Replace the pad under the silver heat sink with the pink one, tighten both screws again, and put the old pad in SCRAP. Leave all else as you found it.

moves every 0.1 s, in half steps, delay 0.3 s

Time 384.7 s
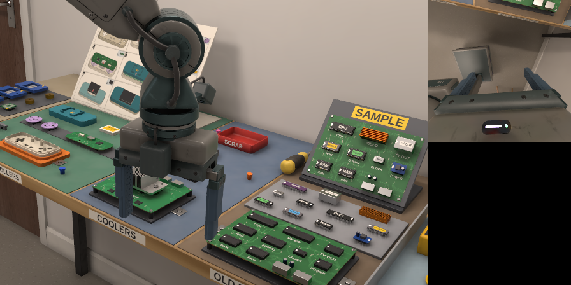C523 R490591398500600500593500463110e416485388

hold
B505500500
B516500501
B532500501
B546500502
B556500503
B560500503
B558500503
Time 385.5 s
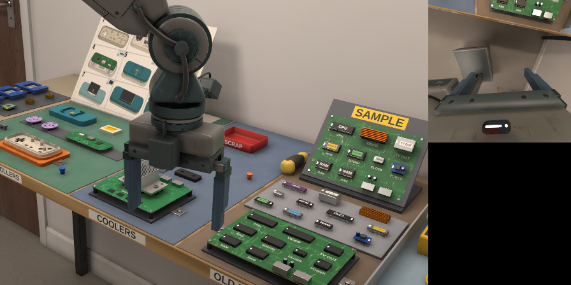C523 R493591406500600501593500464110e418485394

B551500503
B540500503
B525500502
hold
hold
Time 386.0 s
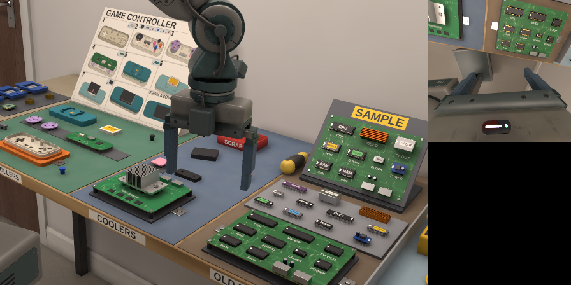C523 R503591435500600500593500465110e428485421

hold
hold
hold
hold
hold
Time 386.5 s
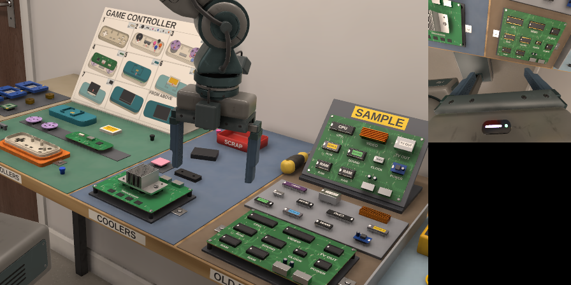C523 R504591438500600500594500465110e430485427

B506500500
B516500500
B525500500
B523500500
hold
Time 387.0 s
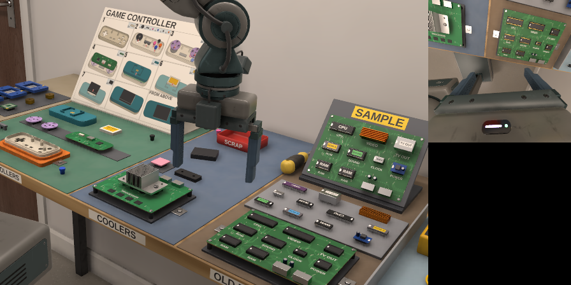C523 R505591439500600501594500465110e431485428

hold
B500500500
B502500500
B504500500
B504500500
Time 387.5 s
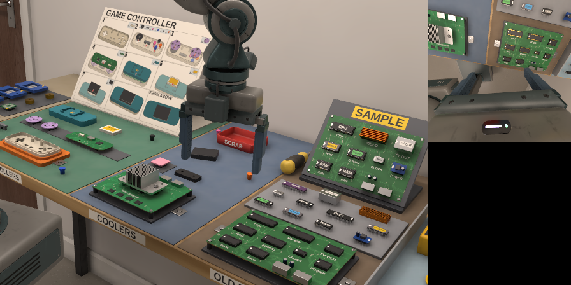C523 R507591446500600500594500465110e433485435

B505500500
B506500500
B507500500
B508500500
B509500500
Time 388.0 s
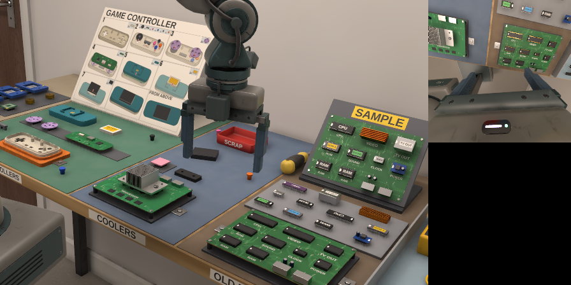C523 R508591448500600500594500465110e434485437

B509500500
B510500500
B510500500
B511500500
B511500500
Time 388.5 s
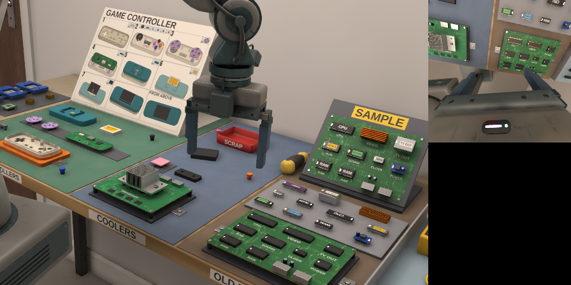C523 R510591452500600500594500465110e435485441

B511500500
B511500500
B511500500
B511500500
B511500500
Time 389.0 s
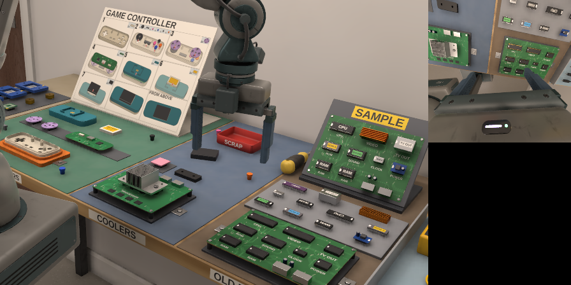C523 R512591458500600500594500465110e437485446

B511500500
B511500500
B510500500
B510500500
B509500500
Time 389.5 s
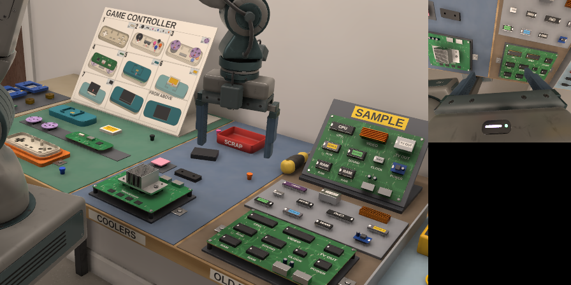C523 R514591463500600500594500465110e439485451

B509500500
B508500500
B508500500
B507500500
B506500500
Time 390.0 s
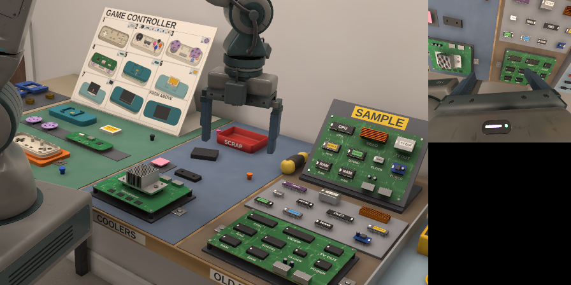C523 R515591468500600500594500465110e441485456

B504500500
B504500500
hold
B502500500
hold
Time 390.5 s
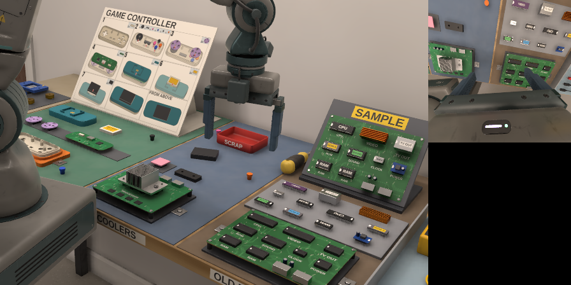C523 R516591470500600500594500465110e442485459

hold
hold
hold
hold
hold
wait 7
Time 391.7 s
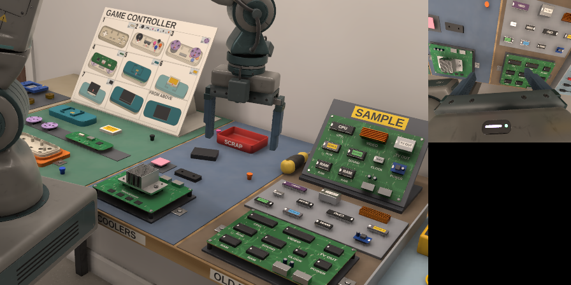C523 R517591471500600500594500465110e443485460

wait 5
B495500500
B482500500
B466500500
B454500500
B450500500
B456500500
B470500500
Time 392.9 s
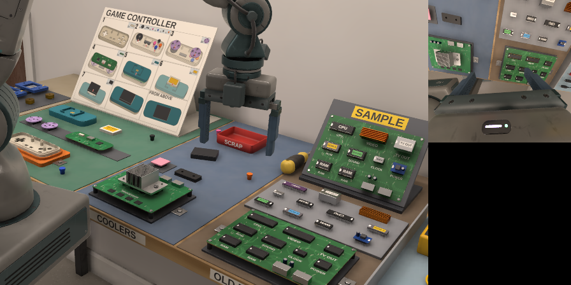C523 R513591463500600500594500465110e440485454

hold
hold
hold
hold
hold
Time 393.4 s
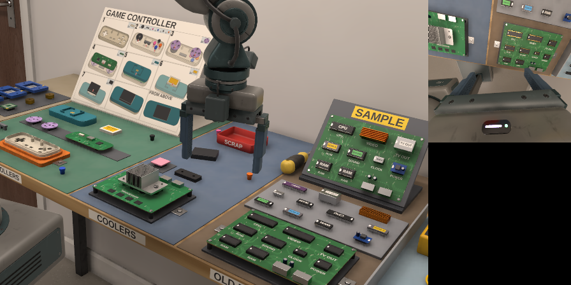C523 R508591447500600501594500465110e434485436

hold
R501498502
R501492506
R505482516502502499500
R514472538502504496500
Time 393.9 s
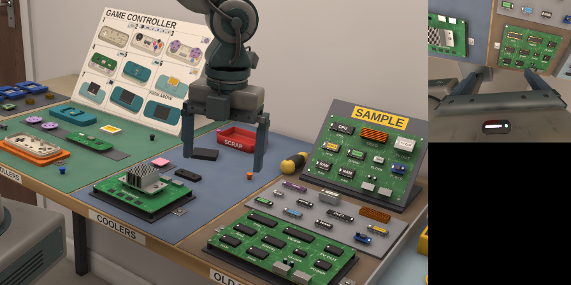C523 R508591448500600500594500465110e434485437

R524466563506506494460
R535472591507508493460
R544484607507510493460
R552500616506510491478
R556512615506510491500
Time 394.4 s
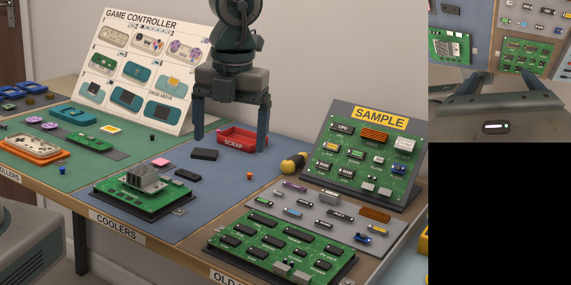C523 R512585458503600503592498462083e433485438

R557524613509508492500
R560532609509508492500
R563540607507508493500
R564546604507508493500
R565554599507506493500
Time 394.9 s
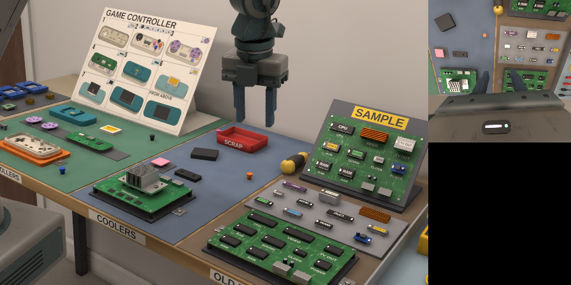C523 R525587487510599509589495454048e444491448

R562556591507506493500
R556558581506506494500
R547556565506506494500
R532542541
R520526521
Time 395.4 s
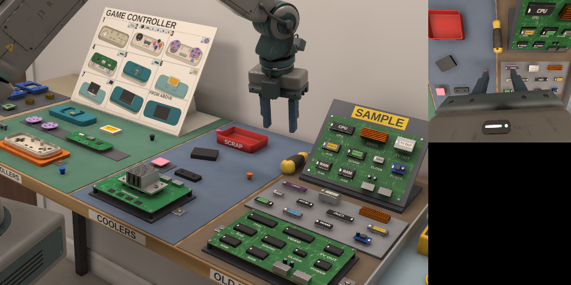C523 R541599513516598514585494448048e460506463

R510512508
hold
hold
hold
hold
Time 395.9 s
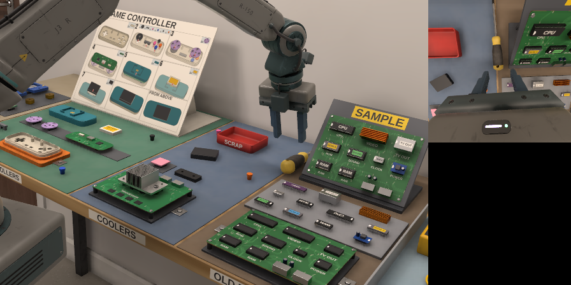C523 R547608521518597516584493446048e467516470

R502514503503502501495
R504532507
R507558512501502502500
R509570515501502502500
R509570515
R509560511
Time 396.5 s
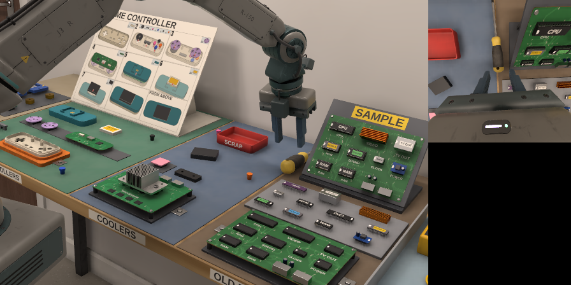C523 R547612522518597517583494445043e468518471

R507542507
R503528505
R501512502
hold
hold
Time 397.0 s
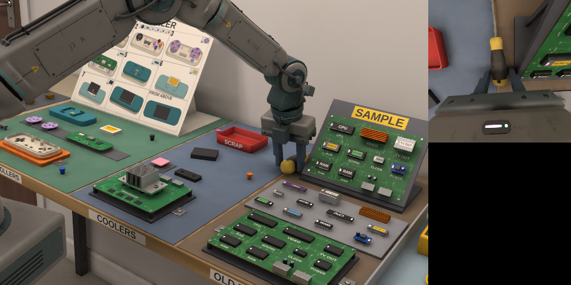C523 R550627525517597517583495444043e474528475

R500500500500500500460
R500500500500500500460
R500500500500500500468
hold
hold
hold
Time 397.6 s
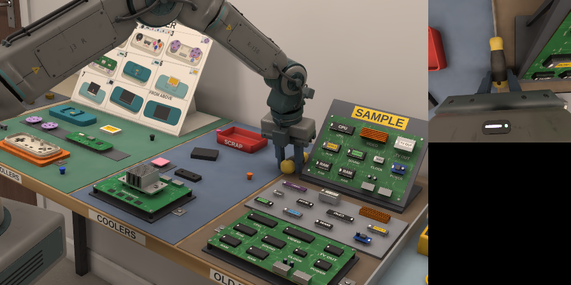C523 R550628526517597517583495444032e474529475

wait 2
R494490501
R483474503
R464448506505506504500
R445424506512514509500
R428410502522530521500
R416404497534546536500
R411408493540560553500
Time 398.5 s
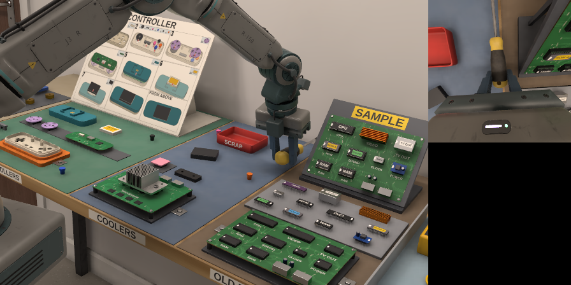C523 R545621526516597518581498442032e471524474

R412412490542568566500
R416424493541570575500
R420434492537568583500
R427444491530562592500
R432452492526556597500
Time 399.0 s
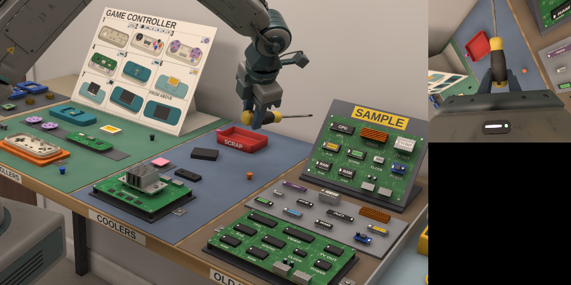C523 R523598525492589546537545419032e462506459

R436462492519550601500
R441470492514542604500
R451478493509532607500
R462486491505524605500
R476498487505514588500e553548479
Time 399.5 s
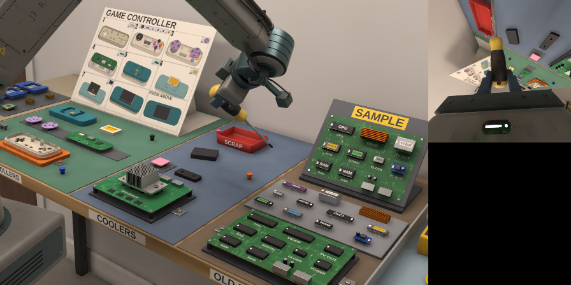C523 R505585522462555574449554433032e463502447

R490510480505506565500
R509520469496504533500
R522528463486502504500
R525532457471500483500
R530540453456500471500
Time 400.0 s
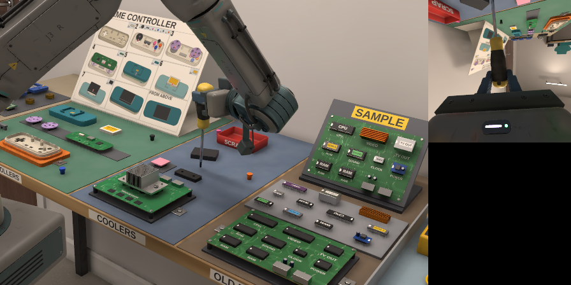C523 R498585519446516583416502445032e474512442

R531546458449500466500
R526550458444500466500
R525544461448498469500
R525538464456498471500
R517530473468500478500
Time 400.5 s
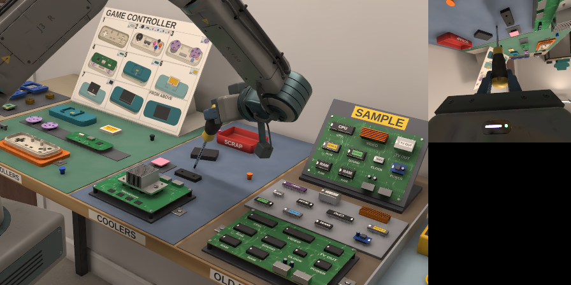C523 R505592507452547574416500446032e471508442

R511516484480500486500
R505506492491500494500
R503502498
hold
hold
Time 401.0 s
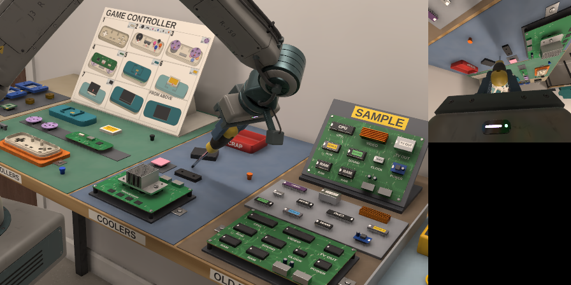C523 R510599500463574556416500446031e464503447

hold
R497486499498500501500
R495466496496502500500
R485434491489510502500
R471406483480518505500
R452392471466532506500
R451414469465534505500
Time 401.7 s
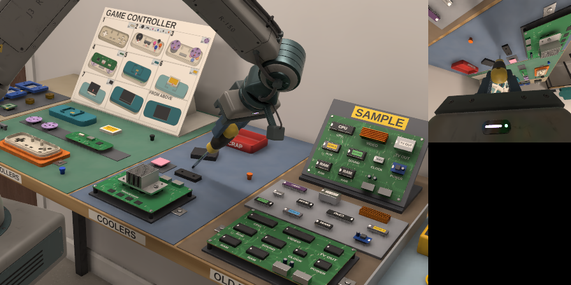C523 R510596500464575555416499446031e462502447

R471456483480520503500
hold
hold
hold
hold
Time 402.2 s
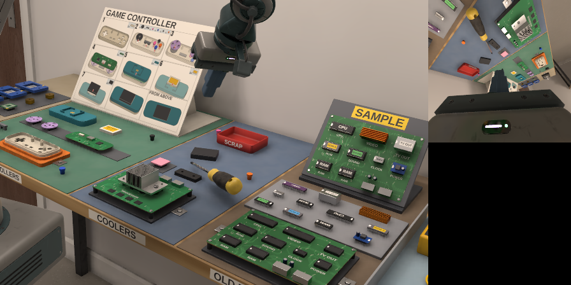C523 R500575494472585545406487467000e440489445

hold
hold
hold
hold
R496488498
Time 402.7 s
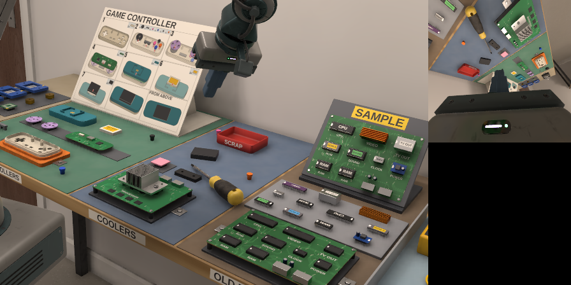C523 R501576495472585545407486467000e441489445

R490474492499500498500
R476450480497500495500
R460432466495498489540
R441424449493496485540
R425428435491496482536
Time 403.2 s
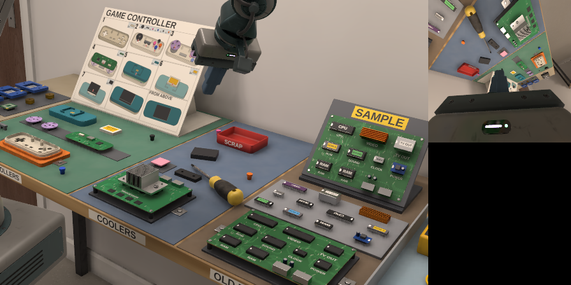C523 R500574494472585545407486467000e439488444

R422448426486496478500
R428472424482494471500
R458516439480492468500
R494556459477490467500
R536588490478492471500
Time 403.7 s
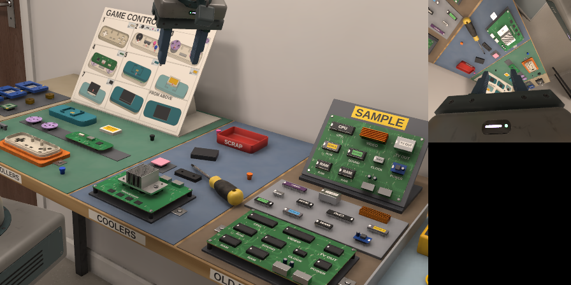C523 R484557480484591538406498465048e413481433

R562602514483492475500
R576608529486494481500
R582606534488496484500
R582604539489498486500
R580600538490496487500
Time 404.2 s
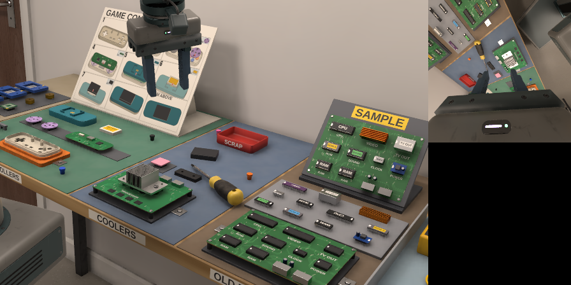C523 R485571472507597521411516458048e405480431

R572592533493496488500
R562582528494498490500
R543560521496500493500
R524536513497500495500
R510516505
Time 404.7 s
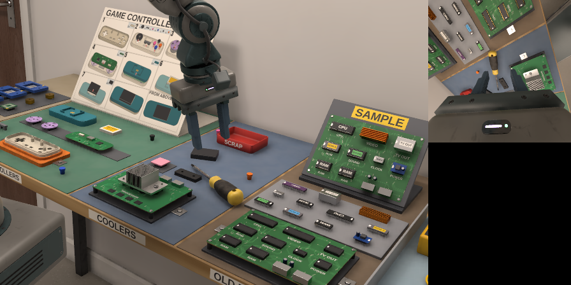C523 R505598482518598512415522452048e432486445

hold
hold
hold
hold
R503510501497500511500
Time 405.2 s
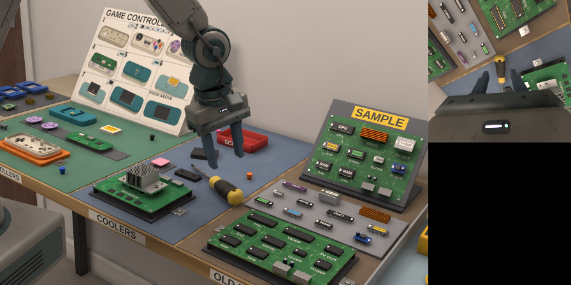C523 R512607485522597510416524452048e440490452

R505522501492500521500e543522509
R511542503489500528500
R513556506489500528500
R514564508494500520500
R514564508
R511556503
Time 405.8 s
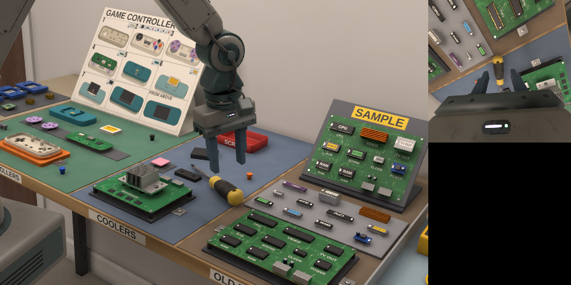C523 R513611485510599505414511451048e447494454

R507546503500500500500
R504534502
R501522502
R500510500
hold
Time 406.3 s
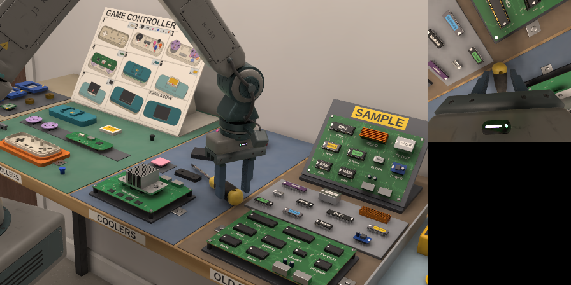C523 R516626486501600502413502451048e460504459

hold
R500500500500500500460
R500500500500500500460
R500500500500500500466
hold
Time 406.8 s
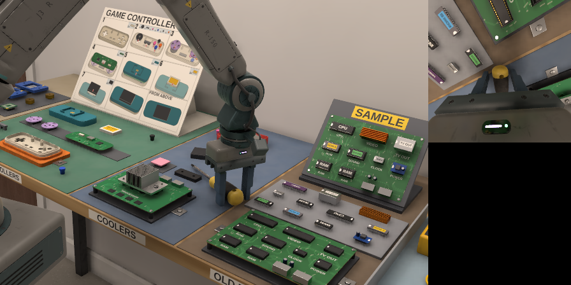C523 R516629487501600502413502451048e461506460

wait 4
R503486501
R504468500
R505436497496500498500
R503406489492500495500
R496378479481500493500
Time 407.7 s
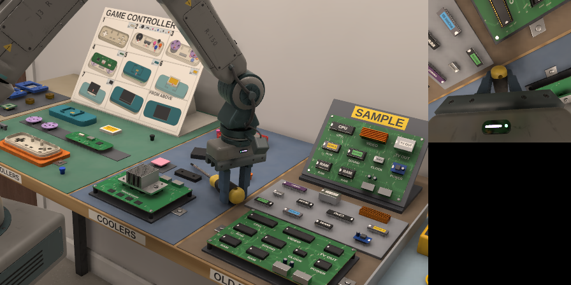C523 R516628487501600502413502451032e461505460

R487362468469500488500e418448492
R478358460456500482500
R470360455444502478500
R468376459436504476500
R472394466431504472500
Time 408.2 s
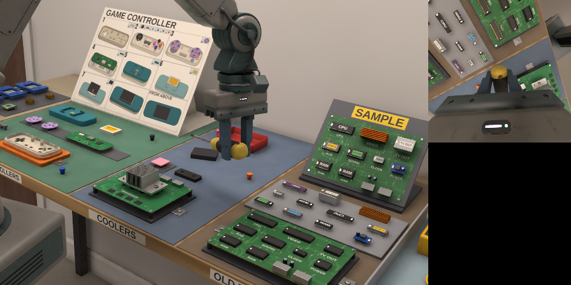C523 R515600482508599486413500450032e446495458

R479422478427504469500
R483448492426504468500
R492480510428506467500
R496506521430506466500e523566610
R500530531429506464500
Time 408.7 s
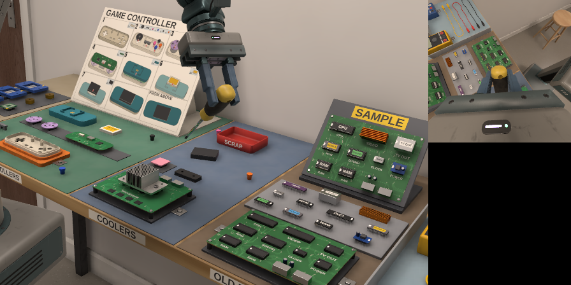C523 R508573473528571435411494455032e430489462

R498546539431506465500
R494554544441506468500
R489552544455504476500
R487544541
R486536539504500500500
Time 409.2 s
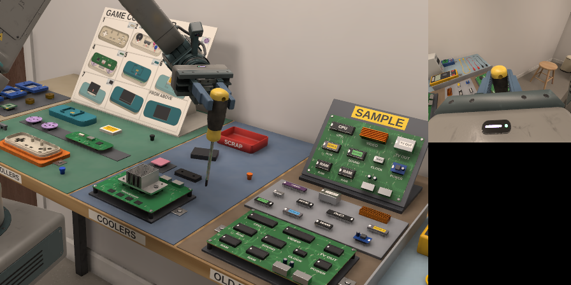C523 R507578480536510407407497464032e434509491

R486528539530500510500
R485532540546500518500
R485536540555500525500
R484540535558502526500
R489536535558502523500e512450451
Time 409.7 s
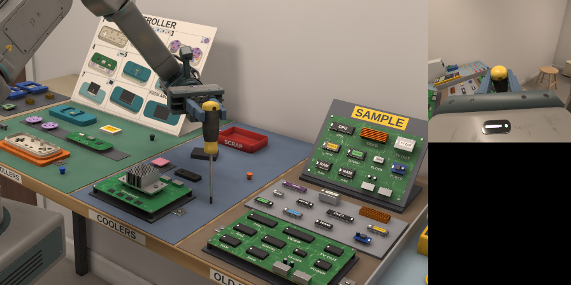C523 R503586490535505407407502465032e435524504

R489538540561500519500e513450448
R488536538559498520500
R489534535554498519500
R491526527542500514500
R494520518527500509500
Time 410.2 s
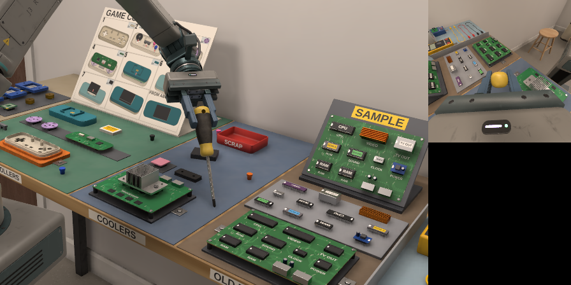C523 R499595500529553420406500466032e436513494

R497512511518500506500
hold
hold
hold
hold
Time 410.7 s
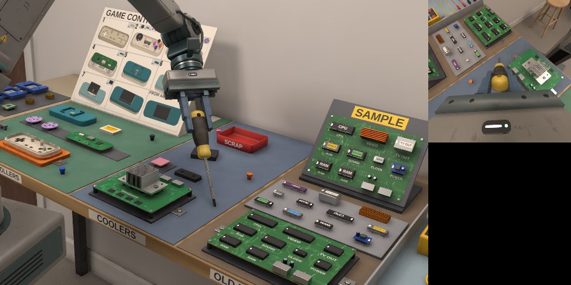C523 R497600505523573435406499466031e438507487

R500490500
R498472497507500500500
R492436486511506495500
R481410476516514492500
R467392462527524491500
R454388448535536488500
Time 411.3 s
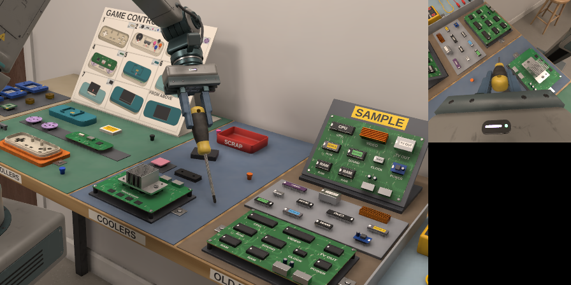C523 R497596505523575438406501466031e437505485

R447398436544548487500
R443418434552558489500
R451452439557566493500
R460488450555566497500
R476522468542552500500
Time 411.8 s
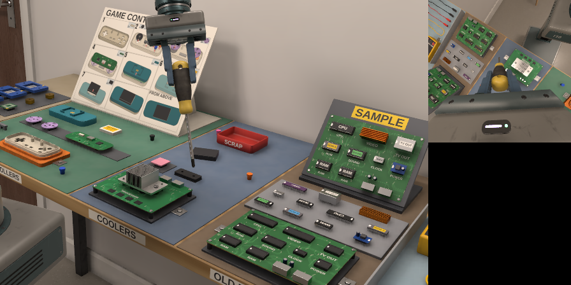C523 R487570493515590459401516498031e424487461

R486540485526536500500
R494538494513518502500
R497526499
R500512500500500500500
hold
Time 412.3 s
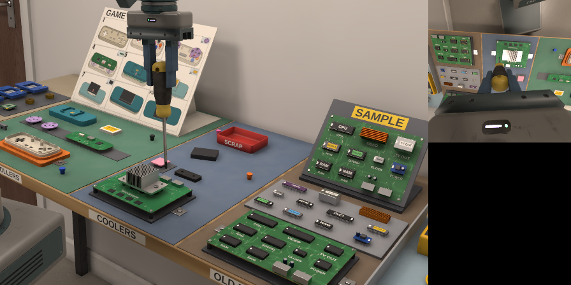C523 R479571483505599490412509547031e412481438

hold
hold
hold
R499506498505500504500
R498512497510500508500
R498516497512500509500
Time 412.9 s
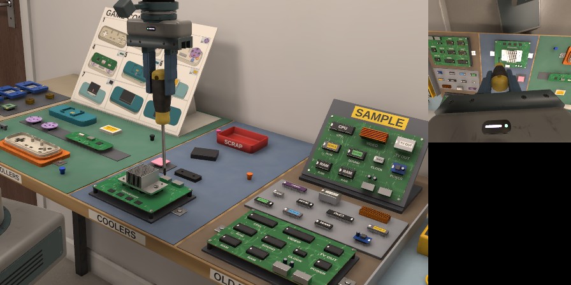C523 R479574483505599491413508548031e413481439

R496514498512500509500
R497510499
hold
hold
hold
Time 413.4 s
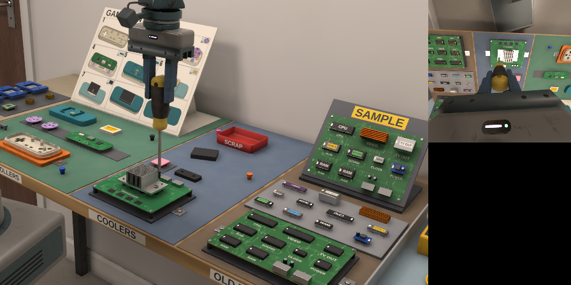C523 R478577483498600499412499548031e413481438

hold
R497506499
R496514500
R497518499
R499518498
R499516498
R499514498
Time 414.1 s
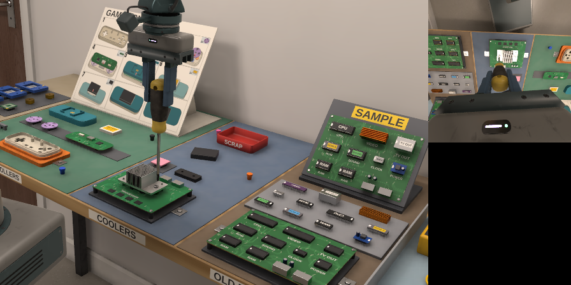C523 R478578483498600499412499548031e414481439

hold
hold
hold
R499512498502486499500
R499510498502470499500
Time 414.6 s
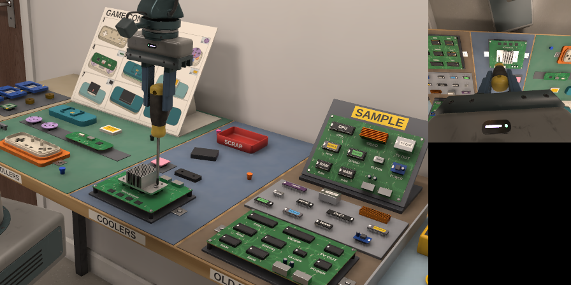C523 R478580483498600500412498548031e414481440

R500510500502462499500
R499510503500462500500
R499510503500458500500
R498510501501454502500
R500510500501468502500
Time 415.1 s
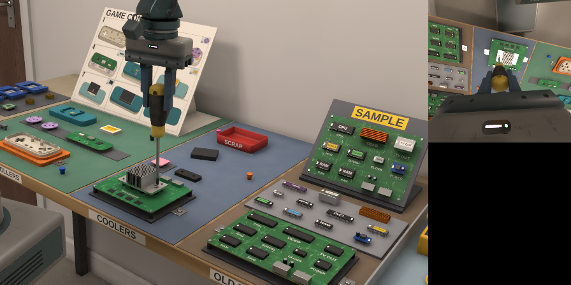C523 R478580482499600500405499530031e414481439

hold
hold
R498502501500514500500
R498496501500532500500
R498492501500550500500
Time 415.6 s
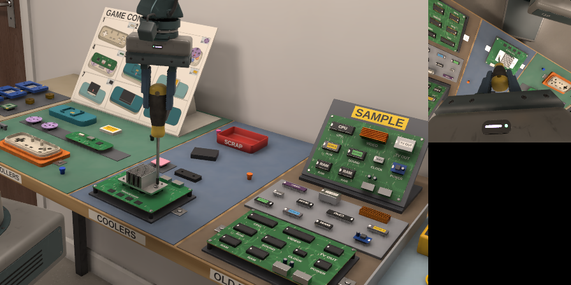C523 R478580482499600500400499506031e414481439

R500492500500560500500
R500496500500560500500
R500500500500552500500
R500500500500532500500
hold
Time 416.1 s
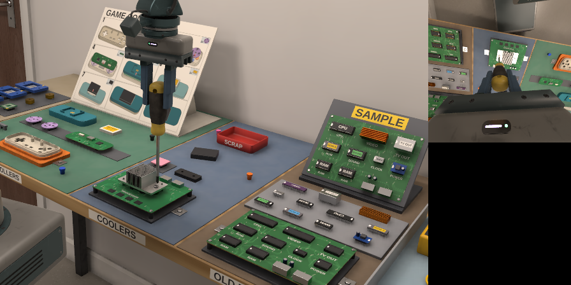C523 R478579482499600500409499542031e413481438

hold
R500500500500500500500
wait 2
R499502498
R499504498
R499508498
R500510500
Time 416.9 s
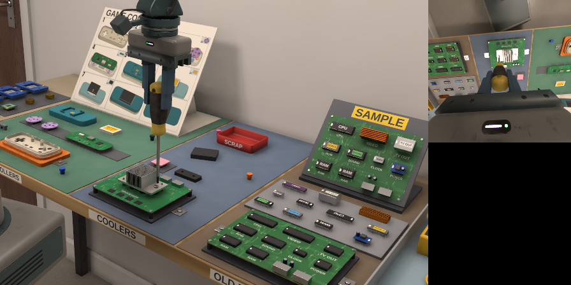C523 R478579482499600500419499559031e413481438

R500510500
R500512500500496500500
R500512500500480500500
R500512500500462500500
R500512500500446500500
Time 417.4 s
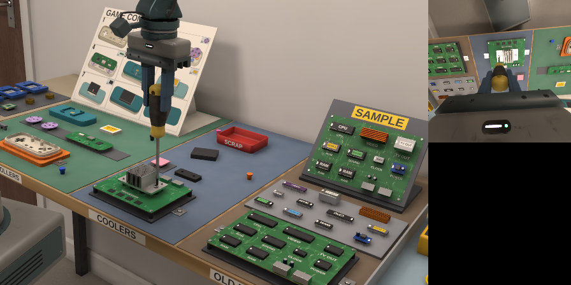C523 R478580482499600501419498559031e414481439

R500512500500440500500
R500512500500458500500
hold
hold
hold
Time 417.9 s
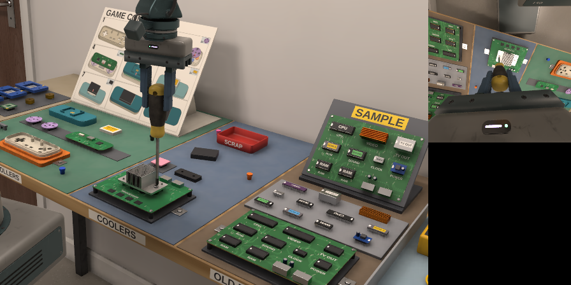C523 R478580482499600500403499524031e414481439

R499512503500474500500
R499512503500446500500
R499512503501424502500
R501510502501412502500
R499508503503406501500
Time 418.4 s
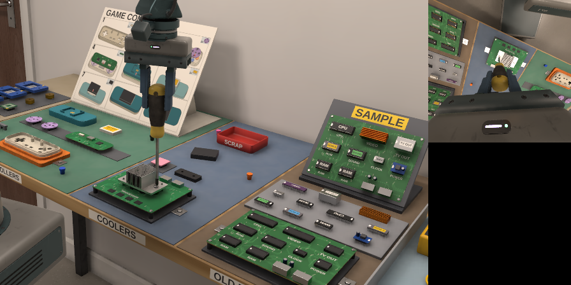C523 R478580482499600499400499509031e414481439

R499508503503410501500
R499508503503442501500
R499508503501476502500
hold
hold
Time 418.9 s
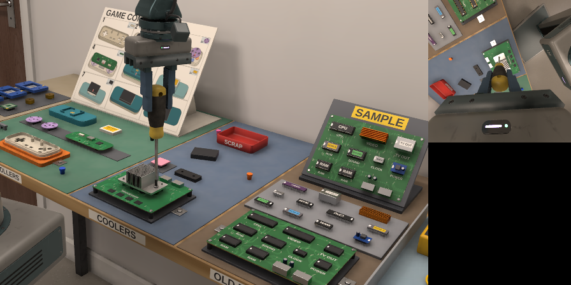C523 R478581482500600498421499439031e414481439

R498508501500484500500
R498506501500466500500
R498506501500446500500
R498506501500430500500
R500504500500412500500
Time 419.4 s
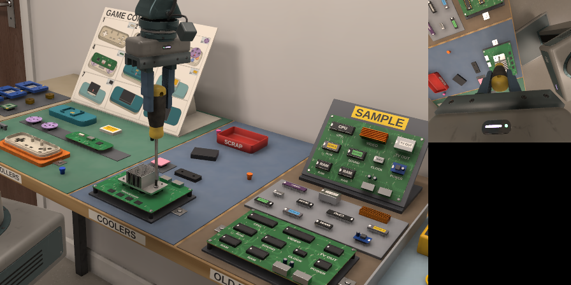C523 R478581482500600498428499431031e414481439

R500504500500396500500
R500504500500390500500
R500504500500388500500
R500504500500388500500
R500504500498388501500
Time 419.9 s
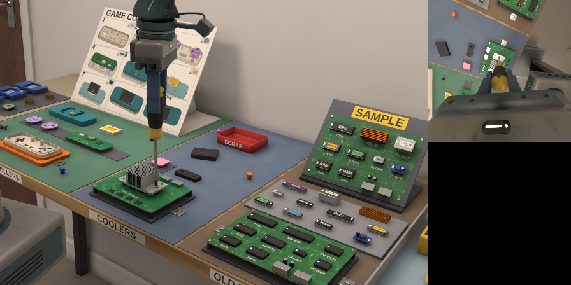C523 R478581482502600499493499400031e413481438

R498504501498388501500
R498504501498388501500
R500504500500390500500
R500504500500390500500
R500504500500388500500
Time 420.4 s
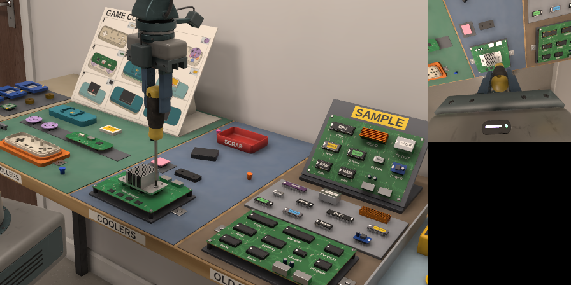C523 R478581482503600501580499440031e413481437

R500504500498388501500
R500504500500388500500
R500504500500388500500
R498504501500388500500
R498504501499388498500
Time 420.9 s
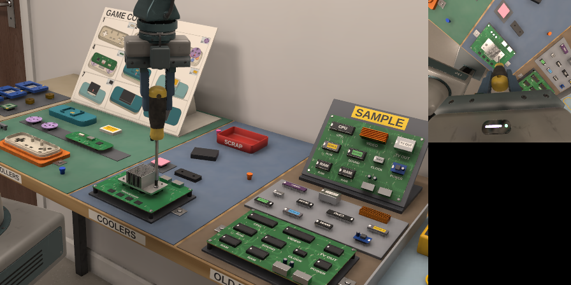C523 R478581482501600503594499533031e413481437

R500504500500388500500
R500504500500388500500
R500504500500388500500
R500504500500396500500
R500504500500434500500
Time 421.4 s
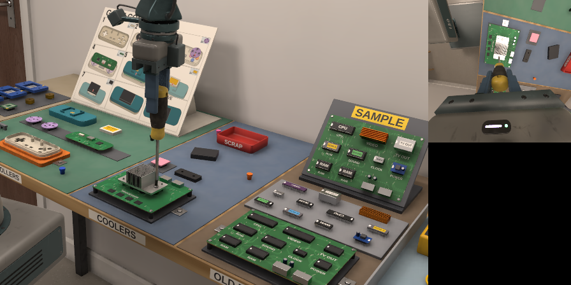C523 R478581482498600502524498597031e414481438

R500504500500472500500
hold
hold
R501496502500516500500
R501488502500536500500
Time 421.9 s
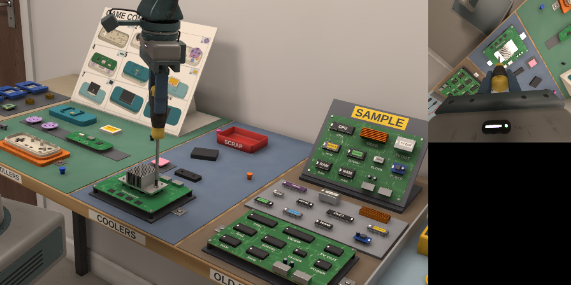C523 R478581482497600501466498594031e414481439

R500488500500566500500
R500492500500592500500
R500498500500606500500
R500500500499608498500
R500500500499608498500
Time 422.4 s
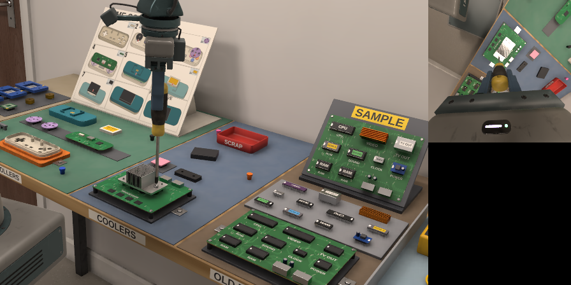C523 R478579482498600502499498600031e414481438

R500498500500608500500
R500500500500608500500
R500500500500608500500
R500500500500608500500
R500500500500608500500
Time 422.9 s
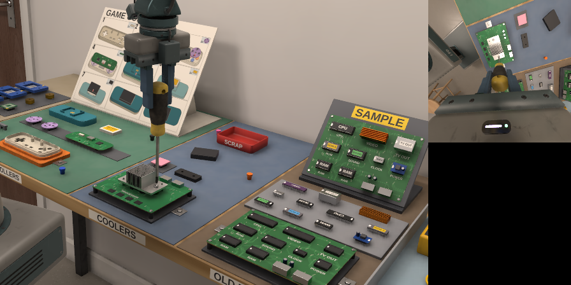C523 R478579482500600503582498558031e412481437

R500500500500608500500
R500500500500608500500
R500498500500608500500
R500498500500608500500
R500500500500610500500
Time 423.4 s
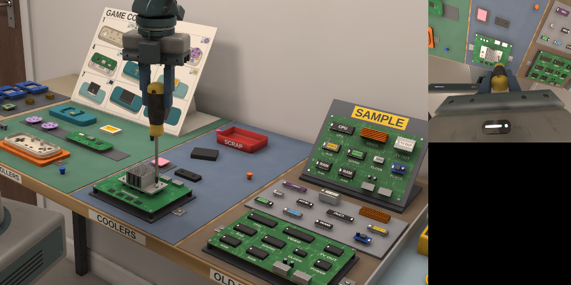C523 R478579482503600501594498465031e412481436

R500500500500610500500
R500500500500608500500
R500500500500608500500
R500500500500608500500
R500498500500608500500
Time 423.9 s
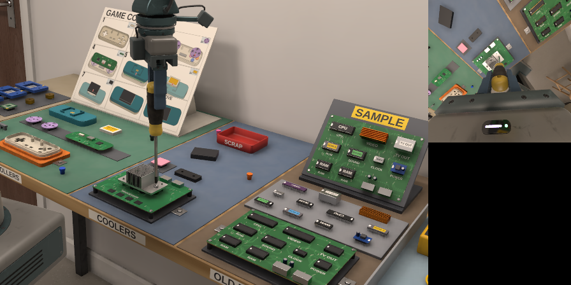C523 R478579482502600499524498403031e412481437

R500498500500608500500
R500500500500610500500
R500500500500610500500
R499500498499602498500
R499498498499564498500
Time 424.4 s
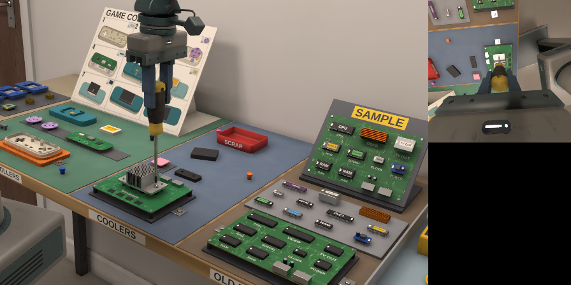C523 R478579482500600497434498425031e413481438

R500498500500524500500
hold
R500500500500500500500
hold
hold
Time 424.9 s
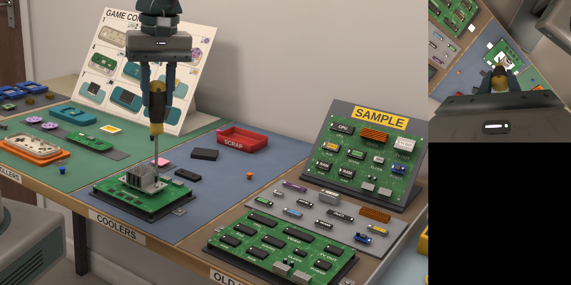C523 R478579482499600498403498474031e414481439

R500510500
R500520500500498500500
R502516499500480500500
R500504500500456500500
R500504500500426500500
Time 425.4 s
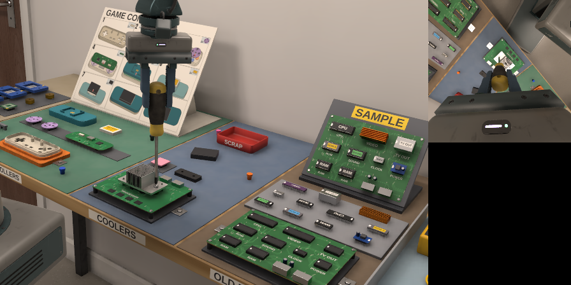C523 R478580482499600498403498474031e414481439

R500504500500404500500
R502504499501394502500
R502504499501392502500
R501504502500392500500
R498504501500392500500
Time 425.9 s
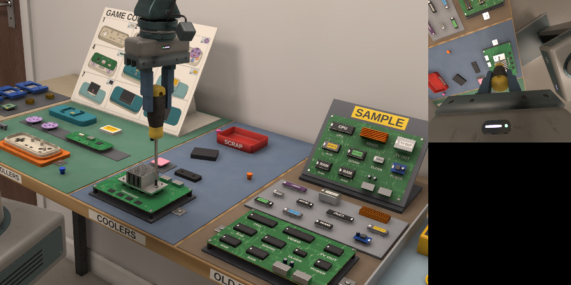C523 R478581482501600498433499426031e414481439

R500504500500392500500
R500504500500392500500
R500504500500390500500
R501504502500390500500
R500504500500392500500
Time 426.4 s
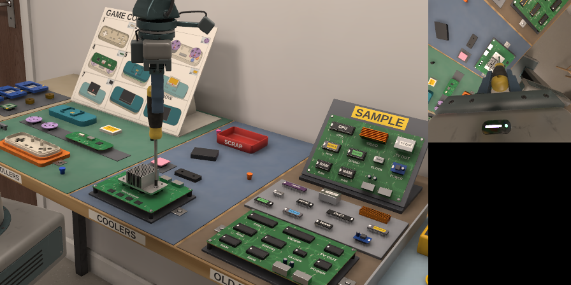C523 R478581482502600499521499402031e413481438

R500504500500392500500
R500504500500392500500
R501504502500392500500
R501504502500390500500
R500504500500390500500
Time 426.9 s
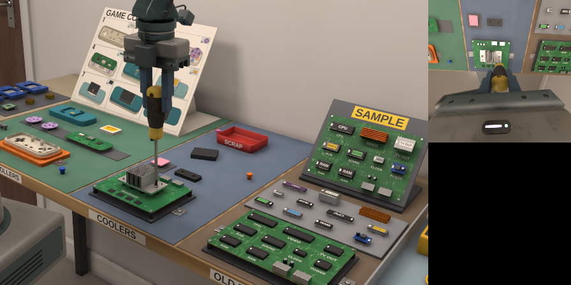C523 R478581482502600502592499462031e413481437

R500504500500392500500
R500504500500392500500
R500504500500392500500
R500504500500392500500
R500504500500392500500
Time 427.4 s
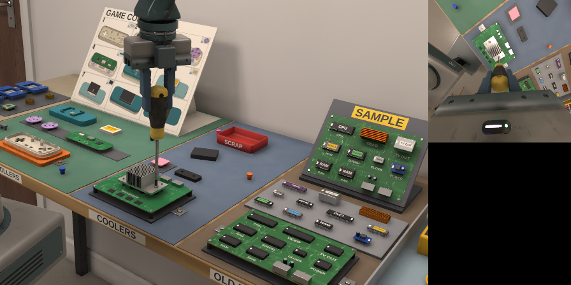C523 R478581482500600502584499554031e413481438

R500504500500390500500
R500504500500390500500
R500504500500398500500
R500504500500434500500
hold
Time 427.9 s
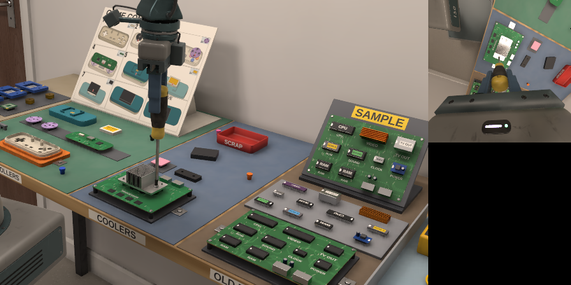C523 R478581482498600501504499600031e414481438

hold
hold
R502496499500514500500
R502488499500534500500
R500488500500566500500
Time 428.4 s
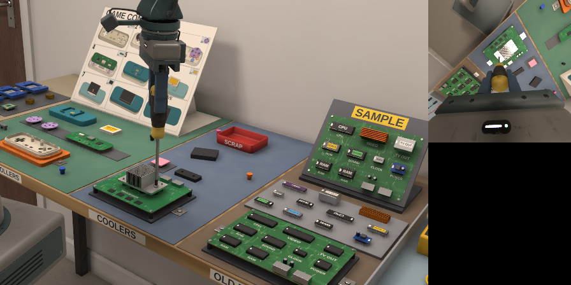C523 R478581482498600501466499594031e414481439

R500492500500592500500
R501498502500606500500
R501498502499608498500
R500500500499608498500
R500500500500608500500
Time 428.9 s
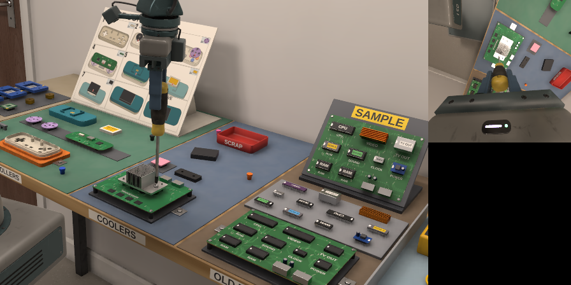C523 R478579482498600502518498598031e413481438

R500500500500608500500
R500498500500608500500
R500498500500608500500
R502500499500608500500
R502500499500608500500
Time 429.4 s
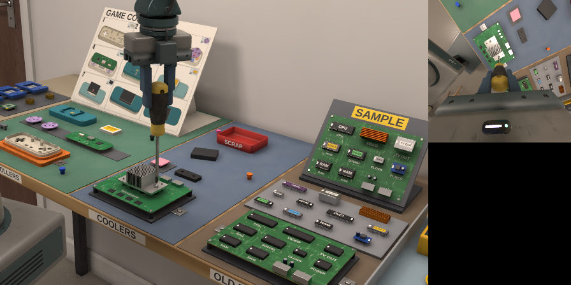C523 R478579482501600502591499541031e412481437

R500500500500610500500
R498500501500610500500
R500500500500608500500
R500500500500608500500
R499498498500608500500
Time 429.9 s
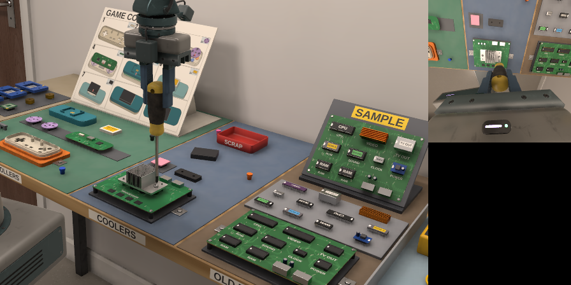C523 R478579482502600501585499448031e412481437

R500498500500608500500
R502500499500608500500
R500500500500610500500
R500500500500610500500
R500498500500608500500
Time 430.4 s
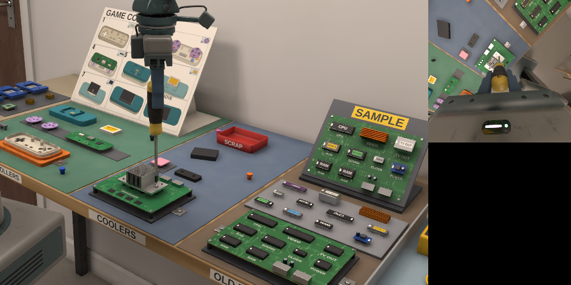C523 R478579482502600499505499400031e412481437

R500500500500608500500
R500500500500608500500
R498500501500602500500
R500498500500566500500
hold
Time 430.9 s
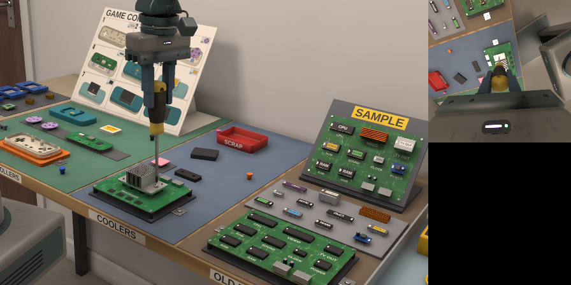C523 R478579482500600498420499440031e413481438

R499500498500504500500
hold
hold
R500510500
R499518498500496500500
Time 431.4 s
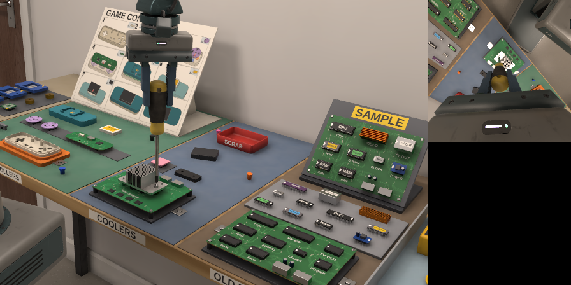C523 R478579482499600498403498475031e414481439

R499514498500478500500
R500504500500456500500
R500504500500428500500
R500504500500406500500
R500504500500394500500
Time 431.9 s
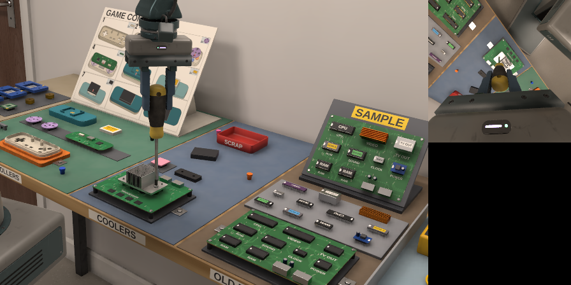C523 R478581482499600498406499465031e414481439

R500504500500392500500
R500504500498390501500
R500504500500390500500
R500504500500392500500
R500504500500392500500
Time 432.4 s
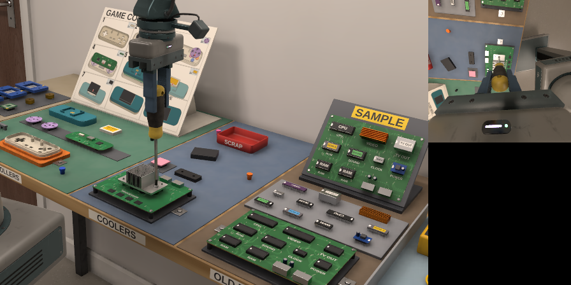C523 R478581482501600498464499407031e413481438

R501504502498392501500
R500504500498392501500
R500504500500390500500
R500504500500390500500
R500504500500392500500
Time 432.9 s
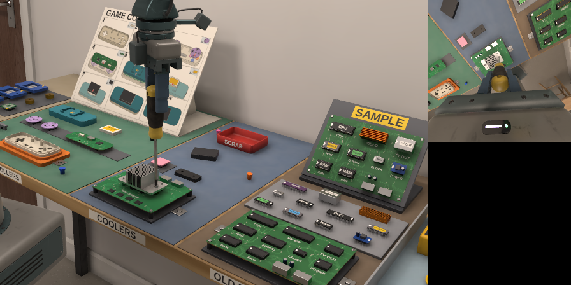C523 R478581482502600500556498417031e413481438

R501504502498392501500
R500504500500392500500
R500504500500390500500
R500504500500390500500
R500504500500392500500
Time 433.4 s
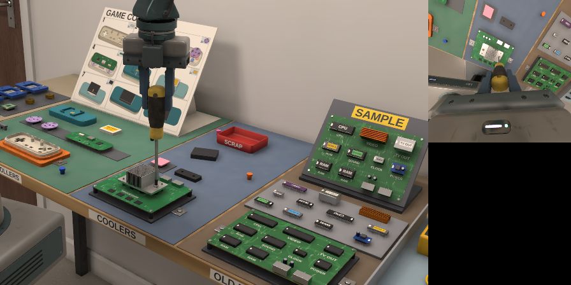C523 R478581482501600502600499499031e413481437

R500504500500392500500
R500504500500392500500
R500504500500392500500
R500504500500392500500
R500504500500390500500
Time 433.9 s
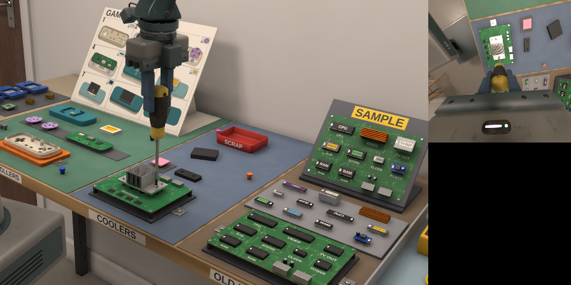C523 R478581482499600502558498582031e413481438

R500504500500398500500
R500504500500434500500
R500504500500472500500
hold
hold
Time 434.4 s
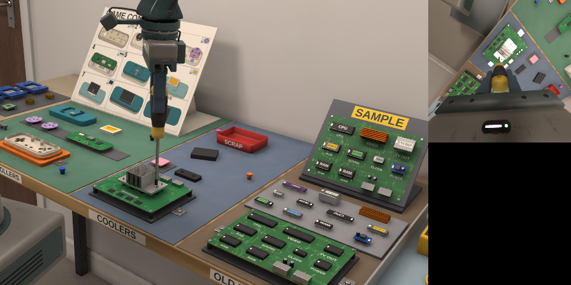C523 R478580482498600501471499596031e414481438

R500496500500516500500
R500488500500536500500
R500486500500566500500
R500492500500592500500
R502498499500606500500
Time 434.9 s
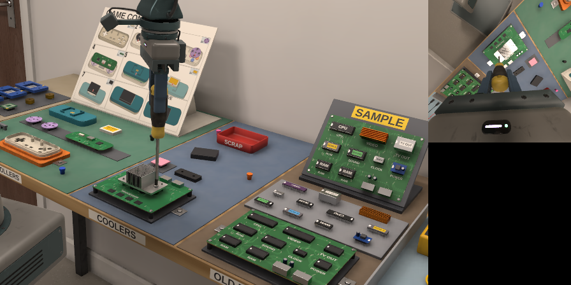C523 R478580482498600501473499596031e414481438

R500500500499608498500
R500500500499608498500
R500500500500608500500
R502500499500608500500
R500498500500608500500
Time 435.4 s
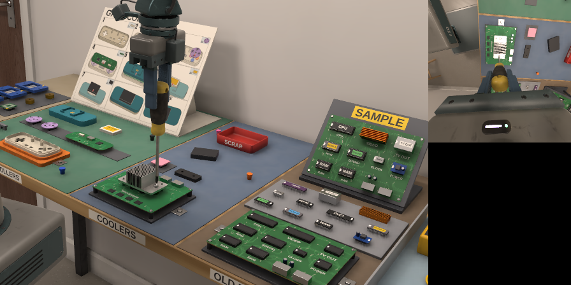C523 R478579482500600502554498584031e413481437

R500498500500608500500
R500500500500608500500
R502500499500608500500
R500500500500608500500
R500498500500610500500
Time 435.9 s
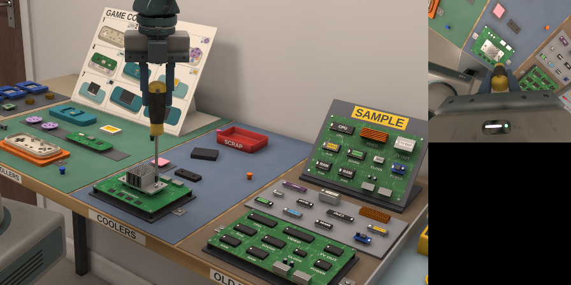C523 R478579482501600502600498503031e412481436

R500500500500610500500
R500500500500608500500
R499500498500608500500
R499498498500608500500
R500498500500608500500
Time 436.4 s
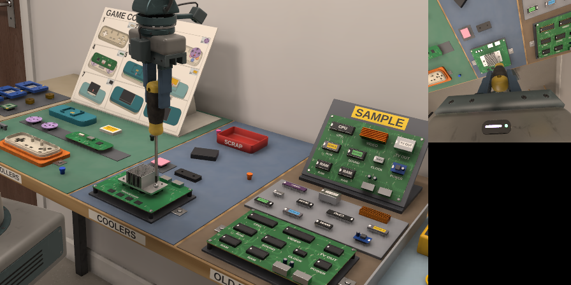C523 R478579482502600500559499419031e412481437

R500500500500608500500
R500500500500610500500
R500500500500610500500
R500500500500608500500
R500500500500608500500
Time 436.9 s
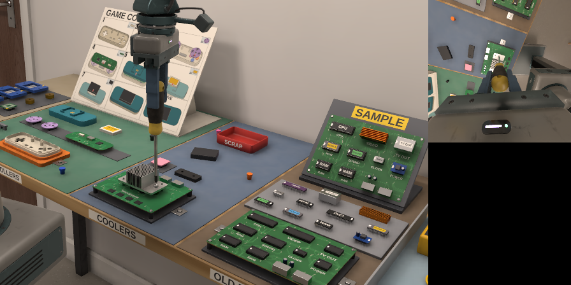C523 R478579482501600498467499406031e412481437

R499498498500602500500
R500498500500566500500
hold
R500500500
R499500498500500500500
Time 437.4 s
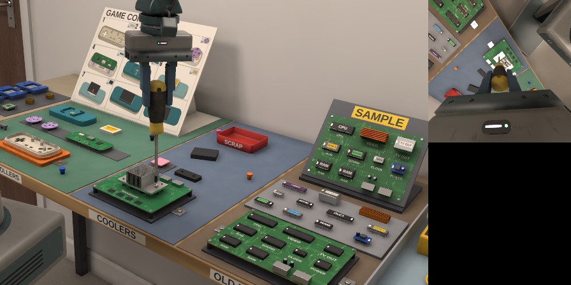C523 R478579482499600498404498470031e413481438

hold
R500502500
R501510502
R501518502500496500500
R500514500500478500500
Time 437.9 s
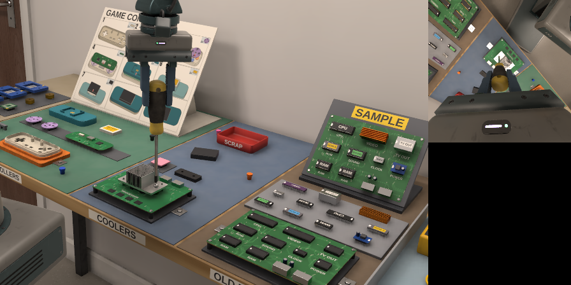C523 R478579482499600498403499475031e413481438

R500504500500456500500
R500504500500428500500
R500504500500406500500
R500504500500394500500
R500504500500392500500
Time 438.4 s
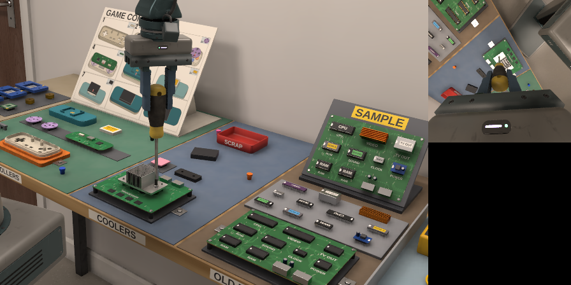C523 R478581482500600498411499455031e414481439

R500504500500390500500
R500504500500390500500
R500504500500392500500
R500504500500392500500
R500504500500392500500
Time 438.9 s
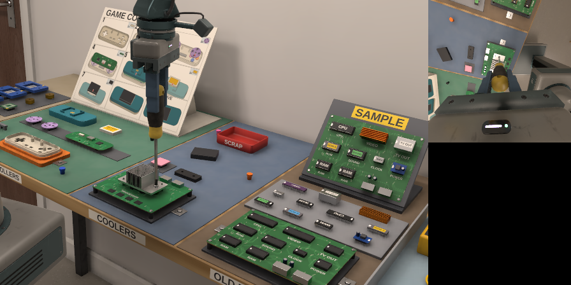C523 R478580482502600499484499401031e413481438

R500504500500392500500
R501504502498390501500
R500504500498390501500
R500504500500392500500
R500504500500392500500
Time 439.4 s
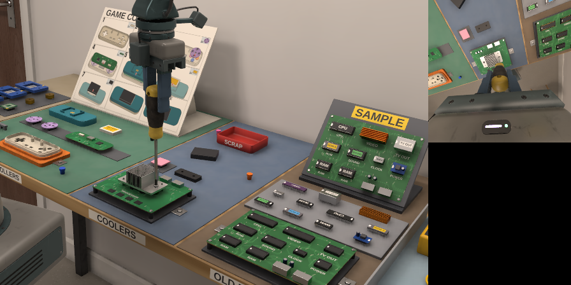C523 R478580482502600501571499430031e412481437

R500504500500392500500
R500504500500392500500
R500504500500390500500
R500504500500390500500
R500504500500392500500
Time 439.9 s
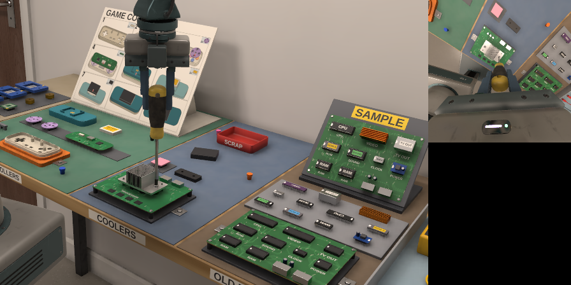C523 R478580482501600502598499518031e413481437

R500504500500392500500
R498504501500392500500
R500504500500390500500
R500504500502390499500
R500504500502398499500
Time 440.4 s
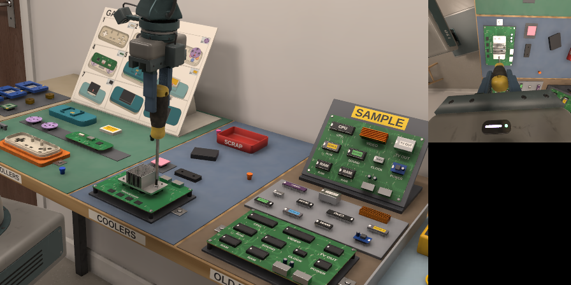C523 R478580482498600502541499591031e414481438

R500504500500434500500
hold
hold
hold
R500496500500514500500
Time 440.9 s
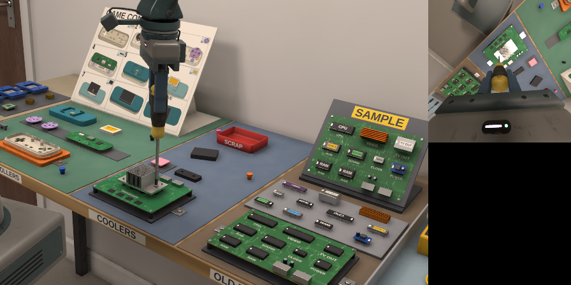C523 R478580482498600501466499594031e414481438

R500488500500534500500
R500486500500566500500
R500492500499592498500
R500498500499606498500
R500500500500608500500
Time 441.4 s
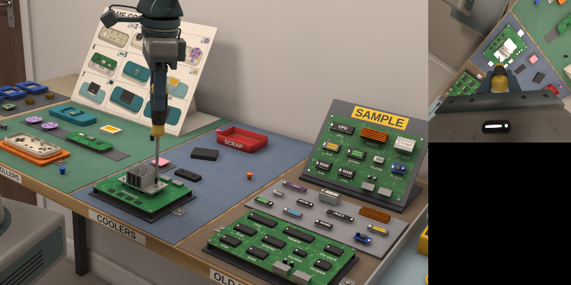C523 R478579482498600501482498598031e414481438

R500500500500608500500
R500500500500608500500
R500498500500608500500
R500498500500608500500
R500500500500608500500
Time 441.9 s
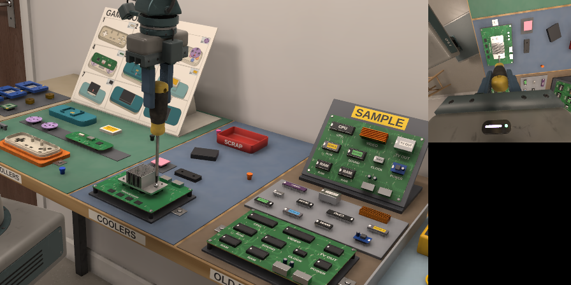C523 R478579482500600502569499572031e413481437

R500500500500608500500
R500500500500608500500
R502500499500610500500
R500500500500610500500
R500498500500608500500
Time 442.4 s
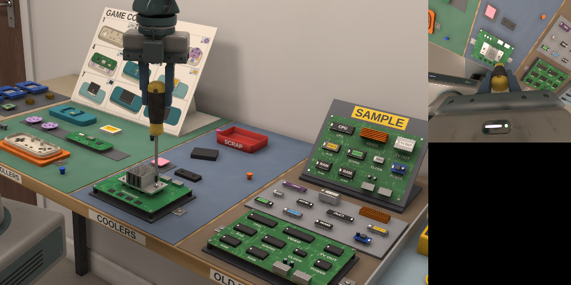C523 R478578482502600502599499484031e412481436

R500498500498608501500
R500500500498608501500
R500500500500608500500
R499500498500608500500
R499498498500610500500
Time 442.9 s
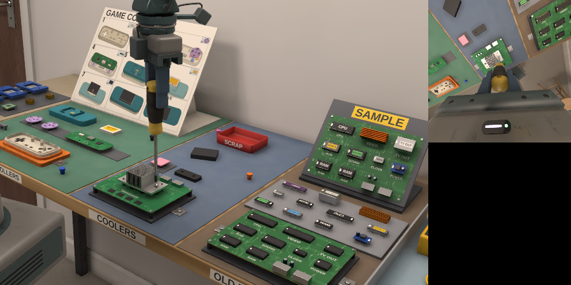C523 R478578482502600499542499409031e412481437

R500500500500610500500
R500500500499608498500
R500500500499608498500
R500498500500608500500
R500498500500602500500
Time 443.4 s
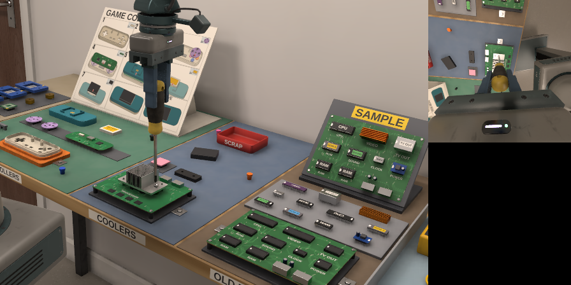C523 R478578482500600498449499414031e413481438

R500500500500566500500
R500500500
R500500500500504500500
hold
hold
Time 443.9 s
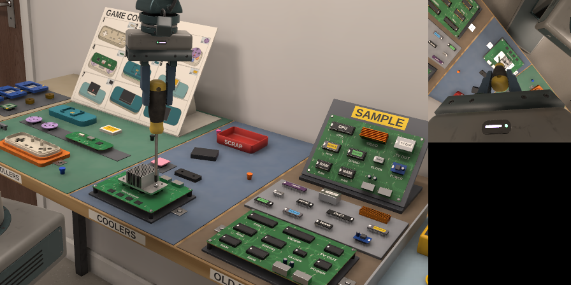C523 R478578482499600498403498474031e413481438

R500510500
R500518500500496500500
R502514499500478500500
R500504500500456500500
R500504500500428500500
R500504500500406500500
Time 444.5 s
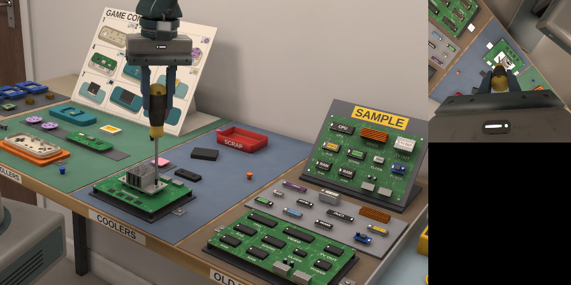C523 R478580482499600498404498472031e414481439

R500504500500394500500
R500504500500392500500
R500504500500392500500
R500504500500390500500
R500504500500390500500
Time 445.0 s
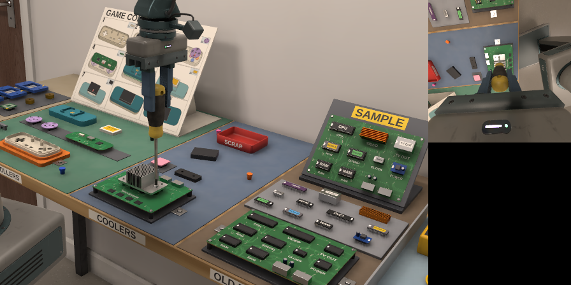C523 R478580482501600498447499415031e414481438

R500504500498392501500
R500504500498392501500
R500504500500392500500
R500504500500390500500
R500504500500390500500
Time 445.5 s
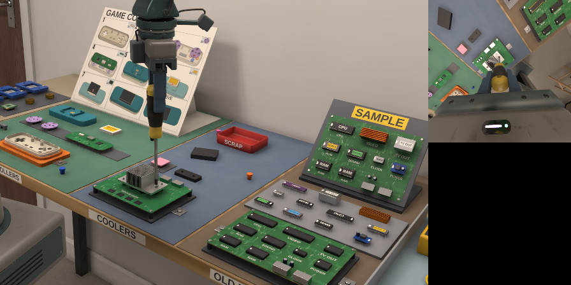C523 R478580482502600500539499408031e413481438

R500504500498392501500
R500504500500392500500
R500504500500392500500
R500504500500392500500
R500504500500390500500
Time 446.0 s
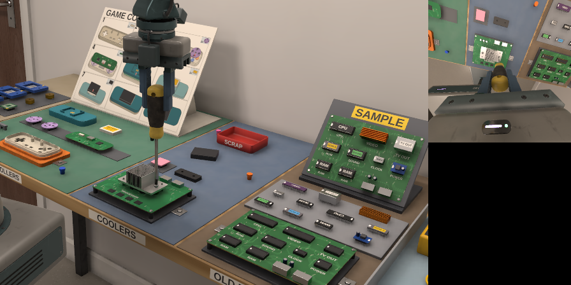C523 R478580482502600502598499480031e413481437

R500504500500390500500
R500504500499392498500
R498504501499392498500
R500504500500390500500
R500504500500390500500
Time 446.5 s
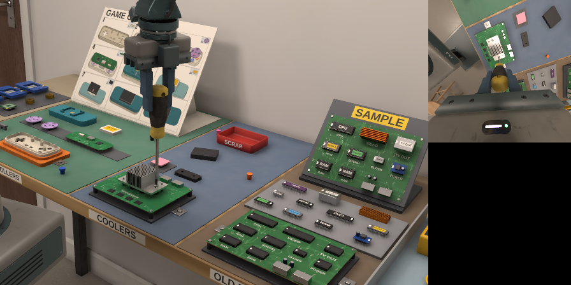C523 R478580482499600503572499569031e413481437

R500504500500392500500
R500504500500400500500
R502504499500434500500
hold
R500504500500494500500
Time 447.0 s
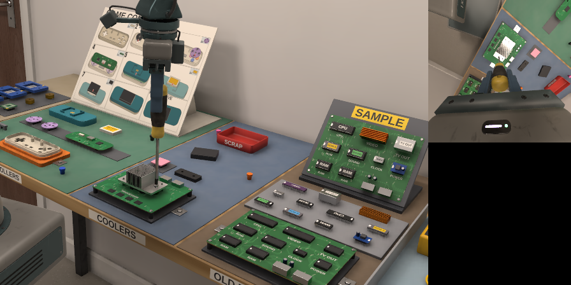C523 R477580482498600501485499599031e414481438

hold
hold
R500496500500516500500
R500488500500536500500
R500486500500566500500
R500492500500592500500
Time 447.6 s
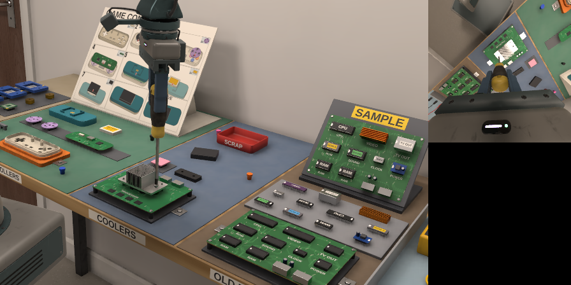C523 R478580482498600501466499594031e414481438

R501498502500604500500
R503500501500608500500
R500500500499608498500
R500500500499608498500
R500498500500608500500
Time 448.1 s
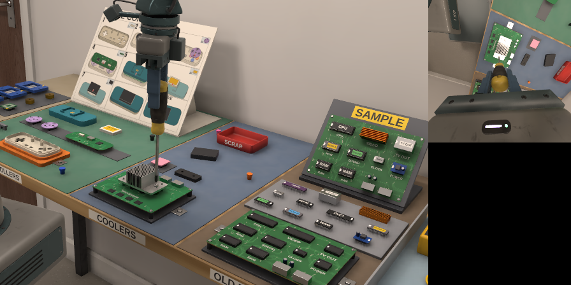C523 R478578482498600502527498596031e413481437

R502498499500608500500
R500500500500608500500
R500500500500608500500
R500500500500608500500
R500498500500610500500
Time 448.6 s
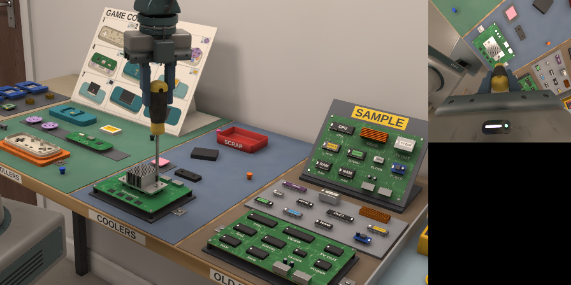C523 R478578482501600502595498532031e412481436

R500500500500610500500
R500500500500608500500
R502500499500608500500
R500498500500608500500
R500498500500608500500
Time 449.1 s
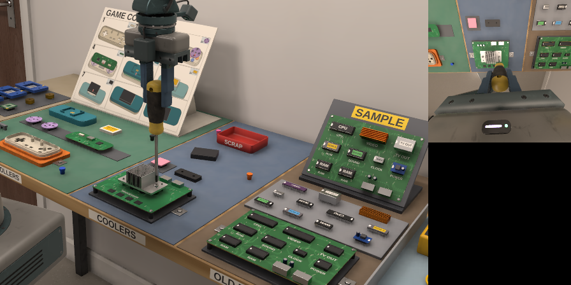C523 R478578482502600501579499439031e412481437

R499500498500608500500
R499500498500610500500
R500500500500610500500
R500500500500608500500
R500500500500608500500
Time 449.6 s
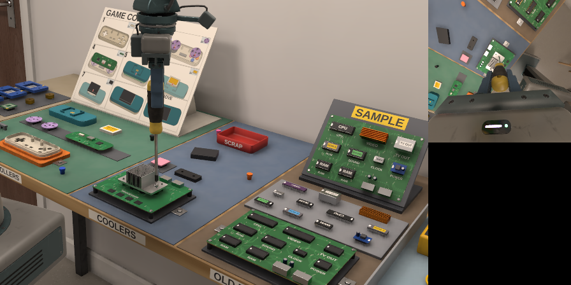C523 R478578482502600499495499400031e412481437

R500498500500608500500
R500498500500602500500
R500500500500566500500
hold
R500500500500504500500
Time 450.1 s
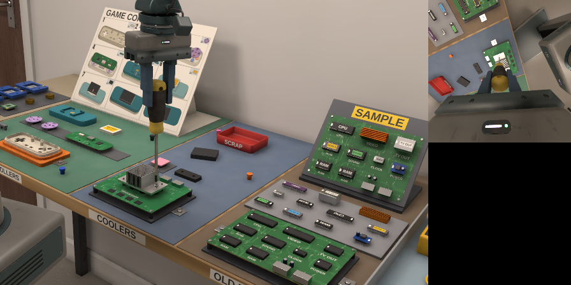C523 R478578482500600498415499448031e413481438

hold
hold
R499510498
R499518498500498500500
R500514500500486500500
R500504500500472500500
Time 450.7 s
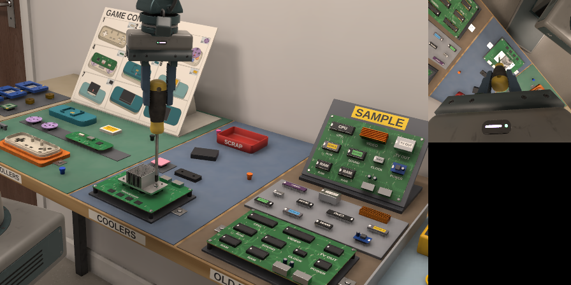C523 R478578482499600498403498475031e413481438

R500502500500454500500
R500502500500444500500
R500502500500460500500
hold
R500504500500496500500
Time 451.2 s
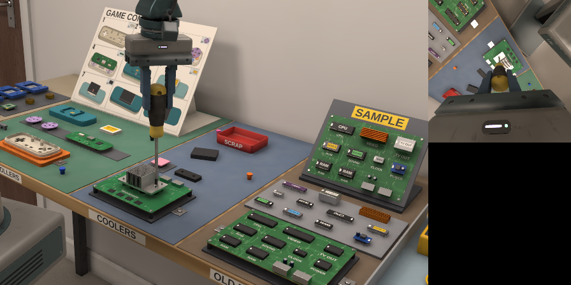C523 R478580482499600498409499458031e414481439

hold
hold
R500504500500470500500
R500504500500440500500
R500504500500414500500
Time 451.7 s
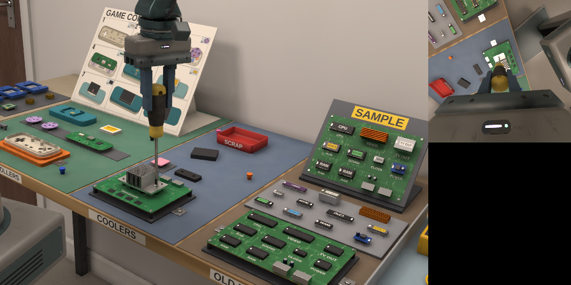C523 R478580482500600498419499442031e414481439

R500504500500400500500
R500504500500394500500
R500504500500394500500
R500504500498392501500
R500504500498392501500
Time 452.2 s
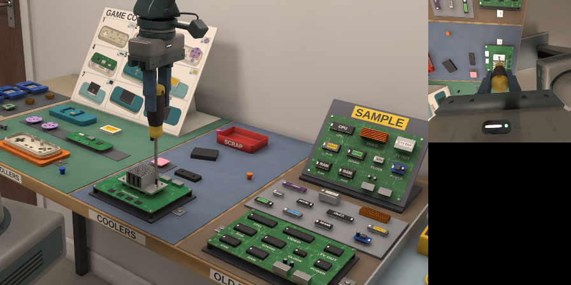C523 R478580482501600499460499408031e413481438

R500504500500392500500
R500504500500392500500
R500504500498392501500
R500504500498392501500
R500504500500394500500
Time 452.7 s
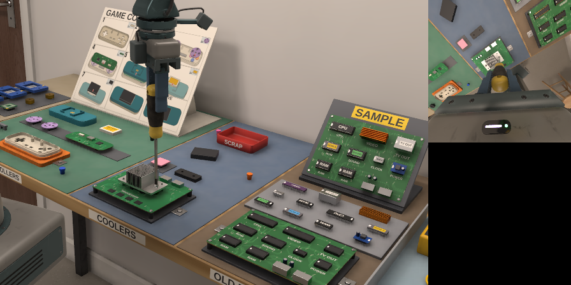C523 R478580482502600500552499414031e413481437

R500504500500394500500
R500504500500392500500
R500504500500392500500
R500504500500392500500
R498504501500400500500
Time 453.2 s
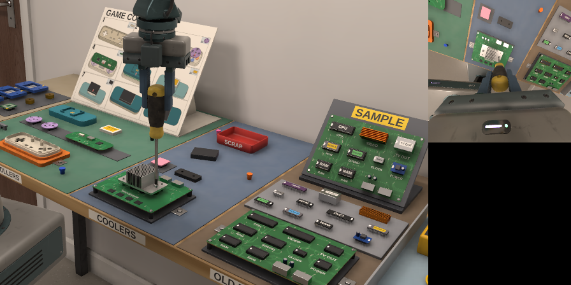C523 R478580482501600502600499492031e413481437

R498504501500434500500
hold
R500504500500494500500
hold
R500504500500500500500
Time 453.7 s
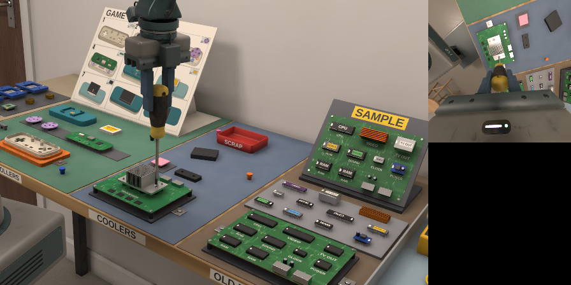C523 R478580482499600502573499569031e413481438

R500498500500508500500
R500492500500522500500
R501482502499550498500
R499474503499576498500
R498472501500596500500
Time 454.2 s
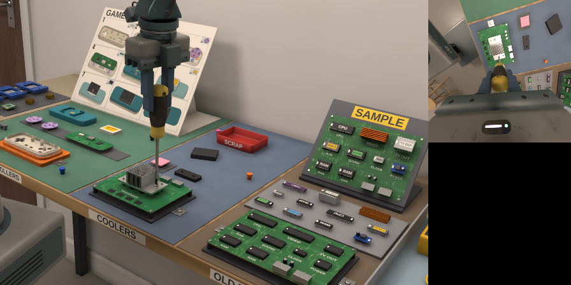C523 R478580482499600502572499569031e413481437

R500474500500608500500
R497478502500614500500
R491484508500616500500
R485490514500616500500
R480492517500614500500
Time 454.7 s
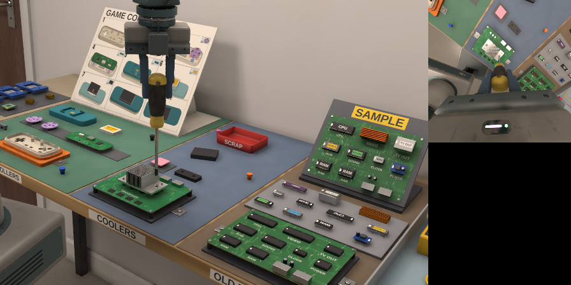C523 R478574482501600502600498507031e411481435

R478494518500612500500
R476496519500612500500
R476500519500612500500
R476500519500612500500
R476502519500614500500
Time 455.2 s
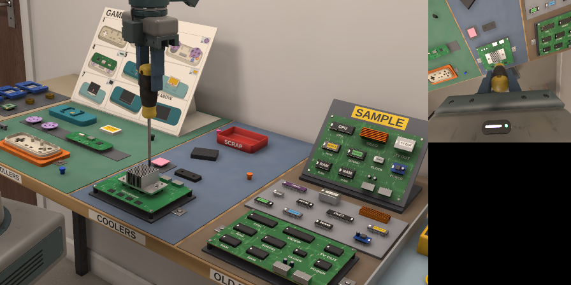C523 R474572486502600500558499418031e409480434

R476502519500614500500
R476504519500614500500
R478504518502614499500
R483506515502614499500
R489510509500616500500
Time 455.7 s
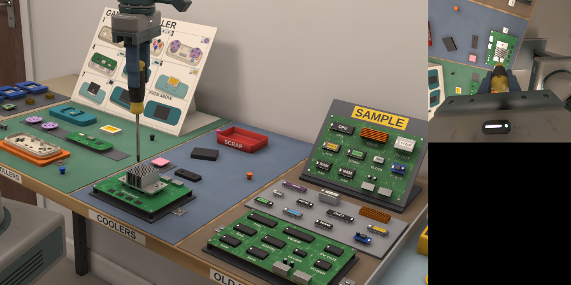C523 R467572491501600498462498408031e408480435

R495514503500616500500
R498518501500614500500
R500516500500598500500
R500512500500578500500
R500506500500546500500
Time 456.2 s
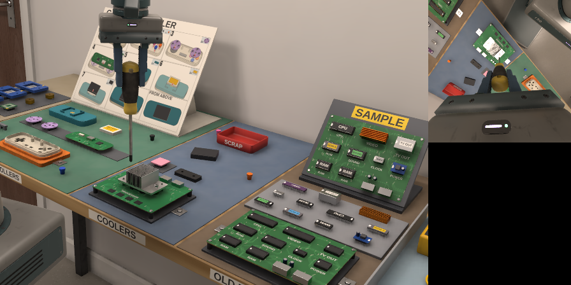C523 R464574494499600498401499485031e409481436

hold
hold
R500500500500500500500
hold
hold
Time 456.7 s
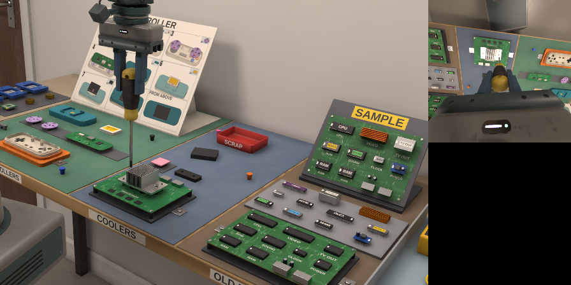C523 R464577494498600499409498541031e410481437

R501506497
R499514494
R499518494
R500518496
R501516497
R499512498
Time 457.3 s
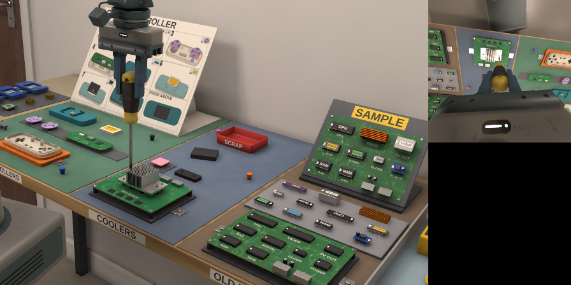C523 R463579493498600499409498541031e410481437

hold
hold
hold
R500508500500484500500
R500508500500466500500
R500508500500446500500
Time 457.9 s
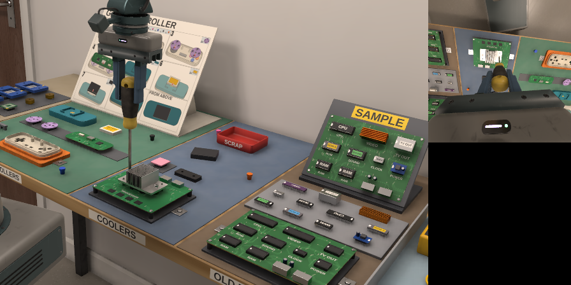C523 R463581493498600499409498541031e411481438

R500508500500428500500
R500508500500406500500
R500508500500390500500
R500506500500384500500
R500506500500382500500
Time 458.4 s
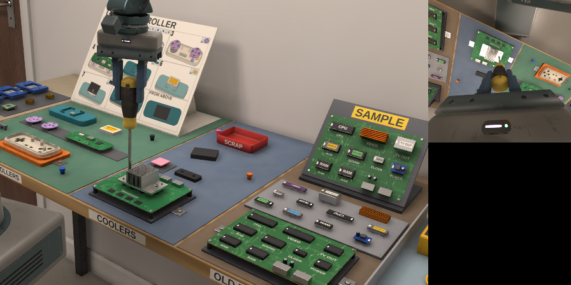C523 R463581493498600499400498507031e411481438

R500508500500382500500
R500508500500382500500
R500504500500382500500
R500504500500382500500
R500504500500382500500
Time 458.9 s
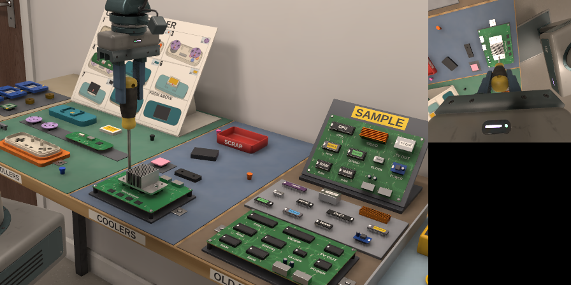C523 R463581493500600498441499420031e410481437

R500504500500384500500
R500504500500384500500
R500506500500382500500
R500506500500382500500
R500506500500382500500
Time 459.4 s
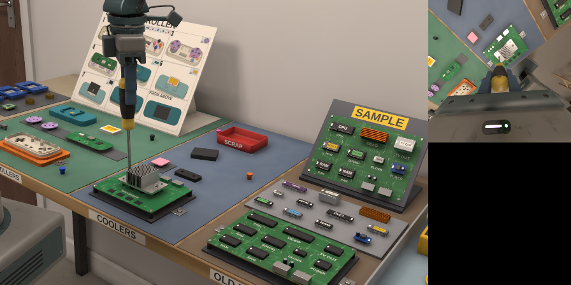C523 R463581493502600500539499408031e409481436

R500506500500384500500
R500506500500384500500
R500506500500382500500
R500506500500382500500
R500506500500382500500
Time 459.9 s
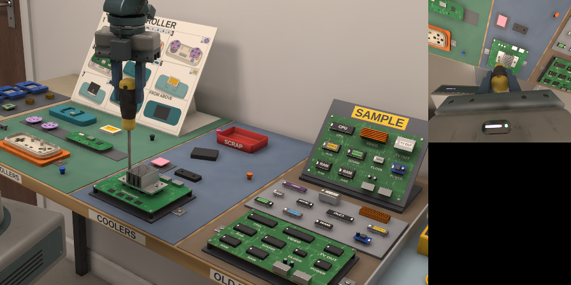C523 R463581493501600502599499487031e409481436

R500506500500382500500
R500506500500382500500
R500506500500392500500
R500506500500430500500
R500506500500470500500
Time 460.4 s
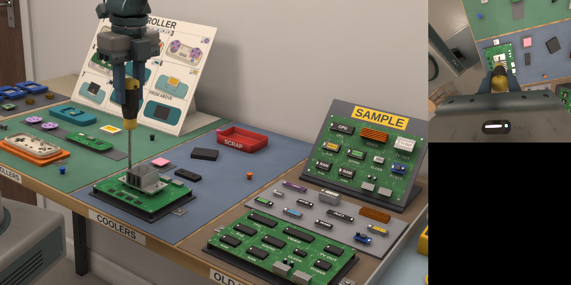C523 R463581493499600502561499579031e410481436

hold
hold
R500496500500516500500
R498490501499536498500
R498488501499566498500
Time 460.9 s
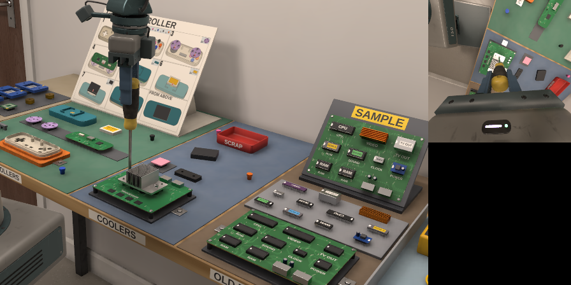C523 R463581493498600501512499599031e410481437

R500492500500592500500
R503498501500606500500
R502500499500608500500
R500500500500608500500
R500498500500608500500
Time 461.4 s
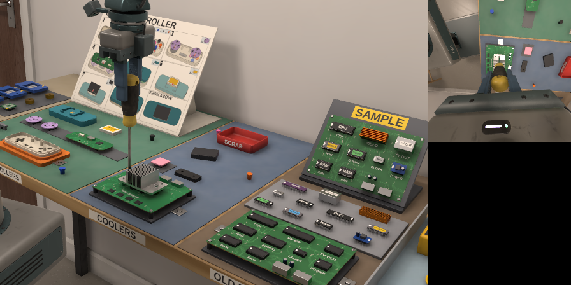C523 R463579493499600502553499585031e409481436

R500498500500608500500
R500498500500608500500
R500500500500608500500
R500500500500610500500
R500500500500610500500
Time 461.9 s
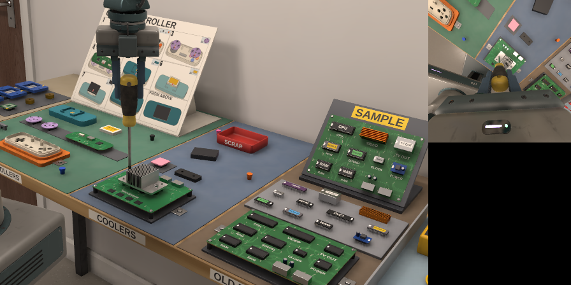C523 R463579493501600502600499504031e408480435

R500498500500608500500
R502500499500608500500
R502500499500608500500
R500500500500608500500
R500500500500608500500
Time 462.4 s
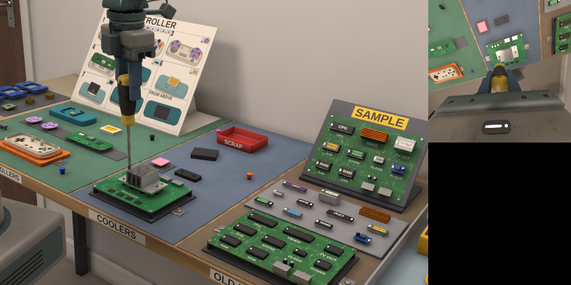C523 R463579493502600501560499420031e408480435

R499500498500610500500
R499500498500610500500
R500498500500608500500
R500500500500608500500
R500500500500608500500
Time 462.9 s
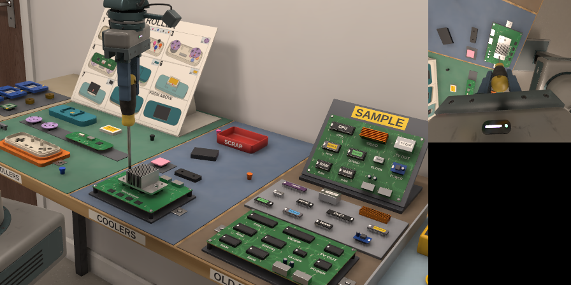C523 R463579493501600499467499406031e409481436

R500500500500608500500
R500498500500608500500
R500498500500602500500
R500498500500566500500
R500500500500526500500
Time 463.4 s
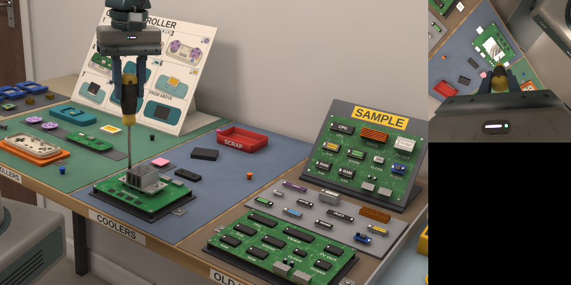C523 R463579493499600498403499474031e410481437

hold
hold
R500510500
R500518500500496500500
R500514500500480500500
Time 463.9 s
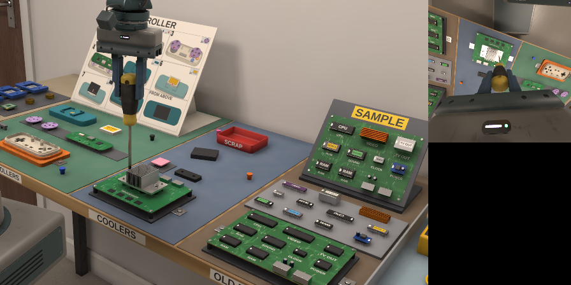C523 R463579493498600499403499522031e410481437

R500504500500456500500
R500504500500426500500
R500504500500404500500
R500504500500394500500
R500504500500392500500
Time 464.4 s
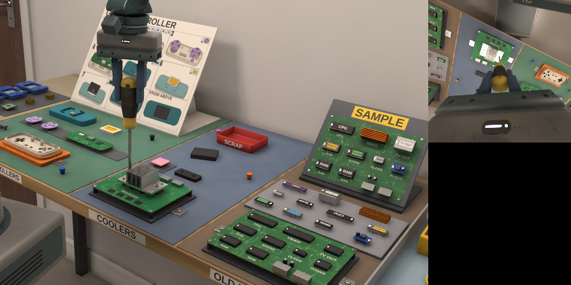C523 R463581493499600499400499508031e410481438

R500504500500392500500
R500504500500390500500
R500504500500390500500
R500504500500392500500
R502504499500392500500
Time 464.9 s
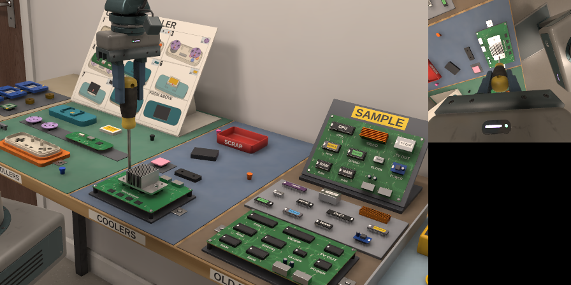C523 R463581493500600498432499427031e410481437

R502504499500392500500
R500504500500390500500
R500504500500390500500
R500504500500392500500
R500504500500392500500
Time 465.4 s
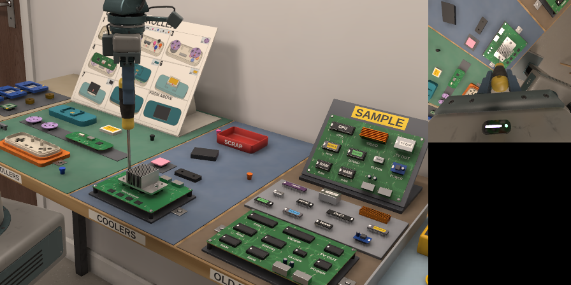C523 R463581493502600500521499402031e409481437

R500504500500390500500
R500504500500390500500
R500506500500392500500
R500506500500392500500
R500506500500390500500
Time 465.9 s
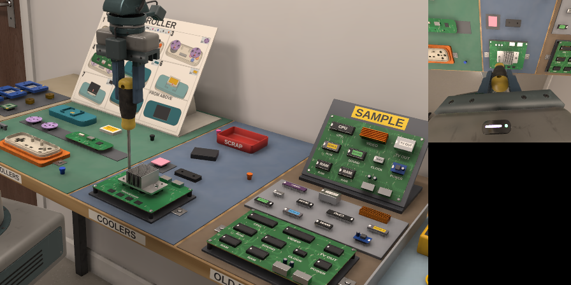C523 R463581493501600501592499462031e409481436

R500506500500390500500
R500506500500392500500
R500506500500392500500
R500506500501392502500
R500506500501398502500
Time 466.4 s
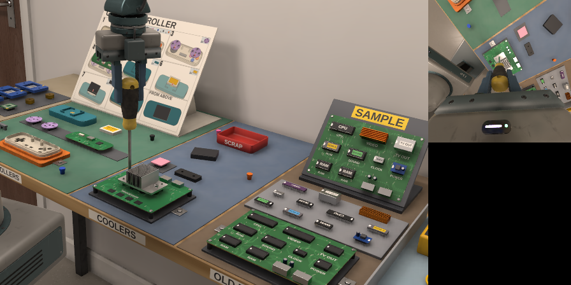C523 R463581493500600502584499554031e409481436

R498506501500432500500
hold
hold
hold
R500496500500514500500
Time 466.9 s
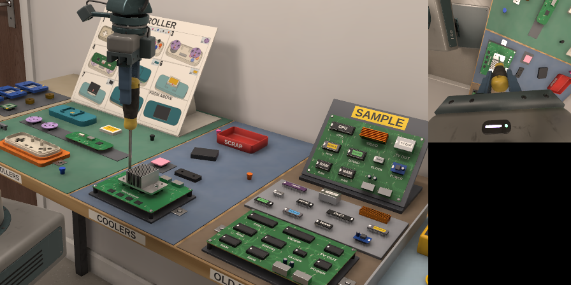C523 R463581493498600501515499599031e410481437

R500488500500534500500
R500488500500566500500
R500494500500592500500
R500498500500606500500
R500498500499608498500
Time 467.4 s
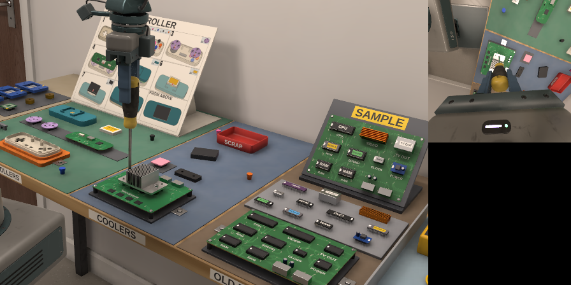C523 R463580493499600501524499597031e409481436

R500498500499608498500
R500500500500608500500
R502500499500608500500
R502500499500608500500
R500500500500608500500
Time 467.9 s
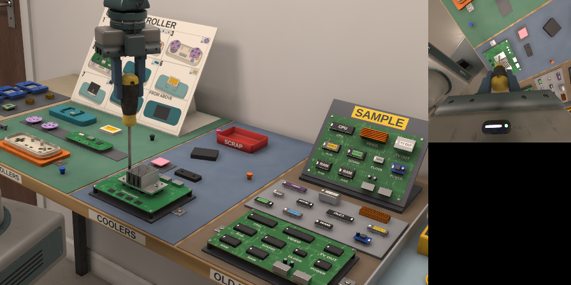C523 R463579493500600501591499541031e409481435

R500500500500608500500
R500498500500608500500
R500498500500610500500
R500500500500610500500
R502500499500608500500
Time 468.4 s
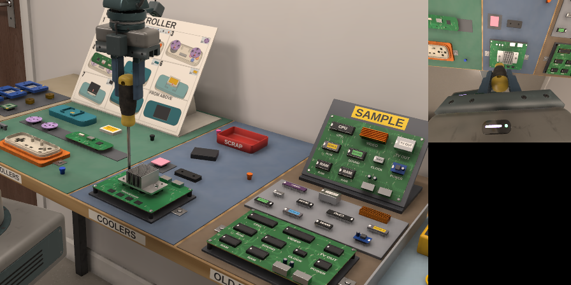C523 R463579493501600501586499448031e409481435

R502500499500608500500
R499500498500608500500
R497500499500608500500
R500500500500608500500
R500498500500608500500
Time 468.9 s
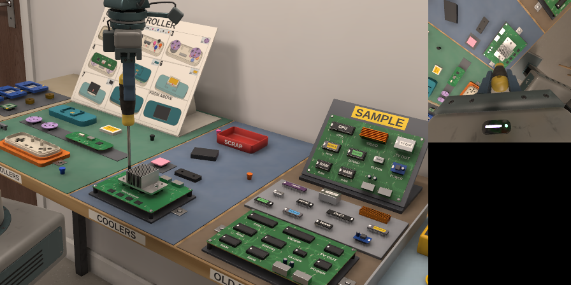C523 R463579493501600500505500400031e409481436

R500498500500608500500
R500500500500610500500
R502500499500610500500
R502500499498608501500
R499498498500600500500
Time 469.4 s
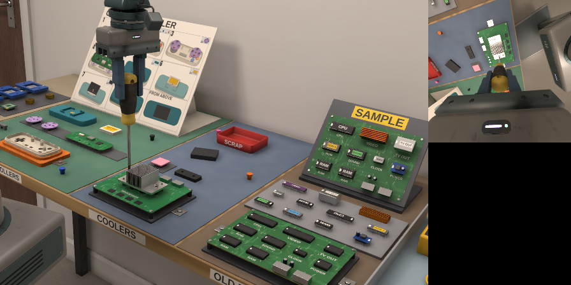C523 R463579493500600499421499439031e409481436

R500500500499566498500
hold
R500500500500504500500
hold
R500500500
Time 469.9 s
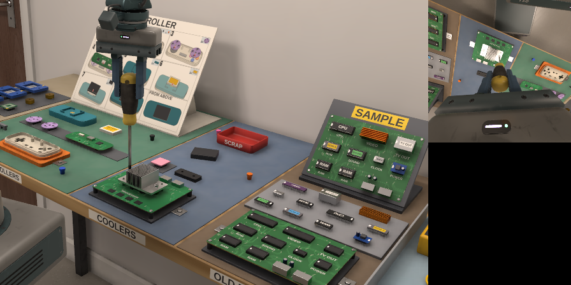C523 R463579493499600499402499520031e409481436

R500510500
R500518500498498501500
R500514500498480501500
R500504500500456500500
R499504498500426500500
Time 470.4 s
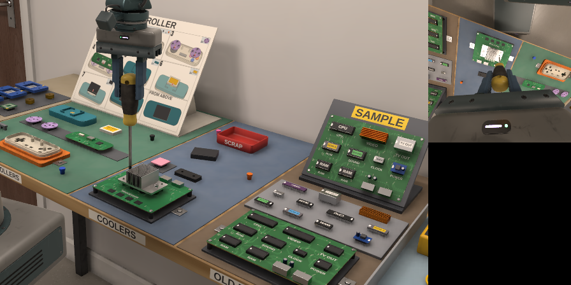C523 R463580493499600499402499522031e410481437

R500504500500404500500
R500504500500394500500
R500504500500392500500
R500504500500390500500
R500504500500390500500
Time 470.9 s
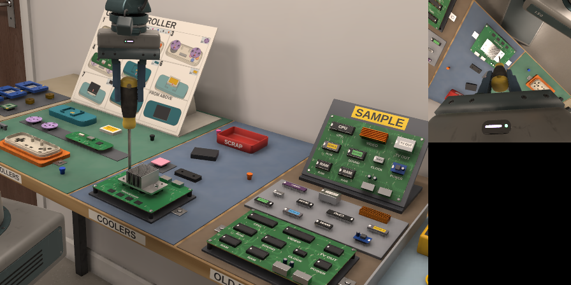C523 R463581493500600499403499475031e410481437

R500504500500392500500
R500504500500392500500
R500504500500390500500
R500504500500390500500
R500504500500392500500
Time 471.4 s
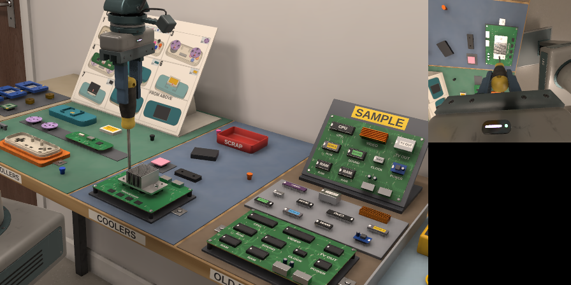C523 R463581493501600499464500407031e409481437

R500504500500392500500
R500504500500390500500
R498504501500390500500
R498504501500392500500
R498504501500392500500
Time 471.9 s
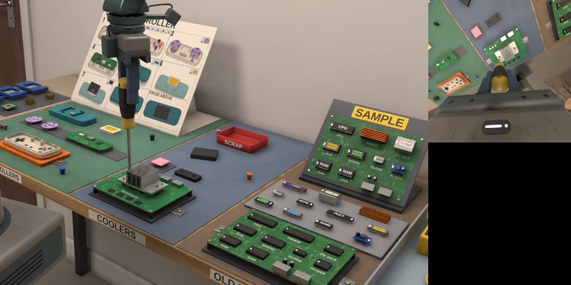C523 R463581493502600501556500417031e409481436

R500504500500390500500
R500504500500390500500
R500504500500392500500
R498504501500392500500
R498504501500390500500
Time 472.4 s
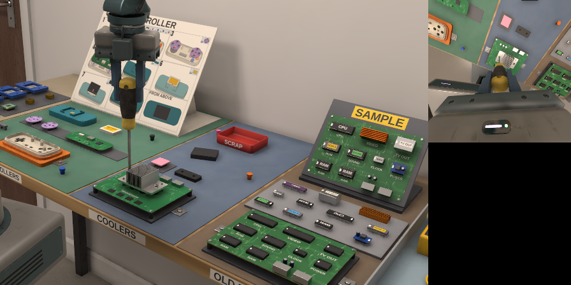C523 R463581493501600502600499499031e409481436

R498506501500390500500
R500506500500390500500
R500506500500398500500
R500506500500434500500
hold
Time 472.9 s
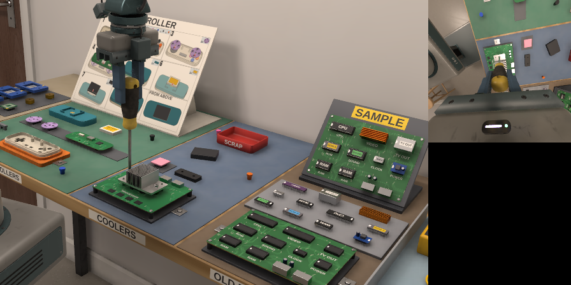C523 R463581493499600502550499587031e409481436

R500506500500494500500
hold
hold
R500496500500514500500
R500488500500536500500
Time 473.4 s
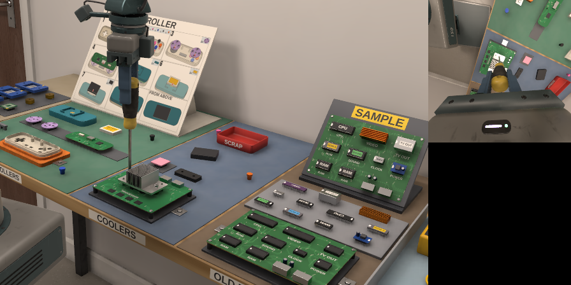C523 R463581493499600501514499599031e410481436

R500488500500566500500
R500492500500592500500
R501498502500604500500
R500498500500608500500
R500500500500608500500
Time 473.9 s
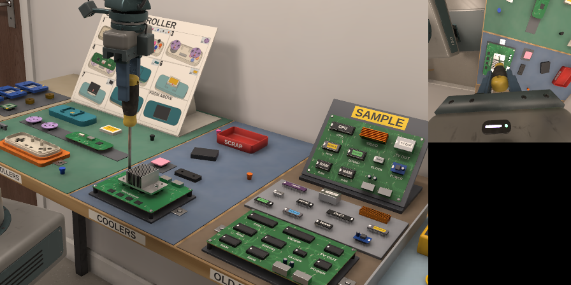C523 R463579493499600501538499593031e409481436

R502500499500608500500
R502500499498608501500
R500498500498608501500
R500498500500608500500
R500500500500608500500
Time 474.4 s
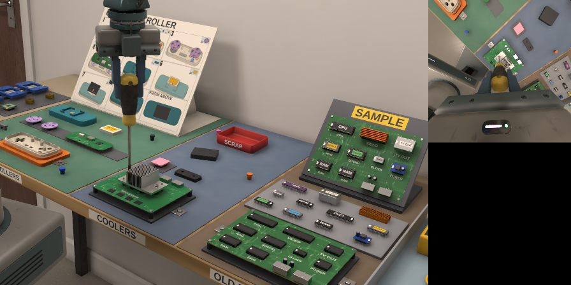C523 R463579493500600502597499523031e409480435

R500500500500608500500
R500500500500610500500
R500500500499610498500
R500500500500608500500
R500500500500608500500
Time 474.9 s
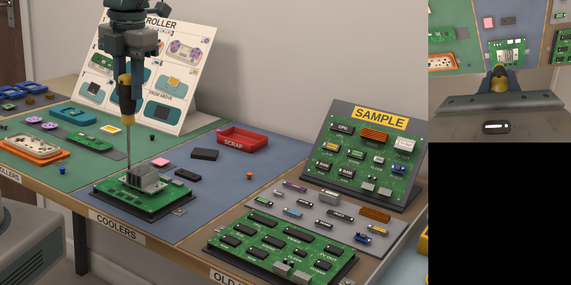C523 R463579493501600501574500433031e409480435

R502498499500608500500
R499498498500608500500
R500500500500608500500
R500500500500608500500
R500500500500608500500
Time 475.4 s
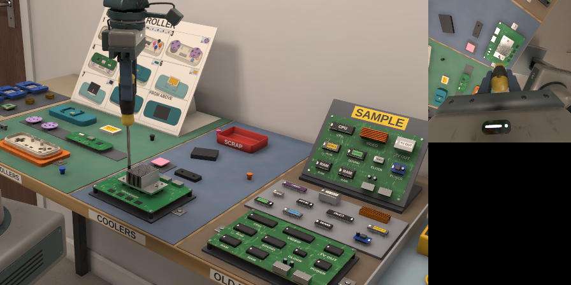C523 R463579493501600499486500401031e409481436

R499500498500610500500
R499500498500610500500
R500500500500608500500
R500498500500600500500
R500498500500566500500
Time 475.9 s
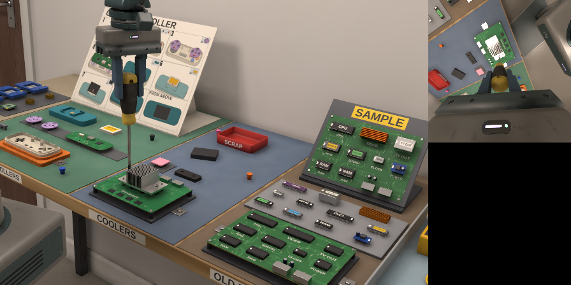C523 R463579493500600499410499456031e409481436

hold
hold
hold
R500510500498500501500
R500520500498498501500
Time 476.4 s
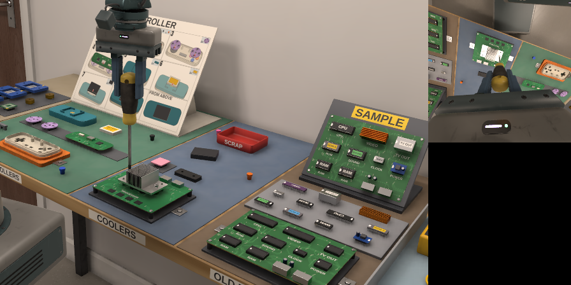C523 R463579492499600499403499522031e409481436

R500516500500480500500
R499504498500456500500
R500504500500426500500
R500504500500404500500
R500504500500394500500
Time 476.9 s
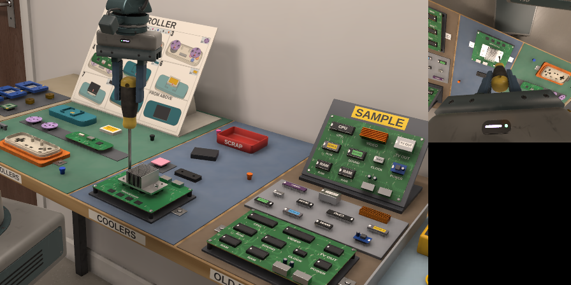C523 R463581493499600499401499513031e410481437

R500504500500392500500
R500504500500390500500
R500504500500390500500
R500504500500392500500
R500504500498392501500
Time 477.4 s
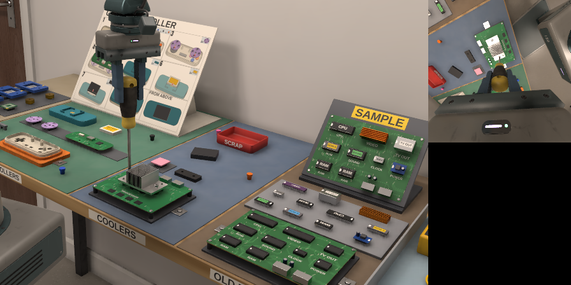C523 R463581493501600499425500434031e410481437

R500504500498390501500
R500504500500390500500
R500504500500392500500
R500504500498392501500
R500504500498390501500
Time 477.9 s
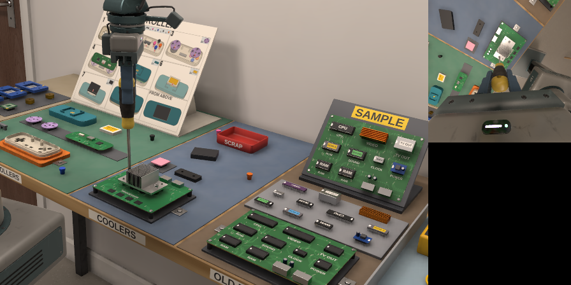C523 R463581493502600500512500401031e409481436

R499504498500390500500
R499504498500392500500
R500504500498392501500
R500504500498390501500
R500504500500390500500
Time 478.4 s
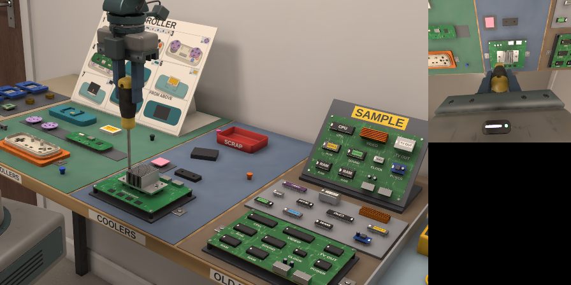C523 R463581493502600502588499453031e409481436

R499504498500392500500
R500504500500392500500
R500504500500390500500
R500504500500390500500
R498504501500392500500
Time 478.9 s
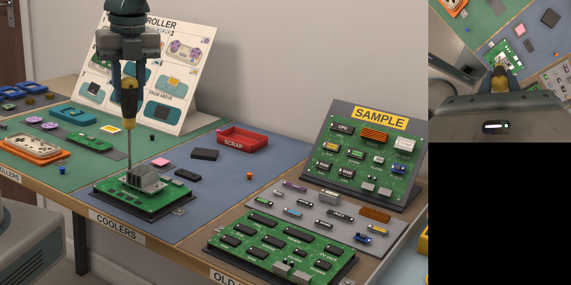C523 R463581493500600502589499545031e409481436

R500504500500398500500
R500504500500434500500
R500504500500472500500
hold
hold
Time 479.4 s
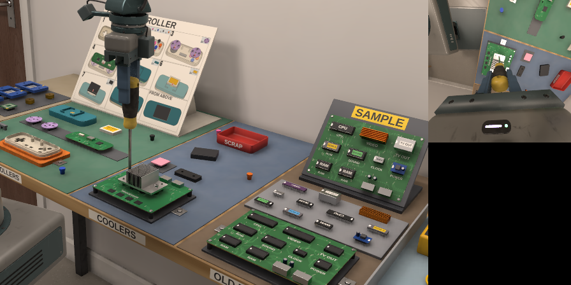C523 R463581493499600501518499598031e410481437

R500496500500516500500
R500488500500536500500
R500488500500566500500
R500492500500590500500
R500498500500604500500
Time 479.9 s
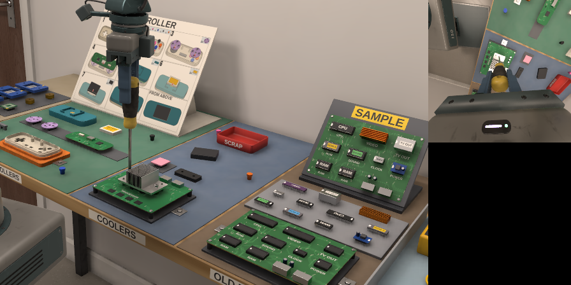C523 R463580493499600501521499598031e410481436

R500498500500608500500
R502500499500608500500
R502500499500608500500
R500500500500608500500
R500498500500608500500
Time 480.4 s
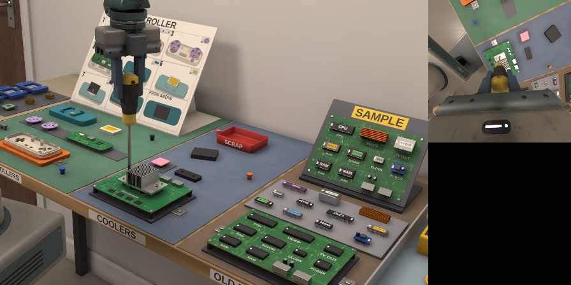C523 R463579493500600502587499550031e409481435

R500498500500610500500
R500500500498610501500
R500500500498608501500
R500500500500608500500
R502498499499608498500
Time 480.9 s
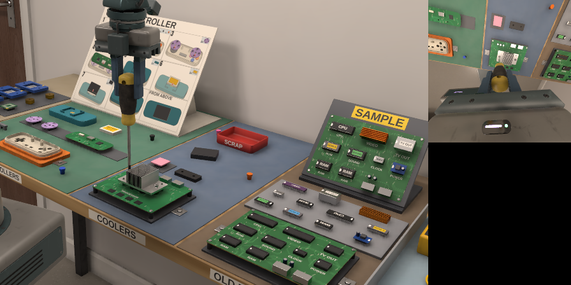C523 R463579493501600502590500456031e408480435

R501498497499608498500
R500500500500608500500
R500500500500610500500
R500500500500610500500
R500500500500608500500
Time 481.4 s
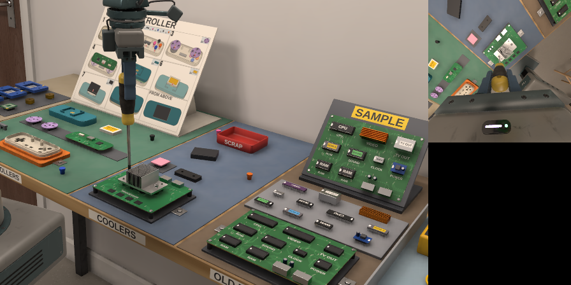C523 R463579493502600499515499401031e409481435

R499500498500608500500
R500500500500608500500
R500500500499608498500
R500498500499608498500
R500498500500608500500
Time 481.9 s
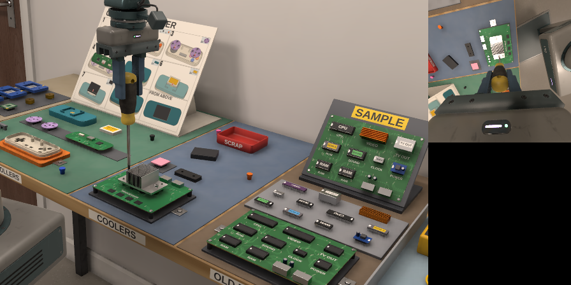C523 R463579492500600498427499432031e409481436

R500500500500602500500
R500500500500566500500
hold
R500498500500504500500
hold
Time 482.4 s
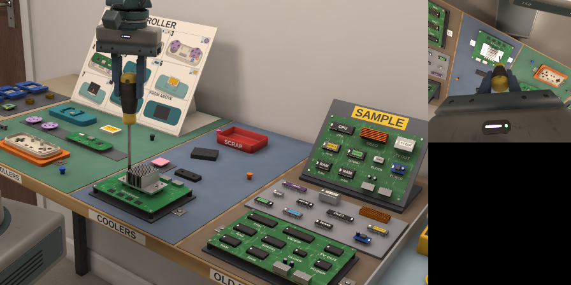C523 R463579493499600498402499518031e409481437

hold
R501510502
R501520502500496500500
R501516502500480500500
R500504500500456500500
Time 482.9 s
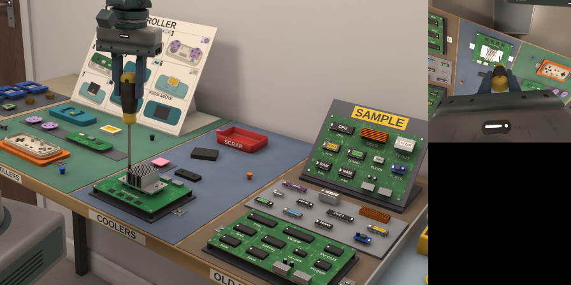C523 R463579493499600499403499522031e409481437

R500504500500426500500
R500504500500404500500
R499504498500394500500
R499504498502392499500
R500504500500392500500
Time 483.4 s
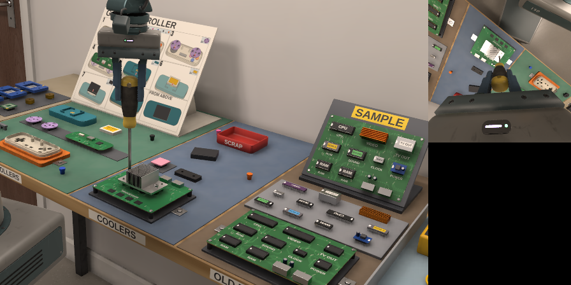C523 R463581493499600498401499484031e410481438

R500504500500392500500
R500504500500390500500
R500504500500390500500
R500504500500392500500
R502504499500392500500
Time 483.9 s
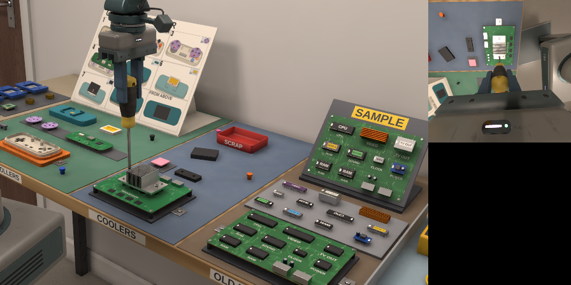C523 R463581493501600499455499410031e410481437

R502504499500392500500
R500504500500390500500
R500504500500390500500
R500504500500392500500
R500504500500392500500
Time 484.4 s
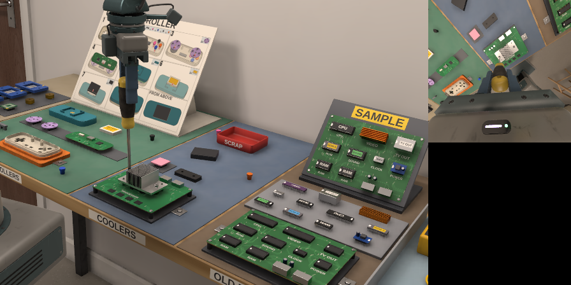C523 R463580493502600500548499412031e409481436

R500504500500392500500
R500504500500390500500
R500504500500390500500
R500504500500392500500
R500504500500392500500
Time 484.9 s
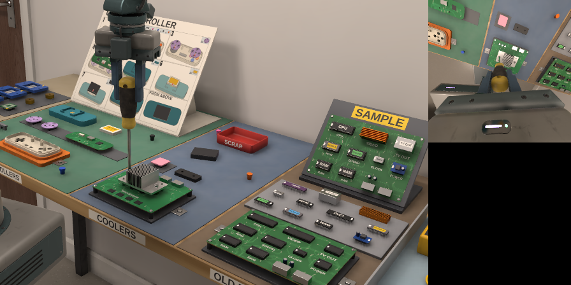C523 R463580493501600501599499489031e409481436

R500504500501392502500
R500504500501390502500
R498504501501390502500
R497504499500398500500
R497504499500434500500
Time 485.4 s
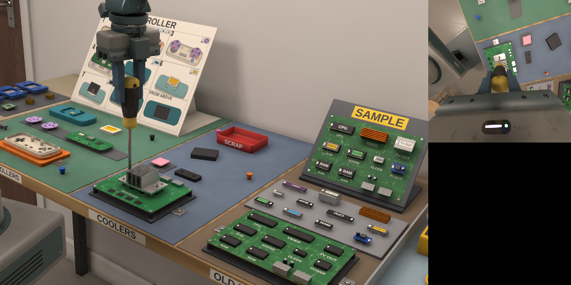C523 R463580493499600501566500575031e409481436

hold
R500504500501494502500
hold
hold
R500496500500516500500
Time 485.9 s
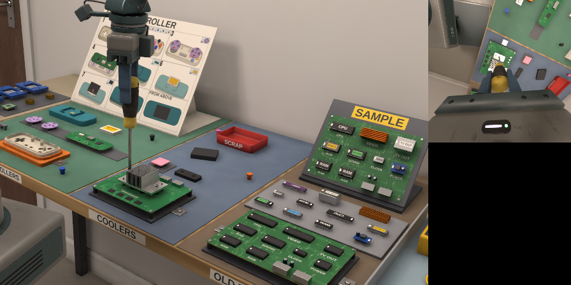C523 R463580493499600501514500599031e410481437

R500488500500536500500
R500488500500566500500
R499492498500592500500
R500498500499604498500
R500498500499608498500
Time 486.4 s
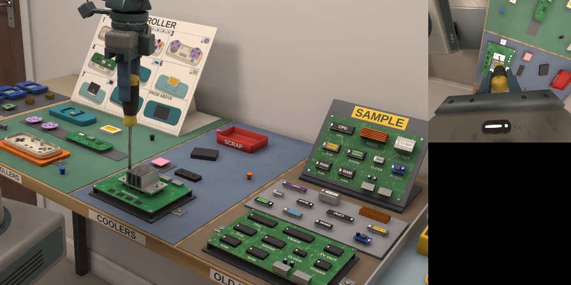C523 R463579493499600501530499595031e409481436

R500500500500608500500
R502500499500608500500
R502500499500608500500
R500498500500608500500
R500498500500608500500
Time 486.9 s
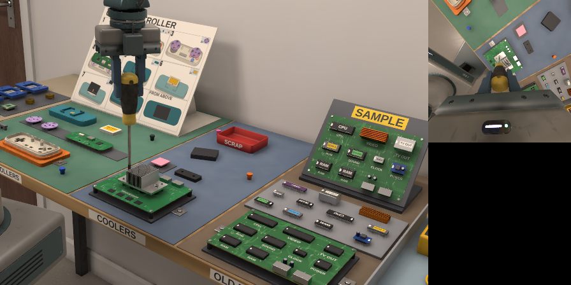C523 R463579493500600501595499532031e409480435

R500500500500608500500
R500500500500608500500
R500500500500608500500
R500498500500610500500
R502500499500610500500
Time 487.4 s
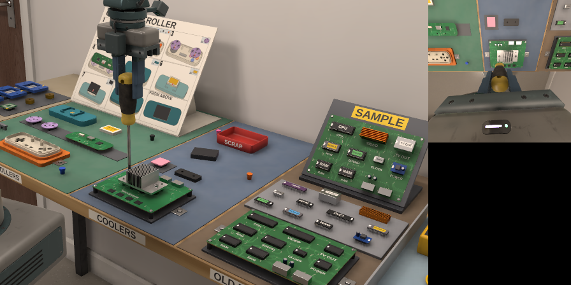C523 R463579493501600501580500440031e409480435

R502500499500608500500
R500500500500608500500
R500500500499608498500
R500500500499608498500
R500498500500608500500
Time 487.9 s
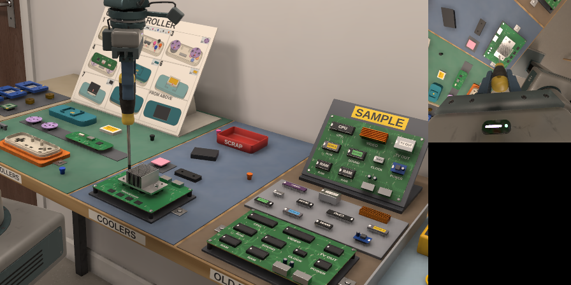C523 R463579493501600500496500400031e409481436

R500498500500610500500
R500500500500610500500
R500500500500608500500
R500500500500608500500
R500498500500602500500
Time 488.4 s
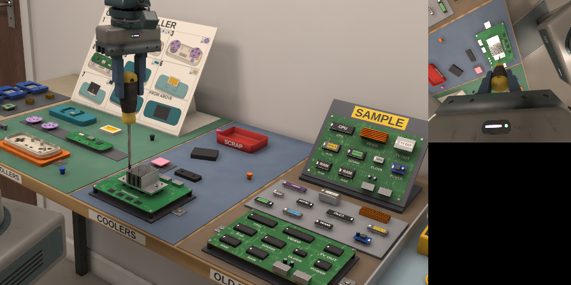C523 R463578493500600498415499448031e409481436

R501500502500566500500
hold
R500500500
hold
hold
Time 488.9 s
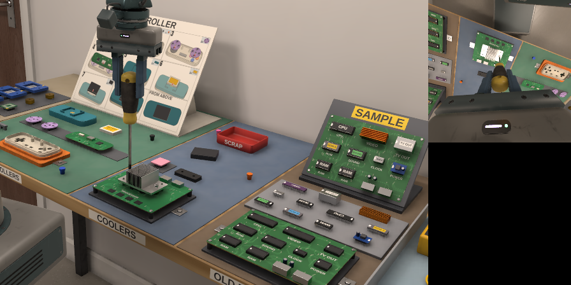C523 R463579493499600499403499522031e410481437

R500510500
R500518500500498500500
R500514500500480500500
R500504500499456498500
R500504500499426498500
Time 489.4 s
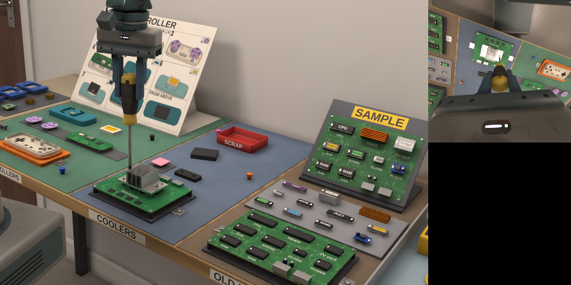C523 R463580493499600499402499522031e410481437

R502504499500404500500
R502504499500392500500
R500504500500390500500
R500504500500390500500
R500504500502390499500
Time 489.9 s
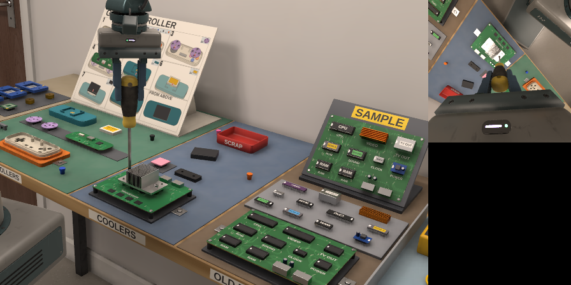C523 R463580493499600498406499466031e410481437

R502504499502390499500
R500504500500392500500
R500504500500392500500
R500504500500390500500
R500504500502390499500
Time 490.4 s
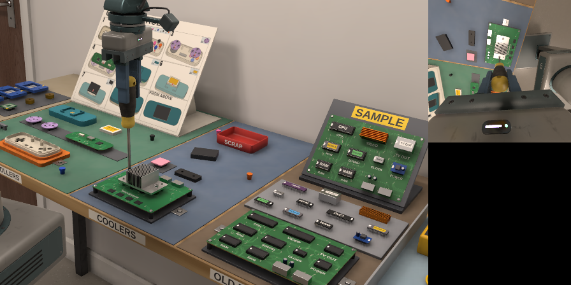C523 R463580493501600499475500403031e410481437

R500504500500390500500
R500504500500390500500
R500504500500390500500
R500504500500390500500
R500504500500398500500
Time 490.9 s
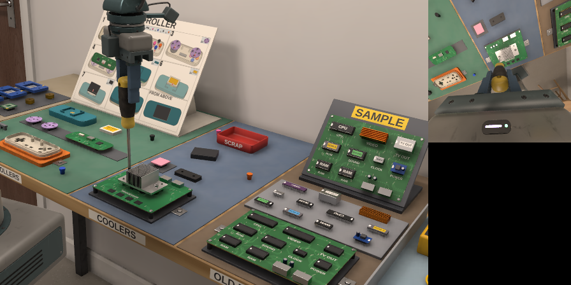C523 R463580493501600500565499424031e409481436

R500504500500434500500
hold
R500504500500494500500
hold
hold
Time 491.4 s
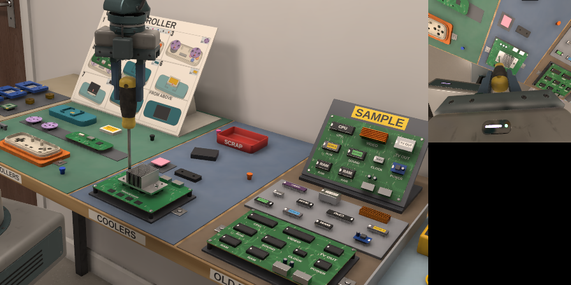C523 R463580493501600501600499491031e409481436

R500500500500506500500
R500492500500510500500
R500478500500514500500
R501460502500516500500
R507446503502512499500
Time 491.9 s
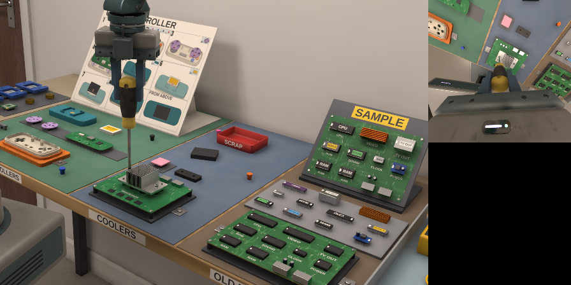C523 R463580493501600501599499489031e409481436

R516436507504506500500
R534432510512502500500
R554436516521500499500
R576456521529500498500
R589480527536500497500
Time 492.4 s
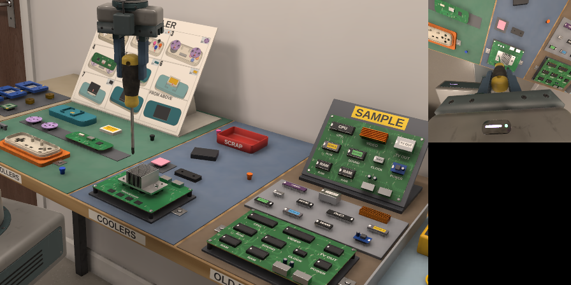C523 R465568494501600504598500480031e407480433

R597510532537500496500
R598534534537500496500
R594558534536500497500
R592574535536500497500e582520546
R585590532533500496500
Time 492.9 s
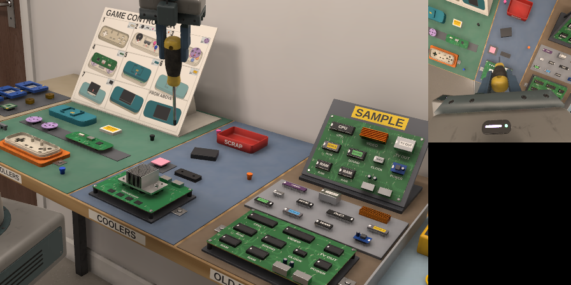C523 R486562501502595531598504481031e412481436

R578602528530500496500
R559606520524500497500
R541604510518500498500
R519592493
R502582476500500500500
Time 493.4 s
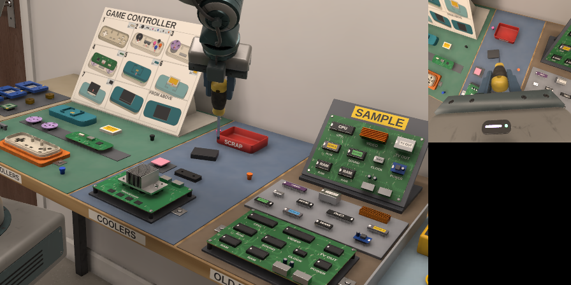C523 R508583509504582557598507483031e434487448

R491574463494500501500
R485580453486500504500
R487584459479498504500
R483578464480498503500
R484570470483498503500
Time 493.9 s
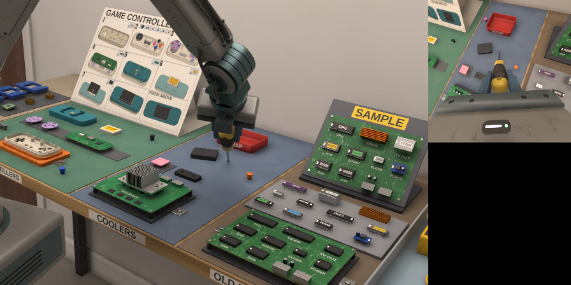C523 R512604504504579562598508483032e450494451

R489564478488500503500
R493552485
R494544490492500502500
R496532493
R495520496
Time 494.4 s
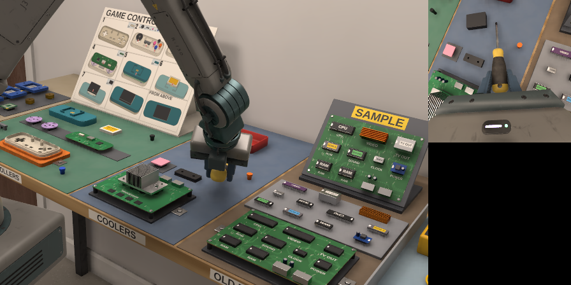C523 R509622497503585553598507483032e457500453

R496510498
hold
R499506498
hold
R499504498496498500513
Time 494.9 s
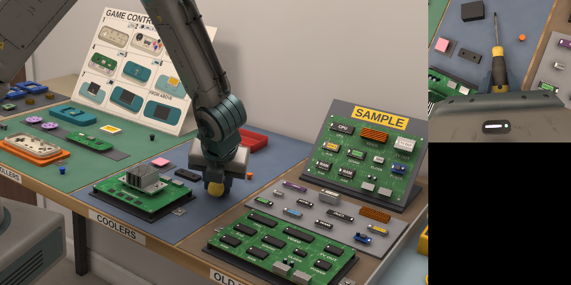C523 R508627496502585552598508483031e461503453

hold
R497502499494500501500
hold
hold
hold
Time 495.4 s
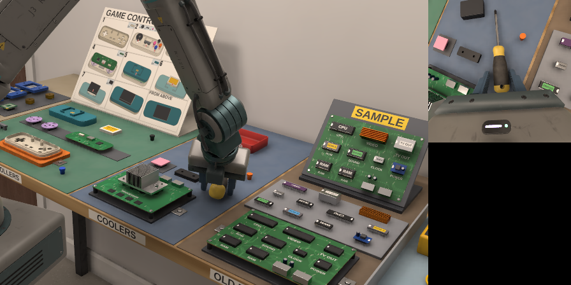C523 R508628495502586551598508484044e461503453

R501492495
R501482490
R499466479
R495454473500498500500
R485442464497492495500
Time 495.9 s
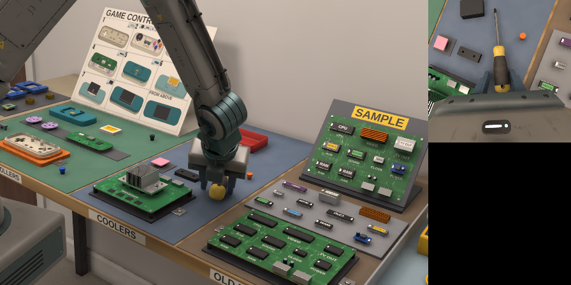C523 R508627495502587550598508483044e460503454

R473434460490484492500
R449428454483470487500
R429430452477454481471
R413444457469438477500
R407462467462424476500
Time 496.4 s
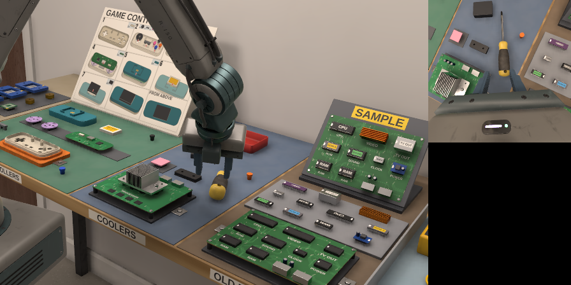C523 R504613486502589546600503491044e450494449

R416492486458414481500
R434520500458412486500
R459546513463424490500
R476556519471442494500
R489548516483466499500
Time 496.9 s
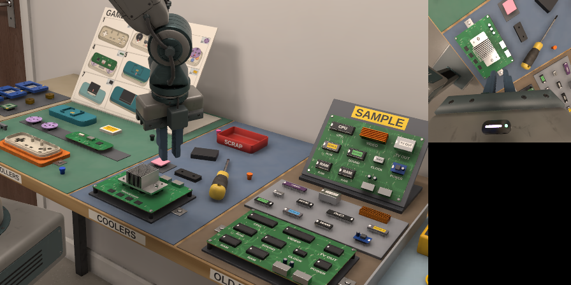C523 R483603478500598518585491553015e426484444

R498530508493484500500
R499512503
R500504500
hold
R500500500
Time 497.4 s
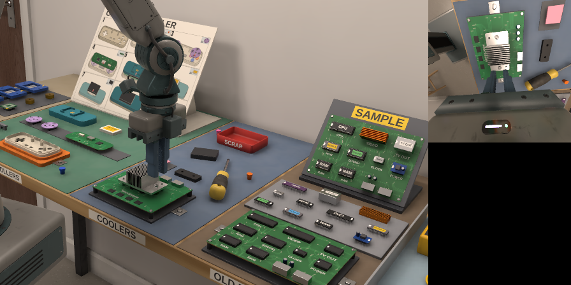C523 R478614481500600500559500581015e430487453

hold
hold
R500508500
R500516500
R500524500
R500528500500498500500
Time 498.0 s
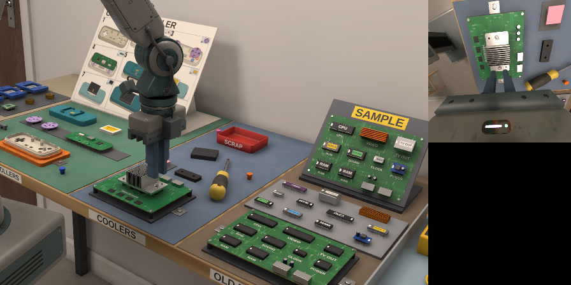C523 R478614482500600500559500580015e430487454

R502524499
R502514499
R500506500
hold
R498502501500500500485
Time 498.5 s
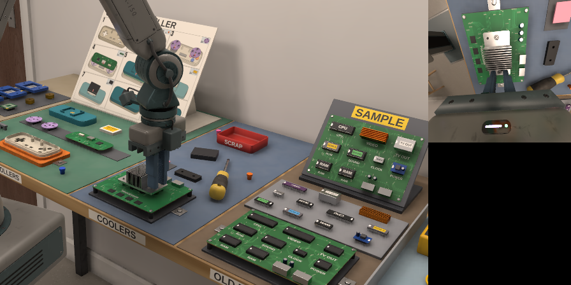C523 R479620482500600500559500581015e434489457

hold
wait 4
R500498500
R500496500
R500494500
hold
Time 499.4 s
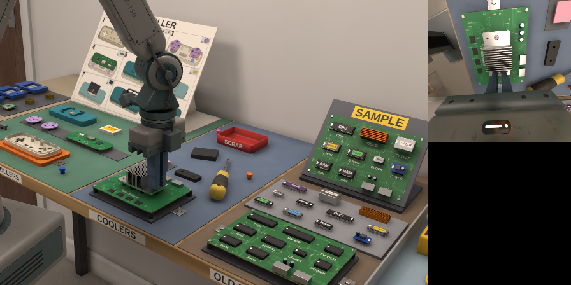C523 R478620482500600500559500581008e435489457

hold
hold
R500490500
R500478500
R502460503
R504448507
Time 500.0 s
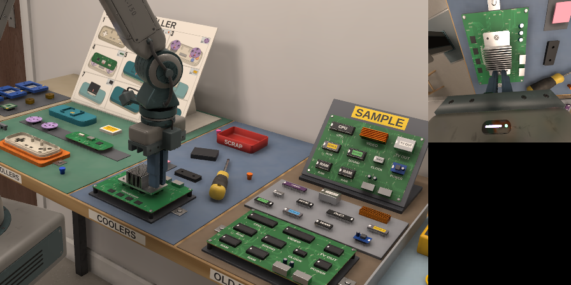C523 R478620482500600500559500581008e434489457

R515452521
R527466540
R539490560
R547512572
R550532577
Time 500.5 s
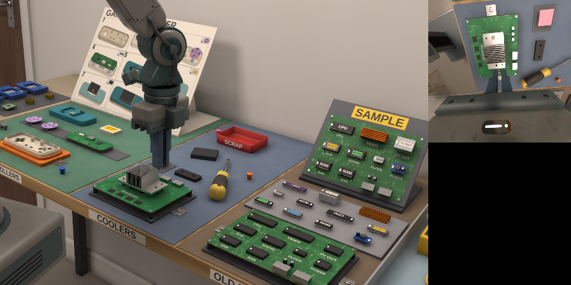C523 R480609484500600500559500581008e429486452

R548542574e549544569
R541548564
R533548550
R522540531
R510526517
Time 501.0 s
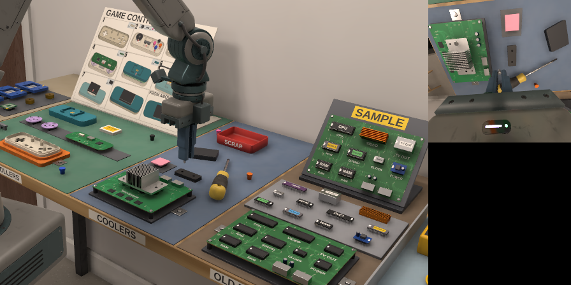C523 R492615503500600500559501581008e439494465

R504512507
hold
R500500500
hold
hold
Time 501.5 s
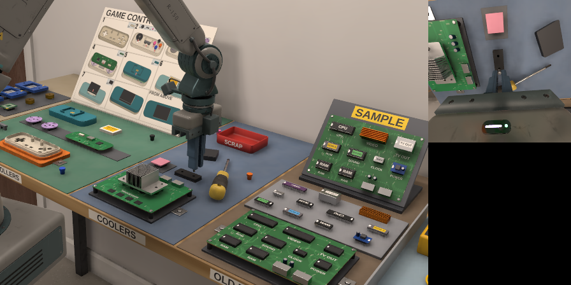C523 R496622509500600500559500581008e445501473

hold
R500506500
R500510500
R499514498
R497514499
R497514499
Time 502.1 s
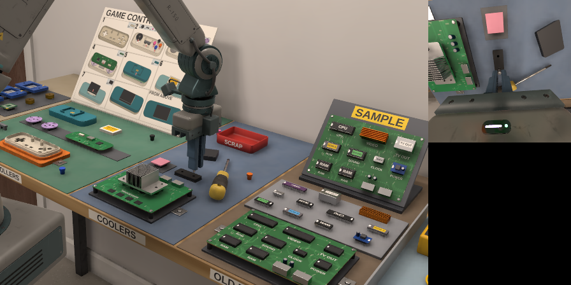C523 R496623509500600500559500581008e445501474

R500510500
R500506500
hold
hold
R500500500500500500510
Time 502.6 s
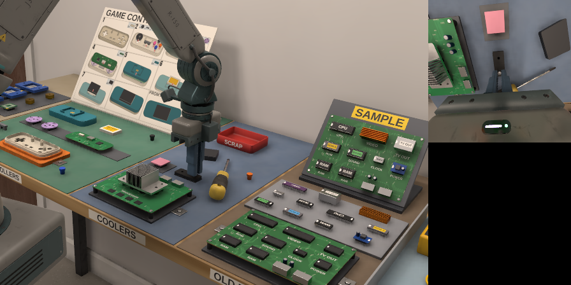C523 R496626509500600500559500581008e447503475

R500500500500500500508
hold
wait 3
R500490500
R500478500500502500500
R499460498500506500500
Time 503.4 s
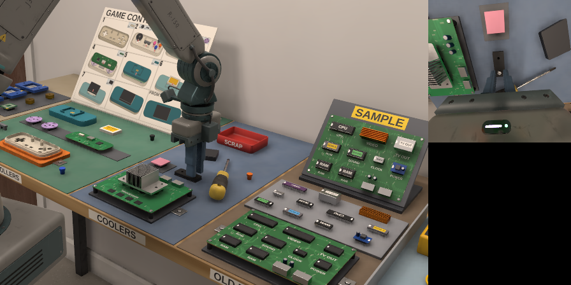C523 R496626509500600500559500581016e447503475

R496448498500516500500
R487448494500542500500
R478454490500568500500
R468466487500592500500
R465476484500606500500
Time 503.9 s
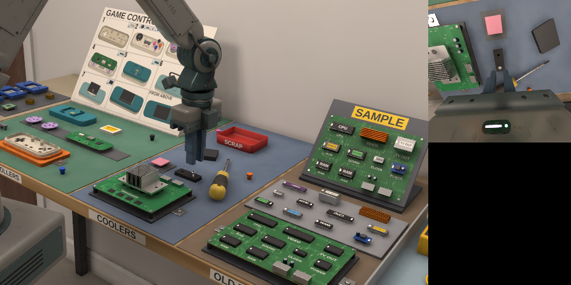C523 R495617509500600500566500575016e443499472

R461484482498612501500
R460488480498612501500
R459490478500614500500e452486501
R459492478500614500500e451488500
R458494481500614500500
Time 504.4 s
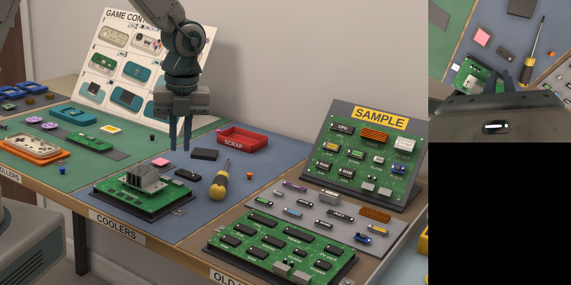C523 R486610505500600500600500498016e432493470

R457498479498612501500
R457500479498612501500
R457502479500614500500
R457506479499614498500
R460510480500612500500
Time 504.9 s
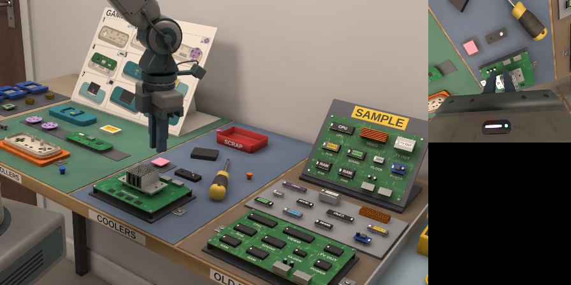C523 R475609499500600500551500414016e420490469

R464518482500600500500e466502514
R467522485500584500500
R478520490500556500500
R487516494500530500500
R498510497500512500500
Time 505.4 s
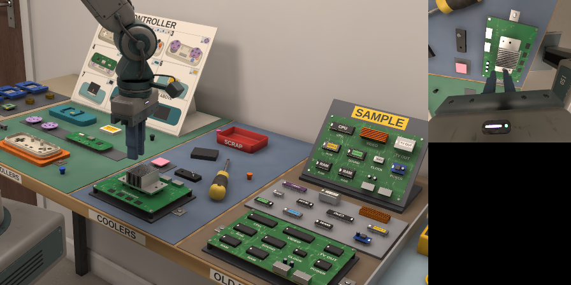C523 R465612494500600500459500409016e410489469

hold
R500500500
hold
hold
R500508500
R498516501
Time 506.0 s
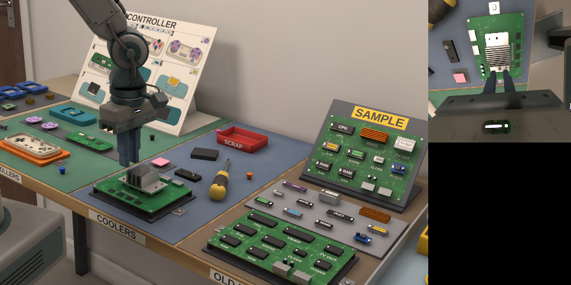C523 R463614493500600500441500419016e408490472

R498524501
R498526501
R500522500
R500514500
R500506500
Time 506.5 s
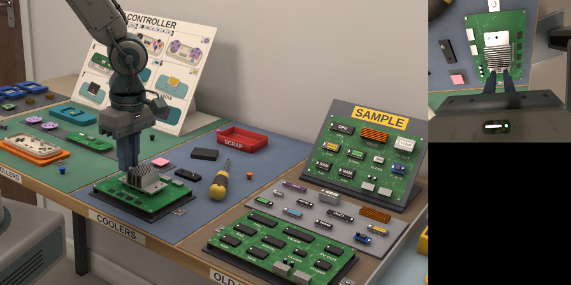C523 R462618493500600500441500419016e409491474

hold
R500502500500500500484
hold
hold
hold
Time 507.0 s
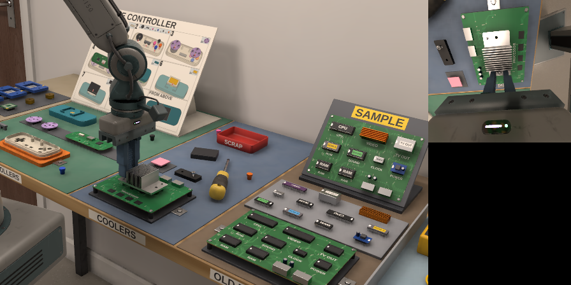C523 R462621493500600500441500419016e411492477

hold
hold
R500498500
R500494500
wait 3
R500490500
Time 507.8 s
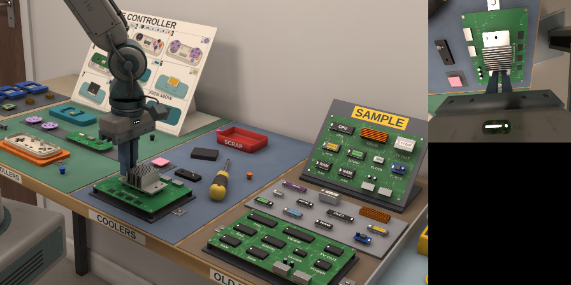C523 R462620493500600500441500419008e411492476

R500476500
R503458501
R508448505
R522452517
R539466533
R557490547
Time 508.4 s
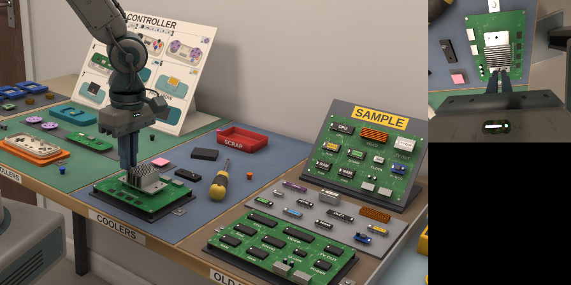C523 R463615493500600500441500419008e408490473

R568512557
R571532559
R570542558
R561548550
R547550539
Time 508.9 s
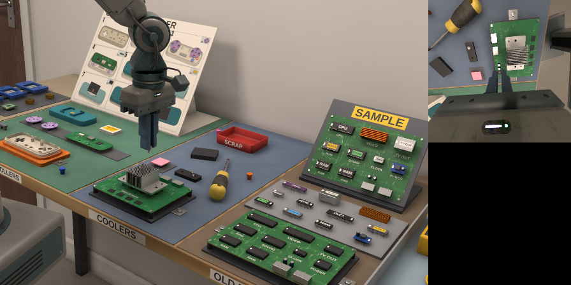C523 R473609503500600500441500419008e411493478

R529540524
R516526514
R506512506
hold
hold
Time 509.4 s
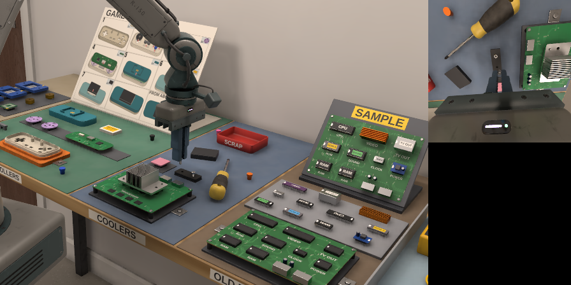C523 R487621514500600500441500419008e422506493

hold
hold
R500504500
R500510500
R500514500
R499516498
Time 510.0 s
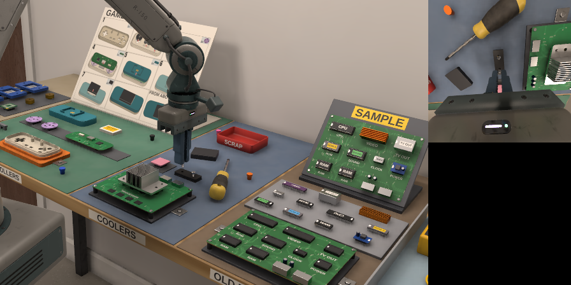C523 R488622515500600500441500419008e423507494

R499514498
R500510500
hold
hold
R502500499
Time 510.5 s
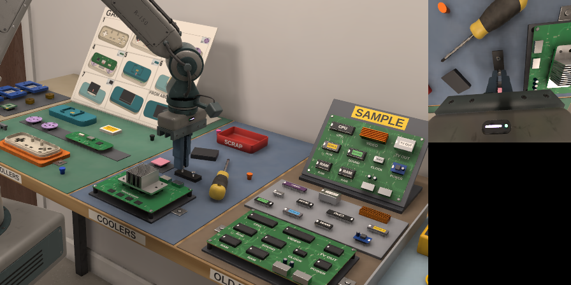C523 R488626515500600500441500419008e424509496

hold
hold
hold
R500500500500500500510
R500500500500500500508
hold
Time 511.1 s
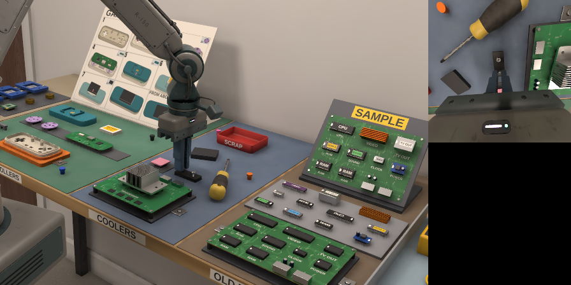C523 R488626515500600500441500419008e425509496

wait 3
R500490500
R499478498
R494460494e478482487
R489446486500500500540
R476434465500500500540
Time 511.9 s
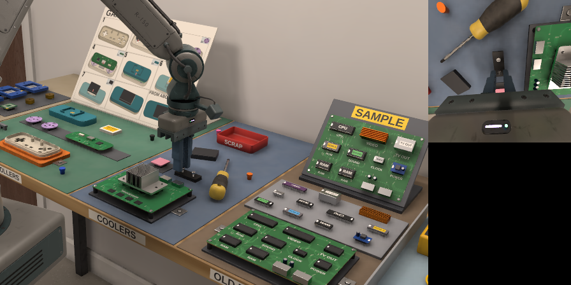C523 R488626515500600500441500419016e425509496

R463432443498500501536
R450440423
R441454412
R443474415
R451492427
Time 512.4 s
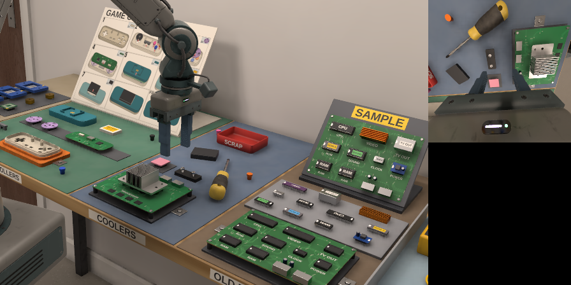C523 R484611508500600500441500419066e417499486

R468506452
R483510473
R495508491
hold
R500500500500500500500
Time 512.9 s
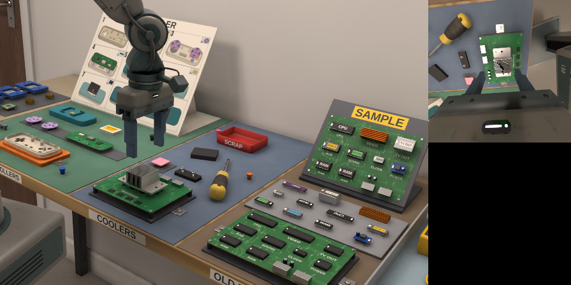C523 R471606489500600500441500419066e410488467

hold
hold
R500512500
R500524500
R500538500
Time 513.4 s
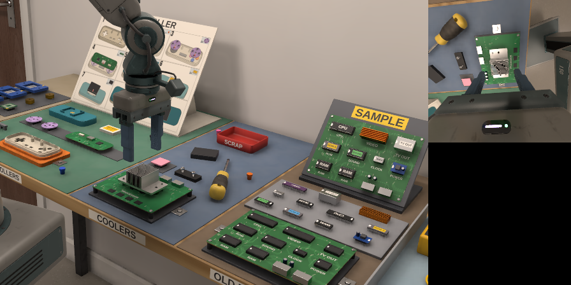C523 R470607488500600500441500419066e410487466

R500544500
R500546500
R500540500
R500528500
R499518498
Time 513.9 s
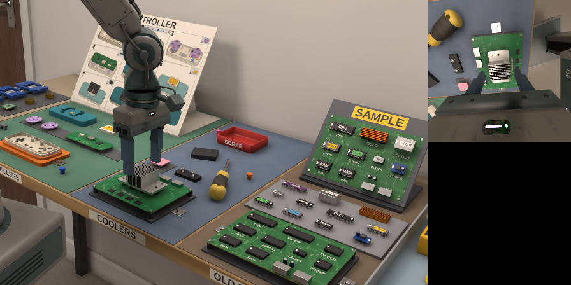C523 R470615488500600500441500419066e413490472

hold
R500502500
hold
R500500500500500500460
R502500499500500500460
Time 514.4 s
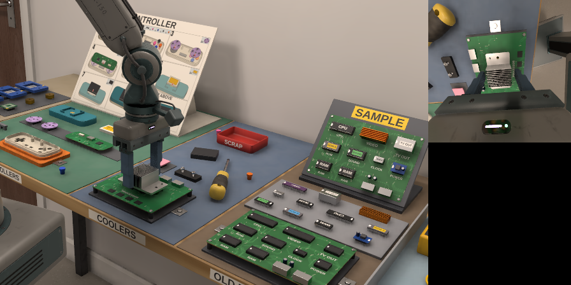C523 R470620487500600500441500419066e416493476

R502500499500500500460
R500500500500500500490
R500500500500500500490
R500500500500500500490
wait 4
R500490500
R500480500
R497460502500494500500
R493444507500484500500
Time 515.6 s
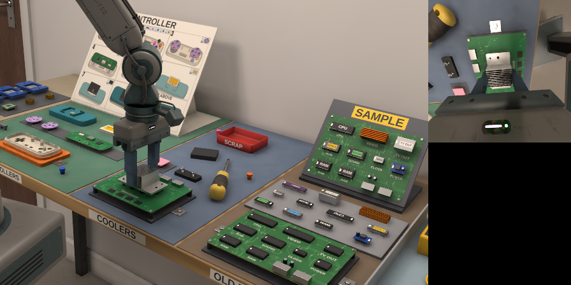C523 R470620487500600500441500419049e416493476

R482432516500462500500
R467432527500438500500
R455442537500416500500
R444458546500400500500
R439478549499394503500
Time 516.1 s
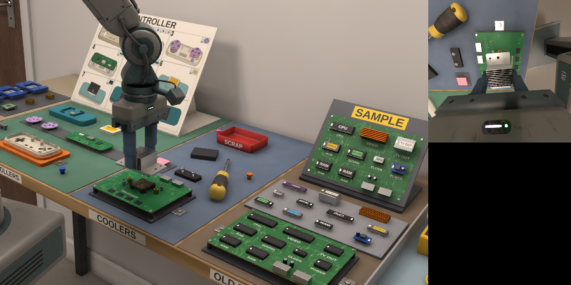C523 R468609489500600500452500412049e411488467

R435496551499392503500
R435518554500392500500
R435536554500394500500e486510539
R439556549501398502500e487518559
R445572545501406502500
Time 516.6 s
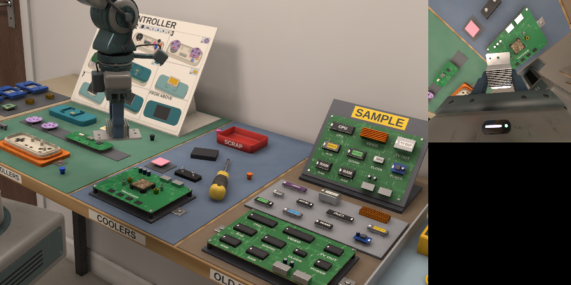C523 R454600500500600500537500407049e408483454

R456580536500424500500
R467580527500444500500
R481568514501468502500
R490552506503486501500
R497530502
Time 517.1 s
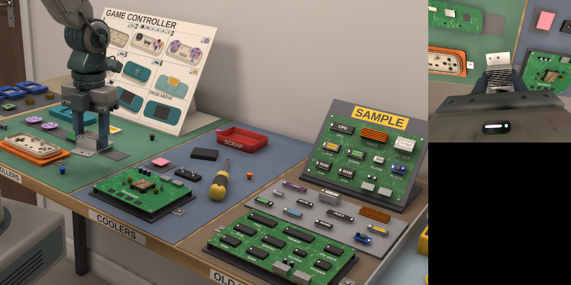C523 R439615513500600499594500467049e405488469

R498514501500498500500
R502504499
hold
R500500500
hold
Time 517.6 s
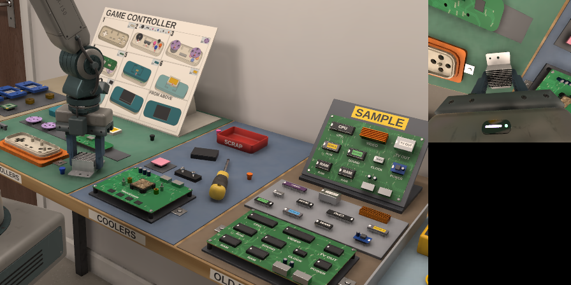C523 R436628515500600500598500482049e408493479

R500500500500500500513
hold
hold
hold
hold
hold
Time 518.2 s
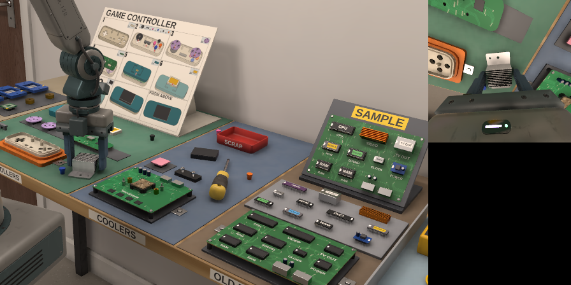C523 R436628515500600500598500483062e408494479

R500490500
R500478500
R500460500
R502444496499498498500
R506426491498490497500
R514414484494480494500
R530404468488462491500
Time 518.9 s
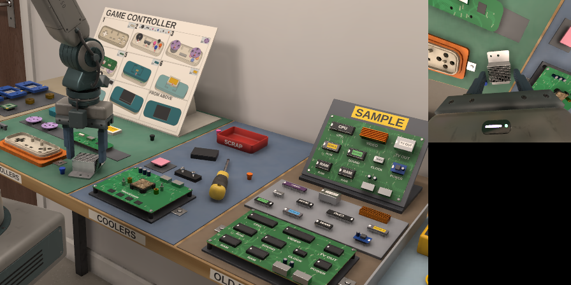C523 R436622515500600500598500483062e407491476

R546404453482444485481
R565426437475428482500
R578458431469416484500
R583508433463416485500
R583548440462422488500
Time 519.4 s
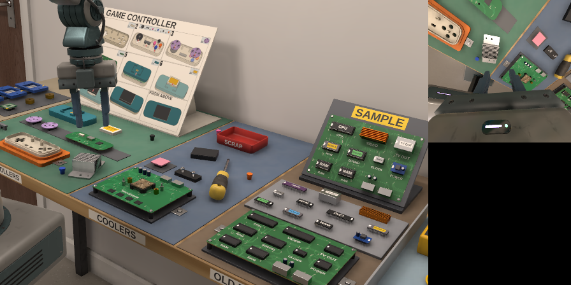C523 R443599507510599492598491515043e405483455

R570574453467436492500
R556576466474452495500
R536558478482470497500
R519536489492486498500
R506516494497494499500e495510522
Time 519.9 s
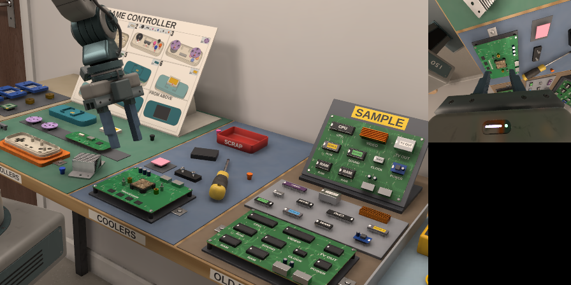C523 R463606492530593477567496574043e408485459

R502506496
hold
hold
hold
hold
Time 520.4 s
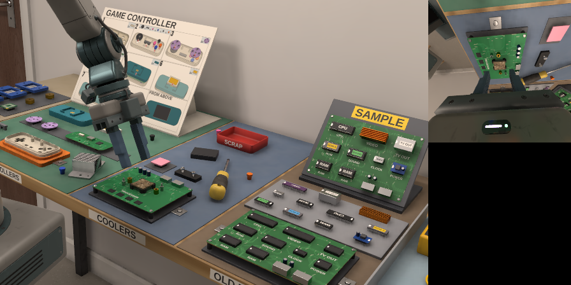C523 R467613490534591475559500581043e408489469

R505508497
R510516494
R513528490
R514534489
R513534490500502500500
R510530494
R505522497
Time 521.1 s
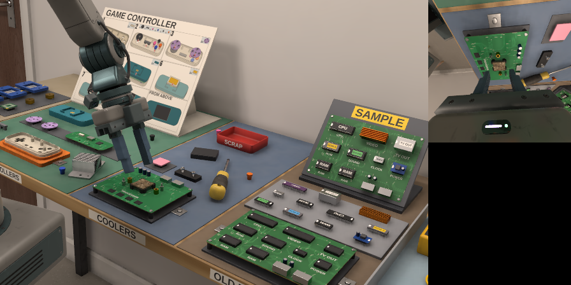C523 R469616489534591475559500581043e409490472

R503514498
hold
hold
R500500500
R500500500500500500486
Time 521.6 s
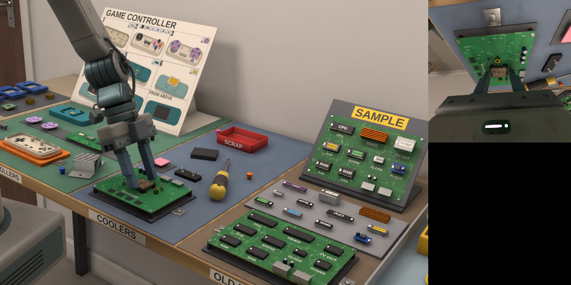C523 R471623487534591475559500580043e412494479

hold
hold
hold
hold
hold
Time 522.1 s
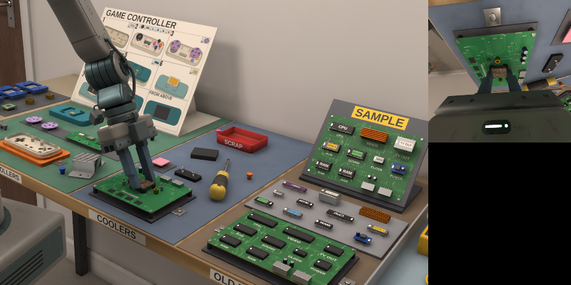C523 R471623487534591475559500580031e412494480

R500492500
R498478501500498500500
R496458509500492500500
R495442522501484502500
R496436547501472502500
R497442572501462502500
R507462596500458500500
R519482608500460500500
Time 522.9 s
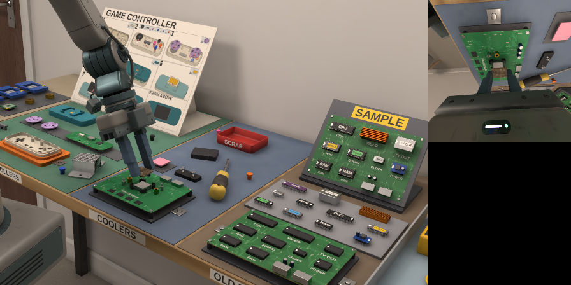C523 R470615489535591477555500584031e410490471

R530506611500466500500
R536520609500470500500
R538536604502474499500
R539548598502476499500
R534562582501482497500
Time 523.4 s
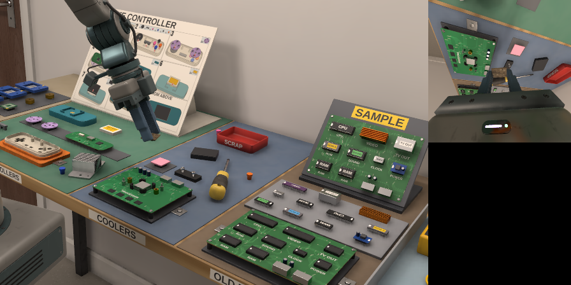C523 R473607513540591490524500597031e411490472

R529570567501486497500e520558572
R520568544502490499500e513552560
R513556525
R506538510
R502520503
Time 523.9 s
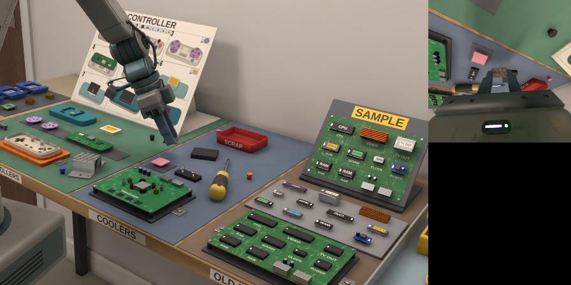C523 R482620536542591497505501600031e418503491

R500508500
hold
hold
R499502498498500501512
hold
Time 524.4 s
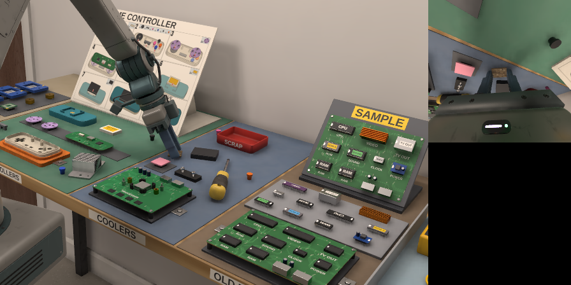C523 R484629540542591499503500600031e420509498

hold
hold
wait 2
R500494500
R499482498
R495460491500506500500
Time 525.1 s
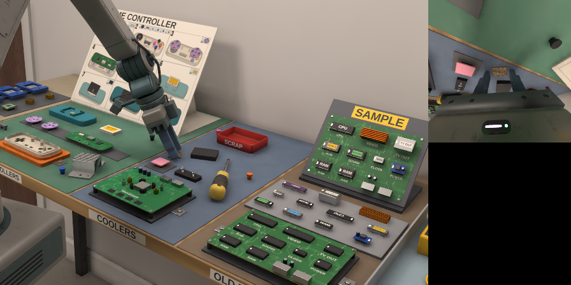C523 R483629540542591499503500600043e420509497

R487438480500512500500
R474420465501524502500
R464416452501538502500
R460444447500552500500
R464486452497562499500
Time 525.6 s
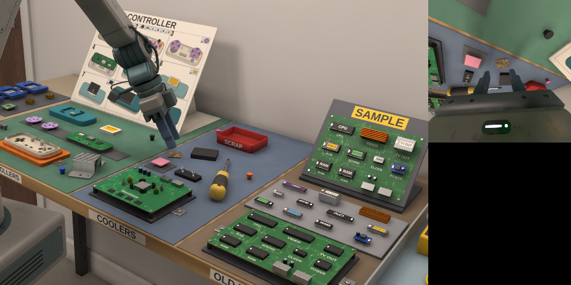C523 R482619537542591496509500600043e418505493

R477532467497558499500
R493558481499544498500
R503554489499526498500
R504534495499512498500
R502514499500504500500
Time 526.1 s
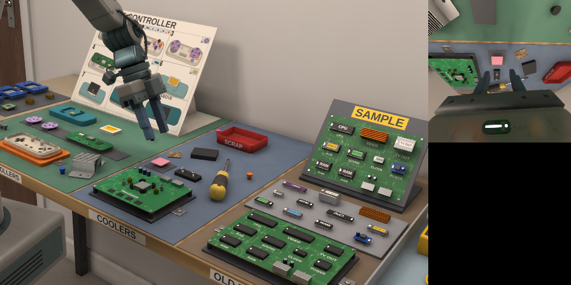C523 R474614526536591478552500585043e412499488

hold
hold
R500500500
hold
hold
R504508495
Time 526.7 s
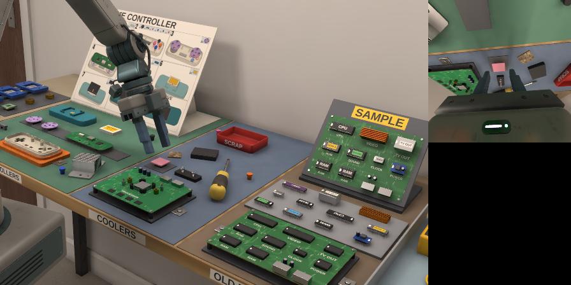C523 R474620525534591475559500580043e413505494

R507518493500498500500
R508528490
R508530490
R507522493
R505514497
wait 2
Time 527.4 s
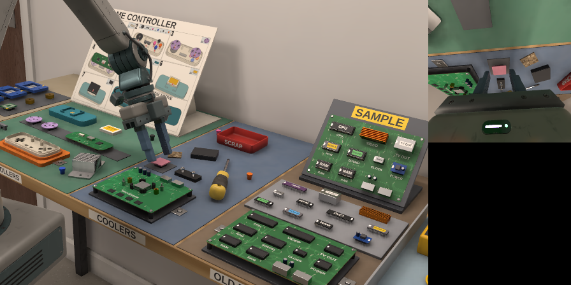C523 R476625524534591475559500581043e414507496

R500500500500500500486
hold
hold
hold
hold
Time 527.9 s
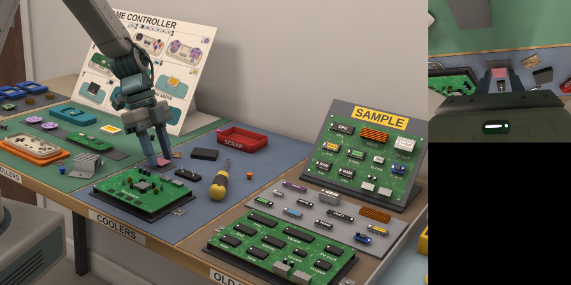C523 R476627523534591475559500581031e415508497

hold
R500492500
R499482498
R498466489
R496454479e487470468
R495448456e484460454
R490454438
R489466420
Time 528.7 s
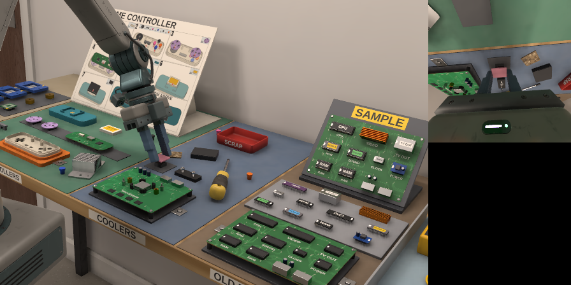C523 R476624522534591475559500581031e414505494

R488480411
R486494408
R485506411
R488520423498502501500
R490528438
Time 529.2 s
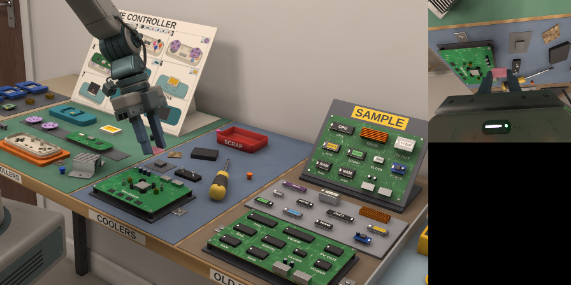C523 R474613506534591476559500581031e411494480

R494528459
R496520479
R499512494
hold
R500500500
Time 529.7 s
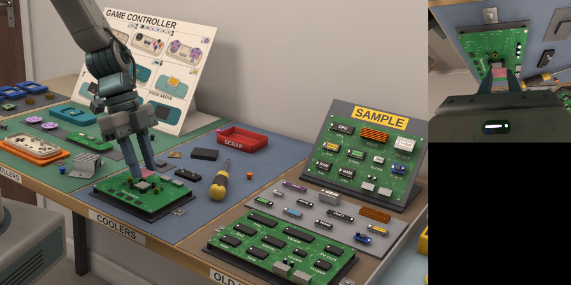C523 R471618488534591475559500581031e411492475

hold
hold
hold
R500504500
R500510500
R500512500
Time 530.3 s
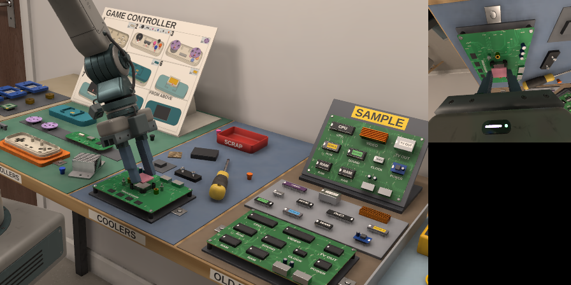C523 R471620487534591475559500581031e411492477

R500512500
R500510500
R500508500
R500504500
hold
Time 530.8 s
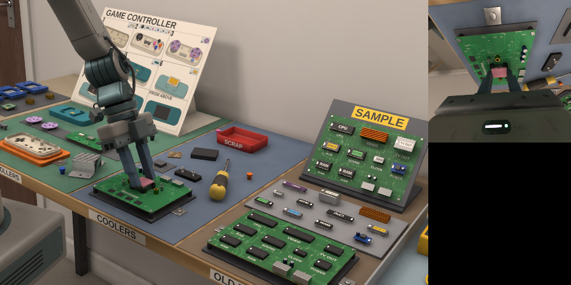C523 R471622487534591475559500581031e411494479

hold
R500500500500498500512
hold
hold
hold
hold
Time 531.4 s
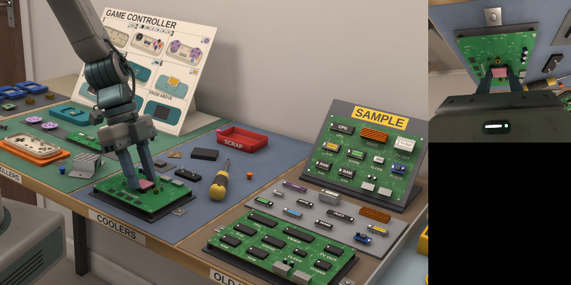C523 R471623487534591475559500581043e411494480

hold
R500492500
R500480500502502499500
R495464503504506500500
R487454510507512500523
R469450526516530504500
R447454544526550505500
R424464560533568508500
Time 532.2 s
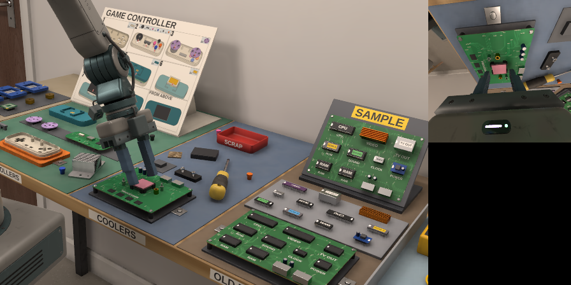C523 R471619487534591476560499580043e411492476

R411478573536580513500
R407492578535584516500e481496493
R409504577530582519500
R419516566525572518500
R436526553517558516500
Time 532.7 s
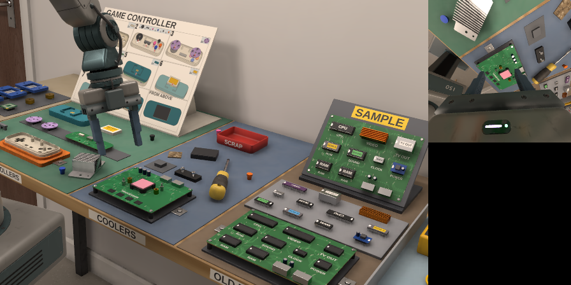C523 R456609499519597486590489542066e407486463

R460526531511536510500
R480520517506518506500
R493512504
hold
R500500500500500500500
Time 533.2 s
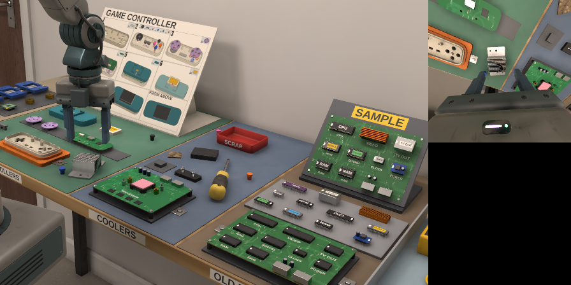C523 R437612515501600499599499485066e404487467

hold
hold
hold
R500510500
R500524500
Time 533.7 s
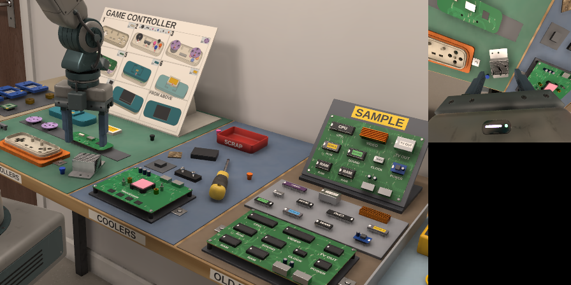C523 R436614515500600500598500482066e404488468

R500538500
R500546500
R499546498
R499540498
R500528500
R500518500
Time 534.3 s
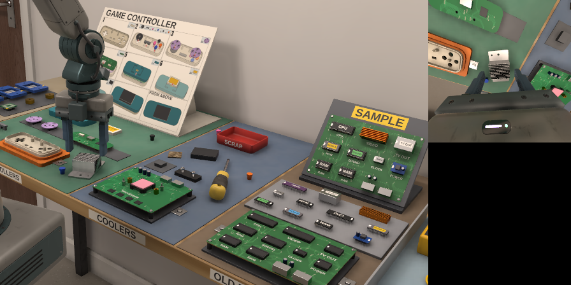C523 R436621515500600500598500482066e405491474

hold
R500502500
hold
R500500500500500500460
R500500500500500500460
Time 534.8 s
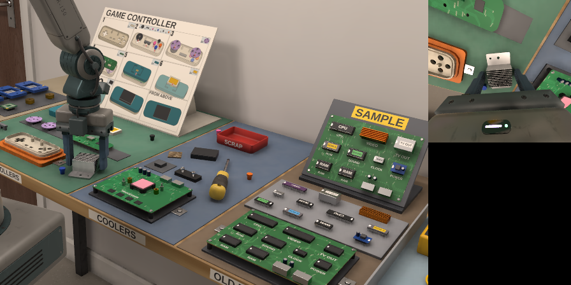C523 R436628515500600500598500482066e407494479

R500500500500500500460
R500500500500500500490
R500500500500500500490
R500500500500500500490
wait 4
R502490499
R503478498500502500500
R507458493500516500500
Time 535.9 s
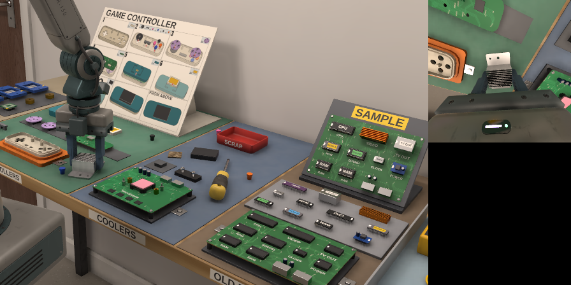C523 R436628515500600500598500482049e407494480

R516440488500532500500
R530430477500558500500
R544432464500580500500
R553442456500596500500
R560454452499602498500e495488465
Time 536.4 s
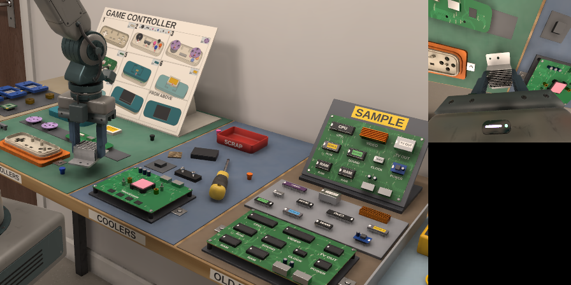C523 R438618513500600500594500467049e405490473

R563468450497606499500e497494483
R562480448498606501500e501498495
R564492447500608500500e506504510
R564504447499606498500e506510529
R560522452499598498500e511520549
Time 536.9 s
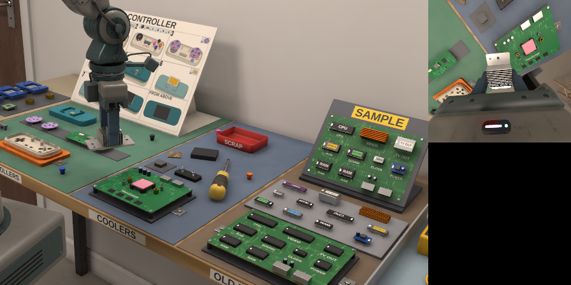C523 R453605501500600500534500406049e404485462

R552538459499586498500
R538546470500562500500
R524546481500538500500
R510536489500516500500
R502520496
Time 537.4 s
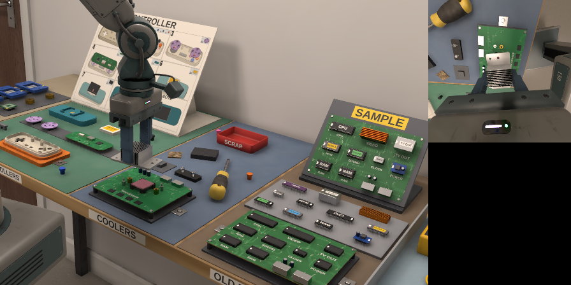C523 R468610489500600500450500413049e407489470

R500506500
R500502500500500500500
R500500500
hold
hold
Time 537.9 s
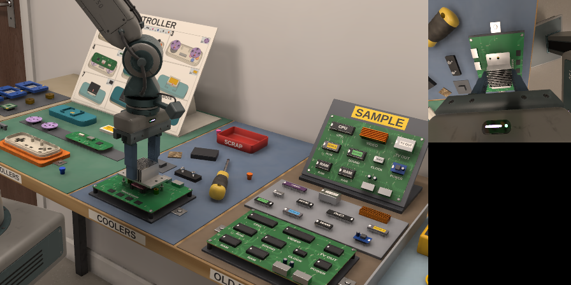C523 R470617487499600500441500419049e412493478

R500504500
R500508500
R500512500
R500512500
R502512499
R502510499
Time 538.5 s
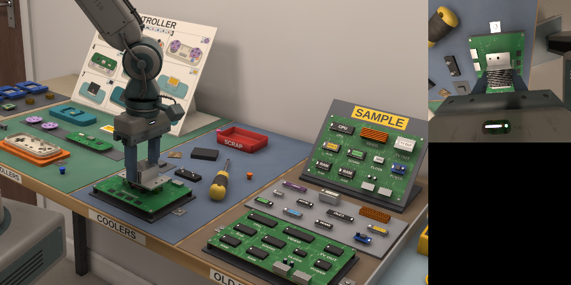C523 R470618487499600500441499419049e413494478

hold
hold
hold
R500502500500500500513
hold
hold
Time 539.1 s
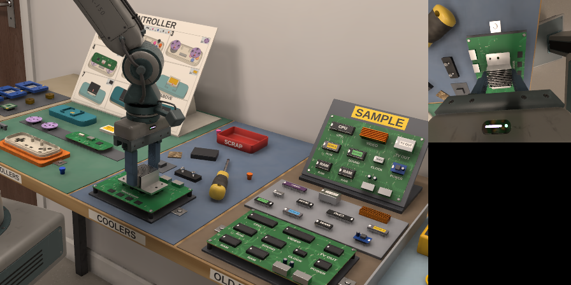C523 R470620487499600500441500419049e414495480

hold
hold
hold
R500490500
R500478500
R500462500
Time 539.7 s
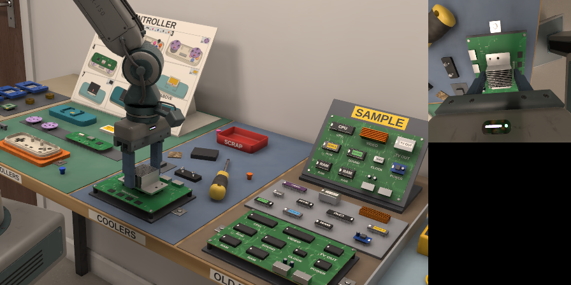C523 R470621487499600500441500419062e414495480

R502450503
R510448517
R523458533
R537480557
R549502576499500498460
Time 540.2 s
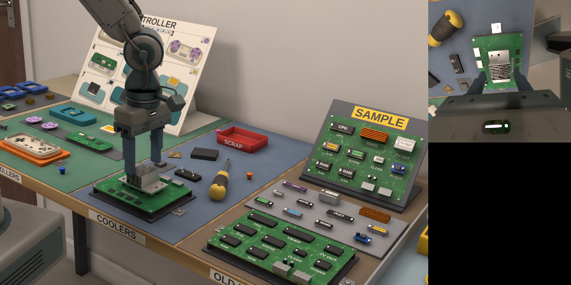C523 R471612488499600500441500419062e411492475

R555524586500500500460e528554581
R554538584500500500468
R546546568
R534546552
R520536530
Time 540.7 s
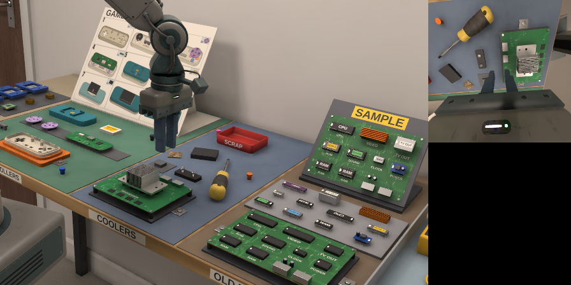C523 R482611505500600500441499419019e413498485

R509524515
R503510505
hold
hold
hold
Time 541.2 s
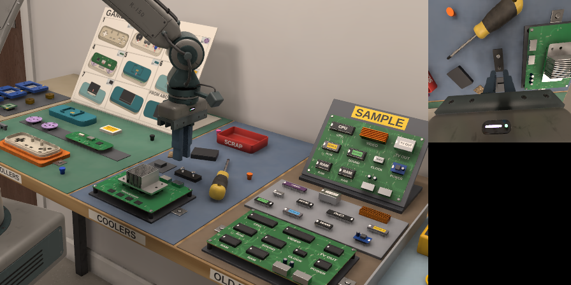C523 R488620515500600500441499419015e420509497

hold
R502508499
R502518499
R502526499
R500528500
R502522499
R502516499
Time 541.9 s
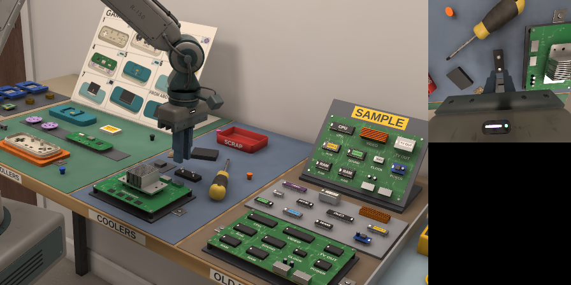C523 R488622515500600500441500419015e421510498

hold
hold
hold
R500500500500500500485
hold
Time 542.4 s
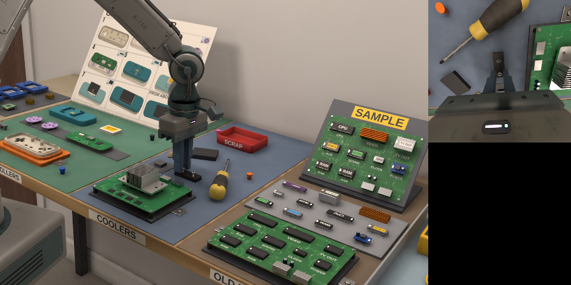C523 R488627515500600500441500419015e423512499

hold
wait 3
R499490498
R496480498
R491462494
R482448485
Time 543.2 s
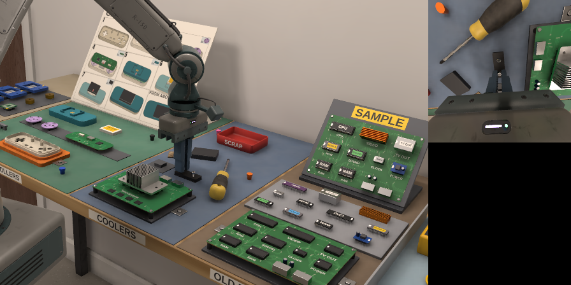C523 R488627515500600500441500419008e422512499

R463442471
R447446455
R434458446e446446439
R429470441e448450438
R427490442e456458440
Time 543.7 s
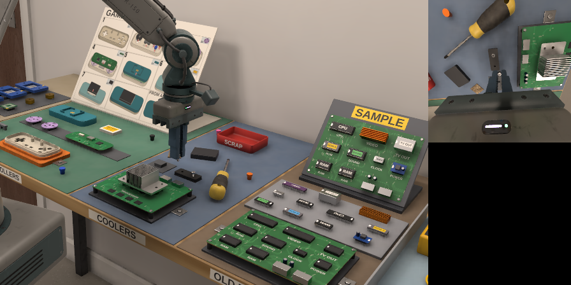C523 R484617512500600500441500419008e417504493

R433506445e470468448
R451522458e484484470
R467528473e498494492
R483526487e503502505
R494516494e504504507
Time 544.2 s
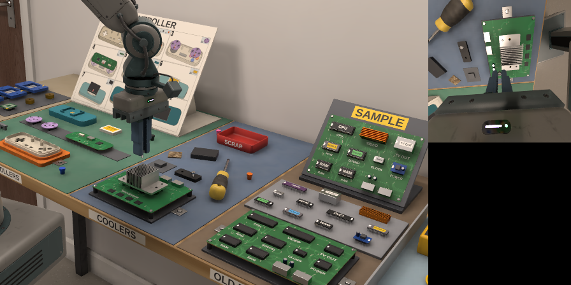C523 R467611497500600500441500419008e405492477

R500508500e503504505
Re501500502
R500500500
hold
hold
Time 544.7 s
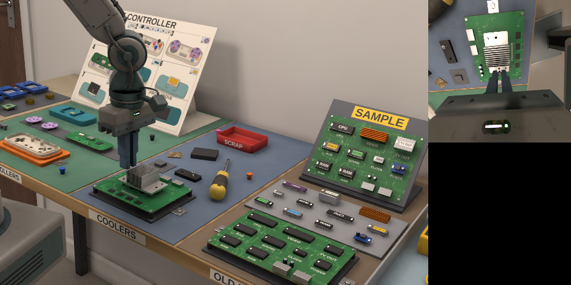C523 R462616493500600500441500419008e406492477

hold
R502506499
R502512499
R502516499
R502516499
R500514500
R501512502
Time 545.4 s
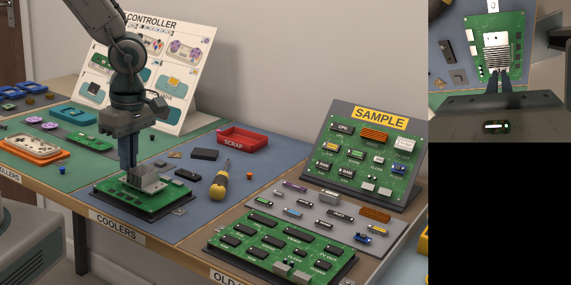C523 R463618493500600500441500419008e407493478

hold
hold
hold
R500500500500500500510
R500500500500500500508
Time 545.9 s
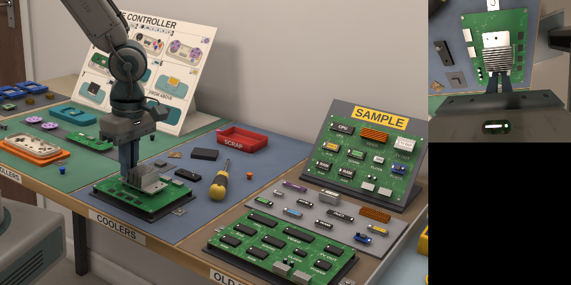C523 R463621493500600500441500419008e408494480

hold
hold
hold
hold
R500492500
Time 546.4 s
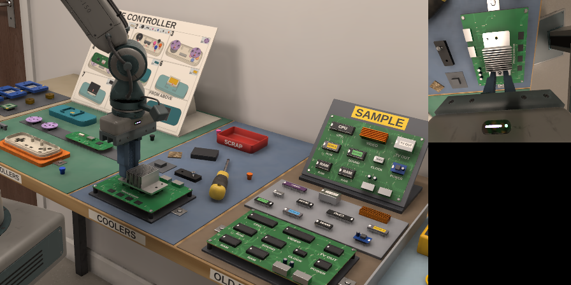C523 R463621493500600500441500419016e408494480

R500482500500498500500
R502464499500496500500
R503452501500488500500
R510444505500468500500
R518446510500446500500
R526456512500422500500
R531468516500406500500e524490478
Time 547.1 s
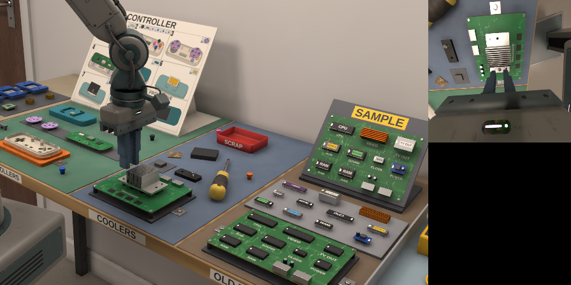C523 R463614493500600500444500417016e406491475

R536478518501398502500e528498492
R536488518501394502500
R538494517500394500500
R539498518500394500500
R540502520500394500500
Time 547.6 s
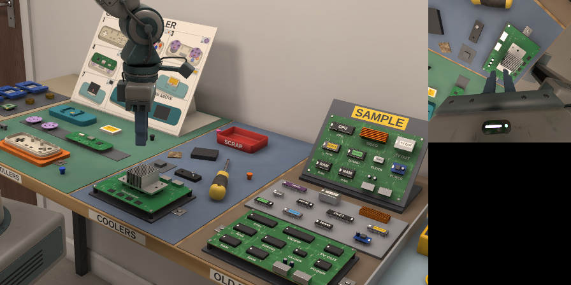C523 R470603497500600500511500401016e410488467

R540508520500394500500
R540510520500394500500
R540514520500394500500
R540520520500394500500e541518517
R539526518501394502500e544520518
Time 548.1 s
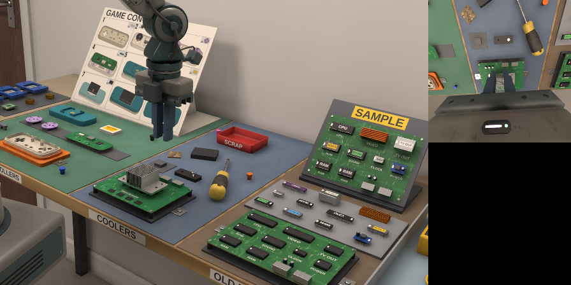C523 R480603501500600500587500451016e420490469

R538532519501394502500
R536538518502400499500
R532546513502416499500
R523550511500436500500
R514542508500462500500
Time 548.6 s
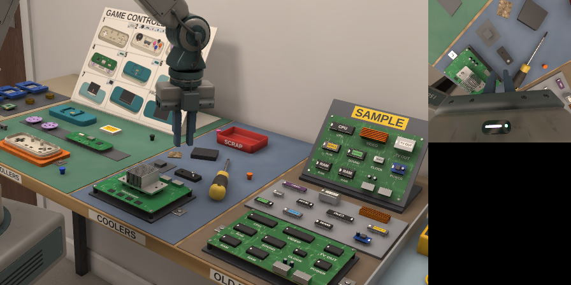C523 R490609507499600500590501543016e432495473

R508526505502482499500
R503510501
R500504500
hold
hold
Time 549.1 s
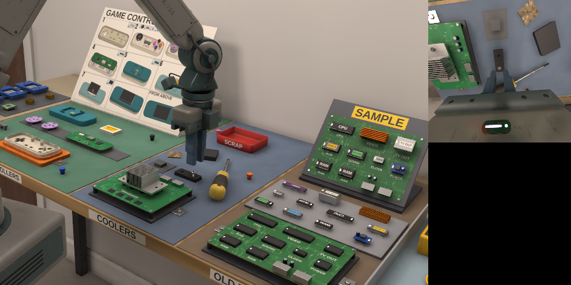C523 R496620509500600500559500581016e441500476

hold
R500506500
R500516500
R500524500
R500528500
R500524500
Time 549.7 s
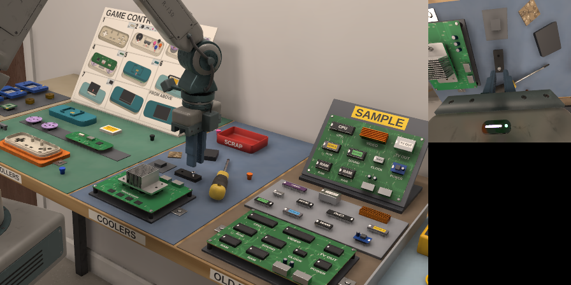C523 R496621509500600500559500581016e442501476

R500514500
R497506499
hold
hold
R500500500500502500484
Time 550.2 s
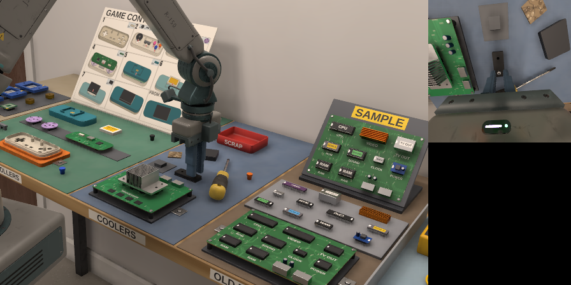C523 R496626509500600500559500581016e444503478

hold
hold
hold
hold
hold
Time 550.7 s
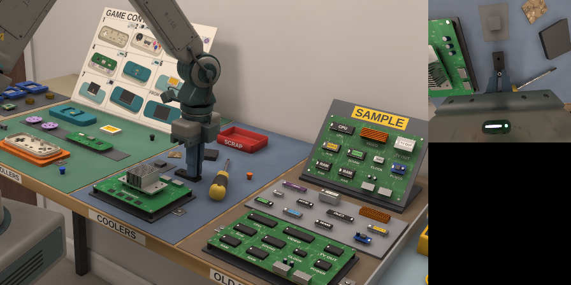C523 R495627509500600500560500580008e444503478

R500492500
R499480498
R495462491
R489448481
R477444462
R467446445e455456453
R457458430
R451470424
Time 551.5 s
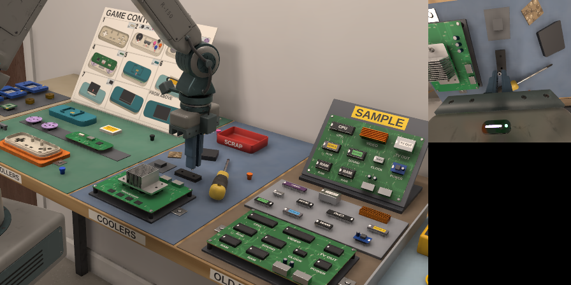C523 R494620508500600500560500580008e441499474

R450490423
R455504429
R468520447
R479528466
R490526483
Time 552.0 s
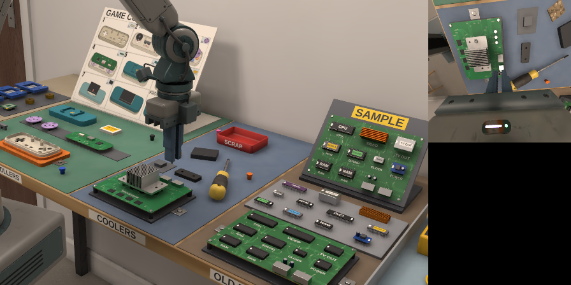C523 R484610490500600501560499580008e430489460

R496516493
hold
R500502500
hold
hold
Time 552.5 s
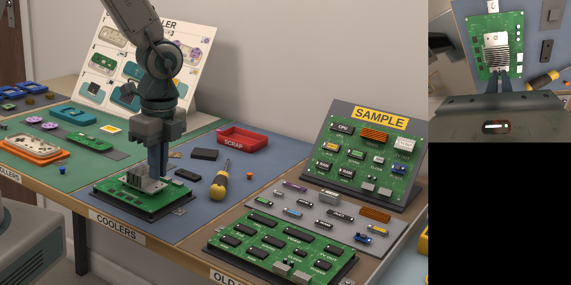C523 R478616482500600500560500580008e430488457

hold
R500506500
R500512500
R500516500
R500516500
R500514500
R498512501
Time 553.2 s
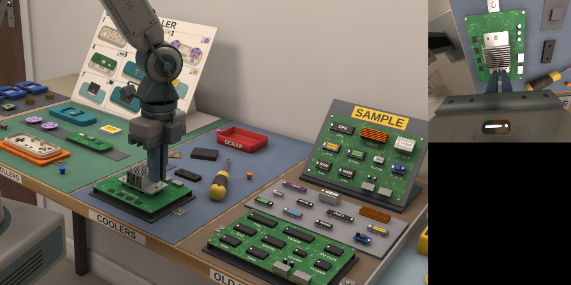C523 R478617482500600500560500580008e431488458

hold
R500502500
hold
hold
hold
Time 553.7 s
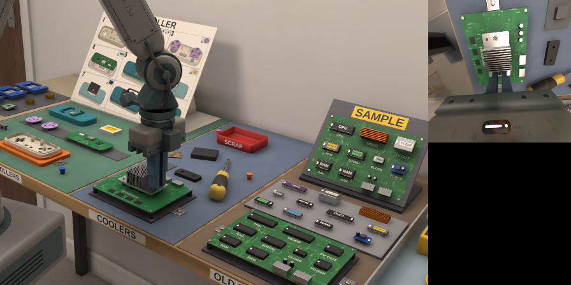C523 R478620482500600500560500580008e433490460

R500500500500500500510
R500500500500500500508
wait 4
R500492500
R500482500
R499466498500502500500
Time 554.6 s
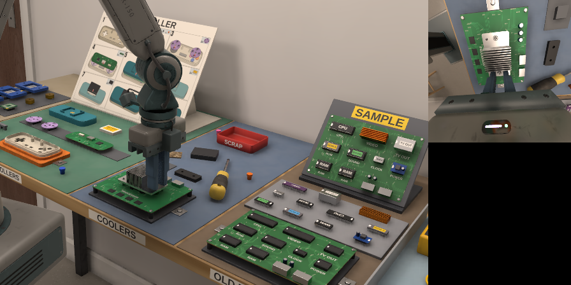C523 R478620482500600500560500580016e433490460

R498450497500508500500
R496428493500520500500
R494412487500532500532
R495396484500544500500
R502388485502554499500
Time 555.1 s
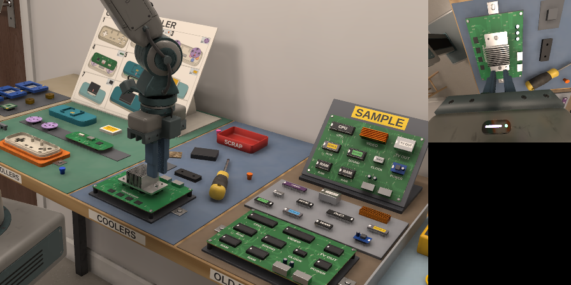C523 R478612481500600500563500578016e428487456

R525400494503564501500
R550426509501572502500
R579476529501572502500
R591522541500564500500
R589560546500554500500
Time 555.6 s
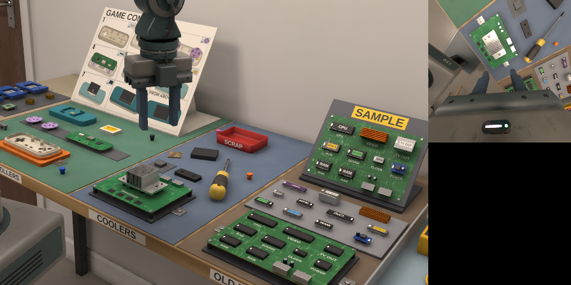C523 R480586479501600502591499541048e415481440

R581580544502544499500
R565586538502532499500
R548582529502522499500e557546566
R529562517502514499500
R514540508
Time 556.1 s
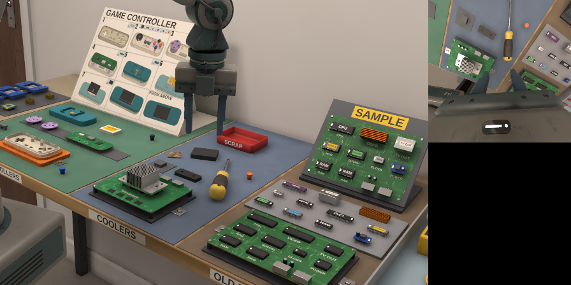C523 R502596489501600502600499492048e430488459

R505516501
R500506500
R498502501500500500500
hold
hold
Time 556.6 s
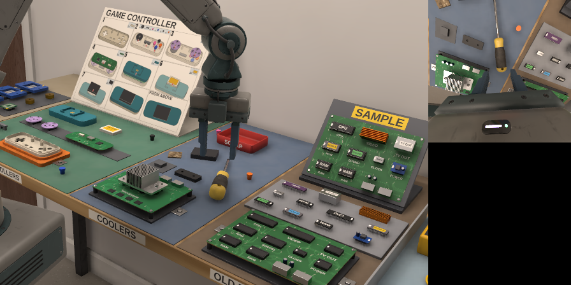C523 R507608492501600502599499484048e440496469

R502514499504500500500
R503534498506498499500
R505560497507498500500
R506574499
R503576498503500501500
R503564501
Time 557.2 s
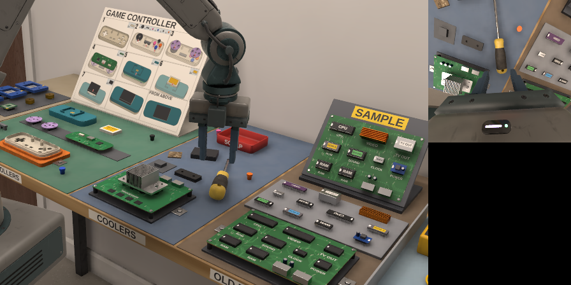C523 R507611492501600505599499484048e441497469

R500546500
R501528502
R500514500
hold
hold
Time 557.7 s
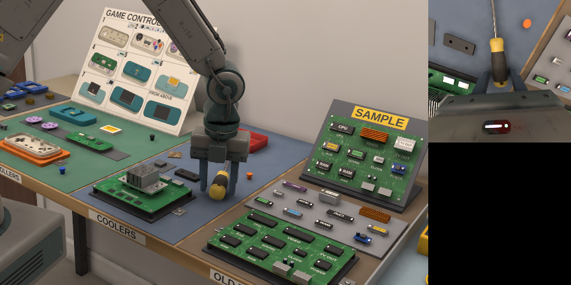C523 R508628492501600507599500484048e451504472

R500500500500500500460
R500500500500500500460
R500500500500500500460
R500500500500500500490
R500500500500500500490
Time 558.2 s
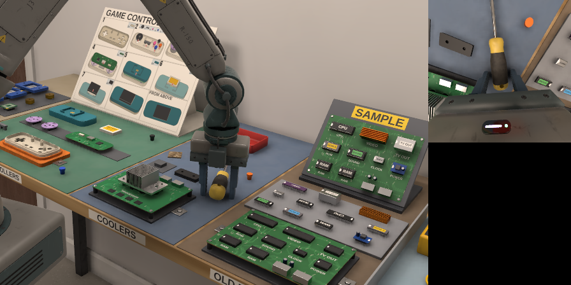C523 R508629492501600507599500484046e452505473

R500500500500500500490
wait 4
R500488496
R500474488
R492446475
R482422462
R466404448498500501500
R452398440496500500500
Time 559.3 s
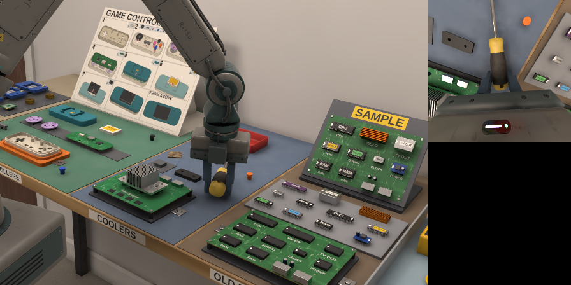C523 R508626490501600507599500485032e451503471

R443394437486500499500
R438392437474500500500
R440392440457500498500
R451396446442498498500
R468406459430496496500
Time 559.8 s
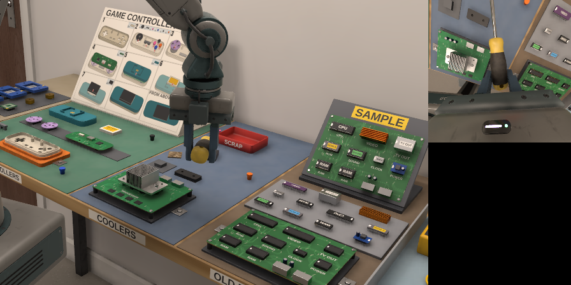C523 R497601476502600501599498485032e433489457

R487422475422494496500
R507444496421494497500e512528596
R522462513421492497500
R535482526420488500500
R544500534422486503500
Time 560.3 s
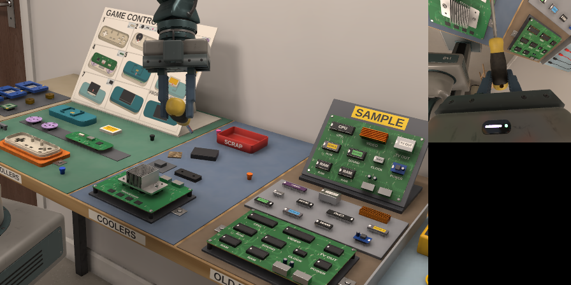C523 R488577465506585448599488492032e419484453

R551516541423486505500
R551528549424486506500
R543540547430488508500
R532546544440490506500
R516542542465492505500
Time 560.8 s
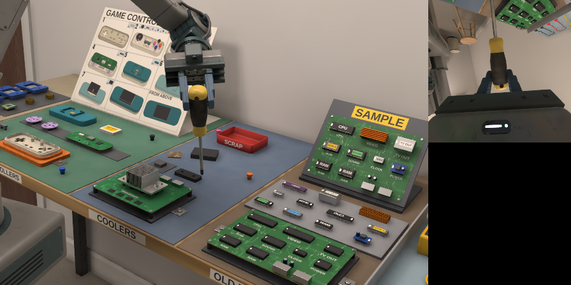C523 R498576473513533406599490510032e427503488

R503536543490494504500
R493530542519498505500
R491528543540500508500
R492534545556500511500
R496540543562500509500
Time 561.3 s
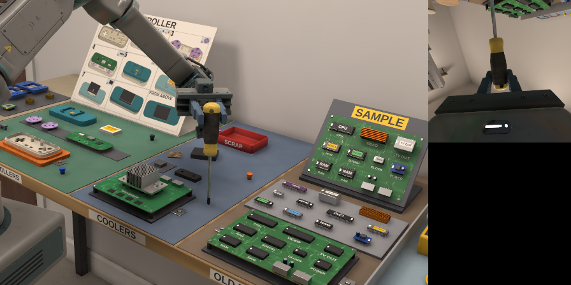C523 R503586485519500402598500519033e434529508

R496544543565498510500
R493536542561500512500
R492536540558500511500
R492536537553500510500
R495528526540500508500
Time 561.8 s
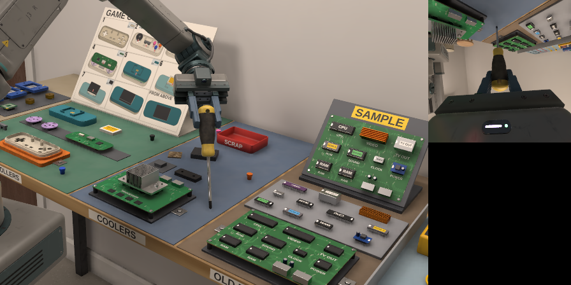C523 R501594496517546413598500519032e434520502

R497518518529500506500
R499512510
hold
R499504503
hold
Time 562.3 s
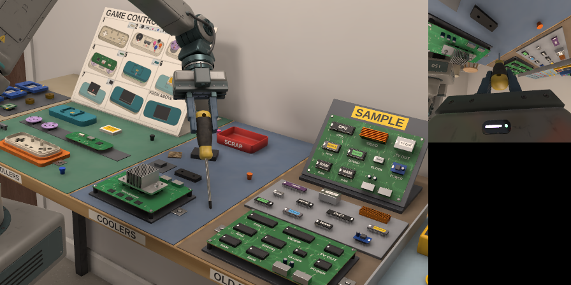C523 R500599503513572432598500519032e436512494

hold
R497490499508498505500
R494470494510492508500
R483436480513480518500
R469410465513462529500
R455400450522442543500
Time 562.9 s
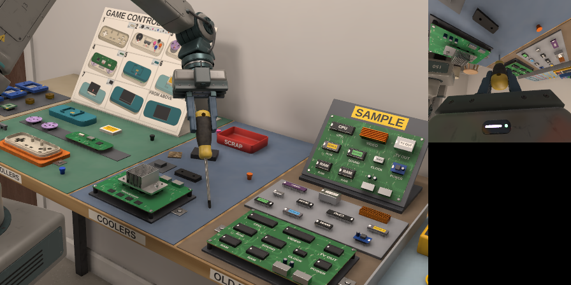C523 R499599504513575435598501520031e436510493

R445406440529424551500
R443424437531412551500
R447444443533404546500
R458464458535400537500
R467480466535398530500
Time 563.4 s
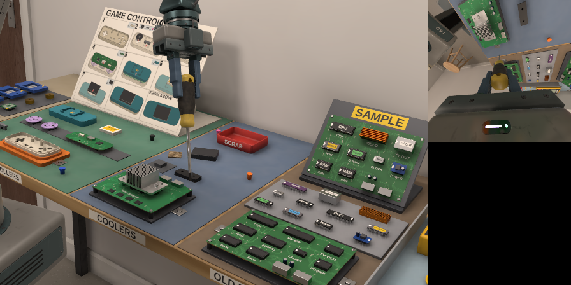C523 R489576492512589457572522565031e427490466

R478500479532408522500
R487512487527422514500
R495518496519448507500
R497514499509474504500
R499508503503490501500
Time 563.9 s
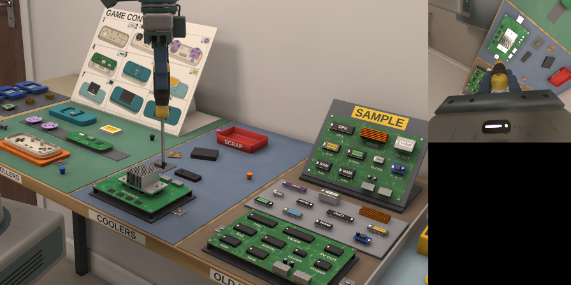C523 R480571483507600494492506599031e412481437

R501502502
hold
hold
R500500500
hold
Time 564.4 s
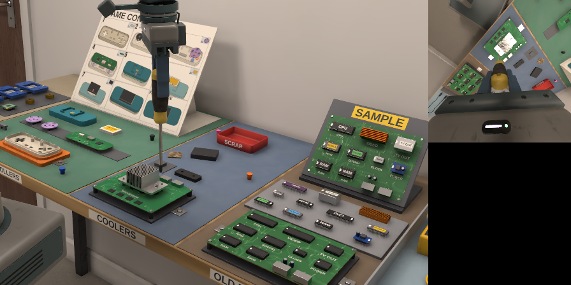C523 R480573483505600502474500596031e410481435

hold
R496508498
R492518498
R492522498
R492522498
R495522499
R495522499
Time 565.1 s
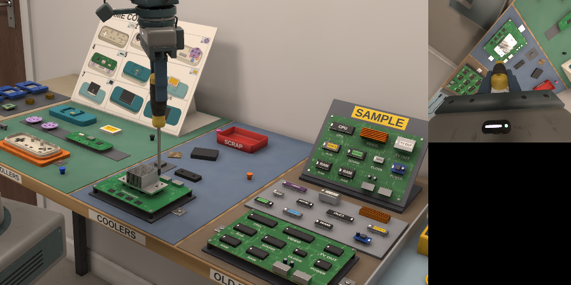C523 R478576482505600502474500596031e410481435

R497516499
R499512498
hold
R500510500
hold
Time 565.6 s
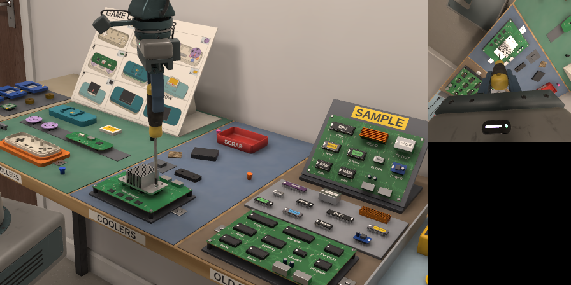C523 R477580482505600502474500596031e411481436

hold
R502510499498516501500
R503508501499534503500
R503508501499554503500
R502508499498572501500
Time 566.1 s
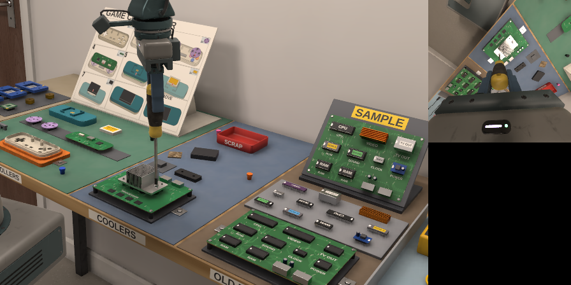C523 R477580482505600502475500597031e411481436

R499508498500594500500
R499508498500610500500
R499508498498616501500
R500508500498616501500
R500508500498618501500
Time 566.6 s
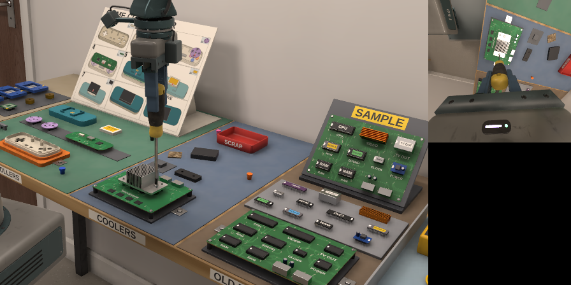C523 R478580482504600499536499593031e412481437

R499508498500618500500
R499508498500618500500
R499508498498618501500
R500508500498618501500
R500508500498618501500
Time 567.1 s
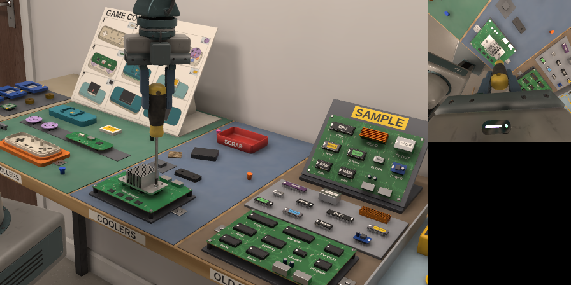C523 R478580482501600496599500517031e414481439

R499508498498618501500
R499508498500618500500
R499508498500616500500
R499508498498616501500
R500508500498618501500
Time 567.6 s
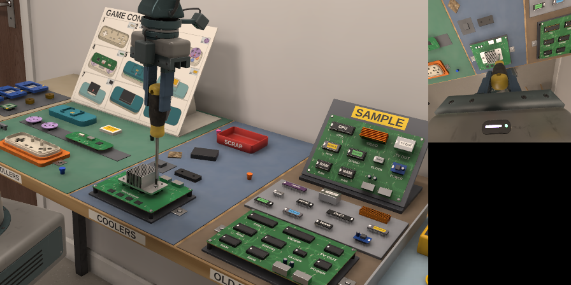C523 R478580482497600497564500423031e415481440

R498508501498618501500
R498508501498618501500
R500508500500618500500
R500508500500618500500
R500508500500618500500
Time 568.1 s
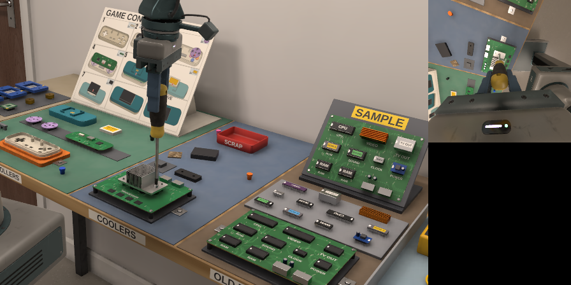C523 R478580482496600502466500406031e414481439

R500508500500618500500
R500508500500610500500
R500508500500572500500
hold
hold
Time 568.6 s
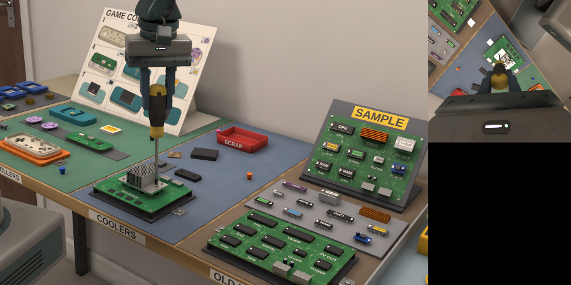C523 R478580482499600505402500481031e413481437

hold
R500498500501486502500
R500490500501466502500
R500488500500434500500
R499494498500408500500
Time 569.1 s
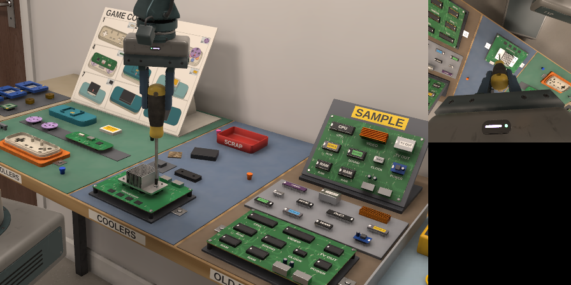C523 R478580482500600505400500502031e412481437

R500498500500394500500
R500500500500392500500
R500500500500392500500
R500500500500392500500
R500500500498392501500
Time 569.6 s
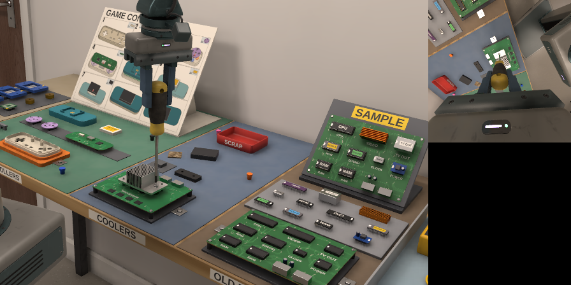C523 R478579482497600504423500436031e413481437

R499500498498392501500
R499500498501392502500
R502498499501392502500
R502498499500392500500
R500500500500392500500
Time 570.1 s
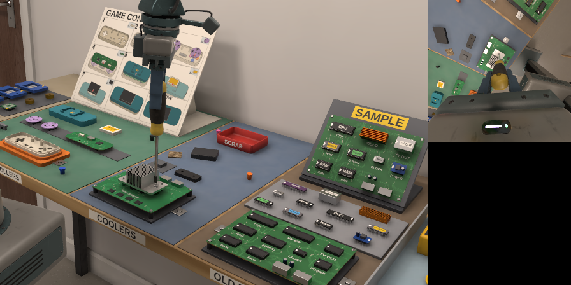C523 R477579482495600499509499400031e414481439

R500500500500392500500
R500500500500390500500
R500500500500390500500
R500500500501392502500
R500500500501392502500
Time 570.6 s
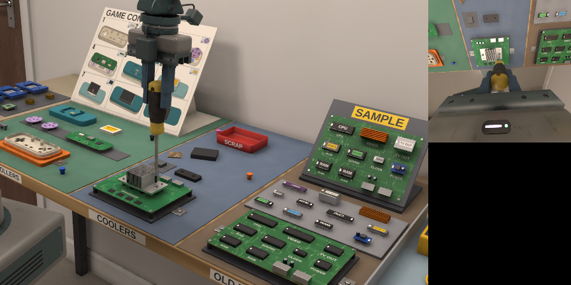C523 R478579482498600496587500451031e414481440

R500500500500392500500
R500500500500392500500
R500498500500392500500
R502498499501392502500
R500500500501392502500
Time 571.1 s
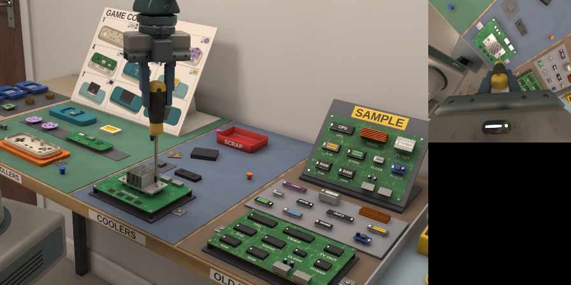C523 R478579482502600496585500553031e413481438

R500500500500392500500
R500500500502398499500
R500500500502434499500
R500500500500474500500
hold
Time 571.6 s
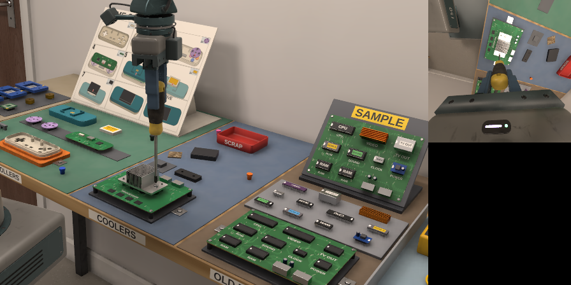C523 R478579482505600499514500599031e412481437

hold
R502510499
R503518501500504500500
R503514501500522500500
R500508500500544500500
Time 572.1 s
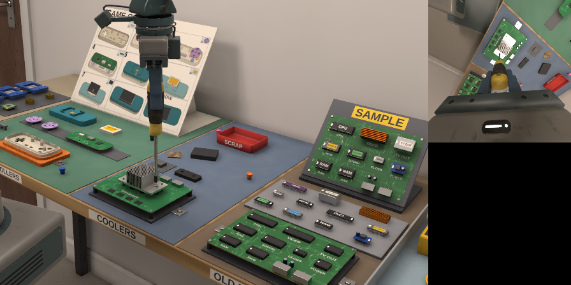C523 R478579482505600500494500600031e411481436

R500508500500572500500
R500508500500594500500
R500508500500606500500
R500508500500608500500
R500508500500610500500
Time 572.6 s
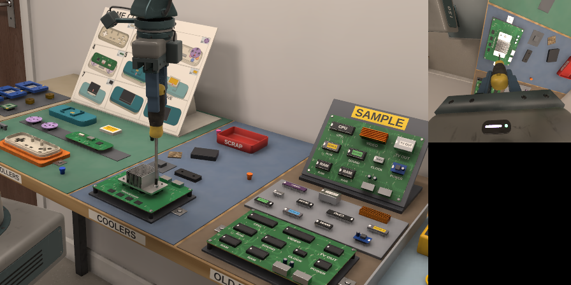C523 R478580482504600499531500595031e412481437

R500508500499610498500
R498508501499608498500
R498508501499608498500
R500508500500608500500
R500508500500610500500
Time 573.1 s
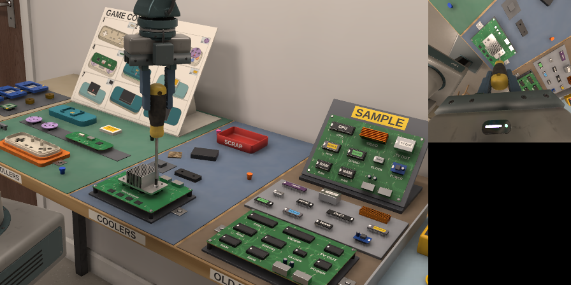C523 R478580482501600496596500529031e414481439

R500508500500610500500
R498508501499608498500
R498508501500608500500
R500508500500608500500
R500508500500610500500
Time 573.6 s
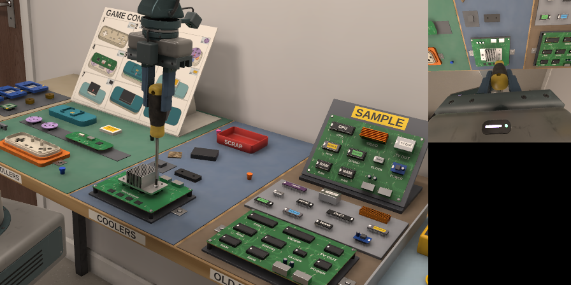C523 R478580482497600497579500438031e415481440

R498508501499610498500
R498508501499608498500
R500508500500608500500
R500508500500608500500
R500508500500610500500
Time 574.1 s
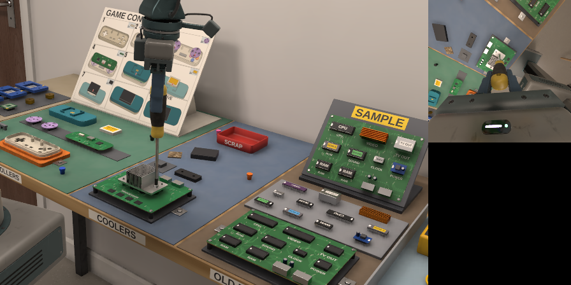C523 R477580482496600500494500400031e415481440

R500508500500610500500
R500508500500608500500
R500506500498608501500
R498506501498602501500
R498506501500566500500
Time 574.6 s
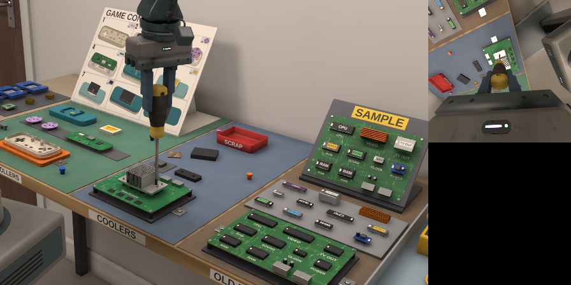C523 R478580482497600504415500448031e414481438

R497506499500526500500
hold
hold
R500498500498486501500
R500490500498466501500
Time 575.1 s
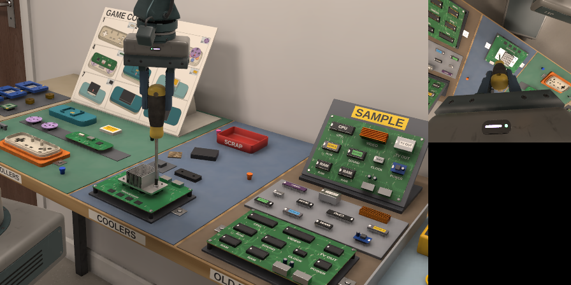C523 R478580482500600505400500502031e412481437

R500488500500434500500
R497494499501408502500
R498498501501394502500
R500500500500392500500
R500500500500392500500
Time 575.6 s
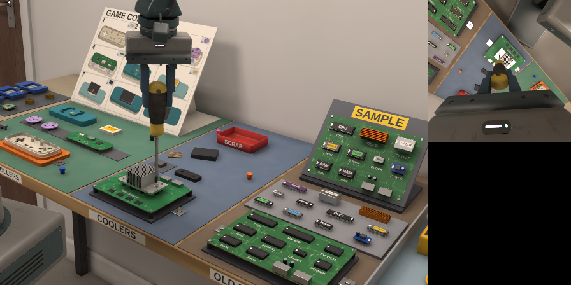C523 R478579482499600504405500469031e412481437

R499500498500392500500
R500500500501392502500
R500500500501392502500
R502500499500392500500
R502500499500392500500
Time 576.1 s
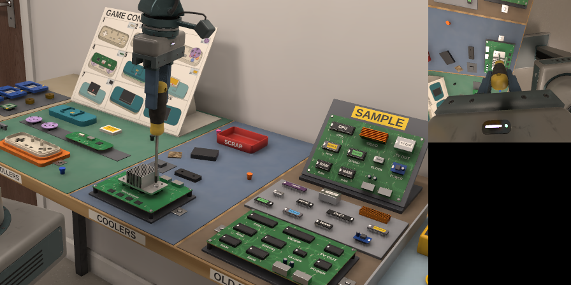C523 R477579482496600501471500404031e414481439

R500498500500392500500
R500500500500392500500
R500500500500390500500
R502500499500390500500
R502498499500392500500
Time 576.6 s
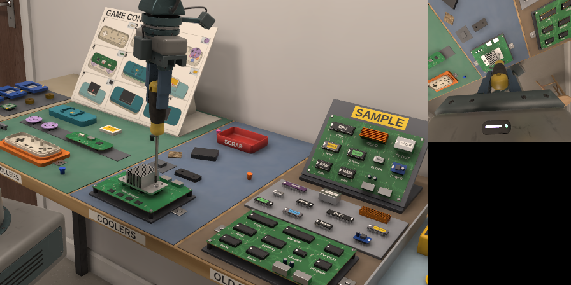C523 R478579482496600497562500422031e414481440

R502500499500392500500
R500500500501392502500
R500500500501392502500
R500500500500392500500
R500500500500392500500
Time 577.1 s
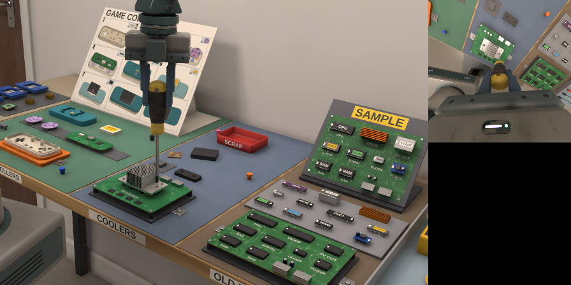C523 R478579482501600495600500508031e414481439

R500498500500392500500
R501498502500392500500
R501500502500390500500
R500500500501398502500
R499500498501434502500
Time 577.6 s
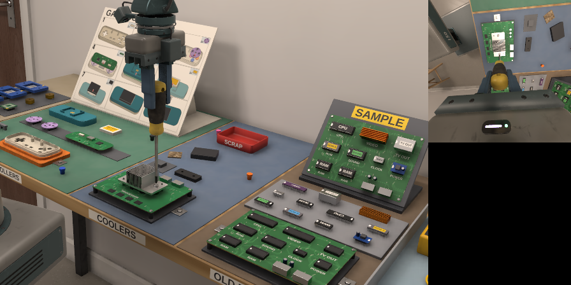C523 R478579482504600497550500587031e412481437

hold
hold
hold
R500510500
R500518500500502500500
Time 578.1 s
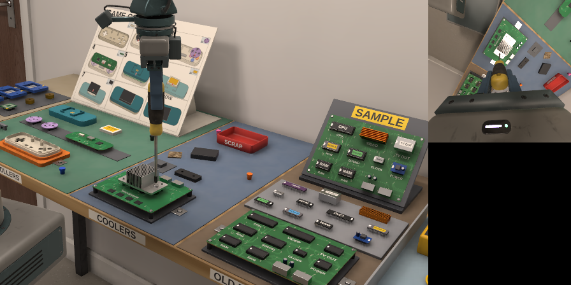C523 R478579482504600500494500600031e411481436

R501514502500520500500
R500508500500544500500
R500508500500574500500
R500508500499596498500
R500508500499606498500
R500508500500608500500
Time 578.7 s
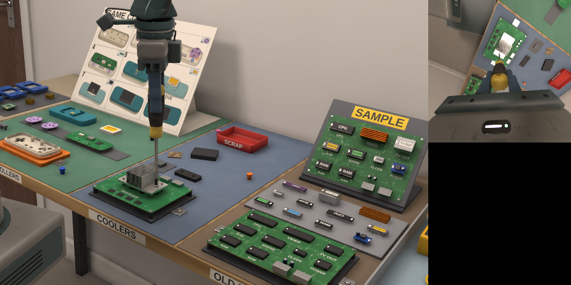C523 R478580482504600500508500600031e412481437

R500508500500608500500
R499508498500610500500
R500508500500610500500
R500508500500608500500
R498508501497608499500
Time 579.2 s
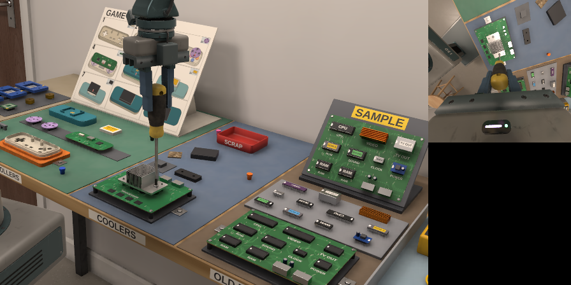C523 R478580482503600496583500556031e413481439

R498506501497608499500
R499508498500610500500
R499508498500610500500
R499508498500610500500
R498508501498608501500
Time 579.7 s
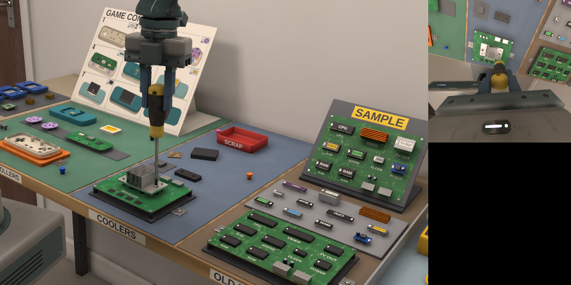C523 R478581482499600495593500464031e415481440

R500506500498608501500
R498506501498608501500
R497506499500608500500
R497506499500610500500
R500506500500610500500
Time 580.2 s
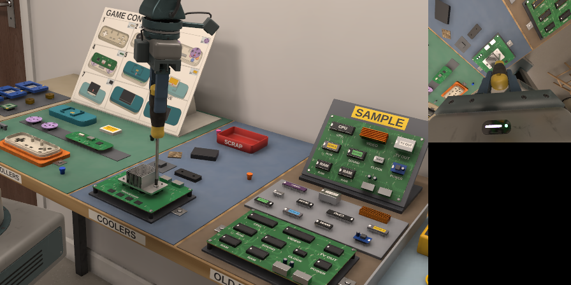C523 R478581482495600499523500403031e415481441

R500506500498608501500
R500506500498608501500
R500506500500610500500
R500506500500610500500
R498506501500602500500
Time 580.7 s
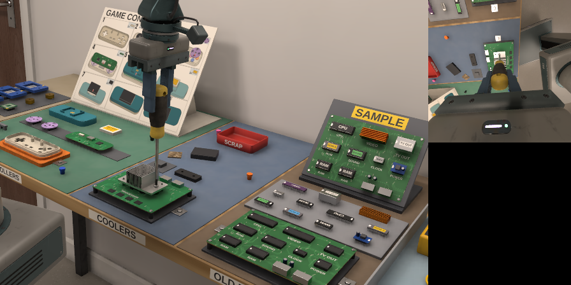C523 R478581482497600503434500425031e414481439

R498506501500566500500
hold
R500506500
hold
hold
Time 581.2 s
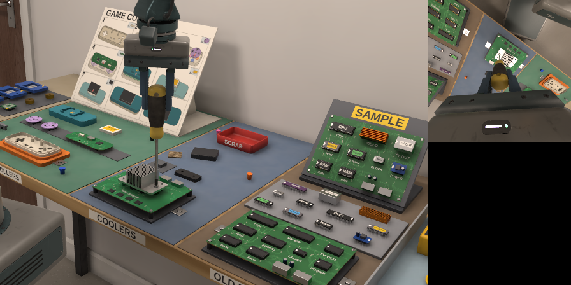C523 R478581482500600505400500501031e412481437

R498498501498486501500
R498490501498466501500
R500488500501434502500
R499492498501408502500
R500498500500396500500
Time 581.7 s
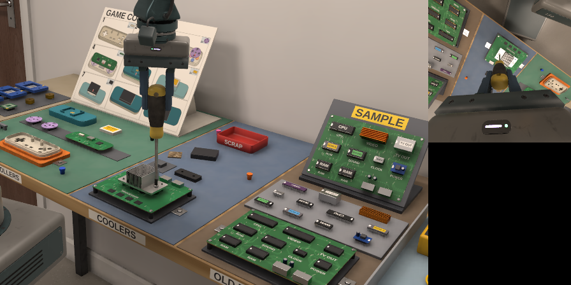C523 R478580482500600504400500496031e412481437

R500500500500392500500
R500500500500392500500
R500500500501392502500
R500500500500392500500
R499500498500392500500
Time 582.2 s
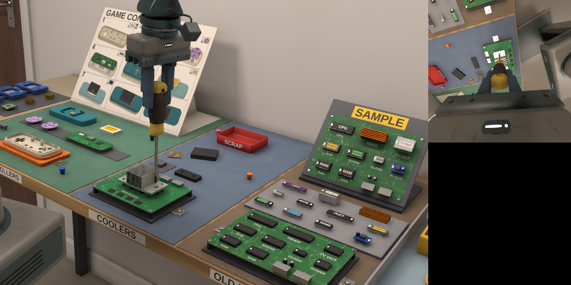C523 R477579482496600503437500422031e413481438

R499500498500390500500
R500500500500390500500
R503500501500392500500
R502500499500392500500
R502500499500392500500
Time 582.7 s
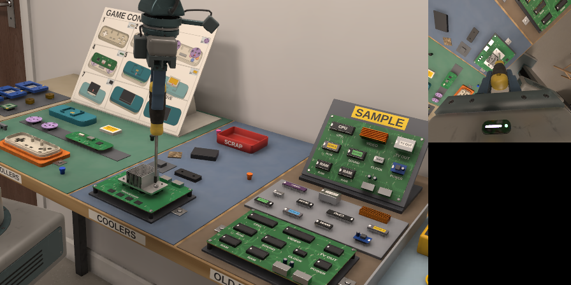C523 R477579482496600499529500404031e414481439

R500498500500392500500
R500498500501392502500
R500500500500392500500
R500500500500392500500
R500500500500392500500
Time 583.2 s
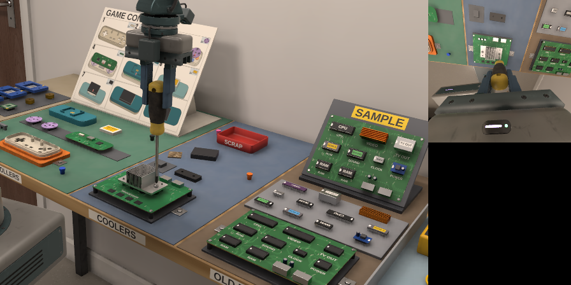C523 R478579482499600496595500469031e414481440

R502500499500392500500
R502500499500390500500
R500498500500390500500
R501500502500392500500
R501500502500392500500
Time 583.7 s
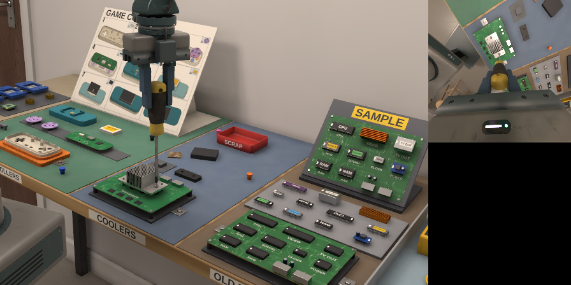C523 R478579482503600496579500561031e413481438

R500500500501398502500
R498498501500434500500
R500500500500474500500
hold
R500500500
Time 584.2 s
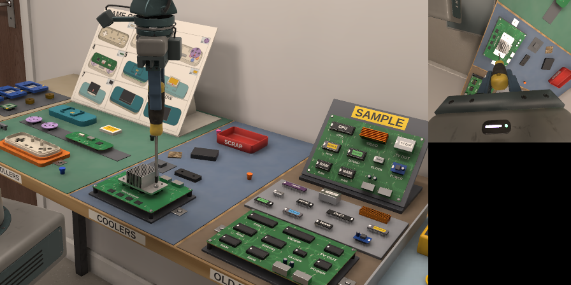C523 R478579482504600500498500600031e412481436

R500500500
R498508501
R500518500500504500500
R500514500500522500500
R500508500500544500500
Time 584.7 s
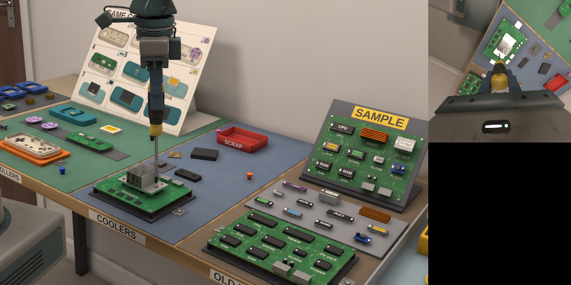C523 R478579482505600500493500600031e411481436

R500508500500572500500
R500508500500594500500
R500508500500606500500
R500506500500608500500
R500506500500610500500
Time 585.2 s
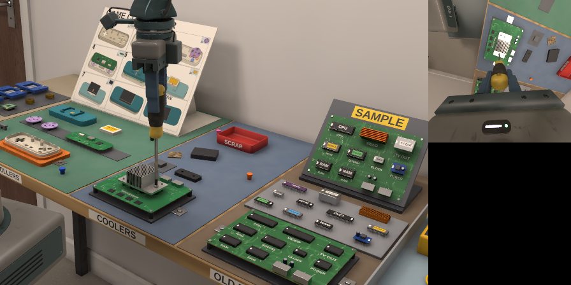C523 R478581482505600499531500595031e412481437

R499506498500610500500
R499506498500610500500
R499506498500608500500
R500506500500608500500
R500506500500608500500
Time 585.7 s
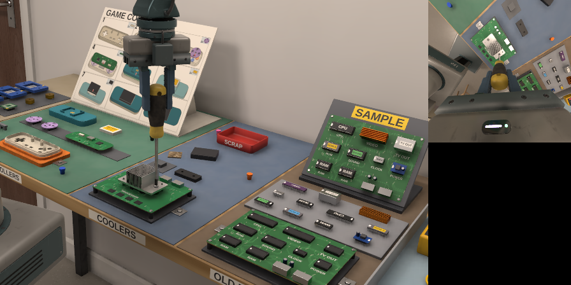C523 R478581482502600496596500529031e413481439

R500506500500610500500
R498506501500610500500
R498506501500608500500
R500506500500608500500
R499506498500610500500
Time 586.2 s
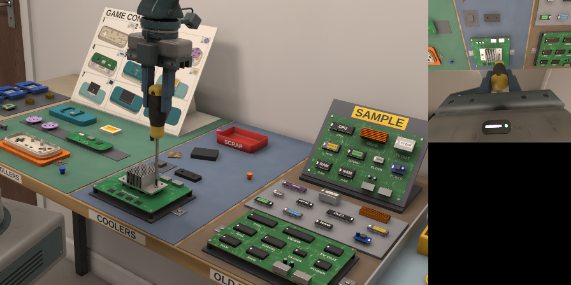C523 R478581482497600496579500438031e415481441

R499506498500610500500
R499504498500608500500
R500504500498608501500
R500504500498608501500
R498504501498608501500
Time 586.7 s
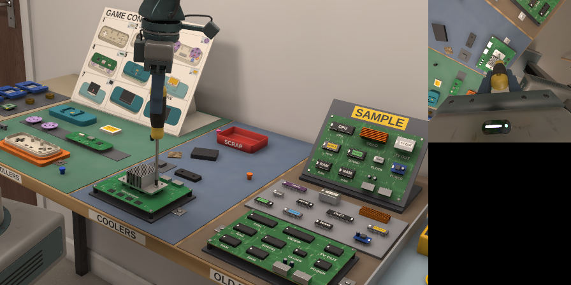C523 R478581482496600500494500400031e415481440

R499504498500608500500
R499504498500608500500
R500504500500610500500
R500504500498602501500
R500504500498566501500
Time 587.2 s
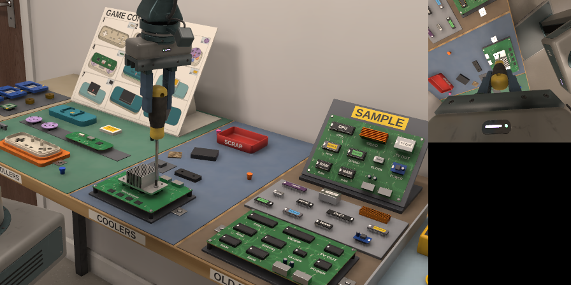C523 R478581482498600504415500447031e413481439

hold
R499504498500506500500
hold
hold
R500496500498484501500
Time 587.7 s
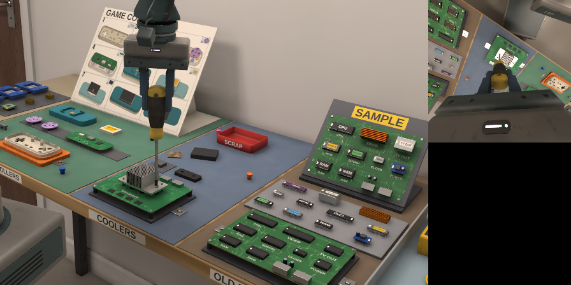C523 R478581482500600505400500502031e413481437

R500488500499464503500
R499486498501434502500
R499492498500408500500
R500498500500394500500
R500500500500392500500
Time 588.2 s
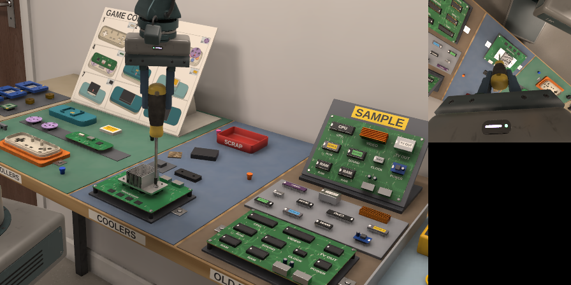C523 R478580482499600505401499486031e412481437

R500500500501392502500
R499500498501392502500
R500500500500392500500
R500500500500392500500
R500500500500392500500
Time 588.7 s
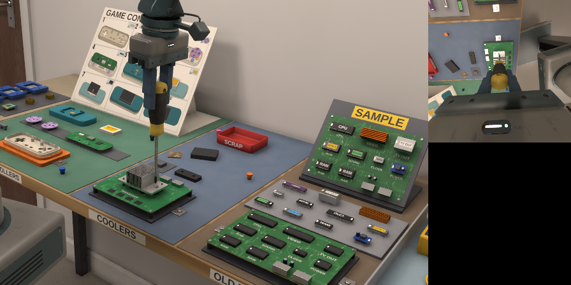C523 R477579482495600502453500412031e413481439

R502500499500392500500
R500500500500390500500
R500498500500390500500
R502500499500392500500
R502500499501392502500
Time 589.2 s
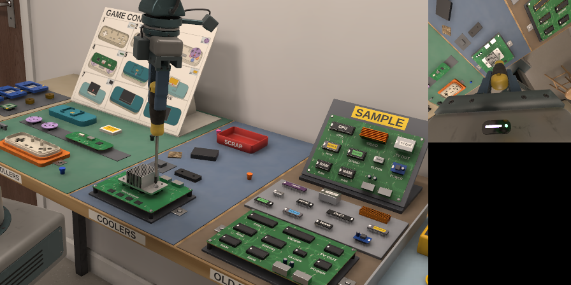C523 R477579482496600497546500411031e414481440

R500500500501392502500
R500498500500392500500
R500500500500392500500
R500500500500392500500
R501500502500392500500
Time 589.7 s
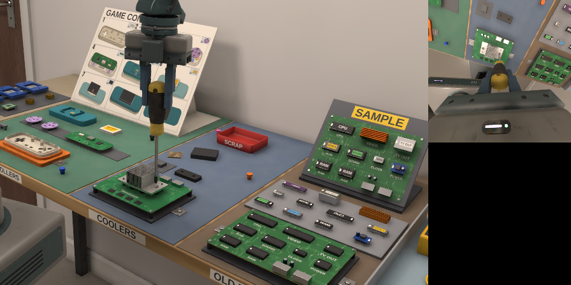C523 R478579482499600495599500489031e414481440

R500498500500392500500
R500498500500392500500
R500500500501392502500
R501500502501390502500
R500500500500398500500
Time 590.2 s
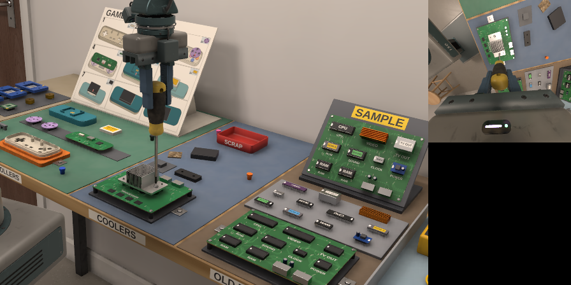C523 R478579482504600497565500576031e412481438

R500500500500434500500
hold
hold
hold
R500508500
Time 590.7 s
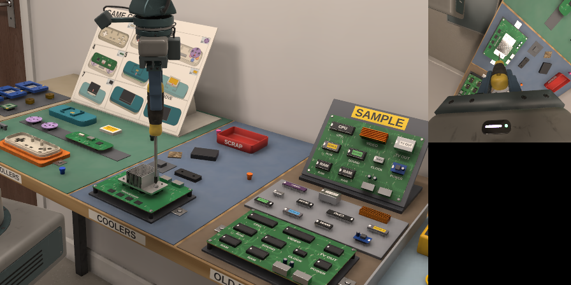C523 R478579482505600500493500600031e411481436

R503518501500502500500
R503516501500520500500
R500506500500544500500
R500504500499574498500
R500504500500596500500
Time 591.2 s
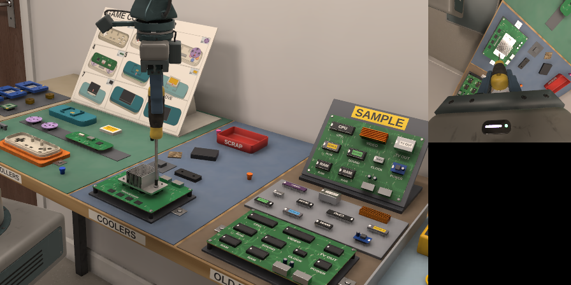C523 R478581482504600500495500600031e412481437

R499504498500606500500
R499504498500608500500
R499504498499608498500
R500504500499608498500
R499504498500608500500
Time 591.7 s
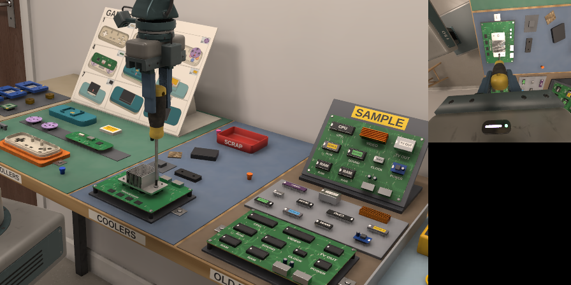C523 R478581482504600497564500577031e413481438

R500504500500610500500
R498504501499610498500
R498504501499608498500
R499504498500608500500
R499504498500608500500
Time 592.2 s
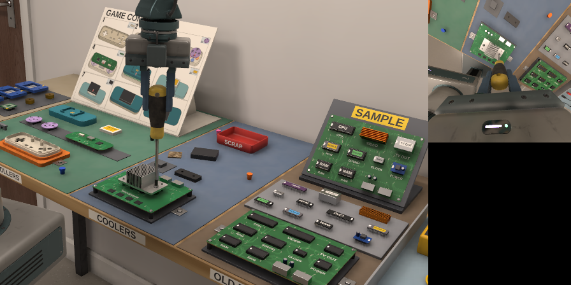C523 R478581482499600495600500491031e414481440

R498504501500610500500
R498504501500610500500
R500504500500608500500
R500504500500608500500
R498504501500608500500
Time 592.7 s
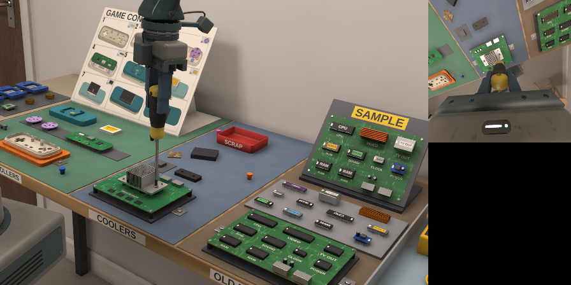C523 R478581482496600498550500413031e415481441

R498504501500610500500
R498504501498610501500
R500504500498608501500
R499504498500608500500
R499504498500608500500
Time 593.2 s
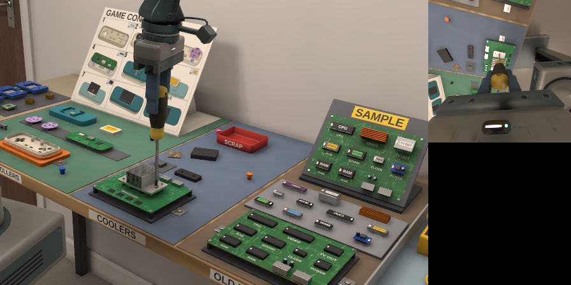C523 R478581482496600502457500410031e414481440

R499504498498608501500
R500504500498602501500
R497504499498566501500
R497504499498528501500
R497504499498506501500
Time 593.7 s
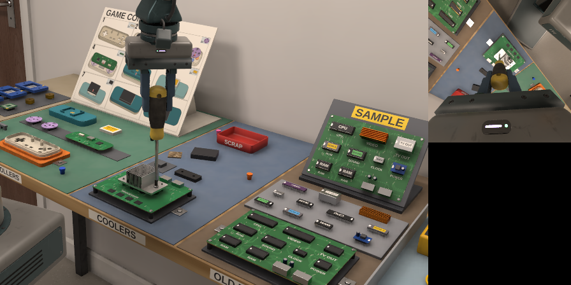C523 R478581482499600505402500482031e413481438

hold
R499502498498498501500
R500494500498484501500
R500488500498466501500
R499488498500436500500
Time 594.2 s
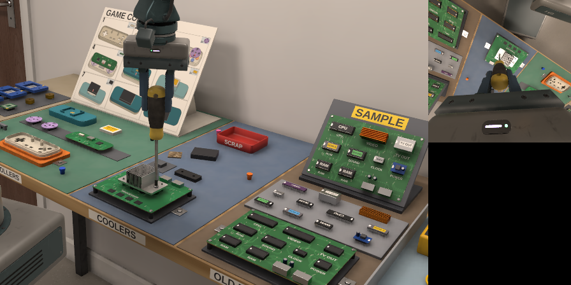C523 R478581482500600505400500503031e412481437

R499492498501408502500
R500498500501394502500
R501500502501392502500
R498500501500392500500
R500498500500392500500
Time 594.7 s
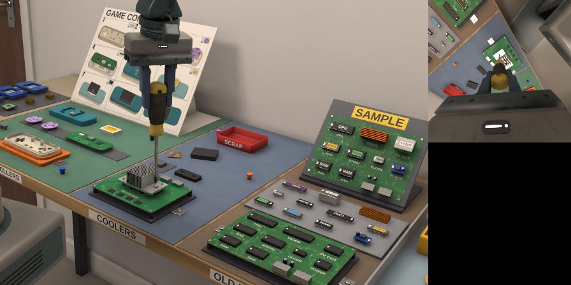C523 R478579482497600504412499452031e413481437

R499500498500392500500
R500500500500392500500
R500500500500392500500
R500500500500392500500
R502500499501392502500
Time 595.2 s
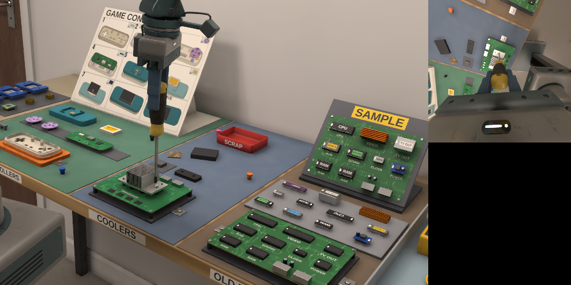C523 R477579482495600500490500400031e414481440

R502500499501390502500
R502498499500390500500
R500498500500392500500
R500500500500392500500
R501500502500392500500
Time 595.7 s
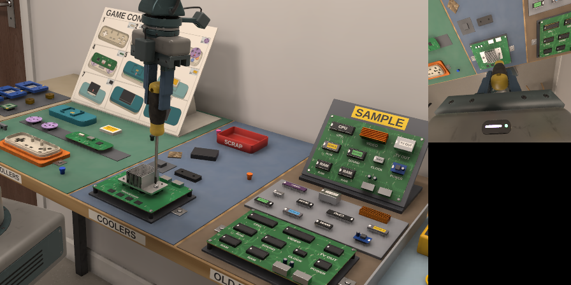C523 R478579482496600496577500436031e414481440

R501500502500392500500
R500500500501392502500
R502500499501392502500
R502498499500392500500
R500498500500392500500
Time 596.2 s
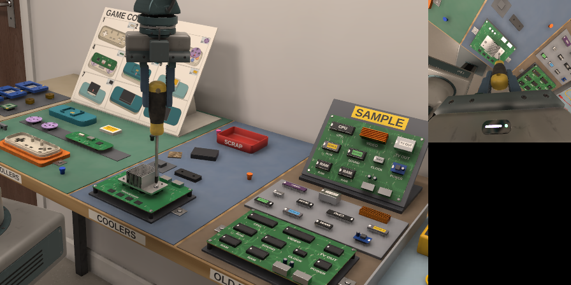C523 R478579482502600495596500527031e413481439

R499500503500392500500
R501500502501392502500
R500500500501398502500
R500500500502434499500
R500500500502474499500
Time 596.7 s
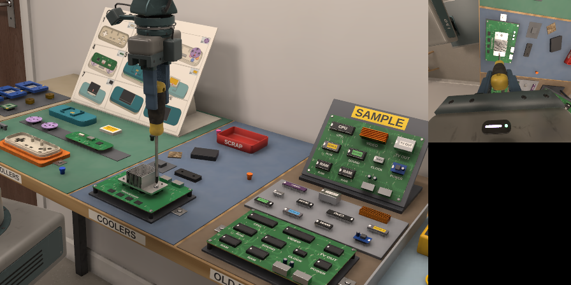C523 R478579482505600498532500595031e412481437

hold
hold
R500510500
R501518502498504501500
R501514502498522501500
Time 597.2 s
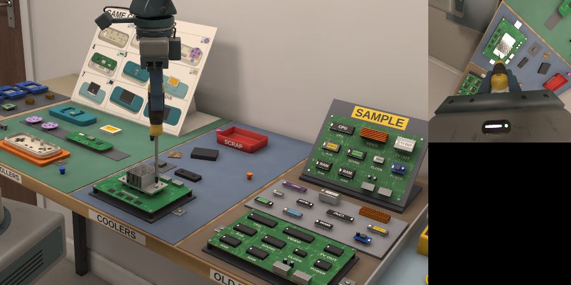C523 R478579482505600501493499600031e411481436

R501504502500546500500
R499504498502578499500
R499504498501600497500
R500504500499612498500
R500504500500614500500
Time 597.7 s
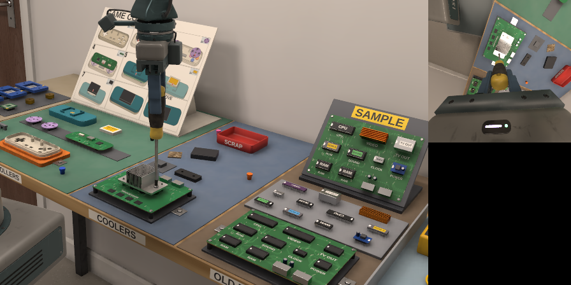C523 R478581482505600499516500599031e413481438

R500504500500616500500
R500504500499616498500
R500504500499616498500
R500504500500614500500
R499504498500614500500
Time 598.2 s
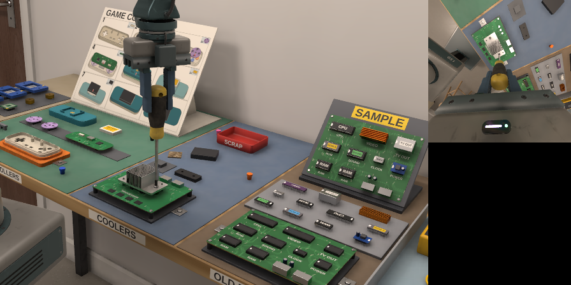C523 R478581482502600496591500541031e414481439

R497504499499608498500
R497504499499570498500
R500504500500530500500
hold
hold
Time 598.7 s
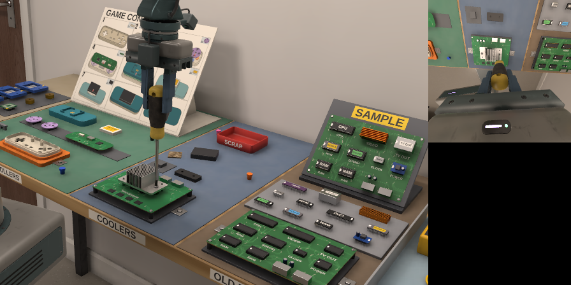C523 R478581482498600496586500448031e415481441

R500504500500522500500
R500504500500548500500
R498504501500568500500
R498504501500578500500
R497504499500584500500
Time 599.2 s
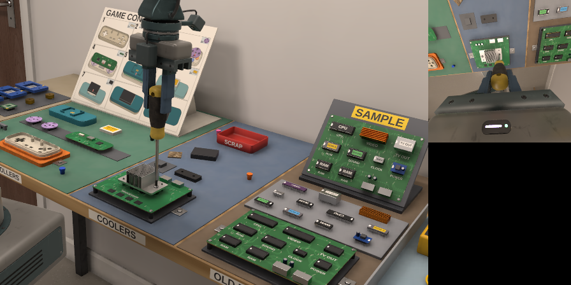C523 R478581482497600496576500435031e415482441

R498504501500580500500
R498504501498552501500
R500504500498522501500
hold
hold
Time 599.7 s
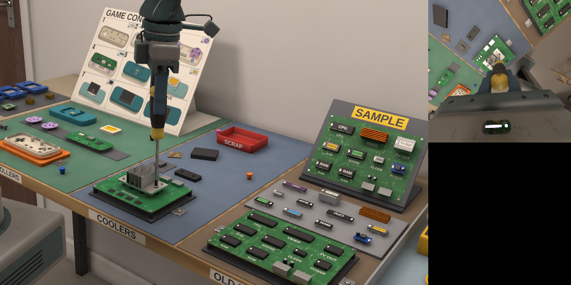C523 R478581482495600499521500402031e415482441

R499504498500532500500
R497504499500564500500
R497504499500588500500
R498504501498594501500
R500504500498566501500
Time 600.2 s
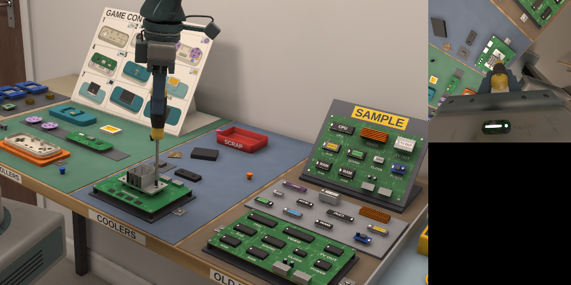C523 R478581482495600500504500400031e415482441

R500504500500530500500
hold
hold
R500498500498496501500
R500492500498484501500
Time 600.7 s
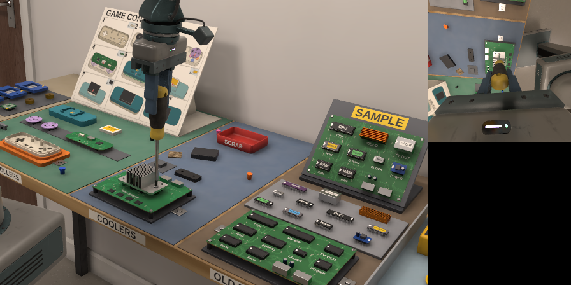C523 R478581482496600502456500410031e414481440

R499482498500458500500
R499474498501434502500
R500470500501414502500
R501472502500404500500
R497474502500396500500
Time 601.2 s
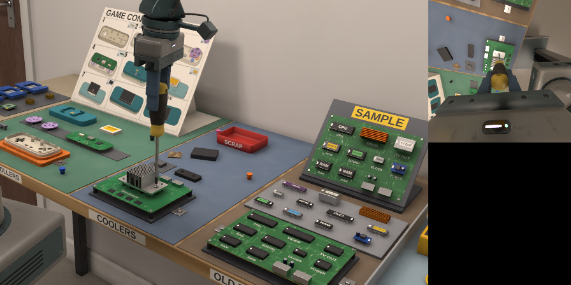C523 R477579482495600501475500403031e414481439

R491478505500390500500
R487486510500388500500
R481492514500390500500
R477496516501394502500
R478496518501394502500
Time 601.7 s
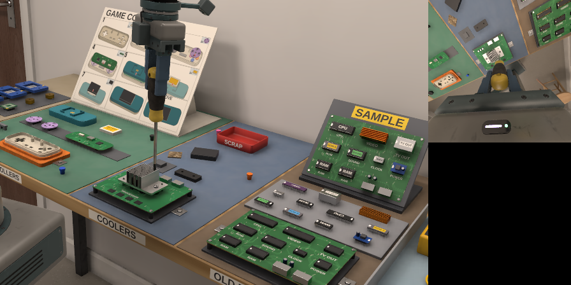C523 R477572483496600497561500420031e412481438

R478498518500394500500
R478500518500394500500
R476502519500394500500
R478502518500394500500
R478502518501392502500
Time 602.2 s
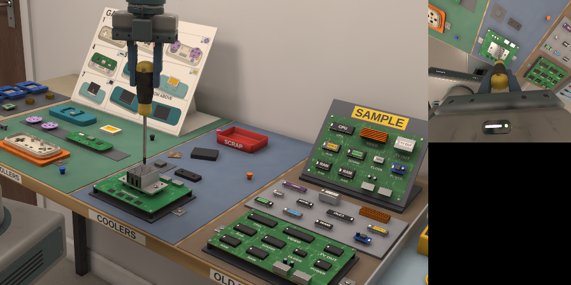C523 R471572487501600495600500504031e410481436

R477504516501392502500
R483508515500390500500
R487508510500388500500
R494510506501386502500
R498512501501388502500
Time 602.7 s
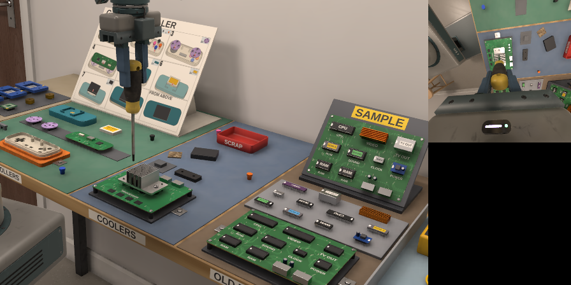C523 R465573492504600497554500584031e408480433

R500512500500402500500
R500510500502424499500
R500506500500456500500
hold
R500500500500496500500
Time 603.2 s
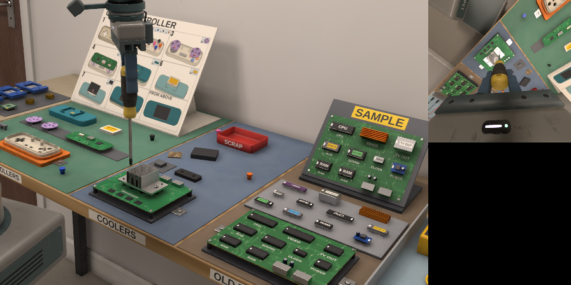C523 R464575493505600502463500593031e408480432

hold
hold
hold
R499506503
R497514502
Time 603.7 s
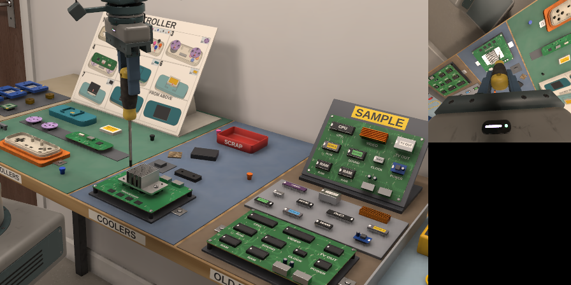C523 R464576493504600503451500587031e408480432

R495520503
R496520500
R497516499
R499512498
hold
R500510500
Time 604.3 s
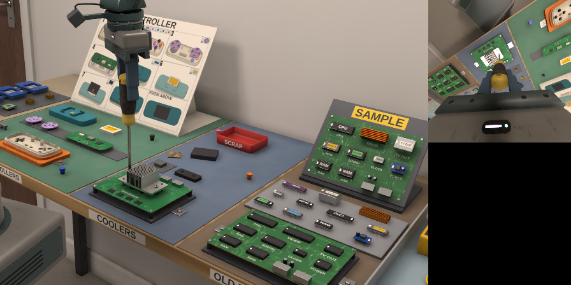C523 R463580493504600503451500587031e408480434

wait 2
R500508500500516500500
R501508502500534500500
R501508502500556500500
R500508500500574500500
R500508500500594500500
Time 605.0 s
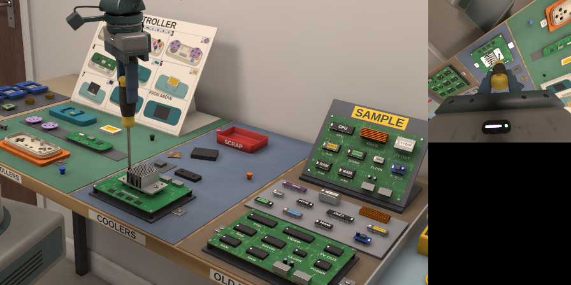C523 R463580493505600503454500589031e408480434

R501508497500608500500
R501508497500616500500
R499508498500618500500
R500508500500618500500
R500508500500616500500
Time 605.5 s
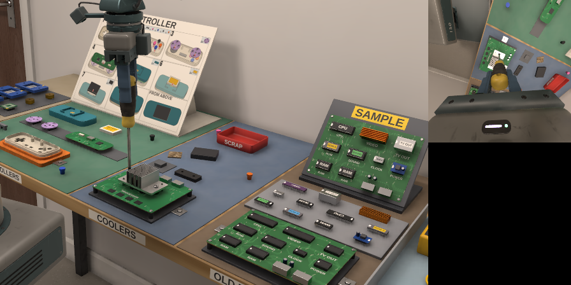C523 R463580493505600499523500597031e409481435

R499508498500616500500
R497508499500618500500
R498508501500618500500
R498506501500618500500
R500506500500618500500
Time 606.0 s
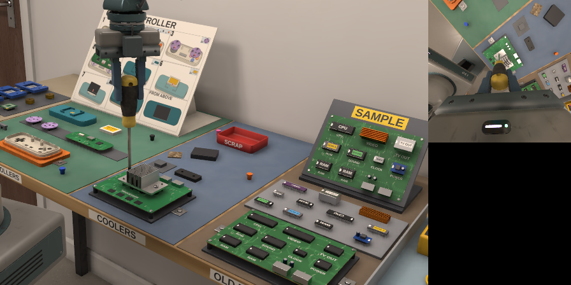C523 R463580493502600495595500530031e410481438

R500506500501618502500
R500506500501618502500
R498506501500618500500
R498506501500618500500
R498506501500618500500
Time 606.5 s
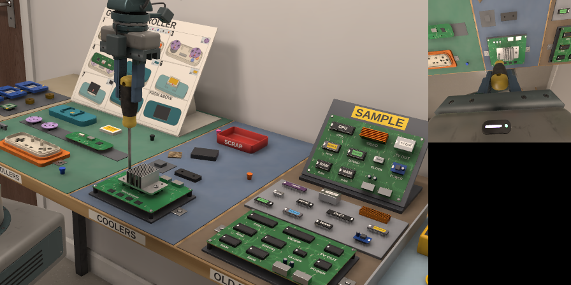C523 R463580493497600496574499433031e411481439

R500506500500618500500
R498506501500616500500
R500506500500616500500
R500506500500618500500
R500506500500618500500
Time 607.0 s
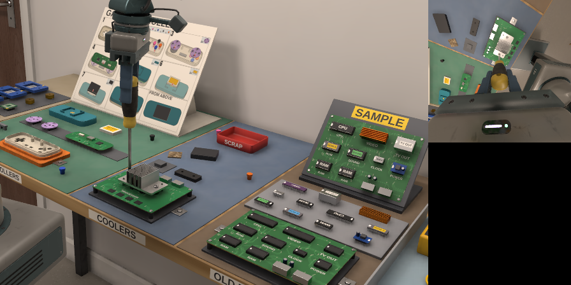C523 R463580493495600500479499402031e411481438

R498506501500610500500
R499506498500572500500
hold
R500506500
hold
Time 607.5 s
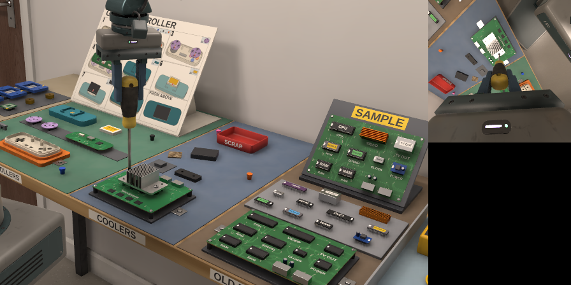C523 R463580493498600504406500466031e409481435

R498504501500498500500
R499496498501486502500
R500488500501466502500
R500488500499434503500
R500492500498408501500
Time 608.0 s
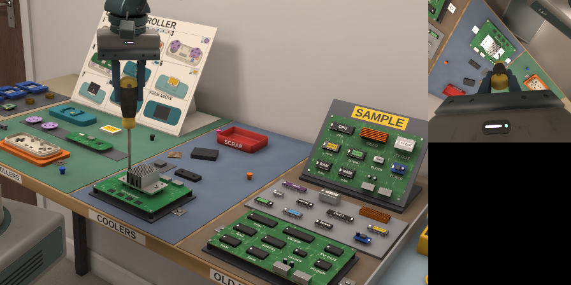C523 R463581493499600505402500478031e409481435

R500498500500396500500
R500500500500392500500
R499500498500392500500
R500500500500392500500
R500500500501392502500
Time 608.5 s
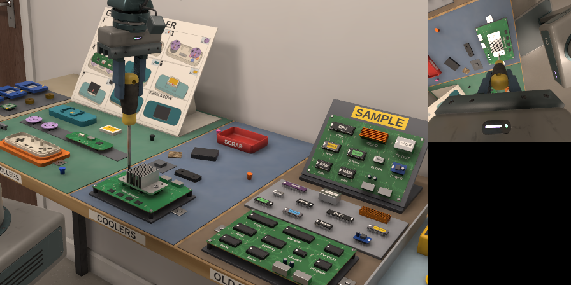C523 R463579493496600503433499426031e410481436

R500500500501392502500
R500500500500392500500
R500498500500392500500
R502498499500392500500
R502500499500392500500
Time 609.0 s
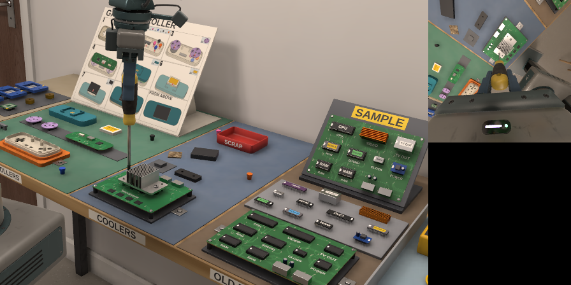C523 R463579493495600498524500403031e411481438

R500500500500390500500
R500500500500390500500
R500500500501392502500
R502500499501392502500
R502500499500392500500
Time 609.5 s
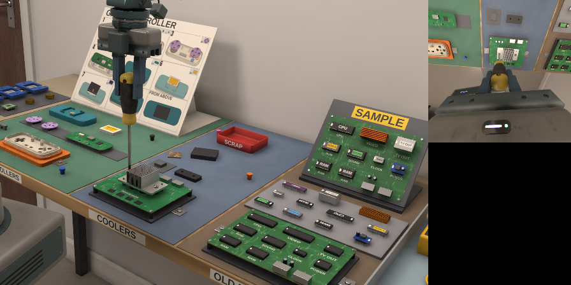C523 R463579493499600495594499465031e410481438

R501500502500392500500
R501498502500392500500
R500498500500392500500
R500500500500392500500
R500500500500392500500
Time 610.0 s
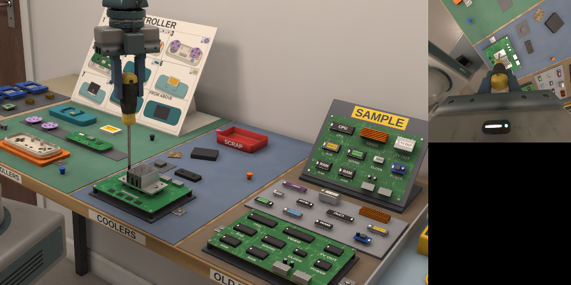C523 R463579493503600496582500558031e409481436

R501500502501392502500
R498498501501398502500
R500500500500434500500
R500500500500474500500
hold
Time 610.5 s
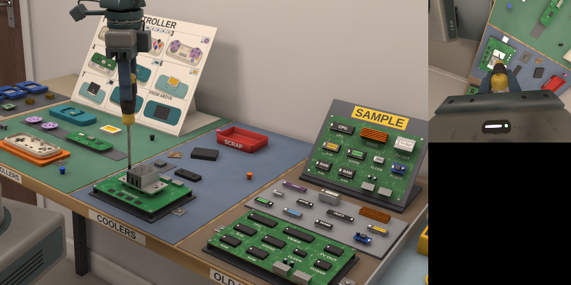C523 R463579493505600500499500600031e408480434

R500500500500500500500
hold
R502510499
R503518498500504500500
R503514498500522500500
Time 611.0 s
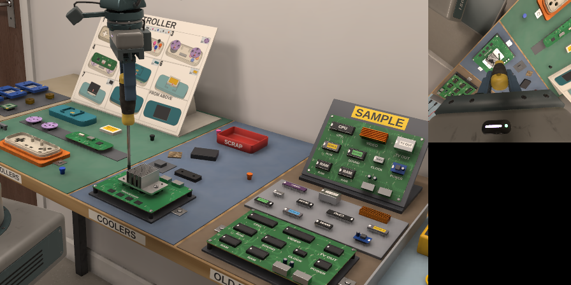C523 R463579493504600502470500595031e408480434

R502506499500544500500
R500506500499572498500
R500506500499594498500
R500506500499606498500
R500506500500608500500
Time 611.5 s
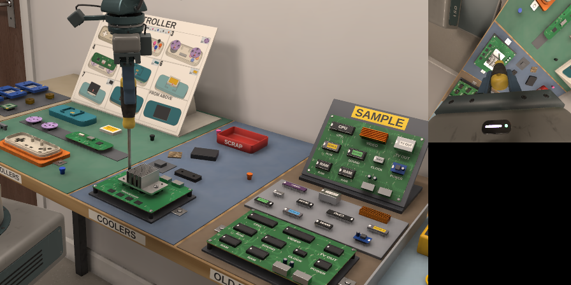C523 R464581493504600501490499600031e409480435

R500506500500608500500
R497506499499610498500
R497506499499610498500
R500506500500608500500
R500506500500608500500
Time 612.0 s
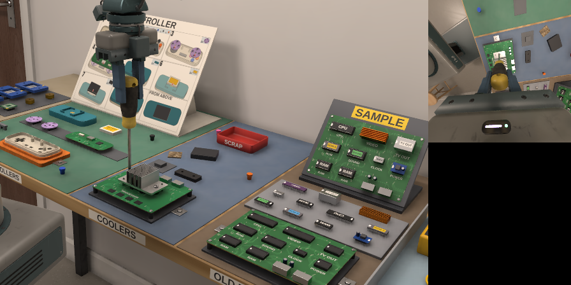C523 R463581493503600496580500559031e410481437

R500506500500610500500
R498506501499610498500
R500506500500608500500
R500506500500608500500
R498506501500610500500
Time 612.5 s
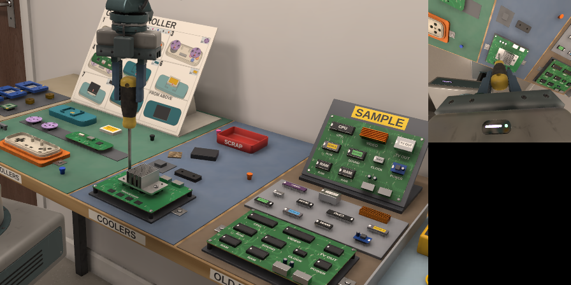C523 R463581493499600495597500477031e411481439

R498506501499610498500
R498506501499608498500
R500506500500608500500
R500506500500608500500
R498506501500608500500
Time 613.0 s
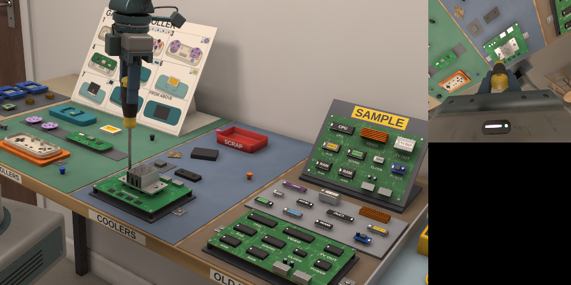C523 R463581493495600497537499407031e411481439

R498506501499608498500
R498506501500610500500
R500506500500610500500
R500506500500608500500
R498506501498602501500
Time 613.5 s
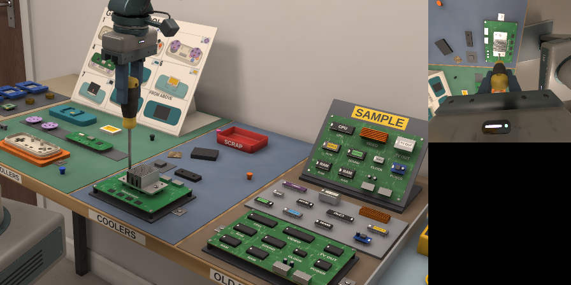C523 R463581493496600502445500416031e410481437

R498506501498566501500
R499506498500526500500
hold
hold
R500496500498486501500
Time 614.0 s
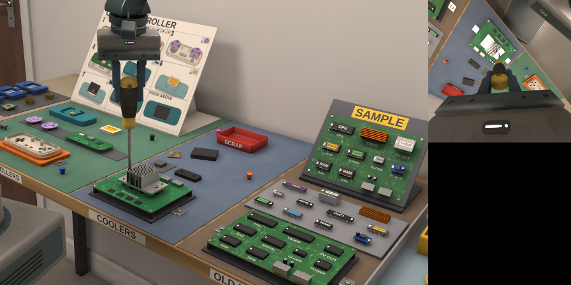C523 R463581493499600505402500478031e409481435

R500488500498466501500
R499488498501434502500
R499492498501408502500
R500498500500396500500
R501500502500392500500
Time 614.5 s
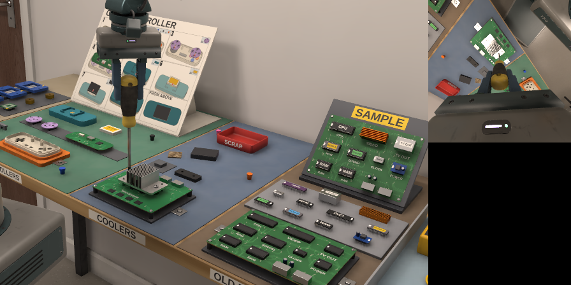C523 R463579493498600504407499463031e409481435

R500500500500392500500
R500500500501392502500
R500500500500392500500
R500500500500390500500
R500498500500390500500
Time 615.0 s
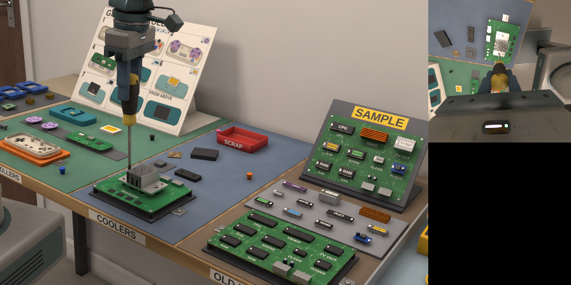C523 R463579493495600501475500403031e410481437

R502498499500392500500
R502500499500392500500
R502500499498392501500
R500500500498392501500
R500500500500392500500
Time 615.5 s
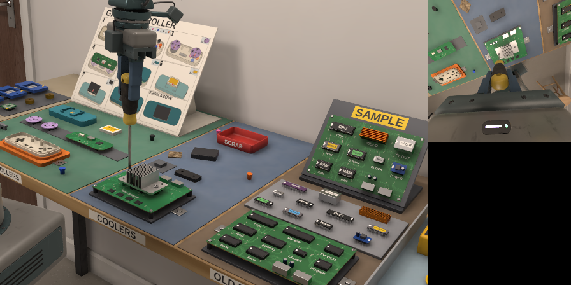C523 R463579493497600496566499425031e411481438

R500500500501392502500
R502500499501392502500
R503500501500392500500
R500498500500392500500
R500498500500392500500
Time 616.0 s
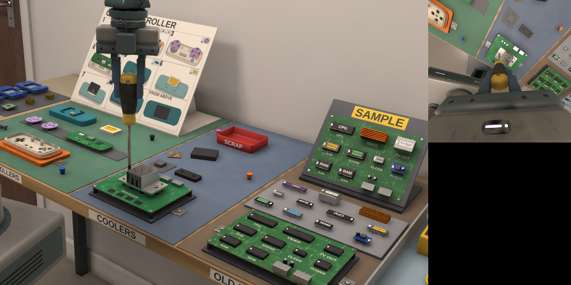C523 R463579493501600494599500513031e410481438

R502500499501392502500
R503500501501392502500
R501500502500390500500
R498500501500390500500
R498498501500398500500
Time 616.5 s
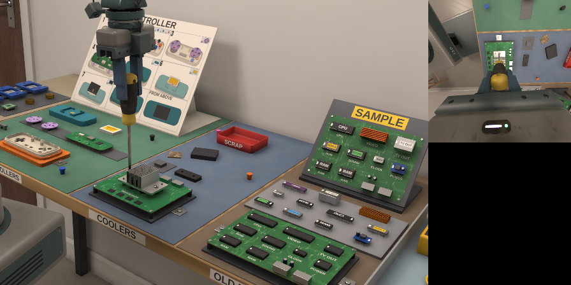C523 R463579493505600498546500589031e409481435

R500498500501436502500
R500500500500474500500
hold
hold
R498510501
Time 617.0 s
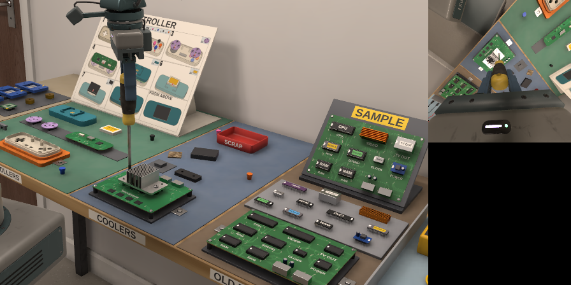C523 R463579493505600502470500596031e408480433

R498518501500504500500
R498514501500522500500
R500506500500544500500
R500506500500572500500
R500506500500596500500
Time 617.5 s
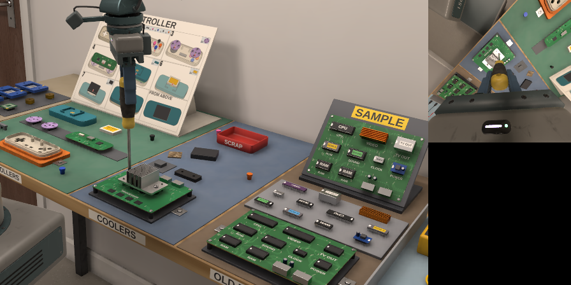C523 R463581493505600501472500596031e409480434

R500506500500606500500
R499506498500608500500
R499506498500608500500
R499506498500610500500
R500504500500610500500
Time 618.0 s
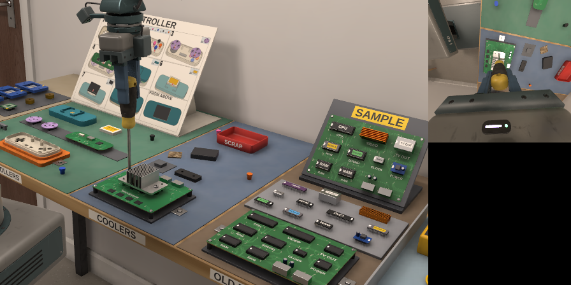C523 R463581493505600498544500590031e409481436

R500504500500608500500
R499504498500608500500
R499504498500610500500
R499504498500610500500
R500504500500608500500
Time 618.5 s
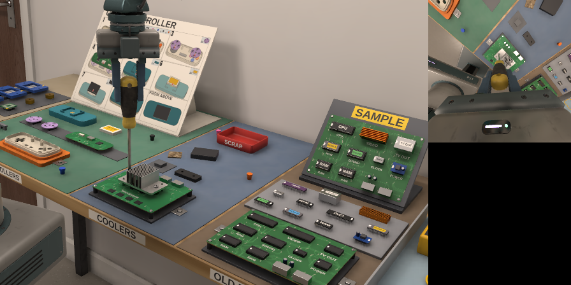C523 R463581493501600494599500516031e410481438

R500504500500608500500
R498504501500608500500
R498504501500610500500
R498504501500610500500
R500504500500608500500
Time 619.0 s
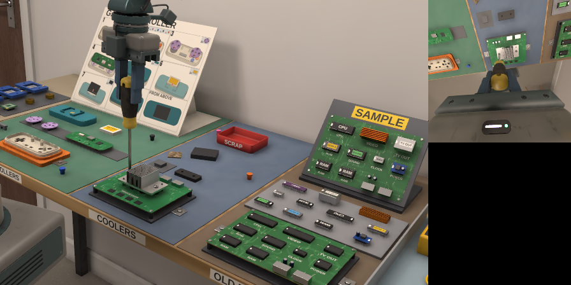C523 R463581493496600496569500428031e411481439

R500504500500608500500
R500504500500610500500
R500504500500610500500
R500504500500608500500
R500506500500608500500
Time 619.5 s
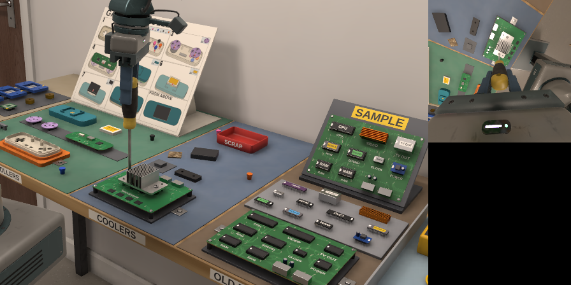C523 R463581493495600501481500402031e411481438

R500506500500610500500
R500504500500602500500
R500504500500566500500
hold
hold
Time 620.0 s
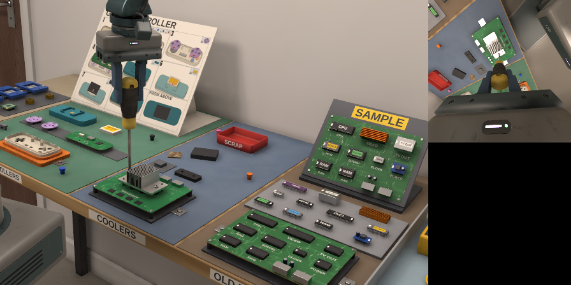C523 R463581493498600505408500460031e410481436

hold
R499496498501486502500
R499488498501466502500
R499486498501434502500
R500492500500408500500
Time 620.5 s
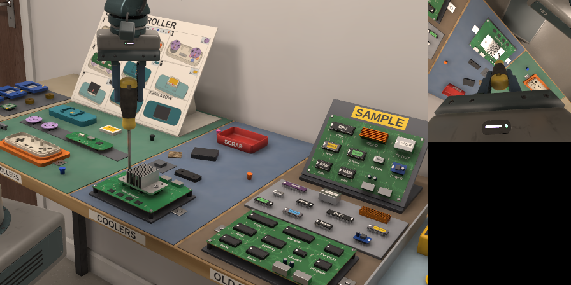C523 R463581493499600505403500477031e409481435

R501498502500396500500
R501500502500392500500
R499500498498392501500
R499500498500392500500
R500500500500392500500
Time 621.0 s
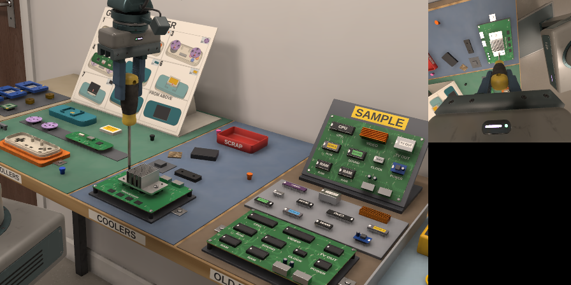C523 R463579493495600503441500420031e410481436

R500498500500392500500
R500500500500392500500
R502500499501392502500
R502500499500390500500
R501500502500390500500
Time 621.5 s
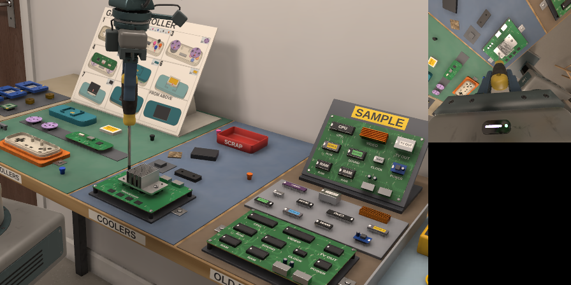C523 R463579493495600498533499406031e411481438

R500500500500392500500
R500500500500392500500
R500498500500392500500
R500498500500392500500
R502500499500392500500
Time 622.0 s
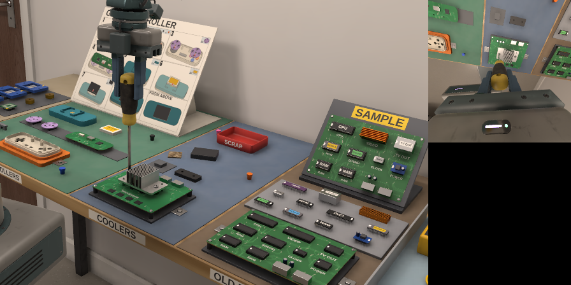C523 R463579493499600495597500474031e410481438

R503500501500392500500
R501500502500392500500
R500500500500392500500
R500500500500392500500
R501498502500392500500
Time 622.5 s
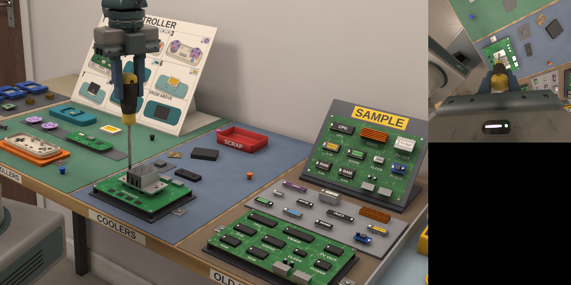C523 R463579493504600496576499565031e409481436

R501498502500390500500
R500500500500398500500
R500500500500434500500
hold
hold
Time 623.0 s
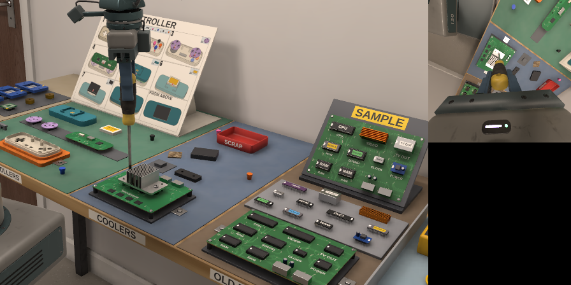C523 R463579493506600501489499599031e408480434

hold
R497500499
R496504498
R496510498
R499516498500502500500
R501512502500520500500
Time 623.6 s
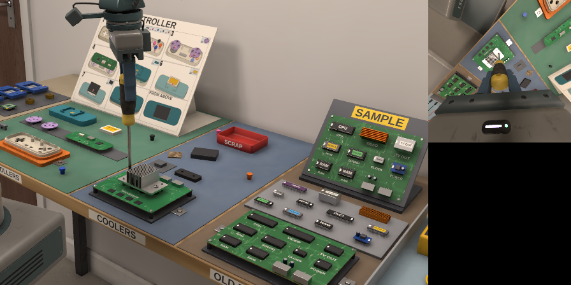C523 R463579493506600502470500595031e408480433

R500504500499544503500
R500504500499574503500
R499504498501594502500
R499504498500606500500
R498504501498608501500
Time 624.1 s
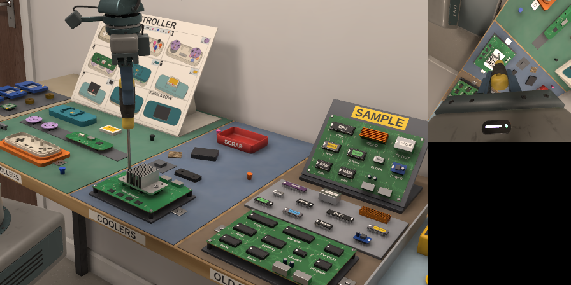C523 R463581493506600501490500600031e408480434

R500504500498608501500
R499504498500608500500
R499504498500610500500
R499504498500610500500
R500504500501608502500
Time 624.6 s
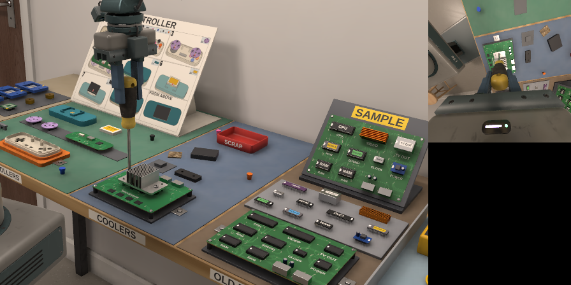C523 R463581493504600496574499567031e409481437

R499504498500608500500
R497504499500608500500
R498504501498610501500
R500504500499610503500
R500504500501608502500
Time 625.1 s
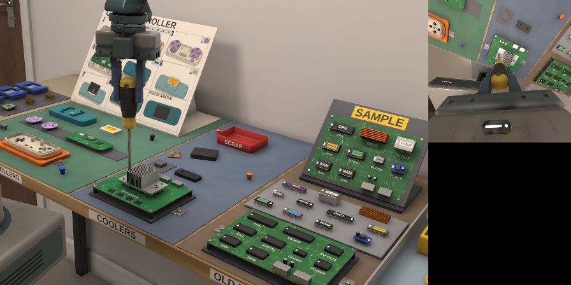C523 R463581493500600495597499478031e411481439

R497504499500608500500
R497504499500608500500
R500504500498610501500
R500504500499610503500
R500504500498608501500
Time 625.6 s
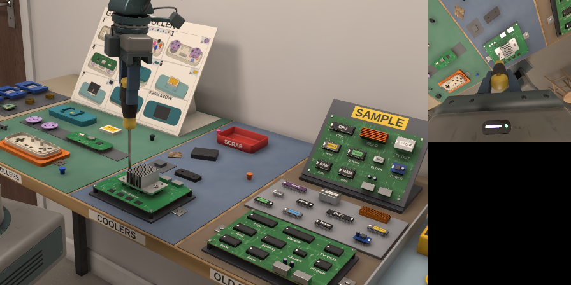C523 R463581493496600498537500407031e411481439

R498504501500608500500
R500504500500610500500
R500504500500610500500
R500504500501608502500
R500504500500600500500
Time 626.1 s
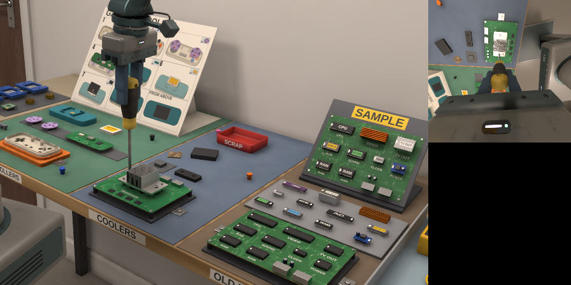C523 R463581493496600503445500416031e410481437

R500504500500566500500
hold
R499504498501506502500
hold
hold
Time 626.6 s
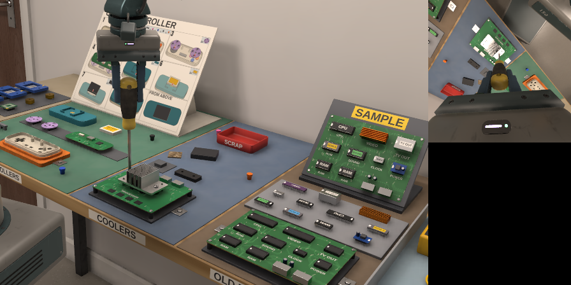C523 R463581493499600505403500478031e409481435

R498496501498484501500
R498488501498464501500
R498488501501434502500
R500492500501410502500
R502498499500396500500
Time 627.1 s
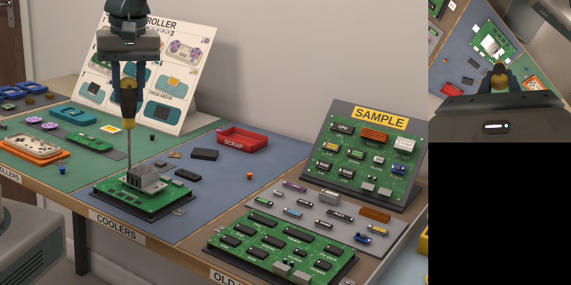C523 R463581493498600505404500471031e409481435

R500498500500392500500
R499500498500392500500
R500500500500392500500
R500500500500392500500
R500498500500390500500
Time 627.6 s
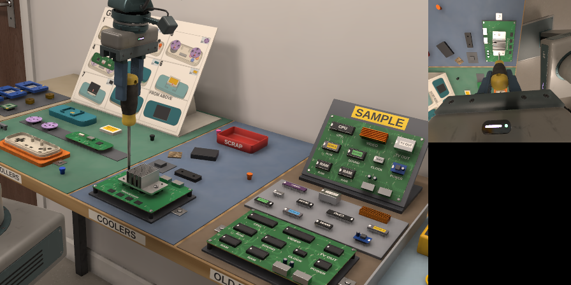C523 R462579493495600502457500410031e410481436

R501498497500390500500
R502500499500392500500
R500500500498392501500
R500500500498392501500
R500500500501392502500
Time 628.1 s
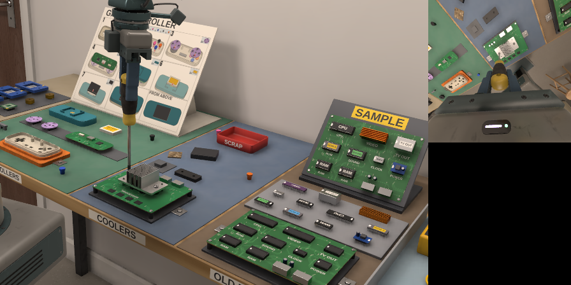C523 R463579493496600497551500414031e411481438

R500500500501392502500
R500500500500392500500
R500500500500392500500
R502498499500392500500
R502498499500392500500
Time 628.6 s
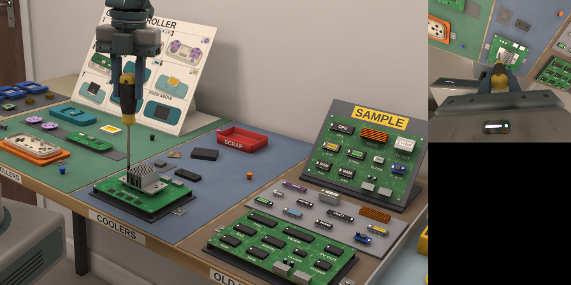C523 R463579493500600494600500493031e410481438

R501500502500390500500
R498500501501390502500
R500500500501392502500
R500498500500392500500
R500498500500392500500
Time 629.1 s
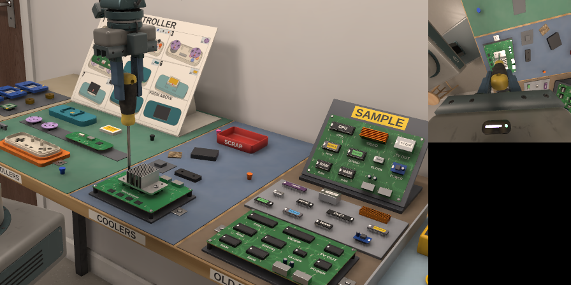C523 R463579493505600496561500579031e409481436

R500500500500398500500
R500500500500434500500
hold
hold
R500500500
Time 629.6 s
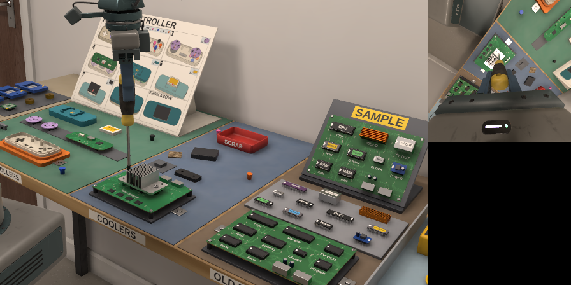C523 R463579493506600502474500597031e408480433

R500502500
R501510502
R501518502501502502500
R503514501500520500500
R500504500500544500500
R500504500500574500500
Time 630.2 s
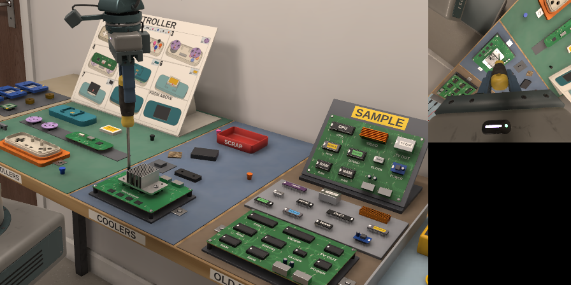C523 R463581493505600502470500595031e408480434

R500504500500596500500
R500504500500606500500
R499504498500608500500
R499504498500608500500
R499504498500608500500
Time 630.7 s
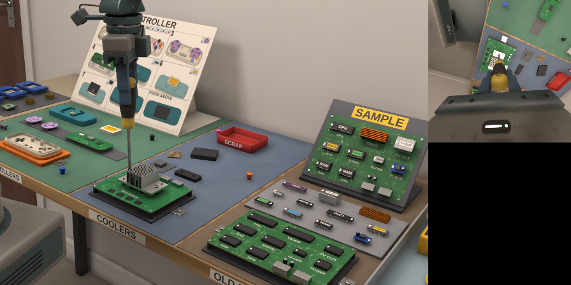C523 R463581493506600499526500597031e409481435

R499504498500608500500
R499504498501610502500
R499504498501610502500
R498504501500608500500
R498504501498608501500
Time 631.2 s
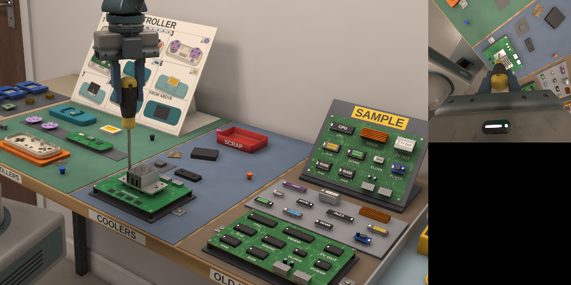C523 R463581493503600495594499535031e410481438

R498504501501610502500
R499504498501610502500
R497504499501608502500
R498504501500608500500
R498504501500608500500
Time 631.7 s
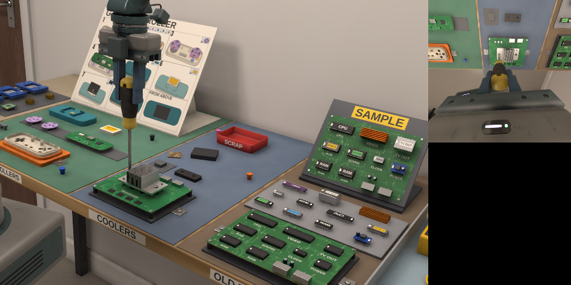C523 R463581493498600495582499442031e411481439

R498504501501608502500
R500504500501610502500
R498504501501610502500
R498504501500610500500
R498504501500608500500
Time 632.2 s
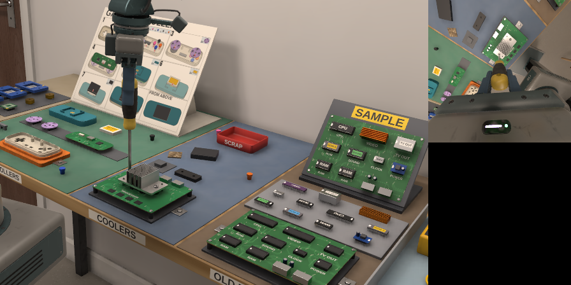C523 R463581493495600500500500400031e411481439

R500504500501608502500
R500504500501608502500
R500504500501602502500
R500504500500566500500
R500504500500528500500
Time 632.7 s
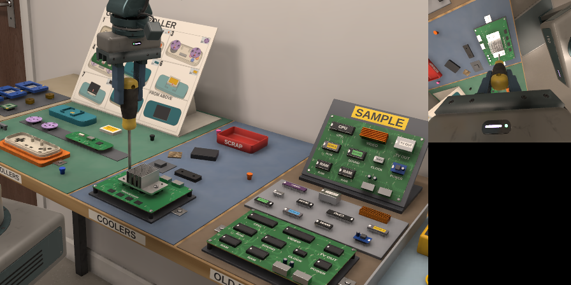C523 R463581493497600504418500443031e410481436

hold
hold
R499496498501484502500
R500488500501464502500
R500486500501434502500
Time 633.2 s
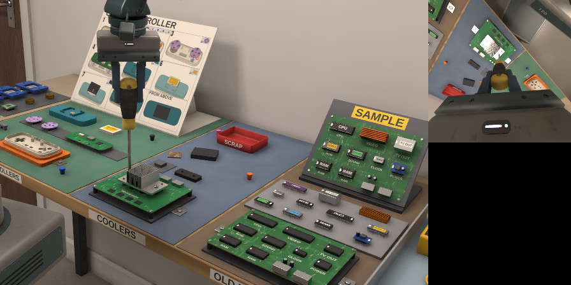C523 R463581493499600505402500478031e409481435

R500492500500410500500
R500498500500396500500
R500500500500392500500
R499500498500392500500
R500500500500392500500
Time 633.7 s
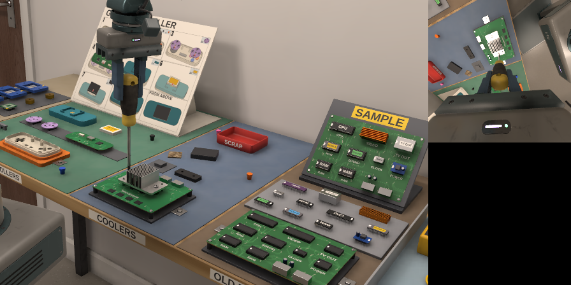C523 R463579493496600504426500432031e409481435

R500498500500392500500
R500498500500392500500
R500500500500392500500
R502500499500390500500
R502500499498390501500
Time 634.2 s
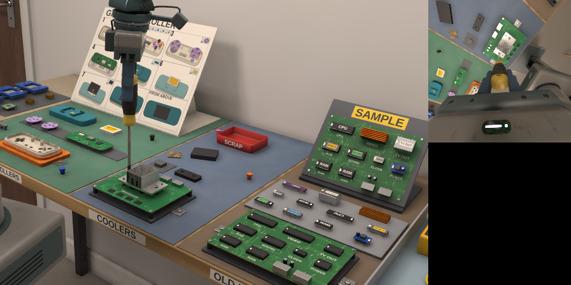C523 R463579493495600499514500401031e411481438

R500500500498392501500
R500500500500392500500
R500500500500392500500
R500498500501392502500
R500498500501392502500
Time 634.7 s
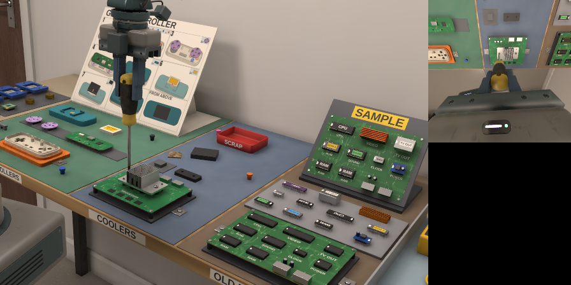C523 R463579493498600494590499456031e411481439

R502500499500392500500
R500500500500392500500
R501500502500390500500
R501500502500390500500
R500500500500392500500
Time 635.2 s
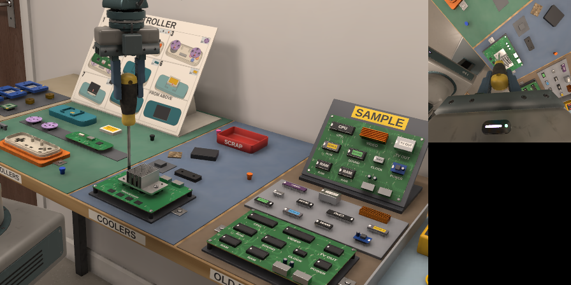C523 R463579493503600495587499549031e410481437

R500498500500392500500
R500498500501392502500
R500500500501398502500
R500500500500434500500
hold
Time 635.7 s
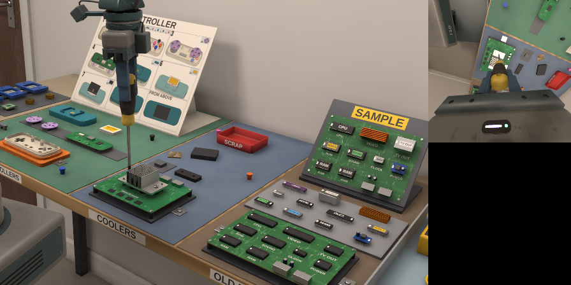C523 R463579493506600500508500600031e408480434

R500500500500496500500
hold
R500500500
R500500500
R500510500
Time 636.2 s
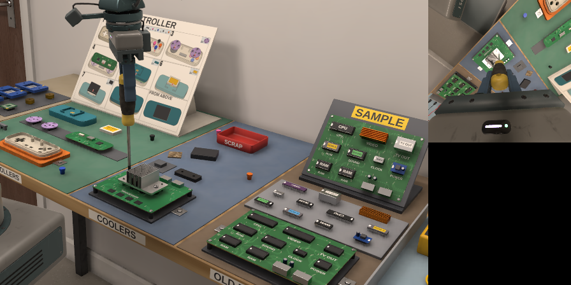C523 R463579493505600502469499595031e408480433

R500518500500504500500
R502514499500522500500
R500504500500546500500
R500504500500578500500
R500504500500602500500
R500504500500612500500
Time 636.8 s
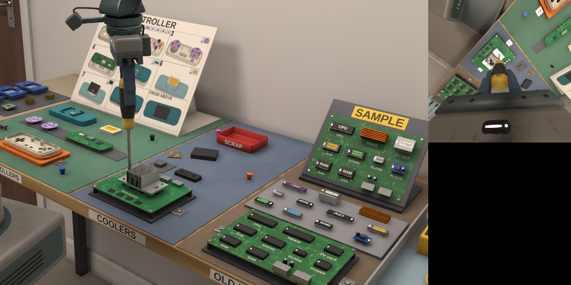C523 R463581493505600502475500597031e409480434

R499504498500614500500
R499504498500616500500
R499504498500616500500
R500504500500616500500
R500504500500616500500
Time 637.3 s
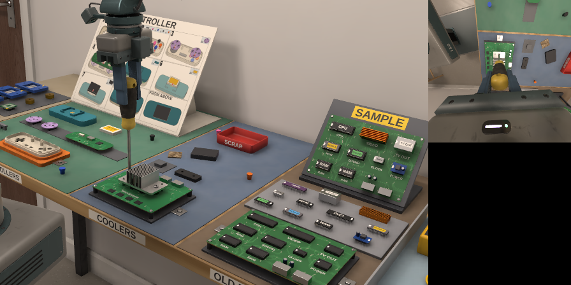C523 R463581493505600497556499583031e409481436

R499504498500616500500
R499504498500608500500
R500504500500570500500
R500504500500530500500
hold
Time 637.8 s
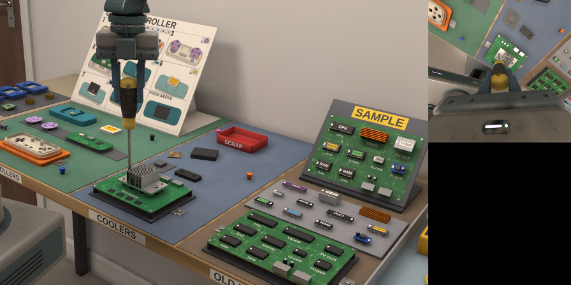C523 R463581493501600495600499496031e411481439

hold
R500504500500524500500
R500504500500550500500
R500504500500568500500
R500504500500578500500
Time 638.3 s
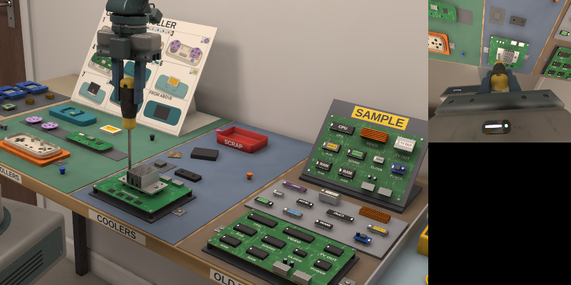C523 R463581493499600495594499465031e411481439

R500504500500584500500
R500504500500582500500
R500504500500554500500
R500504500500524500500
hold
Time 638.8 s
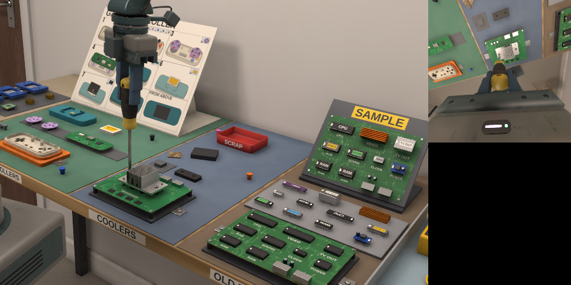C523 R463581493497600496561499421031e411481439

hold
R500498500499498503500
R500492500499492503500
R500476500500486500500
R503458501500484500500
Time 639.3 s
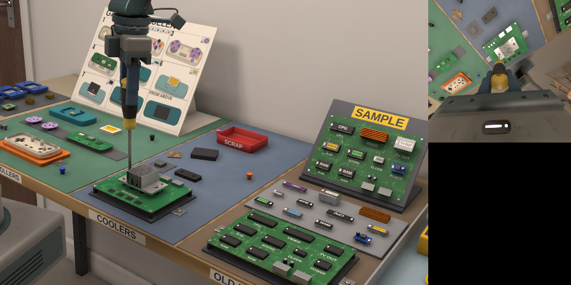C523 R463581493496600497541499409031e411481439

R512442504502488499500
R525430510505492497500
R544424518509492492500
R561428524512490488500
R577444530514488484500
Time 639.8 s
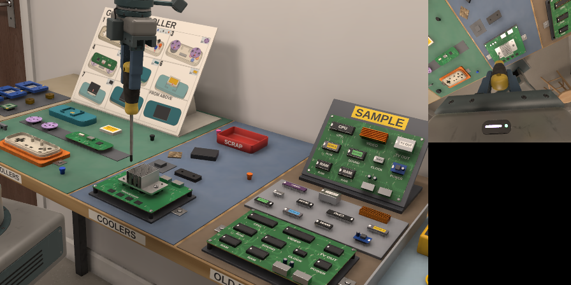C523 R464572493496600497551500414031e410481437

R585460535517486482500
R589476539516486481500
R593492544516486481500
R595506548515486482500
R596516549515488482500
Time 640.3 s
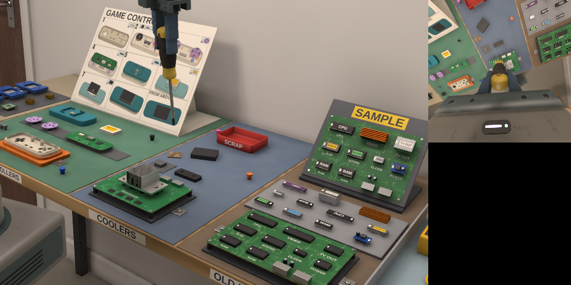C523 R482557501508599510560503420031e412481438

R596526549515490482500
R595534552513490483500
R593542553511490484500
R593546556510490482500
R593552556512490481500
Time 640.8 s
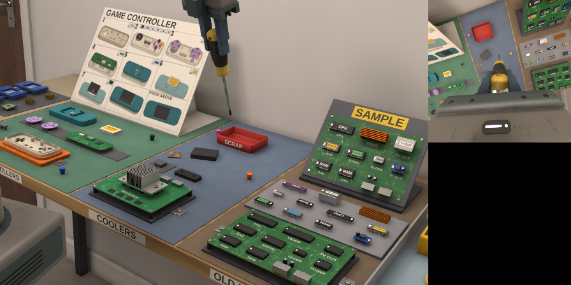C523 R507560513521595524569503427031e421484451

R592556554513490483500e564542550
R592560554511490484500
R590564555508492483500
R587568555510492482500
R582572553510492482500
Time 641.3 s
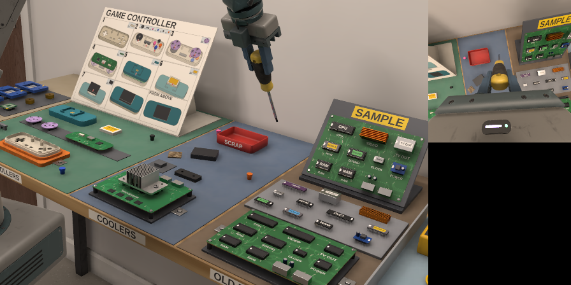C523 R533574529533587536576498435031e441496467

R571572543509492485500
R555574532506492487500
R530572510
R504570488497498499500
R484568470493500504500
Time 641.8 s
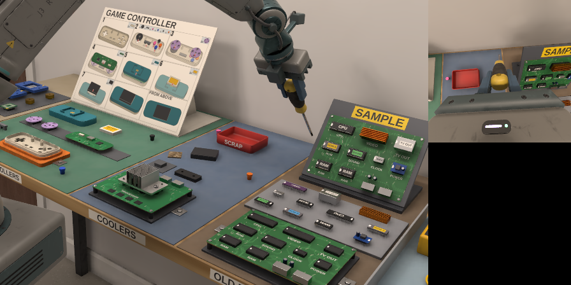C523 R552591540541580544579493440031e456508474

R476572461487502510500
R477588458482502516500
R479584466482502513500
R481572469486502511500
R488562477489500509500
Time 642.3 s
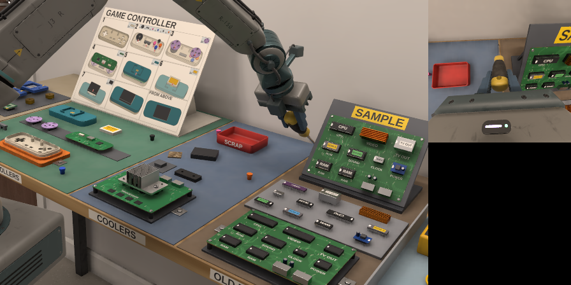C523 R551610534539583540580491441032e463515474

R492556484
R495542491
R496532493
R497522495
hold
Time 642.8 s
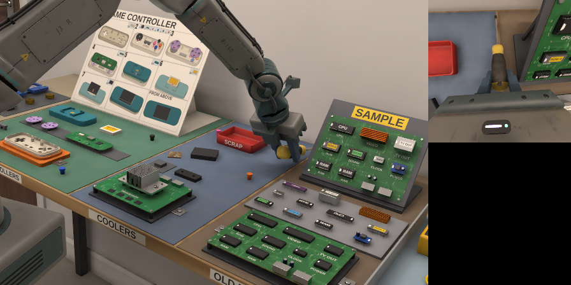C523 R549624529536586535580491441032e466519475

hold
hold
R497504499495500503513
hold
hold
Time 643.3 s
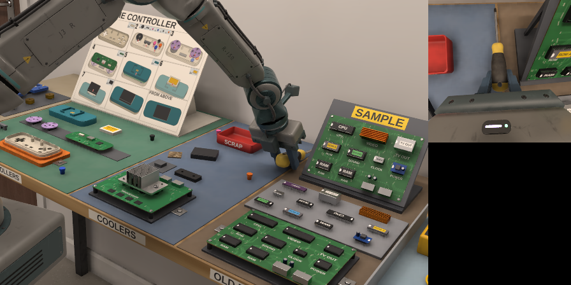C523 R549627529536587535580491441031e468521475

hold
hold
hold
hold
R496492498
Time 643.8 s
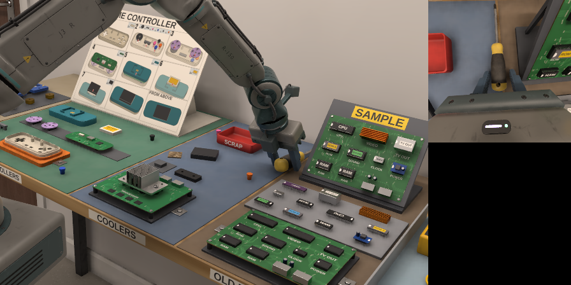C523 R548628529535588533580490441044e467521477

R494482494
R488468488
R481456481
R472446470
R463438462
R444430459499494503500
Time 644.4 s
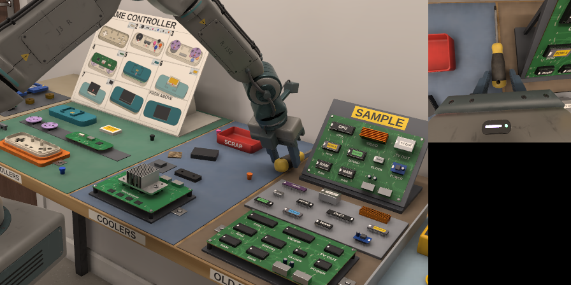C523 R547624527535588533580490441044e466518475

R428424462498488504500
R410428471494478506500
R396440484494466509500
R385460500493456511500e445456463
R380482515494450513500
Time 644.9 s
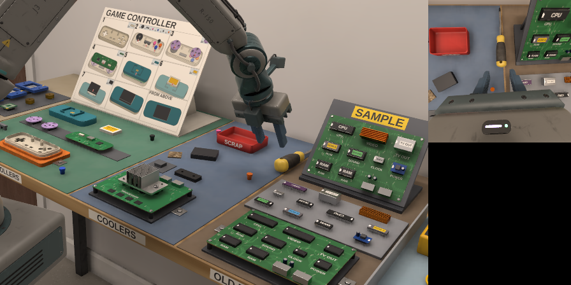C523 R535607518533588534583491444044e454502465

R380512534496450512500
R389536544496454509500
R401556553498464508500
R413564560499476505500
R428564558500488504500
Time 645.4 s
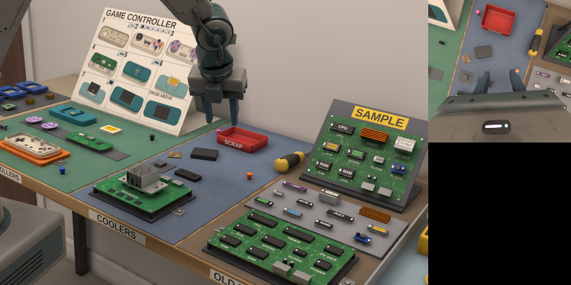C523 R506599519512592537598496479044e442492457

R442556552
R464540536500498500500
R479522522
R492508510
R497502502
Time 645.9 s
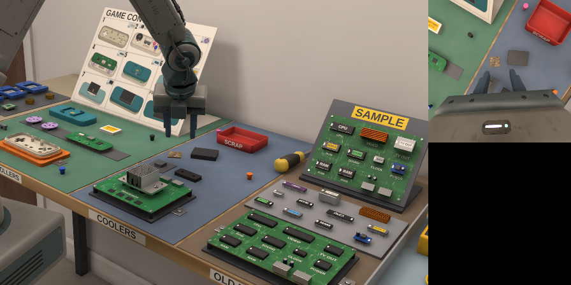C523 R485614533501593538600500498044e445497465

hold
hold
hold
R501508506
R503518512
R502532518500502500500
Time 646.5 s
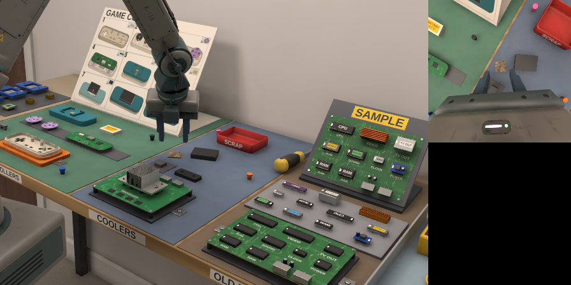C523 R482617536501593537600500498044e445498468

R503538520
R502540515
R503534512
R501524506
R500516504
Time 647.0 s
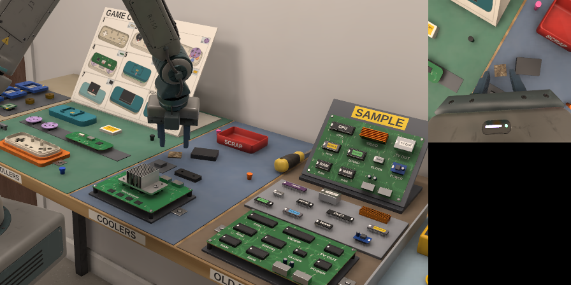C523 R482623539501593537600500497044e448502471

hold
R500504500500500500485
hold
hold
hold
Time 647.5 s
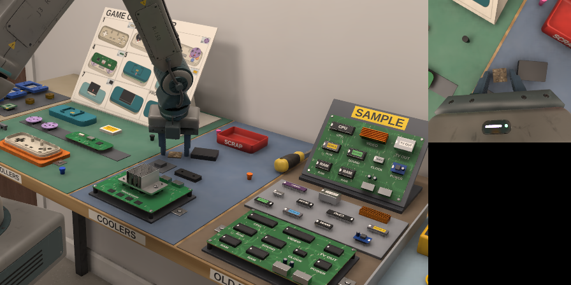C523 R483629541501593538600500497044e451505474

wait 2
R501494502
R501482502
R507458500500502500500
R516436500500506500500
R538418505500510500500
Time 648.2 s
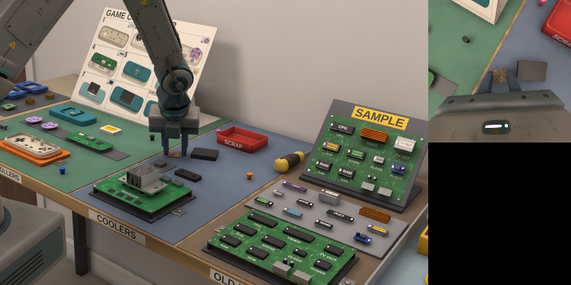C523 R483628541501593537600500497031e451505474

R555410513500514500500
R576418524500518500500
R588436537500518500500
R598466550500518500500
R597498555500516500500
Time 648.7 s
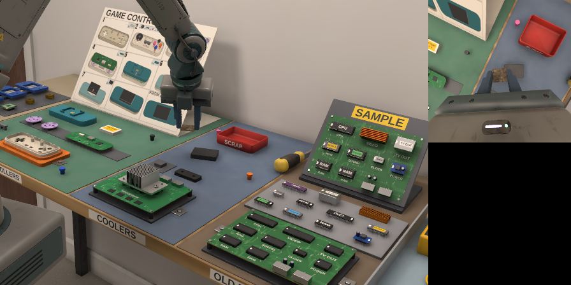C523 R492609543504593537599500489031e444499471

R581530549500512500500
R560548536500508500500
R534546521
R515534509501502497500
R504516502
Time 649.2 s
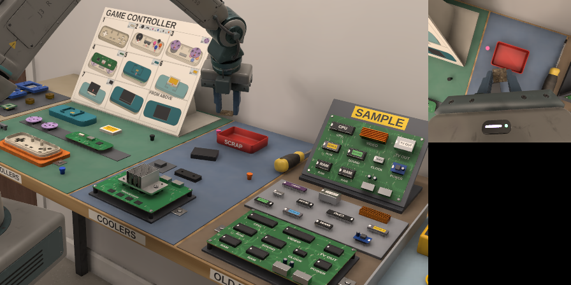C523 R514607555508593536597501476031e451509481

R500506500
hold
hold
hold
R508506509500502500500
R518516517
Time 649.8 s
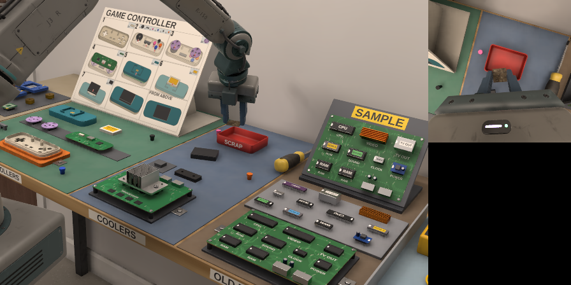C523 R518613557510593536597500474031e455516484

R525534525500502500500
R527546528e520550530
R522552524e519550528
R515550517e517542520
R509536506
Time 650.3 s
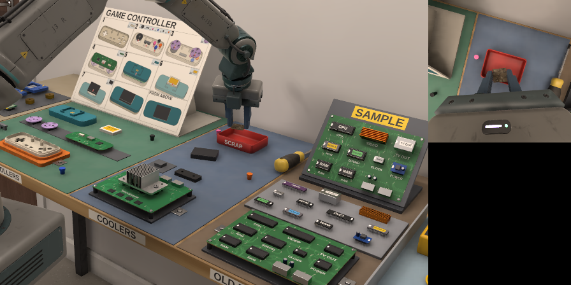C523 R521617561510593536596500473031e457520487

R504522502
R501512502
R500504500
hold
hold
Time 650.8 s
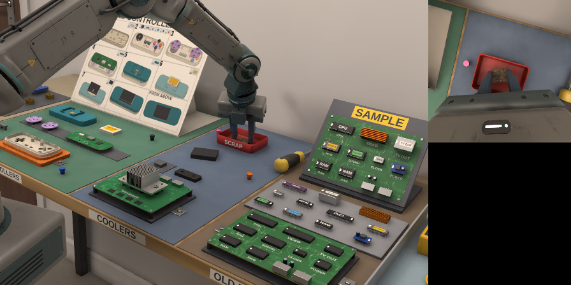C523 R524627564510593536596500473031e461529492

R500500500500502500512
hold
hold
hold
hold
hold
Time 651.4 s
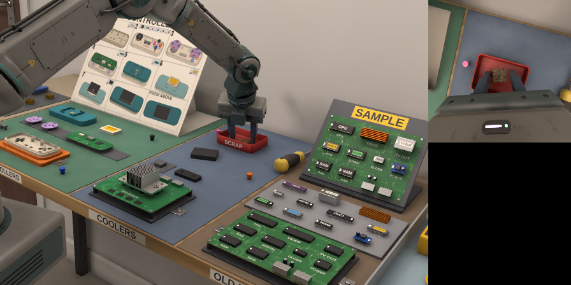C523 R524627564511593536596500472043e461530492

R500492500
R500484500
R500470500
R499460498500500500527
R498450497
R496440493
R491430485
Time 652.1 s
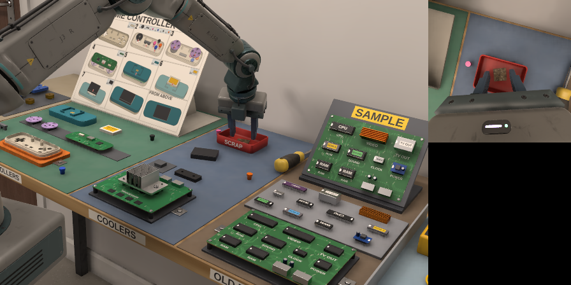C523 R524623564511593536596500472044e460528491

R483422475
R475420463
R470424455
R471436452
R474448457
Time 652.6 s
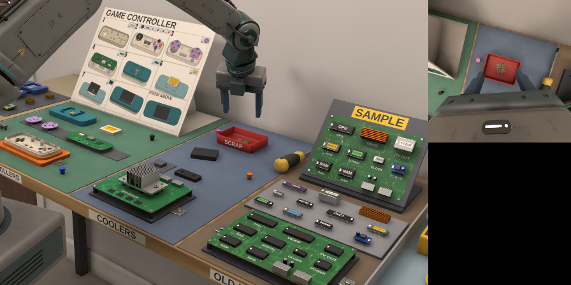C523 R522606560511593536596500472070e455518487

R481466469
R489480481
R495492491
hold
hold
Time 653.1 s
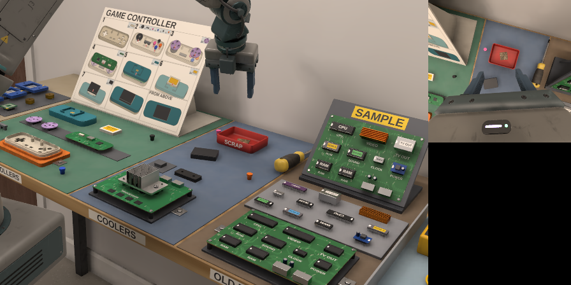C523 R515592550511593536596500472070e447504477

hold
hold
hold
hold
hold
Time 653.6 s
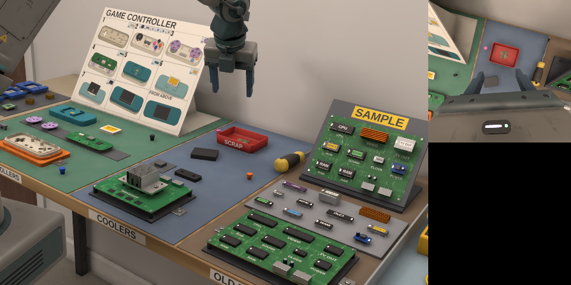C523 R515591549511593536596500472070e446503476

hold
hold
hold
hold
hold
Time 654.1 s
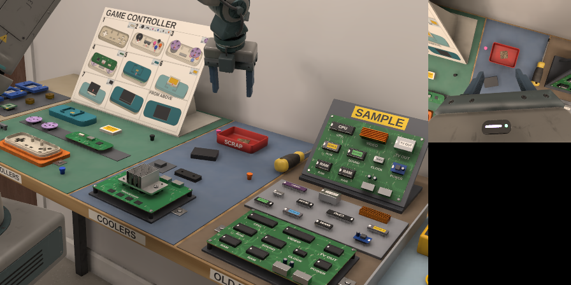C523 R515591549511593536596500472070e446503476

done
